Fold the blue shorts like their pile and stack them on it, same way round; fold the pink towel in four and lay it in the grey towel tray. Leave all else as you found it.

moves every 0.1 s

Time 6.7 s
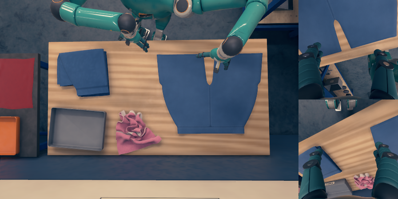C588 R471739326500600501594500466126t500425646i512574647m488574647e401692347 L571734302500600501406500534126t500575645i512426647m488426647e606696364

Rt500501500i500499500m500499500 Lt500499500i500501500m500501500
R498501496500502500500t500503501i500498501m500498501 L496501501t500497501i500502501m500502501
R495504491500504500500t500509503i500493502m500493502 L489503502500499500500t500493503i500506502m500506502
R490507483500507500500t500504500i500496500m500496500 L480505504500497500500t500497501i500502501m500502501
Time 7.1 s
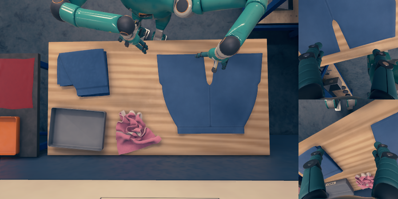C588 R470740323500600501593501462122t500430647i512570648m488570648e400693347 L568735303501600500406500533124t500571647i512429648m488429648e606696363

R487509477500510500500t500503499i500497499m500497499 L472506505500497500500t500488504i500510503m500510503
R484511472500512500500t500507498i500492498m500492498 L466508506500496500500t500500498i500501499m500501499
R482513468499513500500t500507501i500495501m500495501 L462510507500495501500t500500497i500501498m500501498
R482513466499514500500t500500499i500499499m500499499e496508498 L460510508500495501500t500496497i500506498m500506498
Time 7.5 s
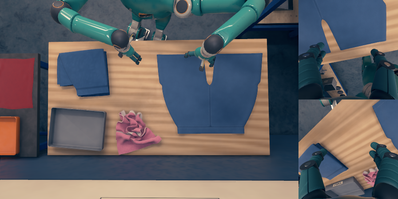C588 R463745310500600501584500446109t500437647i512563647m488563647e398697345 L552738305501600500404501527117t500567646i512433647m488433647e605696357

R482513466500515500500t500505499i500495499m500495499e499507497 L458510508500496501500t500494501i500504501m500504501
R484511471500513500500t500508499i500490499m500490499e500506497 L465508507500496500500t500499499i500501499m500501499
R488509478499509500500t500509500i500489500m500489500 L474506505t500499499i500502499m500502499e495525459
R491507484499507500500t500508500i500495500m500495500 L481505504501498501500t500499499i500507499m500507499e493544449
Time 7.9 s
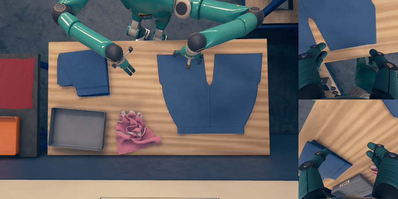C588 R457749299500600501574500433092t500444646i512553647m488553647e398700344 L539741308501600500402501522107t500563646i512439647m488439647e603703340

R492506486499506500500t500506500i500495500m500495500 L483505503501497501500t500497500i500504500m500504500e488548447
R492506484500507500500t500505500i500495500m500495500 L482504502500497501500t500493500i500504500m500504500e484533459
R489507480500509500500t500506500i500495500m500495500 L475505505500497500500t500497500i500504500m500504500e480518466
R486509477500510500500t500507500i500495500m500495500 L471507507500497500500t500494500e475511468
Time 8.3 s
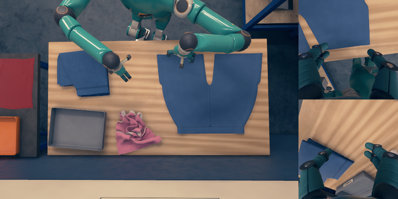C588 R453752291500600501565500424080t500452646i512548646m488548646e399702343 L529744309500600500402500518096t500558646i512444647m488444647e597718321

R488509479499509500500t500508500i500495500m500495500 L474506505500498500500t500498500i500504500m500504500e478504476
R492507484499506500500t500505500i500495500m500495500 L481505503500498500500t500498500i500504500m500504500e487498487
R496503492499503500500t500499500i500495500m500495500 L490502502t500498500
Rt500499500 Lt500497500
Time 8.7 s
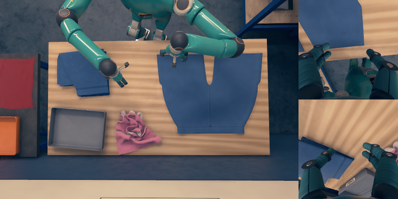C588 R450754286500600500559500419070t500456646i512543646m488543646e400704341 L523745310500600500401500515090t500555646i512448647m488448647e590719314

Rt500502499 Lt500498500i500502500m500502500
Rt500509499i500495500m500495500 Lt500491500i500508500m500508500
R499499500t500501500i500499500m500499500 L499500500t500499500i500501500m500501500
R492500498500502500500t500504500i500495500m500495500 L494502502t500493500i500505500m500505500e497497498
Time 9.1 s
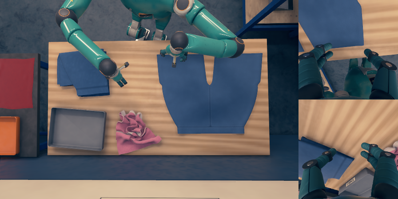C588 R450754285500600500559500419062t500460645i512540646m488540646e400704341 L522745310500600500401500515081t500550646i512452647m488452647e590719314

R483500497500505500500t500500501i500499500m500499500 L488503505500499500500t500501500i500502500m500502500e492494495
R471501495501507500500t500505500i500497500m500497500 L481504508500497500500t500498500i500502500m500502500e486494490
R463502493501509500500t500503500i500497500m500497500 L475506511500497500500t500497500i500504500m500504500e478496484
R456502491500511500500t500506499i500495500m500495500 L469508512500496500500t500484499i500513499m500513499e472497480
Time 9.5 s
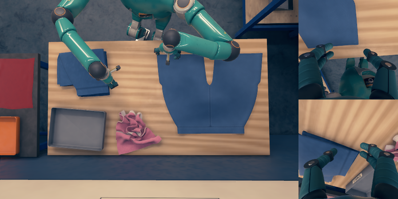C588 R437755283500600501549500413055t500464645i512536647m488536647e395705343 L513748314500600500401500512073t500546646i512456647m488456647e584717309

R452502490500512500500t500503500i500497500m500497500 L466508513501496501500t500495500i500505500m500505500e468495481
R451502490500512500500t500505500i500496500m500496500 L466508514501496501500t500497500i500504500m500504500e466496482
R451501491500512500500t500512498i500491499m500491499 L466508514500496500500t500495500i500504500m500504500e462498481
R450502491500512501500t500502500i500499500m500499500 L466509514500496500500t500483497i500513498m500513498e459501482
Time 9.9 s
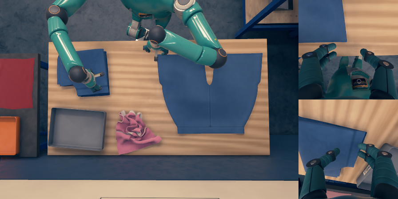C588 R416755278501600501533500405040t500473644i512530646m488530646e387707346 L498751320501600500400501505056t500537646i512464646m488464646e568715300

R450502490500512501500t500509498i500492499m500492499 L465508514500496501500t500495500i500505500m500505500e459499486
R451503491500512500500t500498501i500498500m500498500 L465509514500495501500t500496500i500504500m500504500
R452501491500512500500t500504500i500496500m500496500 L466508514500495501500t500494500i500504500m500504500
R455501491500511501500t500499502 L468507513501496501500t500482496i500513498m500513498
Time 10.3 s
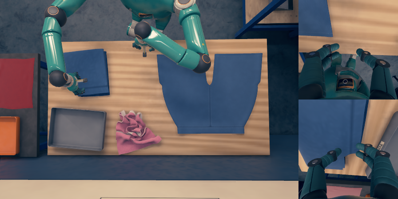C588 R397756274501600501517501402035t500474645i512527646m488527646e385709347 L485754325500600500400500499042t500529645i512470646m488470646e551715295

R461501492500510501500t500504500i500497500m500497500 L472506511500497500500t500496501i500504501m500504501
R469501494500507500500t500511497i500491498m500491498 L479505509500498500500t500502501i500500501m500500501
R478501496499505500500t500502499i500499500m500499500 L485504506500498501500i500499501m500499501
R489500498499503501500t500496501i500501501m500501501 L492502503
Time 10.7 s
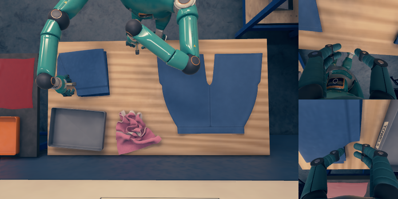C588 R382757271501600500505500400024t500480644i512522646m488522646e387712345 L475757329500600500400500495032t500525645i512475646m488475646e539716293

R497500499
Ri500501501m500501501 L500500500
hold
hold
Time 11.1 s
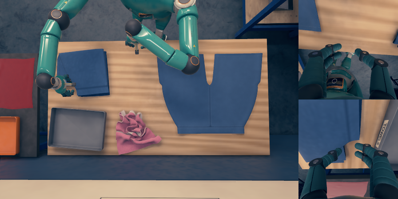C588 R382757271500600500505500400032t500475645i512524647m488524647e387712345 L475757329499600500400499495032t500525645i512476646m488476646e538716293

B501503503
B502508507
B503513512
B504518517
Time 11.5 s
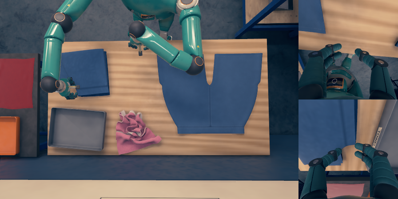C588 R389757266500600500507500400032t500475645i512524647m488524647e391712341 L480757326500600500400500493032t500525645i512476646m488476646e543716293

B505523521
B505527525
B506531528
B507534531
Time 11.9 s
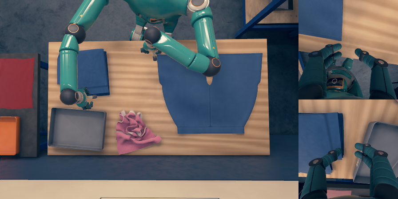C588 R412757253500600500515500401032t500475645i512524647m488524647e407712328 L498757320499600500401499485032t500525645i512476646m488476646e562716291

B507536532
B507537534
B507537534
B507536534
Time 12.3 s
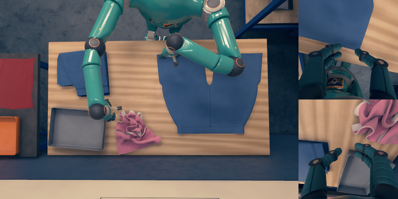C588 R443757238500600500525500403032t500475645i512524647m488524647e430712312 L522757313499600500403499475032t500525645i512476646m488476646e588716291

B507535532
B507533530
B506530527
B505526525
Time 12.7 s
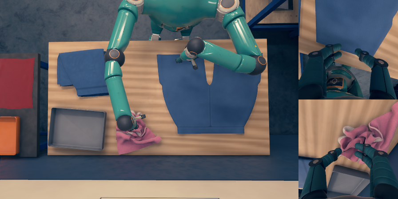C588 R471757227500600500534500406032t500475645i512524647m488524647e452712300 L543757309499600500406499467032t500525645i512476646m488476646e612716293

B504522521
B504517516
B503512511
B502507506
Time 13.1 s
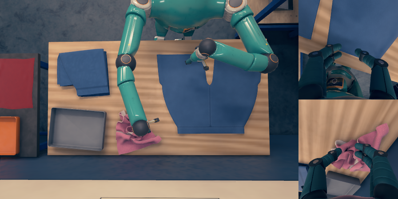C588 R485757223500600500538500407032t500475645i512524647m488524647e465712294 L554757307499600500407499462032t500525645i512476646m488476646e625716295

hold
hold
hold
hold
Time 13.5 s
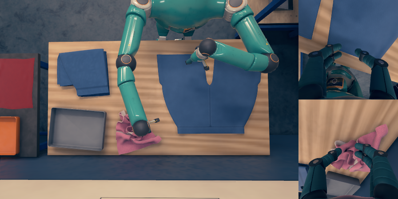C588 R485757223500600500538500407032t500475645i512524647m488524647e466712294 L554757308499600500407499462032t500525645i512476646m488476646e625716295

hold
hold
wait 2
B500502502
B501506505
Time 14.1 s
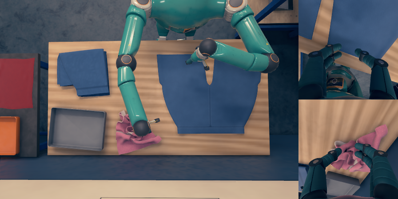C588 R486757222500600500538500407032t500475645i512524647m488524647e466712293 L554757308500600500407500462032t500525645i512476646m488476646e626716295

B503511510
B504516514
B504520518
B504524522
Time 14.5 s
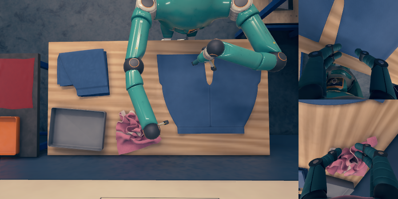C588 R499757219500600500541500409032t500475645i512524647m488524647e477712289 L564757307500600500409500459032t500525645i512476646m488476646e636716297

B505527525
B506530528
B507533530
B507536532
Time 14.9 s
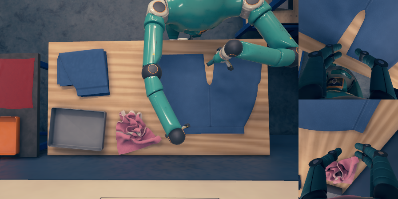C588 R522757215500600500548500412032t500475645i512524647m488524647e498712282 L581757307500600500412499452032t500525645i512476646m488476646e656716303

B507537534
B507538535
B507538535
B507538534
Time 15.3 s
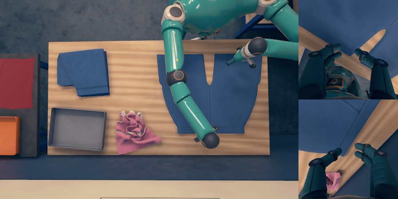C588 R562757211500600500558500418032t500475645i512524647m488524647e527712276 L609757309499600500418499442032t500525645i512476646m488476646e682716313

B507537533
B507536532
B507534531
B506531529
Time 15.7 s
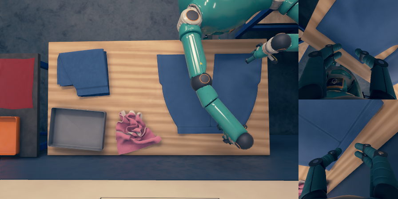C588 R595757211500600500565500424032t500475645i512524647m488524647e554712272 L633757313499600500424499435032t500525645i512476646m488476646e705716324

B505528526
B505524522
B504520519
B504516515
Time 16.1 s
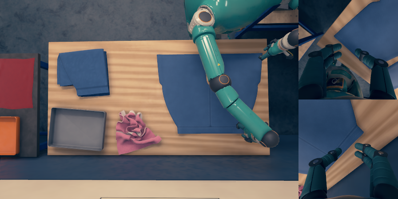C588 R619757213500600500570500429032t500475645i512524647m488524647e573712271 L649757318499600500429499430032t500525645i512476646m488476646e720716334

B503512511
B502507506
hold
hold
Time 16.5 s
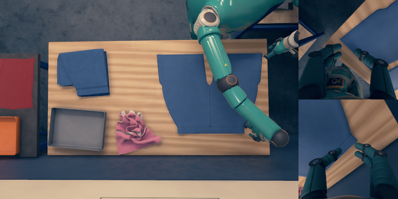C588 R626757214500600500572500430032t500475645i512524647m488524647e579712271 L654757319499600500430499428032t500525645i512476646m488476646e725716337

hold
hold
hold
hold
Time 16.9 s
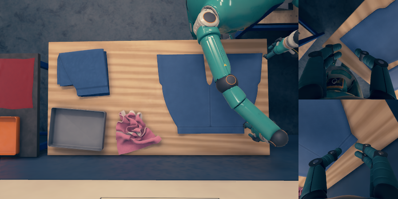C588 R626757214500600500572500430032t500475645i512524647m488524647e579712271 L654757319500600500430499428032t500525645i512476646m488476646e724716337

hold
R500504500 L500504500
R500509500 L500509500
R499514500 L499514499
R498518499 L498518499
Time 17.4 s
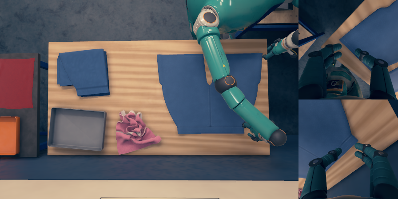C588 R626760214500600500572500431032t500475645i512524647m488524647e577713270 L654760319500600500430499428032t500525645i512476646m488476646e725718336

R498522499 L498522499
R498524500 L498523499
R498525500 L498524499
R498524499 L498524499500499500500
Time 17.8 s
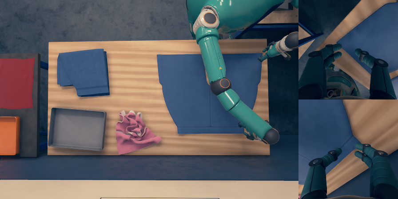C588 R625770214500600500572500430032t500475645i512524647m488524647e574718269 L653770319500600500430500428032t500525645i512476646m488476646e725724335

R499522499 L499522499
R499520500500499500500 L499519500
R499515500 L499515500
R499511500 L499511500
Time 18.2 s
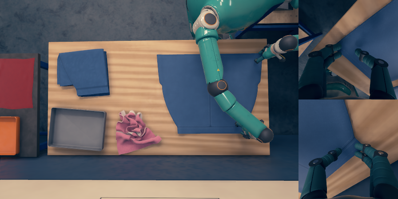C588 R624779214500600500572500431032t500475645i512524647m488524647e572722268 L652778318500600500431500428032t500525645i512476646m488476646e725729334

R500506500 L499506500
hold
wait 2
R500501500 L501501500
R500502500 L501502500
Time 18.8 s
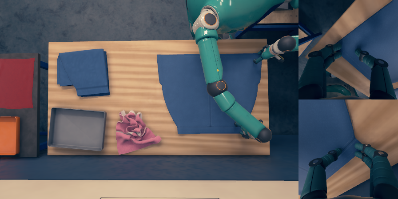C588 R624780214500600500572500431032t500475645i512524647m488524647e572723267 L652780318500600500431500428032t500525645i512476646m488476646e725730334

R500503500 L500503500
R500503500
R500504500 L500503500
R500504500 Lt500498500i500502500m500501500
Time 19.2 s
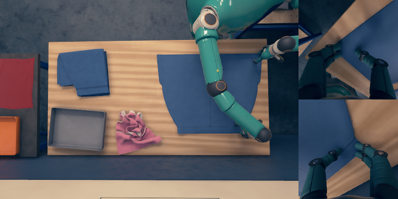C588 R624781214500600500572500431032t500475645i512524647m488524647e572723267 L652781318500600500431500428032t500525645i512476646m488476646e725730334

R500504500 Lt500495499i500504499m500504500
Lt500492498i500506499m500506499
R499504500
Lt500497500i500503500m500503500
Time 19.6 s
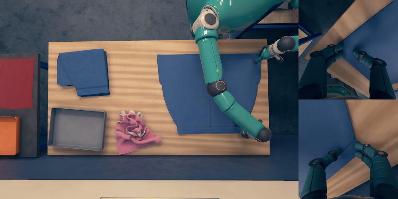C588 R624781214500600500572500431032t500475645i512524647m488524647e571724267 L652781318500600500431500428021t500519644i512481646m488481645e725730334

R499505501t500503499i500498499m500498499 L499502499t500498500i500503500m500503500
Rt500509497i500493498m500493498 L499503498i500502500m500501500
R498504502t500518494i500486496m500486496 L498503498t500495499i500504499m500504500
R497503502t500525489i500480493m500480493 L498502498t500493498i500506498m500506499
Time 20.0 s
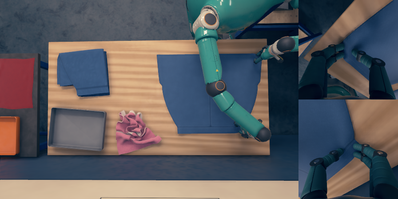C588 R624782214500600500572500431018t500483643i512518645m488518645e571724267 L652781318500600500431500428016t500516643i512483645m488483645e724731334

R497503501t500526487i500479492m500479492 L498502498t500488496i500510497m500510498
R497502501t500518492i500485495m500485495 L498503498t500486495i500512497m500511497
R498502502t500509497i500489497m500491498 L498502498t500485493i500513496m500513496
R498502502t500504500i500494499m500494499 L498501498t500491496i500509497
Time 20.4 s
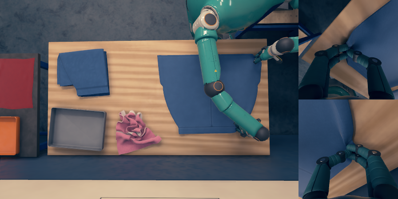C588 R623782215500600500572500431000t500500637i512504641m488503641e569724267 L651782317500600500431500428000t500506640i512492643m488492643e724731333

R498502501i500494499m500495499 L498502498m500508498
R498503502t500502500i500496500m500497500 L498502498t500492497i500507498m500507498
R498504502t500504499i500495499m500495499 L498503498t500485492i500513495m500512495
R497504502t500504499 L498503497t500484491i500514494m500513494
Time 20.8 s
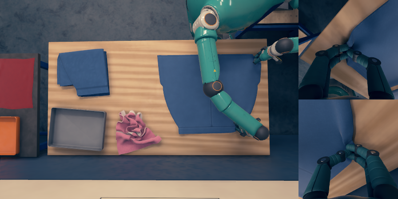C588 R622782216500600500572500431000t500499639i512503642m488502642e567724267 L650782317500600500431500428000t500505641i512493643m488493643e723731332

R497504502t500512494i500489495m500489495 Lt500481489i500517493m500516493
R497505502t500516490i500485493m500486493 L498502497t500480488i500517492m500517492
Rt500516490m500485493 Li500518492
R498504500t500517489i500484492 L499503498m500517492
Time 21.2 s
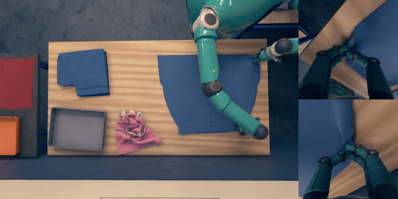C588 R622782216500600500573500431000t500500640i512502643m488501643e566723267 L650782316500600500431500428000t500504641i512494644m488495643e722731332

Rm500485492 Lt500480487i500518491
Ri500484492
hold
Rm500485492
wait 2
R498502500t500518488 L499499499
R498500500 L499496499500501500500
R497497500500499500500i500484491 L498491499500502500500t500479487i500518491
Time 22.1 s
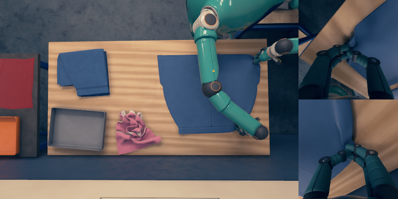C588 R621782216500600500573500431000t500501640i512501643m488501643e566723267 L649780316500600500430500428000t500505641i512494644m488496643e722731332

R497493499500498500500i500484491m500485491 L497486499500502500500
R497490499500497500500m500484491 L496483500501502500500
R498488500500497500500i500485492 L496482500501503500500m500517491
R497488500500498500500 L496482500500503500500
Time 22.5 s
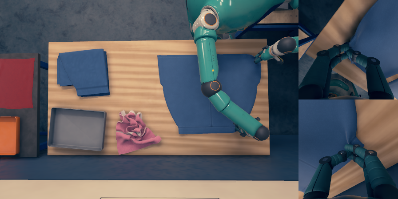C588 R620778216500600500575500434000t500502639i512499642m488500643e565722267 L648774315500600500428500430000t500504641i512494644m488495644e720727330

R497488499500497500500t500517489 L496482499500503500500
R498490499 L496484499
R499494500 L498491500
Rm500484491
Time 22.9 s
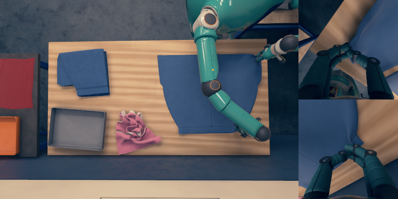C588 R619774216500600500577500436000t500502640i512499643m488500643e564720267 L647768315500600500426500432000t500504641i512494644m488495644e718723330

R500500500t500517488
Rt500516489m500484492 L500500500
Rt500513491i500488494m500487494
R500500501500499500500t500505496i500495498m500494497
R500501501t500491503i500508503m500507502
R500501501500498500500t500481505i500516504m500516504
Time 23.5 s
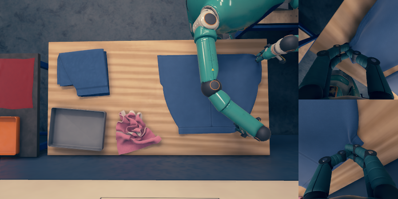C588 R619774216500600500577500437000t500500640i512501644m488502644e564720267 L647768315500600500426500432000t500504641i512494644m488495644e718723330

R500502501500497500500t500483505m500514504
R499502501500497500500t500479504i500519503m500517503
R499502502500497500500t500492501i500508501m500507500
R500501502500497500500t500489500i500512500m500511499
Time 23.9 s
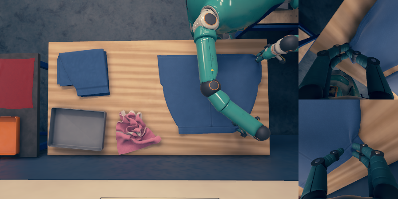C588 R619775217500600500580500440022t500479645i512519647m488519648e563720267 L647768315500600500426500432000t500504641i512494644m488495644e718723330

R500501502500497500500t500495500i500505499m500505499
R500501501500497500500t500489500i500511500m500512500
R500502501500497500500t500495500i500505500m500506500
Rt500492500i500508500m500509500
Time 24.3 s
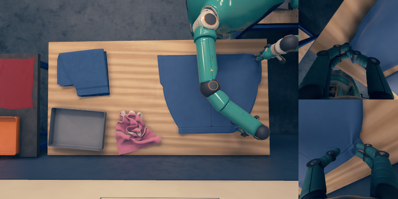C588 R619775217500600500583500444041t500470645i512528647m488528647e563721267 L647768315500600500426500432000t500504641i512494644m488495644e718723330

R500501501500499500500t500496501m500505500
hold
hold
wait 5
R500504500
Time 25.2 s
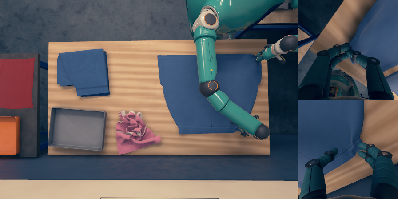C588 R619776218500600500583500444050t500466646i512533647m488533647e562721267 L647768315500600500426500432000t500504641i512494644m488495644e718723330

R499508500
R499511500
R499510500
R500506500
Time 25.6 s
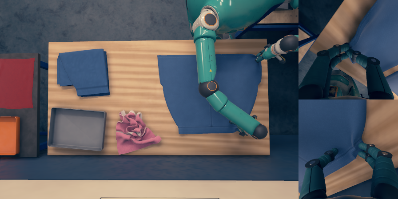C588 R619779218500600500583500444050t500466646i512533647m488533647e562723267 L647768315500600500426500432000t500504641i512494644m488495644e718723330

hold
hold
hold
R500501500
R500502500
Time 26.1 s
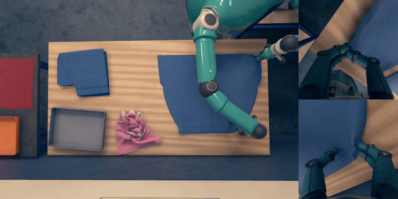C588 R619780218500600500583500444050t500466646i512533647m488533647e562723267 L647768315500600500426500432000t500504641i512494644m488495644e718723330

R500504500
R500504500
R500504500
R500504500500500501500
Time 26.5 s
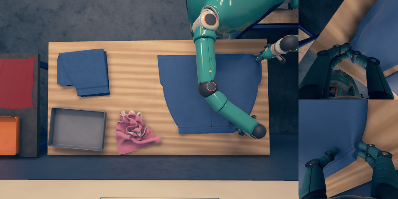C588 R619781218500600500583500444050t500466646i512533647m488533647e562723267 L647768315500600500426500432000t500504641i512494644m488495644e718723330

R500505500
Rt500500499
hold
Rm500501500
R499504500t500503500i500498500m500498500
R498504501t500510498i500493499m500493499
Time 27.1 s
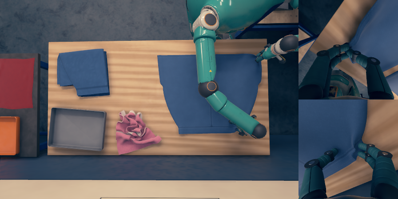C588 R619781218500600499583499444049t500466645i512532646m488532646e562724267 L647768315500600500426500432000t500504641i512494644m488495644e718723330

Rt500520495i500486497m500486497
R497504502t500528490i500477494m500477494
R497504502t500525490i500478494m500478494
R497503501t500514496i500486497m500486497
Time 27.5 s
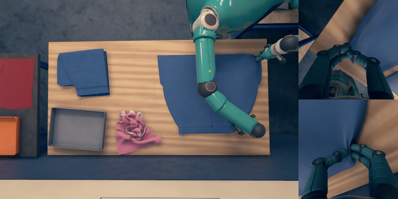C588 R618782218500600500583500444000t500494637i512511641m488511641e561724267 L647768315500600500426500432000t500504641i512494644m488495644e718723330

R498502501t500502502i500495500m500495500
R498502501t500497504i500500502m500500502
R497504501t500496504i500500502m500500502
R497504501t500492504i500504502m500504502
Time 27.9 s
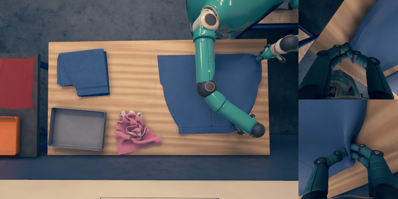C588 R618782219500600499583500445004t500491641i512512643m488511643e560724267 L647768315500600500426500432000t500504641i512494644m488495644e718723330

R497505501t500490504i500507503m500507503
R496505502t500490504i500507503m500508503
Rt500496502i500504502m500504502
R497506501t500502501i500500501m500499501
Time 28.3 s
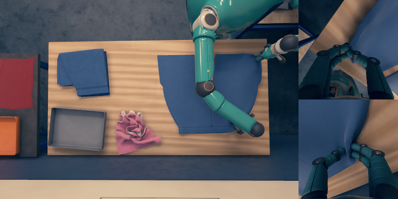C588 R617782219500600499583500444013t500485644i512515645m488515645e558723267 L646768315500600500426500432000t500504641i512494644m488495644e718723330

R497505501t500509497i500493498m500493498
R497505501t500517493i500487496m500487496
R496505501t500524487i500480492m500480492
R496504502
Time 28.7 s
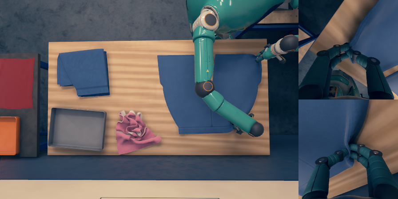C588 R616782220500600500583500445000t500494641i512510643m488510643e558724267 L647768315500600500426500432000t500504641i512494644m488495644e718723330

Rt500520488i500483492m500482492
R497504501t500520488i500483492
R496504501
R496504502m500481492
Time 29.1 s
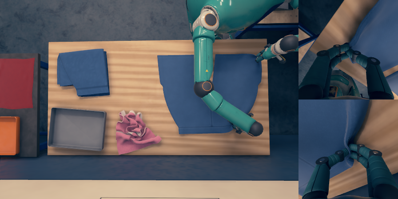C588 R615782220500600500583500445000t500494641i512509643m488509644e556723267 L647768315500600500426500432000t500504641i512494644m488495644e718723330

hold
R498505501t500520488i500482493
Ri500482492
hold
Rt500521487m500481491
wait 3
R498502500501499501500 L499496499500502500500
R497499500501498501500 L497491499500503500500
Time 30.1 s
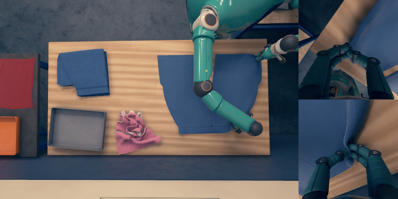C588 R615782220500600500583500445000t500494641i512508644m488509644e556723267 L646767315500600500426500433000t500504641i512494644m488495644e718723329

R497495499500498500500e500500499 L495485499500505500500e496484500
R497491499500497500500e499495501 L494481499500507500500e495475502
R497488498500496500500 L493478499500508500500i500518491
R498486498500496500500 L493477499500508500500
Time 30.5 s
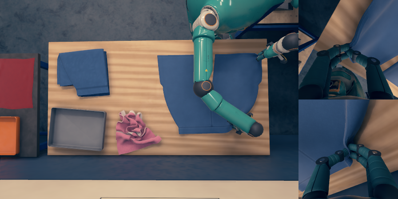C588 R614778220500600500586500449000t500494641i512508644m488508644e556722267 L644759315500600500420500440000t500504641i512494644m488496644e716715329

R498487498500496500500 L491478499500509500500
R498488498500496500500 L490478498499509500500e489481499
R497489498500496500500 L490479498500509499500e490475502
R497490499500496500500 L490479499500509500500e490480501
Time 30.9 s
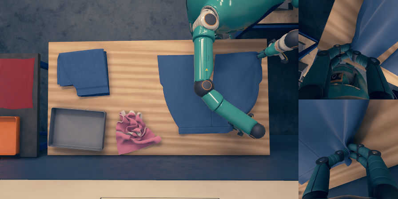C588 R613773219500600500589500454000t500494641i512508644m488508644e556720267 L640750314500600500413500451000t500504641i512495644m488496644e711707329

R498492499500496500500 L489480499500509500500e487486498
R498493498500495501500 L489482499500509500500e488484500
R498494498500495501500 L488482498500509500500e488481502
R498494498500496500500 L487482499500509500500e486484500
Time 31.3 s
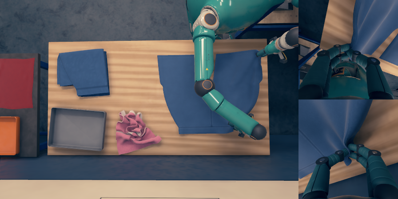C588 R612770218499600500592501460000t500494641i512508644m488508644e556719268 L635742313500600500407500463000t500504641i512495644m488496644e706700329

R498494498500496500500 L486483499500509500500e485488498
R497494498500496500500 L486484498500509500500e484492496
R498496499500496500500 L485484498499509500500
R498497499500496500500 L485485499499509500500
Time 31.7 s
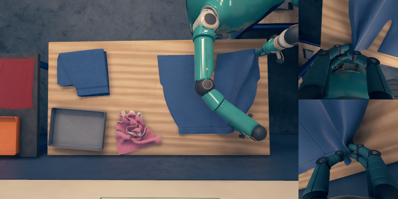C588 R611768218499600500594501466000t500494641i512508644m488508644e556718268 L629735312500600500403500476000t500504641i512495644m488496644e699696327

R498497498500496500500 L486487499500508500500
R498497498500496500500 L486489499500507500500t500479487
R498499499500497500500 L489492499500506500500
R499500499500498500500 L492494499500504500500
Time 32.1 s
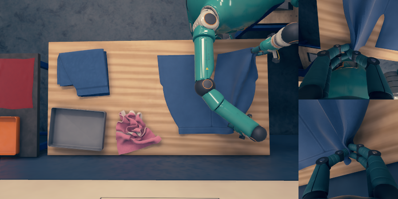C588 R610767217499600500596501471000t500494641i512508644m488508644e556717268 L623730312500600500401500487000t500504641i512494644m488495644e693694326

L496497500500502501500i500519490
R500500500 L499499500
Lt500479486
hold
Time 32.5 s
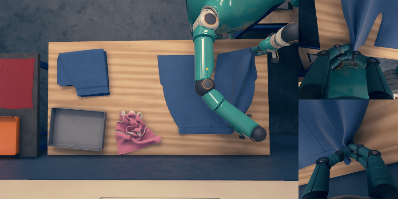C588 R610767217499600500596501472000t500494641i512508644m488508644e556717268 L622729312500600500401500489000t500504641i512495644m488495644e692694326

hold
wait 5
B499498501
B497495502
B495492504
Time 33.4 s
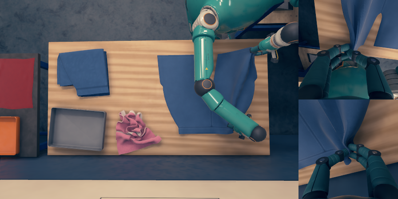C588 R610767217499600500596501472000t500494641i512508644m488508644e555717268 L622729312499600500401499488000t500504641i512495644m488495644e691694326

B494488505
B492485507
B489481509
B487478511
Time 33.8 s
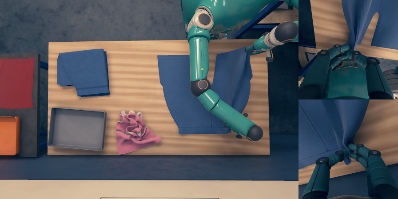C588 R606767218499600500597501474000t500494641i512508644m488508644e551717268 L616729313499600500401499486000t500504641i512494644m488495644e686694329

B486475512
B485472513
B484470514
B482468515
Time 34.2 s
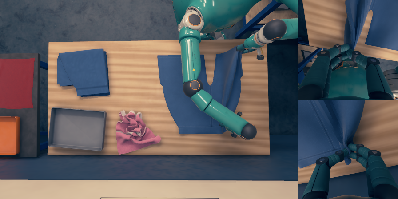C588 R599767219499600500598501478000t500494641i512508644m488508644e543717267 L604729315499600500402499482000t500504641i512494644m488495644e675694333

B481465516
B480463517
B480462518
B479462518
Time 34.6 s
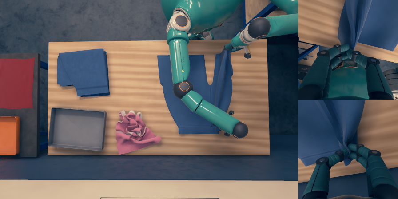C588 R589767221499600500599501483000t500494641i512507644m488508644e531717265 L590729316500600500403499477000t500504641i512494644m488496644e660694338

B479461518
B478461518
B478460519
Ri500483492 B479460519
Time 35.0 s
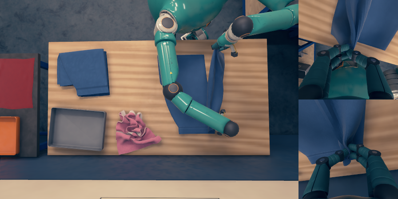C588 R581767222499600500599501488000t500494641i512507644m488508644e519717263 L577729317500600500404499472000t500504641i512494644m488496644e644694343

B479461518
B480463517
B480464517
Ri500483491 B481465516
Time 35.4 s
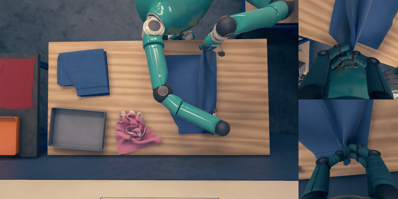C588 R572767222499600500600501493000t500494641i512507644m488508644e508717260 L563729317500600500406499467000t500504641i512494644m488496644e628694347

B482467515
B483470514
B485472514
B486475512
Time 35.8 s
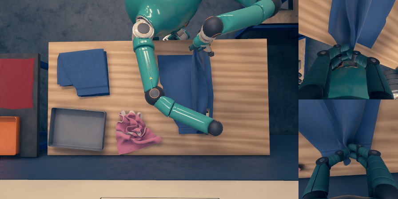C588 R563767222499600500600501498000t500494641i512507644m488508644e499717258 L550729317500600500407500463000t500504641i512494644m488496644e615694349

Lm500517491 B488478510
B489481509
B491484508
B493487506
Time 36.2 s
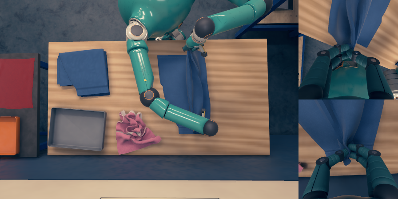C588 R559767222499600500600501501000t500494641i512507644m488508644e493717256 L543729317500600500408500461000t500504641i512494644m488496644e606694350

B495491504
B497495502
hold
hold
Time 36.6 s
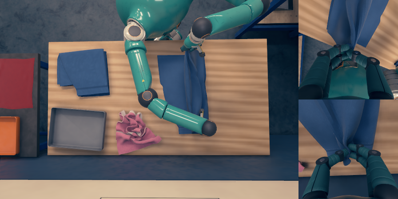C588 R557767222499600500600501501000t500494641i512507644m488508644e491717255 L541729316500600500408500460000t500504641i512494644m488496644e604694350

hold
hold
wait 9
R499501500500499500500 L497503500500502500500
R499501500500498500500 L494506500500504500500
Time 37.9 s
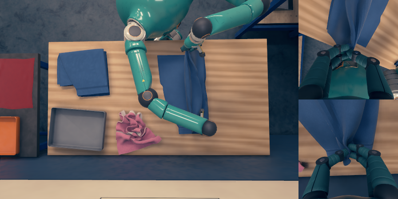C588 R557767222499600500600501502000t500494641i512507644m488508644e491718255 L541729316500600500408499461000t500504641i512494644m488496644e603694350

R498502499500496500500 L490510500500506500500
R497503499500495500500 L488513500500508500500
R497504499500495500500 L486516499500509500500
R497504499500494500500 L485517499500510500500t500478486
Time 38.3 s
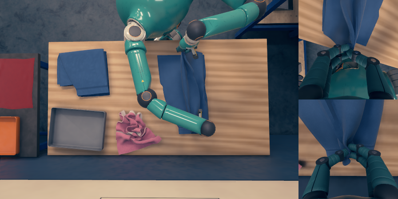C588 R556768222499600500600501508000t500494641i512507644m488508644e490718255 L536735316500600500404500471000t500504641i512495644m488496644e601697347

R497504499500493500500 L484518499500511500500
R497504498500493500500 L485518500500511500500
R497504498500494500500m500482491 L486519500500510500500i500519490
R498504498500494499500 L487519499500511500500m500518490
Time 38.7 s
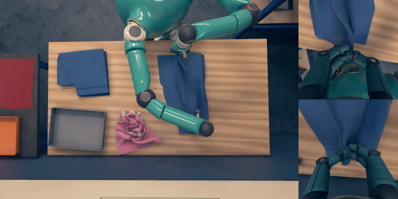C588 R555770221499600500598501518000t500494641i512507644m488508644e488719254 L529743316500600500401500486000t500504642i512495644m488496644e597701342

R498504499500494499500 L488519499500511500500
R498504499500494500500 L488519499500511500500
R498505499500494500500 L489519499500510500500
R498505499500494500500 L490519499500510500500
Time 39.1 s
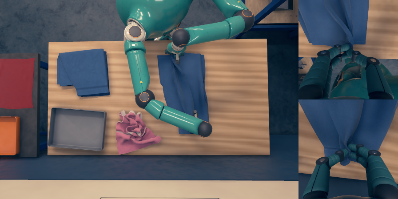C588 R554772221500600500597500526000t500494641i512507644m488508644e487720254 L525750315500600500400500501000t500504642i512495644m488496644e594706338

R498505498500493500500 L490520499500511500500
R498505499500493500500 L491520499500511500500
R498505499500494500500t500521487 L492521499500511500500
R499505499499494500500 L492521499500511500500
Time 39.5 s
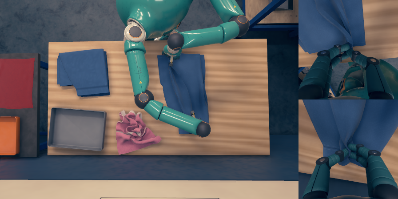C588 R553774220500600500593500536000t500494641i512507644m488508644e486722253 L521760315500600500402500519000t500504642i512495644m488496644e591712335

R499505499499494500500 L492521499500511501500
R499505499500493500500 L492521499499510501500i500519490
R499505498500493500500 L493521499500510500500
R499505499500494500500 L494521498500511500500
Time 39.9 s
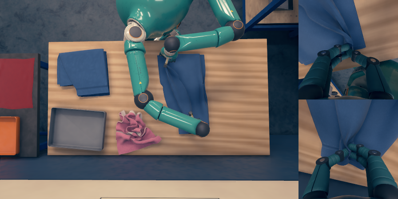C588 R553776220500600500589500545000t500495641i512507644m488508644e486723253 L517769314500600500406500534000t500504642i512495644m488496644e589718333

R499505499500495500500 L495520498500510500500
R499505499500495500500 L495518499500509500500
R500504499500496500500 L497514499499507500500
R500502499500497500500 L498510499499505500500
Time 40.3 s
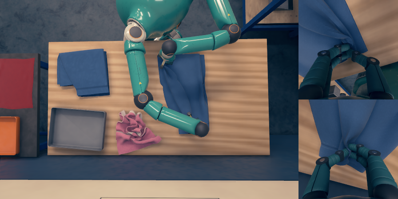C588 R552778220500600500586500551000t500495641i512507644m488508644e485724253 L515776314500600500411500545000t500504641i512495644m488496644e587722332

R500501500 L499506500
hold
L500500500
hold
hold
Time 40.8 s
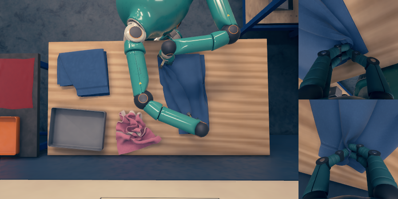C588 R553778219500600500585500552000t500495641i512507644m488508644e485724253 L515778313500600500412500548000t500504642i512495644m488496644e587723331

R501499500 L502496500
R503497500499501500500 L504491500
R505494500499501499500 L506485500501499500500
R506492500499502499500 L507481500
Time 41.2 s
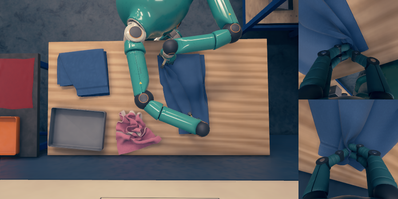C588 R554777219501600499586500551000t500495641i512507644m488508644e486723253 L517774313500600500412500547000t500504641i512495644m488496644e588721332

R507490500498502499500 L509477500500499500500
R508490500498502499500 L511476500500498500500
R509490500498503499500e506492502 L512476500500498500500e508483507
R508490500498503499500 L513476500500498500500
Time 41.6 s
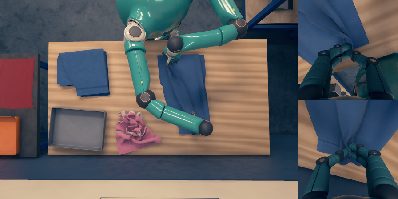C588 R557772219502600496588500547000t500495641i512507644m488508644e488721254 L522763313500600500410500544000t500504641i512495644m488496644e592716335

R508490500498502498500 L513477500
R508491500498502498500 L513478500501499500500
R508491500498503499500 L514478500500498500500
R508492500498503499500 L514478500500498500500e510481511
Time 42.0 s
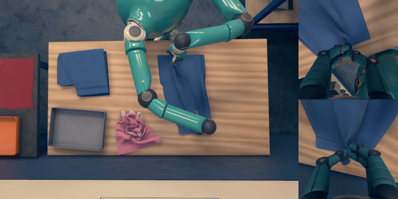C588 R560769219504600493590499544000t500495641i512507644m488508644e490719255 L527755314500600500409499543000t500504641i512495644m488496644e596711338

R508493500498503499500 L515479500e510478513
R507492500498503498500 L515480500500498499500e509482512
R508493501498502498500 L516480500e510488511
R508492500498502498500 L516480500501498500500e509489510
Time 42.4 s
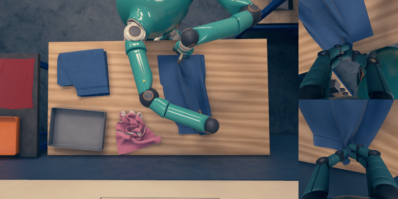C588 R564765220506599490591498541000t500495641i512507644m488508644e492718255 L534745314500600500408500540000t500504641i512495644m488496644e600703343

R508493500498503498500 L517481501501497500500e510486513
R508493500498503498500 L518482500500497500500e511481517
R507494501498503498500 L519483500500497500500
R507493501498503497500 L519482500500497500500
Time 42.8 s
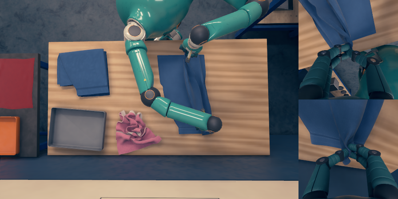C588 R568762220509599487593496536000t500495641i512507644m488508644e494716256 L542737314500600501407499536000t500504641i512495644m488496644e604697349

R507494500498503497500 L520483500500497500500
R508494500497503498500 L521484501
R508495500497502498500 L522484501500498499500
R508495501498502498500 L522484500500497499500e509489516
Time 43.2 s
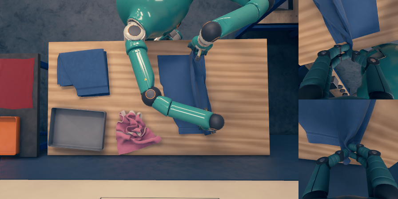C588 R571760220511598483594495533000t500495641i512507644m488508644e495715257 L550731314500600501406500533000t500504641i512495644m488496644e609695354

R507495500498503498500 L520486500500497500500e508485519
R506496500498503498500 L518488500500497500500e507489515
R504497500498502498500 L515491500
R503498500 L511494500500499500500
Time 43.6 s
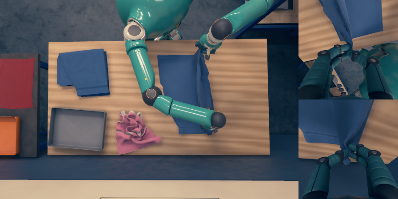C588 R573758220514597480595493530000t500495641i512507644m488508644e496715257 L558726314500600501404500529000t500504641i512495644m488497644e612690360

L506497500
hold
hold
hold
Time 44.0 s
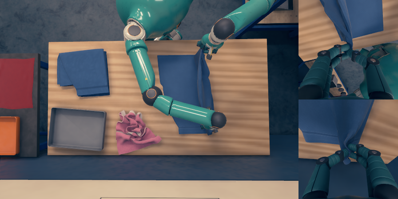C588 R574758220514597480595492530000t500495641i512507644m488508644e496715257 L559725314500600500404499529000t500504641i512495644m488497644e613691361

hold
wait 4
R501500500499500499500 L509498501500499500500
R503500500 L518496502500498500500
R503500500499500499500 L523496503500497500500
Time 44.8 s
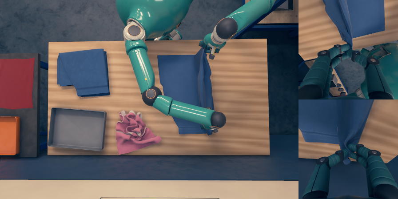C588 R574758220515597479595492530000t500495641i512507644m488508644e496715257 L562725315500600500404500528000t500504641i512495644m488497644e614691363

R504500501498500499500 L522496503
R503500500498501499500 L522496502500498499500
R502500500498501499500 L520496502500497499500e507496514
L513497502e504494512
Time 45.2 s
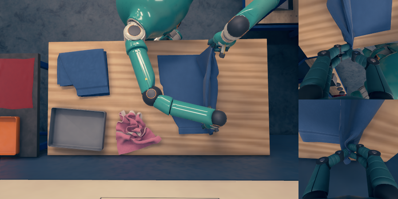C588 R575758220516596477595491529000t500495641i512507644m488508644e496715257 L572723316500600501403500524000t500504641i512495644m488497644e618691368

hold
L500500500
hold
hold
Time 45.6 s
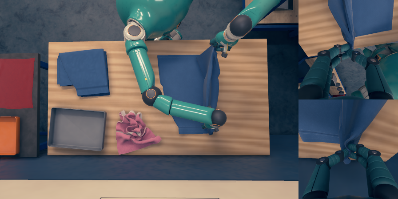C588 R575758220516596476595491529000t500495641i512507644m488508644e495715257 L574722316500600500403500523000t500504641i512495644m488497644e619690369

R501500500
hold
R500500500 L499500500
R498500500500499500500 L495502500500501500500
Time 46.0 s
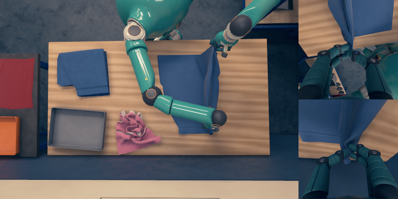C588 R576758220516596476595491529000t500495641i512507644m488508644e496715257 L573723316500600500403500523000t500504641i512495644m488497644e619690369

R497501500501499501500 L490504500
R496502500502499502500 L486507500499502500500
R495502500502498502500 L482510500499502500500
R494503499502498502500 L479512500500502500500
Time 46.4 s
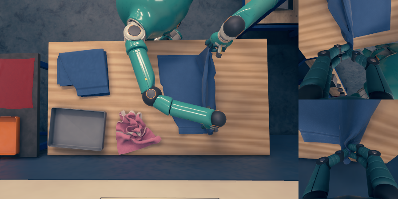C588 R574759220515597479595492531000t500495641i512507644m488508644e495715257 L568726316501600500403501525000t500504641i512495644m488497644e617691366

R493503499502498502500 L477513500500503500500
R493504500502498502500 L477514499500503501500
R493504500502498502500 L477514499500503501500
R493505500503498503500 L476514500500503500500
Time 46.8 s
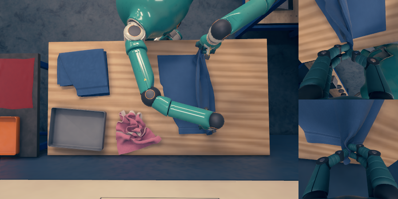C588 R571760220513597481594494533000t500495641i512507644m488508644e494716256 L559731316500600500404500529000t500504641i512495644m488497644e614692361

R493505499503498503500 L476515500500503500500
R493505500502498502500 L476515499
R493505500502498502500 L477516499500502500500e488501488
R493505500503498502500 L477516499500503500500e488500489
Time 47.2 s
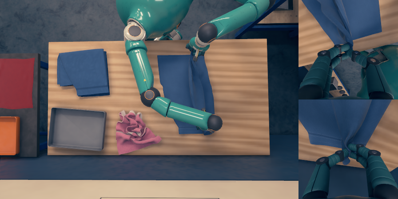C588 R568763220509599486593496536000t500495641i512507644m488508644e494717256 L548738315501600500406501533000t500504641i512495644m488497644e609693355

R493506499503498502500 L478516499500503501500
R493507499502498502500 L479517499500503501500
R493508499502498502500 L481518499500503500500
R493507500502498502500 L482519499500503500500
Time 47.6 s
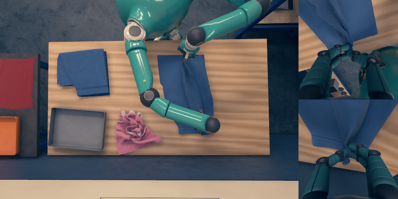C588 R565765220507599489592498538000t500495641i512507644m488508644e493718255 L540745315500600500407500537000t500504642i512495644m488496644e604695350

R493507500503498502500 L484519499
R494508500503497502500 L485520500500502500500
R494508500502497502500 L485521500500502500500
R494508499502498502500 L485522499499502501500
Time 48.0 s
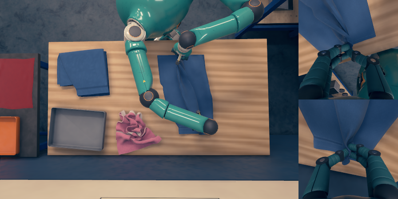C588 R562769220504600494591499542000t500495641i512507644m488508644e492720255 L532754314501600500408500540000t500504642i512495644m488496644e599698345

R495509499502498502500 L487523499
R496510500502497501500 L488524500500502500500
R495510500502497501500e497502498 L488525500
R494510499502497501500e498502499 L488526500500502500500
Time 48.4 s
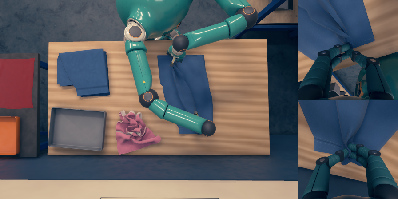C588 R560773219502600497589500545000t500495641i512507644m488508644e491721254 L526765314500600500409500542000t500504642i512495644m488496644e596703340

R495510500502497501500e499503499 L490525499e492511492
R496510500502498501500 L492524499500502500500e493510493
R497508500502498501500 L493521500e494509494
R498507500 L495518500e497508496
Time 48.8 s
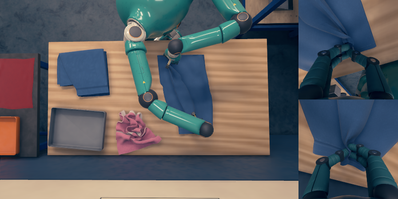C588 R558777219501600499588500548000t500495641i512507644m488508644e491723254 L523774313501600500410501544000t500504642i512495644m488496644e592708337

R499505500 L497512500500501501500
R499502500500499500500 L499506500
hold
R500501500
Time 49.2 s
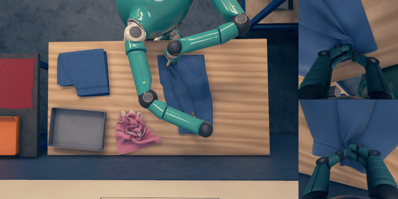C588 R557778219500600500587500550000t500495641i512507644m488508644e491724254 L522778314500600500411500545000t500504642i512495644m488496644e592709336

hold
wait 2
R497500500 L499500500
R494500500
R493500500500500501500
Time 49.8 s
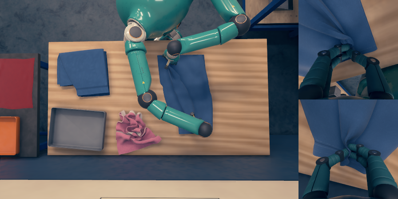C588 R557779219500600500587500550000t500495641i512507644m488508644e489724254 L521778314500600500411500545000t500504642i512495644m488496644e592709336

R494501500 L499501500
R496501500 L499501500
hold
hold
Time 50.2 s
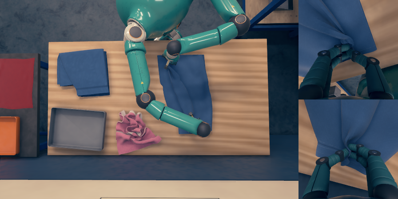C588 R554779219500600500587500550000t500495641i512507644m488508644e488724253 L521778314500600500411500545000t500504642i512495644m488496644e592709336

hold
Rt500520488i500484492m500483492 L499500500
R499500499t500517490i500486493m500485493
R498500499t500512494i500490496m500489496 L498500501t500485492i500513494m500512494
R497500499500501500500t500510496i500492497m500491497 Lt500499499i500500499m500499499
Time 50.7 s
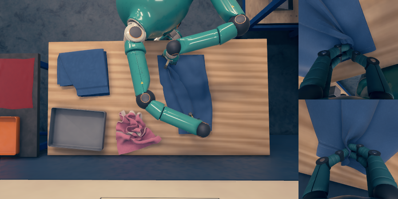C588 R554779219499600500587500549000t500494642i512508644m488508644e488724253 L521778314500600500411500545000t500504642i512495645m488496644e591709336

R497500499t500506498i500496499m500495499 L498500501500500499500t500511503i500491502m500490502
R497500498t500496502i500503501m500503501 L497500501t500512504i500491502m500490502
R497500498t500487503i500510502m500510502 L497500501t500516504i500487502m500487502
R497501498t500489503i500508502m500507502 L497500501t500507502i500493501m500493501
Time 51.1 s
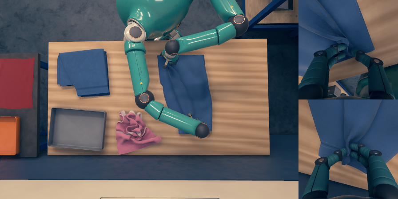C588 R553779218500600500587500549010t500487644i512513646m488514646e487724253 L520778314501600500411501545016t500518646i512484647m488484646e590709336

R498500499t500485502i500513501m500512501 L497500502t500507500i500493500m500493500
R498500499t500495500i500505500m500505500 L497500502t500503500
R497500499t500492500i500509500m500510500 L497500501t500505500i500494500m500494500
R497500498t500497500i500504500m500504500 L497501501i500496500m500496500
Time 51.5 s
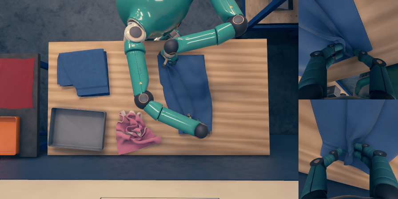C588 R552779218499600500587500549026t500478645i512521646m488521646e486724253 L518778315501600500411501545026t500522646i512479646m488479646e589709335

R497500498t500492500i500508500m500508500 L498500501t500506500i500494500m500494500
R498500499t500496500i500503500m500504500 L498500502t500503500i500496500m500497500
R498500499t500493500i500507500m500507500 L498500502t500506499i500494500m500494500
R498500499t500496500i500504500m500504500 L497500501t500503499i500496500m500496500
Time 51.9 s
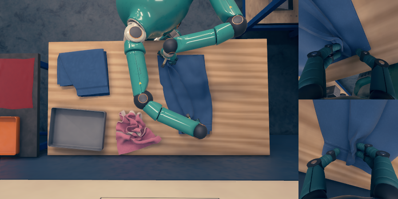C588 R550779217500600500587500549042t500470646i512529647m488529647e485724253 L517778316501600500411501545038t500528645i512473646m488473646e588709335

R498500499t500495500i500505500m500505500 Lt500504500i500496500m500496500
R498500499 Li500497500
hold
hold
Ri500501500
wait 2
R499500499
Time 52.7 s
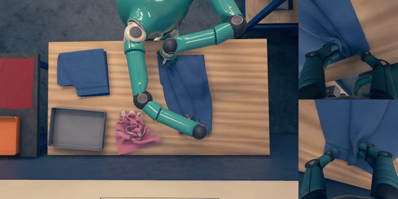C588 R550779217500600500587500549049t500466646i512533647m488532646e484724253 L517778315501600500411501545044t500531646i512470646m488470646e588709335

R497500498500500499500
R495500497
R493500496
R492500495
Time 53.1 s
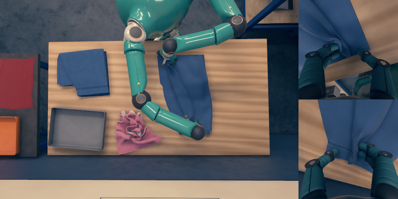C588 R548778216500600500587500549050t500466646i512533647m488533646e482724253 L517778316501600500411501545044t500531646i512470646m488470646e588709335

R491500495
R491500495
R491500495
R491500495
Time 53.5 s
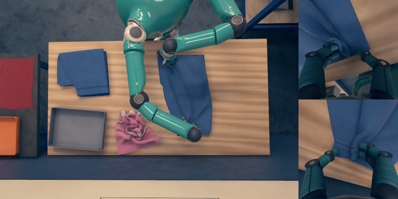C588 R544778213500600500587499549050t500466646i512533647m488533646e480724252 L517778315501600500411501545044t500531646i512470646m488470646e588709335

R492500495
R494500496
R496500497
Re499497499
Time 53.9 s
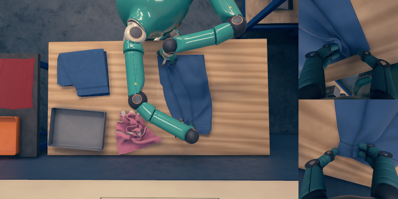C588 R542778212500600500587499549050t500466646i512533647m488533646e478724252 L517778315501600500411501545044t500531646i512470646m488470646e588709335

hold
L499501501
hold
L500500500
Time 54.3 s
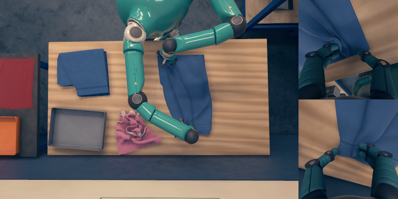C588 R541778212500600500587500549050t500466646i512533647m488533646e478723252 L517778316501600500411501545044t500531646i512470646m488470646e587709335

hold
hold
R499499500 L499500500500499501500
R498496500 L497500501
R498493500 L495499502501500502500
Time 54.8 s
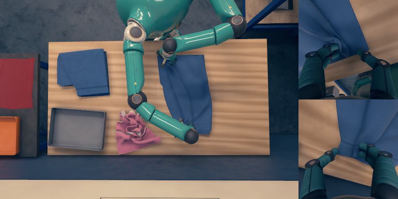C588 R541778212500600500587500549050t500466646i512533647m488533646e478723252 L516778316500600500410500544044t500531646i512470646m488470646e588709335

R497491500 L494499503502501504500
R496490500 L493499503502500505500
R497489500 L492499503502500504500
R498488500 L490499504502500504500
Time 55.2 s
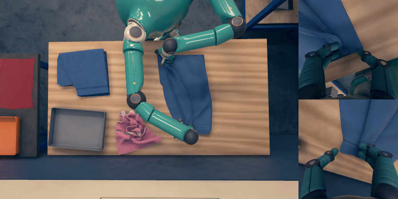C588 R540774212500600500587500549050t500466646i512533647m488533646e477721252 L513778317494600503411494544044t500531646i512469646m488470646e588711334

R498488500 L490499504502500505500
R499489501 L490499504501500505500
R500489502 L491499503501500505500
R500489503 L491499504502500505500
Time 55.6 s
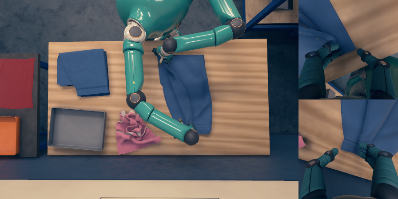C588 R539768212500600500587500549050t500466646i512533647m488533646e477719253 L508777319486599505411485544044t500531646i512469646m488470646e588713334

R501489504 L490499504502500505500
R501489505 L490500504502500505500
R501490507 L490500504502500505500
R501490508 L490500504502500505500
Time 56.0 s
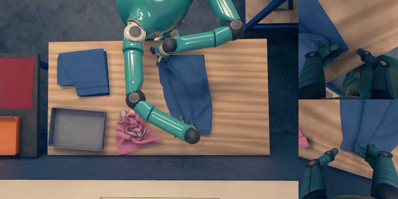C588 R540763215500600500587500549050t500466646i512533647m488533646e476718253 L504777321479597508413478544044t500531646i512469646m488470646e588716333

R502490508 L490499504502500505500
R503490508e499492502 L490499504502500505500
R503491508 L491500503502500504500
R502493507 L493500503501500503500
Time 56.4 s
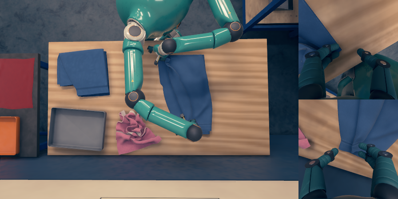C588 R541759218500600500587500549050t500466646i512533647m488533646e476715254 L499777322473596510414471543044t500531646i512469646m488470646e588718333

R502495505 L495500502501500503500
L497500501
hold
R500500500
hold
L500500500
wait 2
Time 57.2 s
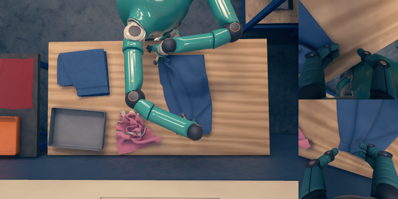C588 R541758219500600500587500549050t500466646i512533647m488533646e476714254 L498777323471595511415469543044t500531646i512469646m488470646e588719332

R497499503500498500500 L501495499500499499500
R492497508500497500500 L502487498499498497500
R485495514500495500500 L505477496499496495500
R480493520500493500500i500499500 L507469495499495493500
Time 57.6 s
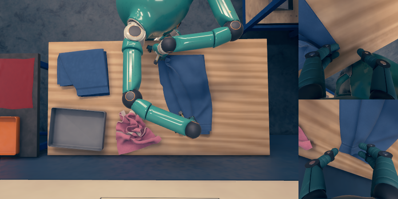C588 R538757222500600500585500553050t500466646i512533647m488533646e471714254 L499772322474596509413473540044t500531646i512469646m488470646e587715333

R478492525500492500500 L511470496499493492500
R478491528500491500500t500501500m500499500 L515475498499492493500
R479492530500490500500 L520482500499490494500e509478511
R483493531500490500500 L525487503500488495500
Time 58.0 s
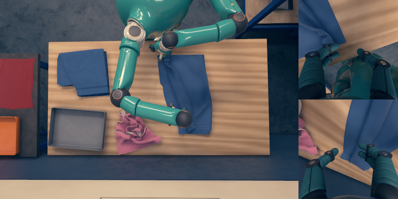C588 R528754234501600499577500564049t500467646i512533647m488532646e458713255 L506761321483598505406482529044t500531646i512469646m488470646e588704337

R488494532501490501500i500499500 L530489505500488496500
R493496532501491501500e488494505 L535491507500488497500
R497499533501491500500 L539492508500488497500
R500500534500492500500t500501500 L541492510501488496500
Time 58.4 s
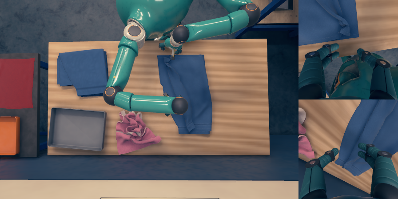C588 R524752248501600499568500574048t500467646i512532647m488532647e451711258 L521757323487599502402487512044t500531646i512469646m488470646e599700344

R504500536500493501500m500499500 L543493510501488496500
R506500537501493500500 L546494510500488497500e533493530
R508500538501493500500 L548494510500488497500
R509500538501494500500i500499500 L548495510500487496500
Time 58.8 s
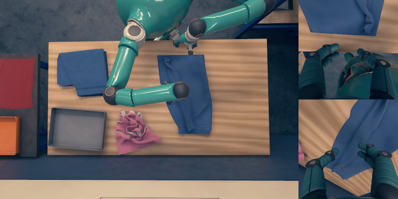C588 R526752261500600499560500580047t500468646i512532647m488532647e453710258 L538754328491600501400491496044t500531646i512469646m488470646e614697357

R511500537501494500500m500499500 L548497509501487496500
R511500536500493500500 L548497509501488496500
R512500535500493500500e520493498 L548497507500488496500e524501536
R512500534501493500500e522492499 L546498506500488496500e521501535
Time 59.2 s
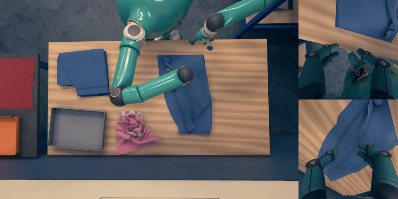C588 R531752279500600499551501586046t500468646i512531647m488531647e461708257 L561752332497600500403497475044t500531646i512469646m488470646e626698372

R513500532501494500500 L544499504500488497500e516502532
R514500530500495500500 L542500501500488498500
R516500530500495500500 L541500498500487498500
R518500530501495500500 L540500496501486499500
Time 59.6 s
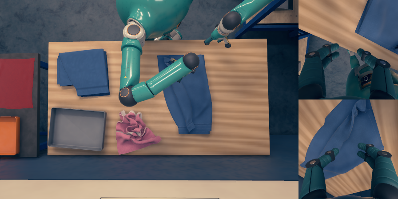C588 R536752293500600499544501590046t500468646i512531647m488531647e472705256 L579752333500600500410500457044t500531646i512469646m488470646e632700386

R520500529501496500500 L539499492500486499500
R522500528501496500500e535493506 L539500489500487499500
R524500527500495500500 L539500487500487500500
R526500527500495500500 L539500484500487500500
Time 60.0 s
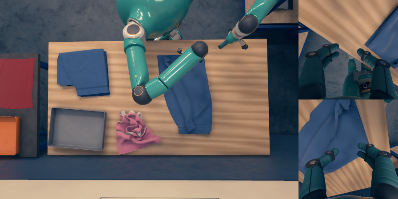C588 R545752305500600500538500593046t500468646i512531647m488531647e488703259 L596752329500600500420500440044t500531646i512469646m488470646e635704392

R527500526500496499500 L539500482500487500500e501502501
R529500525500496499500 L539500480500486499500
R530500525500496500500 L538499478499486499500
R532500524501495500500e536497518 L538500477499487499500
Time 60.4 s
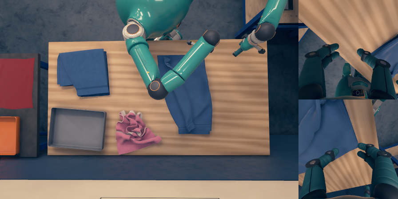C588 R558752317500600499532501595046t500468646i512531647m488531647e504702265 L613752321500600501434500425044t500531646i512469646m488470646e636705391

R531499522501495499500 L536500477500488500500
R529500519500496499500 L533500477500488500500
R524500515500497500500 L527501480499490499500
R519500511500498500500 L520500486499493499500
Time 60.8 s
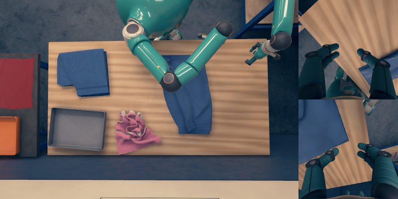C588 R570752325499600500526500597046t500468646i512531647m488531647e517701273 L628752312500600501448500415044t500531646i512469646m488470646e635707385

R511500507 L511500492500496499500
R504500503500499499500 L505499496
hold
hold
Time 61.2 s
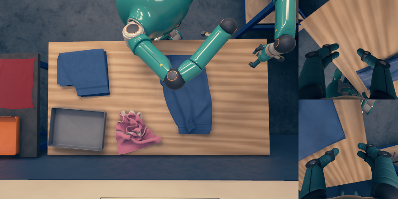C588 R573752327500600500524500597046t500468646i512531647m488531647e520701275 L631752310500600501451501413044t500531646i512469646m488470646e634707383

hold
B500501497
B501503490
B502506480
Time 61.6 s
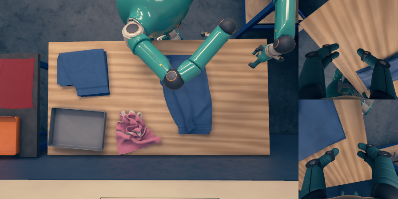C588 R572752326500600500526500597046t500468646i512531647m488531647e519701274 L630752309500600500450501414044t500531646i512469646m488470646e634707381

L500501500 B502509470
B502512460
B503515451
B504518443
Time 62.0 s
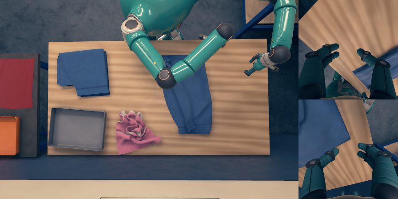C588 R569752321500600500536500593046t500468646i512531647m488531647e510701275 L625752297501600500440501420044t500531646i512469646m488470646e637707369

B505519436
B506521430
B506522425
B506523422
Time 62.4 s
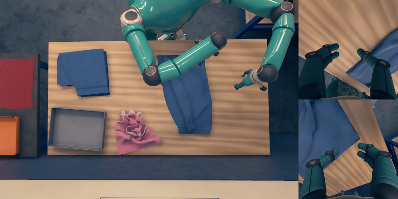C588 R562752312500600500555500584046t500468646i512531647m488531647e495701279 L611752277501600501425501434044t500531646i512469646m488470646e638707345

B506524420
B507524419
B507524419
B506523421
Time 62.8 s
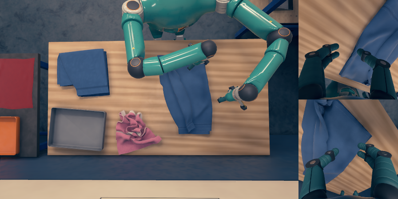C588 R552752303500600500573500568046t500468646i512531647m488531647e478701288 L591752257501600500411501454044t500531646i512469646m488470646e633707317

B506522424
B506521428
B505520434
B504518441
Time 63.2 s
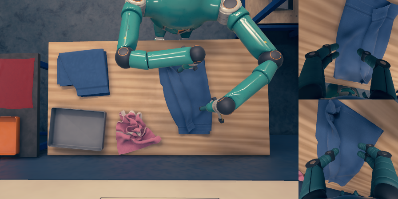C588 R541752298500600500586500551046t500468646i512531647m488531647e466701299 L569752245501600500403501474044t500531646i512469646m488470646e623707294

B503515449
B503513457
B503510466
B502507476
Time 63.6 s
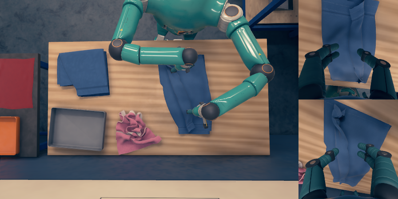C588 R533752296500600500592500539046t500468646i512531647m488531647e459701307 L554752240501600500401501487044t500531646i512469646m488470646e615707281

B501504486
hold
hold
hold
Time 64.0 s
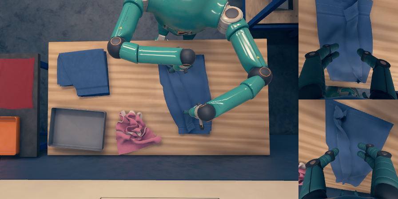C588 R532752296500600500593500536046t500468646i512531647m488531647e458701309 L552752239501600500401501489044t500531646i512469646m488470646e613707278

hold
R501503498t500501500i500499500m500499500 L500503501500500501500i500501500
R501507496500500501500t500504499i500497499m500497499 L501507503t500499500i500500501
R502511494499500502500t500502500i500498500m500498500 L502511504500499502500t500496499i500503500m500503500
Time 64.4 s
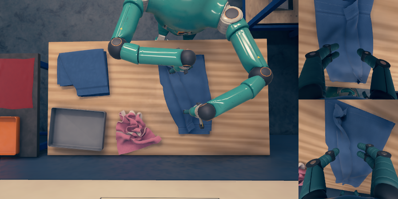C588 R532754295499600500593501536043t500470645i512530646m488529646e459702308 L552754240500600500401500489044t500531646i512470647m488470646e614708279

R503513493499500503500t500506499i500496500m500496500 L502514504500499503500t500497500
R503516493499500504500t500502500i500498500m500498500 L502516505500499504500t500496499i500504499
R503518492499500504500t500505499i500496499m500496499 L502518505499499504500t500491498i500508499m500507499
R502519493499500503500t500501500i500498500m500499500 L502519505499499504500t500498500i500501500m500502500
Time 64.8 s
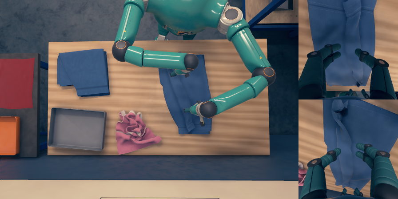C588 R533761292494600498593507536035t500474645i512526646m488526646e463705306 L552761242494600499401494488031t500524644i512476646m488475646e619711279

R502519494498500503500t500505499i500496499m500496499 L502519504500499504500t500494499i500505499m500506499
R502519495498500504500t500501501i500498501m500499501 L502519503500499504500t500501501i500501500m500501500
R502519497499500504500t500504500i500497500m500497500 L501519503500499504500t500496499i500504499m500504499
R501519498499500503500t500500501i500499501m500499501e508505497 L501519502500499504500t500501501i500499501m500500501
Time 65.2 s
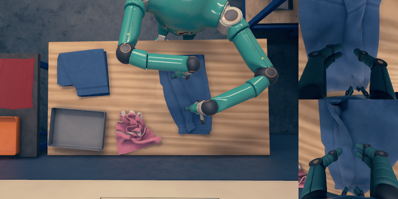C588 R534769290488599496592512536030t500477645i512523646m488524646e466708304 L553769243488599498402488486027t500521644i512478646m488478646e624715280

R501519499499500502500t500505499i500496499m500496499e505504498 L500519501500499503500t500502501i500499501
R500518499t500499500i500500501m500500501 L500518500i500499501
R500516500 L500516500
R500512500t500497501 L500512500
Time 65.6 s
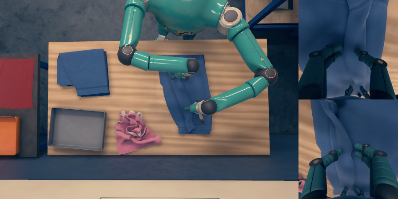C588 R534776290487599495592514536029t500477645i512523647m488523647e467711303 L553777243487599498402486486030t500524645i512477647m488477647e626718280

R500509500 L500509500
R500505500
Ri500500499
L500500500
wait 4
R500501500 L500501500
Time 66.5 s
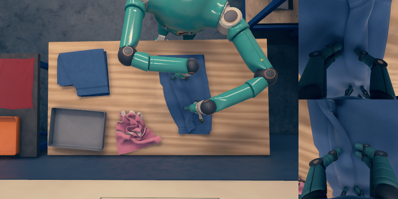C588 R534778290487599495592514536031t500476646i512523646m488524647e468712303 L553778243486599498402486486030t500524645i512477647m488477647e626719280

R500502500500501499500 L500501500500500498500
R500502500501501498500 L500502500
R499501500501500497500 L499502500500501498500
R499502500 L500502500500501498500
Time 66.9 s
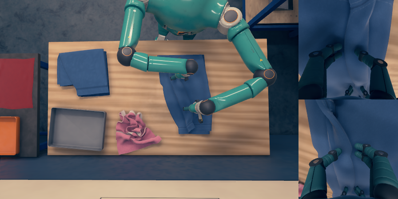C588 R534779290490599496593511536031t500476646i512523646m488524647e466713303 L553779243489599498402489486030t500524645i512477647m488477647e625719280

R499502499500500498500 L500501499500500498500
L500501499500500498500
hold
hold
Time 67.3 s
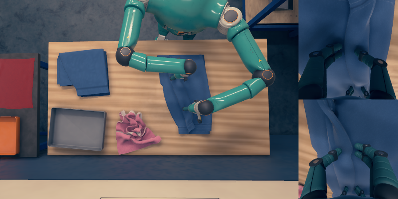C588 R534779289492600496593509536031t500476646i512523646m488524647e465714303 L553779243491600499401491487030t500524645i512477647m488477647e624719279

hold
hold
Lt500501500
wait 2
R499501500t500503499i500499500m500497499 L499500500t500497499i500502499m500503499
Rt500510497i500493498m500491497 L498500500t500489497i500508498m500508498
R498501499t500520493i500486496m500484495 L497500500t500479492i500516495m500516495
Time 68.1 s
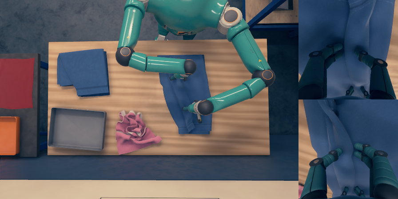C588 R534780289492600496593509536025t500479645i512522646m488521646e465714303 L553779243491600499401491486024t500521644i512479646m488480646e623719279

R498501499t500527487i500479492m500478491 L497501500t500471486i500523491m500523491
R497501499t500524488i500480492m500480492 Lt500477488i500520492m500520492e499498500
R497500499t500514493i500486495m500486495 L498500500t500488495i500513496m500513496
Rt500509497i500491498m500490498 L497500499t500495500i500507499m500506499
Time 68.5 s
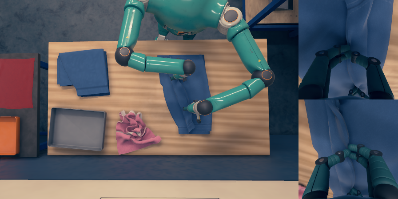C588 R533780289492600496593509536000t500497638i512508641m488507642e464714303 L552779243491600498401491486000t500500636i512496640m488497640e623719279

R498500499t500510496i500490497m500489497 Lt500497500i500504500
R498500499t500511495m500489496 L498501500t500497500i500503500m500504499
R498500499t500513494i500488496m500487495 L498500500t500498501i500503500m500503500
R498500499i500488495 L497500500t500499501i500503500
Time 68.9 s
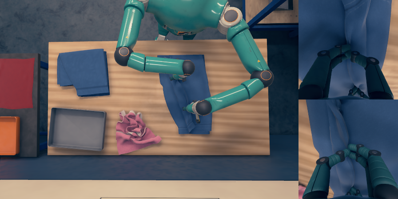C588 R532780289492600496593509536000t500497640i512507643m488506643e463714303 L551780243491600499401491486000t500500638i512497642m488498642e622719278

R497500499t500516491i500485493m500485493 L498500499t500495499i500506498m500506499
Rt500519489i500483492m500482491 L498500499t500486492i500514493m500514494
R498500500t500519488i500482491 L498500500t500483489i500516491m500516491
Rt500519488m500482491 L498501500t500483489i500517491m500517491
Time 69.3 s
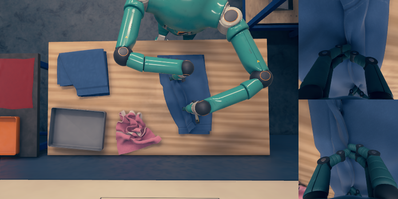C588 R531780288492600496593509536000t500497641i512507644m488505644e462714303 L550779243491600499401491486000t500498639i512499643m488499643e621719278

Rt500520487i500481490m500481490
hold
Lt500482488
Li500516491m500516491
hold
Li500517491
hold
Li500517490
L500500500m500517491
hold
L500499500t500481487
L500498500
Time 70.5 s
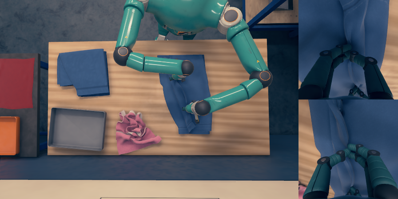C588 R531780288492600496593509536000t500497641i512506644m488505644e462714303 L549779243491600499401491486000t500498640i512500643m488501643e621719278

L499498499t500489493i500510494m500510494
L499497499t500503501i500499500m500497500
L499496500t500515505i500488503m500487503
L499496500500499499500t500514505i500490503m500489503
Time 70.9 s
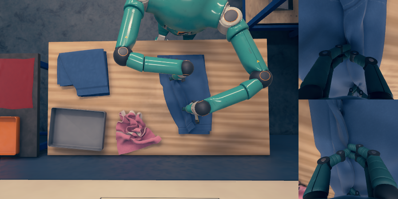C588 R531780288492600496593509536000t500497641i512506644m488505644e462714303 L549778242491600499401491487000t500499640i512497644m488498644e620719278

L498497499t500517506i500488503m500487503
L498498499t500511504i500493501m500492502
L498498499t500508501i500493500m500492500
L498499500501500499500t500504500i500496500m500496500
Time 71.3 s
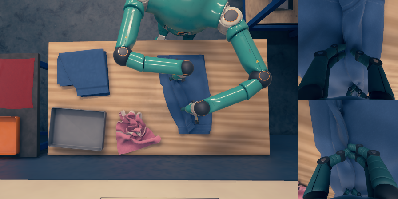C588 R531780288492600496593509536000t500497641i512506644m488504644e462714303 L548777242492600499401492486011t500515645i512486646m488486646e619718277

L497500500t500509500i500492500m500492500
L497500500500500500500t500504500i500496500m500496500
L498500500t500507500i500493500m500493500
L499500500
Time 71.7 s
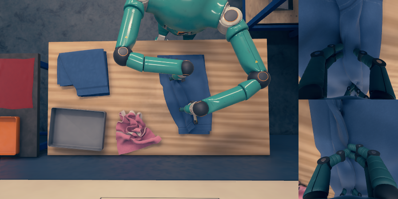C588 R531780288492600496593509536000t500497641i512506644m488504644e462714303 L547777242493600499401493486024t500521645i512480646m488480646e618718277

L499500500i500496500
hold
hold
hold
L502501500
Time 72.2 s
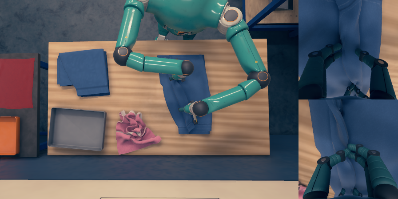C588 R531780288492600496593509536000t500497641i512506644m488504644e462714303 L547777242493600499401493486032t500525645i512476646m488476646e618718277

L503502500
L504503500
L503503500
L502503500
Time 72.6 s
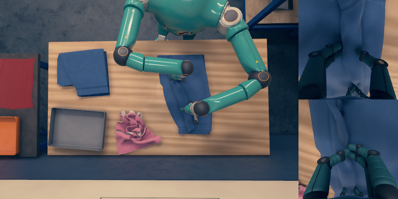C588 R531780288492600496593509536000t500497641i512506644m488504644e462714303 L548778242493600499401493486032t500525645i512476646m488476646e619719277

L501503500
L500504500
L500504500
hold
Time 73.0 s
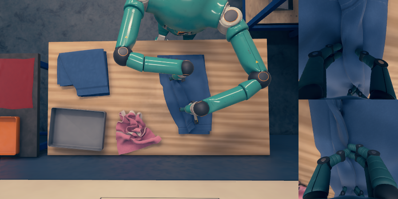C588 R531780288492600496593509536000t500497641i512506644m488504644e462714303 L549779242493600499401493486032t500525645i512476646m488476646e619719277

hold
hold
Lm500499500
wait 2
Li500499500
L499501500t500498500i500501500m500501500
Lt500490497i500507498m500507498
L498501500t500481493i500514496m500514496
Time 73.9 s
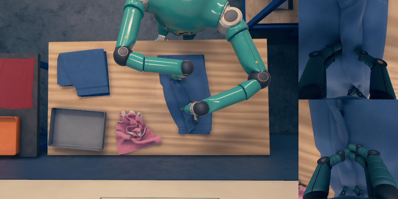C588 R531780288492600496593509536000t500497641i512506644m488504644e462714303 L548780242493600499401493486023t500520644i512479645m488479645e619719277

L498501500t500473487i500522492m500522492
L498501500t500476488i500521492m500521492
L498500500t500486494i500514495m500514495
L498500500t500489496i500512497m500510497
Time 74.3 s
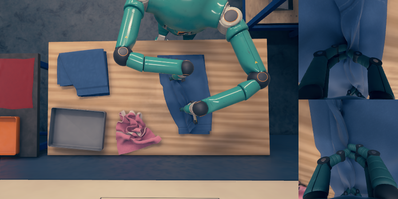C588 R531780288492600496593509536000t500497641i512506644m488504644e462714303 L548780242493600499401493486000t500505639i512490643m488491642e618720277

L498500500t500490496i500511496m500510497
L498501500t500486493i500515494m500514495
L497501500t500486493m500513495
Lt500483491i500517493m500516493
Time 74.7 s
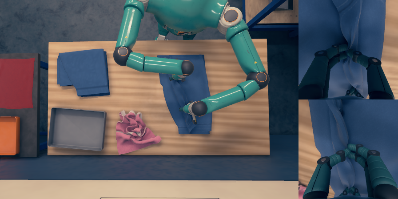C588 R531780288492600496593509536000t500497641i512506644m488504644e462714303 L547780242493600499401493486000t500505640i512491644m488491644e617720276

L498501499t500482490i500518492m500517492
L498501499t500481489i500519491m500518492
L498501500
L498501500m500518491
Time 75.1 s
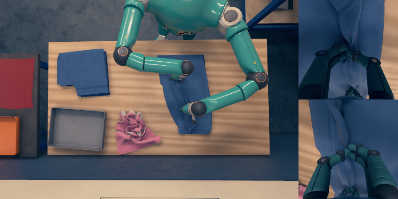C588 R531780288492600496593509536000t500497641i512506644m488504644e462714303 L546780242493600499401493486000t500505640i512491644m488492644e617720276

Li500519491
Lt500481489m500519491
hold
Lt500480488
Li500520490
Lm500519490
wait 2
R499497499 L500497499500501499500
R499493499501500499500 L500493499500501498500
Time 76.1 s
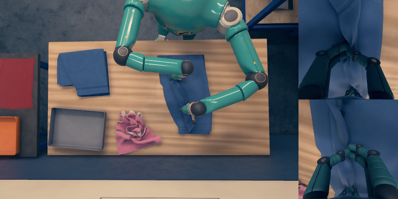C588 R531779288492600496593509536000t500497641i512506644m488504644e462714303 L546779242494600499401494486000t500504641i512492645m488492645e616720276

R498489499501500497500 L499489500500500497500
R497487499502500496500 L498486500500500497500
R496486499502500496500 L497484499500500497500e491488500
R496486499502500496500 L497485499501500496500
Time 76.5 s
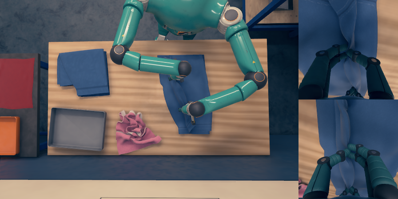C588 R530774288496600499593504536000t500497641i512506644m488504644e458713305 L545774241498600499401497486000t500504641i512492645m488492645e613716276

R495488498502501496500 L497488499501499495500
R493492498502501496500 L496491499501498495500
R492494497502502495500 L495493498500497495500
R491494497501502495500 L494493498500496496500
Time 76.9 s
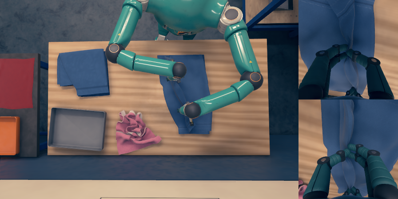C588 R527770287504600502594495534000t500497641i512506644m488504644e453713306 L543770241505600501402505483000t500504641i512492645m488492645e607714275

R489495497501502496500 L493494498501496496500
R489496497502502496500 L492495498501497495500
R489497496502503495500 L491497498501497495500
R489498496501502496500 L492498498500497496500
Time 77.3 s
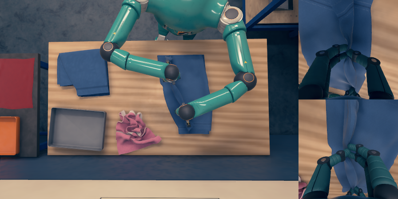C588 R522768285511599504595489530000t500497641i512506644m488504644e446714308 L540768240512599503403512478000t500504641i512492645m488492645e599712274

R490500498501501497500e489501505 L494499499500498497500
R493500498501501498500e492500504 L496499499500498498500
Re496500502
hold
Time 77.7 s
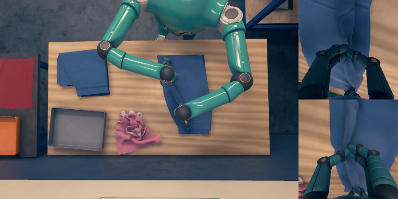C588 R520768284513599505595486529000t500497641i512506644m488504644e443715310 L539767240514599503404515476000t500504641i512492645m488492645e596712274

R500499500 L500500500
hold
L499500500
R498501500500501498500 L497501499501499499500
R495502499500502497500 L495502498501498497500
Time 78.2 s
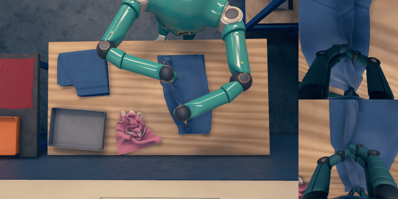C588 R520768284515599505595485528000t500497641i512506644m488504644e442715310 L538768239515599504404516475000t500504641i512492645m488492645e595712274

R492503499501502495500 L492504497502498495500
R490505499501502494500 L490505496502497494500
R489507498502503492500 L489508496502496492500
R488509498502504491500 L489510496502495491500
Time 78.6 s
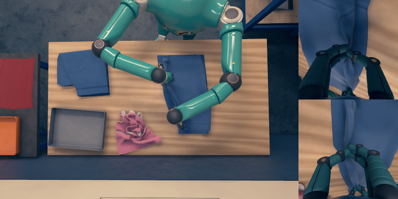C588 R516770284525597506594475524000t500497641i512506644m488504644e435719313 L534770238525597508408526471000t500504641i512492645m488492645e584714273

R488512498502503491500 L489512496502495491500
R489513498502503491500 L490514496502495492500
R490514498502503492500 L492515497502496493500
R491515498501502493500 L494515497502496493500
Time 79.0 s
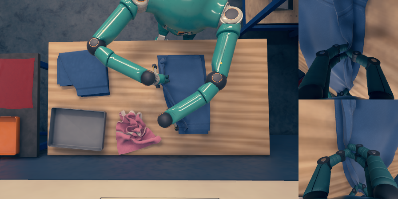C588 R511776283537593508591462519000t500498641i512506644m488504644e427726318 L530776236535593514414537466000t500504641i512492645m488492645e570719275

R494513499501501494500 L495512497502497494500
R496510499501501496500 L496509498501498496500
R497505499500501498500 L499505499
R499502500
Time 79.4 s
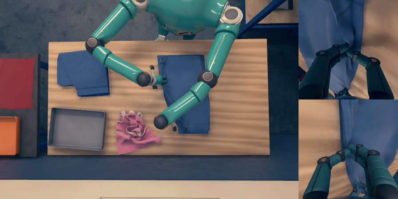C588 R510779282542591508589458517000t500498641i512506644m488504644e424730320 L529779236539591516417542464000t500504641i512492645m488492645e561724277

hold
hold
R500500500500500502500t500518489i500483492m500484491 L499500500500500502500t500481489i500519491m500518491
R499499500500500503500t500515491i500486493m500486493e503492498 L499500499500500503500t500483490i500518491m500517492
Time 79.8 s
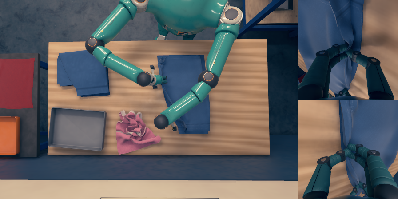C588 R510779283540591508590459517000t500497641i512506644m488504644e424730320 L529779236537591516416541464000t500504641i512491645m488492645e562724277

R498499499499500505500t500509495i500490496m500491496 L499499499499500505500t500488494i500513494m500512494
R497498499499500507500t500497501i500501500m500502500 L498499499497500506500t500502501i500501499m500501499
R498498500499500508500t500486504i500509502m500511502 L497498498497500507500t500512504i500493501m500493501
R497498499499500508500t500487504 L497497499497500508500t500513504i500492501m500492501
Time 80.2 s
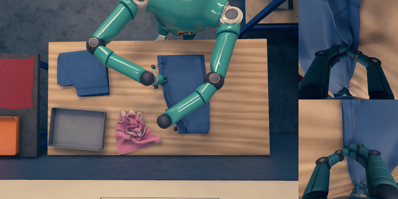C588 R509779282532594506593467518000t500493642i512509645m488508645e426726319 L528779235531594513413533463001t500508643i512490645m488490645e568722275

R497498499499500508500t500484504i500512502m500513502 L497497499497500508500t500516503i500489501m500488502
R498498499499500508500t500493502i500506501m500506501 L498498499497499507500t500507501i500494501m500494501
R498498500499500506500t500494500i500506500m500506500 L498498500498499506500t500505501i500495501m500495501
R499499500499500504500 L499499500499500504500i500498500
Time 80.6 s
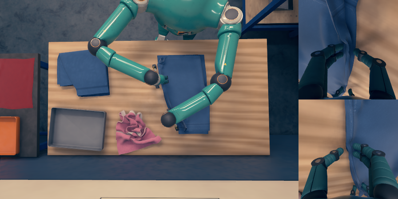C588 R507778282522597505596478519022t500480646i512519647m488519647e429723317 L527778235521597509411522461024t500521646i512480647m488481646e575720274

R499499500 Lt500501500
L500500500500500501500m500499500
hold
hold
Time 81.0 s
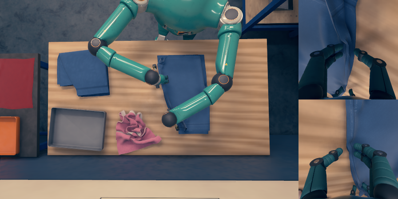C588 R507778282520598504596479519026t500478645i512521646m488521646e430722316 L527778235519598509410521461026t500522646i512479646m488479647e576720273

hold
R500495500500500502500t500499500i500501500m500501500 L499496500499500501500t500501500i500499500m500499500
R500490500500500504500t500498500i500503500m500503500 L499492500499500503500t500502500i500497500m500498500
R500484500499500506500t500498500 L500487500498500504500t500502500
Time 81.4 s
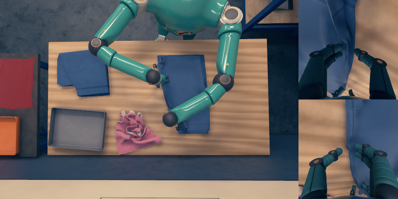C588 R507775282516599504597483519029t500476645i512523646m488523646e431721316 L526776235516598508410518461029t500523646i512478646m488478647e578719273

R500480500498500507500t500498500 L500484500497500505500t500503500i500497500m500497500
R500479502498501507500 L500480499497500506500m500498500
R501479505499502506500m500501500 L501479498498501506500
R503480510500502504500 L505480497498501505500
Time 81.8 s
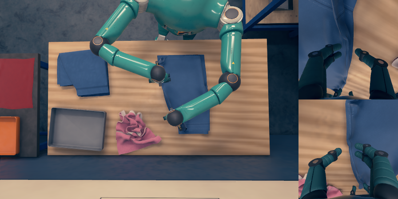C588 R507766283507600501598493517032t500475645i512524646m488524647e435714315 L527767234508600503408509461033t500526646i512475646m488476647e583715273

R505481515500503503500e506482502 L509481496498501504500
R506482522500503503500 L512482493499501504500
R507483527500503503500 L516482491499502503500
R508486529500503503500 L518484490499502502500
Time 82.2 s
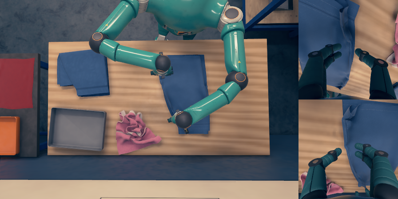C588 R509759293503600500599497513032t500475645i512524646m488525647e436707316 L532760231503600501407503463033t500526646i512475646m488475647e590711274

R508489528500503503500 L518487491499501502500
R507493524 L515490492499500502500
R505495518500501501500 L511493494
R503497510 L506496497500500501500
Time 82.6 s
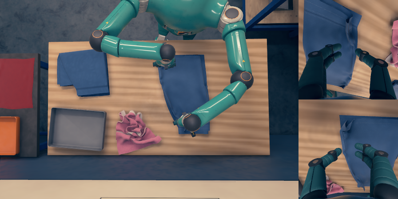C588 R512756302500600500599500511032t500475645i512524646m488525647e438703317 L538756228501600500407501464033t500526646i512475646m488475647e595710274

hold
hold
hold
R501501502500503501500 L502502497500501501500
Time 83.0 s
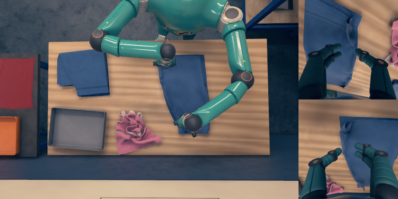C588 R512756303500600500599500510032t500475645i512524646m488525647e438703317 L538756228500600500407500464033t500526646i512475646m488475647e595710274

R502501504501506502500 L505504493499501502500
R503501506501510503500e507491500 L508506489498501504500
R503502508501513504500 L510508488498502505500
R503504509502516505500 L512510486498502506500
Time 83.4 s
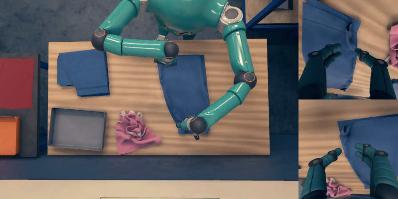C588 R513756306495600502600505494032t500475645i512524646m488525647e441700316 L542758223494600498406493466033t500526646i512475646m488475647e599712274

R503506509502517505500 L512512486498503506500
R503508508502518505500 L511514487498503506500
R503510507502518506500 L508515489498503507500
R503512506502518506500 L507515492497502507500
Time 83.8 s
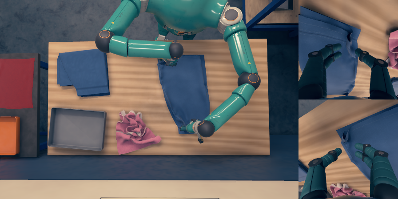C588 R514760309487599507594514468032t500475645i512524646m488525647e446699314 L546765218484599495406483470033t500526646i512475646m488475647e606716274

R502513504502518506500 L505516494497502506500
R502515503502517505500 L503517496498502505500e513507502
R501518502501517505500e509502495 L501518498499501504500
R501522501501513504500e507503495 L501518500
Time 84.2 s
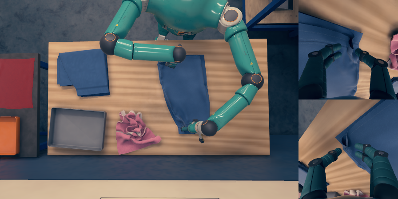C588 R514767311482597513581522446032t500475645i512524646m488525647e451699312 L547772217478597493407476473033t500526646i512475646m488475647e611720275

R501524500501509503500 L500517501500501501500
R500526500 L500515500
R500524500 L500511500
R500515500 L500505500
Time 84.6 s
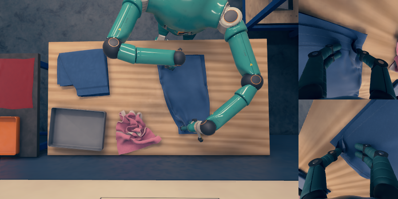C588 R514778311481597515578525442032t500475645i512524646m488525647e453704309 L547778217477597493407476474033t500526646i512475646m488475647e612722274

R500505500
hold
L500500500
hold
R498500501 L498500500
R497500502 L496500499
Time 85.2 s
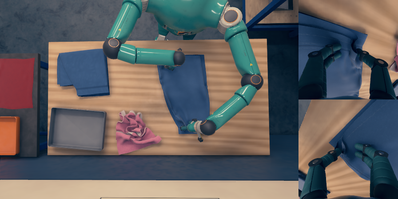C588 R514778311481597515578524442032t500475645i512524646m488525647e452705309 L547778217477597493407476474033t500526646i512475646m488475647e612723274

R495500504 L494500498
R494500505 L492500498
R492500506 L491500498500499500500
R491500506 L490500497
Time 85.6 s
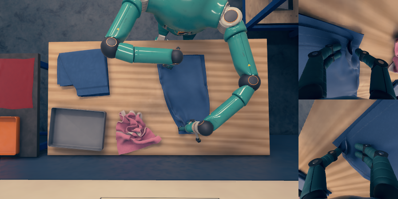C588 R511778313481597515578524442032t500475645i512524646m488525647e450704310 L544778216477597493407476473033t500526646i512475646m488475647e609723274

R491500507 L490500497
R491500507 L489500497
R492500507 L490500497
R492500506 L490500497
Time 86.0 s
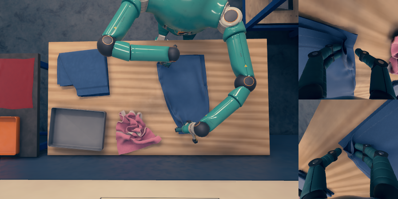C588 R508778315481597515578524442032t500475645i512524646m488525647e446704312 L540778215477597493407476473033t500526646i512475646m488475647e604723273

R491500507 L490500497
R491500507499500500500 L489501497
R491500507 L490501497
R491500507 L490501497i500501500
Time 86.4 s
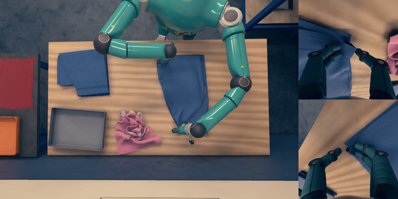C588 R504778319481597514578523442032t500475645i512524646m488525647e442704314 L535778213477597493407476473034t500526646i512475647m488475647e599724272

R491500507e493497506 L490500496
R491500507e493497506 L489500497
R491500506e492498506 L490501497
R491501506 L490501497
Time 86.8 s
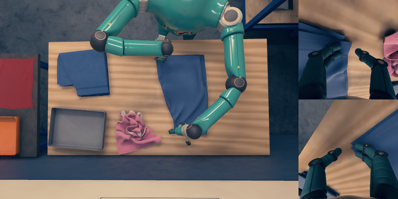C588 R500778321481597514578523442032t500475645i512524646m488525647e438703317 L531778212477597493407476473033t500526646i512475647m488475647e594724271

R492501507 L490500496
R491501507 L490500496
R492500506 L490501497
R493500505 L492501497
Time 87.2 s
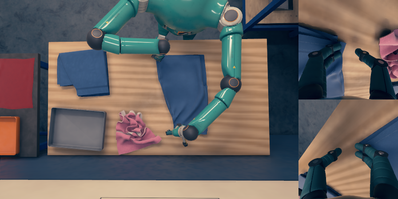C588 R497778324481597514578523442032t500475645i512524646m488525647e434703319 L527778210477597493407476473033t500526646i512476647m488475647e588725271

R495500504 L494500498
R496500503 L496500498
R498500502 L497500499
hold
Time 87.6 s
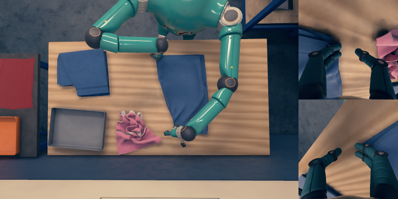C588 R494778326481597514578524442032t500475645i512524646m488525647e433703320 L525778209477597493407476473033t500526646i512476647m488475647e585725272

hold
hold
R498495501 L498496500
R497490502 L496492499
R496485502501500500500 L494487500500500501500
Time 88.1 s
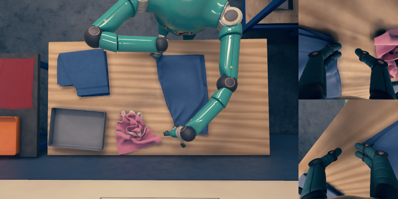C588 R494776326481597514578524442032t500475645i512524646m488525647e432702321 L524776209477597493407476473033t500526646i512476647m488475647e583724272

R497483501 L495484500
R500481498499498498500 L498482501501500498500
R502480496497496497500 L501482502502500495500
R505481493497496496500 L504482505502500494500
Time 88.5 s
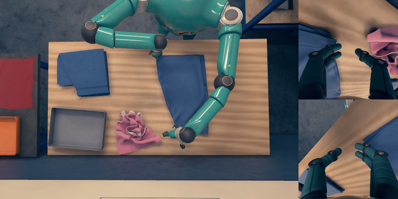C588 R494768325483598512580521444032t500475645i512524646m488525647e430699325 L523769210479598495406479472033t500526646i512476647m488475647e578721273

R509483489497496495500e501492505 L508482508501500495500
R513484483497496495500e505492501 L513484510501500495500
R516485481497496496500 L516485511501500494500
R517488479498496496500 L517487512502500495500
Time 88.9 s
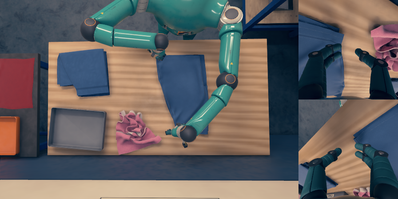C588 R499761319489599507584513448032t500475645i512524646m488525647e431696326 L528762214487599496405487472033t500526646i512476647m488475647e581715273

R518491479498496496500 L519489513502500496500
R516494482498497497500 L517492511501500496500
R512496486498498498500 L513495508501500497500
R506499492 L507498504
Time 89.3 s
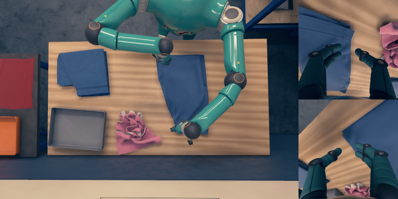C588 R506758311493600504587508452032t500475645i512524646m488525647e436696322 L535758219493600498404492472033t500526646i512476647m488475647e589712274

R502500497 L502499501
hold
hold
R501500499500497500500t500499500i500501500 L504500503500498500500i500499500
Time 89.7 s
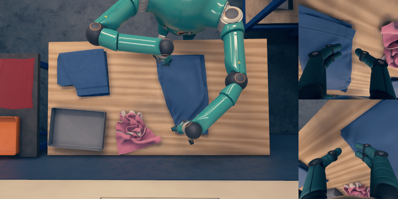C588 R506758310494600504587507452033t500475645i512524646m488525647e436696321 L535758219493600498404493472033t500526646i512476647m488475647e590712274

R501500496500493500500t500497500i500503500m500502500 L508500507500496500500t500502500i500498500m500498500
R502500493500490499500 L514500511500494499500
R503500492500487499500t500497500i500504500m500503500 L517500514501492499500t500503500i500496500m500497500
R503500490500484499500t500498500 L520500516501490499500i500497500
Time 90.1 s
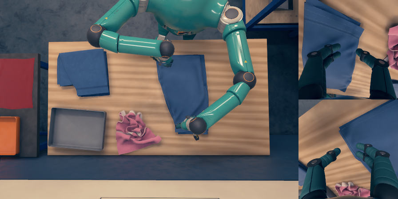C588 R508758307494600503594506467039t500472645i512528646m488527647e437698320 L542758224494600498408494462038t500528646i512473647m488473647e598711274

R504500489500483499500t500497500i500503500m500504500 L522500518501489500500t500503500i500496500m500497500
R504500488500482499500t500497500m500503500e504503496 L522501519501489499500t500503500m500497500
R504500488499482499500t500496500i500504500m500504500 L521501518501489499500t500504500i500497500m500496500
R504500489499482499500i500503500 L519500518501489499500
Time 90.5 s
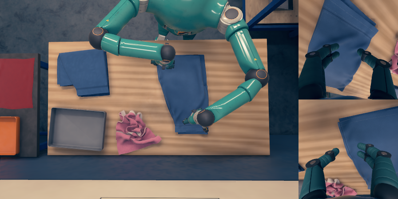C588 R509758302496600501600504493046t500468645i512531646m488531647e438700318 L551758232496600497415495447046t500532646i512469647m488469647e611710277

R504501489500482499500t500496500i500504500m500504500 L519500518502488499500t500503500i500497500m500497500
R504501488500482499500 L518501517502488499500i500497500m500497500e521495509
R504501488500482499500t500496500i500504500m500504500 L517501517501489499500t500503500i500496500m500496500
R504500489500482499500 L515500517501489499500t500503500
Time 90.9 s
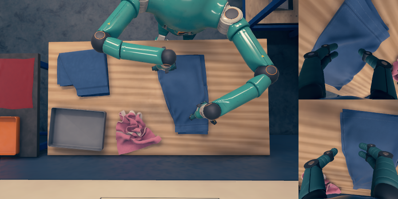C588 R511759297497600501598503521054t500464645i512535646m488535647e440703316 L558759240497600498426497433052t500535646i512466647m488466647e621709281

R504500489500482499500t500497500i500504500m500504500 L513500517501489499500t500504500i500497500m500497500
R503501488500482499500 L512501516501489499500i500497500m500497500
R503501488500482499500t500496500i500504500m500504500e504504496 L511501516501489499500t500504500i500496500m500496500
R504501488499482499500e505503496 L510501516501489499500
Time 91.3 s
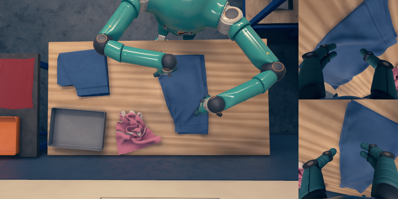C588 R513759293498600501590501543059t500461645i512538646m488538647e442706314 L563759246499600499436498423058t500538646i512463647m488463647e628708284

R505501488499482499500t500496500i500504500m500503500e505503496 L508500516501489499500t500504500i500496500m500496500
R504502489500482499500 L506501515501489499500
R504501488500482499500t500497500i500503500m500503500 L504501515501489499500t500503500i500497500m500497500
R504501488500482500500 L502501515501488500500
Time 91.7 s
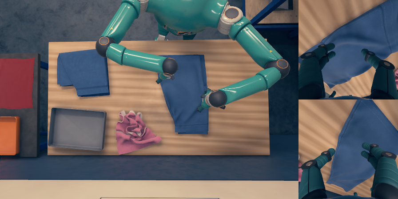C588 R515759287500600500573500568067t500457645i512542646m488541647e444708312 L565759254500600499452500412066t500542646i512459647m488459647e631707287

R505502488500482500500t500497500i500503500m500503500 L502502515501488500500t500503500i500497500m500497500
R505504488500482500500 L502503515501489500500
R504504488500482500500t500497500i500503500m500503500 L501504514500489500500t500503500i500497500m500497500
R504505488499482500500 L500504514500489500500
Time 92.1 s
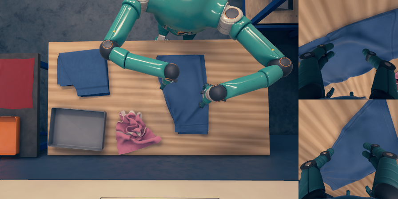C588 R517761283500600500555500584072t500455645i512544646m488544647e447711309 L566760259500600500466500406071t500545646i512457647m488457647e634707289

R504505488499482500500t500497500i500503500m500503500 L501505514500489500500t500503500i500497500m500497500
R505506489500482500500t500498500i500502500 L501506514501489500500
R505506489500482500500t500497500i500503500m500503500e507504496 L501507514501489500500t500503500i500497500m500497500
R504507488500482500500t500498500e508503496 L501507514500489500500
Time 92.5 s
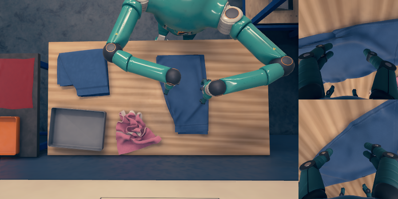C588 R519763277500600500527500596078t500452645i512547646m488547647e450714307 L566763266500600500484500401077t500548646i512454647m488453647e636707290

R504507488500482500500t500498500i500502500m500503500 L501507513500489500500t500503500i500497500m500497500
R504507489500483500500 L501507512500490500500t500502500
R504506490499485500500t500498500i500502500 L500506511500491500500i500498500
R503505492499489500500t500499500 L500505508500492500500t500501500
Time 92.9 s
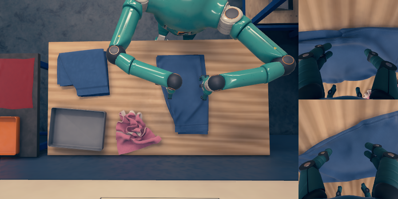C588 R521766272500600500504500600082t500450645i512549646m488549647e453716305 L566766271500600499498499400082t500550646i512451647m488451647e638708291

R502503495500492500500 L500504505501495500500
R502501497500495500500 L500502503501498500500
R501500499 L500501501500499500500
hold
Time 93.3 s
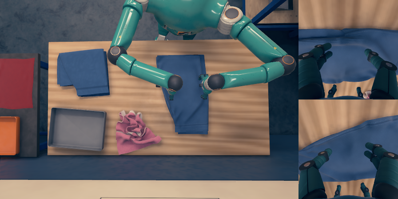C588 R521767271500600500497500600082t500450645i512549646m488549647e454717305 L566767272500600500502500400082t500551646i512451647m488451647e638708291

hold
R500503500 L499502500
R500506500 L499505500e499498500
R501510500 L498510500
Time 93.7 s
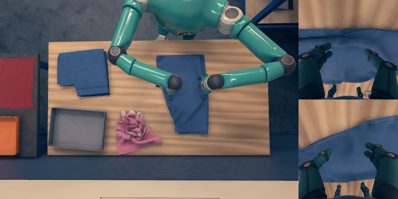C588 R521768271500600500498500600082t500450645i512549646m488549647e454718305 L566768272501600500502500400082t500551646i512451647m488451647e638708291

R501512500 L497512500500500501500
R501515500 L497515500
R501516500 L496515500
R501515500500501500500 L496515500
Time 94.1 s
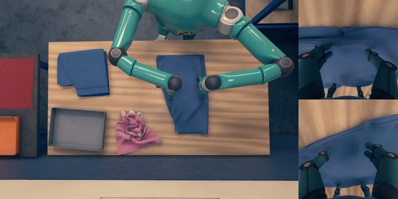C588 R522775271500600500498500600082t500450645i512549646m488549647e454721304 L564775272500600500502500400082t500551646i512451647m488451647e637709290

R501513499 L497513500
R501510499 L498510501
R500508500 L498507501
L499504500
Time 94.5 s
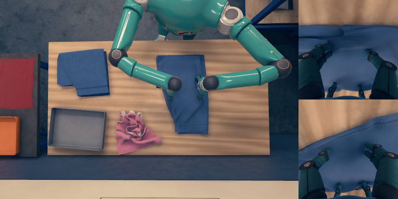C588 R522779271500600500498500600082t500450645i512549646m488549647e454724304 L563779272500600500502500400082t500551646i512451647m488451647e636711288

hold
hold
R501500500 Li500499500
R500502500 L500502500
R500504500 L500503500
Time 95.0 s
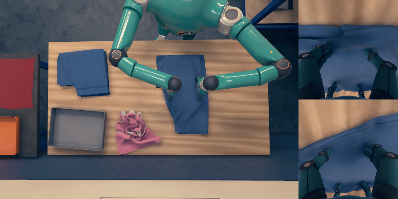C588 R522779271501600500498500600082t500450645i512549646m488549647e454724304 L563779272500600500502500400082t500551646i512451647m488451647e636711288

R500504500 L500504500
R500504500 L500504500
R500505500 L500504500
R500505500 L500504500
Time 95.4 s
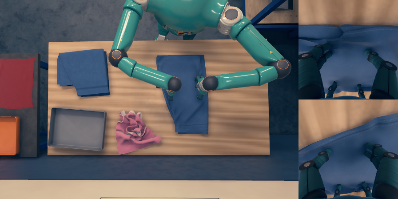C588 R522781271501600500499500600083t500450645i512550646m488549647e454725304 L563780272500600500502500400083t500551646i512450646m488451647e636712288

R500505500500500501500
R500505500m500501500
hold
Rt500501500i500499500m500499500 Lt500499500i500501501
R500504500499500500500t500505500i500496500m500496500 Lt500494500i500505501m500503500
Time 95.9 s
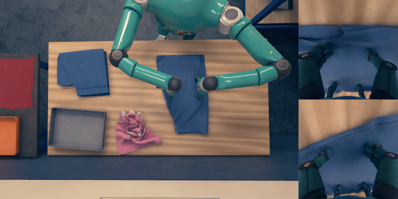C588 R522781271500600501498499600083t500450645i512549646m488549646e454725303 L563780272500600501502501400083t500551646i512450646m488451647e636712288

Rt500509500i500493500m500493500 Lt500489500i500509501m500507500
Rt500510500i500492501m500492501 L500504500t500485499i500512500m500510499
R500505499t500510500i500491501m500491501 Lt500486499i500514500m500511500
Rt500512499i500489500m500489500 L500503499t500485498i500516499m500514499
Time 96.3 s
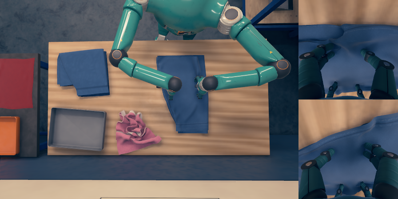C588 R522781272500600500498500600072t500457645i512546646m488546646e454725303 L563780273500600501502501400066t500540645i512457646m488457646e636712288

Rt500510499i500489500m500489500 Lt500489498i500512499m500511499
R499504499t500504500i500493500m500493500 Lt500497500i500505500m500505500
Rt500495501i500500501m500500501 Lt500509501i500495500m500495500
Rt500490501i500504501m500504501 Lt500515502i500490501m500490501
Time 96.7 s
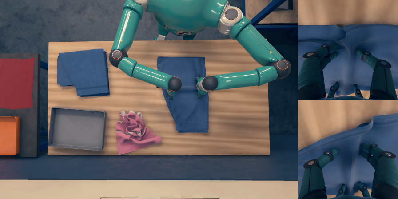C588 R522781272500600500498500600058t500464645i512540646m488539646e454725303 L563780272500600500502500400049t500531644i512466646m488466646e636712288

Rt500491500m500505500 Lt500514501i500490501m500490501
Rt500492500i500504500m500505500 Lt500511500i500491501m500490501
Ri500504500m500505500 Lt500508500i500492501
Rt500496500i500504500 Lt500506500i500493501m500493500
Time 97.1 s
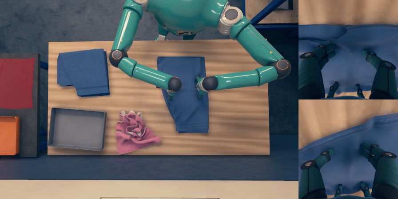C588 R522781271500600500499500600071t500454645i512542646m488542646e454725303 L563780272500600500502500400071t500546645i512458646m488458647e636712288

Rt500499500i500501500m500501500 Lt500502500i500498500m500498500
Rt500506500i500496500m500496500 L501504501t500493500i500505500m500504500
R500505500t500512499i500491500m500491500 Lt500484499i500511499m500511499
Rt500518498i500487499m500487499 Lt500476497i500517498m500517498
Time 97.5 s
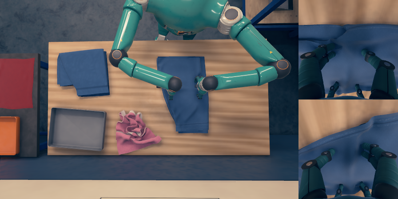C588 R522781272500600500498500600062t500461645i512540646m488539646e454725303 L563780273500600500502500400059t500538645i512462646m488462646e636712288

R499504499t500515498i500487499m500487499 Lt500479496i500517498m500517498
Rt500509499i500489499 Lt500487498i500513499m500513499
R499504499i500493500m500493500 L500503499t500495500
Rt500499501i500498501m500498501 Lt500502501i500501501m500501501
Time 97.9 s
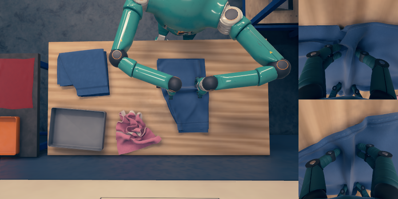C588 R522781272500600500498500600041t500471644i512529645m488529645e454725303 L563781272500600500502500400031t500524643i512476644m488476645e636712288

R500504499t500494501i500504501m500505501 Lt500510502i500492502m500492502
Rt500491501i500508501m500508501 Lt500514502i500487502m500487502
Rt500490501i500508501m500509501 Lt500514502i500486502m500486502
Rt500492501i500508501m500509501 Lt500511501i500487501m500487501
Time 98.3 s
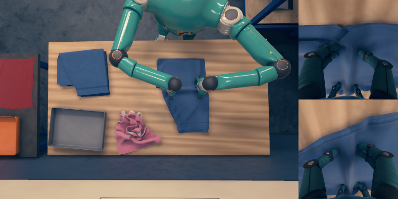C588 R522781271500600500499500600053t500463645i512533645m488533645e454725303 L563780272500600500502500400052t500536645i512467646m488467646e636712288

Rt500494501i500508502m500509502 Lt500508501i500489501m500489501
Ri500508502 Lt500506501i500491501m500490501
Rt500498500i500503501m500503501 L501504500500501500500t500502500i500497501m500497501
Rt500505500i500496500m500496500 Lt500493499i500505500m500505500
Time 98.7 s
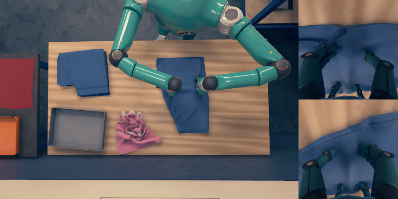C588 R522781271500600500499500600060t500459646i512537646m488537646e454725303 L563780272499600500502500400063t500541646i512461646m488461646e636712288

Rt500512498i500491499m500491499 Lt500483497i500513499m500514499
Rt500519497i500487498m500487498 Lt500474494i500520497m500521497
R499504499t500518496i500486498m500486498 L501503499t500477494i500520496m500520496
R499504499t500511498 L500503499t500487497i500514498m500514498
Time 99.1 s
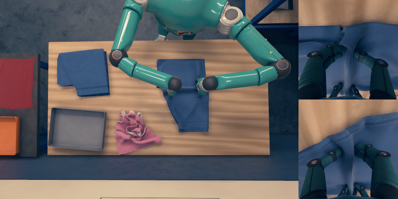C588 R522781271500600500498500600030t500478642i512525645m488525644e454725303 L563781272499600500501500400019t500517640i512480643m488481644e636712288

Rt500504500i500494500m500494500 L500503500t500497501i500507500m500506500
R500504499t500499502i500497501m500497501 Lt500501503i500502502
Rt500498502 L501503499t500503503i500500502m500500502
Ri500499501m500499501
R499505499t500498501 Lt500503502
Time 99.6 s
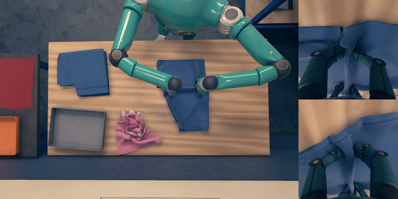C588 R522781272500600500498500600026t500478644i512522645m488522645e454725303 L563781272499600500501500400017t500518643i512483645m488484645e636712288

Ri500500501m500500501 Li500499501m500499501
Rt500497501 L500505499
Lt500503501m500498501
Li500499501
Rm500501501
Ri500501501
Lt500503501i500498501
Rt500496501i500502501m500503501 L501504499t500505502i500496502m500495502
R499505499t500493501i500506501m500506501 Lt500510502i500491502m500490502
R500504499t500491501i500509501m500509501 L500504499t500512502i500487502m500486502
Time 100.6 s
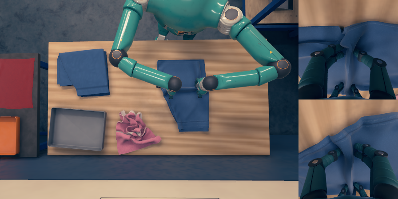C588 R522781272500600500498500600029t500476644i512522645m488522646e454725303 L563781272499600500501500400021t500520644i512482645m488483645e636712288

Ri500509501m500509501 Lt500512501i500487501m500486501
Rt500493501i500509501m500509501 L501504500t500510501i500488501m500487501
Ri500508501m500508501 L501503500t500508501i500489501m500489501
Rt500496501i500508501m500508501 Li500491501m500490501
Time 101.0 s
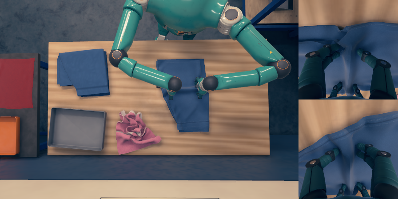C588 R522781271500600500499500600044t500468645i512529646m488529646e454725303 L563780272499600500501500400044t500532645i512470646m488471646e636712288

Rt500500501i500502501m500502501 Lt500500501i500498501m500497501
R499504500t500506499i500496500m500496500 Lt500493499i500505500m500505500
Rt500514497i500489499m500489499 Lt500483496i500513498m500514498
Rt500521493i500484496m500484496 Lt500474491i500520495m500520495
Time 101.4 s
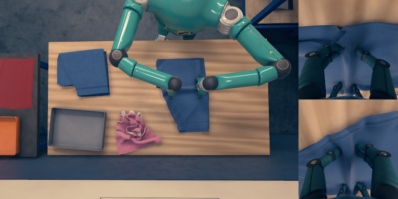C588 R522781271500600500498500600037t500473645i512527646m488527646e454725303 L563780272499600500501500400037t500526645i512472646m488473646e636712288

Rt500518494i500485496m500484496 Li500518495m500518495
Rt500511497i500490498m500489498 L500503500t500489497i500512498m500511498
R500503500t500501502i500497501m500496501 L500502500t500500502i500504501m500503501
R500503500t500497503i500500502m500500502 L500502500t500503503i500501502m500500502
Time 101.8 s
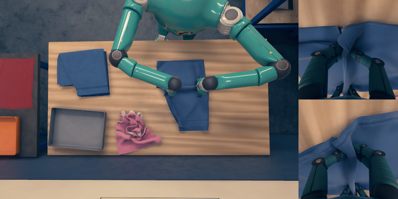C588 R522782271500600500498500600009t500488640i512514643m488515643e454726303 L563781272500600500501500400007t500511640i512486643m488487643e636712288

Rt500496503i500501502 L500503499t500503503i500500502m500499502
R500504499i500502502m500501502 Lt500504503i500499502m500498502
Rt500497502 Li500498502
R500505500t500496502i500503502m500503502 Lt500504502i500497502m500496502
Rt500493502i500506502m500506502 Lt500507502i500494502m500493502
Rt500491502i500509502m500508502 Lt500509502i500492502m500491502
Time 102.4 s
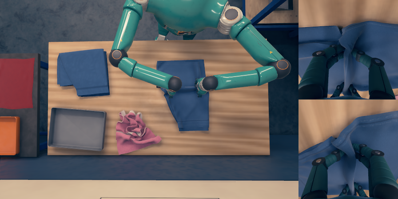C588 R522781271500600499498501600013t500484644i512514645m488515645e454726303 L563781272500600500501500400013t500515643i512485645m488486645e636712288

R500504499t500491502i500510502m500509502 L500504500t500509502i500491502m500490502
Rt500492502i500510502m500509502 L501503500t500509502i500491502m500490502
Rt500493502i500509502m500509502 Lt500508502i500491502m500490502
Rt500494501i500508502m500508502 Li500492502m500491502
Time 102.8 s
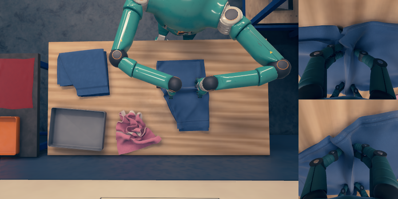C588 R522781271500600499498501600025t500478645i512520645m488520645e454725303 L563780272499600500501500400026t500523645i512480646m488480646e636712288

Rt500499501i500503502m500503502 Lt500501501i500498501m500497501
R499505501t500506499i500498500m500497500 Lt500494499i500503500m500503500
R499504501t500515496i500491498m500490498 Lt500486495i500511497m500510497
Rt500522491i500485495m500484495 L500503500t500478491i500517495m500516495
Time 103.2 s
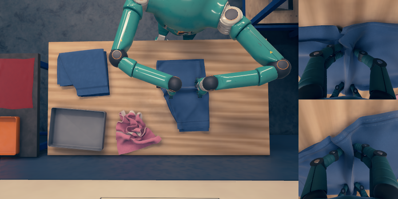C588 R522781271500600500498500600021t500481644i512519645m488519645e454725304 L563781272499600500501500400021t500519644i512481645m488481645e636712288

Rt500520492i500485495m500484495 Lt500480492i500517495m500516495
R500503499t500512495i500489497m500489497 L500502500i500513496m500512497
R500503500t500506498i500494499m500494499 L500503500t500491497i500510497m500508498
R500504500t500502500i500497500m500497500 Lt500494499i500507499m500505500
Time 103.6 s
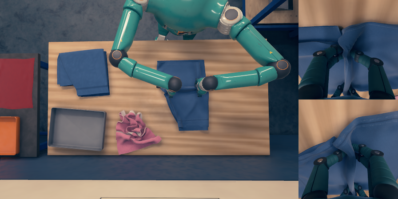C588 R522781271500600500498500600004t500491641i512512644m488512644e454726303 L563781272500600500501500400005t500510641i512488644m488489644e636712288

Rt500500501i500499501m500499501 Lt500498500i500503500m500502500
Rt500499501i500500501m500500501 Lt500500501i500502501m500500501
Lt500499500i500502500m500501500
Rt500502500i500498500m500498500 Lt500498500i500503500m500502500
Rt500504499i500496499m500496499 Lt500496499i500504499m500503499
Rt500512495i500490497m500490497 Lt500488495i500510496m500509497
Rt500520490i500484493m500484493 Lt500480490i500517493m500515493
Rt500523487i500481491m500481491 L501503499t500477487i500520491m500519491
Rt500524486i500480491m500480491 Lt500476486i500521490m500519491
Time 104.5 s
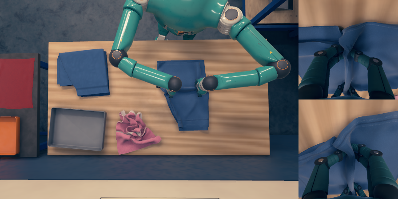C588 R522781271500600499498501600003t500491642i512511644m488511644e454726303 L563781272499600500501500400003t500510642i512489645m488490644e636712288

Lm500519491
R499504500
L500504500
hold
hold
L501503500
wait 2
R500501500 L501500500
R499497500 L501496500
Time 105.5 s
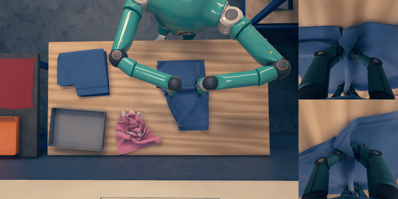C588 R522781271500600499498501600003t500491642i512510644m488510645e454725303 L563780272499600500501500400003t500510642i512489645m488490644e636712288

R499491500 L501490499
R499485500 L500484500
R500480500 L500480500m500519491
R500479500 L501479500
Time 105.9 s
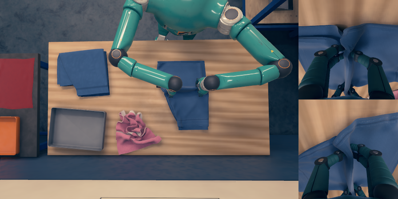C588 R522775271500600500498500600002t500491642i512510644m488510645e454723304 L563775272500600500502500400003t500510642i512489645m488490644e636710289

R499479500t500524486 L501479500
R499478500 L501479500
R499478500 L501479500500499499500
R499479500i500480491 L501478500
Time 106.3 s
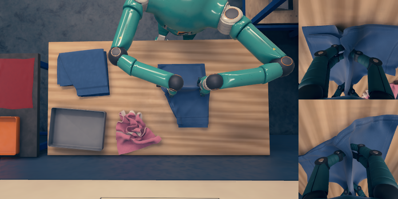C588 R522766271500600500498500600002t500491643i512510644m488510645e455718304 L564765272500600500502500400003t500510642i512489645m488490644e636708290

R499481500501500500500 L501480500
R499482500m500480490e502489502 L501483500
R499486500e502489502 L501487500
R498490500 L500490500e499494502
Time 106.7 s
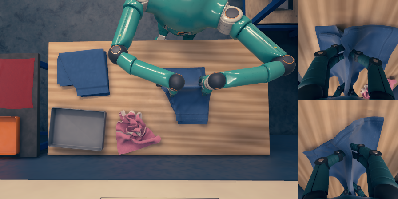C588 R522759271500600500498500600002t500491643i512510645m488510645e456714305 L564758272500600500502500400003t500510642i512489645m488490644e636705291

L500495500
hold
hold
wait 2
R499496500 L501496500
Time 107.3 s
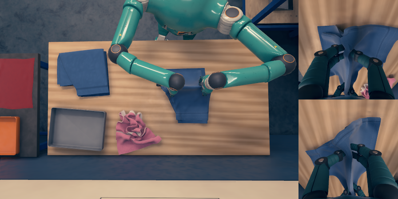C588 R522757271500600500498500600002t500491643i512510645m488510645e456713305 L564756272500600500502500400003t500510642i512489645m488490644e636704291

R499491500499500500500 L501491500499500500500
R499486500498500500500 L501486501498500500500
R499482500497500501500 L500482501498500500500
R498479500497500501500 L499478500497500499500
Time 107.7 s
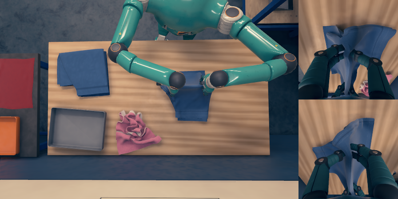C588 R522752271500600498498502600002t500491643i512510645m488510645e457710306 L564751272500600498502498400003t500510642i512489644m488490644e636703292

R498477501497500500500 L499476500497500499500
R498475501496500500500e499481507 L498475501496500500500
R498475500496500500500e499474510 L498475501496500500500
R499475500497500500500e501477509 L498475501497500500500
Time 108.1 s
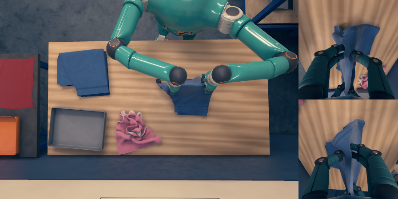C588 R521742271500600493498507600002t500491643i512510645m488510645e457702309 L563740272500600492502492400003t500510642i512489644m488491644e634699292

R498476500497500500500 L497476500497500500500
R498476500496501500500t500525485 L496476499496501500500
R497475500495501500500 L495474499495502500500
R496473500495502500500 L495473498495503500500
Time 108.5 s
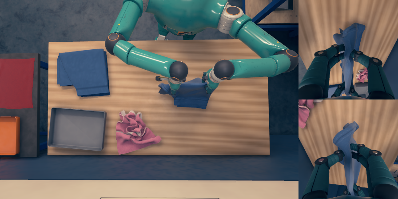C588 R520731271500599487499513599002t500491643i512510645m488510645e457696311 L561730272500599487501487401003t500510642i512490644m488491644e631695293

R495473500495502500500 L494473496495502500500
R494474499495502500500m500480490 L493474494495502500500e489487502
R493475498495502500500 L492475493494502500500
R492477498495502500500e498487509 L491478494494502500500
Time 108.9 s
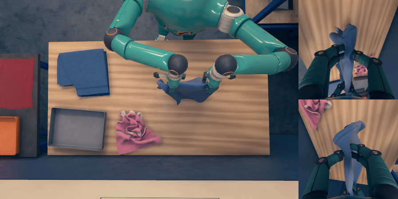C588 R518720270499598480502520598002t500491643i512510645m488510645e457691314 L558718269499598480498480402002t500510643i512490644m488491644e627690293

R491479498495502501500e497487509 L491482494495502500500
R489483497496503501500 L490486493496503500500
R489486497496503500500 L488488492496503500500
R486489496496503500500 L485490492496503500500
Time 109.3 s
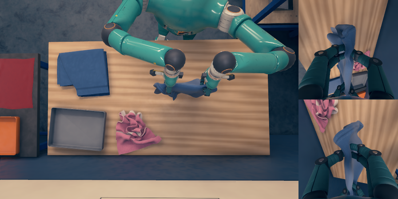C588 R514712269498596474506526596002t500491643i512510645m488510645e455687317 L554712266499596474494474404002t500510643i512490644m488491644e622687292

R484489496496504500500 L483490492496504500500
R481490496496504501500 L481491492496504501500
R479491496496504501500 L479491491496503501500
R477492495497504501500 L477492490497503500500
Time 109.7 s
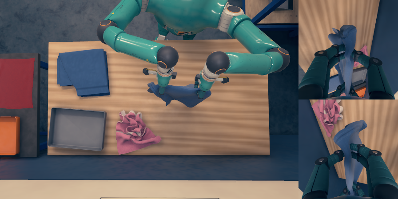C588 R506708267496595468511532594002t500491643i512510645m488510645e451686320 L546708262496595469489468406002t500510643i512490644m488491644e614685291

R475493495497504500500i500480490 L476494490497504500500
R475495495497503500500 L476496490497504501500i500520491
R477497495497503501500e486500509 L478497491497503501500
R482498496497502501500 L482498493497502500500
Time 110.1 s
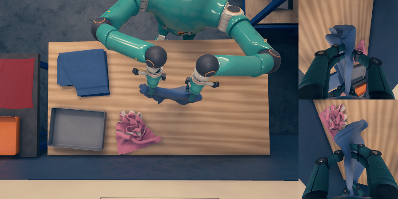C588 R495706264494593465515536592002t500491643i512510645m488510645e445687323 L536706258494594465484465408002t500510643i512490645m488492644e605683289

R487499498498502500500 L488499495t500475485
R493499499 L494500498
L498500499i500520490
hold
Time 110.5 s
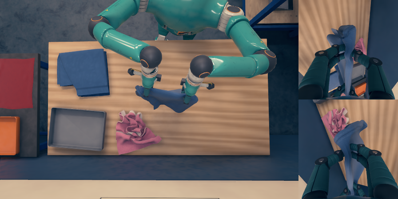C588 R492706263493593463517537591002t500491643i512510645m488510645e442687324 L532706256494593464484463408002t500510643i512490645m488492644e602683288

hold
hold
hold
hold
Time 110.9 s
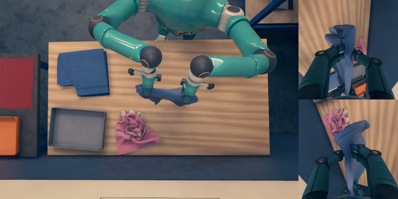C588 R492706263493593463517537591002t500491643i512510645m488510645e442687324 L532706256494593464484463408002t500510643i512490645m488492644e602683288

hold
hold
hold
hold
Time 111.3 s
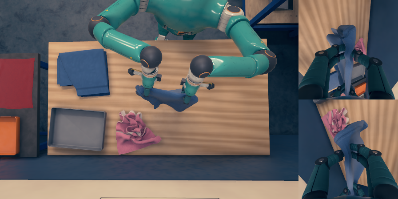C588 R492706263493593463517537591002t500491643i512510645m488510645e442687324 L532706256494593464484463408002t500510643i512490645m488492644e602683288

hold
hold
hold
hold
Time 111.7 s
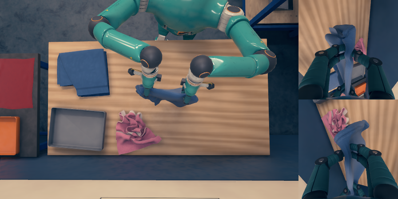C588 R492706263493593463517537591002t500491643i512510645m488510645e442687324 L532706256494593464484463408002t500510643i512490645m488492644e602683288

hold
hold
hold
hold
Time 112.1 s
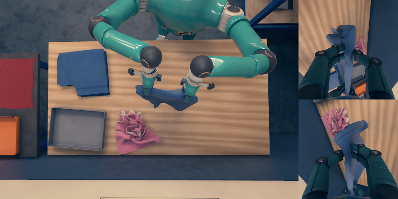C588 R492706263493593463517537591002t500491643i512510645m488510645e442687324 L532706256494593464484463408002t500510643i512490645m488492644e602683288

hold
hold
hold
hold
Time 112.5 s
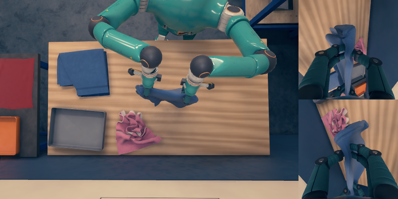C588 R492706263493593463517537591002t500491643i512510645m488510645e442687324 L532706256494593464484463408002t500510643i512490645m488492644e602683288

hold
hold
B500499500
B499497501
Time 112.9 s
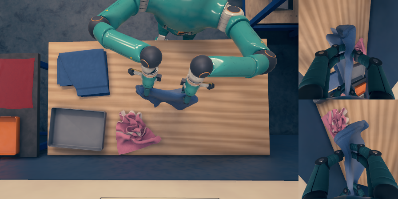C588 R492706263493593463517537591002t500491643i512510645m488510645e442687324 L532706256494593464484463408002t500510643i512490645m488492644e602683289

B498495502
B498492502
B497490502
R499500500 B496488503
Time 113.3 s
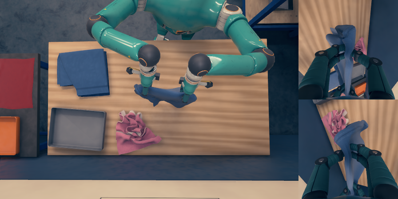C588 R490706265493593463516537591002t500491643i512510645m488510645e440687325 L530706258494593464484463408002t500510643i512490645m488492644e600683291

B496486504
B496484504
B495483505
B494481505
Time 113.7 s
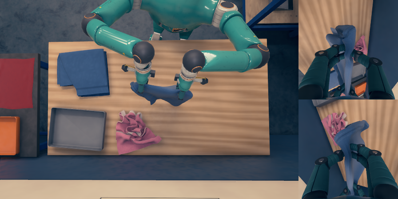C588 R485706267494593463515537592002t500491643i512510645m488510645e435687327 L526706261495593464485463408002t500510643i512490645m488492644e595683295

B493478506
B493476506
B493475506
L500500500 B492473507
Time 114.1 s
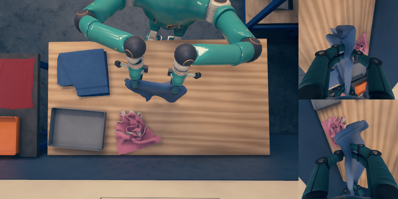C588 R478706272494593463513537592002t500491643i512510645m488510645e427687331 L519706266495593464487463408002t500510643i512490645m488492644e588683301

B491472508
B491470508
B491468508
B490467509
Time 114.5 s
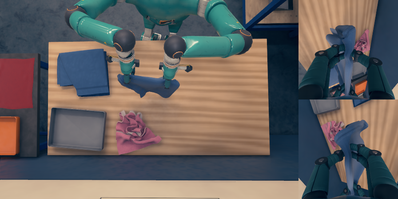C588 R470706277495593463511537592002t500491643i512510645m488510645e417687335 L511706273496593463489463408002t500510643i512490645m488492644e579683309

B490466509
B490465509
B489464509
B489463510
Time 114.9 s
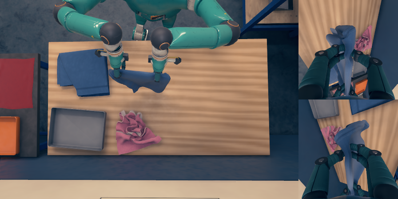C588 R459706283496593463509537592002t500491643i512510645m488510645e405687339 L501706280497593463492463407002t500510643i512490645m488492644e567683318

B489462510
B489461510
B488460510
B488459511
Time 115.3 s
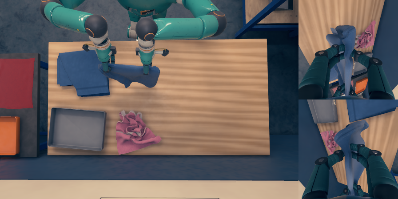C588 R448706289497593463506537593002t500491643i512510645m488510645e391687344 L489706287498593463494463407002t500510643i512490645m488492644e554683328

B488459511
B488459511
B488459511
B488459511
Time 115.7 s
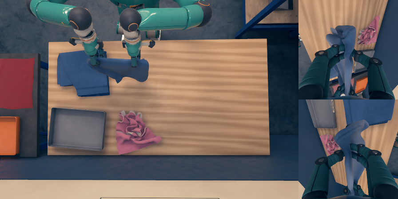C588 R435706296498593463503537593002t500491643i512510645m488510645e377687348 L476706295500593463498463407002t500510643i512490645m488492644e541683337

B488459510
B488459510
B488459511
B488460511
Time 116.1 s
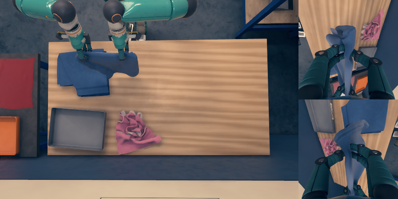C588 R422706302500593463500537593002t500491643i512510645m488510645e363687352 L463706302501593463500463407002t500510643i512490645m488492644e526683347

B489461510
B489461510
B489461510
B489462510
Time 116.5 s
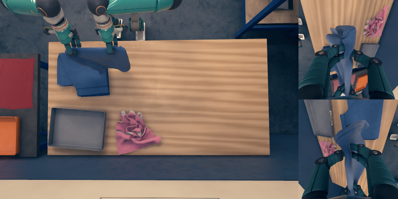C588 R411706306501593463497537593002t500491643i512510645m488510645e349687356 L453706308502593463503463407002t500510643i512490645m488492644e512683355

B489463510
B489465510
B490466509
B490467508
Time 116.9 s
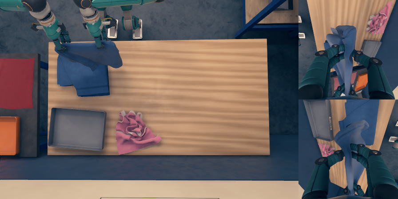C588 R398706312502593463494537593002t500491643i512510645m488510645e336687358 L440706314503593463506463407002t500510643i512490645m488492644e500683362

B491468508
B491469508
B491471508
B492473507
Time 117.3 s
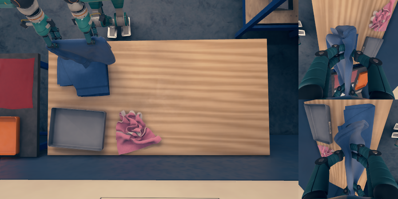C588 R388706315503593463492537592002t500491643i512510645m488510645e325687360 L429706319504593464508463407002t500510643i512490645m488492644e488683368

B493475507
B493476506
B493478506
B494480505
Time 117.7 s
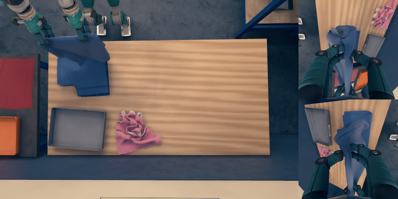C588 R381706317503593463491537592002t500491643i512510645m488510645e316687362 L422706322505593464510463407002t500510643i512490645m488492644e479683373

B495482505
B495484504
B496486504
B496488503
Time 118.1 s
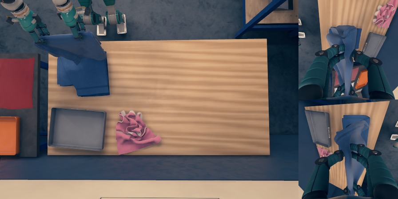C588 R375706319504593463489537592002t500491643i512510645m488510645e310687363 L416706324505593464511463408002t500510643i512490645m488492644e473683376

B497490503
B497492502
B498494501
B499496501
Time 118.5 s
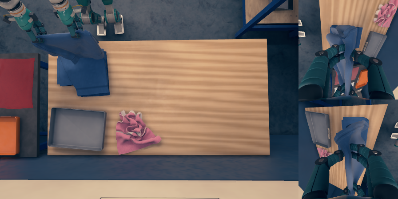C588 R372706320504593463489537592002t500491643i512510645m488510645e307687363 L413706326505593464512463408002t500510643i512490645m488492644e470683377

hold
hold
hold
hold
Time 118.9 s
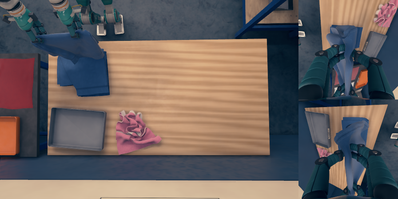C588 R372706320504593463489537592002t500491643i512510645m488510645e307687363 L413706326505593464512463408002t500510643i512490645m488492644e470683378

hold
hold
hold
hold
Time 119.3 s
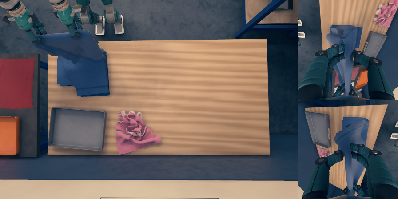C588 R372706320504593463489537592002t500491643i512510645m488510645e307687363 L413706326505593464512463408002t500510643i512490645m488492644e470683378

hold
hold
hold
hold
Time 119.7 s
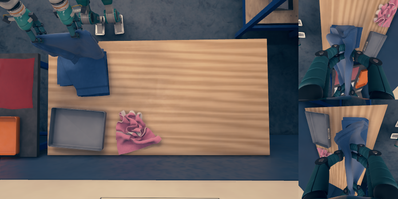C588 R372706320504593463489537592002t500491643i512510645m488510645e307687363 L413706326505593464512463408002t500510643i512490645m488492644e470683378

hold
R499500497 L499500497
R499500493499500500500 L499499493499500500500
R498500489498500500500 L499500488498500500500
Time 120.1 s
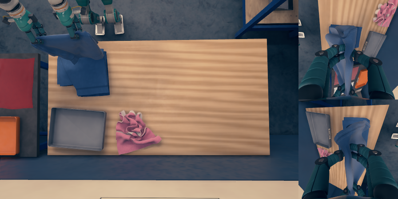C588 R372706318504592462489538592002t500491643i512510645m488510645e307687363 L413706324505593463512462408002t500510643i512490645m488492644e469683377

R498499486497500500500 L498499485497500500500
R498499483497500499500 L498499483497500499500
R498500481497500499500 L498499482496500499500m500518491
R498500480496500500500 L497500481496500500500
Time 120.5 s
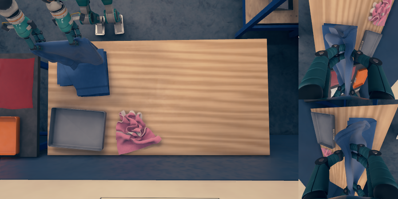C588 R371706311505591458489542590002t500491643i512510645m488509645e308688362 L412706316506591459511458410002t500510643i512490645m488492644e466684375

R498500480496500500500 L498500480496500500500
R498499481496500500500 L499500480496500500500
R498499481496500499500 L498500481496501500500
R499500481496500499500 L499499481496500500500
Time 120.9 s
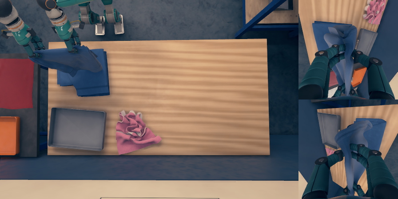C588 R370706302506588453489547588002t500491643i512510645m488509644e309690361 L411706307506589454511454412002t500510643i512490645m488492644e464685373

R499500481497500500500 L499499481496500499500
R499500481497500500500 L499499481496500499500
R499499481496500499500e504499499 L499500481496500500500
R499499481496501499500 L499500481496500500500
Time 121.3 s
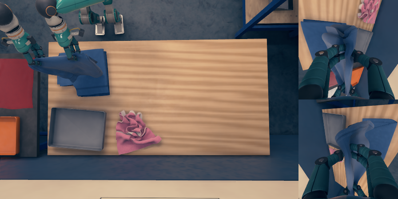C588 R370706293506586449490551585002t500491643i512510645m488509644e311691360 L411706299506586450511449414002t500510643i512491645m488492644e460686371

R499499482496501500500 L499500481496500500500
R500500482496500500500 L500499481496501500500
R500500481496500499500 L500500481496501500500
R500500481496500499500 L500500481496500499500
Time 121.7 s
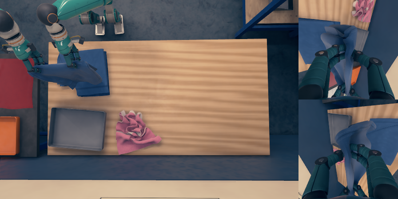C588 R370706285507583445491555583002t500491643i512510645m488509644e314691359 L411706290506583445510445417002t500510643i512491644m488492644e457688369

R500500481497500500500 L500499481496500499500
R500500482496500500500 L499499481496500500500
R500500481496500500500 L501500481496500500500
R500501480496500500500 L501501480496500500500
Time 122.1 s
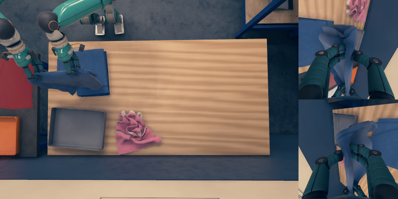C588 R370706277507580441491559580002t500491643i512510645m488509644e318693358 L411706282507581441509441420002t500510643i512491644m488492644e453689368

R501501479495500499500 L501501479495500500500
R501502478495500499500 L501502478495500499500
R502503477495500500500 L502502477495500499500
R502504477495500500500 L502504476495500500500
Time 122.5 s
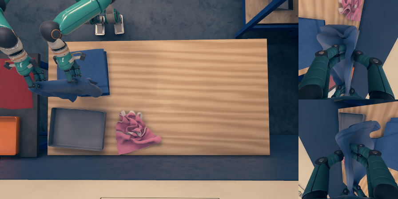C588 R371707267507576436491565576001t500491643i512510645m488509644e323695356 L412707272507577436509436424002t500510643i512491644m488492643e448691365

R503505477495500499500 L503505477495500500500
R503506478495500499500 L503506478495500499500
R502506480495500500500 L503505479495500499500
R502506482495500500500 L502507481495500500500
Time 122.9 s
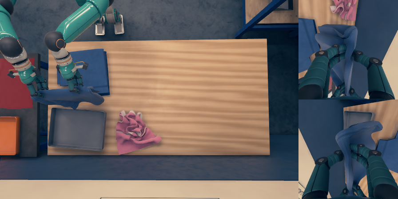C588 R373710258508572431491569571002t500491643i512510645m488509644e329698355 L413709262508572431508431428002t500511643i512491644m488492643e443695363

R502507484495500499500 L502507484495500500500
R502508487495500499500 L502508488495500499500
R501509491496500500500 L501508491495500499500
R501510495497500500500 L500511494
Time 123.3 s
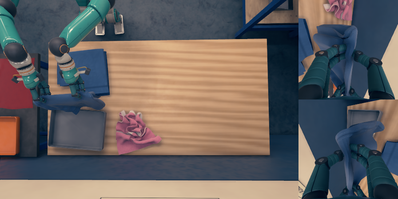C588 R373713253509568427492573568002t500491643i512510645m488509644e330701354 L414713258508568427507427432002t500511643i512491644m488492643e444698362

R500513497e491504497 L500513497498500500500
R499515498 L500515498
R500515499 L501516499
R501514499 L500514500
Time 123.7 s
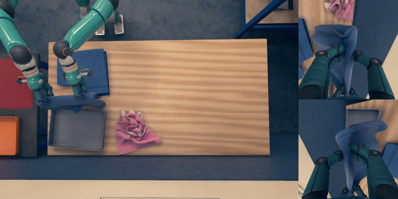C588 R373720252509567426492574567002t500491643i512510645m488509644e326704352 L414720256509567426507426434002t500511643i512491644m488492643e447701361

R500511500 L500510500
L500505500
hold
hold
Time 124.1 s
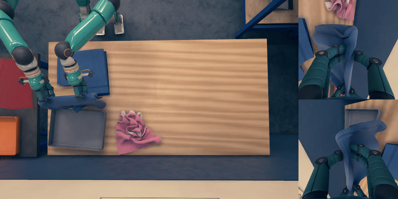C588 R373722252509567426492574567002t500491643i512510645m488509644e325705352 L414722256508567426507426434002t500511643i512491644m488492643e448702360

R500500500
hold
hold
hold
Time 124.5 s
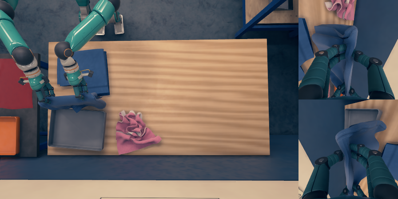C588 R373722252509567426492574567002t500491643i512510645m488509644e325705352 L414722256508567426507426434002t500511643i512491644m488492643e448702360

hold
hold
hold
hold
R500501503 L500502503
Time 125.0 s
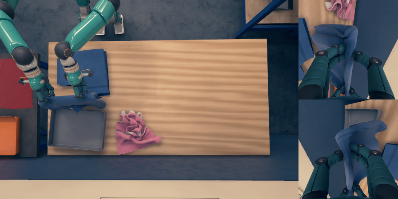C588 R373722252509567427492574567001t500491643i512510645m488509644e325705352 L414722256508567426507426434002t500511643i512491644m488492643e448702360

R500503505 L500504506
R499506508 L500506508
R499508511 L500508510
R499510513 L499510513e515497504
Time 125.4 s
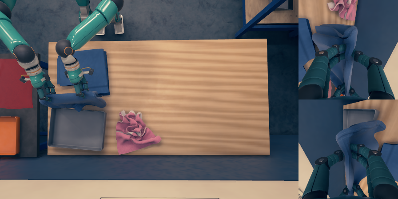C588 R373725255509567426492574567001t500491643i512510645m488509644e320706352 L414725260509567426507425434002t500511643i512491644m488492643e453702361

R499510514499501500500 L499510514
R499510514 L499510515500500501500
R498511514 L500511514
R499512514 L499512514
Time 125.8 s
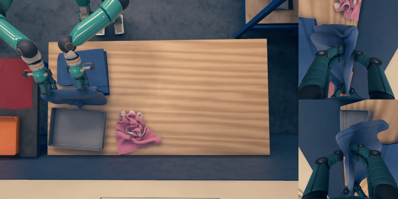C588 R373729261508566426493575566001t500491643i512510645m488509644e312707352 L413729266508566426508425434002t500511643i512491644m488492643e459701363

R499511514e486499503 L498512514
R498511514 L499511515
R499511514 L499511514
R498513514 L499512514
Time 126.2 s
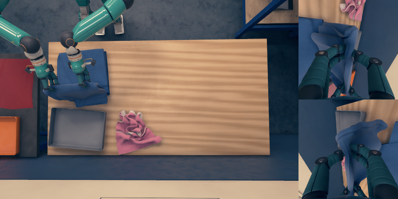C588 R372734267508567426493575566001t500491643i512510645m488509644e306708353 L413734272508566426508425434002t500511643i512491644m488492643e464702364

R499512513 L499512514
R498511514 L499512514
R499511514 L499512514
R498511514 L498511515
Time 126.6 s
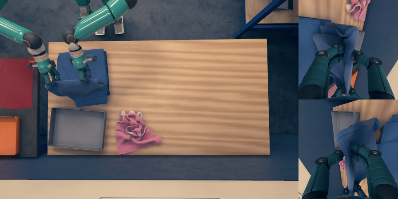C588 R371739273508567426493575566002t500491643i512509645m488509644e302709354 L412739278508567426508425434002t500511643i512491644m488492643e468703365

R498511515 L499510515
R498510515 L499510515
R499510515 L498510515
R499510515 L498510515
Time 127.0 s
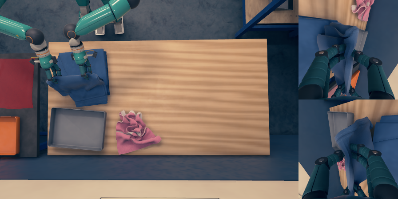C588 R371743279508567426493575566002t500491643i512509645m488509644e298710355 L411743284508566426508425434002t500511643i512491644m488492643e471704366

R498510515 L499510515501499500500
R499509515 L499510515e503499502
R499509515 L498509515e503499502
R498508515 L498508515e504500502
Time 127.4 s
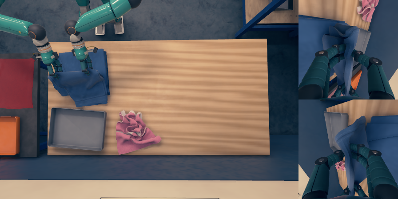C588 R370747285508567426493575566002t500491643i512509645m488509644e294711356 L410748290509567426508426433002t500511643i512491644m488492643e472704366

R498507513 L499507513e505500502
R499506510 L500505510e502500501
R500504507 L500504507e502500501
R500502504 L500502504
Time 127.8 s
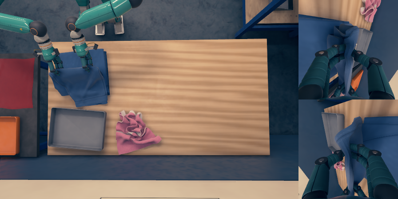C588 R369751291508567426493574566002t500491643i512509645m488509644e292712356 L410751295509567426508426434002t500511643i512491644m488492643e474704367

hold
hold
L500500500
R500500500
R500502502 L499502502
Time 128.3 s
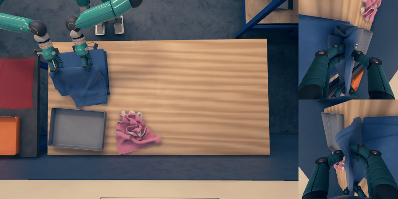C588 R369751291508567426493574566002t500491643i512509645m488509644e292712356 L410751296509567426508426433002t500511643i512491644m488492643e474704367

R499504504 L499504504
R499506507499500500500 L499506507
R499507509e497498502 L499508509499501499500
R499509511 L499509511
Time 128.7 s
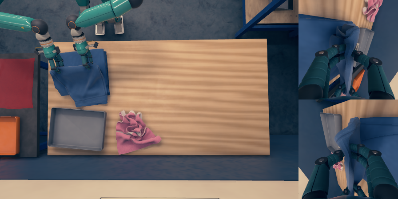C588 R369753294508566426493575566002t500491643i512509645m488509644e291712357 L409754299509566426507425434002t500511643i512491644m488492643e474705367

R499510511499500500500 L498510511499500500500
R498511512 L498510511499500500500
R498510512 L498511512
R499510512499500500500 L499510513499500500500
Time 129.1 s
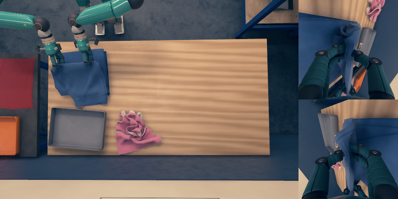C588 R368758300508565425493576565002t500491643i512509645m488509644e289713357 L408758304509566425507425435002t500511643i512491644m488492643e474706367

R499511512 L499510512
R499510513 L499510512499501500500
R499510513 L499510512
R500510513499501500500 L500510513499500500500e498502499
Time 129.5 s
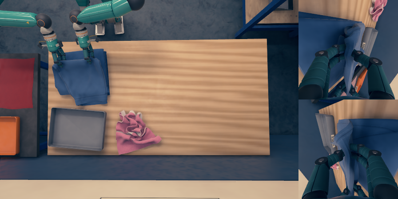C588 R367762305508565424493576564002t500491643i512509645m488509644e288715357 L408762309508564424507424436002t500511643i512491644m488492643e475708366

R500510512 L499510513e498500499
R500510512499500500500 L499510513499500499500
R500510513499500500500 L500509513
R500509513 L500510513499500500500
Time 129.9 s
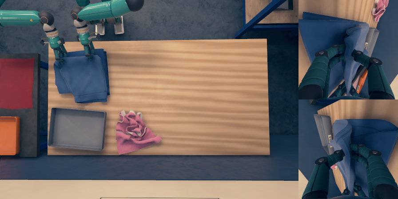C588 R367767310508563423493577563002t500491643i512509645m488509644e288717357 L408766315508563423506423437002t500511643i512491644m488492643e474709366

R500509513499500500500 L500510513
R499509513 L500510513499501500500
R500510514499500500500 L500509513
R500509513 L500508512
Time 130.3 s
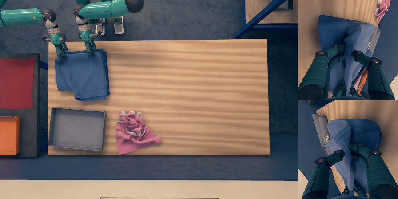C588 R367771316508562422494578562002t500491643i512509645m488509644e289720356 L408771320508562422506422438002t500511643i512491644m488492643e474711365

R500508511499501500500 L499507511499500500500
R500505508 L500506509
R500504506 L500506507
L500505504
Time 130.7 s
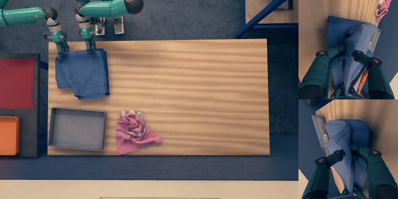C588 R367773319508562422494579561002t500491643i512509645m488509644e290721355 L407772323508561421506421439001t500511643i512493644m488493643e474713364

R500501501
hold
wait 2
R500497501 L501502502501500500500
R500494501501500500500 L501500503502500500500
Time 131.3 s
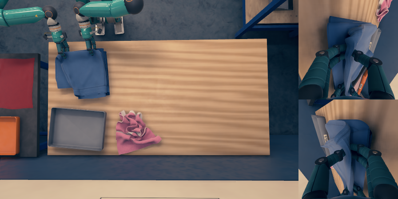C588 R367772320508562422494579562002t500491643i512509645m488509644e290721355 L407772323508562422506421438002t500511643i512492644m488493643e474713364

R501494502 L502500503502500500500e501495502
R501497503501500500500 L502500503502500500500
R502499504 L502500504
R502499504501500501500 L503500505501500500500
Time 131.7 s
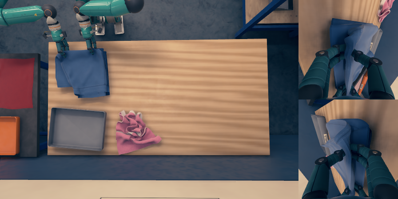C588 R367771321507563423494578563002t500491643i512509645m488509644e290720355 L408772325508564423506423437002t500511643i512492644m488493643e474711365

R503500505 L503500505501500500500
R504500505501500500500 L503500505
R502500504 L502500504
hold
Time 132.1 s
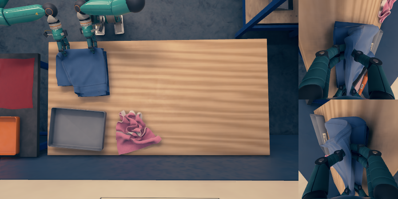C588 R368771323507564423493577564002t500491643i512509645m488509644e291720355 L409772327508564424506423436002t500511643i512492644m488493643e475711365

R500500500
hold
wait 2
R500500500501500500500t500523487i500482492m500483492 L500499500501500500500t500476487i500517492m500516493
Rt500511495i500492497m500492497 Lt500488494i500507497m500506498
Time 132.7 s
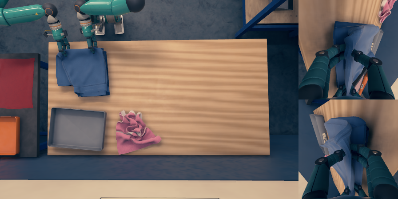C588 R369771322507564424493576564002t500490643i512510645m488509644e291720355 L409772327508565424506424435002t500511643i512491645m488492644e475711365

R500498500501500500500t500497501i500503501m500503501 L501498500501500500500t500501500i500496501m500495502
R500498500502500500500t500491502i500508502m500508502 L501498500502500501500t500508502i500491502m500490503
R500498499502500500500t500488502i500511502m500511502 L500497499502500501500t500511502i500489501m500488502
R501498499502500500500i500508501 L500497499502500500500t500510502i500491501m500490502
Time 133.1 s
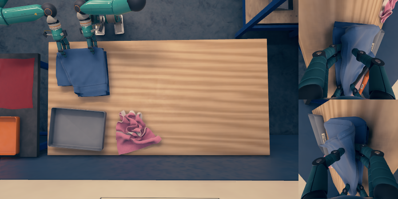C588 R369770322507566425493575566020t500481645i512518647m488518647e291719355 L409771326507567426506425434020t500520645i512483646m488482646e476710366

R500498499502500500500t500492500i500507500m500508500 L500497499502500500500t500508501i500490501m500492501
R500498499502500500500t500497500i500503500m500503500 L500498499502500500500t500504500i500492501m500495500
R500498499503500500500t500495500i500505500m500505500 L500498499502500500500t500504500i500489501m500492500
R500498499i500504500 L500497499502500500500i500491500m500494500
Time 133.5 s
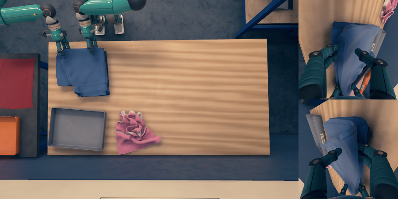C588 R369769322507569428493572569032t500475646i512524647m488524647e291718356 L409770326507569428506428431034t500526646i512475647m488475647e477709367

R500498499502500500500t500494500i500506500m500506500 L500497499502500501500t500505500i500487500m500494500
R500498499503500500500t500497500i500503500m500503500 L500498499502500501500m500497500
R501498499t500495500i500506500m500506500 L500498499502500500500t500506500i500489500m500496500
R501498500502500500500t500497500i500504500m500504500 L500498499502500500500i500490500
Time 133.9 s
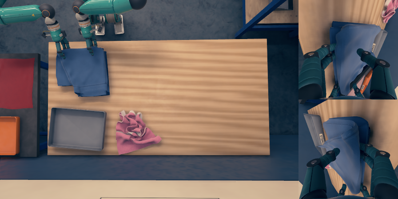C588 R369769322507571430493571571041t500470646i512528647m488529647e290717356 L409769326507571430507429429044t500530646i512467646m488470647e478708367

R500499500t500496500i500505500m500505500 Lt500504500i500491500m500496500
R499499500501500500500t500497500 L500499500501500500500
L500500500i500495500
Li500497501
Li500498501
Li500499501
Li500500501
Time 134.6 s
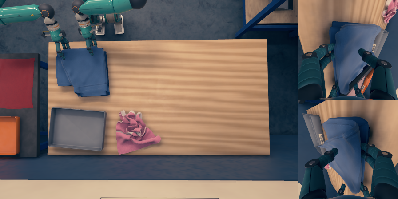C588 R369768322507572431493569572050t500466646i512533647m488533647e290717356 L409768326507572431507431428052t500534646i512463647m488467647e478708368

Li500501501
hold
R500500502501500500500 L500500502501500500500i500501500
R500500505502500500500 L500500505502500500500i500501500
R500500509503500501500 L500500508502500501500i500502500
R501500511504500501500 L500500511503500501500
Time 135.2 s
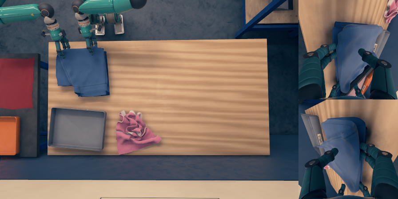C588 R368768324506574433493567574050t500466646i512533647m488533647e290716356 L409768328506574433507432427051t500534646i512465647m488467647e478708368

R501500512504499500500e501492502 L500500513505499500500
R500500513505499500500e500493502 L500500512505499500500e499493502
R500499512505500501500 L500499512505500500500
R500499511505500501500 L500499511505500500500
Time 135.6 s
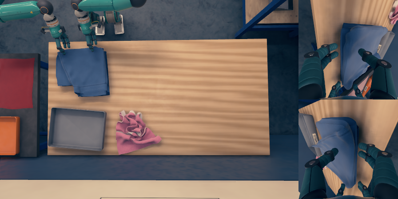C588 R368768329506578438492562578050t500466646i512533647m488533647e291714356 L409768333506578438508438422051t500534646i512466647m488467647e478706369

R500499510505500500500 L500499510505500501500
R500498510506500500500 L500498509505500501500
R500498509506500500500 L500498509505500500500
R500497508505500501500 L499497508505500500500
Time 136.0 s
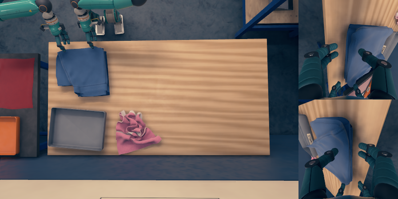C588 R368768334506583445492556583050t500466646i512533647m488533647e291713357 L409768338506583444509444418051t500534646i512466647m488467647e479705370

R500497507504500501500 L499497507505500500500
R500497506504500500500 L500497506504500501500
R500498504504500500500 L501497504503500501500
R500498502 L500498503503500500500
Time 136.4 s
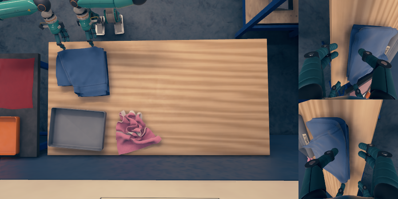C588 R368767336505586449491551585050t500466646i512533647m488533647e291712357 L409767340505586449509448415051t500534646i512466647m488467647e480704370

R500499501501500500500
hold
hold
hold
R501495496499500500500t500501500i500499500m500499500 L502496500500501500500
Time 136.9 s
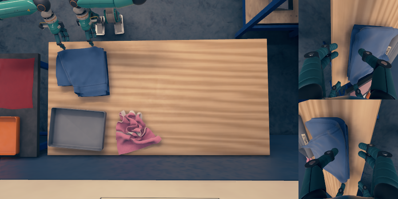C588 R368766337505587450491550586050t500466646i512533647m488533647e291711357 L409766341505587450509450414051t500534646i512466647m488467647e479704370

R502489492t500503500i500497500m500497500 L504491500501501500500
R504482487498500500500t500505499i500496499m500496499 L506486499502501500500
R505479482496501500500t500503500i500497500m500497500 L508483499502502500500
R506481478496501500500t500505499i500496499m500496499 L510480498502503500500
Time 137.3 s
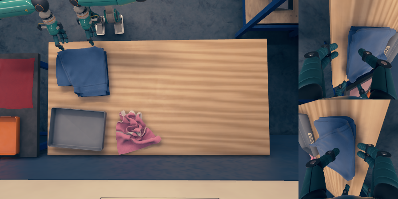C588 R370760331505585447492553585043t500470645i512530646m488530646e292709357 L411761341504588452507452413051t500534646i512466647m488467647e483702373

R508485476496500500500t500512497i500491498m500491498 L512479498503503500500e514491515
R509492473496500500500t500502500i500498500m500498500 L513482497503502500500
R511498470497500500500t500506499i500495499m500495499 L513485496503502500500
R513501467497500500500t500496502i500502501m500501501 L513491496503502500500
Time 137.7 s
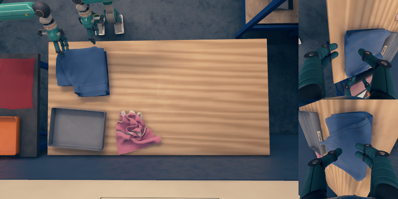C588 R373755321505582444492557582032t500476644i512525646m488525646e296709356 L416754340502589455504455411051t500534646i512466647m488467647e489699379

R515501465t500498501m500501501e518502493 L514495496503502501500
R516501464497500500500t500497501i500501501m500501501 L515498495502501500500
R518500463497500499500i500501500m500501500 L516500495502500500500
R518501462497500499500t500503500i500498500m500498500 L516500494502500500500
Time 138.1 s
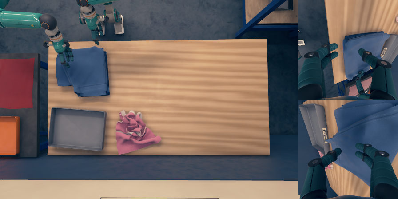C588 R381756304505580441492560580034t500474645i512526646m488526646e304711353 L423752338501591459503459409051t500534646i512466647m488467647e494701383

R518502461t500501500 L516500492502500500500
R518502462497500500500t500504499i500497499m500497499 L517500491502500500500
R518502464497500500500t500500501i500498500m500498500 L517500491502500500500
R517502466497499499500t500503500m500498500 L518500490502500500500
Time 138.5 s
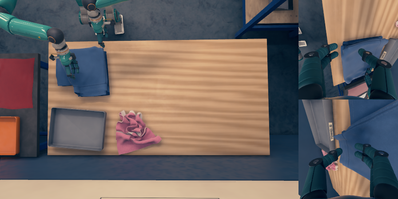C588 R389757288505578438492562578029t500477645i512523646m488523646e316714350 L430752334500593462503462407051t500534646i512466647m488467647e498703387

R516503468497499499500t500500501i500499501 L518500489502500500500
R513503470497500499500t500504499i500498500m500498500 L519500488502500500500
R511503473497500500500t500501500i500501500m500501500 L519499487502500500500
R508504477497500500500t500499500i500499500m500499500e518503500 L520499487502500500500e505501506
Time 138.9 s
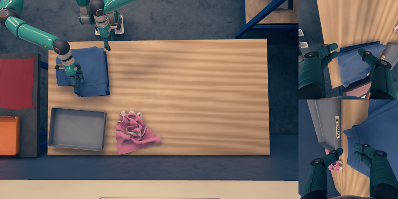C588 R395758276506576436493564576026t500479645i512522646m488522646e326717349 L437752330500594465502465406051t500534646i512466647m488467647e501705389

R506505481497500499500 L521500487502500499500e504499506
R502509487t500499500 L520500487502500499500
R498516491499500500500 L517500487
R496518494 L514500490501500500500
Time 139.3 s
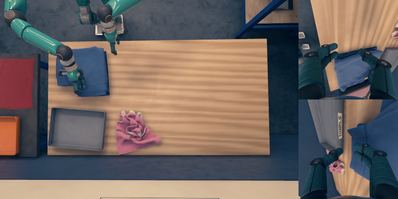C588 R396762268506575434493567574027t500478645i512522646m488521646e330720348 L447752324501595468502468405051t500534646i512466647m488467647e502705391

R496516497 L510500493
R497509499 L505500496
hold
R500500500 L500500500
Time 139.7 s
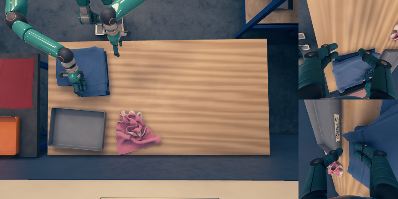C588 R395766267506574433493567574027t500478645i512522646m488521646e329722348 L449752322501595469502469405051t500534646i512466647m488467647e503706391

hold
hold
R498500499
R496500499
R493500499
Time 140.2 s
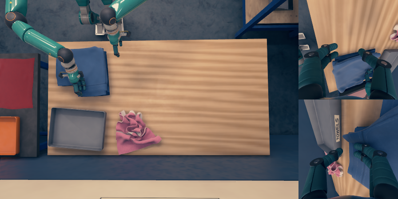C588 R395767267506574433493567574027t500478645i512522646m488521646e328722348 L449752322501595469502469405051t500534646i512466647m488467647e503706391

R491500499
R489501499
R488501499
R487501498
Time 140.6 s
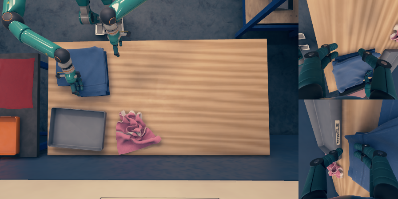C588 R390767267506574433493567574027t500478645i512522646m488521646e324723348 L449752322501595469502469405051t500534646i512466647m488467647e503706391

R488501498
R488501498
R488501499
R487501499
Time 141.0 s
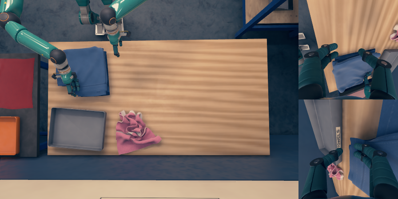C588 R386767266506574433493567574027t500478645i512522646m488521646e319723348 L449752322501595469502469405051t500534646i512466647m488467647e503706391

R486502498
R485502498
R486502499
R488501499
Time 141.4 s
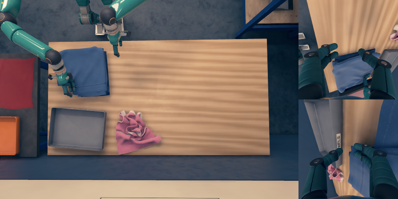C588 R379768265506574433493567574027t500478645i512522646m488521646e314723348 L449752322501595469502469405051t500534646i512466647m488467647e503706391

R489501499
R492500500
R494497501
R495493503e494494502
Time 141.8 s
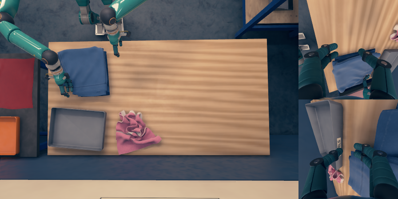C588 R375768265506574433493567574027t500478645i512522646m488521646e311723349 L449752322501595469502469405051t500534646i512466647m488467647e503706391

R496489505e493490503
R497487507
R498488508t500499500m500501500
R499489508
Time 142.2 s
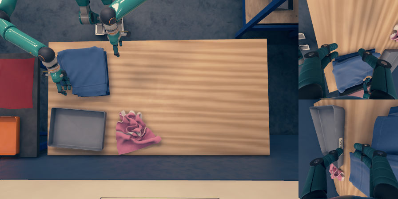C588 R374763268506574433493567574027t500478645i512522646m488521646e308720350 L449752322501595469502469405051t500534646i512466647m488467647e503706391

R499492508501500500500t500498500i500501500m500502500
R500493508503500500500t500499500
R500493508503500500500t500498500i500502500m500502500
R500494509503500500500t500499500
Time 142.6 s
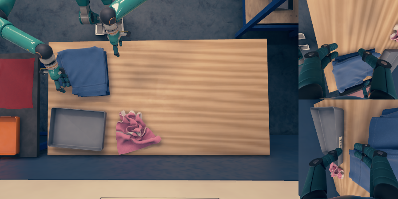C588 R373759271506576435493565576030t500476645i512523646m488523646e307717350 L449752322501595469502469405051t500534646i512466647m488467647e503706391

R500494510503500500500t500498500i500502500m500502500
R501493510503500501500
R501494510503500501500t500498500i500502500m500502500
R502495511503500500500
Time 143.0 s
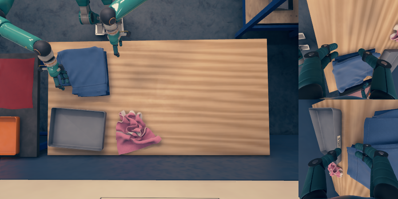C588 R374757275506578438492562578033t500474645i512524647m488525646e306715351 L449752322501595469502469405051t500534646i512466647m488467647e503706391

R501496512503500500500t500498500i500502500m500502500
R502496512t500499500
R503496513503500501500t500499500i500502500
R503497512t500499500m500501500
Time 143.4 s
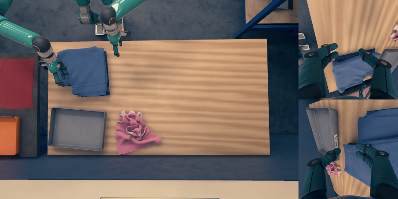C588 R374755280506581441492559580037t500472645i512526647m488527646e306714351 L449752322501595469502469405051t500534646i512466647m488467647e503706391

R503498511502500500500
R502499509502500500500t500499500
R502499506
R501500503501500500500
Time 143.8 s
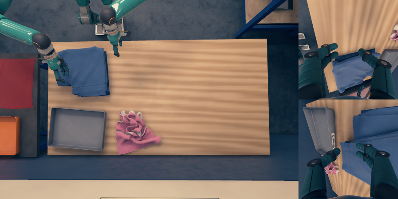C588 R375754285505582444492557582039t500471645i512527647m488527646e305713352 L449752322501595469502469405051t500534646i512466647m488467647e503706391

hold
hold
R500499500 L500499500
R500494500e501500499 L500495500e501503497
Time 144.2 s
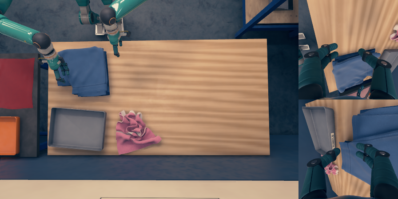C588 R375754285505583444492556582039t500471645i512527647m488527646e305713352 L449752322501595469502469405051t500534646i512466647m488467647e503706391

R500486500e501500499 L500487500e501503495
R500479500e502496499 L500480500e500497496
R500474501499500500500e503493500 L500474501e499494496
R500473501e503490501 L500473501499500500500e499492496
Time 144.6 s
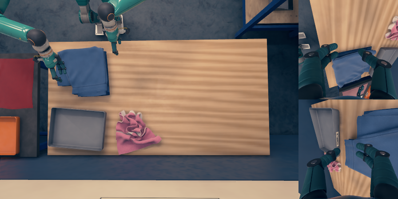C588 R375745286505582444492557582039t500471645i512527647m488527646e306711351 L449743322501595468502468405051t500534646i512466647m488467647e503705390

R499475500e504487501 L500474500e498489497
R500478500e504486502 L500478500e498487498
R500479500e504485502 L500479500e498486499
R500480500e504485503 L500480500e498486499
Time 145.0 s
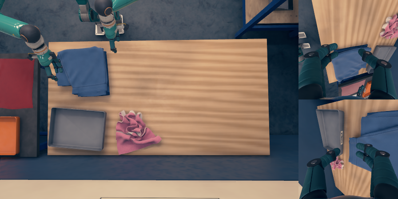C588 R375734286505582443492557582039t500471645i512527647m488527646e308705352 L449732322501595468502468405051t500534646i512466647m488467647e502700389

R500481500e504486503 L500480500e497487499
R500484499e504488503 L500484499e497489499
R500493499501500500500e504493503 L500492499501499500500e498494499
R500501499e503501502 L500500499e499501497
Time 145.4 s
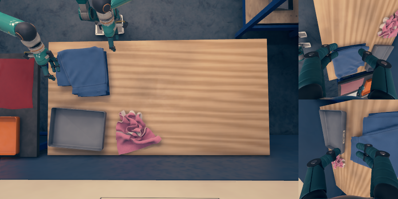C588 R375728285505583444492556582039t500471645i512527647m488527646e309700354 L449726322501595468503468405051t500534646i512466647m488467647e501695388

R500503500 L500502499501500500500
hold
hold
hold
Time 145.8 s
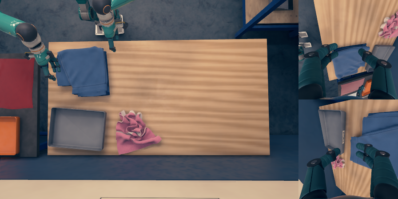C588 R375730285505583444492556582039t500471645i512527647m488527646e309701354 L449727322501595469502469405051t500534646i512466647m488467647e501696388

R492499503501503500500 L497500502
R483500506503507499500 L494501504t500501500i500499500m500499500
R473501509504510497500 L489502506501501500500
R465502512505512496500i500501500m500501500 L485502507t500502500m500498500
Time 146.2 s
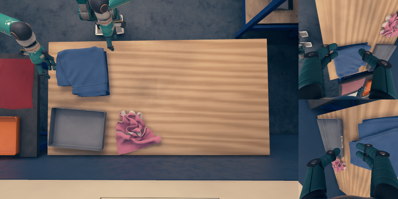C588 R367730288502585447503553585039t500471645i512527647m488527646e305701355 L446728324500595470502470405052t500535646i512466647m488466647e500696387

R458502514506515495500 L483503508502501500500i500499500
R455502516507516495500 L482504510502501501500t500503500i500498500m500497500
R453502516508517495500 L481504510502501501500m500498500
R453502516508517495500t500499500 L481504510502501500500t500502500i500497500m500498500
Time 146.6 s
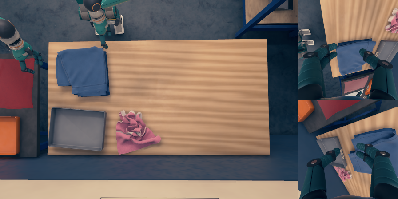C588 R350731294497589455524544587040t500471645i512528647m488528646e292703359 L439729327499596472501472404056t500537646i512464647m488464647e497697384

R453502516507517495500 L481504510502501500500
R453502516507517495500 L481504510502501500500t500502500i500498500m500498500
R453502516508517495500 L482504510502501501500m500498500
R453502516508517495500i500501500m500501500 L481504510502501501500t500503500i500498500m500497500
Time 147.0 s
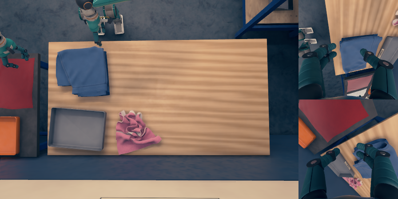C588 R327732302494595468551530580041t500470645i512528647m488528646e279703366 L430731332498597475500475403060t500539646i512462647m488462647e494698381

R452503516507517496500 L481504509502501500500
R453503516507516496500e473495523 L481504509502501500500t500502500i500497500m500498500
R457502515507515495500 L483504509502501500500
R462501513506514496500 L485504509t500501500m500498500
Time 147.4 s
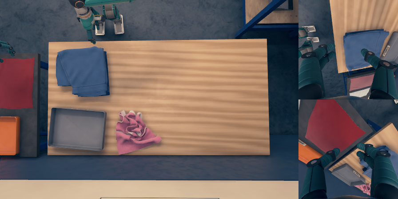C588 R307733308494598479571519568042t500470645i512529647m488529646e267702375 L422733336498597478498478403064t500541646i512460647m488460647e489698377

R470502510505511497500 L489503506501501500500t500501500
R478501507504508498500 L492502504501501501500m500499500
R488500504 L496501502
hold
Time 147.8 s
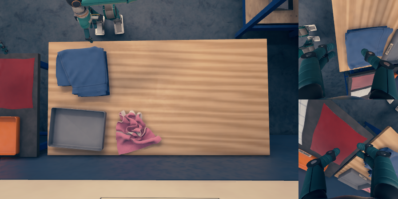C588 R299734311495599484577514562042t500470645i512529647m488529646e263701379 L419734338497598479497478402065t500542646i512459647m488459647e487699375

hold
hold
B501501501
B505504503
B511508507
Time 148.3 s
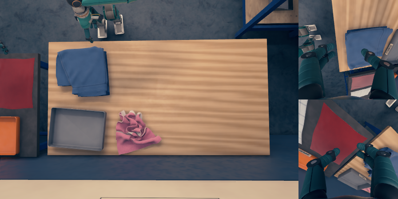C588 R300734310495599484577514562042t500470645i512529647m488529646e264701378 L420734337497598478498478402065t500542646i512459647m488459647e488699375

B517512512
B523517516
B528521519
B533524522
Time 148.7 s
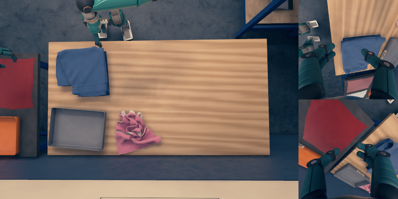C588 R314734298496599484574514566042t500470645i512529647m488529646e275701364 L433734330498598478502478402065t500542646i512459647m488459647e499699371

B537527525
B541531527
B544534530
L501500500 B547536532
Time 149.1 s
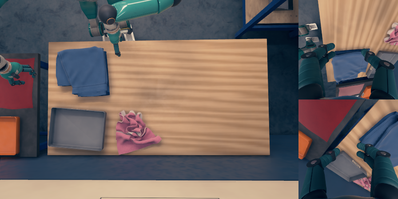C588 R337734280497599483569514571042t500470645i512529647m488529646e297701340 L453734320500598478509478403065t500542646i512459647m488459647e520699365

B549537534
B551539535
B552540536
B553540536
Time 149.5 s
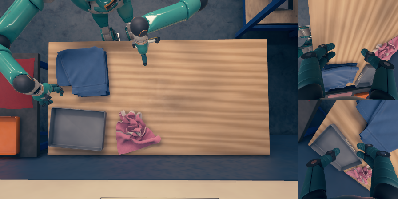C588 R379734253499599483561514578042t500470645i512529647m488529646e328701311 L489734307502598478520478404065t500542646i512459647m488459647e547699359

B553540536
B552540536
B550538535
B548537533
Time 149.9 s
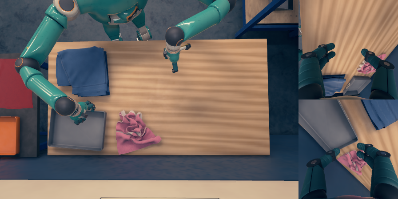C588 R415734235500599483553514584042t500470645i512529647m488529646e363701285 L520734299504598479529479407065t500542646i512459647m488459647e575699357

B546535531
B543532529
B539529527
B535526524
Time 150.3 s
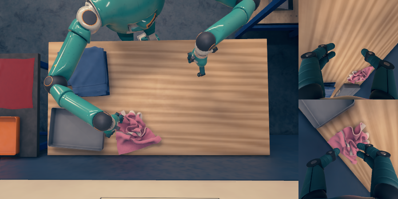C588 R455734220502599483544514589042t500470645i512529647m488529646e394701267 L553734294506598479538479410065t500542646i512459647m488459647e599699357

B531523521
B526519518
B520515514
B515511510
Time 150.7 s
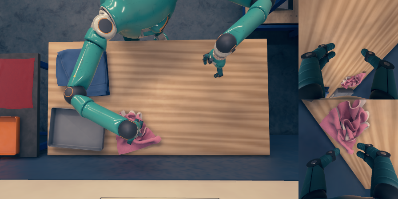C588 R477734213502599483539514591042t500470645i512529647m488529646e413701257 L571734293507598480543479412065t500542646i512459647m488459647e614699358

B509506506
hold
hold
hold
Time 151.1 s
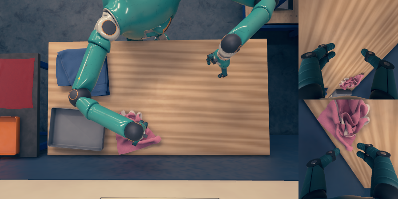C588 R481734212503599483538514591042t500470645i512529647m488529646e417701255 L574734293508598480544479413065t500542646i512459647m488459647e616699358

hold
hold
R494500494501501500500
R486501488
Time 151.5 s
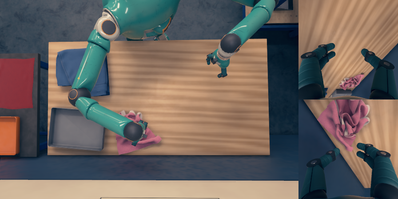C588 R480734212503599484539514591042t500470645i512529647m488529646e417701255 L574734293508598480544479413065t500542646i512459647m488459647e616699358

R478502482502502500500
R474504478503503500500
R471507475504503500500
R470510473503503501500
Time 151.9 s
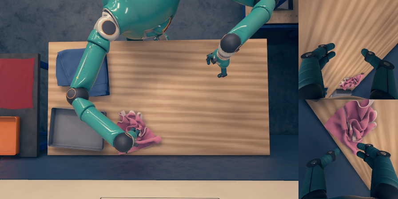C588 R471735204502599487542510590042t500470645i512529647m488529646e415702256 L574734293508598480544478413065t500542646i512459647m488459647e616699358

R471512474503504501500
R475514476504504501500
R479517479504504500500
R482518481503504500500
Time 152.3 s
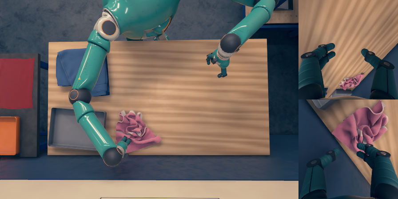C588 R460741193501600493546505588042t500470645i512529647m488529646e417703255 L574734293508598480544478413065t500542646i512459647m488459647e616699358

R485520483503504501500
R490521484503503501500
R495521486503503501500
R498522488502503500500
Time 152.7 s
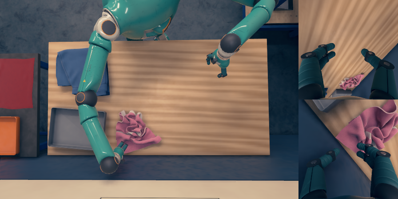C588 R454750185500600499551501586042t500470645i512529647m488529646e424706253 L574734293508598480544478413065t500542646i512459647m488459647e616699358

R499525491
R499526493
R500522495
R500516497
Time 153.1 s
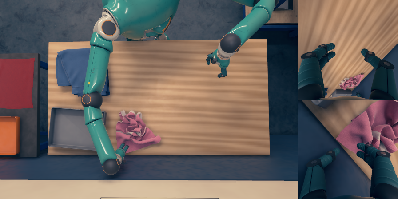C588 R454761182500600500553500585041t500471645i512529647m488529646e428710252 L574734293508598480544478413065t500542646i512459647m488459647e616699358

R500510498
Rt500499500
hold
Rt500498500
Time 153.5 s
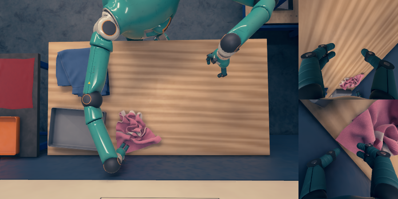C588 R454763182500600499553501585041t500471645i512529647m488529646e427712252 L574734293508598480544478413065t500542646i512459647m488459647e616699358

hold
R500501501
R500500503500499499500t500497500
R500500504
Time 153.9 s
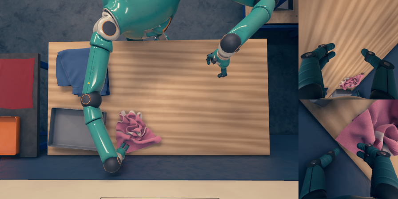C588 R454763182501600498553501585042t500469645i512529647m488529646e425712252 L574734293508598480544479413065t500542646i512459647m488459647e616699358

R500499505499499499500t500499500
R500499506499499499500t500501500
R499499505499500499500
R500500503
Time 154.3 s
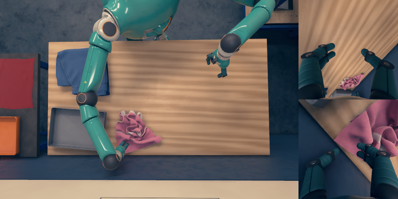C588 R454763184502600497552502585043t500469645i512529647m488529646e421712254 L574734293508598480544478413065t500542646i512459647m488459647e616699358

Re497496501
hold
hold
hold
hold
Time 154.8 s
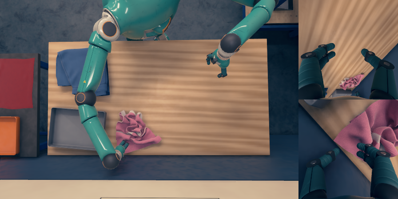C588 R454763185502600497552502585042t500470645i512529647m488529646e420711254 L574734293508598480544478413065t500542646i512459647m488459647e616699358

hold
R500500500500501500500m500501500
R501501500500503500500
R501502499501505500500t500499500i500502500m500502500
R501504499501507500500
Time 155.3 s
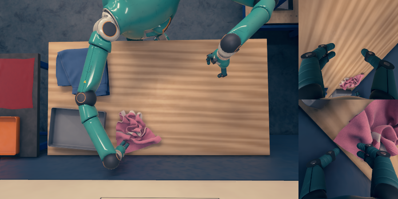C588 R454764185502600497556501583043t500469645i512529647m488530646e421712254 L574734293508598480544478413065t500542646i512459647m488459647e616699358

R501505499501507500500
R501506499501507501500t500498500i500502500m500502500
R501506498501506501500t500498500
R502506499500505500500
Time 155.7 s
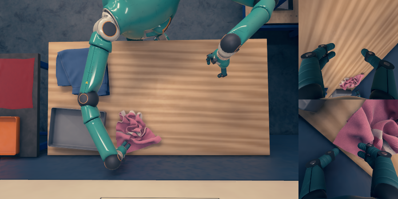C588 R454766184501600499563500577046t500468645i512531647m488531646e423713253 L574734293508598480544478413065t500542646i512459647m488459647e616699358

R501505499500504500500
R500505499501504500500
R500506499501504500500
R501506499500504501500
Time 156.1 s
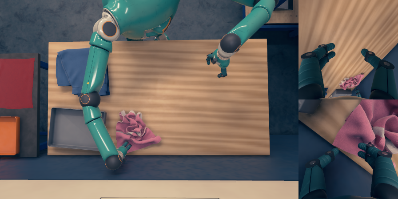C588 R455768184501600500569500573048t500467645i512532647m488532646e424714253 L574734293508598480544478413065t500542646i512459647m488459647e616699358

R501506499500504501500
R501506499
R501506499500501500500
R500506499500501500500
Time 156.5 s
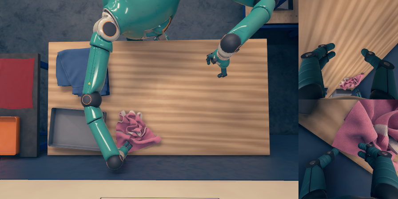C588 R455771183500600499571500570048t500467645i512532647m488532646e425715252 L574734293508598480544478413065t500542646i512459647m488459647e616699358

R500506500
R500506500500501500500
R501506499
R501505499500501500500
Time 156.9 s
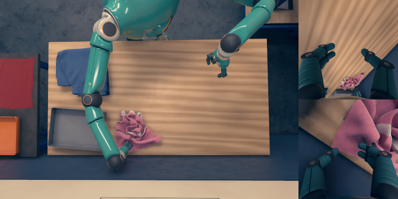C588 R455773183500600500572500569048t500467645i512532647m488532646e426716252 L574734293508598480544478413065t500542646i512459647m488459647e616699358

R501505499
R500506499500501500500
R500506499
R500506499
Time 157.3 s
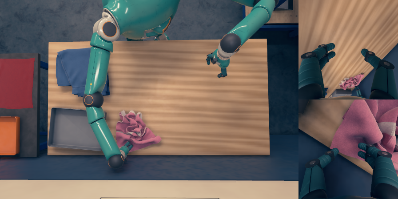C588 R456776183500600500573500568048t500467645i512532647m488532646e427717252 L574734293508598480544478413065t500542646i512459647m488459647e616699358

R500506500
R500506500
R501505499500501500500
R501505499
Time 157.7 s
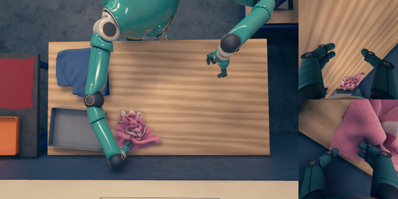C588 R456778183500600500574500568048t500467645i512532647m488532646e428718252 L574734293508598480544478413065t500542646i512459647m488459647e616699358

R501505499
R500504500
R499502500
hold
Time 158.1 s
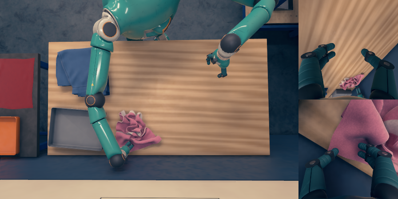C588 R456780182500600500574500568048t500467645i512532647m488532646e428719252 L574734293508598480544478413065t500542646i512459647m488459647e616699358

hold
R500500500
hold
R500501500
R500502500
R500504500
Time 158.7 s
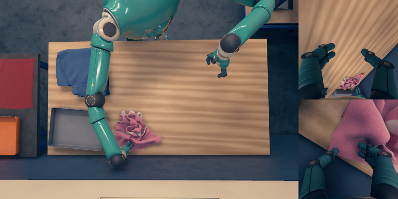C588 R456780182500600500574500567048t500467645i512532647m488532646e428719252 L574734293508598480544478413065t500542646i512459647m488459647e616699358

R500504500
R500504500
R500505500
hold
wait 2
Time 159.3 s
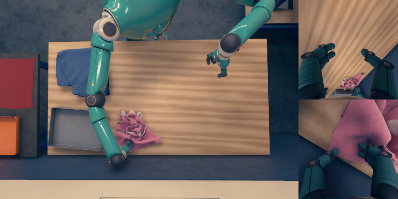C588 R456781182501600500574500567048t500467645i512532646m488532647e429720252 L574734293508598480544478413065t500542646i512459647m488459647e616699358

Rt500499500
Rm500501501
hold
Rt500502500i500499500m500499500
R501505501t500508499i500494499m500494499
R502504501t500516496i500488498m500488498
R502504501t500525491i500480495m500481495
R501504501t500526490i500478494m500478494
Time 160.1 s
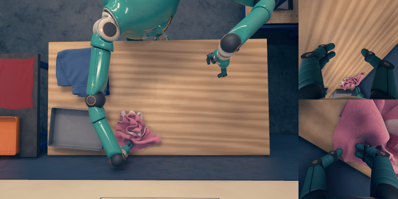C588 R457782183501600500574500568022t500482641i512521644m488521644e428720252 L574734293508598480544478413065t500542646i512459647m488459647e616699358

R501503502t500516494i500485496m500485496
R501502502t500503501i500494500m500494500
R502502501t500497504i500500502m500500502
R502503501t500496504i500501502m500502502
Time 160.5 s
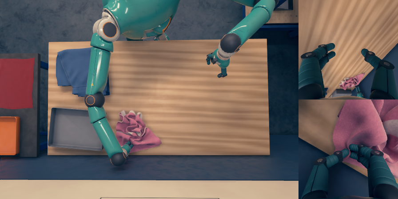C588 R457782184500600500574500567000t500493639i512510642m488509642e427721253 L574734293508598480544478413065t500542646i512459647m488459647e616699358

R502503502t500493504i500505503m500505503
R502504502t500490505i500508504m500508504
R502505502t500489505i500509504m500509504
R502505502t500493504i500507504m500507504
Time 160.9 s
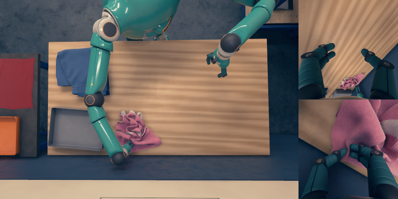C588 R458782184500600499574500567007t500488642i512511644m488511644e427721253 L574734293508598480544478413065t500542646i512459647m488459647e616699358

R502506502t500494503i500506503m500506503
R502506502t500497502i500503502m500503502
R502506502t500506498i500497499m500496499
R502506502t500515493i500490496m500489496
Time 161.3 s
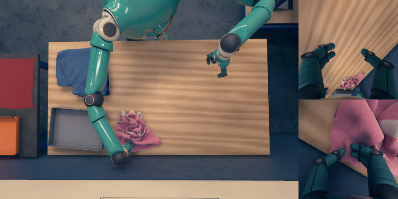C588 R458782185500600499574500567011t500485644i512513645m488513645e426720253 L574734293508598480544478413065t500542646i512459647m488459647e616699358

R502505502t500524487i500483492m500482492
R502504502t500522488i500482493m500482492
R502503502t500520488i500484493
R502503502t500521488i500484493m500484493
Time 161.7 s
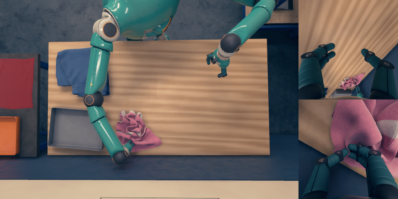C588 R459782185500600499574500567000t500493641i512507643m488507643e426721253 L574734293508598480544478413065t500542646i512459647m488459647e616699358

R502504502m500484492
R502504502i500484493
R502504502m500484492
hold
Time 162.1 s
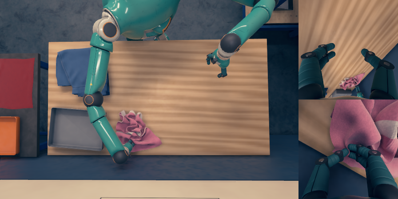C588 R459782186500600499574500567000t500493641i512507643m488506643e426721253 L574734293508598480544478413065t500542646i512459647m488459647e616699358

R501505501t500522487i500484492
hold
hold
Rm500483492
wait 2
R501500501499500500500 L504502496499498500500
R501494502497500500500 L509503492499496500500t500499500i500501500m500501500
R501489503494500500500i500483492 L515505489498493500500
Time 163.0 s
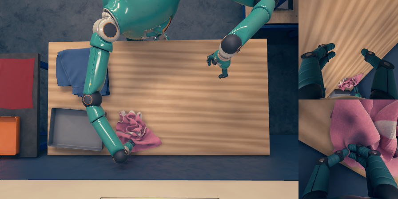C588 R460781186500600497574502567000t500493642i512507643m488506644e423721254 L576735291508597479547478414065t500542646i512459647m488459647e616699358

R499485504492499500500 L518507486497491500500i500500499
R499485506491499500500 L522509483497490500500t500496500i500503500m500503500
R499487507490499500500 L524509481496489499500t500498500
R499489509489498501500 L525510481496488499500t500494499i500505500m500505500
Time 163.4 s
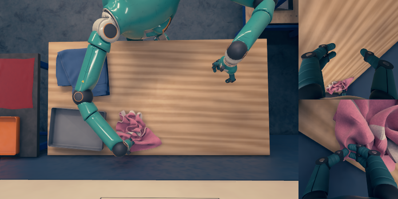C588 R460776188500599486573509567000t500493642i512507643m488506644e413717257 L584737286511597477557475422061t500539646i512461647m488461647e617702359

R499490510489498501500 L524510481496488500500t500499500i500502500m500502500
R499491511490498500500 L524509481496488500500
R498493512490498500500 L524509480496489499500t500499500i500501500m500501500
R498494514489497500500 L525509480496489499500t500499500
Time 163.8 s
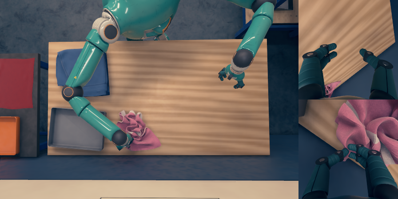C588 R459771193500595468571522567000t500493642i512506643m488506644e403713261 L596742276517595474571470436057t500537646i512464647m488464647e616704357

R499495515490497500500m500483491 L525510481496488499500
R499496514491498500500 L523509483496489499500t500496500i500503500m500504500
R499498513492499500500 L520508485496490500500t500499500i500501500m500501500
R499500511493499500500 L515506488497492500500i500501500m500501500
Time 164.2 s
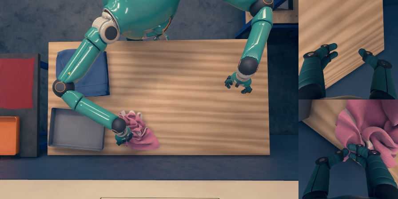C588 R458769199502589455569532565000t500493642i512506643m488506644e395709266 L606746269522593472580466450052t500535646i512466647m488466647e615707355

R499500509495499501500 L511504491498495499500
R499500505 L506502495
hold
L500500500
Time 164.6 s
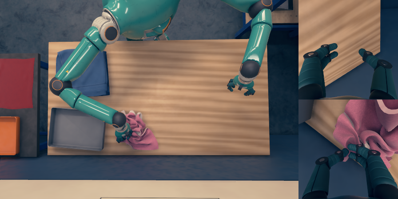C588 R458769201501587451568535564000t500493642i512506643m488506644e393707268 L609747267524593471582465454053t500535645i512466647m488466647e615707354

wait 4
L499500500
hold
hold
hold
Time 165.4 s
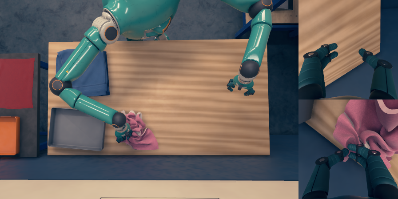C588 R458769201501587451568535564000t500493642i512506643m488506644e393707268 L609747267524593471582465454053t500535645i512466647m488466647e614707354

R500500500499500499500 L504501502500497502500
R500500500498499499500 L508503506500493503500
R500499500496499499500 L513504510500490505500
R500499500495500498500 L516505512500487506500
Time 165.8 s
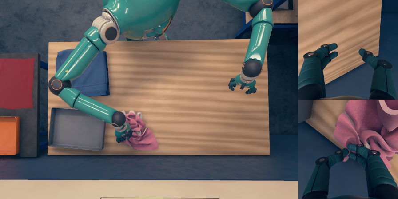C588 R458769201503586448568536564000t500493642i512506643m488506644e392706268 L612748269522594473587468462053t500535645i512466647m488466647e616708356

R500499501495500497500 L519506514500485507500
R500499500495499497500t500522486 L520506515499484507500
R499498500494499498500 L522506516499483508500
R499499500494499498500 L522506516500482508500
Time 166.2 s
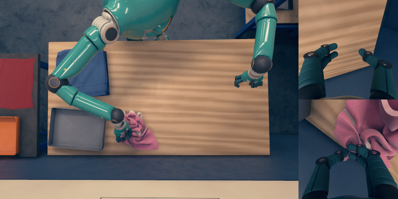C588 R458769201507581442569538561000t500493642i512506643m488506644e390705270 L620750275518596477596478484053t500535645i512466647m488466647e618709362

R500499500494499497500 L522507516500483508500
R500499500494499497500 L521507516500483508500
R500498501495499498500 L520506515500484507500
R499499501496499498500 L518505513500486506500
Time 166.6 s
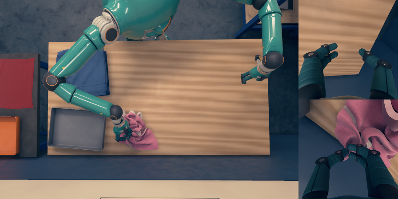C588 R458768201510576436570540559000t500493642i512506643m488506644e388703272 L629753283512597481599489509053t500535645i512466647m488466647e620710367

R500499500496500498500 L514504510500489505500
R500500500497500499500 L510503508500492504500
hold
L502501501
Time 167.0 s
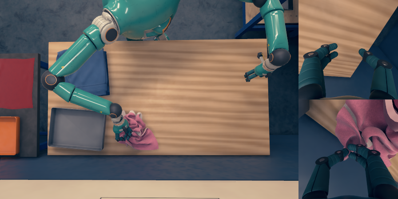C588 R458768201512573433571541558000t500493642i512506643m488506644e387702273 L633754286509598482598495521053t500535645i512466647m488466647e621711370

L500500500500500500500
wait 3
R501500500
B500500499
R503500499 B500500498
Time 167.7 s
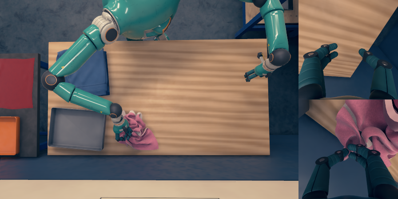C588 R458768201512573433571542557000t500493642i512506643m488506644e387702273 L633754286509598482598495521053t500535645i512466647m488466647e621711370

R505500499500499500500 B500500496
R506500499 B500500495
R506500499500499499500 B500500495
R508500499500499500500 B500500494
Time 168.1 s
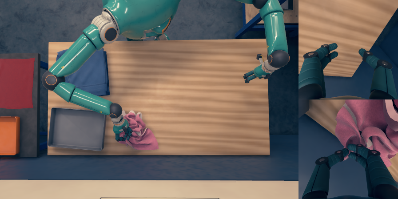C588 R458768201512573433571541558000t500493642i512506643m488506644e387704273 L632754284509598482598495520053t500535645i512466647m488466647e621711368

R510500499500498500500 B500500492
R511500498500498500500 B500500491
R512500498500498500500 B500500490
R513500498500498500500 B500500489
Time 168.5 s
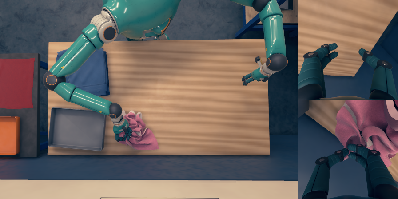C588 R458767201512573433571541558000t500493642i512506643m488506644e386707274 L630754281508598481598495518053t500535645i512466647m488466647e621711364

R514501498500498500500 B500500488
R516500498500497500500 B500500487
R517500497500497500500 B500500486
R519500497500497500500 B500500486
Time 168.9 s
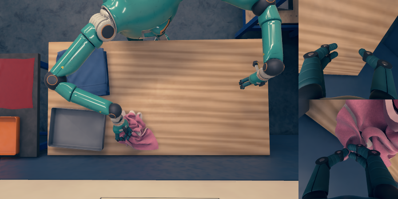C588 R458768201512573433571541558000t500493642i512506643m488506644e385712274 L625754275508598481599495513053t500535645i512466647m488466647e620711359

R520500497500497500500 B500500485
R520500497500497500500 B500500483
R521500497499497500500 B500500482
R523500497499496500500 B500500482
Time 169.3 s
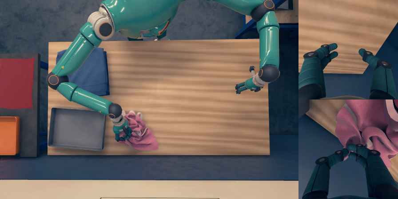C588 R458767201512573432571541557000t500493642i512506643m488506644e385716275 L620754268507598481600495508053t500535645i512466647m488466647e619711352

R524501497500496500500 B500500481
R524500497500496500500 B500500480
R525500497500496500500 B500500480
R526500496500496500500e516505489 B500500479
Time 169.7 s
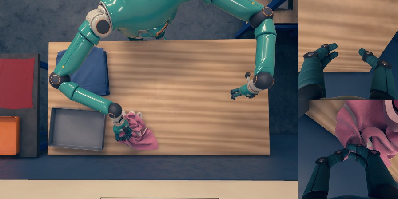C588 R458767201512573432570542558000t500493642i512506643m488506644e385721276 L613754260506598480600495503053t500535645i512466647m488466647e617711344

R527500496500496500500e517505488 B500500478
R528500496500495500500 B500500478
R528501497500495500500 L500501500 B500500478
R529499496500495499500 B500500477
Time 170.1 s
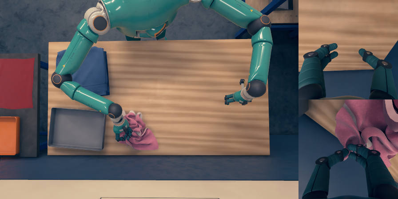C588 R458768201512573433570542558000t500493642i512506643m488506644e386724278 L605754252504598480600495496053t500535645i512466647m488466647e615711336

R529500496500495500500 B500500476
R530500496500495500500 B500500476
R530500496500495500500 B500500476
R530501496500495500500 B500500475
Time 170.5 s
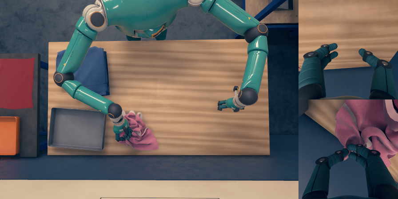C588 R458768201513573433570541558000t500493642i512506643m488506644e387727280 L596754243503598480599495489053t500535645i512466647m488466647e611711326

R531500496500495500500 B500500475
R531500496500495500500 B500500475
R532499496500495500500 B500500475
R532500496500495500500 B500500474
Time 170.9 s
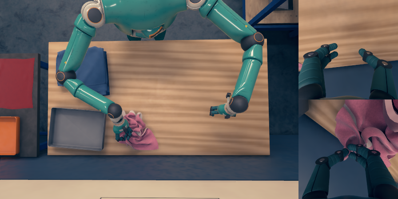C588 R458768201513573433570541558000t500493642i512506643m488506644e389729282 L586754236502598480598495482053t500535645i512466647m488466647e607711317

R531500495499495499500 B500499474
R531500495499495499500 B500499475
R531500496500495500500 B500500475
R532500496500495500500 B500501475
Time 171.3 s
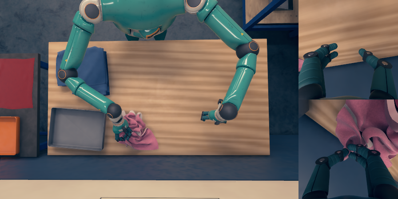C588 R458768200513573433570541558000t500493642i512506643m488506644e391730285 L573754227500598480596495474053t500535645i512466647m488466647e601711307

R532500496500495500500 B500500475
R531500496500495500500 B500500475
R530500496500495500500 B500500475
R529500496500495500500 B500500476
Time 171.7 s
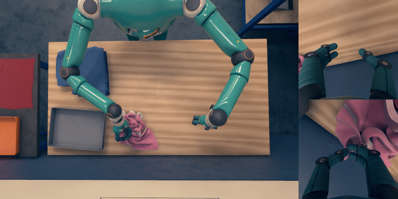C588 R458768200513573433570541558000t500493642i512506643m488506644e393731287 L562754221498598480594495467053t500535645i512466647m488466647e596711299

R530500496500495500500 B500500476
R529500496500495500500 B500500477
R529500496500496500500 B500500477
R528500497500496500500 B500500477
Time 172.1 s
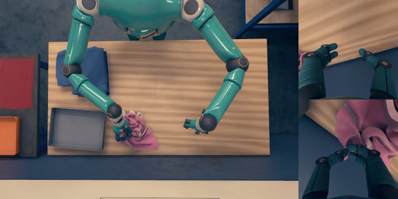C588 R458768200513573433570541558000t500493642i512506643m488506644e396730290 L551754216497598480592495460053t500535645i512466647m488466647e590711291

R527500497500495500500 B500500478
R526499496500495500500 B500500479
R525500496500496500500 B500500479
R525500497500496500500 B500500480
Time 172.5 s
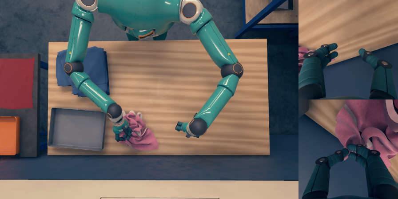C588 R458768200513573433570541558000t500493642i512506643m488506644e398730293 L540754212495598480589495454053t500535645i512466647m488466647e584711284

R525500497500496500500 B500500481
R523500497500496500500 B500500481
R522500497499497500500 B500500482
R521500497499497500500 B500500483
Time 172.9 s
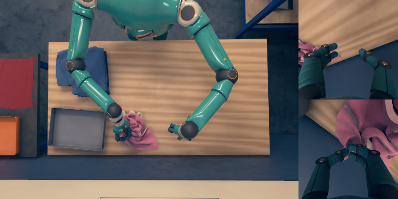C588 R458767200512573433570541558000t500493642i512506643m488506644e400730295 L530754209494598480586495449053t500535645i512466647m488466647e578711279

R520500497500497500500 B500500484
R518500497500497500500 B500500485
R518500498500497500500 B500500486
R516500498500497500500 B500500486
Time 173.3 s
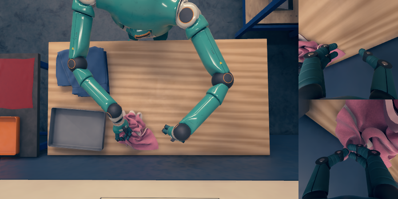C588 R458768200512573432570542558000t500493642i512506643m488506644e403729297 L523754207494598481584495446053t500535645i512466647m488466647e573711274

R516500498500497500500 B500500487
R514500498500498500500 B500500489
R513500498500498500500 B500500490
R511500498500498500500 B500500491
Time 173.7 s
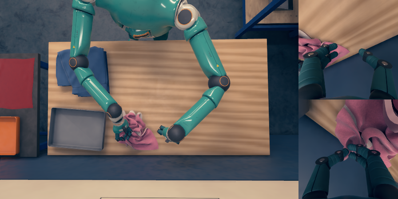C588 R458768200512573433570541558000t500493642i512506643m488506644e405729299 L516754206493598481582495443053t500535645i512466647m488466647e570711271

R510500499 B500500492
R509500499500499500500 B500500493
R508500499500499500500 B500500493
R506500499500499500500 B500500495
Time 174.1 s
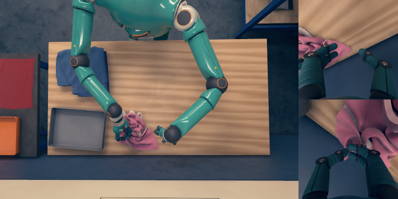C588 R458768201512573433570541558000t500493642i512506643m488506644e406728300 L512754205492598481580495441053t500535645i512466647m488466647e567711269

R504500499500499500500 B500500496
R503500499
R502500500 B500500498
hold
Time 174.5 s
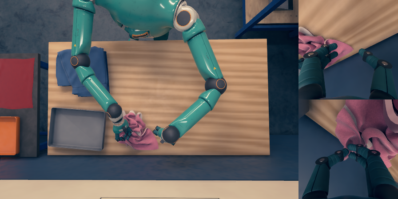C588 R458768200512573433570541558000t500493642i512506643m488506644e407728300 L511754205492598481580495440053t500535645i512466647m488466647e566711269

hold
R500500500
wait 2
R500500500 L496502496
L491505492501500500500
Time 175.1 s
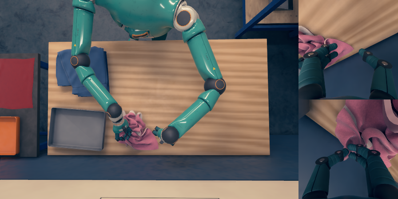C588 R458768201512573433570541558000t500493642i512506643m488506644e407728300 L510755204492598481580495440053t500535645i512466647m488466647e565711268

L486508488
L484510486501500500500t500499500m500501500
L482514484502500500500i500501500
L482517484502500500500
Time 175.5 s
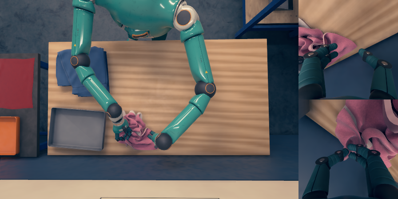C588 R458768201512573433570541558000t500493642i512506643m488506644e407728300 L503760197492598484580497440052t500535646i512466647m488466647e555713265

L483519485501500500500t500496499i500504499m500503499
L486520487501500500500t500499500i500501500m500501500
L488521489502500500500i500501500
L490522491502500500500
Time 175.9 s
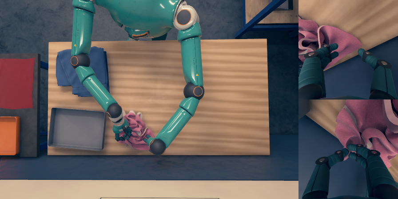C588 R458768201512573433570541558000t500493642i512506643m488506644e407728300 L497769192492599487580499440049t500533645i512467646m488467647e543716262

L492523493501500499500
L494523495501500499500
L496519497501500499500
L498514498501500499500
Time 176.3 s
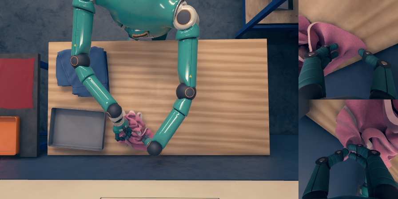C588 R458768201512573433570541558000t500493642i512506643m488506644e407728300 L495777190493599489580499440049t500534645i512468646m488467647e535719262

L499507499
hold
hold
hold
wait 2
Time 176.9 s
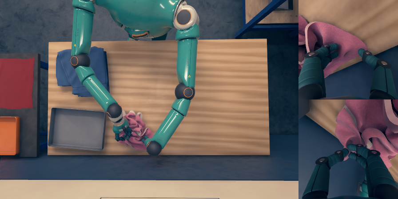C588 R458768201512573433570541558000t500493642i512506643m488506644e406728300 L494779190493599490580499440049t500534645i512468646m488467647e533720262

L500500499
hold
hold
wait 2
L500502499
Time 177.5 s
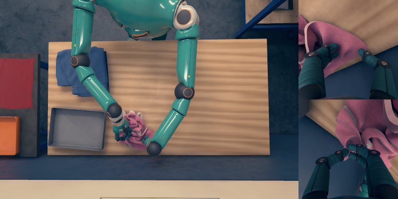C588 R458768201512573433570541558000t500493642i512506643m488506644e406728300 L494779190493599490580499439049t500534645i512468646m488467647e533720262

L500504499
L500504500
L500504500
L500504500
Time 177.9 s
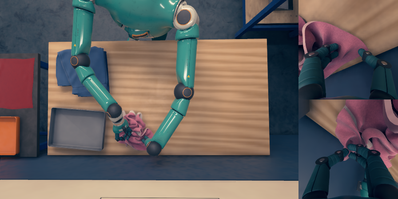C588 R458768201512573433570541558000t500493642i512506643m488506644e406728300 L494780190493599490580499440049t500534645i512468646m488467647e532720262

L500505500
L500505499
hold
hold
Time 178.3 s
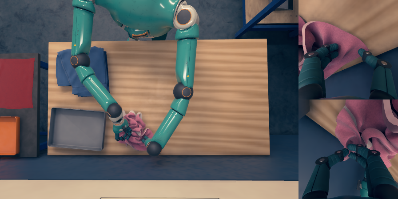C588 R458767201512573433570541558000t500493642i512506643m488506644e407728300 L494780190493599490580499440049t500534645i512468646m488467647e532720262

L500505500i500499501
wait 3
Li500499502
hold
Li500499501
L500505500t500493499i500504500m500506499
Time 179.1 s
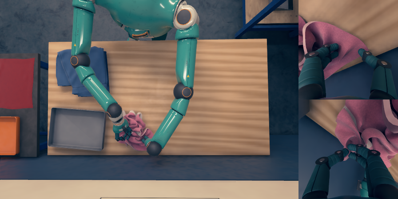C588 R458768201512573433570541558000t500493642i512506643m488506644e407728300 L494780190493599490580500439049t500534645i512469646m488467647e532720262

L499505500t500485496i500510498m500512497
L498505501t500475492i500518496m500519495
Lt500473489i500523493m500522493
L499504501t500483494i500517496m500516496
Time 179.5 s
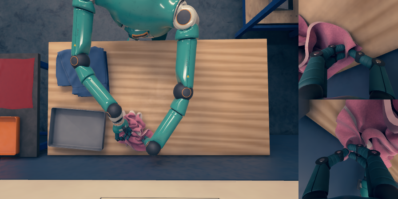C588 R458768201512573433571541558000t500493642i512506643m488506644e406728300 L493781190493599490580499440004t500508637i512487641m488488641e532721262

Lt500495501i500508500m500507500
L498502501t500502504i500502502m500501502
L498504501t500503504i500500502m500500502
L498505502t500505503i500498502m500498501
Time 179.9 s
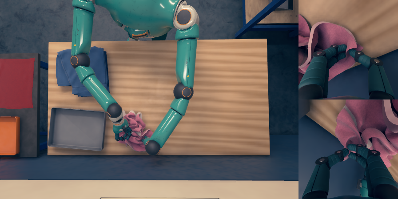C588 R458767201512573433570541558000t500493642i512506643m488506644e406728300 L493781191493599489580499440005t500511642i512489643m488488644e532721262

L498505501t500507503i500494503m500495502
L498505501t500509503i500491504m500493502
L497505502t500506503i500492504m500496502
L498505502
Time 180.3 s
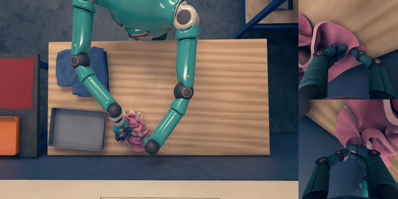C588 R458767201512573433570541558000t500493642i512506643m488506644e407728300 L492781191493599489580499440013t500516644i512488644m488484646e532721262

L498506502t500498500i500498502m500502500
L498506502t500489496i500504499m500509497
L497505502t500480491i500511497m500515494
L498505502t500474486i500516493m500520491
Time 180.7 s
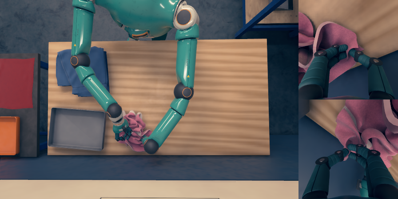C588 R458768201512573433570541558000t500493642i512506643m488506644e406728300 L491781192493599489580499440002t500510642i512491643m488490644e532721262

L498504502i500516494m500517492
L498504502t500477486i500516493m500516492
L497504502t500477486
L497505502i500516493
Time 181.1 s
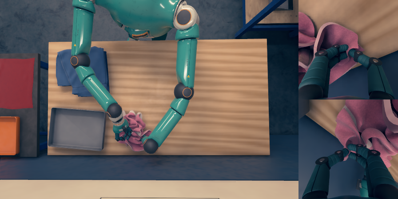C588 R458768201512573433570541558000t500493642i512506643m488506644e407728300 L491781192493599489580499440000t500509642i512492643m488492643e533721262

L497505503
hold
hold
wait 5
R500495500 L500498502499500501500
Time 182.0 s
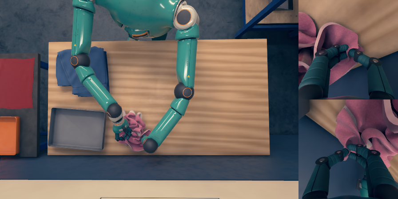C588 R458768201512573433570541558000t500493642i512506643m488506644e406728300 L490781193493599489580499440000t500509642i512493642m488492643e533722262

R500489501 L501491504496501501500
R500483502501503499500 L503482505493501501500t500476486m500516493
R500481504503505498500 L504475506491502502500
R500481505504507497500 L504472506490504502500
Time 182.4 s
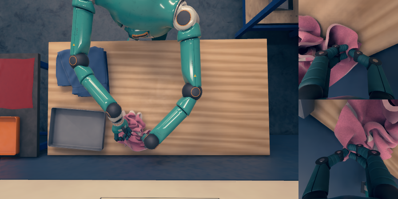C588 R458761202511574434573539556000t500493642i512506643m488506644e406725300 L491775194492598480579494438000t500509643i512492643m488493643e544720263

R499481504505509497500 L504474507490506501500i500517492m500517492
R500482504505510497500 L504476506490506500500t500476485i500518492
R500483505505510497500 L505478506490506500500
R500483505505509496500 L505479506490507500500
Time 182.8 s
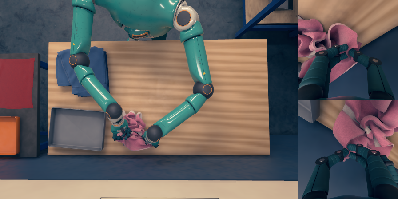C588 R458754204505578438582532548000t500493642i512506643m488506644e409720298 L493764197489593466573485433000t500509643i512492643m488493643e555717265

R500481505504509496500 L504480506489507500500
R500479505502507498500 L504480505489507500500t500475485
R500477506500505499500 L505480505490507500500
R500475507497502500500 L505479505490506500500
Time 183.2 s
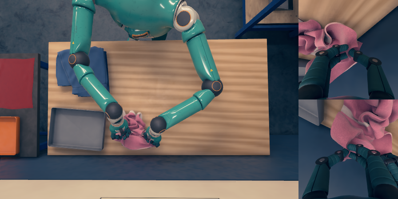C588 R458746206502580440587528540000t500493642i512506643m488506644e410714298 L494756198485588454567475430000t500509643i512492644m488493643e564714268

R501474508494500501500 L505477506490506500500
R501472508494500501500 L505474507491504500500
R501471508494500501500 L505472507492502501500
R502470508494500501500 L504470507493501501500
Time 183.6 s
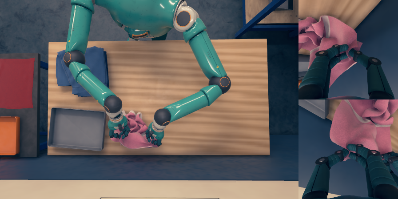C588 R458732209501575433587532537000t500493642i512506643m488506644e406711298 L496744201481580443562464430000t500509643i512492644m488493643e571710271

R503469509494500501500 L504469508493500501500
R503467509494500501500 L504467509493500501500
R503467509494500501500 L505466510493500501500
R503468508494500501500 L504465510493500501500
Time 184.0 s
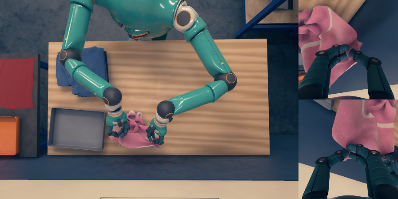C588 R459719213500568427587536534000t500493642i512506643m488506644e404706298 L498729205480573434562458434000t500509643i512492644m488493643e575705274

R503467508494500501500 L504464509493500501500m500517492e507483506
R503467507494500501500 L504463509493500501500
R503467507493500501500 L504464509493500501500
R503468506493500501500 L505464509493500501500i500518491
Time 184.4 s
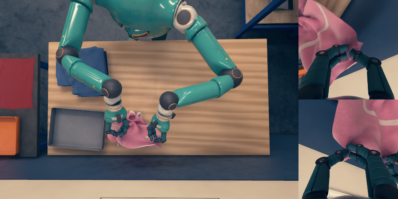C588 R460704216499561421586540530000t500493642i512506643m488506644e403700299 L500713209479565427563452439000t500509643i512493644m488494644e578699276

R503468506494500501500 L505464508493500501500
R503469505494500501500e500482503 L505463507493500501500
R503469505493500501500 L504464506493500501500
R503469505492500501500 L504465505492500501500
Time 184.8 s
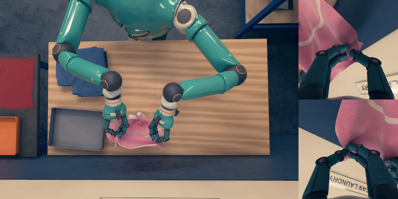C588 R461690218499553415586544526000t500493642i512506643m488506644e403693300 L502697212478557421563446444000t500509643i512493643m488494644e580694278

R503470504492501501500 L505467505492500501500
R504469504492500501500 L505465505492500502500
R504469504493500501500 L505465505492500502500
R503469504493500501500 L505465504491500501500
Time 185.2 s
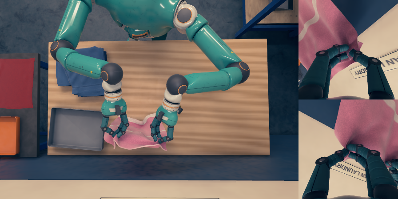C588 R463677220498543410585548521000t500493642i512506643m488506644e405687301 L504682214477547415564442451000t500509643i512493643m488494644e581690280

R504469504492500501500 L505465504491500501500
R504469504492500501500 L505465504491499501500e501490504
R504469503492500502500 L505465504492499501500
R504469503493500502500 L505465504492500502500
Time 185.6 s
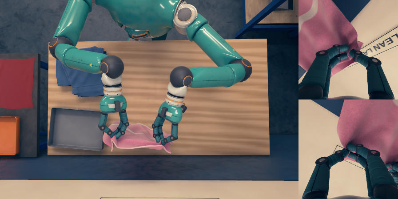C588 R464665221497534406585551516000t500493642i512506643m488506644e406682302 L506669215477536410565437458000t500509643i512493643m488494644e581686281

R504468503492500501500 L505465503491500502500
R504469503492500501500 L506465503491500501500
R504470503493500501500 L505466502492500501500
R504472502493500501500 L504468502492500502500
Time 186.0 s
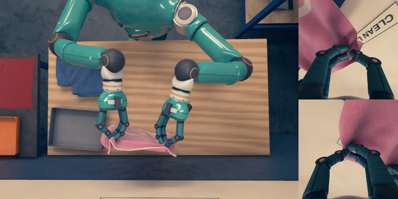C588 R466649222497522402583554509000t500493642i512506643m488506644e409676304 L508652216476523406566433467000t500509643i512493643m488494644e580684282

R503475501494500501500 L504472502492500501500
R502480501495500501500 L504478501494500501500
R502486501496500500500 L503484500496500501500
R501493500 L501491500
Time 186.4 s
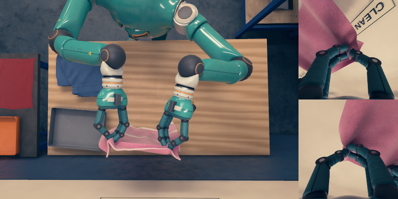C588 R468641223497514401583555505000t500493642i512506643m488506644e411673305 L509642217476515404567432472000t500509643i512493643m488494644e579682281

hold
hold
hold
hold
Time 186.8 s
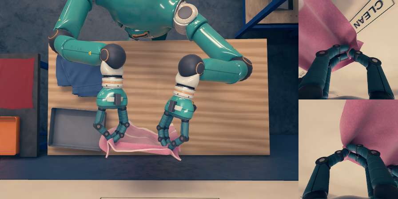C588 R468640223497514401583555505000t500493642i512506643m488506644e411672305 L509641217476514404567431473000t500509643i512493643m488494644e579682281

R500500500
hold
hold
hold
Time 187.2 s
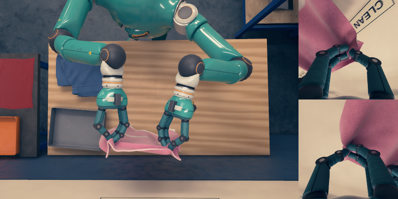C588 R468640222497514401583555505000t500493642i512506643m488506644e411672305 L509641217476514404567431473000t500509643i512493643m488494644e579682281

hold
hold
hold
hold
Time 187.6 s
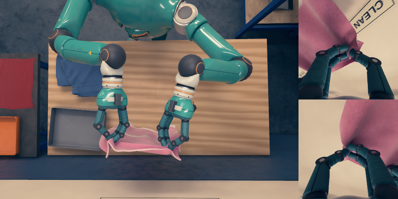C588 R468640223497514401583555505000t500493642i512506643m488506644e412672305 L509641217476514404567431473000t500509643i512493643m488494644e579682281

hold
hold
hold
hold
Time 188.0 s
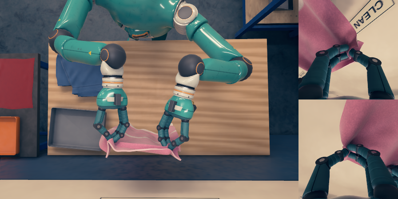C588 R468640223497514401583555505000t500493642i512506643m488506644e412672305 L509641217476514404567431473000t500509643i512493643m488494644e579682281

hold
hold
hold
hold
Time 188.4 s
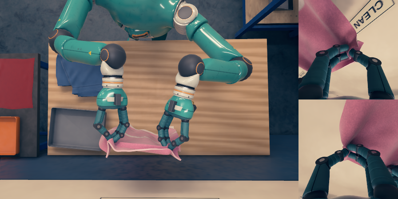C588 R468640223497514401583555505000t500493642i512506643m488506644e412672305 L509641217476514404567431473000t500509643i512493643m488494644e579682281

hold
hold
hold
hold
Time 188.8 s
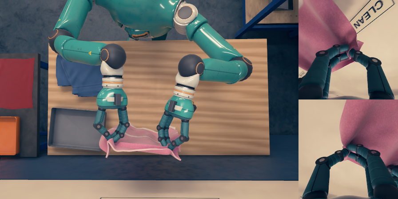C588 R468640223497514401583555505000t500493642i512506643m488506644e412672305 L509641217476514404567431473000t500509643i512493643m488494644e579682281

hold
hold
hold
hold
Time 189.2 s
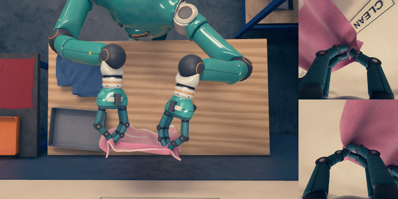C588 R468640223497514401583555505000t500493642i512506643m488506644e412672305 L509641217476514404567431473000t500509643i512493643m488494644e579682281

hold
hold
hold
R500500497 L501500497
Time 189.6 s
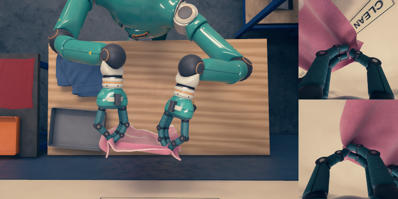C588 R468640222497514401583555505000t500493642i512506643m488506644e411672305 L509641217476514404567431473000t500509643i512493643m488494644e579682281

R500501493 L502500493e501499501
R501501489 L502501489e501499501
R502502487 L503501486
R502502485 L504501484
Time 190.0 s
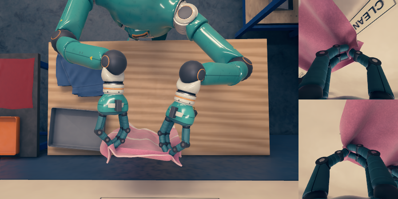C588 R468641218497514401583555505000t500493642i512506643m488506644e414672305 L510641212476514404567431473000t500509643i512493643m488494644e579682281

R501501483 L504501483
R501502482 L504501482
R501503482500501501500 L504501481
R502502482 L504501481
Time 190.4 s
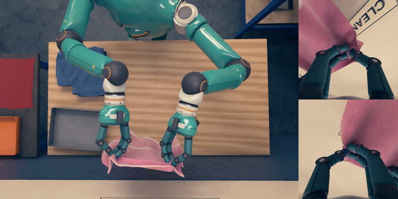C588 R469641211496514401583556505000t500493642i512506643m488506644e418673304 L512642205476514404567431473000t500509643i512493643m488494644e578683280

R502502482 L504501482m500517491
R501502484 L504501484
R500502486 L503501485499500500500
R500501489 L503501488
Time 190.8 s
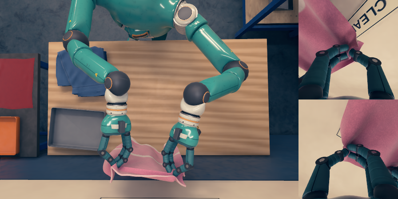C588 R470642203496514401583556505000t500493642i512506643m488506644e424673304 L513642197475514404567431473000t500509643i512493643m488494644e577684279

R499501492 L503500492
R500501496 L502500496
hold
R498500500
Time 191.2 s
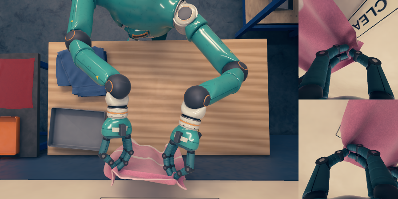C588 R471642202496514401583556505000t500493642i512506643m488506644e427673304 L514643195476514404567431473000t500509643i512493643m488494644e576685278

hold
hold
hold
hold
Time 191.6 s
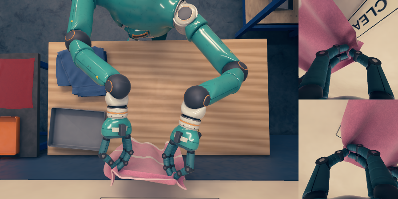C588 R470642202496514401583556505000t500493642i512506643m488506644e426673304 L514643195476514404567431473000t500509643i512493643m488494644e576685278

hold
hold
hold
hold
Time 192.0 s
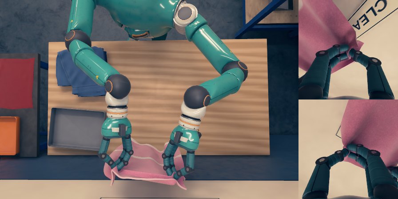C588 R470642202496514401583556505000t500493642i512506643m488506644e426673304 L514643195476514404567431473000t500509643i512493643m488494644e576685278

hold
hold
hold
hold
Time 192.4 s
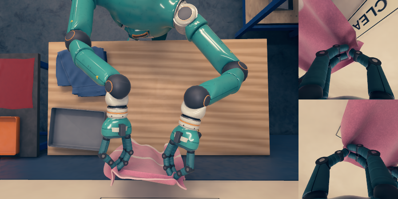C588 R470642202496514401583556505000t500493642i512506643m488506644e426673304 L514643195476514404567431473000t500509643i512493643m488494644e576685278

hold
hold
hold
hold
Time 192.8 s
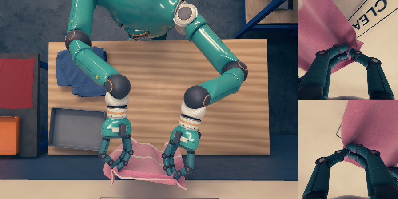C588 R470642202496514401583556505000t500493642i512506643m488506644e426673304 L514643195476514404567431473000t500509643i512493643m488494644e576685278

hold
hold
hold
hold
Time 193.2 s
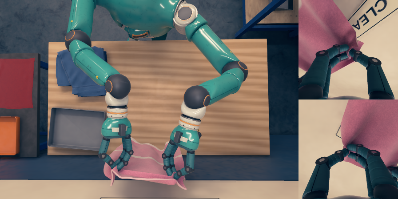C588 R470642202496514401583556505000t500493642i512506643m488506644e426673304 L514643195476514404567431473000t500509643i512493643m488494644e576685278

hold
hold
hold
hold
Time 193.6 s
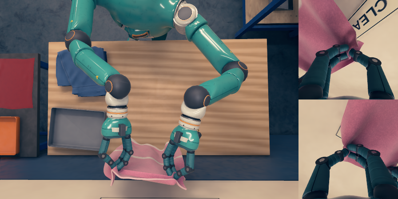C588 R470642202496514401583556505000t500493642i512506643m488506644e426673304 L514643195476514404567431473000t500509643i512493643m488494644e576685278

hold
hold
hold
hold
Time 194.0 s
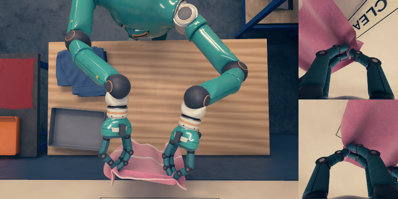C588 R470642202496514401583556505000t500493642i512506643m488506644e426673304 L514643195476514404567431473000t500509643i512493643m488494644e576685278

hold
hold
hold
hold
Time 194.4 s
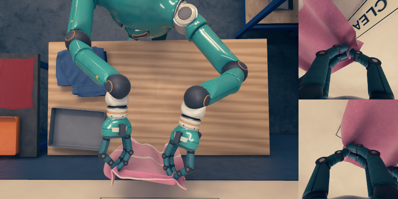C588 R470642202496514401583556505000t500493642i512506643m488506644e426673304 L514643195476514404567431473000t500509643i512493643m488494644e576685278

hold
hold
hold
hold
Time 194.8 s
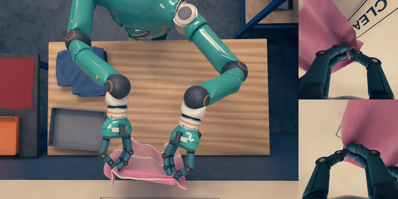C588 R470642202496514401583556505000t500493642i512506643m488506644e426673304 L514643195476514404567431473000t500509643i512493643m488494644e576685278

hold
hold
hold
hold
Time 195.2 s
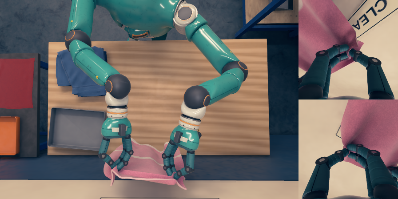C588 R470642202496514401583556505000t500493642i512506643m488506644e426673304 L514643195476514404567431473000t500509643i512493643m488494644e576685278

hold
hold
hold
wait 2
R498505500 L501504501501499500500
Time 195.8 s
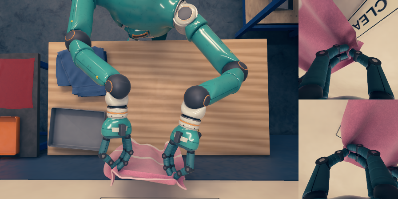C588 R470642202496514401583556505000t500493642i512506643m488506644e426673304 L514643195476514404567431473000t500509643i512493643m488494644e576685278

R499511501501500500500 L501510502502499500500
R499518503502500499500 L501516504503500500500
R499521505502500499500 L502519507504500500500
R499522508503500499500 L502521510506500499500
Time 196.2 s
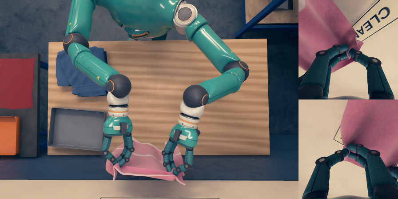C588 R471648203497515401583555506000t500493642i512506643m488506644e423676302 L514648196476517404567432471000t500509643i512493643m488494644e578686279

R499521511505500499500 L502521512508499499500
R500519516506500499500 L503518517509499499500
R502517520507501499500 L504516521509500499500e510494510
R503515524507501499500e490500501 L505514525509500499500e510494510
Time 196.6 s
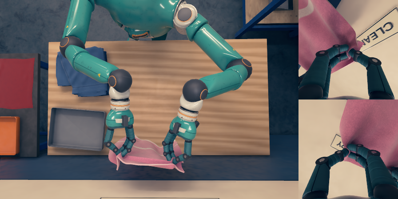C588 R471656208497522402584554510000t500494642i512506643m488506644e418680301 L514656202477528407566434464000t500509643i512493643m488494644e582686282

R504514527507500499500 L505514527509500498500e509496509
R503513528508500499500 L505513528510500498500
R503515528508500499500 L505514528510500499500
R503515527507500499500 L505513527509500499500
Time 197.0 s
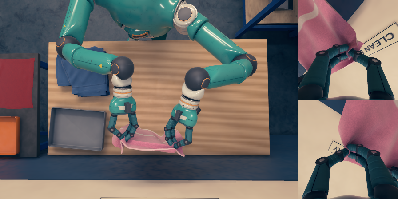C588 R473663221498533406585551516000t500494642i512506643m488506644e414680302 L516663215477542412565439454000t500509643i512493643m488494644e585684286

R503516525507501499500 L505515525509500499500
R503515523507501499500 L504515524509500498500
R503516523506500499500 L504516524509500498500
R503517523506500499500 L504516524509500499500
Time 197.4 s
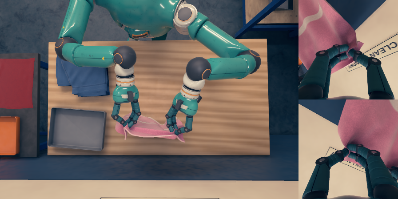C588 R474669230498541409585548520000t500494642i512506643m488506644e412682301 L518669224478551417564443448000t500509643i512493644m488493644e588684289

R503517523506500500500 L504517523509500499500
R504517522506500500500 L505517523509500499500
R503517522507500499500 L505517523509500498500
R503517522507500499500e497497501 L504517522509500498500
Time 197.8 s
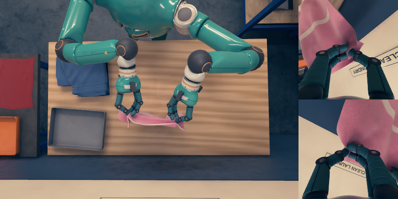C588 R476678241499549413586545525000t500494642i512506643m488506644e411685300 L519677235479563425562450440000t500508643i512493644m488493644e591683292

R503517522506501499500e494492503 L504517522509499499500
R503516520505501499500e494491504 L503517521508499499500
R503514518505500500500e495491504 L503515518507500499500
R502511514504500500500e496493503 L503512514506500499500
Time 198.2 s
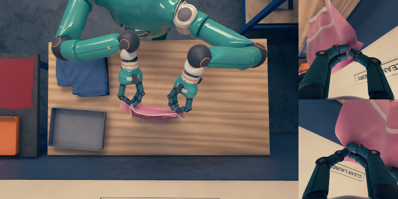C588 R477684249499555417586542527000t500494642i512506643m488506644e409681302 L520684243480570431562455436000t500508643i512493644m488493644e594683295

R501508510503500500500e497493503 L503509510505500499500
R500504505502500500500 L501504506t500475485m500518491
L500502502
Li500519491
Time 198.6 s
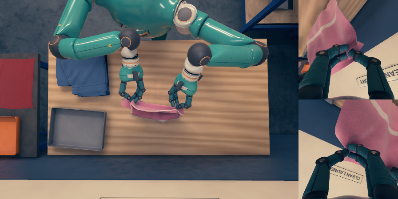C588 R477687253499558419586542529000t500494642i512506643m488506644e408680303 L521687247481574435562458434000t500508643i512493644m488493644e594683296

hold
hold
Lt500475484m500519490
hold
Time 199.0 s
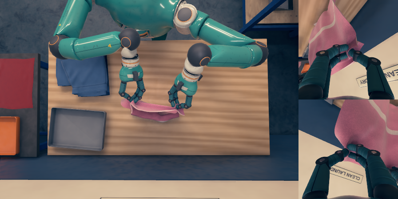C588 R477687253499558419586542529000t500494642i512506643m488506644e408680303 L521687247481574435562458433000t500508643i512493644m488493644e594683296

hold
hold
hold
hold
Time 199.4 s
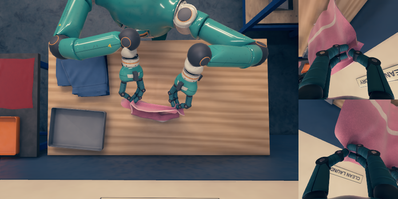C588 R477687253499558419586542529000t500494642i512506643m488506644e408680303 L521687247481574435562458433000t500508643i512493644m488493644e594683296

hold
hold
hold
hold
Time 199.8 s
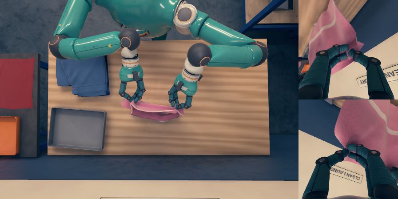C588 R477687253499558419586542529000t500494642i512506643m488506644e408680303 L521687247481574435562458433000t500508643i512493644m488493644e594683296

hold
hold
hold
hold
hold
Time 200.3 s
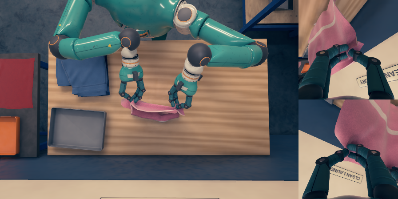C588 R477687253499558419586542529000t500494642i512506643m488506644e408680303 L521687247481574435562458433000t500508643i512493644m488493644e594683296

hold
hold
B498500500
B490498500
B476496500
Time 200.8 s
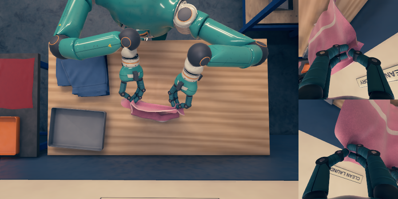C588 R477687253499559419586541529000t500494642i512506643m488506644e408680304 L521687247481574436562458433000t500508643i512493644m488493644e595683298

B461493500
R501497506 B449492500
B443491500
B443490501
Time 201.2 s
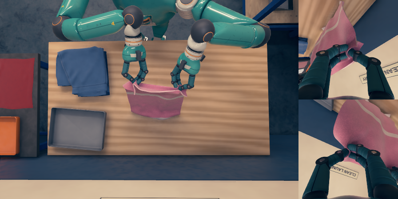C588 R480687271499558419586542529000t500494642i512506643m488506644e411680324 L523687265481574435562458433000t500508643i512493644m488493644e598683318

B448491501
B457493500
B469495500
B484497500
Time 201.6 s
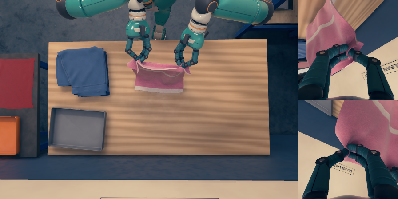C588 R483687295499558419586542529000t500494642i512506643m488506644e414680343 L527686289481574435562458434000t500508643i512493644m488493644e600683337

hold
hold
hold
hold
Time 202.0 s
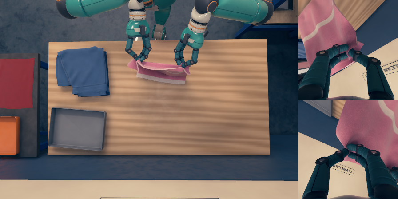C588 R483687294499559419586541529000t500494642i512506643m488506644e414680344 L527687288481574436562458433000t500508643i512493644m488493644e600683338

hold
hold
hold
hold
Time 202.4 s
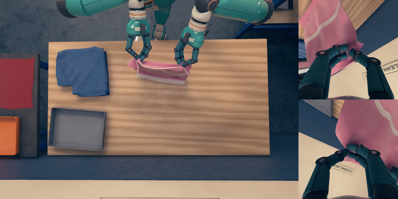C588 R483687294499558419586542529000t500494642i512506643m488506644e414680344 L527687289481574435562458434000t500508643i512493644m488493644e600683338

hold
hold
R500500500 L500500500
hold
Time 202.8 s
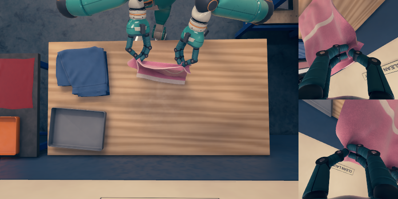C588 R483687295499558419586542529000t500494642i512506643m488506644e414680344 L527687289481574435562458434000t500508643i512493644m488493644e600683338

hold
hold
hold
hold
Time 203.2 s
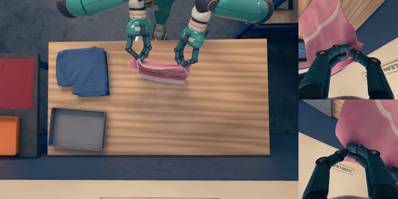C588 R483687295499558419586542529000t500494642i512506643m488506644e414680344 L527687289481574435562458434000t500508643i512493644m488493644e600683338

hold
hold
hold
hold
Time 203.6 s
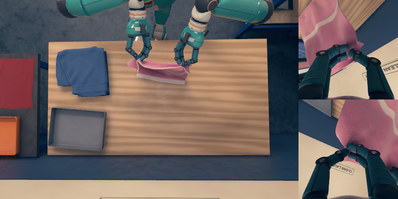C588 R483687295499558419586542529000t500494642i512506643m488506644e414680344 L527687289481574435562458434000t500508643i512493644m488493644e600683338

hold
hold
hold
R500490499e499490504 L500490499
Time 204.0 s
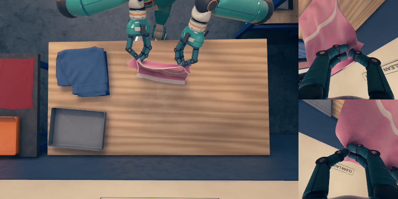C588 R483687295499558419586542529000t500494642i512506643m488506644e414680344 L527687289481574435562458434000t500508643i512493644m488493644e600683338

R500481498e499478509 L500480498
R500476498e500472512 L500476497
R499477497e500475512 L500478497
R499475497e501480510 L500476497
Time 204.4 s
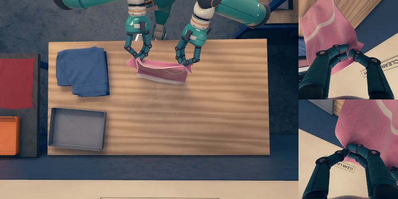C588 R483678293499558419586542529000t500494642i512506643m488506644e414669349 L527678288481574435562458433000t500508643i512493644m488493644e596681333

R500477497 L500477497e488491492
R500476498 L500476497e491488497
R500479498 L501478498e492487499
R500487499 L501487499e495493499
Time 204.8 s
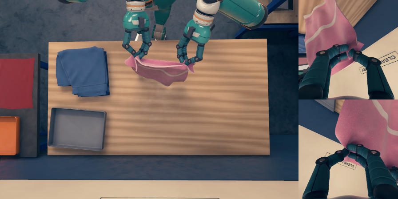C588 R483668292499559419586542529000t500494642i512506643m488506644e416664351 L527668286481574436562458433000t500508643i512493644m488493644e591677331

L500495499e499498500
hold
hold
hold
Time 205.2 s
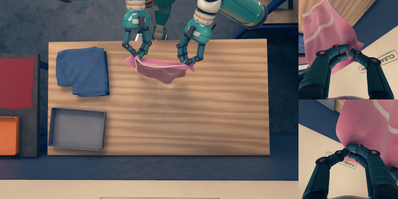C588 R483667292499558419586542529000t500494642i512506643m488506644e417664351 L527667286481574436562458433000t500508643i512493644m488493644e590676331

hold
B506504502
B515511507
B526519512
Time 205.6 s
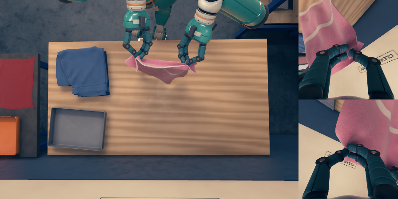C588 R485666290500558418586542529000t500494642i512506643m488506644e418664348 L528666285482574435562457434000t500508643i512493644m488493644e592676329

B535526516
B542531518
B543532519
B541531518
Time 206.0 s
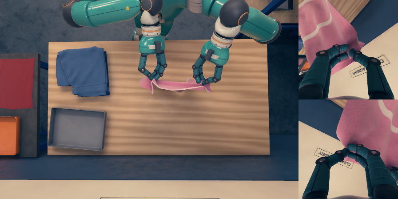C588 R499667269504558419584542534000t500494642i512506643m488506644e429664325 L543667266485574434566458437000t500508643i512493644m488493644e604676315

B536527516
B527520512
B516512508
hold
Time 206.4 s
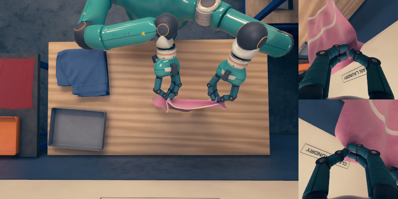C588 R511668254507559419583542537000t500494642i512506643m488506644e438664308 L555667253487574434568458440000t500508643i512493644m488493644e613676305

hold
hold
hold
hold
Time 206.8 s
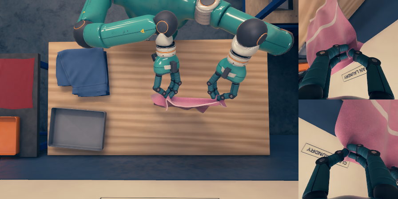C588 R510667256507558419583542537000t500494642i512506643m488506644e438664308 L554667255487574434568458440000t500508643i512493644m488493644e613676305

hold
hold
hold
hold
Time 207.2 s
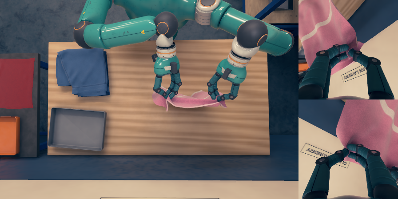C588 R510667256507558419583542537000t500494642i512506643m488506644e438664308 L554667254487574434568458440000t500508643i512493644m488493644e613676305

hold
hold
hold
L500500500
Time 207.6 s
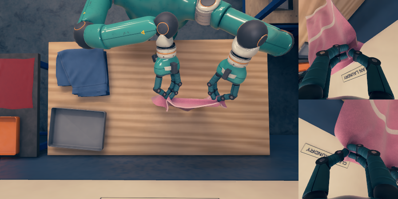C588 R510667256507558419583542537000t500494642i512506643m488506644e438664308 L554667254487574434568458440000t500508643i512493644m488493644e613676305

R498500497 L498500497499500500500
R495500494499500500500 L495500493498500500500
R491500490498501500500 L492500489497500500500
R489500487497501500500 L490500487496501501500
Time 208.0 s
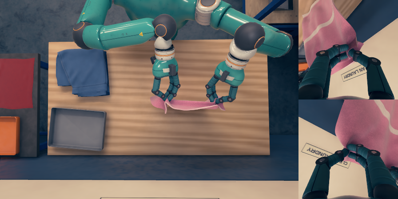C588 R509667254507558418583542537000t500494642i512506643m488506644e437664308 L553667252487573432568457441000t500508643i512493644m488493644e612676303

R487500485497501501500 L488500484495501501500
R487500484497501501500 L487500482495501501500
R486500483496501500500 L486501481495501501500
R485501482496501500500 L486501482495501501500
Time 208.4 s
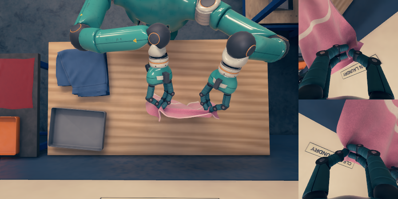C588 R503667246505553415583544533000t500494642i512506643m488506644e433667307 L547667244485567427567453443000t500508643i512493644m488493644e609677300

R486500483496501501500 L486500482494501500500
R486500483497501501500 L486500482494501500500
R486500483497501500500 L486500482495501501500
R486501483496501500500 L486500482495501501500
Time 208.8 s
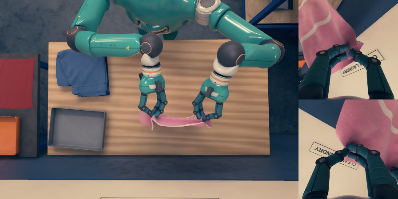C588 R497667238503549413584546529000t500494642i512506643m488506644e429669306 L541667236484561423567449446000t500508643i512493644m488493644e606678296

R486500483496501500500 L487500481494501501500
R486500483496501501500 L486500481494501501500
R486500483496501501500 L487500482494500501500
R486501483497501500500 L486501482494501501500
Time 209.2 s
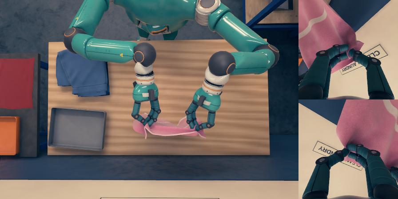C588 R491667231502544410584548525000t500494642i512506643m488506644e425672306 L535667227483555418566445449000t500508643i512493644m488493644e602680292

R486501483497501500500 L486501482495501501500
R486500483496501501500 L486500481495501501500
R486500483496501501500 L487500482494501501500e492502494
R486500483496501500500 L486500482494501501500e493501495
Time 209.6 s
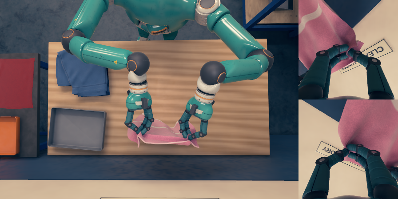C588 R486667224501540408584550522000t500494642i512506643m488506644e422674305 L529667220481549415566443452000t500508643i512493644m488493644e598682289

R486500483496501500500 L486500482494501501500e491501494
R486500483497501500500 L486500481495501500500e489504492
R485501483497501500500 L487501481495501500500
R486501483496501501500 L486501482494501501500
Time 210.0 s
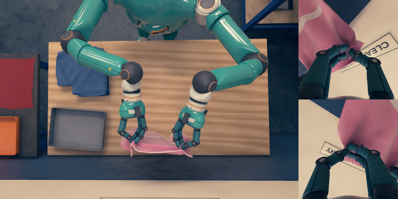C588 R480667217499535407584551519000t500494642i512506643m488506644e420676305 L523667212479543412566439455000t500508643i512493644m488493644e593683285

R486500483496501501500 L487501482494501501500
R486500483497501500500 L487500482495501501500
R487500485497501500500 L488500483495501501500
R488501487497500500500 L489500485495500501500
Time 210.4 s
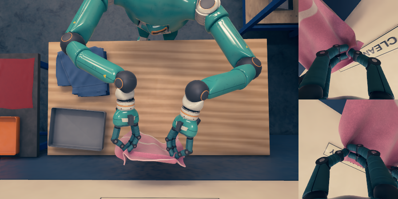C588 R474667208498530405584552515000t500494642i512506643m488506644e419679304 L517667203477535409566436459000t500508643i512493644m488493644e589685282

R491500489497500500500 L491500488496500500500
R493499492 L494500492497500500500
R497500496499501501500 L497500496
hold
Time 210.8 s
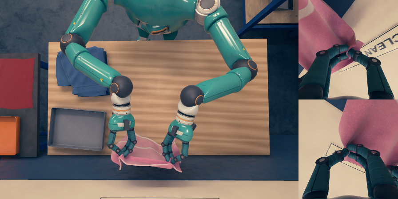C588 R471667205497528404584553513000t500494642i512506643m488506644e418680304 L514667199477531408566435462000t500508643i512493644m488493644e586686281

R501500501500500500500
R500500501
hold
hold
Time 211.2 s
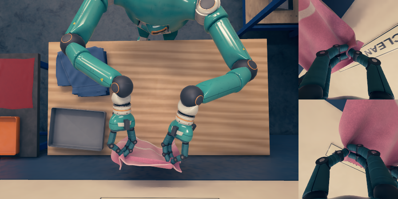C588 R471667205497528404584553513000t500494642i512506643m488506644e418680304 L514667199477531408566435462000t500508643i512493644m488493644e586686281

hold
hold
hold
hold
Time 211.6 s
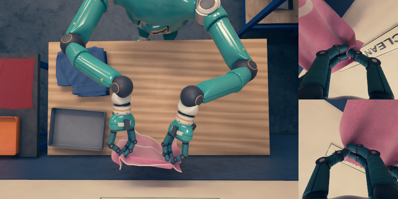C588 R471667205497528404584553513000t500494642i512506643m488506644e418680304 L514667199477531408566435462000t500508643i512493644m488493644e586686281

hold
hold
hold
hold
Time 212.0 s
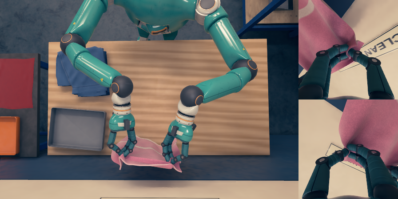C588 R471667205497528404584553513000t500494642i512506643m488506644e418680304 L514667199477531408566435462000t500508643i512493644m488493644e586686281

hold
hold
hold
hold
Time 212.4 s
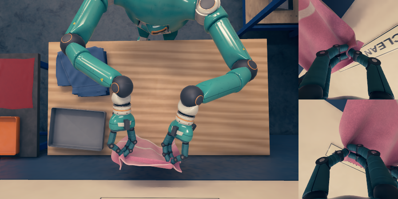C588 R471667205497528404584553513000t500494642i512506643m488506644e418680304 L514667199477531408566435462000t500508643i512493644m488493644e586686281

hold
hold
hold
hold
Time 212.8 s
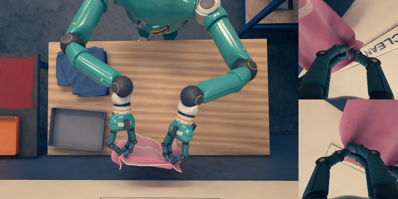C588 R471667205497528404584553513000t500494642i512506643m488506644e418680304 L514667199477531408566435462000t500508643i512493644m488493644e586686281

hold
hold
hold
hold
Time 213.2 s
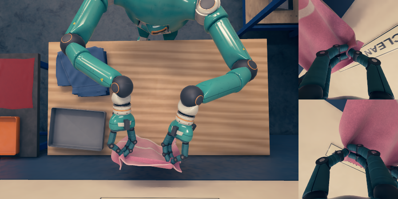C588 R471667205497528404584553513000t500494642i512506643m488506644e418680304 L514667199477531408566435462000t500508643i512493644m488493644e586686281

hold
hold
hold
hold
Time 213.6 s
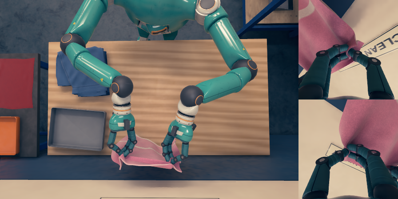C588 R471667205497528404584553513000t500494642i512506643m488506644e418680304 L514667199477531408566435462000t500508643i512493644m488493644e586686281

hold
hold
hold
hold
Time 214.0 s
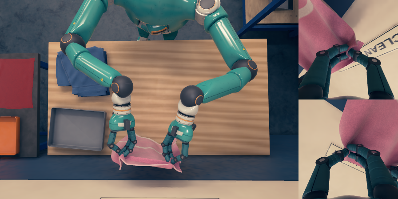C588 R471667205497528404584553513000t500494642i512506643m488506644e418680304 L514667199477531408566435462000t500508643i512493644m488493644e586686281

hold
Rt500522487
hold
Rm500482491
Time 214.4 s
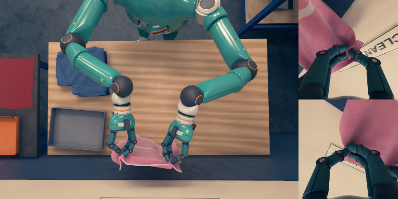C588 R471667205497528404584553513000t500494642i512506644m488506644e418680304 L514667199477531408566435462000t500508643i512493644m488493644e586686281

Ri500482491
Rt500522486
hold
R500502501 L501502501
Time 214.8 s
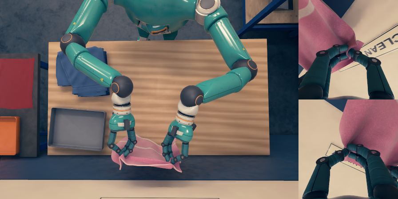C588 R471667205497528404584553513000t500494642i512506644m488506644e418680304 L514667199477531408566435462000t500508643i512493644m488493644e586686281

R500504502501500500500 L501504503501501500500
R500507504502500500500 L501506504502501500500
R501508506502500500500 L501507506503500500500
R501509508503500500500e496498502 L501509508504500500500
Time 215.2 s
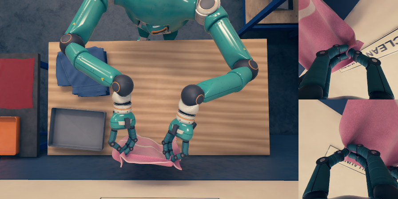C588 R471670207497530405584552514000t500494642i512506644m488506644e417681304 L515670201477533409565436460000t500508643i512493644m488493644e587687281

R501508510503500500500 L502508510504500500500
R501506511503500499500 L503507511504500500500
R502507511504500499500 L502507511505500499500
R502506512505500499500 L502506512505500499500
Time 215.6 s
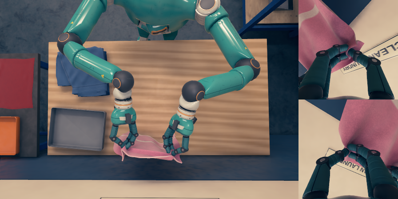C588 R472673211498534406584551517000t500494642i512507644m488506644e415680305 L515673205477539411565438456000t500508643i512493644m488493644e589687282

R502506513504500500500 L502506513505500499500
R501505514504500500500 L503505513505500499500
R501505513504500499500 L502505514505500500500
R502505514504500499500 L502504514504500500500
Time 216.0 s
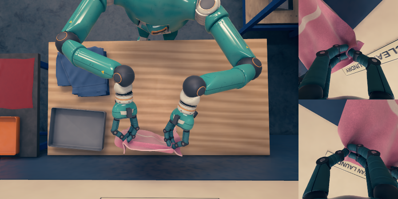C588 R473676217498540408585549520000t500494642i512507644m488506644e413680306 L516676211477545414564441452000t500508643i512493644m488493644e591686283

R502505514504501500500 L503505514504500499500e504494504
R503504515504500500500 L503504514505500499500
R503504515504500499500 L502504515505500499500
R502504514504500499500 L502504515505500500500
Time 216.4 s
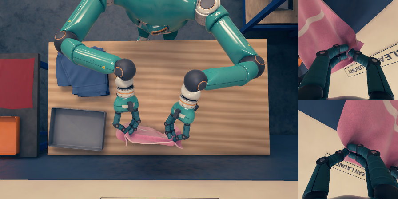C588 R474678223498545411585547522000t500494642i512507644m488506644e412680307 L517678217478551417564443448000t500508643i512493644m488493644e592685284

R502505514504500500500 L502505514505500500500
R502505514504500500500 L502505514505500499500
R502505514504500499500 L502505514505500499500
R502505514504500499500 L502505514505500499500
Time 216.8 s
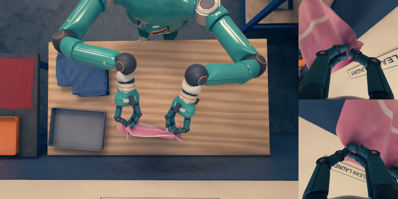C588 R474680229499549413585546525000t500494642i512507644m488506644e411679307 L518680223478556420563446444000t500508643i512493644m488493644e593684285

R502506514505500500500 L502505513505500499500
R502506513504500500500 L502505513505500499500
R502506513504500499500 L502506513505500500500
R502507512504500499500e499496502 L502507513504500500500
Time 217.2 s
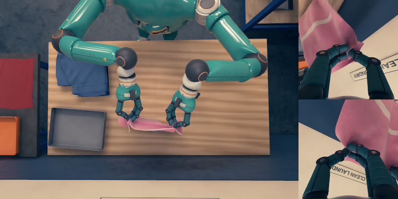C588 R475682235499554416586544527000t500494642i512507644m488506644e410679308 L518682229478562425563450441000t500508643i512493644m488493644e594684286

R502507512504500500500 L503507512505500499500
R502507513504500500500 L503507512505500499500
R501508513504500499500 L502508512505500499500
R501508512504500499500 L501508512505500499500
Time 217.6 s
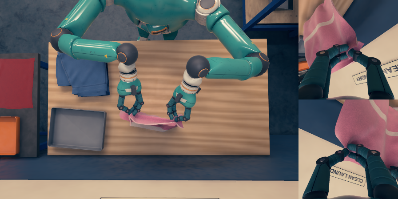C588 R476686241500559420586541530000t500494642i512507644m488506644e409678308 L519686235479568430562454437000t500508643i512493644m488493644e595684286

R502508512504501500500 L501508512505500499500
R502508512504500500500 L502508512505500499500
R502508512504500500500 L503508512505500500500
R502508511503500499500 L502508512505500500500
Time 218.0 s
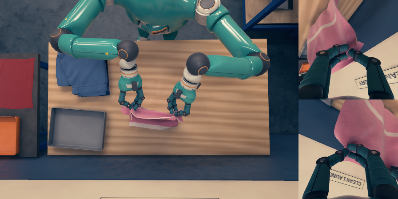C588 R477690246500564423586539532000t500494642i512507644m488506644e409679308 L520690240480573435562458434000t500508643i512493644m488493644e596684287

R502509511504500499500 L502508511504500499500
R501508511504500500500 L502508510504500499500
R501507510503500500500 L502507510504499499500
R502506508502500500500 L502506508503500500500
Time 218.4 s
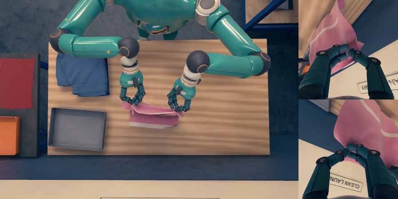C588 R477693250500567426587537534000t500494642i512507644m488506644e408680308 L521693244480576439561461432000t500508643i512493644m488493644e597684287

R501505506502500500500 L501504506503500500500
hold
hold
L500500500
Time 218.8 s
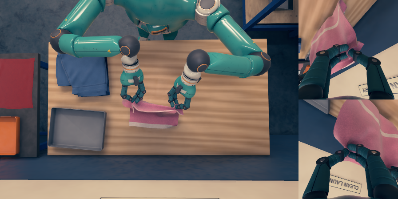C588 R478694252500569427587536534000t500494642i512507644m488506644e408680308 L521694247481578441562463431000t500508643i512493644m488493644e597684287

L500500500
hold
hold
hold
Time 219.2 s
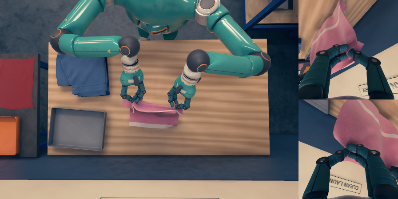C588 R478694252500569427587536534000t500494642i512507644m488506644e408680308 L521694247481578441562463431000t500508643i512493644m488493644e597684287

hold
hold
hold
hold
R500500501
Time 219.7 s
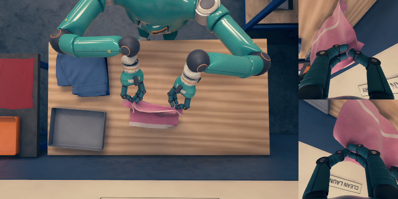C588 R478694252500569427587536534000t500494642i512507644m488506644e408680308 L521694247481578441562463431000t500508643i512493644m488493644e597684287

R500500502 L500500502
R500500504501500499500 L501500504501500500500
R501500507502500499500 L501500507502500500500
R501500509 L501500509502500499500
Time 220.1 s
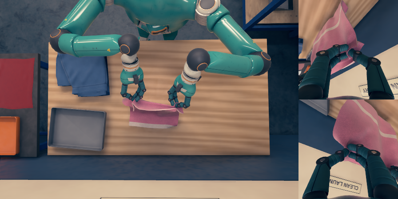C588 R478695255501570429587535535000t500494642i512507644m488506644e408680308 L521695249481579442561464430000t500508643i512493644m488493644e597684287

R502500511502500500500 L502499511502500499500
R502500512 L502499511503500500500
R502500512503500500500e500493503 L502500511503500500500
R502499511e500489505 L502501511503500499500
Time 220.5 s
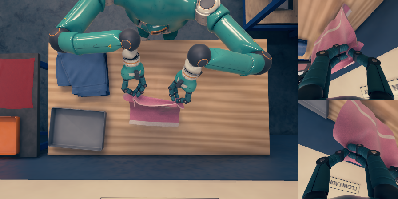C588 R479695260501572431587533536000t500494642i512507644m488506644e408678309 L522694253481582445561466428000t500508643i512493644m488493644e598683288

R502499512502500499500e498490505 L502500512503500499500e502494504
R501500512503500499500e498492505 L501500512503500499500e503491505
R501499512e498490505 L501499512503500500500e503490507
R502501511503500500500e499491505 L502501512503500500500e503493505
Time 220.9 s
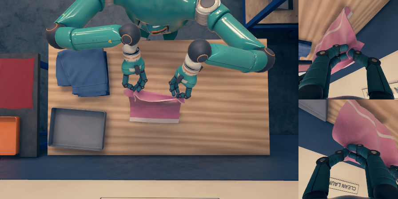C588 R479695265502574433587532537000t500494642i512507644m488506644e407674311 L522695259482584449561469427000t500508643i512493644m488493644e599680290

R502500511e499491505 L502500511503500500500e502495504
R501499509502500500500e499490506 L502499509503500499500
R501500507502500499500 L501500507
R501500506 L500499505501500500500
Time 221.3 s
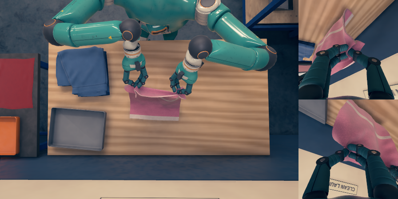C588 R480694269502576435588530538000t500494642i512507644m488506644e407671313 L523694262483586451561470426000t500508643i512493644m488493644e599678291

R500501503501500500500 L500501503501500500500
R500500501 L501500501501500500500
hold
hold
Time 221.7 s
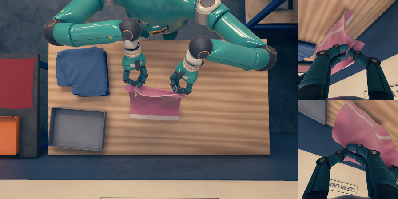C588 R480695269502576436588530538000t500494642i512507644m488506644e407671313 L523694263483586452560471426000t500508643i512493644m488493644e599678291

hold
hold
hold
hold
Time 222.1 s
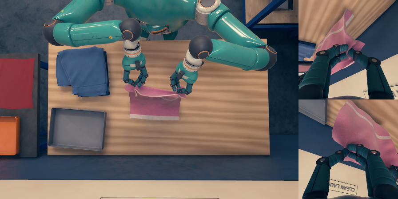C588 R480695269502576436588530538000t500494642i512507644m488506644e407671313 L523694263483586452560471426000t500508643i512493644m488493644e599678291

hold
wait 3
R500502502 L500502502
R501504505501500500500 L500505505501499500500
R501506507503501499500 L501507508502499499500
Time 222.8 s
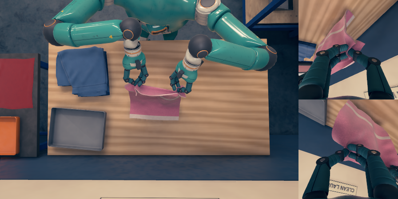C588 R480696270502577436588529538000t500494642i512507644m488506644e407671313 L523696264483587453561472426000t500508643i512493644m488493644e600679291

R501508509504501499500 L502509511503499499500
R501510510504500499500 L502512513504498499500
R501511512504500499500 L502513514504498499500
R501511512504501499500 L501514514504498499500
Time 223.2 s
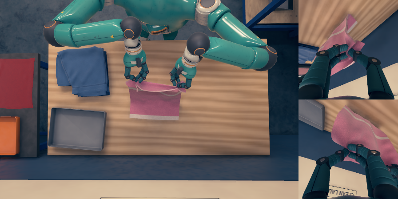C588 R480700275503581441588526539000t500494642i512507644m488506644e406672313 L524701270486589457562474426000t500508643i512493644m488493644e600679291

R501511512505501499500 L501514513504498499500
R502512512505500499500 L501514513504499499500
R501512511504501499500 L501514513504499499500
R501512511504501499500 L502514513504498499500
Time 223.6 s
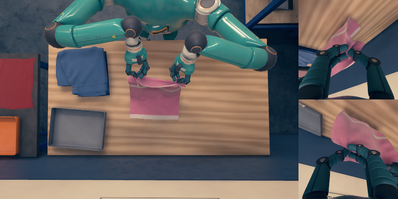C588 R481705280503584446589522539000t500494642i512506644m488506644e406674312 L524707276488592462564478426000t500508643i512493644m488493644e601680291

R501512511505500499500 L502515512504498499500
R501513511505500498500 L501515512504498499500
R501513510505501498500 L501515512504498498500
R501513510504501499500 L500515512504498498500
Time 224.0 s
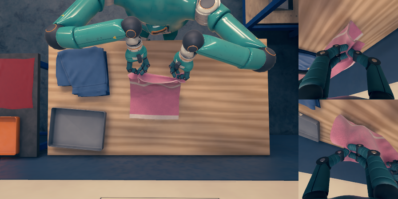C588 R481710284505587451590517540000t500494642i512506644m488506644e405676311 L525713280490594466565480427000t500508643i512493644m488493644e601681290

R501513510504500500500 L501515512504499499500
R501513510503500500500 L501515511505499500500
R501513510503500500500 L501515511505499500500
R500514510503500500500 L501516510505500499500
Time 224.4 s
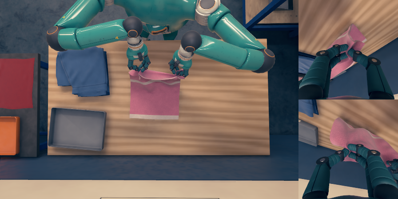C588 R482717290505590456590515541000t500494642i512506644m488506644e405678310 L525720286492596473566485427000t500507643i512493644m488493644e601683290

R500514509503500500500 L501516510505500499500
R501514509503500500500 L500516510505500500500
R501514509503500500500 L500517510504500500500
R500513508503500500500 L501516509504500500500
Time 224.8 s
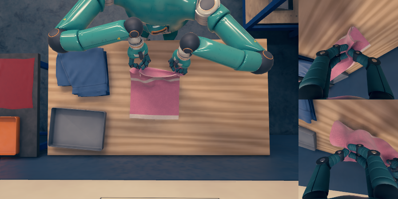C588 R482723294505591460590513541000t500494642i512506644m488506644e405681309 L525728291492597479566489426000t500507643i512493644m488493644e601686289

R500511507503500500500 L500514507504500500500
R500509506 L500511505503500500500
R500507504 L500507504502500500500
R500504502501500499500 L501503503
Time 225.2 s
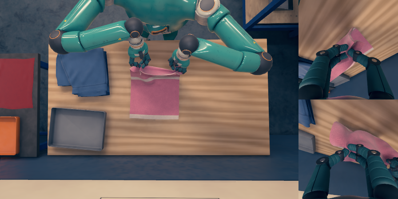C588 R482726296505592462590512541000t500494642i512506644m488506644e405683309 L525732293492598483566492425000t500507643i512493644m488493644e602688289

L500501501
R500500500500500500500
hold
hold
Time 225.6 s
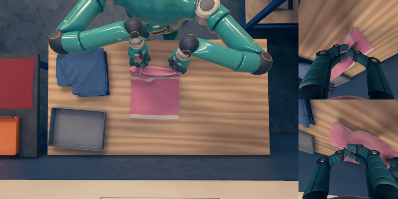C588 R482727296505592462590512541000t500494642i512506644m488506644e405683309 L525732293492598483566492425000t500507643i512493644m488493644e602688289

hold
hold
hold
hold
R500500497e500496502 L500501497
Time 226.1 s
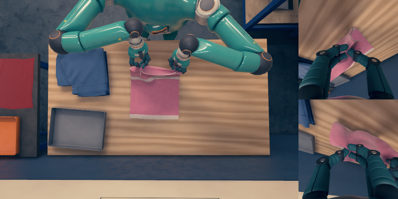C588 R482726296505592462590512542000t500494642i512506644m488506644e405683309 L525732293492598483566492425000t500507643i512493644m488493644e602688289

R499500492e498499502 L500501494e502498502
R498501488 L499501490
R498502485500499500500 L498502486499500500500
R498503482 L498503484
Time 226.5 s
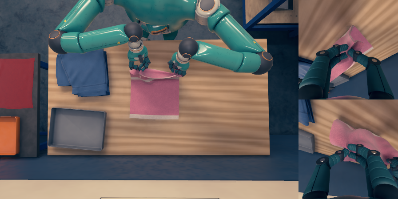C588 R481727291505592462590512542000t500494642i512506644m488506644e404684309 L525733289492598483566492425000t500507643i512493644m488493644e602689289

R498503480 L499503483499499500500
R498504480 L499504483499499500500
R498504481500499500500 L499505483
R498505481 L498505483499500500500
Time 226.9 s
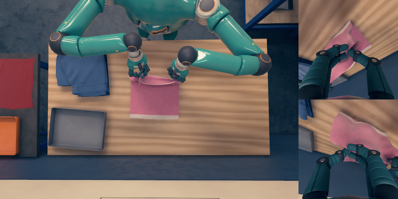C588 R481728284505593463590512543000t500494642i512506644m488506644e404687308 L524734282493598482567491426000t500507643i512493644m488493644e602691288

R498506481 L498505484498499500500
R498506482 L499506484
R499506482 L499506484
R499506482500499500500 L499506485499500500500
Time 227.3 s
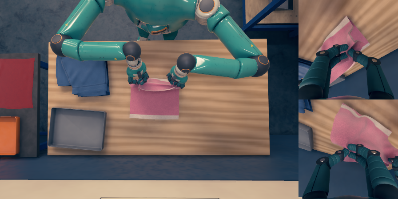C588 R480731275506593463589512543000t500494642i512506644m488506644e404690307 L524737275493598480567490427000t500507643i512493644m488493644e601693287

R499507482 L499506485498500501500
R499508482 L499507485498500501500
R499509483 L499508484498500500500
R499510483 L499510485498500500500
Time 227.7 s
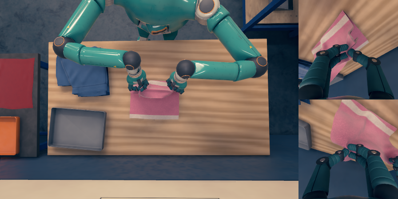C588 R480735267506593463589512544000t500494642i512506644m488506644e404693306 L523740268492597478567489427000t500507643i512493644m488493644e601696287

R499511483 L500510485498500500500
R499511483 L500510485498500500500
R499512484 L499511486498500500500
R499513484 L499512487498499500500
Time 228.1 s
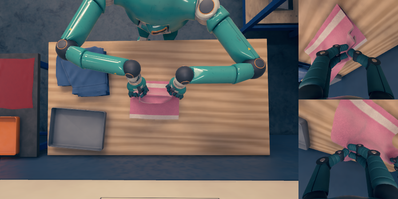C588 R480740260506593463589512544000t500494642i512506644m488506644e406696305 L523744261493597475567487427000t500507643i512493644m488493644e601698286

R499513485 L500511487498500500500
R500513485 L500511488498500500500
R500513486 L500512488498500501500
R499514487e503503498 L499513488
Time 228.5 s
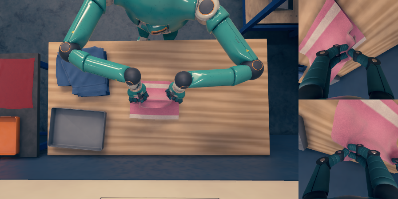C588 R480745253506593463589512544000t500494642i512506644m488506644e407700304 L523750256492596473567485427000t500507643i512493644m488493644e601701285

R499514487501500500500e504504498 L499513489499500500500e499503498
R499514487 L500513490499500500500
R500516488501500500500 L500513489498500500500
R500517489 L500515490
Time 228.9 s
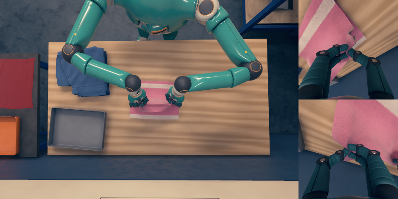C588 R479751249506593464589511544000t500494642i512506644m488506644e409703303 L523754252492596472567484428000t500507643i512493644m488493644e600704285

R499517489501500500500 L499515491
R499516490 L499514492499500500500
R499514492 L500513493
R500511494 L500510494
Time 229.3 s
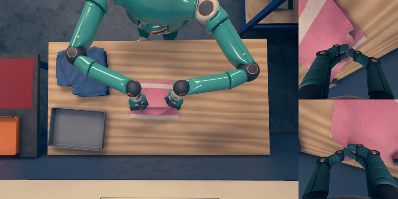C588 R479759244506594465589511544000t500494642i512506644m488506644e411706302 L523762248493595470567483428000t500507643i512493644m488493644e599707284

R500508496501500500500 L500507496499500501500
R500504498
hold
hold
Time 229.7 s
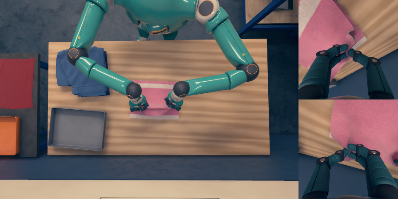C588 R479761243506594466589510544000t500494642i512506644m488506644e411708301 L523763247492595470567483428000t500507643i512493644m488493644e600708284

hold
R500503499497500501500 L500502500497499499500
R500505499494501501500 L500505499494499499500
R500509498491501501500 L500508499491499499500
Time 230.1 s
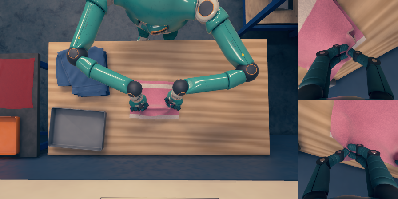C588 R479762242505592460589514543000t500494642i512506644m488506644e411708302 L523765246493593464567478430000t500507643i512493644m488493644e600708284

R500511498489501502500 L500509499488499499500
R500514498487501503500 L500511498485498499500
R500514497486502503500 L500512498484498498500
R500514497486502503500 L500511498485498498500
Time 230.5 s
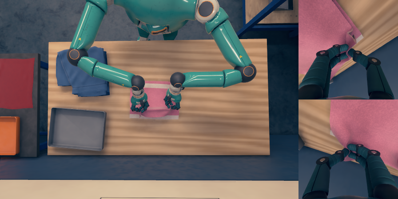C588 R479767241501584446589523538000t500494642i512507644m488506644e410712302 L523769245496585447568463437000t500508643i512493644m488493644e599713284

R500512497488501502500 L500510498486498499500
R500509498490501502500 L501508499489499499500
R500507499493501502500 L501506499493499499500e498505499
R500504499496500501500 L501503499496499500500e498501499
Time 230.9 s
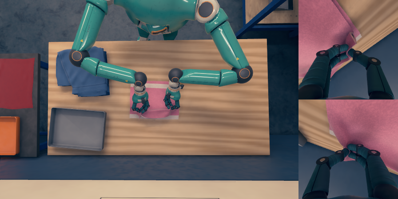C588 R480771240498574433589531533000t500494642i512507644m488506644e410716302 L523772244499575434568452445000t500508643i512493644m488493644e598717284

L500501500
R499500500
hold
hold
hold
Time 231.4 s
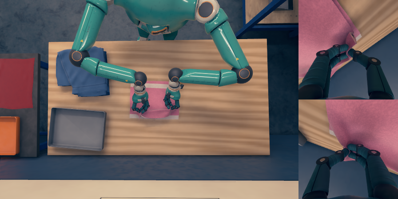C588 R480771240498574433589532533000t500494642i512507644m488506644e410717302 L523772244499574433569452445000t500508643i512493644m488493644e598717283

R499494501 L500494502
R500487503e499489500 L500487503
R500484504 L500484504
R500487505i500482491 L501486504t500476485m500518491
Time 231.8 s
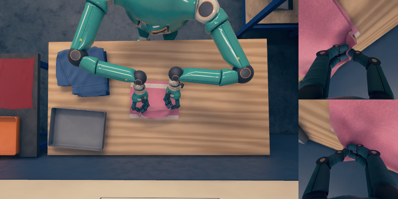C588 R479767241498574433589532533000t500494642i512507644m488506644e409713303 L523767245498574433569452445000t500508643i512493644m488493644e598715283

R500492503t500515492i500489495m500488494 L501492503t500483490i500512494m500512494
Rt500499500i500501500m500501500 Lt500499499i500499500m500499500
Rt500488503i500510502m500510502 Lt500510502i500490502m500490502
Rt500486503i500512502m500512502 Lt500512502i500489502m500489502
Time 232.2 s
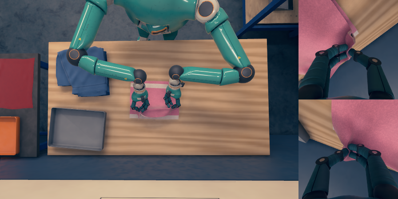C588 R479765241498574433589532533001t500491643i512510645m488509645e409712303 L523766246499574433569452445003t500510643i512490645m488490645e598714284

Rt500487503i500511502m500511502 Lt500511503i500490502m500489502
Rt500495501i500505501m500505501 Lt500505501i500496501m500495501
Ri500501501 Lt500501500m500499500
Rt500496500i500504500m500505500 Lt500504500i500496500m500496500
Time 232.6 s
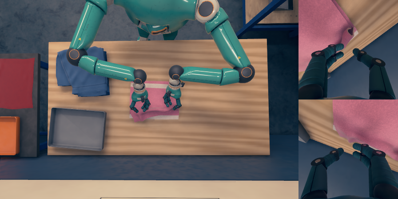C588 R479765241498574433589532533022t500480645i512519646m488519647e409712303 L523765246499574433569452445022t500520646i512481647m488481647e598714284

Rt500491500i500509500m500509500 Lt500509500i500491500m500491500
hold
hold
hold
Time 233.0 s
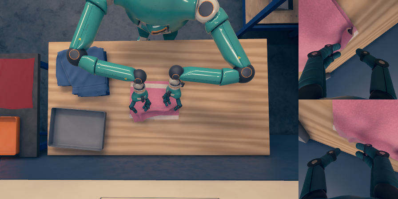C588 R479765241498574433589532533038t500472645i512527647m488527647e409712303 L523765246499574433569452445038t500528646i512473647m488473647e598714284

hold
Rt500496500i500504500m500504500 Lt500504500i500496500m500496500
Rt500493500i500507500m500507500 Lt500507500i500493500m500493500
Rt500494500i500506500 Lm500494500
hold
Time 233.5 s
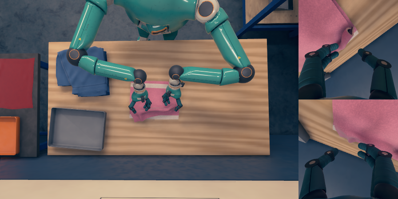C588 R479765241498574433589532533050t500466645i512533647m488533647e409712303 L523765246499574433569452445050t500534645i512467647m488467647e598714284

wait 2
Rt500496500i500504500m500504500 Lt500504500i500496500m500496500
hold
Rt500497500i500503500 Lm500497500
Lt500501500
Rt500496500i500504500m500504500 Lt500503500i500496500m500496500
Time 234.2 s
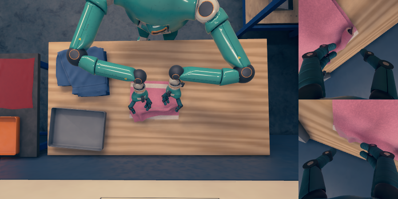C588 R479765241498574433589532533059t500461645i512537647m488537647e409712303 L523765246499574433569452445059t500539645i512463647m488463647e598714284

Lt500503500
Lt500503500
Rt500499500
Rt500497500i500504500m500504500 Lt500504500i500496500m500496500
Rt500497500
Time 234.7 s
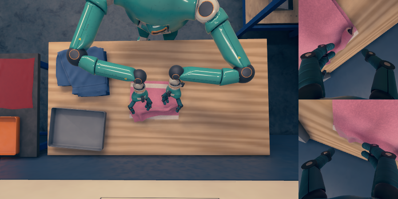C588 R479765241498574433589532533069t500457645i512542647m488542647e409712303 L523765246499574433569452445069t500543645i512458647m488458647e598714284

hold
hold
Rt500496500i500504500m500504500 Lt500504500i500496500m500496500
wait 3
R500499500t500497500i500502500m500503500 L500499500t500503500i500497500m500498500
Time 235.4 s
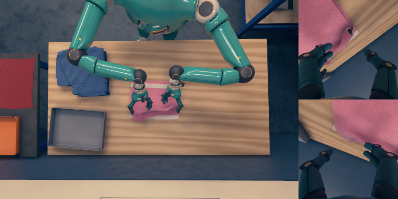C588 R479765241498574433589532533079t500452645i512547647m488547647e409712303 L523765246499574433569452445079t500548645i512453647m488453647e598714284

R500493502i500502500 L500493502m500498500
R500485505m500502500 L500485505t500502500i500498500
R500478509 L500478508
R500475510 L500476510
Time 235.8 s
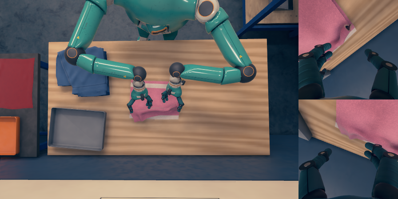C588 R479759243498574433589532533083t500449645i512549647m488549647e408709303 L523760248499574433569452445083t500551646i512451647m488451647e598711284

R500483507 L500483507
hold
hold
hold
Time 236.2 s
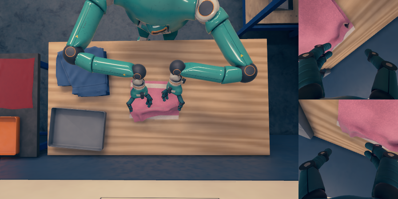C588 R479755245498574433589532533083t500449645i512549647m488549647e408707303 L523756249499574433569452445083t500551646i512451647m488451647e598709284

R500499500501501499500i500501500 L502499499501503498500
R500499502502501499500t500499500i500502500m500501500 L503497498502506496500t500501500i500499500m500499500
R501500503503502499500 L505496497503508495500
R501500504504502499500t500498500i500502500m500502500 L506496496505511494500m500498500e512486508
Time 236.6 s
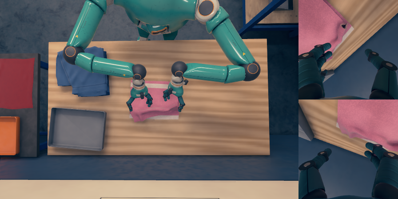C588 R479755246498576435590530532084t500449645i512550647m488550647e408707303 L524755249497576435562451439084t500551646i512450647m488451647e600707285

R501500505505503498500i500502500m500502500 L508496495506513492500t500501500i500499500
R501500506505503498500t500497500i500503500m500503500 L508496495506514491500t500501500i500498500m500498500
R501501506506503498500t500498500i500502500 L506497495506515491500
R501500505506503498500t500498500i500502500m500503500 L506496494506515492500t500501500
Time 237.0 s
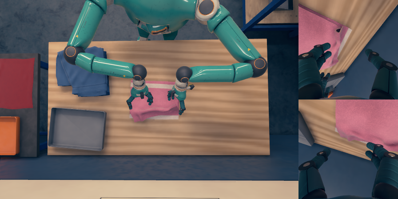C588 R480755249497581442592524530090t500446645i512553647m488553647e409706303 L528753247494583445539451422086t500552646i512449647m488449647e605702288

R501500505505503497500 L505497494506515491500t500501500
R501500506505503497500t500498500i500502500m500502500 L504497493506514491500t500502500i500499500m500499500
R501501506506503498500t500498500i500502500 L503498493506514491500
R502501506506503498500t500497500i500503500m500502500 L503499494506515491500i500498500m500498500
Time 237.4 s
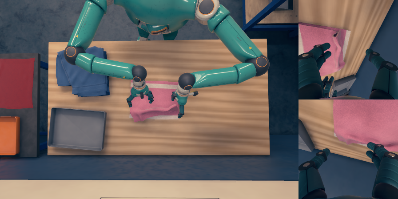C588 R480755251498585448594519528093t500444645i512554647m488554647e409706302 L529752244495588453518454413088t500554646i512448647m488448647e605699289

R502501506505503498500 L503499494506515491500i500499500
R501501506505503498500t500498500i500502500m500503500 L502499493506515491500t500501500i500499500
R501501506505503498500 L501500493506515491500i500499500
R502501506506503498500t500498500i500502500m500502500 L501500493506514491500t500501500i500498500m500499500
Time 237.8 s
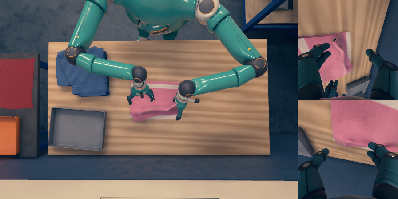C588 R481756254498589455596515525098t500442646i512557647m488557647e410707302 L530752242497593463492462408090t500554646i512447647m488447647e603698287

R503501506506503498500 L500499493506515492500t500501500
R503501506505503498500t500497500i500503500m500502500 L499499493505516493500t500502500m500498500
R502501506505503497500t500498500 L499501493504516494500e493497496
R502501506506503497500t500498500i500503500m500503500 L497502492504517495500i500499500m500498500
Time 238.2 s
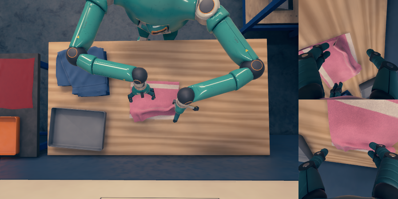C588 R482756257500593463597509521103t500439646i512559647m488559647e411707302 L530752239499596472464473411094t500556646i512446647m488445647e599698285

R502501506506503498500 L496502491504517496500t500501500
R504501507505503498500t500497500i500503500m500503500 L495503491504517497500t500501500i500498500
R504502507505503498500t500498500 L493504491504518497500t500501500m500499500
R504503507505504499500t500497500i500503500m500503500 L492505491504518497500t500502500i500498500m500498500
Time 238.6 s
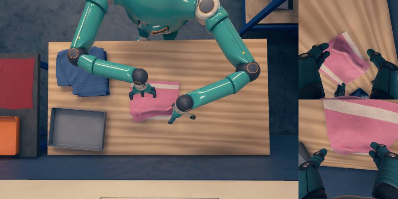C588 R483757260501596471598504517108t500437646i512562647m488562647e412708301 L528754235497598479440481422096t500557646i512444647m488444647e596699283

R505503507506504500500e507498497 L491506490503517497500
R507504508506503500500t500497500i500503500m500503500e508498497 L491507490503517497500
R509504509505503499500 L490507491504518497500
R510505509505504499500t500497500i500503500m500503500 L490506491504518497500t500501500i500498500m500498500
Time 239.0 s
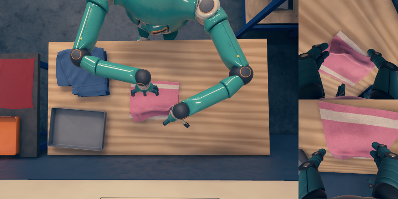C588 R486759264500598479599503512115t500433646i512566647m488565647e415708300 L524757231497599486421488439098t500558646i512443647m488443647e590701279

R510507508506504499500 L490508492504517496500
R510507507506504499500t500497500i500502500m500503500 L491508493503517496500t500502500
R511507507505503499500 L491508494503518497500
R511508507505503499500t500498500i500503500m500503500 L492508494503518497500i500499500m500499500
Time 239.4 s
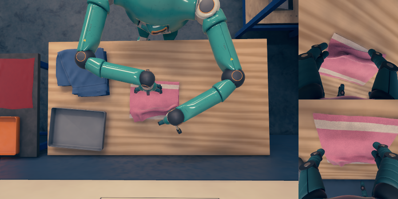C588 R491762267500599487600501507121t500430645i512568647m488569647e419710299 L520760228499600492408496462101t500560646i512442647m488441647e582703276

R511509507506503500500i500502500 L493509496503517497500
R510509506506504500500t500497500i500503500m500502500 L493510497503517498500t500501500i500498500m500498500
R510510504505504499500 L494511497503518499500
R509512502504503499500t500497500i500503500m500503500 L495512498503518499500t500501500
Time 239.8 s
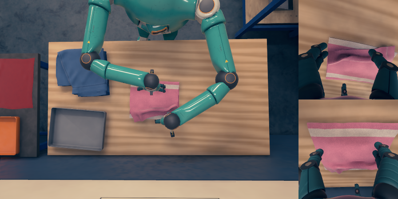C588 R495766270500600495600500501126t500427645i512572647m488571647e424713298 L517764227500600497401500487104t500561646i512440647m488440647e576705275

R509513502504503500500m500502500 L495512499502517500500i500499499
R508513501503503500500t500498500m500502500 L496511499502515500500
R506511501503502500500t500499500 L497509499501511500500
R503508500 L498507500501508500500
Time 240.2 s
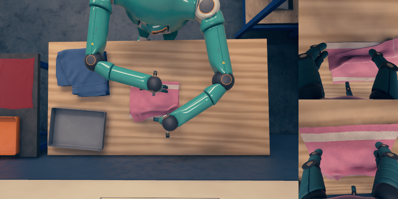C588 R498771270500600499600500498126t500425645i512574647m488574647e428716297 L516768226500600500400500505105t500561646i512439646m488440647e573708274

R502505500 L499504500
R501502500
hold
hold
R500507500 L501510500
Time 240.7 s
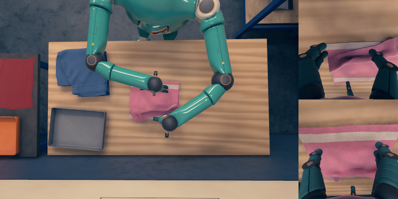C588 R499772270500600500600500498126t500425645i512574647m488574647e429717297 L515769226500600500400500509105t500561646i512439646m488440647e573709274

R500514501 L501521500500500499500
R500517501 L501527500
R500514500500500499500 L501524500499500500500
R499509500 L501514500
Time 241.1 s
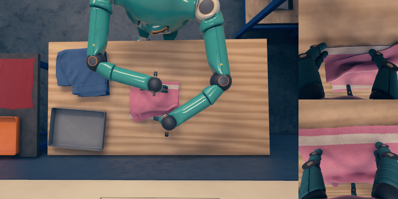C588 R499778271500600500600500498126t500425645i512574647m488574647e428721298 L516779226500600500400500509105t500561646i512439646m488440647e573713274

L500505500
R500500500
hold
Lm500500499
L500501500
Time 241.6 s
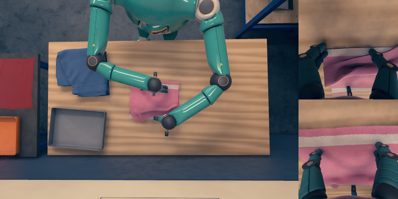C588 R499779271501600500600499498126t500425645i512574647m488574647e428721298 L516780226500600499400500509105t500561646i512439646m488439647e573714274

L500502500
L500503500
L500504500
hold
hold
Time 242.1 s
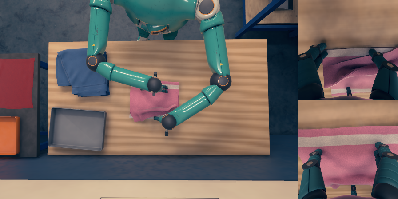C588 R499779271501600500600499498126t500425645i512574647m488574647e428721298 L516781226500600499400500509105t500561646i512439646m488439646e573714274

L500504500m500501501
hold
Lt500501499
L500503500
hold
Lt500501500
Lm500502501
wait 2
Lm500502501
R500501500
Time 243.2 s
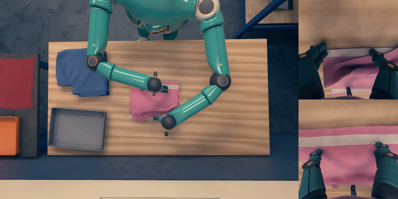C588 R499779271501600500600499498126t500425645i512574647m488574647e428721298 L516781226501600499400501509106t500562645i512439646m488439647e573714274

R500502500
R500503500 Lt500501501
Lm500503501
R500502499 Lt500500501
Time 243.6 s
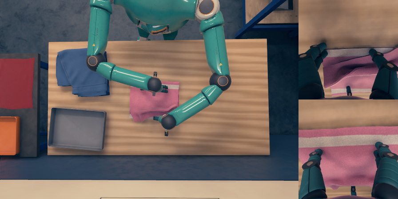C588 R499779271501600500600499498126t500425645i512574647m488574647e428722298 L516781226501600499400501509106t500562646i512439646m488439647e573714274

R500502499
hold
R500502500
Lt500500499
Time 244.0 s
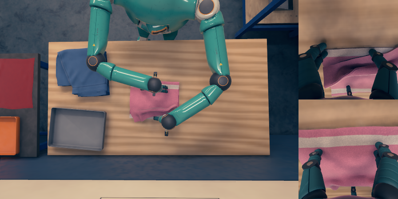C588 R499780271501600500600499498126t500425645i512574647m488574647e428722298 L516781226500600499400500509106t500562646i512439646m488439647e573714274

hold
hold
R500502500i500501500
R500502502 Lm500504500
R500501504
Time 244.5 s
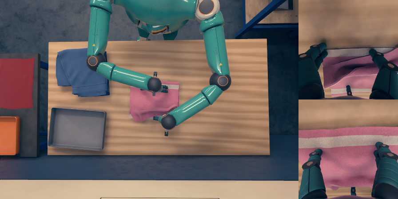C588 R499780271501600500600499497126t500424645i512575647m488574647e428722298 L516781226501600499400501509106t500562645i512439646m488439647e573714274

R500501505t500501501
R500502505i500499500m500499500
R500502505
R500501505 Lt500499501
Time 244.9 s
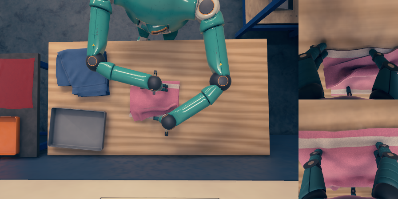C588 R499780273501600500600499497126t500424646i512575646m488574647e427722298 L516781226501600499400501509106t500562645i512439646m488439646e573714274

R500501505
R500502505m500499500
R500502505t500501500 L500504500m500503501
R500502505
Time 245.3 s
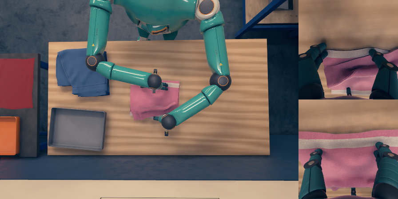C588 R499780275501600500600499498126t500425646i512574646m488574646e427723298 L516781226500600499400500509106t500562646i512439646m488439646e573714274

R500502506 L500503500
R501501506t500501500i500499500
R501501505i500499501 Lm500504502
R500502504
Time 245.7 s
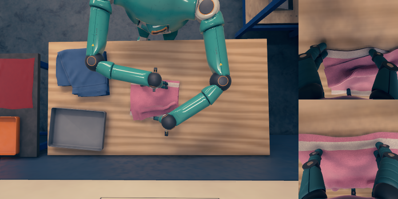C588 R499780277501600500600499497126t500425645i512574646m488574646e426723298 L516781226500600499400500509105t500562646i512439646m488439646e573714274

hold
Ri500498500 L501504500
R501501501
hold
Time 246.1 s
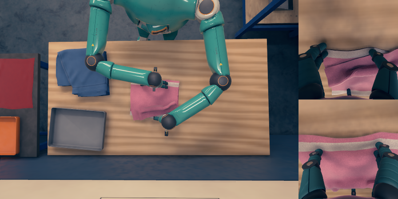C588 R499780277501600500600499497126t500425645i512574646m488574646e426723298 L516781226501600499400501509105t500562646i512439646m488440647e573714274

Rm500499501
Ri500499501 L500503500t500499500
R500497500 L500498500m500503500
R500490499 L500490500
R499484497500498500500t500503501i500497501m500498501 L501482500500497500500t500498500i500503501m500501500
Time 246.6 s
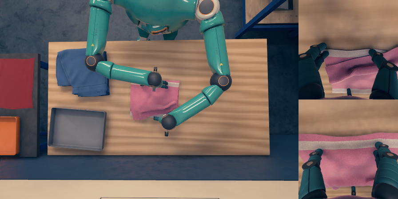C588 R499777277501600500600499498126t500426645i512573647m488573647e426722298 L516778226501600499400501509103t500561646i512439646m488442647e573713274

R497481495500494500500t500508503i500494502m500495502 L503479501500491500500t500493501i500507501m500503500
R492482493500490500500t500516505i500488504m500488504 L505481501501486501500t500487501i500511501m500507501
R485484492500487501500t500502500i500499500m500499500 L509482502501484501500t500499500i500501500m500501500
R481487492500486501500t500506501i500496501m500496501 L512485503500482500500t500494500i500505500m500506500
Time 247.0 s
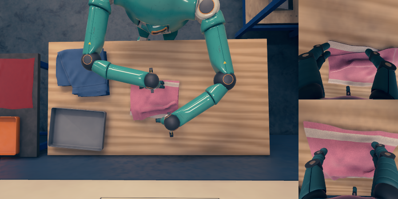C588 R495771274500600500599500511112t500436649i512565650m488566650e424717298 L518771227500600500400500491089t500553647i512447647m488446648e576709274

R479489492500485501500t500493496i500504497m500505497 L513488504500482500500t500504499i500500499m500499499
R482492492500485500500t500498497i500501497m500496497 L512491504501482500500t500494500i500508500m500505500
R487495491500485500500t500499498i500501498m500501498 L510494503501482501500t500500499i500501500m500501500
R492498491500485500500t500504499i500498499m500498499 L508497504501482501500t500495500i500504500m500505500
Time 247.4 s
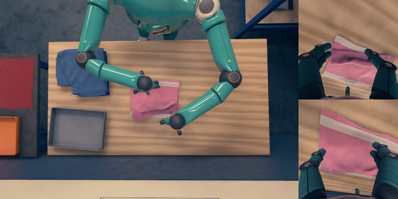C588 R487767270500600500594500535115t500434646i512567647m488566647e418715299 L523766229499600500408499461084t500551646i512451647m488449647e581707276

R494499491500485500500t500505500i500496500m500497500 L507499504501482501500t500503499i500497499m500499499
R495499490500485499500i500496500 L506500505500482501500t500501500i500498500m500500499
R495499490500485499500t500502500i500496500m500496500 L506499505500482501500
R496499490499486499500t500502500i500496500m500497500 L505499505501482501500t500499500i500501500m500501500
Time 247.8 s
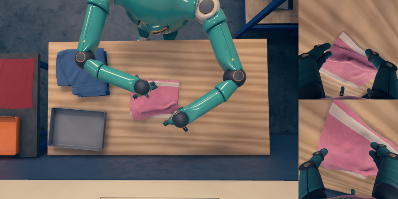C588 R485767266501600500583499555106t500438646i512562647m488561647e418714300 L526766231498600500421498438086t500552646i512449647m488449646e585707277

R496499490499486499500i500496500m500497500 L505499506501482501500i500501500
R496499490499485499500t500502500i500496500m500497500 L505500506500482502500t500498500m500502500
R497499490500485499500t500502500i500496500m500496500 L505500506500482502500t500493500i500504500m500505500
R497499490500485499500t500503500i500496500 L504499506501482501500t500498500i500502500m500502500
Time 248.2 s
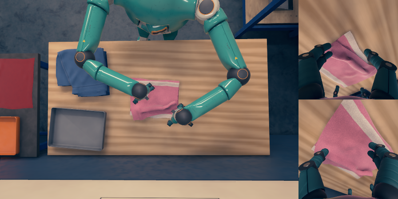C588 R484766262503600500569498572099t500441646i512557647m488557647e417714300 L528765234496600499441497419079t500548646i512451647m488452646e589707279

R498500489499485499500i500496500m500496500 L503499507501482501500t500490500i500509500m500508500
R497500489499485499500t500503500i500496500m500496500 L503500507500482501500t500502500i500501500m500502500
R498500489499485499500t500503500i500496500m500496500 L503500507500482501500t500495500i500506500m500507500
R499499488499486499500t500503500i500495500m500496500 L502500507501483502500t500502500i500499500m500499500
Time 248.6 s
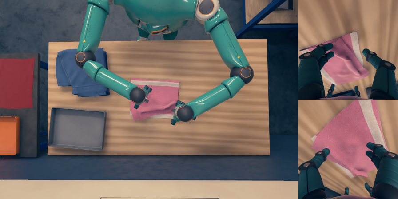C588 R483766257505600499551498586091t500444646i512552647m488553647e418714299 L529765237494600498465496406071t500545646i512456647m488458646e593706281

R499500488500486499500t500503500m500496500 L502500507501482502500t500499500i500503500m500502500
R500500488500485499500t500503500i500495500m500496500 L501500507501482501500t500501500i500499500m500498500
R500500488499485499500t500503500i500497500m500496500 L500500507501482501500
R501501487499485499500t500504500i500496500m500496500 L499501506501482501500i500499500m500499500e504496502
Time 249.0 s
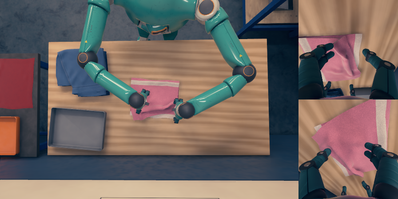C588 R483766251507600500531498595083t500448646i512548647m488549647e421714299 L529765240493600497491497400072t500545646i512456647m488457647e595706282

R503502486499485499500t500504500m500496500e510496497 L498503507501482501500i500501500
R506503486499485500500t500504500i500497500m500496500 L497504507501482501500t500498500i500502500m500502500
R508502484498485500500t500503500 L496504508501483501500t500494500i500505500m500505500
R509505485499486499500t500503500i500497500m500497500 L495507508502483501500t500499500i500501500m500502500
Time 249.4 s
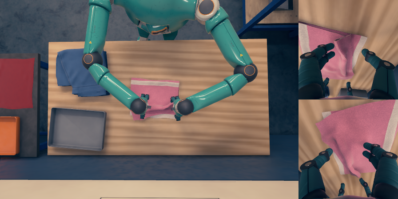C588 R486767245507600500509499600076t500452646i512545647m488545647e427713297 L528767243492600497518498402066t500542646i512459647m488459647e596705283

R509503486499487499500t500503500i500498500 L494506507502484501500m500499500
R508503488499489499500t500503500i500498500 L495505505501487501500m500498500
R506503491498492500500t500501500i500498500m500499500 L496503504501491501500
R504502494499495500500t500508499i500493499m500493499 L498502503501494501500
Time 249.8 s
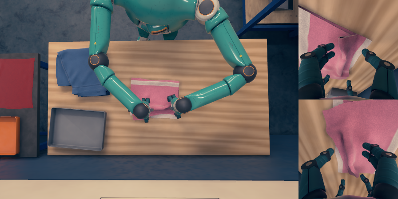C588 R489768240508600500494500600071t500455646i512542647m488543647e434713296 L526769245492600497535500406068t500543646i512458647m488458647e596706282

Rt500502500i500498500m500498500 L499501502500497500500
Rt500509499i500494499m500493499
Rt500498500i500503500m500503500
hold
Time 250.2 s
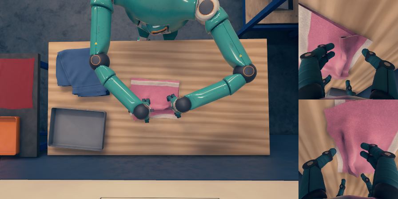C588 R489768240508600500493500600062t500460645i512539646m488539646e435713296 L526769245492600497536500407068t500544646i512458647m488458647e596706282

hold
hold
R501505501m500500501 L499504501
R501510501t500501500i500499500m500499500 L499509502t500499500i500501500m500501500
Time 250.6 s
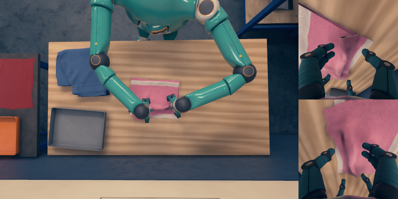C588 R489769240508600500493500600068t500457645i512542646m488542647e435713296 L526769245492600496536500407069t500544646i512458647m488458647e596706282

R501513501 L499512502i500501500
R501512501m500500499 L500512502
R501512501t500504500i500497500m500497500 L500512503
R501512501t500501500i500499500m500499500 L499511503500501500500
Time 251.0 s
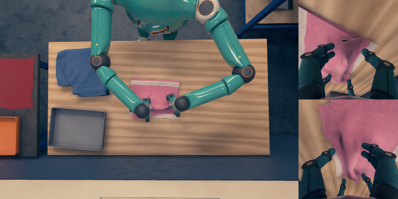C588 R490775241508600501493500600064t500459645i512540646m488540646e435716296 L525775246492600497536500407067t500543646i512459647m488458647e596709282

R501513501t500504500i500497500m500496500 L499511502
R501512501t500499500i500500501m500500501 L499510502
R500507501t500499500m500501500 L500507502
Ri500501500m500501500
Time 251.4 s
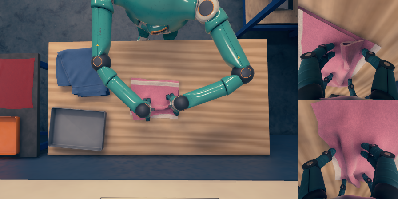C588 R490779241508600501493500600063t500460645i512539647m488539647e435719297 L525779247492600497535500406067t500543646i512459647m488458647e596711282

L500500500
hold
Lt500496500i500503500m500503500
Rt500508499i500494499m500494499 Lt500494499i500505500m500505500
Rt500516498i500488499m500488499 Lt500497500i500503500m500503500
Rt500521496i500484498m500484498 Lt500493499i500506499m500506499
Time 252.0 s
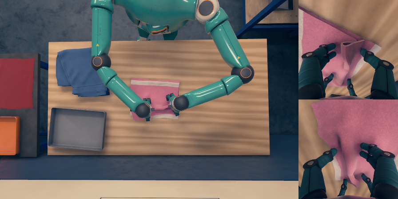C588 R490779241508600500493500600051t500466645i512535646m488535646e435719297 L525779247492600497535500406059t500538645i512462647m488462647e596711282

Ri500486498m500487498 Lt500498500i500503500m500503500
Rt500508499i500491499m500491499 Lt500496500i500503500m500503500
Rt500486503i500509502m500509502 Lt500501500i500500501m500500501
Ri500512502
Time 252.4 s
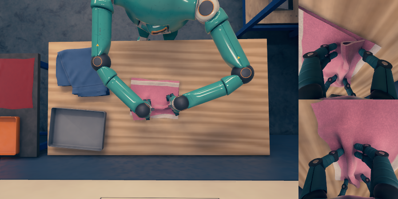C588 R490779241508600500493500600029t500478643i512524645m488524645e435719297 L525779247492600497535500406053t500535645i512465647m488465646e596711282

hold
hold
Rm500502500 Li500500499
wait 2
Rt500503500i500498500m500497500 Lt500498500i500502500m500502499
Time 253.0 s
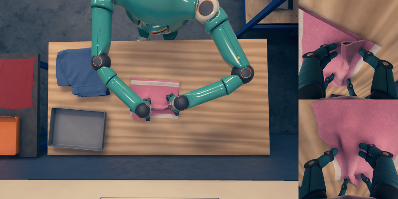C588 R490779241508600500493500600052t500465645i512534646m488534647e435719297 L525779247492600497535500406055t500536645i512465646m488464647e596711282

Rt500515497i500488498m500488498 Lt500491499i500507500m500508499
Rt500527492i500480495m500479495 Lt500499500i500501500m500502500
Rt500528490i500478494m500477493 Lt500491499i500507499m500507499
Rt500493503i500504502m500504502 Lt500485497i500512498m500512498
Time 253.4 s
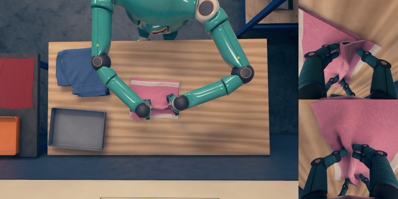C588 R490779241508600500493500600007t500490638i512515642m488514642e435719297 L525779247492600497535500406041t500529645i512470646m488471646e596711282

Rt500482507 Lt500480494i500516496m500516496
Rt500479507i500513504m500514504 Lt500486496i500512497m500512497
Rt500492502i500505501m500505501 Lt500495500i500506500m500506500
Rt500499500 Lt500502503i500501502m500501502
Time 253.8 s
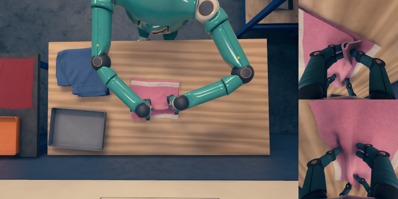C588 R490779241508600500493500600040t500470646i512527646m488527647e435719297 L525779247492600497535500406013t500513641i512483644m488484644e596711282

Lt500504503i500499502m500499502
hold
Li500500501m500500501
Lt500502501i500499501m500499501
Rt500505500i500496500m500495500 Lt500497500i500503500m500503500
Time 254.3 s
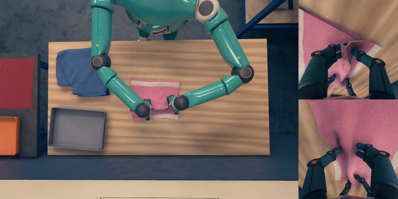C588 R490779241508600500493500600039t500471646i512527646m488527647e435719297 L525779247492600497535500406017t500517644i512482646m488483646e596711282

Lt500486495i500512496m500512496
Rt500505500i500496500m500495500 Lt500475488i500521492m500520492
Rt500505500i500496500m500495500 Lt500475486i500521491m500521491
Rt500505500i500496500m500495500 Lt500478487i500519492m500519492
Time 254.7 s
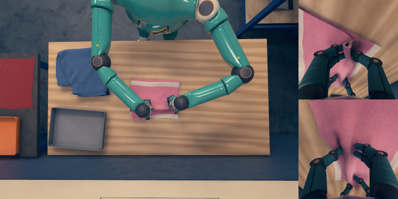C588 R490779241508600500493500600027t500478646i512523646m488521647e435719297 L525779247492600497535500406002t500509642i512489644m488491644e596711282

Rt500505500i500496500m500495500 Lt500478487
Rt500505500i500496500m500495500
Rt500505500i500496500m500495500 Lt500477487i500519491
Rt500505500i500496500m500495500
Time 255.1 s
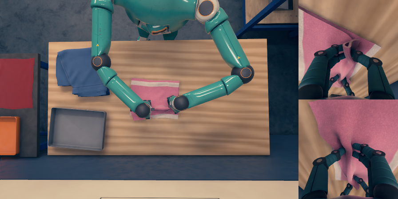C588 R490779241508600500493500600016t500484646i512518646m488515647e435719297 L525779247492600497535500406002t500509642i512489644m488491644e596711282

Rt500505500i500496500m500495500 Lm500518491
Rt500505500i500496500m500495500
Rt500505500i500495500m500494500 Li500520491
Rt500506500i500495500m500494500
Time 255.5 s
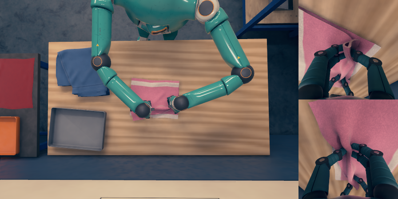C588 R490779241508600500493500600009t500487646i512515647m488511648e435719297 L525779247492600497535500406002t500509642i512489644m488491644e596711282

Rt500507499i500494500m500493499
Rt500502499i500493500m500492499 Lt500476486m500519491
Ri500492499m500494499
Ri500491498m500497498
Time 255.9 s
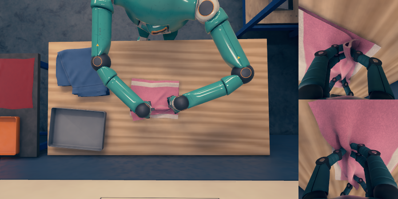C588 R490779241508600501493500600007t500486647i512512648m488509648e435719297 L525779247492600497535500406002t500509642i512489645m488491644e596711282

Ri500491498
Rt500508497i500494498m500493498
Rt500520490i500485493m500484493
Rt500531483i500477488m500476488
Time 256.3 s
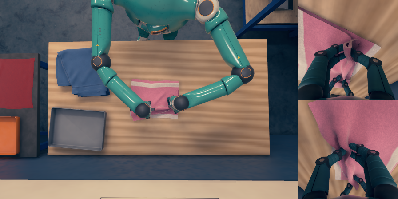C588 R490779241508600500493500600002t500488646i512509647m488507647e435719297 L525779247492600497535500406002t500509642i512489645m488491644e596711282

Rt500534479i500474485m500473485
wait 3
Ri500477487
hold
hold
R500496501 L500497500
R500492502 L500493501
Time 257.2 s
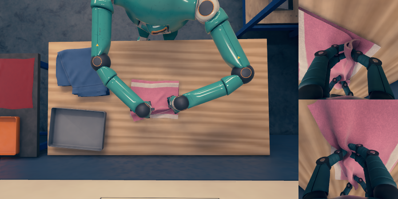C588 R490778242508600500493500600000t500490646i512507646m488506647e435719297 L525778247492600497535500406002t500509642i512489645m488491644e596711282

R500487503 L501488502
R500484505 L501485504
R501481507 L501482505
R501480508 L501481506
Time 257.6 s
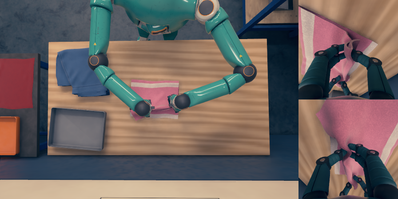C588 R490771244509600500493500600000t500490646i512507646m488506647e432716297 L525771249492600496535500406002t500509642i512489645m488491644e597708283

R500480509498501500500 L500481507499501500500
R500480511496501499500 L501482508498501500500
R500480512496502499500 L501482509498502500500
R501481513497502499500 L501482511498503500500
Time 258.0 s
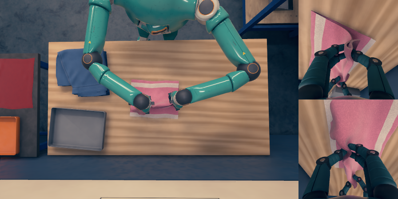C588 R490763248509599495495505600000t500489646i512507646m488506647e426712297 L525764252492599494534497406002t500509642i512489645m488491644e599704284

R501482515497502500500 L501483512498503500500
R501482515496502500500 L501483513498502500500
R501483516496501499500 L501484514498502500500
R501484516496501499500e488490503 L501485514498503500500
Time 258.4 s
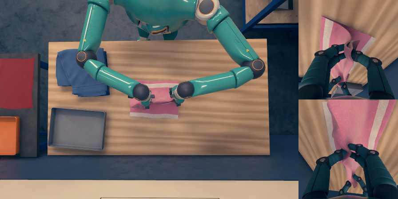C588 R491755255510599489498512599000t500489646i512507646m488506647e421709298 L526756258491599491529494405002t500509643i512489645m488491644e602700286

R501486517496502500500 L500487515498503500500
R501487517497502500500 L501487515498502500500
R500488517497502499500 L501488515498502499500
R501488518497502499500 L501489516498502499500
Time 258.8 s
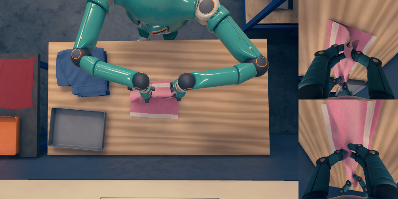C588 R491749262511598483501517598000t500489646i512506646m488506646e416706300 L526751265492599488526491404002t500509643i512489645m488491644e603697288

R501489519497502500500 L501490517498502500500
R501490520497501500500 L501490517498502500500e504489505
R501490520497501499500 L501491518498502499500e503489504
R500491521497502499500 L500491519498502499500e502492502
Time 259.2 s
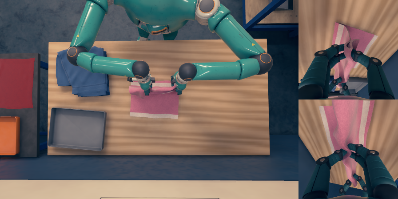C588 R491745271511597478503522597000t500489646i512506645m488505646e413704301 L526746272492598485523487404002t500509643i512489645m488492644e605693290

R501492522497502500500 L500492519498502500500
R501493522497502500500 L501493519498502500500
R501493520497502500500 L501493519
R501495519498501499500 L501495517499501499500
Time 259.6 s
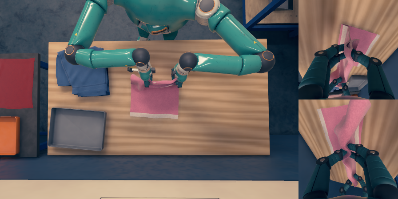C588 R491742280511596473506527596000t500489646i512506645m488505646e412702302 L526743280491598482521484404002t500509643i512489645m488492644e606691291

R501496515498501499500 L501497513499501499500
R500498511 L500498510499501500500
L500499505
hold
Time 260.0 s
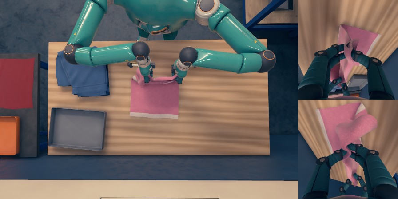C588 R491741284511595471507528596000t500489646i512506645m488505646e411701302 L526742284491598481520483404002t500509643i512489645m488492644e606690291

R500500500 L500500500
hold
hold
hold
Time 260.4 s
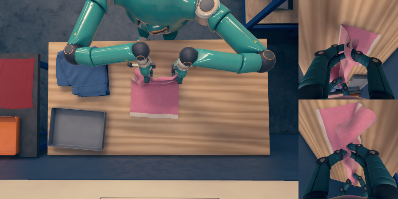C588 R491741284511595471507528596000t500489646i512506645m488505646e411701302 L526742284492598481520483403002t500509643i512489645m488492644e606690291

hold
hold
hold
hold
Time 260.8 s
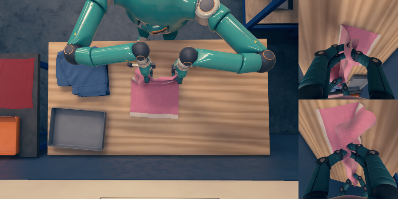C588 R491741284511595471507528596000t500489646i512506645m488505646e411701302 L526742284492598481520483403002t500509643i512489645m488492644e606690291

hold
hold
hold
hold
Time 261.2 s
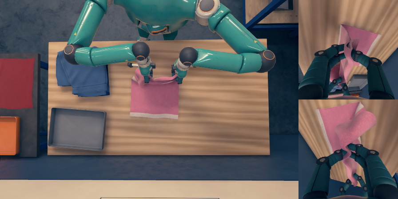C588 R491741284511595471507528596000t500489646i512506645m488505646e411701302 L526742284492598481520483403002t500509643i512489645m488492644e606690291

hold
hold
hold
hold
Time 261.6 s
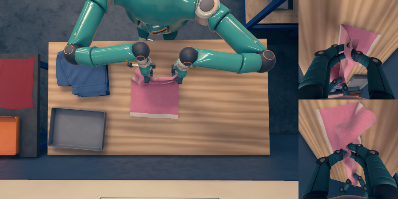C588 R491741284511595471507528596000t500489646i512506645m488505646e411701302 L526742284492598481520483403002t500509643i512489645m488492644e606690291

hold
hold
B493499500
B480497500
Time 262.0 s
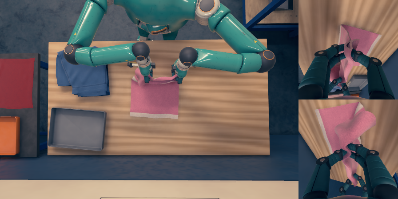C588 R491741284511595472507528596000t500489646i512506645m488505646e411701303 L526743284492598481520483403002t500509643i512489645m488492644e606690292

B465494500
B453491500
B446490500
B447491500
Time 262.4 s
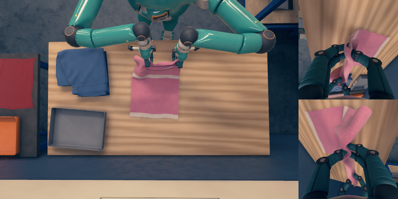C588 R492741303511595471507528596000t500489646i512506645m488505646e412701321 L527742303492598481520483403002t500509643i512489645m488492644e606690311

B454492500
B466494500
B481497500
hold
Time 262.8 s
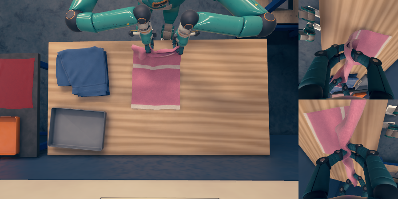C588 R492740320511595471507528596000t500489646i512506645m488505646e412701337 L527742320492598481520483404002t500509643i512489645m488492644e607690327

hold
hold
hold
hold
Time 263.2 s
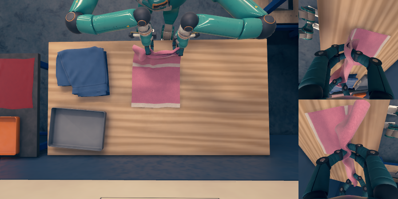C588 R492741319511595471507528596000t500489646i512506645m488505646e412701337 L527742319492598481520483403002t500509643i512489645m488492644e607690326

hold
hold
hold
hold
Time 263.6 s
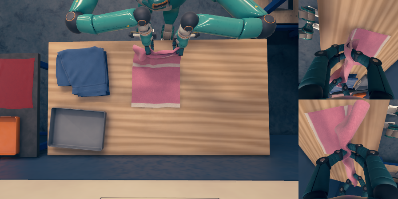C588 R492741319511595471507528596000t500489646i512506645m488505646e412701337 L527742319492598481520483403002t500509643i512489645m488492644e607690326

hold
hold
R500501501501500500500 L500501501501500500500
R500503503503500500500 L500502503503500500500
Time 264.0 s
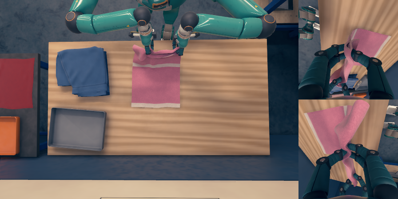C588 R492741319511595472507527596000t500489646i512506645m488505646e412701337 L528743319491598482520484403002t500509643i512489645m488492644e607690326

R501505505505500500500 L500504504505500500500
R501506506506500501500 L501506505506501500500
R501508507507500501500 L501508506507501500500
R501511508508499501500 L501509507508500500500i500521490
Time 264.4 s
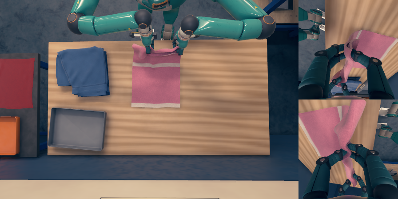C588 R493744322510598482506518598000t500489646i512506645m488505646e413703336 L528746322491599492519494402001t500509642i512489645m488492644e607692326

R500513508509499500500 L500511507508500500500
R500513508509500500500 L500512507508501500500
R500514508508500501500 L501514508508501500500
R501515509508500501500 L501514508508500500500
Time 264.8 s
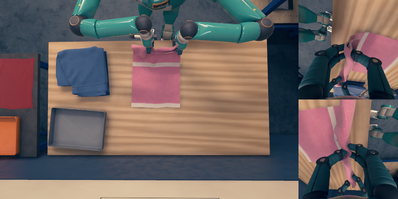C588 R493750326509599494506505600000t500490645i512506645m488505647e414707336 L528751325491600504519506402001t500509642i512489645m488491644e608695326

R501515509508500500500 L500515507508500500500
R501516508508500500500 L500515507508501501500
R500518508507499500500 L501517507508501501500
R500519508507499500500 L501519507507500501500m500520490
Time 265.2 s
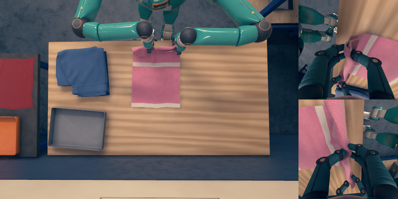C588 R493757330509599505505494600000t500490645i512506646m488506647e414712336 L528758329490598516518517403001t500509642i512489645m488491645e608699325

R501521509507500499500 L501521508507500500500t500476486
R501522509507500499500 L501522507507500500500
R500522508506500499500 L500522506506500501500
R500520507505500500500 L500520506505500501500
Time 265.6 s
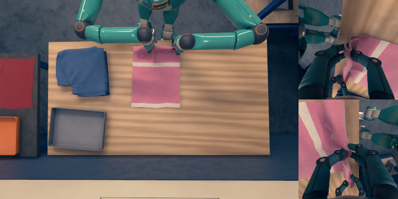C588 R493767334510598515505485599000t500490645i512506646m488506647e414719337 L528767332489596525518527405001t500508642i512489645m488491645e608705325

R500516506504500500500 L500516505504501501500
R500512504503500500500 L501512504503500500500
L501506502502500500500e500500500
R500502500
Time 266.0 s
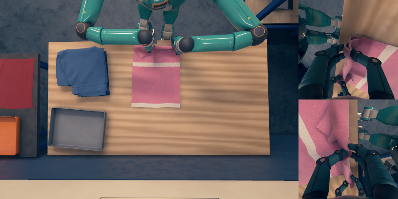C588 R493771335510598518505481598000t500490645i512507646m488506647e414723337 L528771333489595529517531406001t500508642i512489645m488491645e609707325

hold
L500500500
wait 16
Rt500530481i500478488m500475486 Lt500477486m500520490
Rt500521488i500486493m500484491 Lt500485492i500514493m500513494
Rt500503497i500501499m500501498 Lt500501500i500502499m500500499
Rt500492500i500510501m500511500 Lt500510503i500494501m500492502
Rt500491501i500511501m500511500 Lt500511503i500493501m500491501
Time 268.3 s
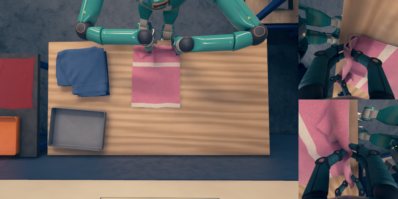C588 R493771335510598518505481598005t500488645i512511646m488510646e414723337 L528771333489595529517531406006t500511643i512487646m488488645e608707325

Rt500491501i500510500m500510500 Lt500511503i500493501m500492501
Rt500496500i500505500m500505500 Lt500504501i500497500m500497500
Rt500499500i500501500m500501500
Rt500495500i500504500m500505500 Lt500505500i500495500m500495500
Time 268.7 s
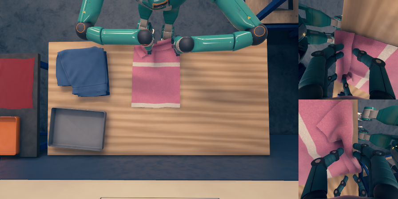C588 R493771335510598518505481598022t500480645i512519647m488519647e414723337 L528771333489595529517531406022t500520646i512482646m488481646e608707325

Rt500491500i500509500m500509500 Lt500509500i500491500m500491500
hold
hold
Ri500502500
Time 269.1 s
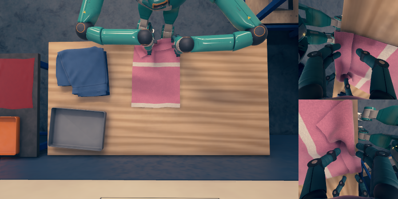C588 R493771335510598518505481598037t500472645i512527647m488527647e414723337 L528771333489595529517531406037t500528646i512474646m488474646e608707325

Li500499500
Rt500495500i500505500m500505500 Lt500505500i500495500m500495500
R500499501t500493500i500507500m500507500 L500499501t500507500i500493500m500493500
R500498502t500496500i500504500m500504500 L500498502t500504500i500495500m500496500
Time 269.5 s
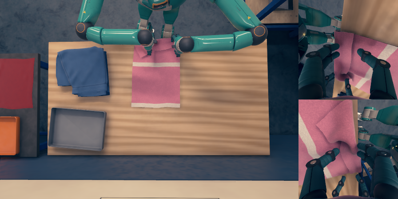C588 R493771335510598518505481598046t500468645i512531647m488531647e414723337 L528771333489595529517531406046t500533646i512469646m488469646e609707325

R500497503t500493500i500507500m500507500 L500497502t500506500i500493500m500493500
R500496503t500495500i500505500m500505500 L500497503
R500495502 L500496503
R500494502 L500494502
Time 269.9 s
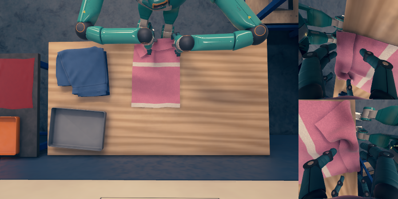C588 R493769336510598518505481598057t500462645i512537647m488537647e414722337 L528770334489595529517531406057t500538646i512464646m488464646e609706325

R500492502 L500491501
R500489501 L500488501
R500483500 L500483500
R500481499 L500481499
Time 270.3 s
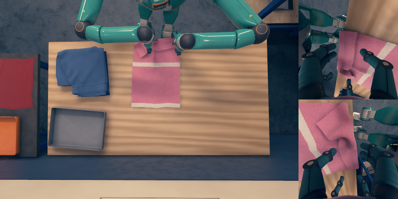C588 R493764337510598518505481598059t500461645i512537647m488537647e414720337 L528765335489595529517530406059t500538646i512463646m488463646e609704325

R500487499 L500488498
L500496499
hold
hold
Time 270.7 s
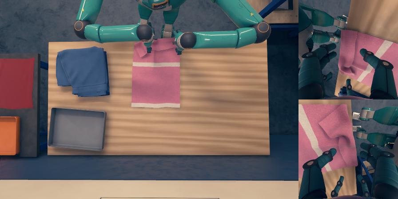C588 R493761337510598518505481598059t500461645i512537647m488537647e414718336 L528761334489595529517530406059t500538646i512463646m488463646e609702326

R498498494499499501500 L499497496499501499500
R496496487498499502500e500491499 L497495490497502498500
R493494480497498503500 L496493483494504497500
R490495475496498504500 L495494478493505496500
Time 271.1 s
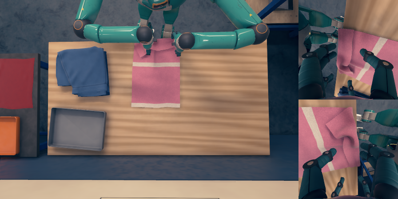C588 R491759332507598516504484599059t500461645i512537647m488537647e415715336 L528760330492597525515526405059t500538646i512463646m488463646e606702324

R488496471495498505500 L494495474492505496500
R487499469494498505500 L493498472491506496500
R488502468494498503500 L493502471490506497500
R488507469494499502500 L492506471490506499500
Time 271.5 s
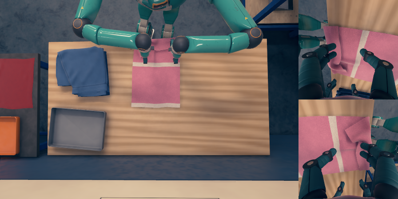C588 R486759318501600508501492600059t500461645i512537647m488537647e415712336 L525759318500599513508513401059t500538646i512463646m488463646e600701319

R488511472495500501500 L492511472491505500500e492501495
R490514476495499500500 L494514475492505500500e493503496
R492513481496499500500 L495513481494504500500
R494511486497500500500 L496512487496503500500
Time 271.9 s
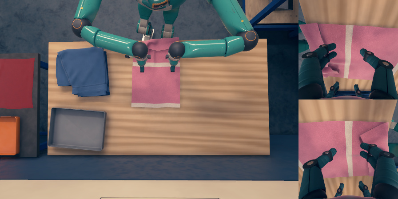C588 R482764307500600502500498600059t500461645i512537647m488537647e414713336 L523764307501600502501502400059t500538646i512463646m488463646e596703317

R497506493 L498506493
L499502497
R500500500 L500500499
hold
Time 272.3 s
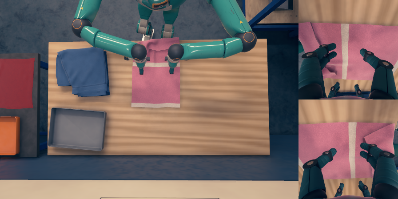C588 R481766305500600500501500600059t500461645i512537647m488537647e413714336 L522766305500600500499500400059t500538646i512463646m488463646e595704316

hold
hold
R501509501 L500509501
R500518501 L500518501
R500522501 L500522500500500501500
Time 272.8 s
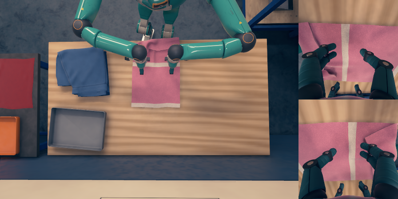C588 R481769306500600500501500600059t500461645i512537647m488537647e413716337 L522769306500600500499500400059t500538646i512463646m488463646e595706316

R500521501 L500521500
R500522501 L500521501
R500520501 L500520501
R500512500 L500513500
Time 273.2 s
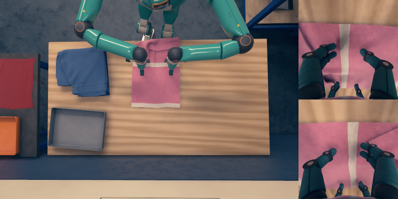C588 R481778306500600500501500600059t500461645i512537647m488537647e413721337 L522778306500600500499500400059t500538646i512463646m488463646e596711316

R500504500
hold
hold
R500501500 L500500500
R500503500 L500502500
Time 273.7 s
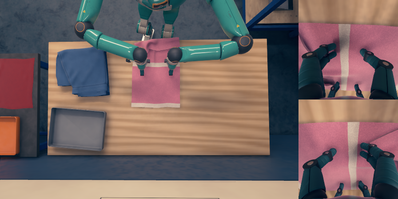C588 R481780306500600500500500600059t500461645i512537647m488537647e413722338 L522780306500600500499500400059t500538646i512463646m488463646e596712316

R500504500 L500503500
R500504500 L500504500
R500504500 L500504500
R500505500 L500504500
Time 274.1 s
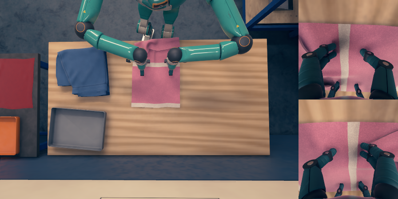C588 R481781306500600500500500600059t500461645i512537646m488537646e413723338 L522781306500600500499500400059t500538646i512463646m488462646e596712316

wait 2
Lm500500501
Lt500501500
Rt500503500i500498500m500498500 Lt500497499i500502500m500502500
Rt500510499i500493500m500493500 Lt500490499i500507500m500507500
R500503499t500516497i500488498m500488498 Lt500484497i500511499m500511498
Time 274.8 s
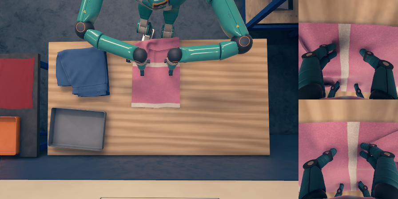C588 R481781306500600501500499600056t500464645i512536646m488536646e413723338 L522781306499600500499500400055t500536645i512464646m488464646e595712316

Rt500516497i500487498m500487498 L500503499499499500500t500486497i500512498m500512498
Rt500512498i500488499m500488499 Lt500489498i500511499m500511499
Rt500505500i500493500m500493500 Lt500496500
R499503500t500501501i500496501m500496501 Lt500499501i500504501m500503501
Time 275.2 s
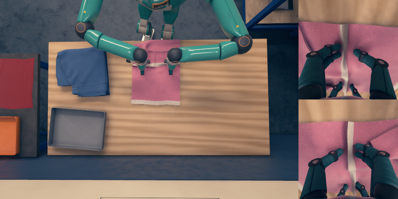C588 R482781306500600501500499600028t500479643i512524645m488524644e413723338 L522781306499600500500500400030t500522643i512475645m488475645e595713316

L500503500
Rt500499501 Lt500501501i500501501
R499504499t500499501i500500501m500500501 L500504499t500502501i500500501m500500501
Rt500498501i500501501m500501501 Lt500502501m500499501
Rt500495501i500504501m500504501 Lt500505501i500497501m500496501
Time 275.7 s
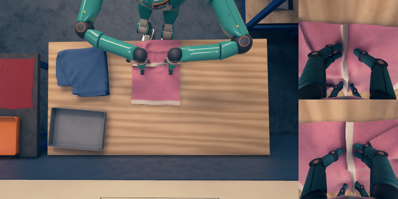C588 R482781307501600500500500600026t500478644i512522645m488522645e413723338 L522781306499600500500500400029t500523644i512476645m488477645e595713316

Rt500491501i500508501m500508501 Lt500508501i500494501m500494501
Rt500490501i500509501m500509501 L500503499t500508501i500493501m500493501
Rt500491502i500509502m500509502 Lt500507501i500492501m500492501
R499503500t500492502i500509502m500509502 Lt500506501i500492502m500492502
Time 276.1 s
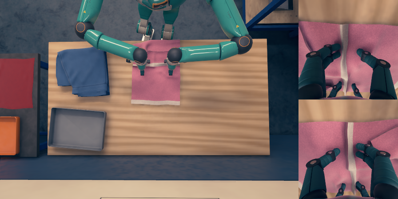C588 R482781306501600500500500600038t500471645i512526645m488526645e413723338 L522781305499600500500500400040t500530645i512473645m488473646e595712316

Ri500508502m500509502 Lt500505501i500493502m500493502
Ri500508501m500508501 Li500493502m500493502
Rt500503499i500499500m500499500 Lt500498499i500500501m500500501
Rt500509498i500494499m500493499 L501504501t500490498i500506499m500506499
Rt500516496i500488498m500488498 Lt500484496i500511498m500511498
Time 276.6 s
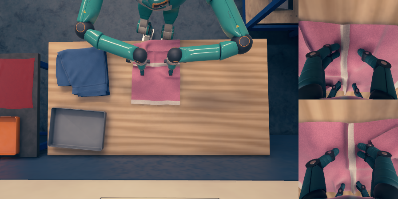C588 R482781306501600500500500600042t500470645i512529646m488529646e413723338 L522781306499600500500500400041t500530645i512472646m488472646e595712316

Rt500518495i500485497m500485497 Lt500484496i500512497m500512497
Rt500518494i500485496m500485496 Lt500486496i500512497m500512497
Rt500509498i500491499m500491499 Lt500494499i500507499m500507499
R500502500t500501501i500497501m500497501 Lt500500501i500502501m500503501
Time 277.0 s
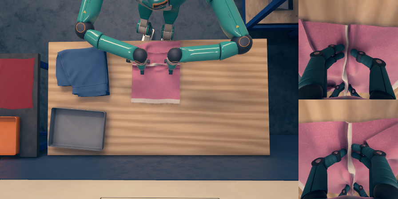C588 R481782306500600500500500600008t500489640i512514643m488514643e413723338 L522781306499600500500500400012t500513641i512484643m488484643e595713316

R500503500t500497503i500500502 L500502500t500503503i500499502m500500502
Rt500496503i500501502m500501502 L500504500t500504503m500499502
Ri500502502m500502502 Li500498502
R500504499t500497502m500503502 L500504499
Rt500497502m500503502 Lt500502502
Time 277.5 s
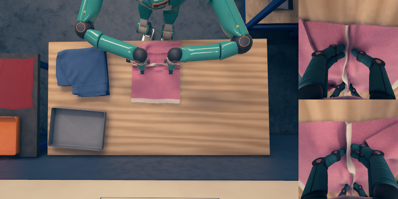C588 R481781306500600500500500600011t500485644i512514644m488513644e413723338 L522781306499600500500500400015t500517644i512485645m488485645e595713316

Rt500496502i500503502m500504502 Lt500503501m500497501
Rt500494502i500506502m500506502 L500504499t500505501i500495501m500495501
R500504500t500491502i500509502m500510502 Lt500507501i500492502m500493502
R500504500t500491502i500510502m500510502 L500503500t500507501i500492502m500492502
Rt500491501i500510502m500510502 Lt500506501i500491502m500492502
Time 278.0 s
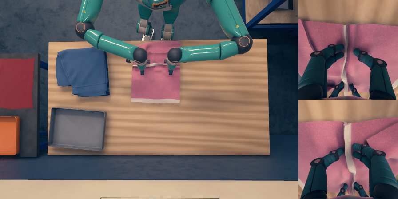C588 R482781306501600500500500600022t500479645i512518645m488518645e413723338 L522781306499600499500499400024t500523645i512481645m488481645e595713316

Rt500492501i500510502m500510502 Lt500505501i500491502m500491502
R499504501t500493501i500509502m500509502 Lt500504501i500492502m500492502
Rt500494501i500509502m500509502 Li500492502m500492502
Rt500502500i500501501m500501501 Lt500498500i500499501m500499501
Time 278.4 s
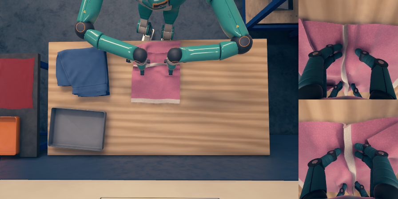C588 R482781306501600500500500600033t500473645i512523646m488523646e413723338 L522781305499600499500499400031t500526645i512477646m488477646e595713316

R500504500t500512497i500492499m500492499 Lt500490497i500506499m500506499
Rt500522492i500485496m500485496 Lt500483494i500512497m500512497
Rt500525490i500481494m500481494 Lt500482493i500513496m500514496
Rt500519492i500484495m500484495 Lt500484494i500514496m500514496
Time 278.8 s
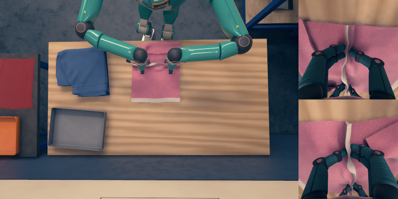C588 R482782306500600500500500600004t500491640i512512643m488511643e413723338 L522781306499600500500500400005t500510640i512487643m488488643e595713316

Rt500509497i500490497m500491498 Lt500492498i500508498m500509498
R499502500t500503500i500494500m500496500 L500503500t500497500i500504500m500504500
R499504500t500500501i500497500m500498500 Lt500500502i500502501m500502501
Rt500499502i500499501m500500501 L500504499t500502502i500500501m500500501
Rt500498502i500500501m500501501 Lt500503502
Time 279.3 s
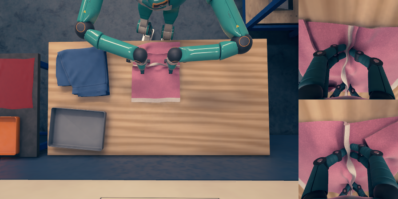C588 R482782306501600500500500600006t500488643i512512644m488511644e413723338 L522781306499600500500500400007t500512643i512488644m488488645e595713316

Rt500498502 Li500499501m500499501
Rt500496502i500503502m500503502 Lt500504502i500498502m500497502
R499504499t500497501m500504502 L500504500t500503502i500497502
Rt500502500i500500501m500501501 Lt500498500i500500501m500501500
Rt500506498i500497499m500498500 L500504500t500493498i500504499m500504499
R499504500 Lt500494498i500503499
Rt500511496i500492498m500493498 Lt500490496i500507498m500508498
R499503499t500515493i500488496m500489496 Lt500486494i500510497m500511497
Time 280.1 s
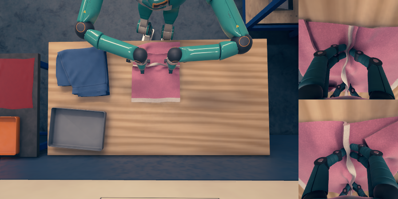C588 R482781306501600500500500600005t500489643i512511644m488511644e413723338 L522781306499600499500499400005t500511643i512488645m488489645e595713316

Rt500523487i500482492m500483492 L501503499t500479489i500516493m500517493
R499504499t500524486i500480491m500481492 Lt500476486i500519492m500519491
Rt500524485m500481491 L500504499t500475485i500520491m500520490
Ri500480491
Lm500520490
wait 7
R500500500 L501500499
R500494500499500501500 L501494500499500500500
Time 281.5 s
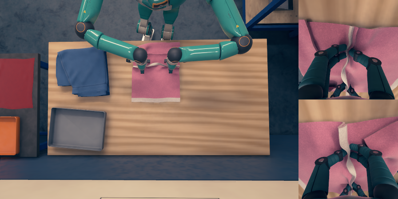C588 R482781306500600500500500600002t500491643i512510644m488510644e413723338 L522781306499600500500500400002t500509643i512490645m488491644e596713316

R500487499498500501500 L501487500
R500480499498500500500 L500480500498500500500i500520490
R500476500498500500500 L500476500498501499500
R500473500498500500500 L500474500498501499500
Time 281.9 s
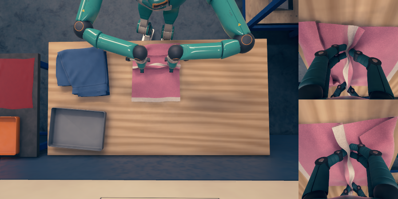C588 R481774306500600497500503600002t500491643i512510644m488510644e413719337 L522773306500600497499497400002t500509643i512490645m488491644e596709317

R500472500498500500500 L500473500498500500500
R500473499497500500500 L500473500498500500500
R500473499497500500500 L500472499498500500500
R500473499498500500500 L500473499498500500500
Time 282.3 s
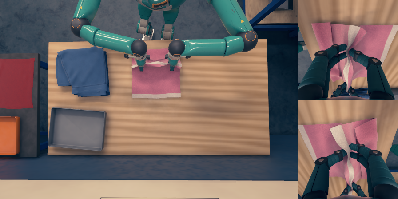C588 R481762306500600493500507600002t500491643i512510644m488509644e412713337 L522761305500600494499494400002t500509643i512490645m488491644e596703317

R500472499498500500500 L500473499497500500500
R500472499498500501500 L500472499497500499500
R500471498497500501500 L500472498497500500500
R500471497497500500500e500475501 L500472498498500500500
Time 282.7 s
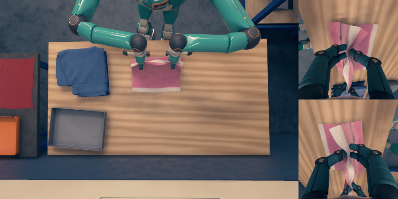C588 R481749305499599489500511599002t500491643i512510644m488509644e413706336 L522749305500599489499489401002t500509643i512490644m488491644e596697318

R500472497497500500500e498470503 L500472497498500500500
R500472497497500500500t500524485e499474503 L499472496497500500500
R500473497498500500500 L500474496497500500500e497485502
R499474496498500500500 L500474496497500500500e498485502
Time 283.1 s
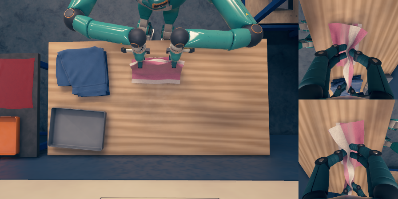C588 R481738303499599486500514599002t500491643i512510644m488509644e413695337 L522737303500599486499486401001t500509643i512490644m488491644e595691318

R500475495496500500500 L500476495496500500500e498488502
R500477494495500500500 L499477493495500500500t500475484e497490502
R500476490494500500500 L499476490494500500500
R499477487493500500500 L499477487493500500500
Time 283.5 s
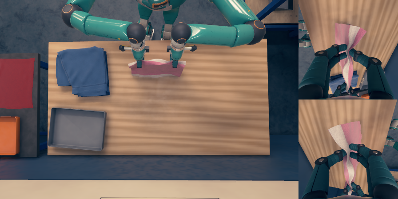C588 R481728301499598480500520598002t500491643i512510644m488509644e414690338 L522728300500598480499480402001t500509643i512490644m488491644e594686319

R499475483492500500500 L500476483492500500500
R499477480491500500500 L500478480491500500500
R500481478491500500500 L499481477491500500500
R500485477491500500500 L499485476492500500500
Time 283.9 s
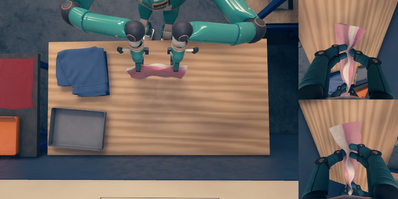C588 R481717292500594467501533594002t500491643i512510644m488509644e416685339 L522717291500594467499467406001t500509643i512490644m488492644e593683319

R500490477492500500500 L500490476492500500500
R499494477492500501500 L500494477491500500500
R499498476491500501500 L499498477491500500500i500519491
R499500476490500500500 L499500476490500500500
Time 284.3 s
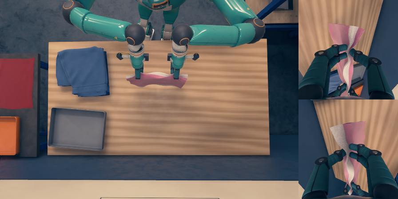C588 R481714281499590456500544590002t500491643i512509644m488509644e417684338 L522714281500590456499456410001t500510643i512491644m488492644e592683319

R499501475490500500500 L499501475490500500500
R499501474491500500500 L499501474491500500500
R499500473491500500500 L499501473491500501500
R499500472491500500500 L500501473491500501500e501502500
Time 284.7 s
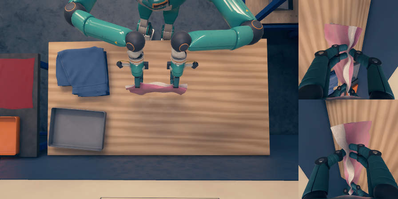C588 R481714270499583445500555583002t500491643i512509644m488509643e418686337 L522714269500583445500445417001t500510643i512491644m488492644e592685318

R499501472490500500500 L500500473491500500500
R499501473490500500500 L499499472490500500500
R499499473491500500500 L499500472490500500500
R500501472491500500500 L499501473491500500500t500474484
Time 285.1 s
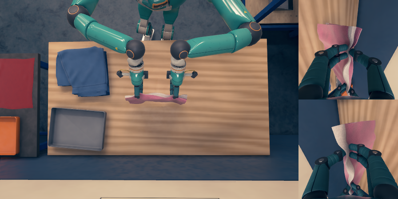C588 R481714257499575434500566575001t500490643i512509644m488509643e420689336 L521714257500575434499434425001t500510644i512491644m488493644e591687317

R499501472490500500500 L500501473491500501500
R499501473491500500500 L500501473491500501500
R499502474491500500500 L499502474491500500500
R499503474491500500500 L499503474491500500500
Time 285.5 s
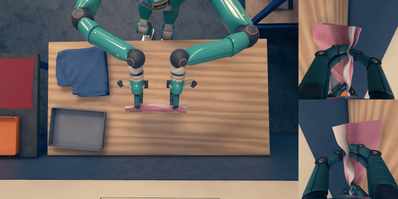C588 R481715245499566425500575566001t500490643i512509644m488509643e423692335 L521715245500566425500425434001t500510644i512491643m488493643e589690316

R499505475492500500500 L499506474491501500500
R500507475492500501500 L500507474492500500500
R500509474491500501500 L500509475492500501500e496507497
R499511475491500500500 L499511476492500501500
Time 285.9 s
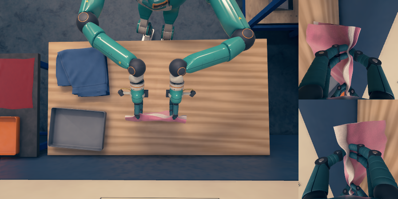C588 R481717234499557418500582557001t500490643i512509644m488509643e427696333 L521717234500557418500418443001t500510644i512492643m488493643e588693314

R499510477492500500500 L500510477492500500500
R499512480494500500500 L500511480493500500500
R500507484495500500500 L500507484494500500500
R500505489496500500500m500482492 L500506489496500500500
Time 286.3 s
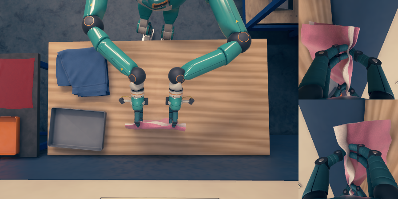C588 R481721225499549413500587549001t500490643i512509644m488509643e431700332 L521721225500549413499413451001t500511644i512492643m488493643e586697313

R500502494
L500500499
hold
hold
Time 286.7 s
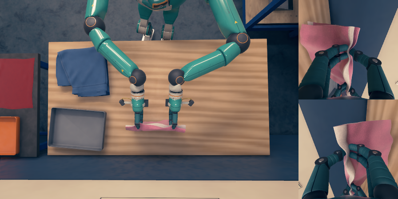C588 R481722224499547412500588547001t500490643i512509644m488509643e432701332 L521722223500547412499412453001t500511644i512492643m488493643e586698313

hold
hold
L500500500
hold
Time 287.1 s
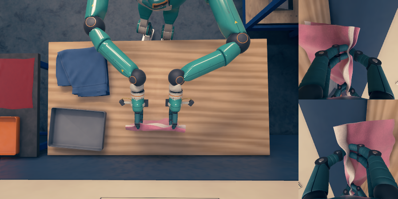C588 R481722223499547412500588547001t500490643i512509644m488509643e432701332 L521722223500547412499412453001t500511644i512492643m488493643e586698313

hold
hold
hold
hold
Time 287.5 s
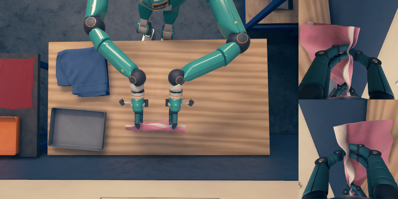C588 R481722224499547412500588547001t500490643i512509644m488509643e432701332 L521722223500547412499412453001t500511644i512492643m488493643e586698313

hold
hold
hold
hold
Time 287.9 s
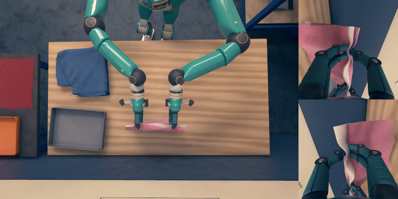C588 R481722224499547412500588547001t500490643i512509644m488509643e432701332 L521722223500547412499412453001t500511644i512492643m488493643e586698313

hold
hold
hold
hold
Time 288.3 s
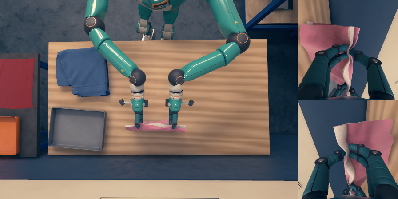C588 R481722224499547412500588547001t500490643i512509644m488509643e432701332 L521722223500547412499412453001t500511644i512492643m488493643e586698313

hold
hold
hold
hold
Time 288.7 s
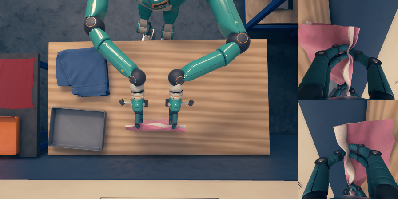C588 R481722224499547412500588547001t500490643i512509644m488509643e432701332 L521722223500547412499412453001t500511644i512492643m488493643e586698313

hold
hold
hold
hold
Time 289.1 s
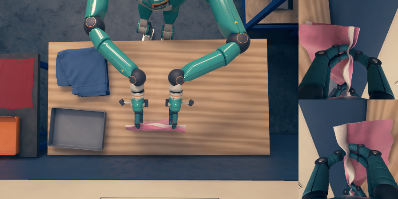C588 R481722224499547412500588547001t500490643i512509644m488509643e432701332 L521722223500547412499412453001t500511644i512492643m488493643e586698313

hold
hold
hold
hold
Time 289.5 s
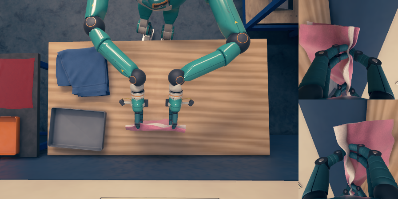C588 R481722224499547412500588547001t500490643i512509644m488509643e432701332 L521722223500547412499412453001t500511644i512492643m488493643e586698313

hold
R500503501 L500502500
R500505501 L500505501
R499508502501500500500 L499508503501500500500
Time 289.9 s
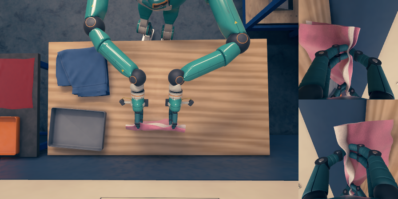C588 R481723224499547412500588547001t500490643i512509644m488509643e432701332 L521723224500547412499412453001t500511644i512492643m488493643e586699313

R500509504 L500510504502500501500
R500510505501500499500 L500511505
R500510506502500499500 L500510505502500500500
R500509507503500500500 L500508507503500500500
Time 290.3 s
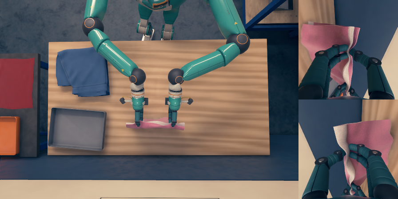C588 R480727226500549413501587549001t500490643i512509644m488509643e430703332 L521727225500550413500413450001t500511644i512492643m488493643e586700313

R500508508503500500500 L500507508503500500500
R500506509503500500500 L501506509503500500500
R500505511504500500500 L500506510503500500500
R501505512504500500500 L500505512504500500500
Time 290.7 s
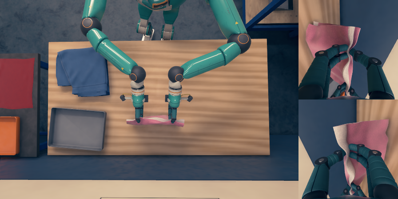C588 R480731231499554416501584554001t500490643i512509644m488509643e428704332 L521731230499554416500416446001t500510644i512492643m488493643e588701313

R501505512504500500500 L500505512504500500500
R500504512503500500500 L500504513503500500500
R500504513503500500500 L501504513503500500500e504495502
R501505514504500500500 L501504514504500499500
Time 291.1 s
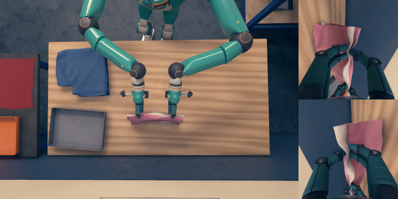C588 R481733236499558419500581558001t500490643i512509644m488509643e425704333 L521733236499559419500419441001t500510644i512492643m488493643e589700314

R501504514504500500500 L500503514504500500500
R500503513504501500500t500525484 L500503513504500500500
R500504513504500500500i500481491 L501505513504500500500
R500505513504500500500 L500505513503500500500
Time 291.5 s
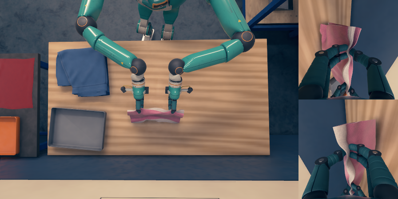C588 R481734241499562422501578562001t500490643i512509644m488509644e422703333 L521734241499563422500422437001t500510644i512492644m488493643e591699315

R500505513503500500500 L500505513503500500500
R500505512503500500500 L501504512504500500500
R501505512504500500500 L500504512504500500500
R501505512504500500500 L500505512503500500500
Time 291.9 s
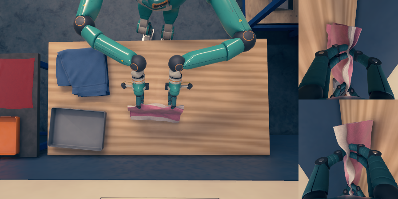C588 R481737248499567426500574567001t500490643i512509644m488509644e420704334 L521737247499567426500426433001t500510644i512491644m488493643e592699315

R501505512503500499500 L500506512503500500500
R500505512503500499500 L500505512503500500500
R500504512503500500500 L500505512504500499500
R500504512503500500500 L501505512504500499500
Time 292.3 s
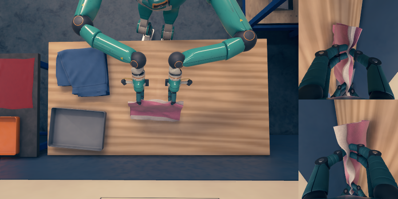C588 R481739252499570428501572569001t500490643i512509644m488509644e418704335 L521739252500570429500429430001t500510644i512491644m488493644e593699316

R500505512504500500500 L500505512503500500500
R500506512504500500500 L500505512503500500500i500519491
R500505511503500500500 L500505512503500500500
R500505511503500500500 L500505511503500500500
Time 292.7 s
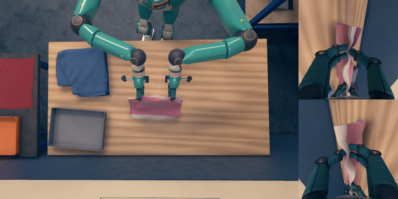C588 R481741258500573432501568573002t500490643i512509644m488509644e416704335 L521741258500573432500432427001t500510644i512491644m488493644e594699316

R500504510503500500500 L500504510503500500500
R500504507 L500503507502500500500
R500502505501500500500 L500502505502500500500m500518491
R500501503501500500500
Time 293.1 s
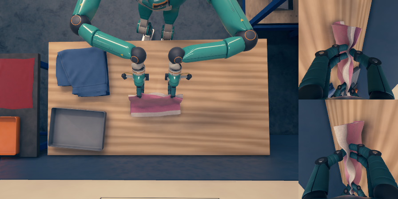C588 R481743261499575434501566575002t500490643i512509644m488509644e415705335 L521743260500575434500434425001t500510644i512491644m488493644e594700316

L500500501
hold
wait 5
R500502503 L500501503e501496501
R501504506501500500500 L500503506501500500500
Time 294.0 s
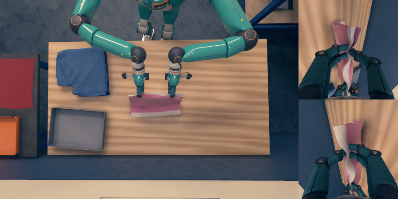C588 R481743261500575434501566575002t500490643i512509644m488509644e415705336 L521743261499576435500435424001t500510644i512491644m488493644e594699316

R500506510502500500500 L501505510
R501508513503500500500 L501509513502500500500
R501510515503500500500 L501510515503500500500
R501511516503500500500 L500510516504500500500
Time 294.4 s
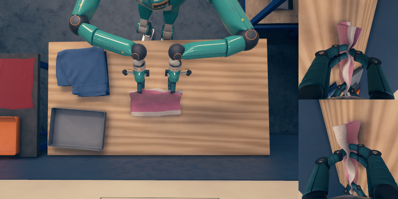C588 R481747268500578437501563578001t500490643i512509644m488509644e414706336 L522746267499578437500437422001t500510644i512491644m488493644e595700317

R500511516504500500500 L500511517503500500500
R500511516504500500500 L500512517503500500500
R501512516503500500500 L501512516503500499500
R501512516503500501500 L501512516504500500500
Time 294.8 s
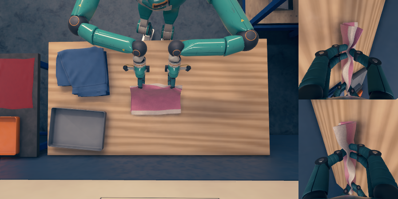C588 R481751274500580441501559580002t500491643i512509644m488509644e412708337 L522751273500580440500440420001t500510644i512491644m488493644e596701317

R500512515504500500500 L500512516504500500500
R500512515504500500500 L500512515503500500500
R501513515e495503502 L500513515502501500500
R501514515502500500500 L500513515502500500500
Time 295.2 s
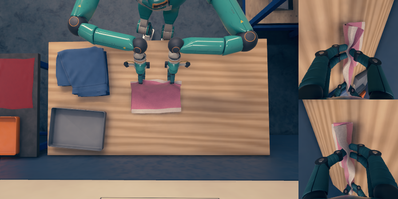C588 R481757281499583444501556583002t500491643i512509644m488509644e410710337 L522757281499583444499444417001t500510644i512491644m488493644e596704317

R501514515 L501514515
R500514514 L500514515501500500500e498504499
R500514514501500500500 L500514514501500500500
R500514514 L500514514502500500500
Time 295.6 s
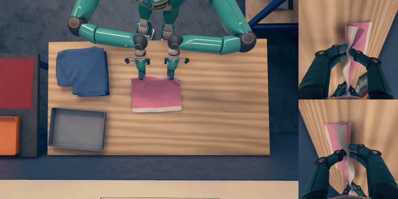C588 R481763287499584446501554584002t500491643i512509644m488509644e409713338 L522762287500584445500445416001t500510644i512491644m488493644e596706317

R500514513502500500500 L500514514
R500515513 L500515514
R501515513 L501516513
R501516513 L501516512
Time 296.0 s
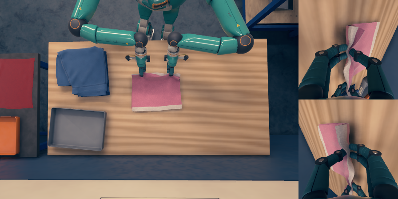C588 R481770293499585447501553585002t500491643i512509644m488509644e408717339 L522770293500584446500446416001t500510644i512491644m488493644e596710316

R500515512499500500500 L500515511
R500513510 L500513510499500500500
R500511507 L501510508
R501508505 L500507506
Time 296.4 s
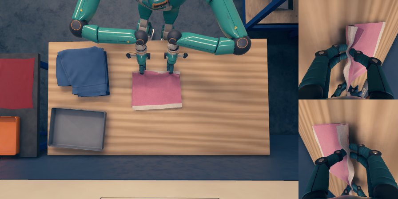C588 R481775297499584446501554584002t500491643i512509644m488509644e407721339 L522775297500584445500445416001t500510644i512491644m488493644e595714316

L500504503
R500501501
hold
hold
R500500500499500500500
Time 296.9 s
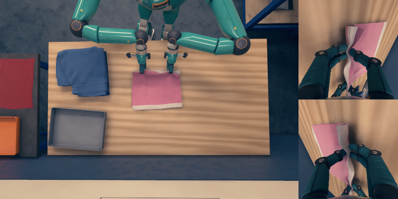C588 R481775298499584446501554584002t500491643i512509644m488509644e408721340 L522775298500584446500446416001t500510644i512491644m488493644e595715316

hold
R499501502 L500501501
R499504505500499500500 L500504505
R499506508 L500506509
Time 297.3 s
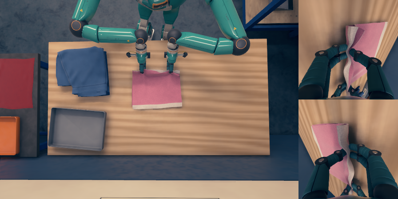C588 R481776299500584445500555584002t500491643i512509644m488509644e407722340 L522776298500584446500446416001t500510644i512491644m488493644e594716316

R500506510501500500500 L500505509501500500500e497501499
R500503509502500500500t500524486i500482491m500482492 L500504508502500500500t500475485i500518492m500517492
R500500505502500500500t500513493i500490496m500491497 L500501505503500500500t500485492i500509496m500508496
R500498502502500500500t500496500i500504500m500505501 L500499503t500502499i500496501m500495501
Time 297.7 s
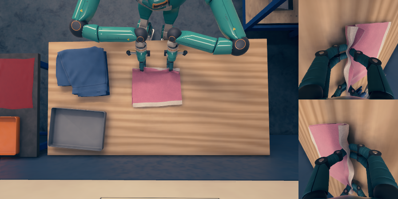C588 R481778302500585447500553585002t500490643i512510645m488509644e407723340 L522778302500585448500448415002t500510644i512490645m488492644e594716316

R500497502502500500500t500482502i500517502m500517502 L500496502502500500500t500517501i500483502m500481502
R500497502503500500500t500488502i500512502m500512502 L500496503503500500500t500511502i500489502m500488503
R501497502504500500500t500483502i500516502m500516502 L500497502504500500500t500517502i500485502m500484502
R501497502505500500500t500491501i500509501m500509501 L500498502505500500500t500510501i500491501
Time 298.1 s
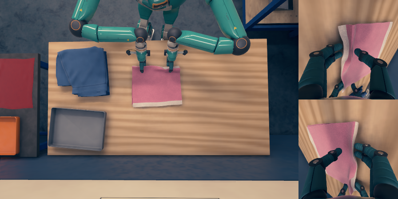C588 R481776303500587452500548587035t500473646i512525647m488525647e407722340 L522776303500588452500452412034t500526646i512476647m488475647e594715316

R500499503506500500500i500506500m500506500 L500499502506500499500t500507500i500493500
R499500504508500500500 L500499504508500499500t500502500
R500500507511500500500 L500500507511500500500
R501500509513500500500 L500501509513500500500
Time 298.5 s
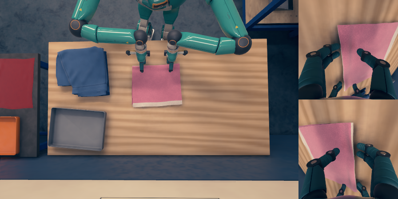C588 R481776306500593464500536593042t500470646i512529647m488529647e407720340 L522776306500593464499464407043t500531646i512471647m488471647e595713316

R501501510514500499500 L500501510514500500500
R500502511514500499500 L500501511514500500500
R500502512514500500500 L501501511514500500500
R501501513514500500500 L501501512514501500500e501496501
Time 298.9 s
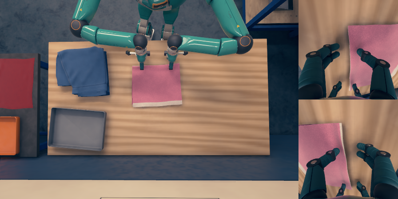C588 R481777311500599484500516599042t500470646i512529647m488529647e408720339 L522777311500599485499485401043t500530646i512471647m488471647e596712317

R501500513513500500500 L500501513513501500500
R500499513511500500500 L500499514511500500500
R500498513509500499500 L500498514509500500500
R500494512507500499500t500496500i500504500m500504500 L500494512507500499500t500504500i500496500m500496500
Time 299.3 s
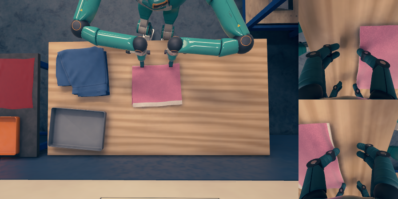C588 R481777317500600498500502600042t500470646i512529647m488529647e409721339 L522777316500600499499499400043t500530646i512471647m488471647e596712317

R500488509505500500500 L500488509505500499500
R500481505t500494500i500506500m500506500 L500480505t500506500i500494500m500495500
R500475500501500500500t500494500i500506500m500506500 L501475499501500500500t500506500i500494500m500494500
R500473496t500495500i500506500m500506500 L500473496t500505500i500495500
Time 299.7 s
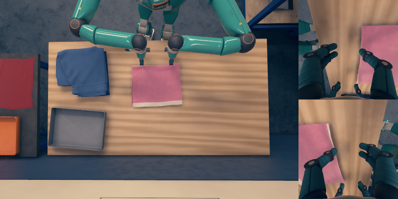C588 R481768319500600503500497600056t500463646i512536647m488536647e409717338 L522767318500600503499503400056t500537646i512464647m488464647e596708317

R500474494t500494500i500506500m500506500 L500475494t500506500i500494500m500494500
R500480495e503485498 L500480495
R500489497i500503500m500503500 L500489497
hold
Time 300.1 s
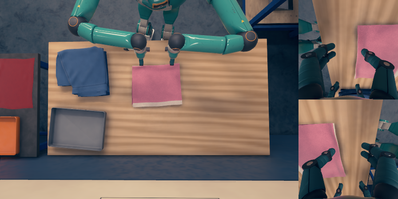C588 R481761317500600503500497600065t500458646i512540647m488540647e410711338 L522760317500600503499503400065t500542646i512460647m488460647e596704317

hold
R500500500
hold
R500500500500501500500 L502500498500501500500
R500500499500504500500 L506500494500504500500
R499500499500507500500 L511499488499507500500
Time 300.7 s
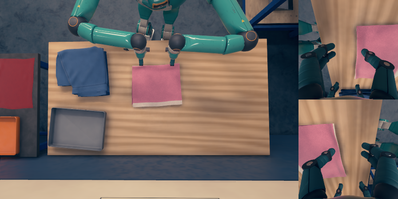C588 R481761317500600503503497600066t500458646i512541647m488541647e410712338 L523760316500600503496503400065t500542646i512459647m488460647e597704317

R499500498499511500500 L515498483499511500500
R499500498499514500500 L517498479499514501500
R499500497499516501500 L518499475499516501500
R499500496499517501500 L517499473498517500500
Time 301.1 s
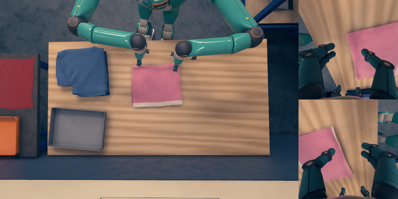C588 R481761316500600501522499597066t500458646i512541647m488541647e410712338 L530760307500600502477502403065t500542646i512459647m488460647e603703321

R500500496499518500500 L514499472498518500500
R500500496499518500500 L510499473498518500500e502497502
R500500496499518500500 L505500473499518500500
R501500495500518500500 L500500473499518500500
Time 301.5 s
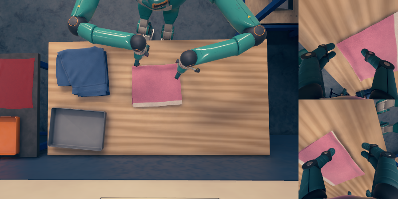C588 R481760314500600500547500588066t500458646i512541647m488541647e410711338 L535759295500600500452500412065t500542646i512459647m488460647e604703322

R502501495500518500500 L497501473499518500500
R503501495500517500500 L494500473499517500500
R504501495500517500500 L491501472499517500500
R504502494500518500500 L489502472500518500500
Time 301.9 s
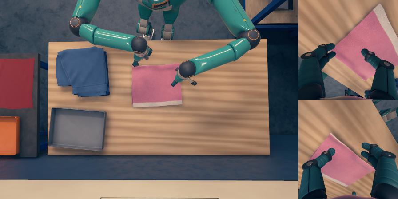C588 R482761312500600500569500573066t500458646i512541647m488541647e412712337 L533760283500600500431500427065t500542646i512459647m488460647e598705318

R505503493500518500500 L487503473500518500500
R507503492500518500500 L485503475499518500500
R509503492499518500500 L484503476499518500500
R509503491499517500500 L483503477499518500500
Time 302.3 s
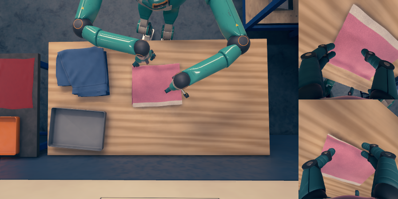C588 R485762309500600500586500551066t500458646i512541647m488541647e416713335 L527761272500600501414500448065t500542646i512459647m488460647e588707313

R510504490500517500500e511499496 L481504479499518500500
R513505488500518499500e514499495 L478505481499518500500
R518506486500518499500 L473507482499518500500
R521506485500517500500 L469508484499517500500
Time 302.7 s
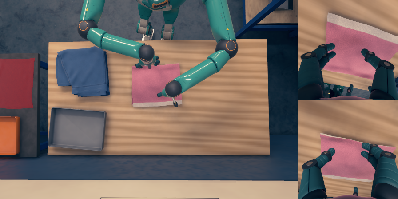C588 R490764304500600500595500530066t500458646i512541647m488541647e422713333 L519763264500600501405500470065t500542646i512459647m488460647e576709309

R523506484500516500500 L468509487499515500500
R522506485499514500500 L470508489499513500500
R517506489499510500500 L476507492500510500500
R512504493499507500500 L484505495500507500500
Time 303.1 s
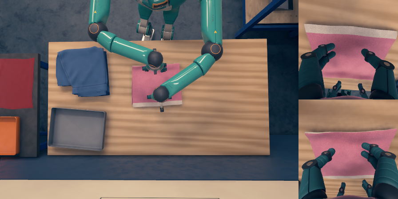C588 R500767298500600500600500507066t500458646i512541647m488541647e433714331 L505767258500600501400500493065t500542646i512459647m488460647e561710307

R506501496 L492502498
hold
hold
hold
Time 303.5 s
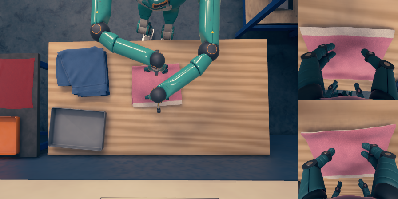C588 R501767297500600500600500504066t500458646i512541647m488541647e435714331 L503767258500600500400500496065t500542646i512459647m488460647e558711307

R500511500 L501511500
R500522500 L501522500499500501500
R501528500501500499500 L500528500
R501525500 L500524500
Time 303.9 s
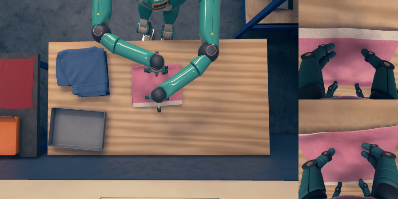C588 R502776297501600501600499504066t500458646i512541647m488541647e435718332 L503776258499600500400499496065t500542646i512459647m488460647e559715307

R500516500 L499515501
L500505501
hold
hold
hold
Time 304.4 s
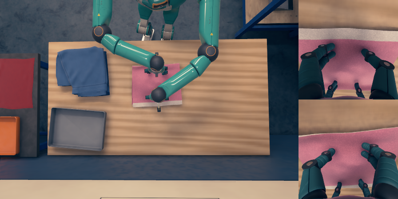C588 R502779297501600501600499504066t500458646i512541647m488541647e435721332 L503779258499600500400499496065t500542646i512459647m488460647e559716307

R500502500 L500502500
R500503500 L500504500
R500504500 L500505500
R500505500 L500505500
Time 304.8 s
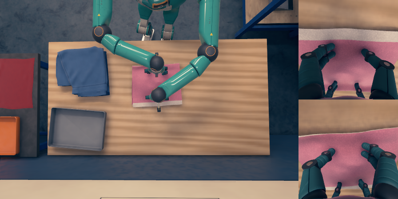C588 R502780297501600501600499504066t500458646i512541647m488541647e435721332 L503780258499600499400499496065t500542646i512459647m488460647e559717307

R500505500 L500505500
R500505500 Lm500499500
R500505500
L500505500m500499500
hold
Ri500501500m500501500
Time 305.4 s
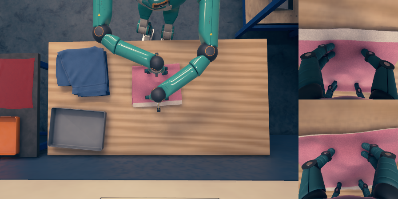C588 R502780297501600500600499504066t500457646i512540646m488540646e435722332 L503780258500600499400500496066t500542646i512459647m488459646e559717307

Rt500501500
Ri500500501m500500501
Rt500506499i500495500m500495500 Lt500494499i500505500m500505500
Rt500512498i500491499m500491499 Lt500487498i500510499m500510499
R499505500t500516498i500487499m500487499 Lt500483498i500513499m500513499
Rt500515498i500487499m500487499 Lt500484497i500514498m500514498
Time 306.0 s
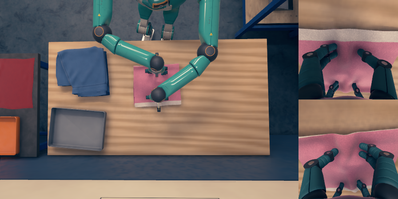C588 R502780297501600500600499504047t500469644i512533646m488533646e435722332 L503780258500600499400500496045t500529644i512467646m488467645e559717307

Rt500509499 Lt500491498i500510499m500510499
R499504500500500501500t500504500 Lt500496500m500507500
Rt500499501i500499500m500499500 Lt500502501i500501501m500501501
Rt500494502i500504501m500504501 Lt500508502i500496501m500496501
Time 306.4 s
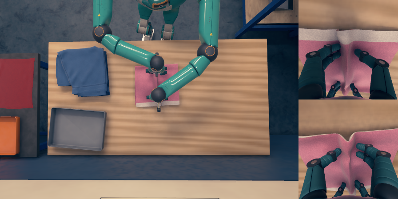C588 R502780297501600500600499504036t500474644i512527645m488527645e435722332 L503780258500600499400500496034t500524643i512473645m488473645e559717307

Rt500491502i500507501m500507501 Lt500511502i500493502m500493502
Rt500490502i500508502m500508502 Lt500511502i500492502m500492502
Rt500490501i500508501m500508501 Lt500509502i500492502m500492502
Rt500492501i500507501m500507501 Lt500507501i500492501m500492501
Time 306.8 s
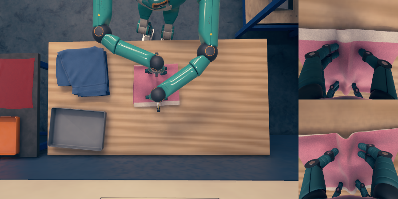C588 R502780297501600500600499504048t500467645i512532646m488532646e435722332 L502780258499600499400499496048t500535645i512469646m488469646e559717307

Rt500493501i500506501m500506501 Li500493501m500492501
Rt500498501i500502501m500502501 Lt500501500i500498501m500497501
Rt500506499i500496500m500496500 Lt500494499i500504500m500504500
Rt500514498i500490499m500490499 L502506499t500486498i500510499m500510499
Rt500521495i500485497m500485497 Lt500479495i500515497m500515497
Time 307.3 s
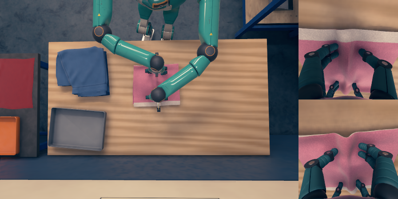C588 R502780297501600500600499504050t500466645i512533646m488533646e435722332 L503780258500600499400500496050t500535645i512468646m488468646e559717307

Rt500520495i500484497m500484497 L500505500t500481495i500516497m500516497
Rt500512497 Lt500489497
Rt500504500i500494500m500494500 Lt500498500i500505500m500506500
R499504500t500500502i500498501m500498501 Lt500502502i500502501m500502501
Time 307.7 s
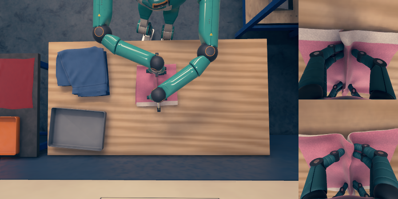C588 R502781297501600500600499504019t500483642i512519644m488519644e435722332 L503781258500600499400500496017t500516641i512482644m488482644e559717307

Rt500499501i500499501 L500504500t500503503i500500502m500500502
R499505500t500498501i500500501m500500501 Lt500503502
Rt500498501i500500501 L500505500t500503502
Rt500498501i500501501m500501501
Rt500497501 Li500499501m500499501
Rt500496501i500503501m500503501 Lt500504501i500497501m500497501
Rt500493502i500506502m500507502 Lt500507501i500493501m500493501
Rt500491502i500508502m500509502 Lt500509501i500490501m500490501
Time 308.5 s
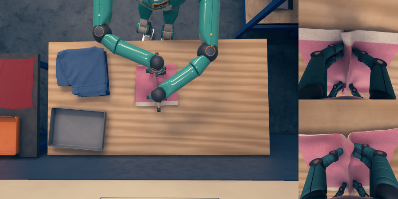C588 R502781297501600500600499504024t500478644i512520645m488520645e435722332 L503780258499600499400499496024t500522644i512481645m488481645e559717307

Rt500491502i500509502m500509502 Lt500509502i500490502m500490502
R499505500t500491502i500509502m500510502 Lt500508501i500490501m500490502
Rt500492502i500509502m500510502 Li500490501m500490502
R500505500i500509502m500509502 Lt500505501i500491502m500491502
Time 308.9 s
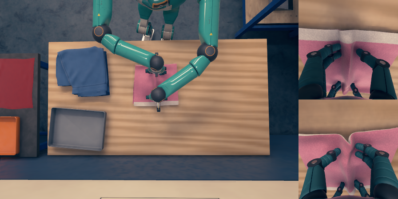C588 R502780297501600500600499504037t500472645i512526646m488526646e435722332 L502780258499600499400499496038t500529645i512474645m488475645e559717307

R500505500t500497501i500503501m500503501 Lt500503501i500495502m500495502
R500505500t500504499i500497500m500497500 Lt500494499i500504500m500503500
Rt500510498i500492499m500493499 L502505499t500485496i500511498m500510498
R500504500t500514496i500489498m500489498 Lt500477493i500516496m500516496
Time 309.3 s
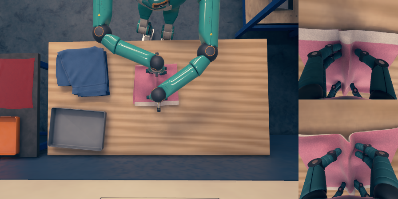C588 R502780297501600500600499504030t500477644i512524646m488523646e435722332 L503780258500600499400500496025t500521643i512479645m488479645e559717307

Rt500515496i500488497m500488497 Lt500479492i500517495m500517495
R498504499t500512496i500488497m500489497 L500504500t500488496i500511497m500512497
R498504500t500506499i500493499m500494499 L499504500t500497500i500505500m500506500
R499504500t500501500i500497500m500498500 Lt500501502i500502501m500502501
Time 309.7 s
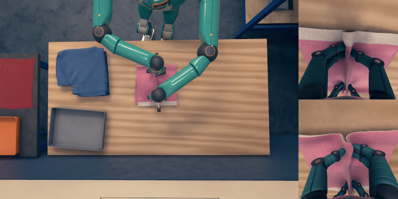C588 R502781297501600500600499504014t500485642i512516644m488515644e435722332 L503781258500600499400500496008t500511641i512486643m488487643e559718307

R499505500t500500501i500499501m500500501 L500504500t500502503i500500502m500500502
Rt500499502 L500505500t500503502i500499501
Rt500498502i500500501m500501502 L500506500t500503502i500499501m500499501
Rt500497501i500501501m500502501 Lt500504501i500498501m500498501
Rt500496501i500503501m500504501 Lt500506502i500495501m500495501
Rt500495501i500505501m500506501 L500506500t500508502i500493502m500493502
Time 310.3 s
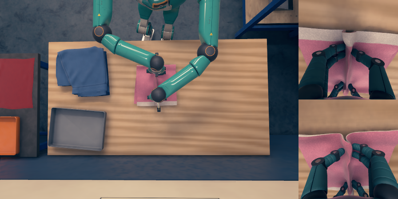C588 R502781297501600500600499504016t500483644i512517645m488516645e435722332 L503781258499600499400499496013t500515643i512485645m488486645e559717307

R499505500t500495502m500506502 Lt500508502m500493502
Rt500494502i500505502m500507502 L501505500t500508503i500493503m500492503
Rt500496502i500504502m500505502 Lt500504502i500495502m500495502
Rt500502500i500499501m500500501 Lt500497500i500500501m500500501
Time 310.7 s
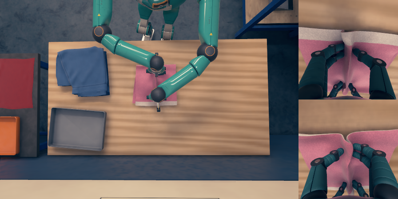C588 R502781297501600500600499504020t500480645i512518646m488518645e435722332 L502780258499600499400499496021t500521645i512482646m488483645e559717307

R500505500t500507498i500495499m500496500 Lt500492497i500505499m500504499
Rt500510496i500493498m500493498 Lt500489496i500507498m500506498
R499504500t500511496i500492498m500492498 Lt500489496i500507498m500507498
R499504500t500513495i500489497m500490497 Lt500487495i500510497m500510497
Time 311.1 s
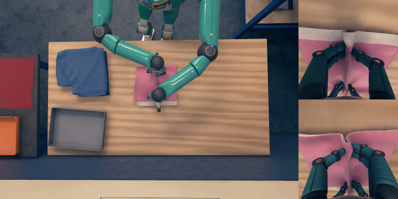C588 R502781297501600500600499504012t500485643i512516645m488514645e435722332 L503781258499600499400499496009t500513642i512487644m488487644e559718307

Rt500516494i500487496m500488496 Lt500486494i500512496m500512497
R499505500t500521490i500483494m500484494 Lt500482492i500514495m500514495
Rt500523488i500482493m500483493 Lt500480490i500516494m500516494
Rt500524486i500481492m500482492 Lt500478487i500518492m500518492
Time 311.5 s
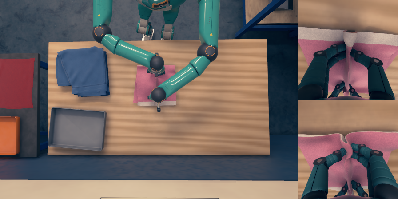C588 R502781297501600500600499504006t500488643i512512644m488511644e435722332 L503781258499600499400499496005t500511642i512489644m488489644e559718307

Rt500525486i500481492 L500505500t500477487i500519492m500519492
Rm500482492
L500505499
Lm500519492
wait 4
R500506500
R500505500
hold
hold
hold
R500503500 L500503500
R500500500 L500500500
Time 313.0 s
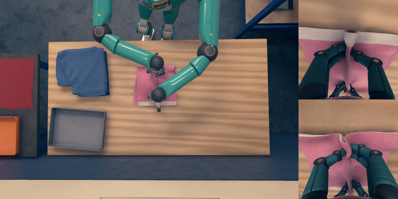C588 R501781297500600500600500504004t500489643i512510644m488509644e435722332 L503781258500600499400500496004t500510642i512490644m488489644e559717307

R500495500 L500496499
R500491501t500525486 L500491499t500476486i500519491m500519491
R501487501i500481492 L500487500500501500500
R501485500 L499485500
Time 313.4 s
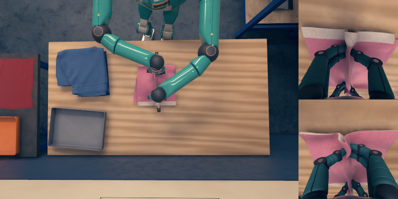C588 R502776297501600500600499504004t500489643i512510644m488509644e435720332 L503776258500600500400500497004t500510642i512490644m488490644e559716307

R500485500t500525485i500481491 L500485500
R500486500t500526485m500482492 L500485500
R500486500 L500485500
R500485500 L500485500
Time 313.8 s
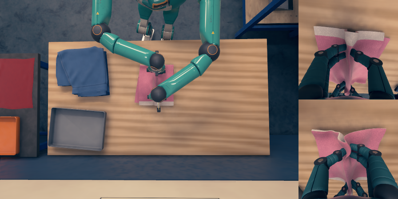C588 R501770297501600500600499504004t500489643i512510644m488509644e435717331 L503770258500600499400500497004t500510642i512490644m488490644e560712307

R500486501m500481491 L500487500
R500488501 L500488500501500500500
R500491500 L500491500
R500494500 L500494500
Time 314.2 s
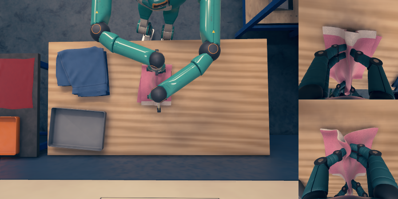C588 R501765297500600500600500504004t500489643i512510644m488509644e435714331 L503765258500600500400500497004t500510642i512490644m488490644e559710307

R500497500 L500497500
hold
hold
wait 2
R501495501 L500495499
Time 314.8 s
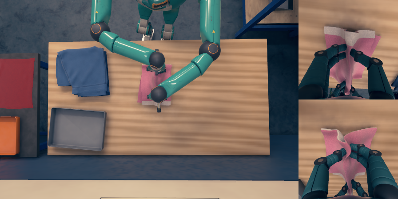C588 R501764297500600500600500504004t500489643i512510644m488509644e435713331 L503764258500600500400500497004t500510642i512490644m488490644e559709307

R501489501 L500489500
R500482500 L500482500
R499477500 L500477500
R500472500 L500472500500499499500
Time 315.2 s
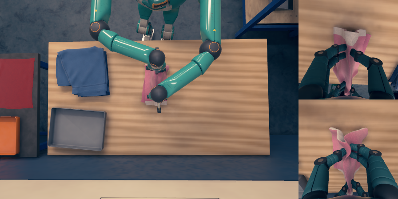C588 R501757297500600500600500504004t500489643i512510644m488509644e435710331 L503757258500600500400500497004t500510642i512490644m488490644e559706307

R500470501 L500470500
R500470501500499501500e502476501 L500470500500499500500
R499470500500498502500e503468502 L500470500499498501500
R496469499500495502500e502468503 L502468499499494502500
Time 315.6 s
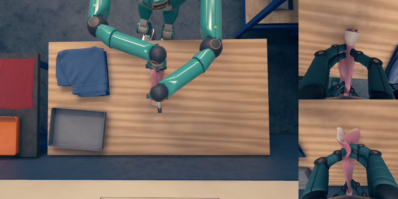C588 R501744297499600500600501506003t500489643i512510644m488509644e437699331 L503744258500600500400500495003t500510642i512490644m488490644e558699307

R493468498500491502500e502468504 L503468498500491502500
R490470496500490503500e501473505 L504470496500490502500
R488473495500490503500e501475505 L503474496500490503500
R487481495500490503500e499478505 L503480497500490503500
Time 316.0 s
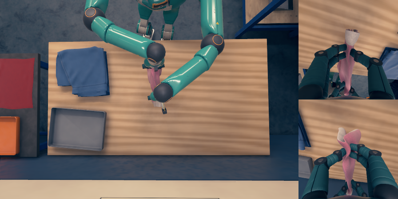C588 R496730294495600499598505521003t500489643i512510644m488509644e437688333 L504730257496600499402496479003t500510642i512490644m488490644e557693308

R488485495499489503500e498484504 L502485497499490503500
R488489494499489503500 L500489497499489503500
R488491493499490503500 L500492497499489503500
R488492493499490503500e497490503 L500492497499490503500
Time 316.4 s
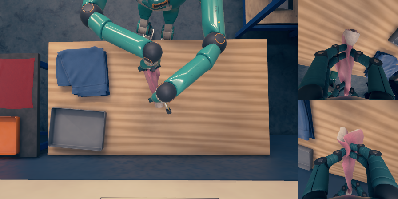C588 R491726292491600496593509535003t500489643i512510644m488509644e436683335 L504726256492600496407491464003t500510642i512491644m488490644e558690309

R487493493499490503500i500481491e497486505 L500493497499490503500e502497500
R487493492499490503500e497489504 L500493497499489503500
R487496491499490503500 L500496497499489503500
R487494491498489503500 L500493497498490503500
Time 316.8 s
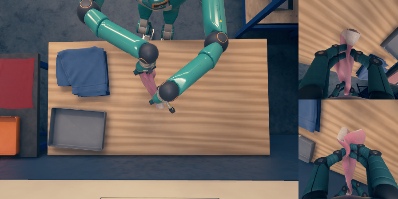C588 R486723288488599493586514549003t500489643i512509644m488509644e434679336 L504723254488599493414486451003t500510642i512491644m488490644e560689309

R487497492498489503500 L500497498498490503500
R487496491498490503500 L499497498498490503500
R487497490498490503500 L499497497498490503500
R487497490498490503500 L499497497498490503500
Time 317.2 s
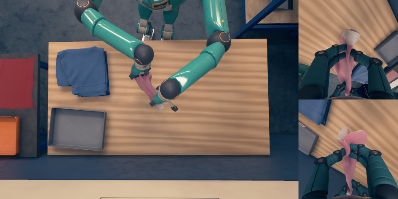C588 R480722283485598488577519561003t500489643i512509644m488509644e432678337 L504722253486598488423481439003t500510642i512491644m488490644e562689309

R486497490498490503500 L498497497498490503500
R486497489497490503500 L497497497498490502500
R486498489497490503500 L496497497497489502500
R486498489497490503500 L495498498497489503500m500520491
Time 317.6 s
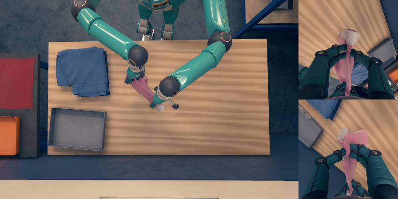C588 R474720278484597482566524571003t500489643i512509644m488509644e429678337 L502720252485597482434476429003t500510642i512491644m488490644e563689309

R486498488497490503500 L495498498497490503500
R486499487497490503500 L495498497497490503500
R486499487497490503500 L495498497497490503500
R486499488497490503500 L494499498497490502500
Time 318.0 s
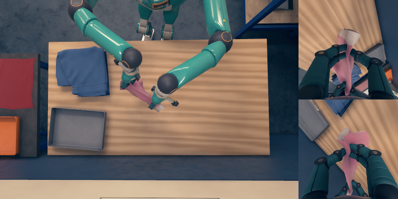C588 R468720273483595475554530579003t500489643i512509644m488509644e425679338 L500720251484596475446470421003t500510642i512491644m488490644e564689309

R487499488497490502500 L494499499497490502500
R486499488497490502500 L493499500497490503500
R486499488497490502500e490498504 L494500500497490503500
R487500488496490502500 L494500500497490502500
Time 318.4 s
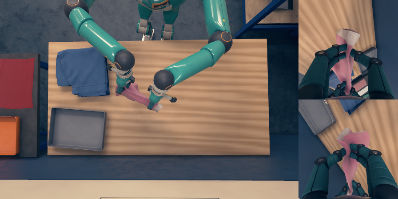C588 R463720267485594469541535584003t500489643i512509644m488509644e421679339 L497720250485594469459465416003t500510642i512491644m488490644e564689309

R486500488496490502500 L493500500497490501500
R486500489497490501500 L491500501497489501500
R486500488497490501500e488508502 L490500501497489501500
R486500488496490501500 L491500500497490501500
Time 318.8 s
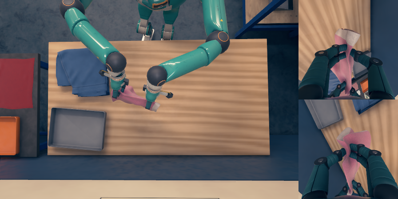C588 R458720262488592463529539587003t500489643i512509644m488509644e417681340 L494719250489592463471461412003t500510642i512491644m488490644e561688309

R486500488496489501500 L491500501497490501500
R486499489496490501500 L490499501496490501500
R487500489496490501500 L489500501497490501500
R488500489497491501500 L490500501497490501500
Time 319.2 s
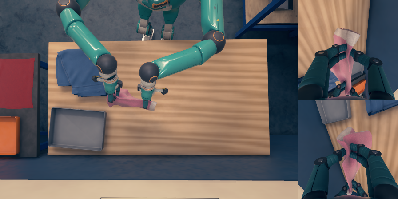C588 R452719257494589456514545588003t500489643i512509644m488509644e412683341 L489719250494590457486456411003t500510642i512491644m488490644e556688309

R488500490497492502500 L491500501497491501500
R491500492498493501500 L494501501498493501500
R494500495498495500500 L495500501499496501500
R497500497 L498500501499498500500
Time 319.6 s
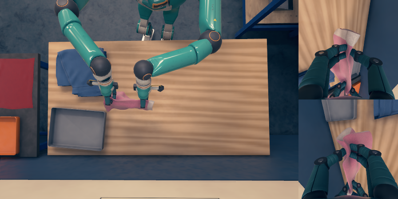C588 R448720253497588453506547588003t500489643i512509644m488509644e409684342 L486720251497589454494454411003t500510642i512491644m488490644e553687310

hold
hold
hold
hold
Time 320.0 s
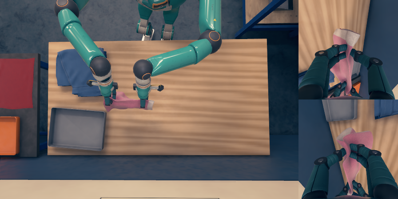C588 R448720253497588453506547588003t500489643i512509644m488509644e409685342 L486720251497589454494454412003t500510642i512491644m488490644e553687310

hold
hold
hold
hold
hold
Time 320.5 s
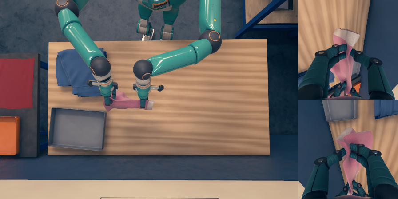C588 R448720253497588453506547588003t500489643i512509644m488509644e409685342 L486720251497589454494454412003t500510642i512491644m488490644e553687310

hold
B502498500
B506493500
L499500499 B510489500
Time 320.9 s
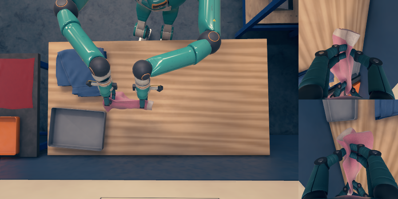C588 R448719253497588453506547588003t500489643i512509644m488509644e408685341 L486719250497589454494453412003t500510643i512491644m488490644e551687309

B513484500
B516480500
B518477500
B521474499
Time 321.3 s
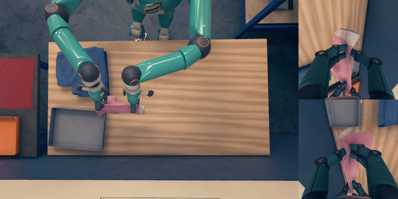C588 R438719248497588453506547588003t500489643i512509644m488509644e399685336 L476720245497589454494454412003t500510643i512491644m488490644e542687304

B524470499
B526467499
B528465500
B530464500
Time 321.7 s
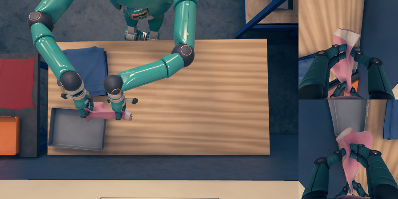C588 R419720239497588453506547588003t500489643i512509644m488509644e383685328 L457720236497589454494454412003t500510643i512491644m488490644e526687296

B531463500
B531462499
B531462499
B530462499
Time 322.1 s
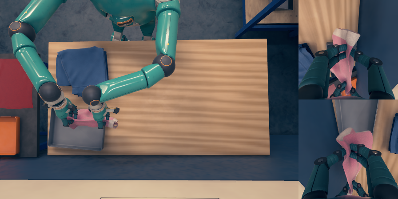C588 R400720229497588453506547588003t500489643i512509644m488509644e364685319 L438720226497589454494454412003t500510643i512491644m488490644e507687286

R500500501500499501500 B530463500
B529464500
B528466500
B525468499
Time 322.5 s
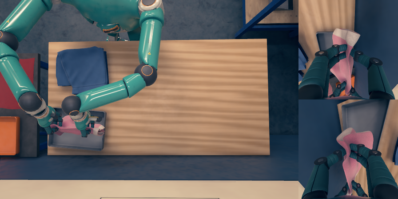C588 R383720220496588453505547588003t500489643i512509644m488509644e346685310 L421720217497589454494454412003t500510643i512491644m488490644e489687277

B523471499
B521475500
R501499500 B518478500
R501500499500500500500 B515482500
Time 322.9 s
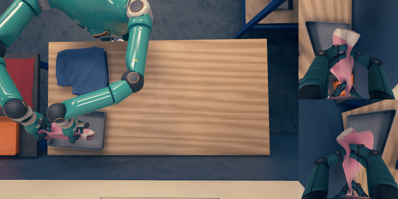C588 R371720215496588453506547588003t500489643i512509644m488509644e333685303 L409720212497589454494454412003t500510643i512491644m488490644e476687270

B511486500
B508490500
R501499501 B504494500
hold
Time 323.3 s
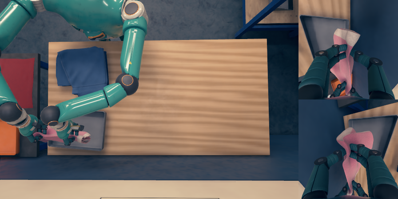C588 R366720212497588453506547588003t500489643i512509644m488509644e328685300 L404720209497589454494454412003t500510643i512491644m488490644e471687268

hold
hold
hold
hold
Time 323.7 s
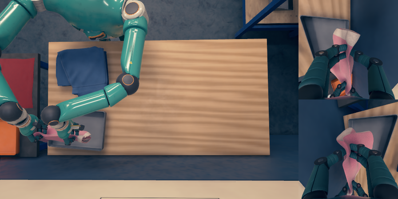C588 R366720212496588453506547588003t500489643i512509644m488509644e328685301 L405720209497589454494454412003t500510643i512491644m488490644e471687268

hold
hold
hold
R500500500
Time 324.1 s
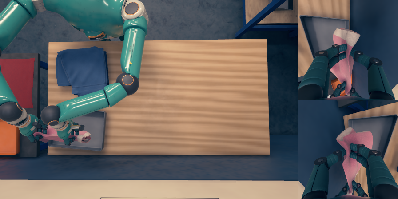C588 R366720212496588453506547588003t500489643i512509644m488509644e328685301 L404720209497589454494454412003t500510643i512491644m488490644e471687268

hold
hold
hold
hold
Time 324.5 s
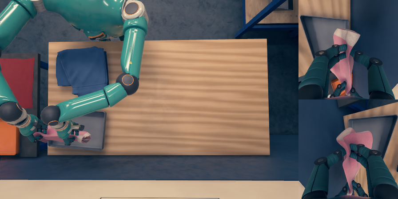C588 R366720212496588453506547588003t500489643i512509644m488509644e328685301 L404720209497589454494454412003t500511643i512491644m488490644e471687268

R500500497498500500500 L500500497498500500500
R499501494496500500500 L499501494496500500500
R498502491493500501500 L499502491493500501500
R498503488491500501500 L499503489490500501500
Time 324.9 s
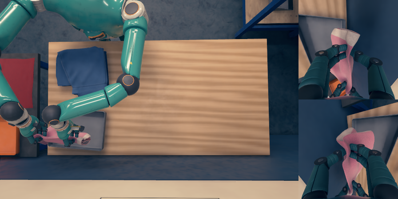C588 R366720209496584447506554584003t500489643i512509644m488508644e327686301 L404720206497585447494447415003t500511643i512491644m488490644e471688268

R498504485489499501500 L500505486489500501500
R498506483487500501500 L499506484488499502500
R497508483487500501500t500527484 L498507484487499502500
R497509483487500501500 L498508484487500501500t500475485
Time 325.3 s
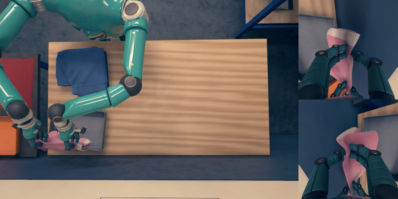C588 R365723201496574433505568573003t500489644i512509644m488508644e324689301 L403723199496574433495433426003t500511643i512492644m488491644e474690267

R497509483487500501500 L499509483487500501500
R499510484487500501500i500481491 L500511483487500501500
R498512484488500502500 L500513483487500502500
R498515483488500502500 L500515483487500501500i500517492
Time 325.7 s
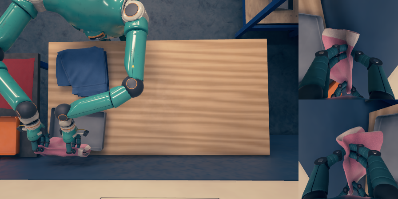C588 R365726195495562422504578562003t500489644i512508644m488508644e323695301 L403727193495562422496422438003t500511643i512492643m488491644e475695266

R498516484488500501500 L499515484488500501500
R498514486489500501500 L499515486490499501500
R498512490492500501500m500482492 L500512489492499501500
R499509493494500500500 L500509493494500501500
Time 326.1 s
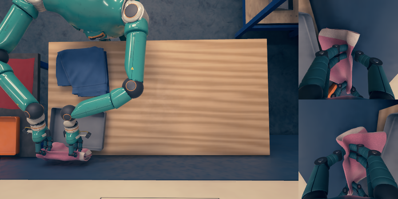C588 R365732189494550414503587550002t500488644i512508644m488508643e323701300 L403732186495550414497413450003t500512644i512492643m488491643e475701265

R500505496496500500500 L500504496
L501502499498500500500
L501500500
hold
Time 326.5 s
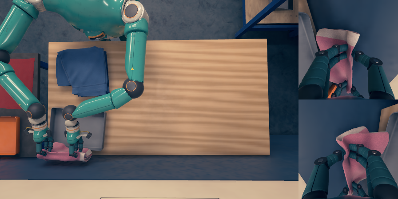C588 R365734188494547412503588547002t500488644i512508644m488507643e323703299 L403734186494547412497412453003t500512644i512492643m488492643e475702265

hold
hold
hold
hold
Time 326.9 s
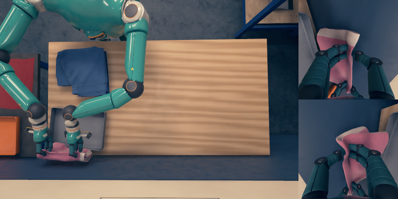C588 R365734188494547412503588547002t500488644i512508644m488507643e323703299 L403733185494547412497412453003t500512644i512492643m488492643e475702265

hold
hold
hold
R499500499 L500500499
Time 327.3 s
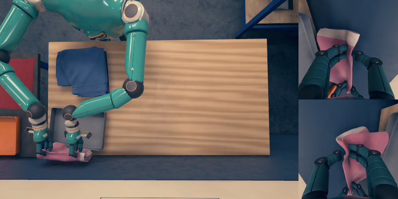C588 R365734188494547412503588547002t500488644i512508644m488507643e323703299 L403733185494547412497412453003t500512644i512492643m488492643e475702265

R499500496499499500500 L500500497499499500500
R499500494498499500500 L500501496498498500500
R499501494498499500500 L500501496
R499501495497499500500 L501501497498499501500
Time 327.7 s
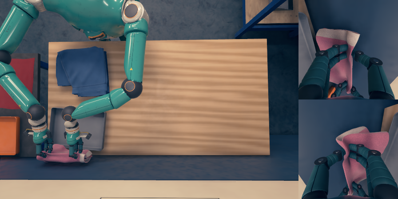C588 R364734185496545411503589545002t500488644i512508644m488507643e324704299 L402734184496545411497411455003t500512644i512492643m488492643e474703265

R499501495497498501500 L501501497497499501500
R498502495 L500502497497498500500
R498502494498499500500 L500502496497498500500t500473484
R498503494497499500500 L500502497
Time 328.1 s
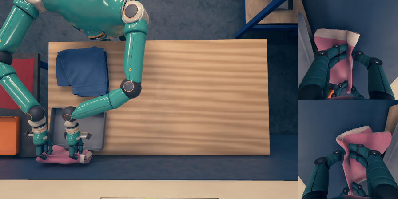C588 R364734183498542409501591542002t500488644i512508644m488507643e324705299 L402734182497542409499409458003t500512644i512493643m488492643e472704265

R499503495497499500500 L501502497498498500500i500517492
R499503495497499500500 L501502497497498500500
R498503495497498500500t500528483 L500504497496498501500
R498504496497498500500 L500504497496498501500
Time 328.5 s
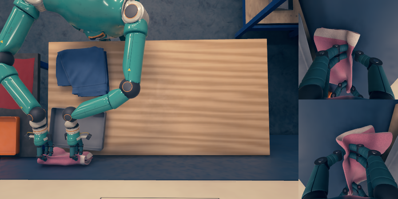C588 R364736181500539408501592539002t500488644i512508644m488507643e324707298 L402736181499538408500408462003t500512644i512493643m488492643e471706265

R498505497497498501500 L500505498497498500500
R499506498 L501506499e496499500
R499506499498500500500 L501506499499499500500e497497500
R499505499 L501505499e498498500
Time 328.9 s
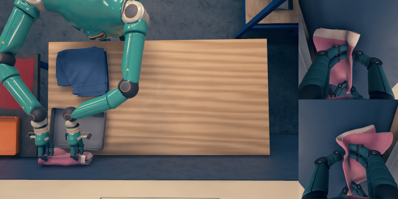C588 R364738180501536407500593536002t500488644i512508644m488507643e324710298 L402738181501536407500407464003t500512644i512493643m488492643e469706265

R499506499499500500500 L501506500499499500500e498499500
R499505499 L501505500e497499500
R498507500 L500506500e500501501
R498505500 L500506499e498503500
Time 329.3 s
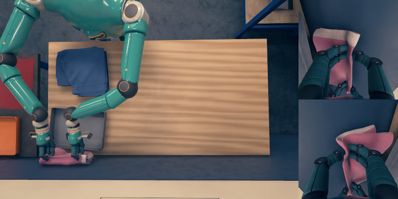C588 R364740180501535406500594535002t500488644i512508644m488507643e324712298 L402740180502535406500406465003t500512644i512493643m488492643e468706265

R499506500499500500500 L501506499e500503500
R499506499 L501506500e500503500
R499506500 L501506500
R499506500 L501506500499500501500
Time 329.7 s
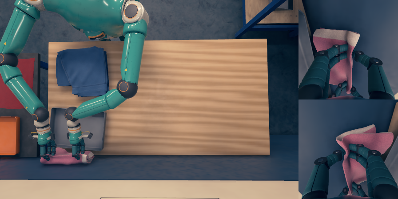C588 R364743180501535406500594535002t500488644i512508644m488507643e325713298 L402743180502535406500406465003t500512644i512493643m488492643e468707265

R499506500 L501506500
R499506500 L501506500e498498500
R499506500 L501506499500499500500e495497500
R499505500 L501505499e497498500
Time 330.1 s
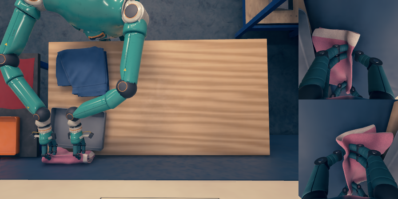C588 R364745180501535406500594535002t500488644i512508644m488507643e325715298 L402745180502535406501406465003t500512644i512493643m488492643e467707266

R499506500 L501506500e498499500
R499503500499499500500 L501503500499500500500
R498501500
R498501500
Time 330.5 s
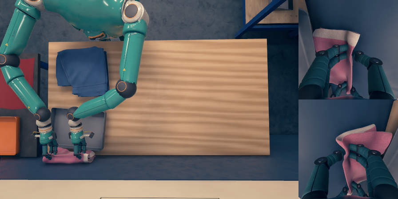C588 R364747180503534406500594534002t500488644i512508644m488507643e325716299 L402747180502534406501406466003t500512644i512493643m488492643e467707266

hold
hold
hold
hold
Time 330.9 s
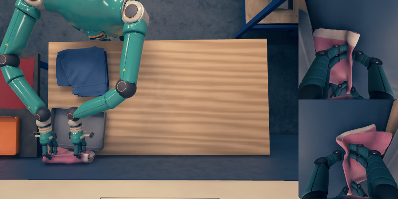C588 R364747180503534406500594534002t500488644i512508644m488507643e325716299 L402747180502534406501406466003t500512644i512493643m488492643e467707266

hold
R499502502501501501500 L501502502
R499505503501502501500 L501505503501501500500
R499507505502502500500 L501508504502502500500
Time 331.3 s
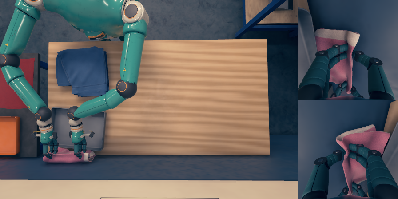C588 R364748181501535406499594535002t500488644i512508644m488507643e325716299 L402748181501535406500406465003t500512644i512493643m488492643e467707266

R500509508503503500500 L501509506503502500500
R500507510503503500500 L501508509504501500500
R500506512504502500500 L502506511504501500500
R500505514505501500500 L502505512505502500500
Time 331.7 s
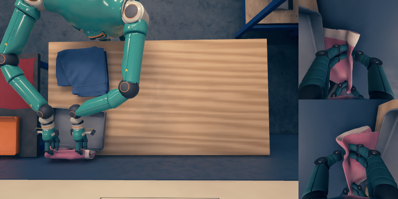C588 R364751185498541409501591541002t500488644i512508644m488507643e323717299 L402751185499541409499409459003t500512644i512493643m488492643e469707265

R501504515505501500500 L502504513505501500500
R501503515505502500500 L502503513505501500500
R501503515506502500500 L502503513505501500500
R501503514506501500500 L502503513506501500500
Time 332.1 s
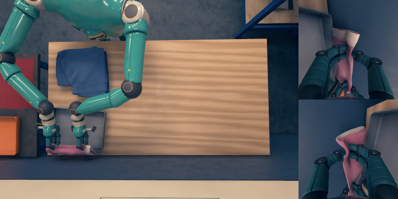C588 R365753192496548412502588548002t500488644i512508644m488508644e321715301 L403753191497548412498412452003t500512644i512493643m488491644e473706265

R500503513506501500500 L502503512506501500500
R500503513506501500500e496491502 L501503511505501500500
R501503512505501500500m500482491 L501503510505501500500
R500503511505501499500 L501503510505500500500
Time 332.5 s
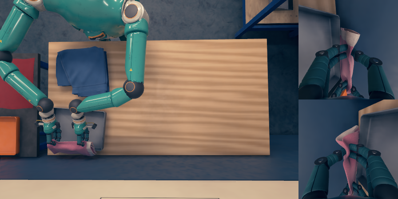C588 R365754197495554416502584553002t500488644i512508644m488508644e319712302 L403754195496554416498416446003t500512644i512492644m488491644e475705265

R501504511506500499500 L501503510505500499500m500519491e501495500
R500503510506500500500 L501503510506501499500e502494500
R501503510506501500500 L501502509506501500500e503495500
R501503509505501500500 L501502509505500500500
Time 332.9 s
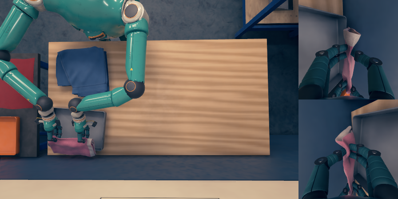C588 R366756202495561421503579561002t500489644i512508644m488508644e318710302 L404756200496561421497421439003t500511644i512492644m488491644e476703265

R500503509505501500500 L501503509505500500500
R500503509506500499500 L501504508506501500500i500518491
R501503509506500499500m500481491 L501504508506501500500
R501504509506500500500 L501504508505500499500
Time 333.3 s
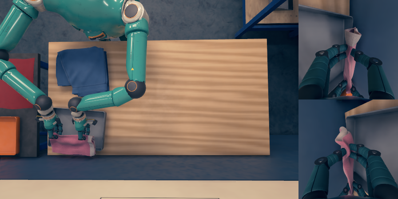C588 R366758206495567426504574567002t500489644i512508645m488508644e317709303 L404758203495567426496426433003t500511644i512492644m488491644e477703265

R500504508506500500500i500481490 L501503508505500499500
R500503508505501499500 L501503508505500500500
R500503508505501499500 L501503508505500500500
R501504508506500500500 L501504508506500499500
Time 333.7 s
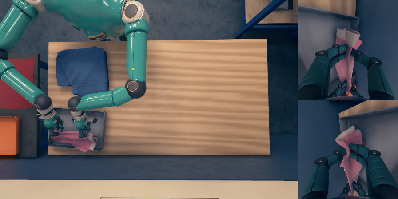C588 R366759209495573432505568573002t500489644i512508645m488508645e317708303 L404759207496573432495431427003t500511643i512492644m488491644e478703265

R501504507506500500500 L501503508506500499500
R501504507506500500500 L501503507505500500500
R500503507506500500500 L501504507505500500500
R500503507505500499500 L501504507506500500500
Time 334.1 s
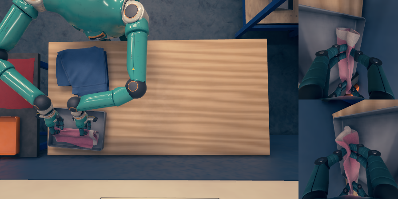C588 R366761212495578438505563578002t500489644i512508645m488509645e317707303 L404761210496578437495437423003t500511643i512492644m488491644e478702265

R500504506505500499500 L500503506506500500500
R500504506506500500500 L500504506505500499500
R501504506506500500500m500480490 L501504506505500499500
R501504506505500499500 L501504505506500500500
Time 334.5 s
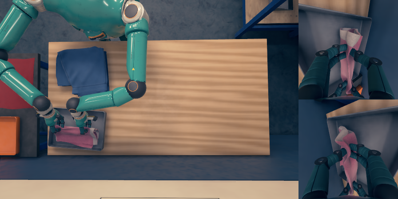C588 R366763215496583445505555583002t500489644i512508645m488509645e318707302 L404763213496583444494444417002t500511643i512492644m488490645e478703265

R500504506505500499500 L501504505506499500500
R500504505506500500500 L500504506505500500500
R500504505506500500500 L500504506505500499500
R500504505506500500500 L501504505505500499500
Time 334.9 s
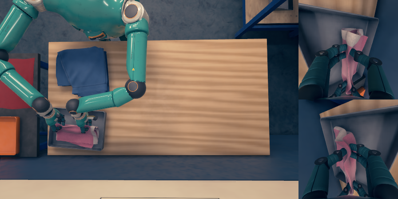C588 R366765218496587452505549587002t500489644i512509645m488509645e318707302 L405765216497587451494451413002t500510643i512491644m488490645e477703265

R500505505506500499500 L501504504506500500500
R501504504505500499500 L501503503505500500500
R500504504504500500500 L501503504504500500500
R500503503503500500500 L500503503503500500500
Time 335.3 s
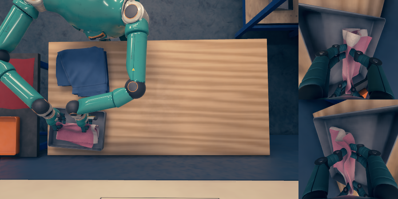C588 R367766220497591458506543590002t500490643i512509645m488509645e319707301 L405766218497590457494457410002t500510643i512491645m488490645e477704265

R500502502503500500500 L500502502503500500500
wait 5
L501500500
hold
L501500500
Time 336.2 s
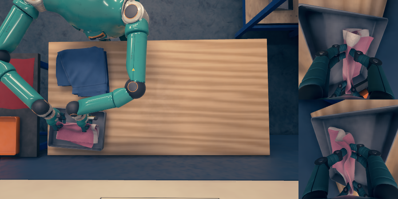C588 R367767220497591459506541591002t500490643i512509645m488509645e320707301 L405767218497591459494459409002t500510643i512491645m488490645e477704265

hold
hold
R499500500498500500500 L500499499498499500500
R499499499495500500500 L500498499495499500500
R499497498492500501500e493497505 L500497498492500500500
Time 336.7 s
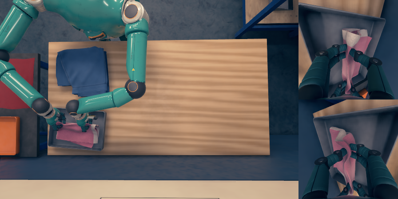C588 R367766220497589455506545589002t500490643i512509645m488509645e319707302 L405766217497589455495455411002t500510643i512491645m488490645e477704265

R500496497489500501500 L500496497489500501500
R500495496487500501500 L501496495487500501500
R499497496486500501500 L500496495486500501500
R499496495486500501500 L500496495486500501500
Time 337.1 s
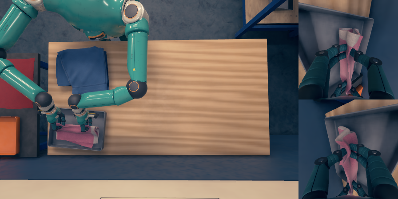C588 R366764217496579439505562579002t500489644i512508645m488509645e315707304 L405764215496579438495438421002t500511643i512492644m488490644e479704265

R499497495486501501500 L500496495486499501500e500499500
R499497495485500501500 L500497495485499501500e499500500
R499497495485500502500 L499497495485500501500e499502500
R499497494485500502500 L499498494485500501500
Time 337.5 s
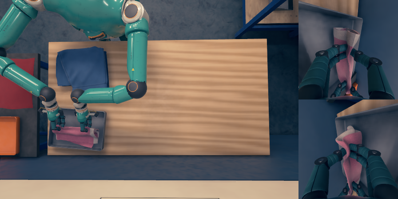C588 R366763215495564423504577564002t500489644i512508644m488508645e312711306 L404762212496564423496423436003t500511644i512492644m488491644e478704265

R499497494485500501500 L500498494486500501500
R499498494485500501500 L500498494486500501500
R499498494485500501500 L500497494485500502500
R499498494486500501500t500528483 L500498494486500502500
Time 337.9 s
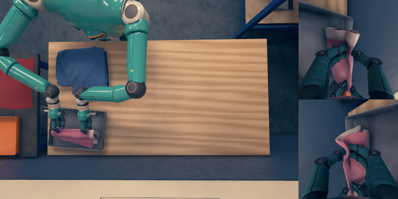C588 R366761212494546411503589546002t500489644i512508644m488508644e311717308 L404761209494546411498411454003t500511644i512492644m488491644e477707265

R499499494488500501500 L500499495488500501500
R499499495491500501500 L500500496491500500500
R500499497493500501500 L500500496493500500500
R500500499
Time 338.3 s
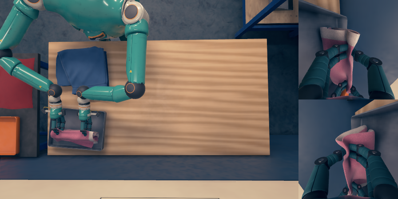C588 R366761210494535407502594535002t500489644i512508644m488508644e311722308 L404761207494535407498406465003t500512644i512492644m488491643e476710265

hold
hold
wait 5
L501499500499499501500
hold
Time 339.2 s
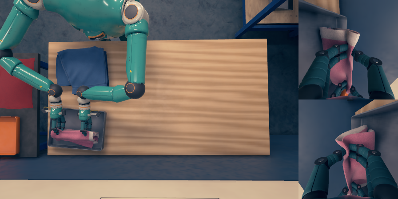C588 R366761210494535406502594535002t500489644i512508644m488508644e311722308 L404760207494535406498406465003t500512644i512492644m488491643e476711265

L500500500
hold
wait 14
R499497499 L501498499
R499494498499500500500 L501496499e500494500
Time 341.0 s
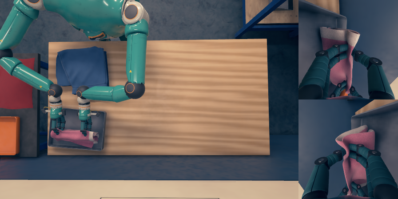C588 R366760210494535406502594535002t500489644i512508644m488508644e311722308 L404760207495534406499406466003t500512644i512492644m488491643e476711265

R499491496 L500493498
R499489495 L500491496
R499488493 L500490494
R499488492 L500490494
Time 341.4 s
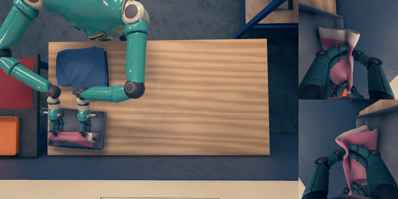C588 R366756208494534406502594534002t500489644i512508644m488508644e311720308 L404757206495534406499406466003t500512644i512492644m488491643e476708265

R499489491 L500490494499500500500
R499489490499499500500 L500490493
R499490489499498500500 L500490492500499500500
R498491487500497500500 L500490491500497500500
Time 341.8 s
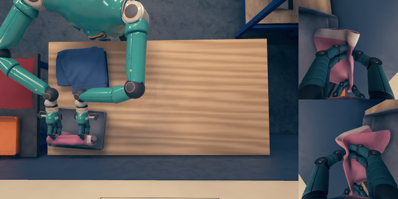C588 R366752204495534406502594534002t500489644i512508644m488508644e312717307 L404753203495534406498406466003t500512644i512492644m488491643e476706265

R498493486500497500500 L499491491
R498496486500497500500 L499493490499497500500
R498499486500497500500 L500496490500496500500
R498499486500497500500 L499498489500496500500
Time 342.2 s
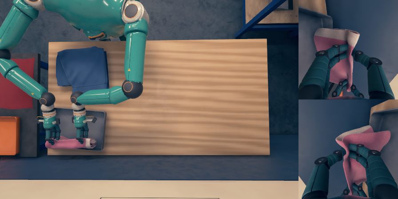C588 R366750198499534406501594534002t500489644i512508644m488508644e314716305 L404750199499534406500406466003t500512644i512492644m488491643e473705265

R498500486500497500500 L499500489500496500500
R498500486500497500500 L499501488499496500500
R498501486499497500500 L499501489499497500500e489498501
R497501487499497500500 L499501490500497500500e489495501
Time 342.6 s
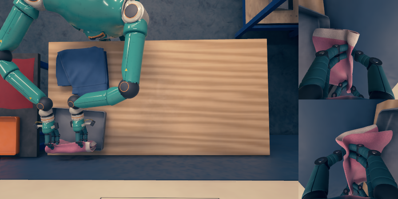C588 R365750192504534406499594534002t500489644i512508644m488508644e316715304 L403750194504534406502406466003t500512644i512492644m488491643e469706265

R498501490500498500500 L499500492500497501500e490495501
R498501493500498501500 L500502494e492496501
R499500496
R499501499500500500500 L501500499
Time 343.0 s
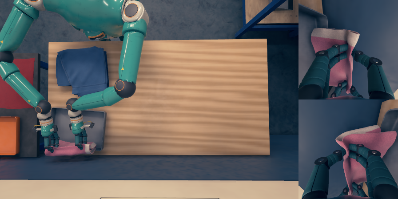C588 R365750188506534406498594534002t500489644i512508644m488508644e318715303 L403750191507534406503406466003t500512644i512492644m488491643e466704266

hold
hold
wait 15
R499502500 L501502500
R499505501 L501505500
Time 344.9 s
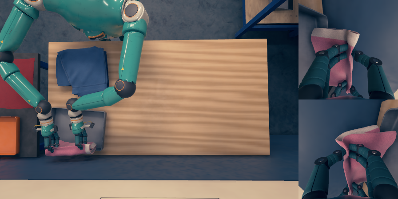C588 R365750188506534406498594534002t500489644i512508644m488508644e318715303 L403750191506534406503406466003t500512644i512492644m488491643e466704266

R500508502 L501507501500500499500
R500509503 L500508503
R500508505500501501500 L500509504
R500508507 L501509505500501500500
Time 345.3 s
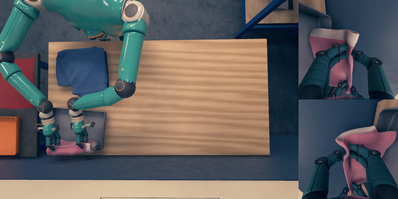C588 R365753189506534406498594534002t500489644i512508644m488508644e317718303 L403753192507534406502406466003t500512644i512492644m488491643e466706266

R500508509500502500500 L502508507500502500500
R500507510500502500500 L502507509500503500500
R500505511500502500500 L502506510
R500504511500502500500 L502505509501502500500
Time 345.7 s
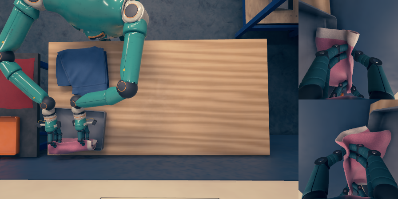C588 R365756194503534406499594534002t500489644i512508644m488508644e316720305 L403756196503534406501406466003t500512644i512492644m488491643e468707265

R500504511501502500500 L502505509501502500500
R500504511501502500500 L502504510501502500500
R500504511501502500500 L501504510502502500500
R500504511502502500500 L501504509502502500500
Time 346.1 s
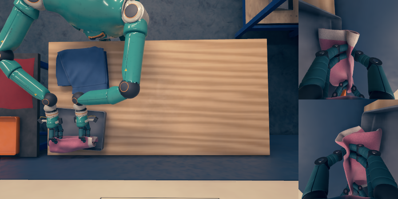C588 R366758199501536407500593536002t500489644i512508644m488508644e314720306 L403758200500537407500407463003t500512644i512492644m488491643e471707265

R500503510502502500500 L501504508502502500500
R501503510502502500500 L502503508503501500500
R501504509503502500500e499495500 L501503508503501500500
R500504509504502500500 L501503507503501500500
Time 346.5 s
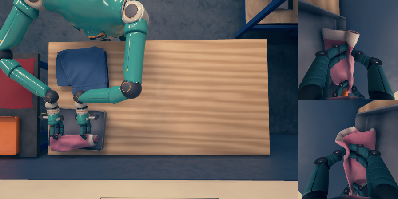C588 R366760203498539408501592539002t500489644i512508644m488508644e313720307 L404760203498540409499408460003t500512644i512492644m488491644e472706265

R500504509504501500500 L501504506504501500500
R501505509504501500500 L501504506504501500500
R501504508504501500500 L501503506503501500500
R501503508504501500500 L501503505503501500500e502495500
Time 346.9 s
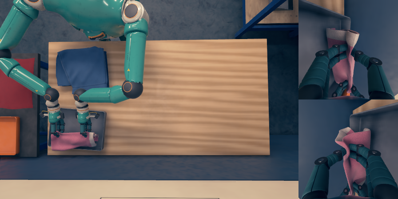C588 R366761207497544410501590544002t500489644i512508644m488508644e312718307 L404762206497545411498411455003t500512644i512492644m488491644e474706265

R500503507504501500500 L501503504504501500500
R500503505504501500500 L500502504504501500500
R500503505504501500500 L500502504504500500500
R501503505504501499500 L501502504504500499500
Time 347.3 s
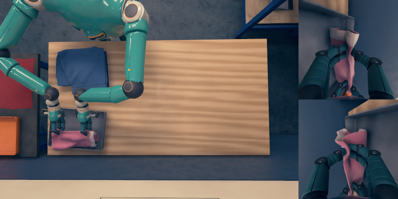C588 R366763210495549413502587549002t500489644i512508644m488508644e312717307 L404763208496550414498414450003t500511644i512492644m488491644e475704265

R501502505504500499500 L501502504503500499500
R500502504504500500500 L501502503503500500500
R500503504504500500500 L501502503504501500500
R500503503504501500500 L501502503504501500500
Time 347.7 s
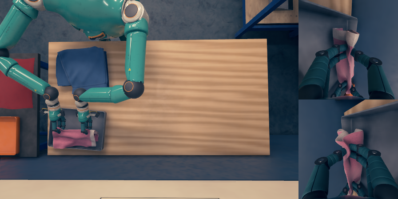C588 R366764212496554416503584554002t500489644i512508644m488508645e312715307 L404764210496555417497416445003t500511644i512492644m488491644e476704265

R500502503504501500500 L500502503504500500500
R500502503504500500500 L500502502504500500500
R500501502504500499500 L500501501503500500500
R500501501503500499500 L500501501503500500500
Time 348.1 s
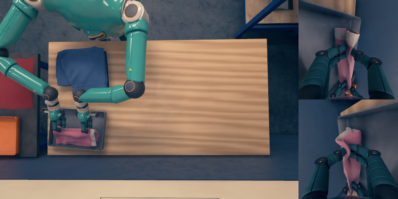C588 R366765213495559419503581559002t500489644i512508644m488509645e312714306 L404765210496559419496419441003t500511644i512492644m488491644e476704265

R500501501503500500500 L500501501
L500501501501500499500
hold
hold
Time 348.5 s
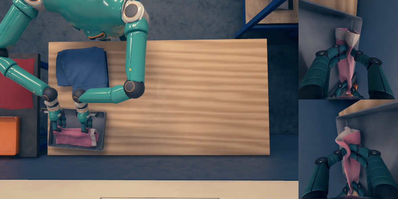C588 R366765213495561421503579561002t500489644i512508644m488509645e312713306 L404765211496561421496421439003t500511644i512492644m488491644e476703265

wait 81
L501499500
R499498498 L501498498
R499495496499501500500 L500496496499500501500
R499492493498501500500 L500493494
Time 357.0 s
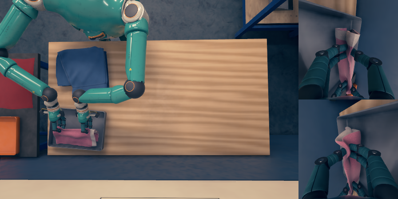C588 R366765213495561421503579561002t500489644i512508644m488509645e313713306 L404765210496561421496421439003t500511644i512492644m488491644e476703265

R499490492498500500500 L500491493498500500500t500473484
R499488490497500500500 L500490491497501500500
R499487488497500500500 L500490490497501501500
R499487487497500500500 L500489489497500501500
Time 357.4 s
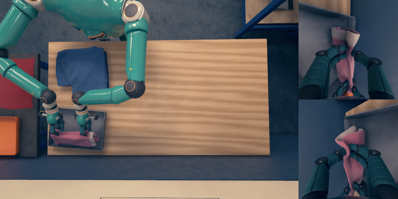C588 R366760208495558418504582558002t500489644i512508644m488509645e314712305 L404761207495558419496419442003t500511644i512492644m488491644e477702265

R499487487497499500500 L499488489497500501500
R498488487497499500500 L499488490497499500500
R498488487498499500500 L500488490
R498490486498498500500 L499489490498498500500
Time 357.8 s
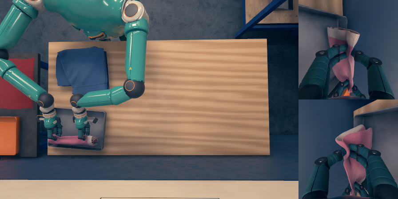C588 R366755203496555416503584555002t500489644i512508644m488509645e315710304 L404756203495555417497417445003t500511644i512492644m488491644e476700265

R498492485499497500500 L499490488498498500500e495494501
R498495484499497500500 L499492488498497500500
R498495483499497500500 L499493487499497500500
R498498483500496500500 L499496486500496500500
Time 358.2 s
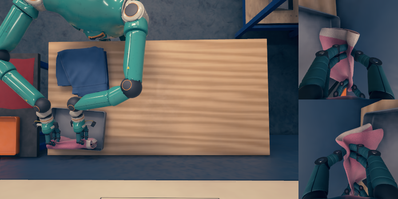C588 R365752195500553415501585553002t500489644i512508644m488509645e318709302 L403752197499554416499416446003t500511644i512492644m488491644e473699266

R498498483500496500500 L499497485500496500500
R498500484500496501500 L498499486500496500500
R498501485500497501500 L499500488500496501500
R499501489500498500500 L499501491499496501500
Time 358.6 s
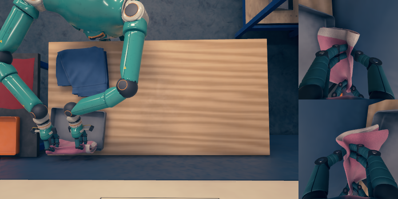C588 R365751188504554416497584553002t500489644i512508644m488509645e322709300 L403751191503554416502416446003t500511644i512492644m488491644e468700266

R499501492500498500500 L500501493499497500500
R499500496
L500500499
hold
hold
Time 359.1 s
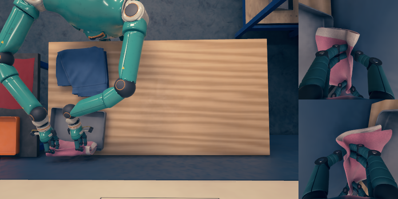C588 R365751186506554416496584553002t500489644i512508644m488509645e323709299 L403751189506553416504415447003t500511644i512492644m488491644e466701266

hold
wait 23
R499500499499500500500
L500500499499500500500
R500501499498500500500 L500500498498500500500
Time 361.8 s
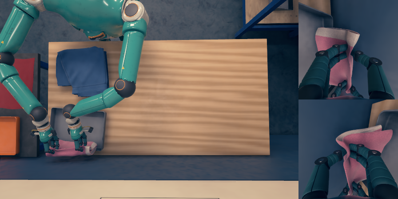C588 R365751186506553415497585552002t500489644i512508644m488509645e323710299 L403751189505552415503415448003t500511644i512492644m488491644e466701266

R500501499497500500500 L500501498497500500500
R500501499496500500500 L500501499496500500500
R499500498496499500500 L500501499496499500500
R499500498496499500500 L500501499496499500500
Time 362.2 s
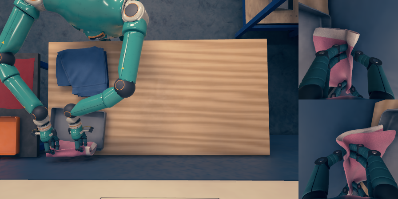C588 R365752185506548413497588548002t500489644i512508644m488508645e322712300 L403751188506548413504412452003t500512644i512492644m488491644e466702266

R499500499496500500500 L500500499496500500500
R500502500496500499500 L500501500496500500500
R499502500496500500500 L501501500496500500500
R499501500496500500500 L500502500496500500500
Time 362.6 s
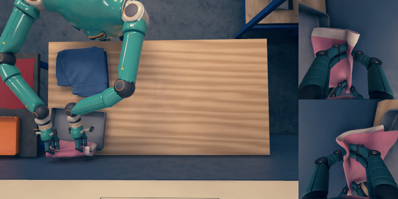C588 R365752185507543410497590543002t500489644i512508644m488508645e321714300 L402752188506543410503410457003t500512644i512492644m488492644e465704266

R500501500495500500500 L501502500496500500500
R500502500495500500500 L501502500496499499500
R500502500496500500500 L501502500496499500500
R499505501496500500500 L500505501496500500500
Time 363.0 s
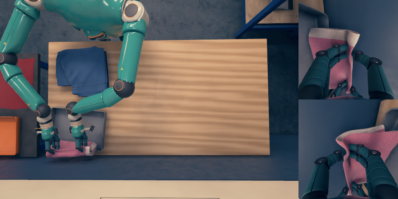C588 R365753185507538408497592538002t500489644i512508644m488508645e320718301 L402752188506538408503408462003t500512644i512492644m488492643e465705266

R499509503496501500500 L501509502496501500500
R500510505 L501510504497501500500
R500507507498502500500 L502508506498502500500
R500506509 L502507508499502500500e504499499
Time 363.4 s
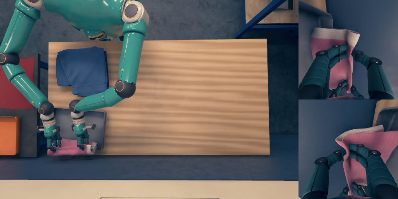C588 R365756187505534406498594534002t500489644i512508644m488508645e319723303 L403756189504535406502406465003t500512644i512492644m488492643e466707266

R500506510499502500500 L502506509500502500500
R500505510501503500500 L501506509501502500500
R500504510 L501505508502502500500
R500505510502502500500 L502505507503502500500
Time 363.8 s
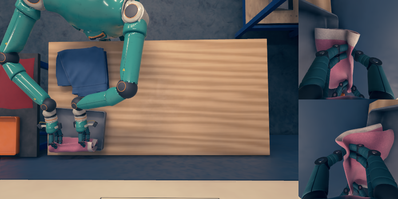C588 R365758191503535406499594535002t500489644i512508644m488508645e317725304 L403759193502536407501407464003t500512644i512492644m488492643e468707265

R500506509503502500500 L501505506504502500500
R500505509504502500500 L501505506504501500500
R500505509504502500500 L501505506503501500500
R500505508503502500500 L501504505503501500500
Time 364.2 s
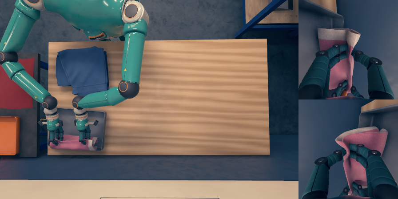C588 R365760196500540408500592540002t500489644i512508644m488508645e316725305 L403761196499541409500409459003t500512644i512492644m488492643e470707265

R501505507503501500500 L501504505503501500500
R501504506504501500500 L501504504504501500500
R500503505504501500500 L501504504504501500500
R500503505504501500500 L501503504504501500500
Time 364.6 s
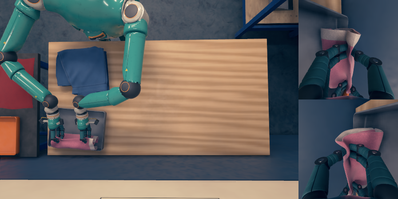C588 R365763199498545411501589545002t500489644i512508644m488508645e316724305 L403763198498546411499411454003t500512644i512492644m488492644e471706265

R500504505504501500500 L501503503503501500500
R500503504504501500500 L501503503503501500500
R500503504504501500500 L500504503504501500500
R500503504504501500500 L500503503504501500500
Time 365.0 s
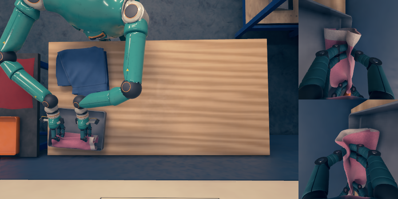C588 R366764200497550413502587550002t500489644i512508644m488508645e316722305 L403764199497550414498414450003t500512644i512492644m488491644e472706265

R500504504504501500500 L501503503504501500500m500519491
R500504504504501499500 L501503503504501500500
R501503504504501499500 L501503503504500500500
R500502504503501500500 L500503503503500499500
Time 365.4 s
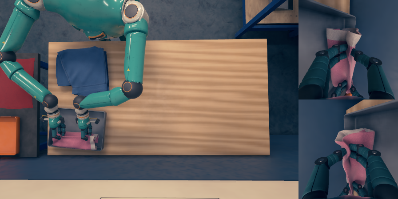C588 R366766202496555417503583555002t500489644i512508644m488509645e316721304 L404766201496556417498417444003t500511644i512492644m488491644e474705265

R500503504504500500500e501494499 L500503503503501499500
R500503504504500500500e501493499 L500503503504501500500i500519491
R500502503504501500500 L501502503504500500500
R500505504504501500500 L501504503504500500500
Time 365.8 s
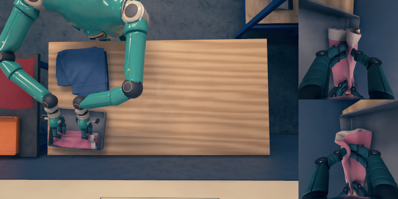C588 R366767204496559419503581559002t500489644i512508644m488509645e317719304 L404767202496560420497420440003t500511644i512492644m488491644e474705265

R500503503504500499500 L500503503504500500500m500520491
R500503503504500499500 L500502503504500500500
R500503503504500500500 L500502503503500500500
R500503503504500500500 L501502502503501499500
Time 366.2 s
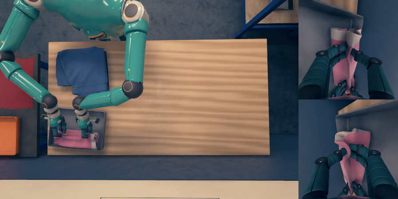C588 R366769206496564423504577564002t500489644i512508644m488509645e317719304 L404769203495564424497424436003t500511644i512492645m488491644e474705265

R500503503504500500500 L501503503504501499500
R500503503504501500500 L500502503504500500500
R500503504504501500500 L500503503504500500500
R500502503504500499500 L501503503504500500500t500472483
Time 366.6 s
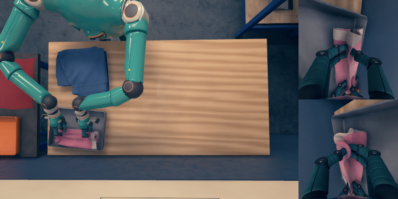C588 R366770207495568427504574568002t500489644i512508644m488509645e317718303 L404770205495568427496427432003t500511644i512492645m488491644e474705265

R500502503504500499500 L501503503504500500500
R500502503504500500500 L500502503504500500500
R501503503504500500500 L500502503504500499500i500520490
R500503503504500499500 L501502502503500499500
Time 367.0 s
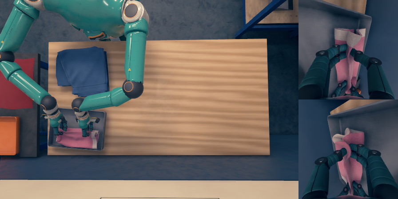C588 R366771208496572431505570572002t500490644i512508645m488509645e318717303 L404771206496573432495431427003t500511644i512492645m488491645e474704265

R500503503504500499500 L501502502503500500500
R500502503504500500500 L500502503504500500500
R500502503504500500500 L501503503504500500500m500521490
R500502503504500500500 L501502503503500500500
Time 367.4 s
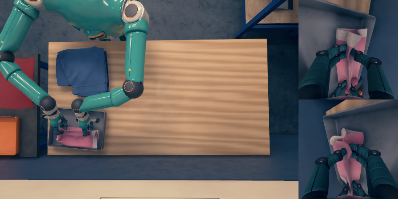C588 R366772210496576435505565576002t500490644i512509645m488509645e318716303 L404772207496577436495436424003t500511644i512492645m488491645e475704265

R500502502504500500500i500480490 L501502503503500500500
R500501502 L500501502503500499500e498496500
R500501502502500500500m500479489 L500501501
L500500500501500500500
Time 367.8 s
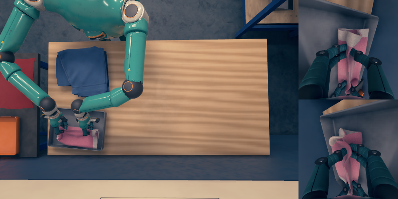C588 R366773211496579438505562578002t500490644i512509645m488509645e318716302 L404773208496579438495438422002t500511644i512492645m488491645e474704265

hold
hold
hold
hold
R500500501502500500500 L500500502501500500500
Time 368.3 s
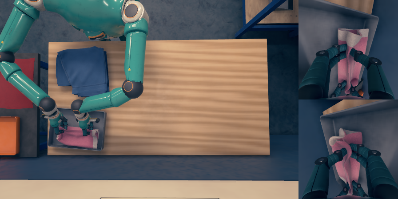C588 R366773211496579439505562579002t500490644i512509645m488509645e318716302 L404773208496579439495439421002t500511644i512492645m488491645e474704265

R500500503503500500500 L500500504503500500500
R501500505505501499500 L501500506505500499500
R501500507507501499500 L501500507506500499500
R501499508508500500500 L501499508507500499500
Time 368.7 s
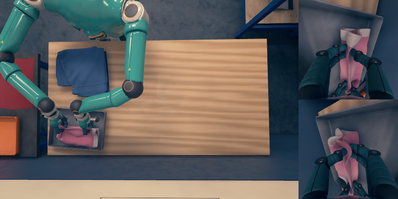C588 R366773213496584445506555583002t500490643i512509645m488509645e319715302 L404773211497583445494445417002t500511644i512491645m488491645e474703265

R501499508508500500500 L501499508509500499500
R500500508509500499500 L501499507509500499500
R500500508509500499500 L500499507509500500500
R500499507509500499500 L500499507509500500500
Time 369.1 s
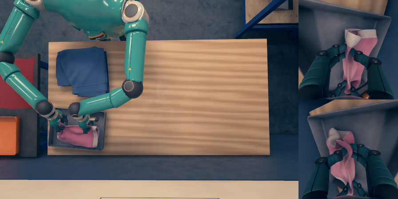C588 R367773217497590456506544590002t500490643i512509645m488510646e320713301 L404772215497590456494456410002t500510644i512491645m488490645e474703265

R500498506509500499500 L501499507509500499500
R500498506509500500500 L501499507509500499500
R501498507509500500500t500526484 L501498506508500499500
R501499507509500499500 L501498506508500499500m500522489
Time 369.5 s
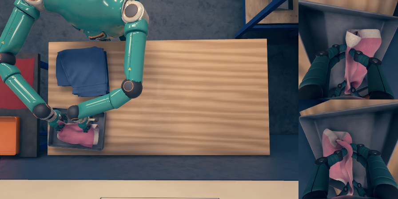C588 R367772220498595468506532595002t500491643i512509646m488510646e323712299 L405772218498595468494468405002t500510643i512491645m488490645e473703265

R500498505508500499500 L500497506507500499500
R500498504506501500500 L500497504506500500500
R501498503504501500500 L500498503504500500500
R501499502502500500500
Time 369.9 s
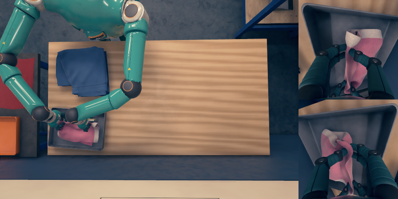C588 R367771222498597476507524597002t500491643i512510646m488510646e325711298 L405771220498597475494475403002t500510643i512491645m488490645e473703265

hold
hold
R499501501503500500500 L501501501504500500500
R499501502506500499500 L501501501507499499500
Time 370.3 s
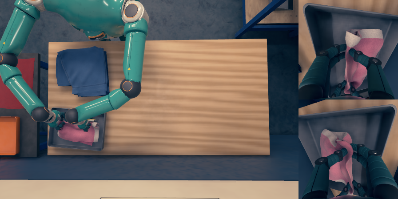C588 R367771222498598478506522597002t500491643i512510646m488510646e326711298 L405771220499598479494479402002t500510643i512491645m488490646e472703265

R500501502508500499500 L501502501507499499500
R500501502507500499500t500525485 L500501502507500499500t500474485m500522489
R500500501505499500500t500518490i500485492m500485492 L500500502505500500500t500482490i500514493m500515493
R500499500503500500500t500503499i500497498m500497498 L500499500503500500500t500496498i500503498m500503498
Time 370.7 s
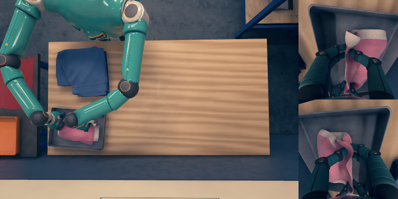C588 R367772223499599487506513599003t500491643i512510646m488511646e330711296 L405772221499599487494487401003t500510643i512490646m488489646e469704265

R500499500503500500500t500485503i500513501m500513501 L501499499503500500500t500514502i500486501m500487501
R500499500503500500500t500491503i500507501m500506501 Lt500509503i500493501m500494501
R500498500502500500500t500483502i500514500m500514500 L500499500502500500500t500517502i500485500m500486500
R501498501502500500500 L499498502503500500500i500490500m500490500
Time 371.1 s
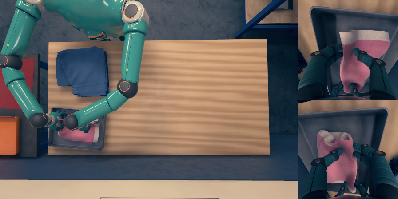C588 R367771223499600491506509599029t500476646i512522647m488522647e332711295 L405771221499600491494491401029t500524646i512478647m488478647e468705265

R501497502502500500500t500493500i500507500m500507500 L499496502t500507500i500493500m500493500
R500497503502500500500 L500496503502500499500
R500495505502500500500 L501495505502500499500
R500494506503500500500e499493501 L500494506503500500500
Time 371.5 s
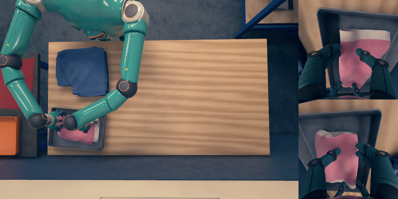C588 R367769225499600494506506600038t500472646i512527647m488527647e332710295 L405769223500600494494494400037t500528646i512473647m488474647e468704266

R501492507503500499500 L501492507
R501492509 L501492509502500500500
R501492511501500500500 L501492511
R500493512 L501493512
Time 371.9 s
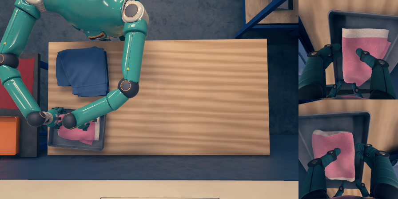C588 R367766229500600496506504600038t500472646i512527647m488527647e330708296 L405766227500600497494497400037t500528646i512473647m488474647e470702265

R501494513 L501494513
R501496515 L501496515
R501496515 L501496515
R501495515t500498500i500502500m500502500 L501494515t500502500i500497500m500497500
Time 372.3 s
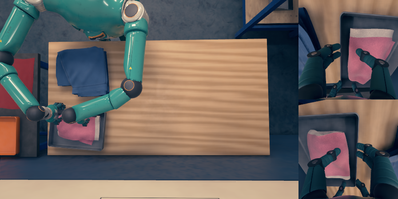C588 R368764235500600496506504600038t500472646i512527647m488527647e325707298 L406764233500600496494496400038t500528646i512473647m488474647e473700265

R501491513 L501490513
R501486512t500497500i500504500m500504500 L502486512t500503500i500496500m500496500
R501479510t500494500i500506500m500507500 L501480511t500506500i500494500m500494500e504485502
R501475509t500497500i500503500m500503500 L501475509t500504500i500497500m500497500
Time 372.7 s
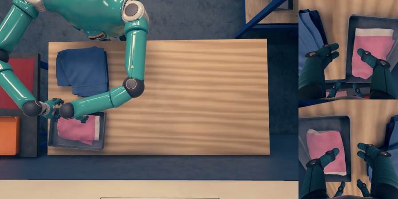C588 R368757240500600496506504600047t500467646i512532647m488532647e321704300 L406757238500600496494496400047t500533646i512468647m488468647e476696266

R501473507t500493500i500507500m500507500 L501473507t500507500i500493500m500493500
R501473506t500497500i500504500m500503500 L500473506t500503500i500497500m500497500
R501475504t500492500i500508500m500508500e500485502 L500476504t500507500i500492500m500492500
R500482503 L501481502t500506500
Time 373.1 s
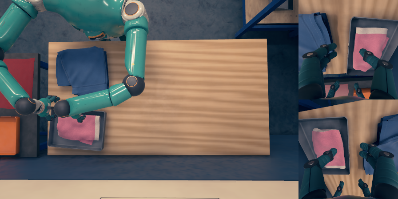C588 R368747242500600496506504600057t500463646i512536647m488536647e320698301 L406747240500600496494496400057t500537646i512464647m488464647e477690267

R500490502 L500490501
Li500498500
hold
hold
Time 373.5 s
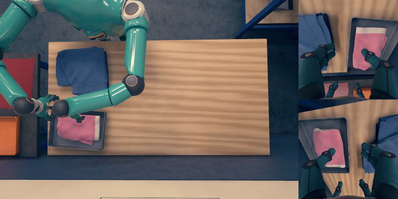C588 R368744243500600497506503600065t500458646i512540647m488541647e320696302 L406744240500600497494497400066t500542646i512459647m488459647e477689267

R498502494498500500500t500501500i500499500m500499500
R496503487496500500500t500506499i500496499m500496499
R494505480494500501500t500503500i500497500m500497500
R493507475493500501500t500505500i500495500m500495500 L500500500
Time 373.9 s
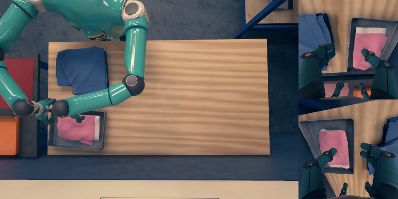C588 R366746236499600490506510599059t500462645i512538646m488538646e321697301 L406744240500600497494497400066t500542646i512459647m488459647e477689267

R492510470491500501500t500505500i500495500m500495500
R492512467490500501500t500509500i500492500m500492500
R492513466490500501500t500504500i500497500m500497500
R494514466490500501500t500513497i500490498m500490498
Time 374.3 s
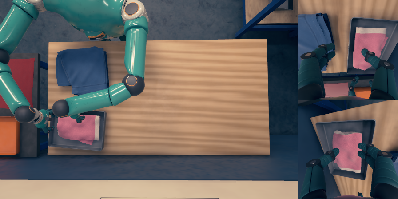C588 R364750224498598479506522597046t500469646i512532646m488532647e324701299 L406744240500600497494497400066t500542646i512459647m488459647e477689267

R495516465490500501500t500505500i500494500m500494500e511508494
R495518465490500500500t500507500i500489500m500489500e512509493
R495519469491500501500t500502501i500491501m500491501
R496523475492500501500t500504501i500496501m500496501
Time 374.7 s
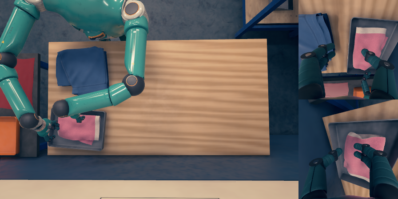C588 R362759208497593465506536593026t500477645i512520646m488520647e329705296 L406744240500600497494497400066t500542646i512459647m488459647e477689267

R498525481493500500500t500504500i500496500m500496500
R498526487495500500500t500504499i500497499m500497499
R499522493497500500500t500510496i500491497m500491497
R499518496498500500500t500502500i500498500m500498500
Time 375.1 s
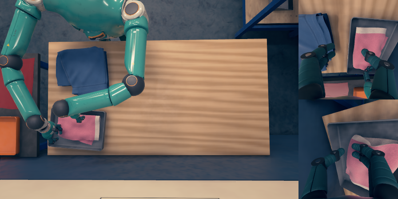C588 R361769203498591459506541591013t500484643i512515645m488515645e332711295 L406744240500600497494497400066t500542646i512459647m488459647e477689267

R500510498t500505499i500496499m500496499
Rt500496502i500504501m500503501
Ri500503501m500503501
hold
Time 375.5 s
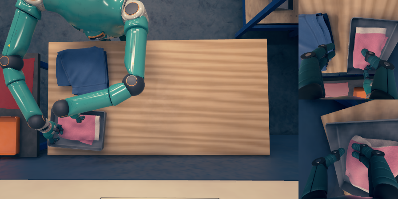C588 R361770202498591458506542591018t500482645i512517646m488517646e332713295 L406744240500600497494497400066t500542646i512459647m488459647e477689267

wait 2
R500501501
R500503502
R501505502
R501505503501501500500
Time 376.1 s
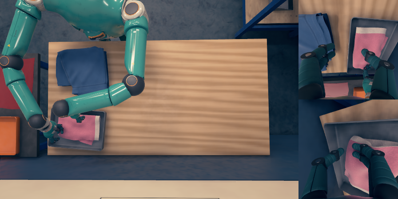C588 R361772203498591458506542591019t500481645i512517646m488517646e331714295 L406744240500600497494497400066t500542646i512459647m488459647e477689267

R501503504502501500500
R500502505502500500500
R500501505
R500501506502500500500
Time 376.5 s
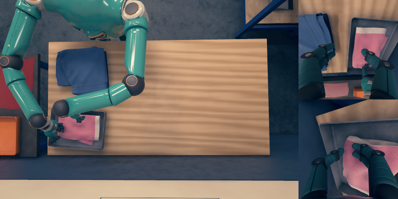C588 R361773205497592460506540592019t500481645i512517646m488517646e330714296 L406744240500600497494497400066t500542646i512459647m488459647e477689267

R501501506
R501500506502500500500
R500500506
R500500505501500500500
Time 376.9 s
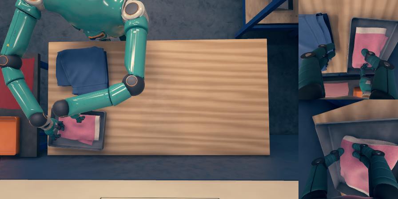C588 R361773208497593463506537593019t500481645i512517646m488517646e329714296 L406744240500600497494497400066t500542646i512459647m488459647e477689267

R500501505501500500500
R501501506502500500500
R501500506
R500500505501500500500
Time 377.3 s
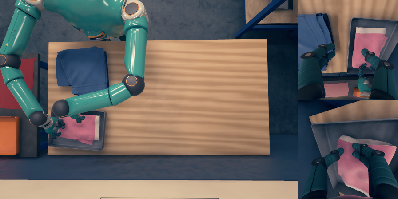C588 R362773210497593464506536593019t500481645i512517646m488517646e328713297 L406744240500600497494497400066t500542646i512459647m488459647e477689267

R500500505502500500500
R500500506
R500500506502500500500
R500500506502500500500
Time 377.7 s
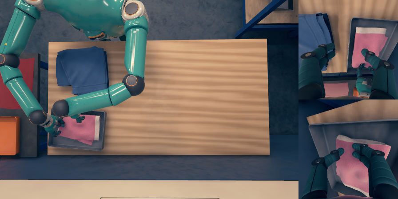C588 R361773213497594467506533594019t500481645i512517646m488517646e327713297 L406744240500600497494497400066t500542646i512459647m488459647e477689267

R501500505502500499500
R501500505503500499500
R501500506503500500500
R501500505503500500500
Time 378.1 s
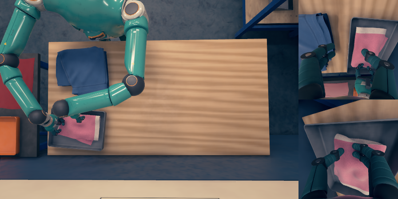C588 R362773215498595470506530595019t500481645i512517646m488517646e326713298 L406744240500600497494497400066t500542646i512459647m488459647e477689267

R500500505503500500500
R500500505504500500500
R501500506504500500500
R501500506503500499500
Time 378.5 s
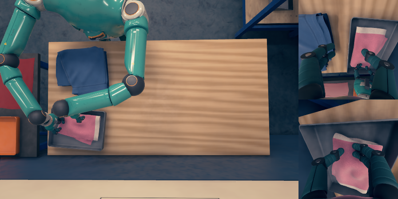C588 R362773217498597475506525596019t500481645i512517646m488517646e327713297 L406744240500600497494497400066t500542646i512459647m488459647e477689267

R501500506504500499500
R500500505504500500500e502495499
R501499505504500500500
R500499505504500500500
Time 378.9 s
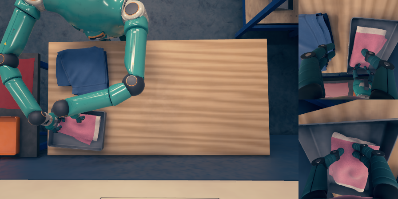C588 R362773220498598480506520598019t500481645i512517646m488517646e327711297 L406744240500600497494497400066t500542646i512459647m488459647e476689267

R500500505504500500500
R501499505504500499500
R501499504504500499500
R500499503503500500500
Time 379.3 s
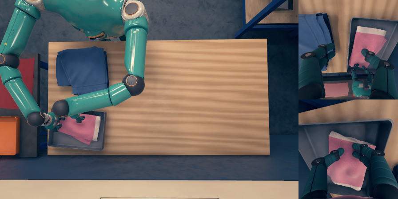C588 R362773222499599486507514599019t500481645i512517646m488517646e328711297 L406744240500600497494497400066t500542646i512459647m488459647e477689267

hold
hold
hold
R500501500
R500502500
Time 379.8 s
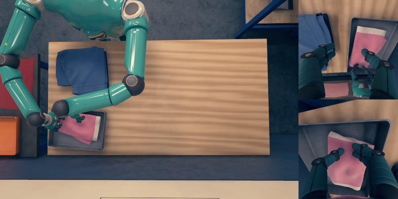C588 R362773222499599487506513599019t500481645i512517646m488517646e329711296 L406744240500600497494497400066t500542646i512459647m488459647e477689267

R500504500
R500505500
R500506500499500500500
R500506500
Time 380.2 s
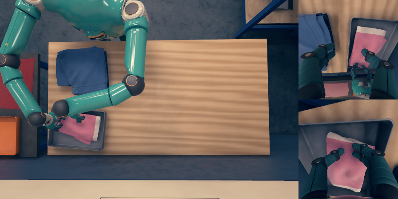C588 R362775222499599487506513599019t500481645i512517646m488518646e328712297 L406744240500600497494497400066t500542646i512459647m488459647e477689267

R499507500
R499506500499500500500
R500506500
R500506500
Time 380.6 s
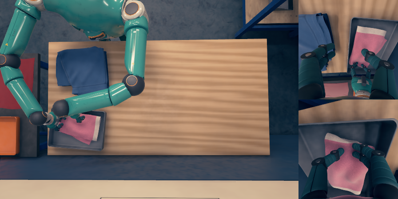C588 R362777223499599486506514599019t500481645i512517646m488517646e328713297 L406744240500600497494497400066t500542646i512459647m488459647e477689267

R500499500
Rm500502501
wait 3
Rm500502501
hold
R500501499
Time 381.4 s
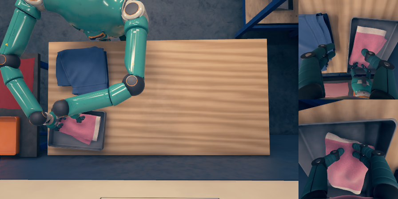C588 R362776223499599486506514599019t500481645i512517646m488517646e328713297 L406744240500600497494497400066t500542646i512459647m488459647e477689267

R500501498m500502501
R500501497499500500500
R499501496m500502501
R499501495498500500500
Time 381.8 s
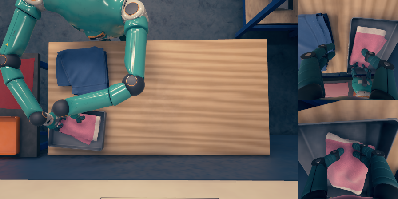C588 R362776222499599485506515599020t500481645i512518646m488518647e328713297 L406744240500600497494497400066t500542646i512459647m488459647e477689267

R500501494
R500502494498500500500
R500502494
R500501495498500501500m500500501
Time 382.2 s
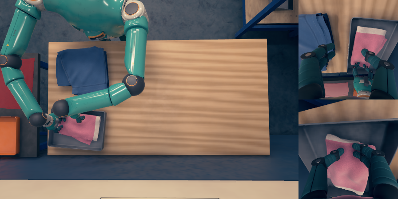C588 R362776219499599483507517598020t500481645i512518646m488519647e329714296 L406744240500600497494497400066t500542646i512459647m488459647e477689267

R500501495m500499500
R499502494498500500500
R499501494
R499501495
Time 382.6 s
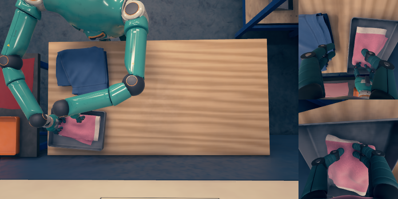C588 R362776217499598481506519598020t500481645i512518646m488518647e330714296 L406744240500600497494497400066t500542646i512459647m488459647e477689267

R500501495498500501500
R500501496
R500501497
hold
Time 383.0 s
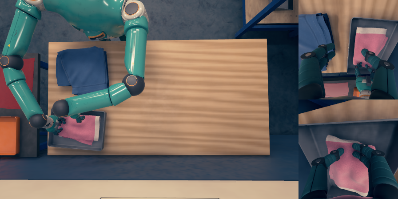C588 R362776216498598480506520598020t500481645i512518646m488518647e331714295 L406744240500600497494497400066t500542646i512459647m488459647e477689267

hold
Lt500501500i500499500m500499500
L501500498499502500500
L502499496499505499500t500502500i500497500m500497500
L503499494498508498500t500502500
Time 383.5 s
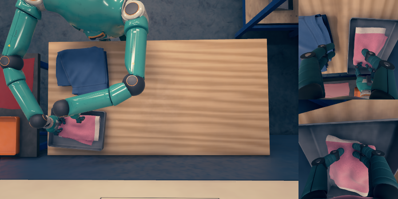C588 R362776216498598480506520598020t500481645i512518646m488518647e331714295 L407744240500600496491496401068t500543646i512458647m488458647e477689267

L503499492497510498500t500504500i500496500m500496500
L503499491496512498500
Rm500500499 L504499489496513497500t500504500i500496500m500496500
L504499488496514497500
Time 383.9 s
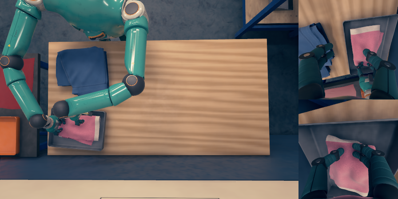C588 R362776216498598480506520598020t500481645i512518646m488518647e331714295 L408744236502600491476492403074t500546646i512455647m488455647e477688267

L504499488496514497500t500504500i500496500m500496500
L505499488496514498500
Rm500500501 L505500487496514498500t500504500i500496500m500496500
L504500487496514497500t500504500i500496500m500496500
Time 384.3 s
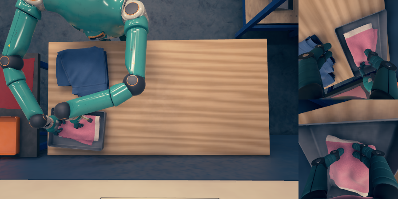C588 R362776216498598480506521598020t500481645i512518646m488518646e331714295 L410743230504599484454488412083t500551646i512451647m488451647e477688267

L504500487496514497500
Rm500500501 L504500487496514497500t500504500i500496500m500496500
L505501486495513497500
L504500486495513498500t500504500i500496500m500496500
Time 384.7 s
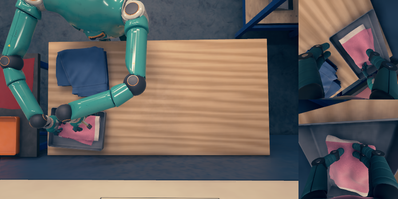C588 R362776216498598480506521598020t500481645i512518646m488518647e331714295 L412743225504597478436485424092t500555646i512446647m488446647e478688267

L504500486496514498500
L504501485497514496500t500504500i500496500m500496500
L503501484497513495500
L503502484497513494500t500504500i500495500m500495500
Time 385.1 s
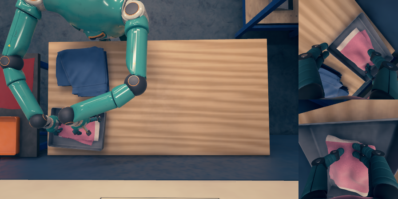C588 R362776216498598480506521598019t500481645i512518646m488518647e331714295 L414743218504596472421486440100t500559646i512442647m488442647e478689267

L504503482497513494500
L504505481497513494500t500504500i500495500m500495500
L504506480497512493500
L504507479497512493500t500505500i500496500m500496500
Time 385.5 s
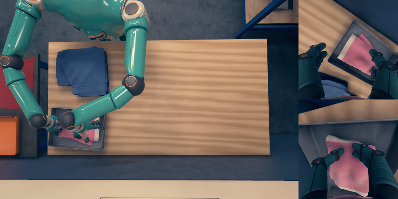C588 R362776216498598480506521598019t500481645i512518646m488518647e331714295 L416745211507595468411491455108t500563646i512438647m488438647e476690267

Rm500501500 L504509479497513494500
L504511480497513494500t500504500i500496500m500496500
Rm500501501 L504511480498513493500t500503500i500497500
L503512481498513493500t500504500i500496500m500496500
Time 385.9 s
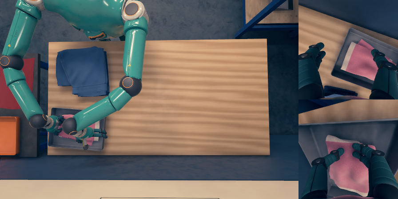C588 R362776216498598480506521598019t500481645i512518646m488518646e331714295 L418749202510592463404499472118t500568646i512433647m488433647e473693266

Rm500501501 L502514482497513494500i500497500m500497500
L503516483497512494500t500504500i500496500m500496500
L502516484497512493500t500503500i500496500m500496500
L501518487497512494500t500503500
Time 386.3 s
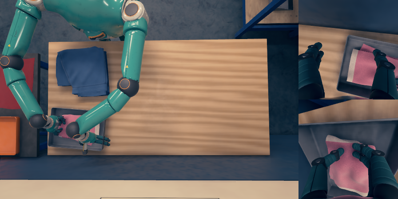C588 R362776216498598480506521598019t500481645i512518646m488518647e331714295 L419756194512590458401510493126t500573646i512427647m488427647e470697266

L501519489497511495500
L500525491
L499530493500502499500
Rm500502500 L499528496
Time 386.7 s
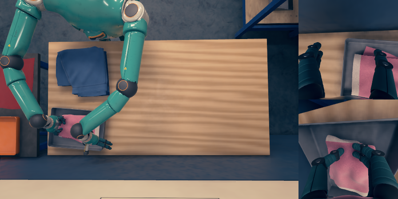C588 R362776216498598479506521598019t500481645i512518646m488518647e331714295 L419764190512588455401514503126t500575646i512426647m488426647e468704266

L500522497
L500511498
L500504500
hold
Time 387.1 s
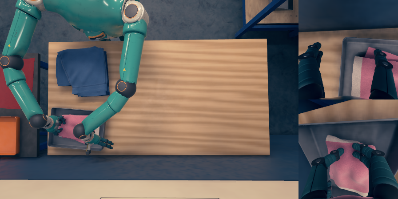C588 R362776216498598479506521598020t500481645i512518646m488518646e331714295 L419772189512589455401515503126t500575646i512426647m488426647e466707266

hold
Rm500502501
L500502499
L500503499
L500505500
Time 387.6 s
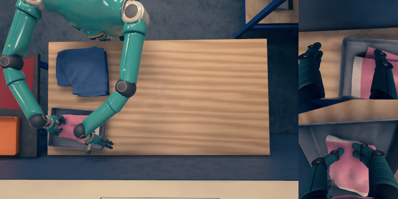C588 R362776216498598479506521598020t500481645i512518646m488518646e331714295 L419773189512588455401515503126t500575646i512426647m488426647e466707266

L500506500499500500500
L500506500
L500506500
Rm500501502 L500506500
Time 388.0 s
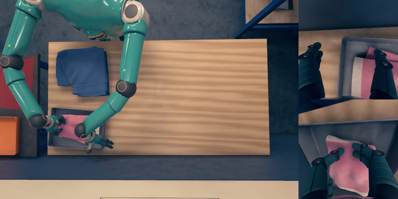C588 R362776216498598479506521598020t500481645i512518646m488518646e331714295 L419775189512588454401515503126t500575646i512426647m488426647e466708266

L500507500
L500506499
L500506499
L500505499
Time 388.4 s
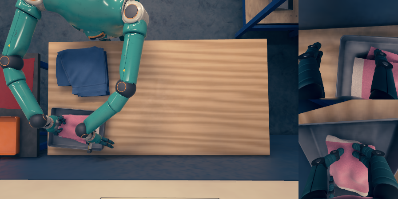C588 R362776216498598479506521598019t500481645i512518646m488517647e331714295 L419777189512588454401515503126t500575646i512426647m488426647e466710266

L500506499
R500500500m500502500 L500500500
hold
R500501499m500503500
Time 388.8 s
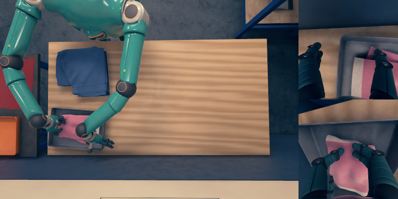C588 R362776216498598480506521598019t500481645i512518646m488517647e331714295 L419777189511588454401514503126t500575646i512426647m488426647e466710266

hold
Lt500500499
hold
hold
L502500500
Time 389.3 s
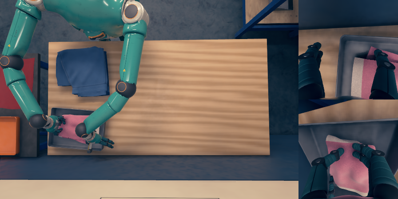C588 R362776216498598479506521598020t500481645i512518646m488518647e331714295 L419777189511588454401514503126t500575645i512426647m488426647e466710266

L503501500
L504501499t500499501
L504501500
L505501500
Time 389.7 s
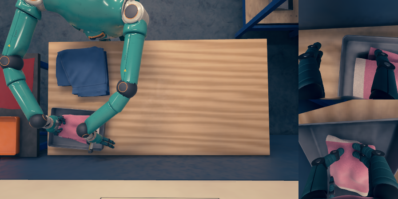C588 R362776216498598479506521598020t500481645i512518646m488518646e331714295 L421777189511588454401514503126t500576645i512426647m488426647e468710265

L506501500t500498501
L506501500
L506501500
Rm500503501 L506501500
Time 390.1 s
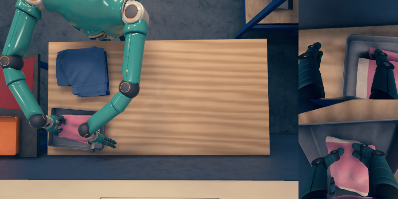C588 R362776216498598479506521598020t500481645i512518646m488518646e331714295 L423777189511588454401514503126t500576645i512426647m488426647e470709265

L506501500
L506501500501500499500t500497501
L506501500
L506501500
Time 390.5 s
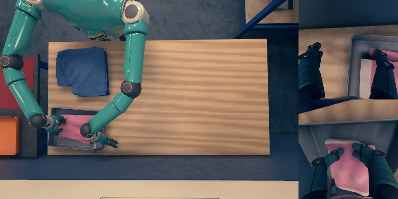C588 R362776216498598479506521598020t500481645i512518646m488518646e331714295 L425777189511588455401514503126t500575645i512426647m488426647e472709265

L505501500
L504501500
L503501500
hold
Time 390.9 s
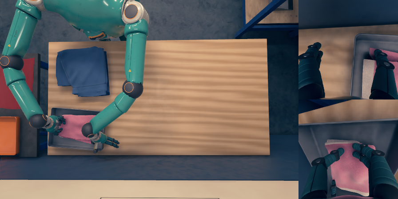C588 R362776216498598479506521598020t500481645i512518646m488518646e331714295 L427777190511588455401514503126t500575645i512426647m488426647e474709265

Lt500498502
hold
hold
Lt500497501
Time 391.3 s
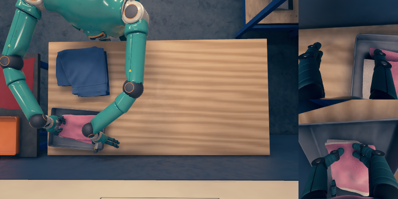C588 R362776216498598479506521598020t500481645i512518646m488518646e331714295 L427777190511588455401514503126t500575646i512426647m488426647e474709265

L500501499
L500498499
L500495499t500498500
L499491499t500498500
L498487499t500500499
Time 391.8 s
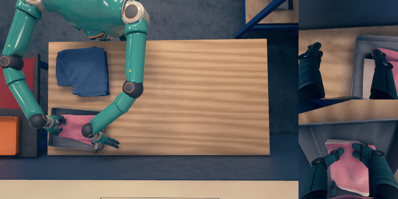C588 R362776216498598480506521598020t500481645i512518646m488518646e331714295 L427776189512588455401515503126t500573646i512426647m488426647e474708265

L499485499t500502499
L500485500
L500485501500500499500
L500484502
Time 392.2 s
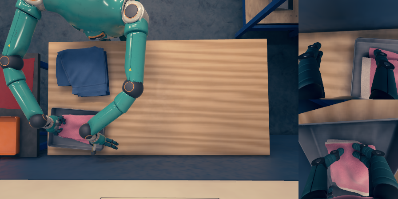C588 R362776216498598479506521598020t500481645i512518646m488518647e331714295 L427769189512588455401515503126t500575645i512426647m488426647e474704265

L500484502
L500486502
L500487503
L500488503
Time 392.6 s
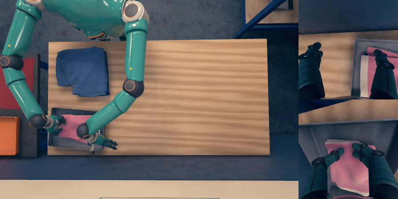C588 R362776216498598479506521598020t500481645i512518646m488518647e331714295 L427763190513588455401516503126t500575645i512426647m488426647e476701265

L500491502
L500494501
hold
hold
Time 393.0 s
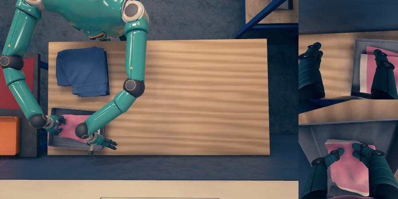C588 R362776216498598479506521598020t500481645i512518646m488518647e331714295 L427760191513588455401516503126t500575645i512426647m488426647e476699265

hold
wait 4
R500498500 L500498501500500501500
R500494500 L502494503
R500490500 L504490505500501502500
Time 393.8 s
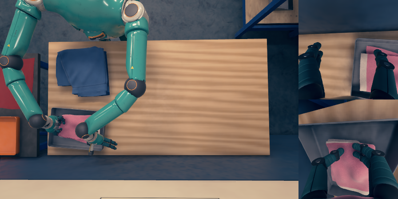C588 R362774216498598480506521598020t500481645i512518646m488519647e331713295 L428758192512588455401515503126t500575645i512426647m488426647e478698266

R500488501t500499500i500502500m500503501 L505488508
R500485501500500499500m500502500 L506486509501501502500
R500483501t500495500i500505500m500503499 L506486511502500502500
R500483501501500500500m500502499 L507486512502500502500
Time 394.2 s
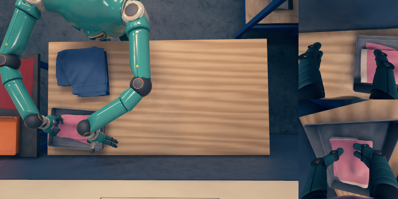C588 R362768216499598480506520598026t500478645i512521646m488522647e330710296 L430752196508589456401512504126t500575645i512426647m488426647e484695266

R501483501t500496500i500504500m500502499 L508486512503500502500
R501483502501500500500t500495500i500505500m500504500 L509487512503500502500
R501483503501500500500m500504500 L508488513503501501500
R501483504502500500500t500494500i500506500m500506500 L508488514503501501500
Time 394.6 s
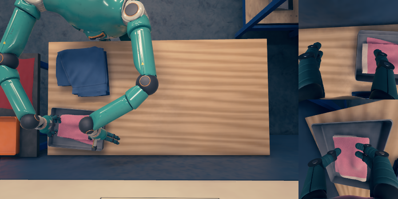C588 R362760217499598481506519598036t500473645i512526646m488526646e330707296 L433747202506591459401509506126t500575645i512426647m488426647e490691268

R501484504t500496500i500504500 L509489514503500502500
R501485504501500500500t500493500i500507500m500507500 L509490514503500502500
R502485505502500500500t500496500i500504500m500504500 L509491514504500501500
R502485506t500492500i500508500m500508500 L509492514504500501500
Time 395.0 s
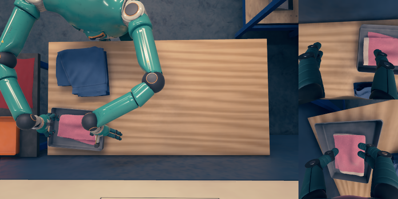C588 R363754219499599484506516598048t500467645i512532647m488532646e331703296 L437742208503593464400506506126t500575645i512426647m488426647e497689270

R502486508502500499500t500496500i500504500m500504500 L509493515504500501500
R501486509502500499500t500491500i500509500m500509500 L509493516504500501500
R502486510503500500500t500497500i500504500m500504500 L509494516504500501500
R503487512t500491500i500510500m500510500e496488503 L510495516504500501500
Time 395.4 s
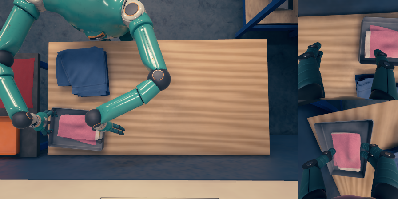C588 R364748223499599487506513599063t500459645i512539647m488539646e329700296 L441740215502595469400504506126t500575645i512426647m488426647e503687272

R503488513502500500500t500497500i500504500m500504500e494489504 L510495516504500501500
R501488513502500500500t500490500i500510500m500510500e495494502 L510494516504500501500
R502489513503500500500t500496500i500503500m500504500e496496503 L509495517504500500500
R502489513503500500500t500490500i500510500m500510500e496494503 L509495517504500500500
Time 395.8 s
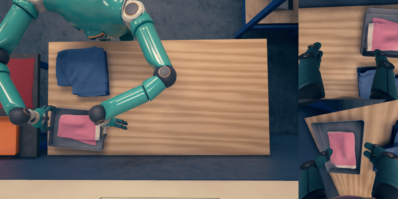C588 R364743229499599490507510599079t500451646i512547647m488548647e327697298 L445737222501596474400503507126t500575645i512426647m488426647e508685275

R502489513t500496500i500504500m500504500 L509496516504500501500
R502491513502500499500t500489500i500511500m500511500 L510497516504500501500
R501490513502500499500t500498500i500503500m500502500 L509495517503500500500
R501491514502500500500t500491500i500509500m500509500 L508495517503501500500e511494508
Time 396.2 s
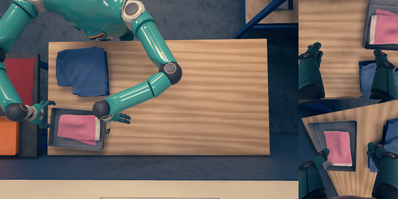C588 R365739235500600492506508600095t500444646i512556647m488555647e324695300 L449735230500598478400501507126t500575645i512426647m488426647e513684278

R502491514502500500500t500498500i500502500m500502500 L509496517504500500500
R502491514502500500500t500490500i500509500m500510500 L509496517504500500500
R501492514502500500500t500497500i500502500m500502500 L508497517503500500500
R501494514502500500500t500491500i500510500m500509500 L508497515503500501500
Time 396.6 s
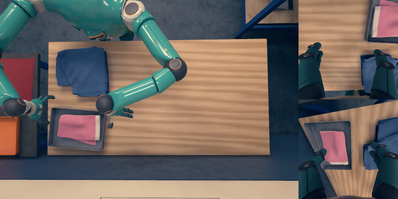C588 R365735240500600494506506600110t500436646i512562647m488563647e321693302 L452734236500598482400501507126t500575645i512426647m488426647e518683281

R501495513t500497500i500503500m500503500 L507498514503500501500
R501496510501500500500t500490499i500510499m500510499 L506499511502500500500
R500497507 L504499508
R500499504501500499500 L502499504501500500500
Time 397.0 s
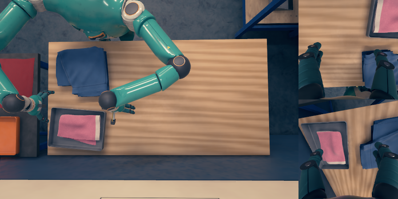C588 R366733245500600496507504600126t500426645i512573646m488573646e319692303 L454733242499599485400500507126t500575645i512426647m488426647e521682284

Rt500498500m500502500
hold
hold
hold
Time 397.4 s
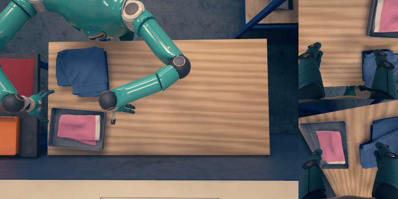C588 R366733245500600496507504600126t500424645i512574646m488574646e319693303 L454733242499599486400500507126t500575645i512426647m488426647e521682284

hold
hold
hold
hold
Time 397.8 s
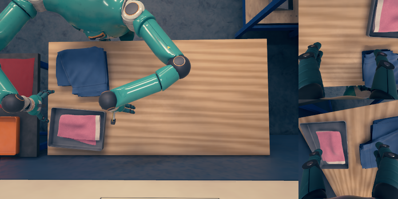C588 R366733245500600496507504600126t500424645i512574646m488574646e319693303 L454733242499599486400500507126t500575645i512426647m488426647e521682284

done
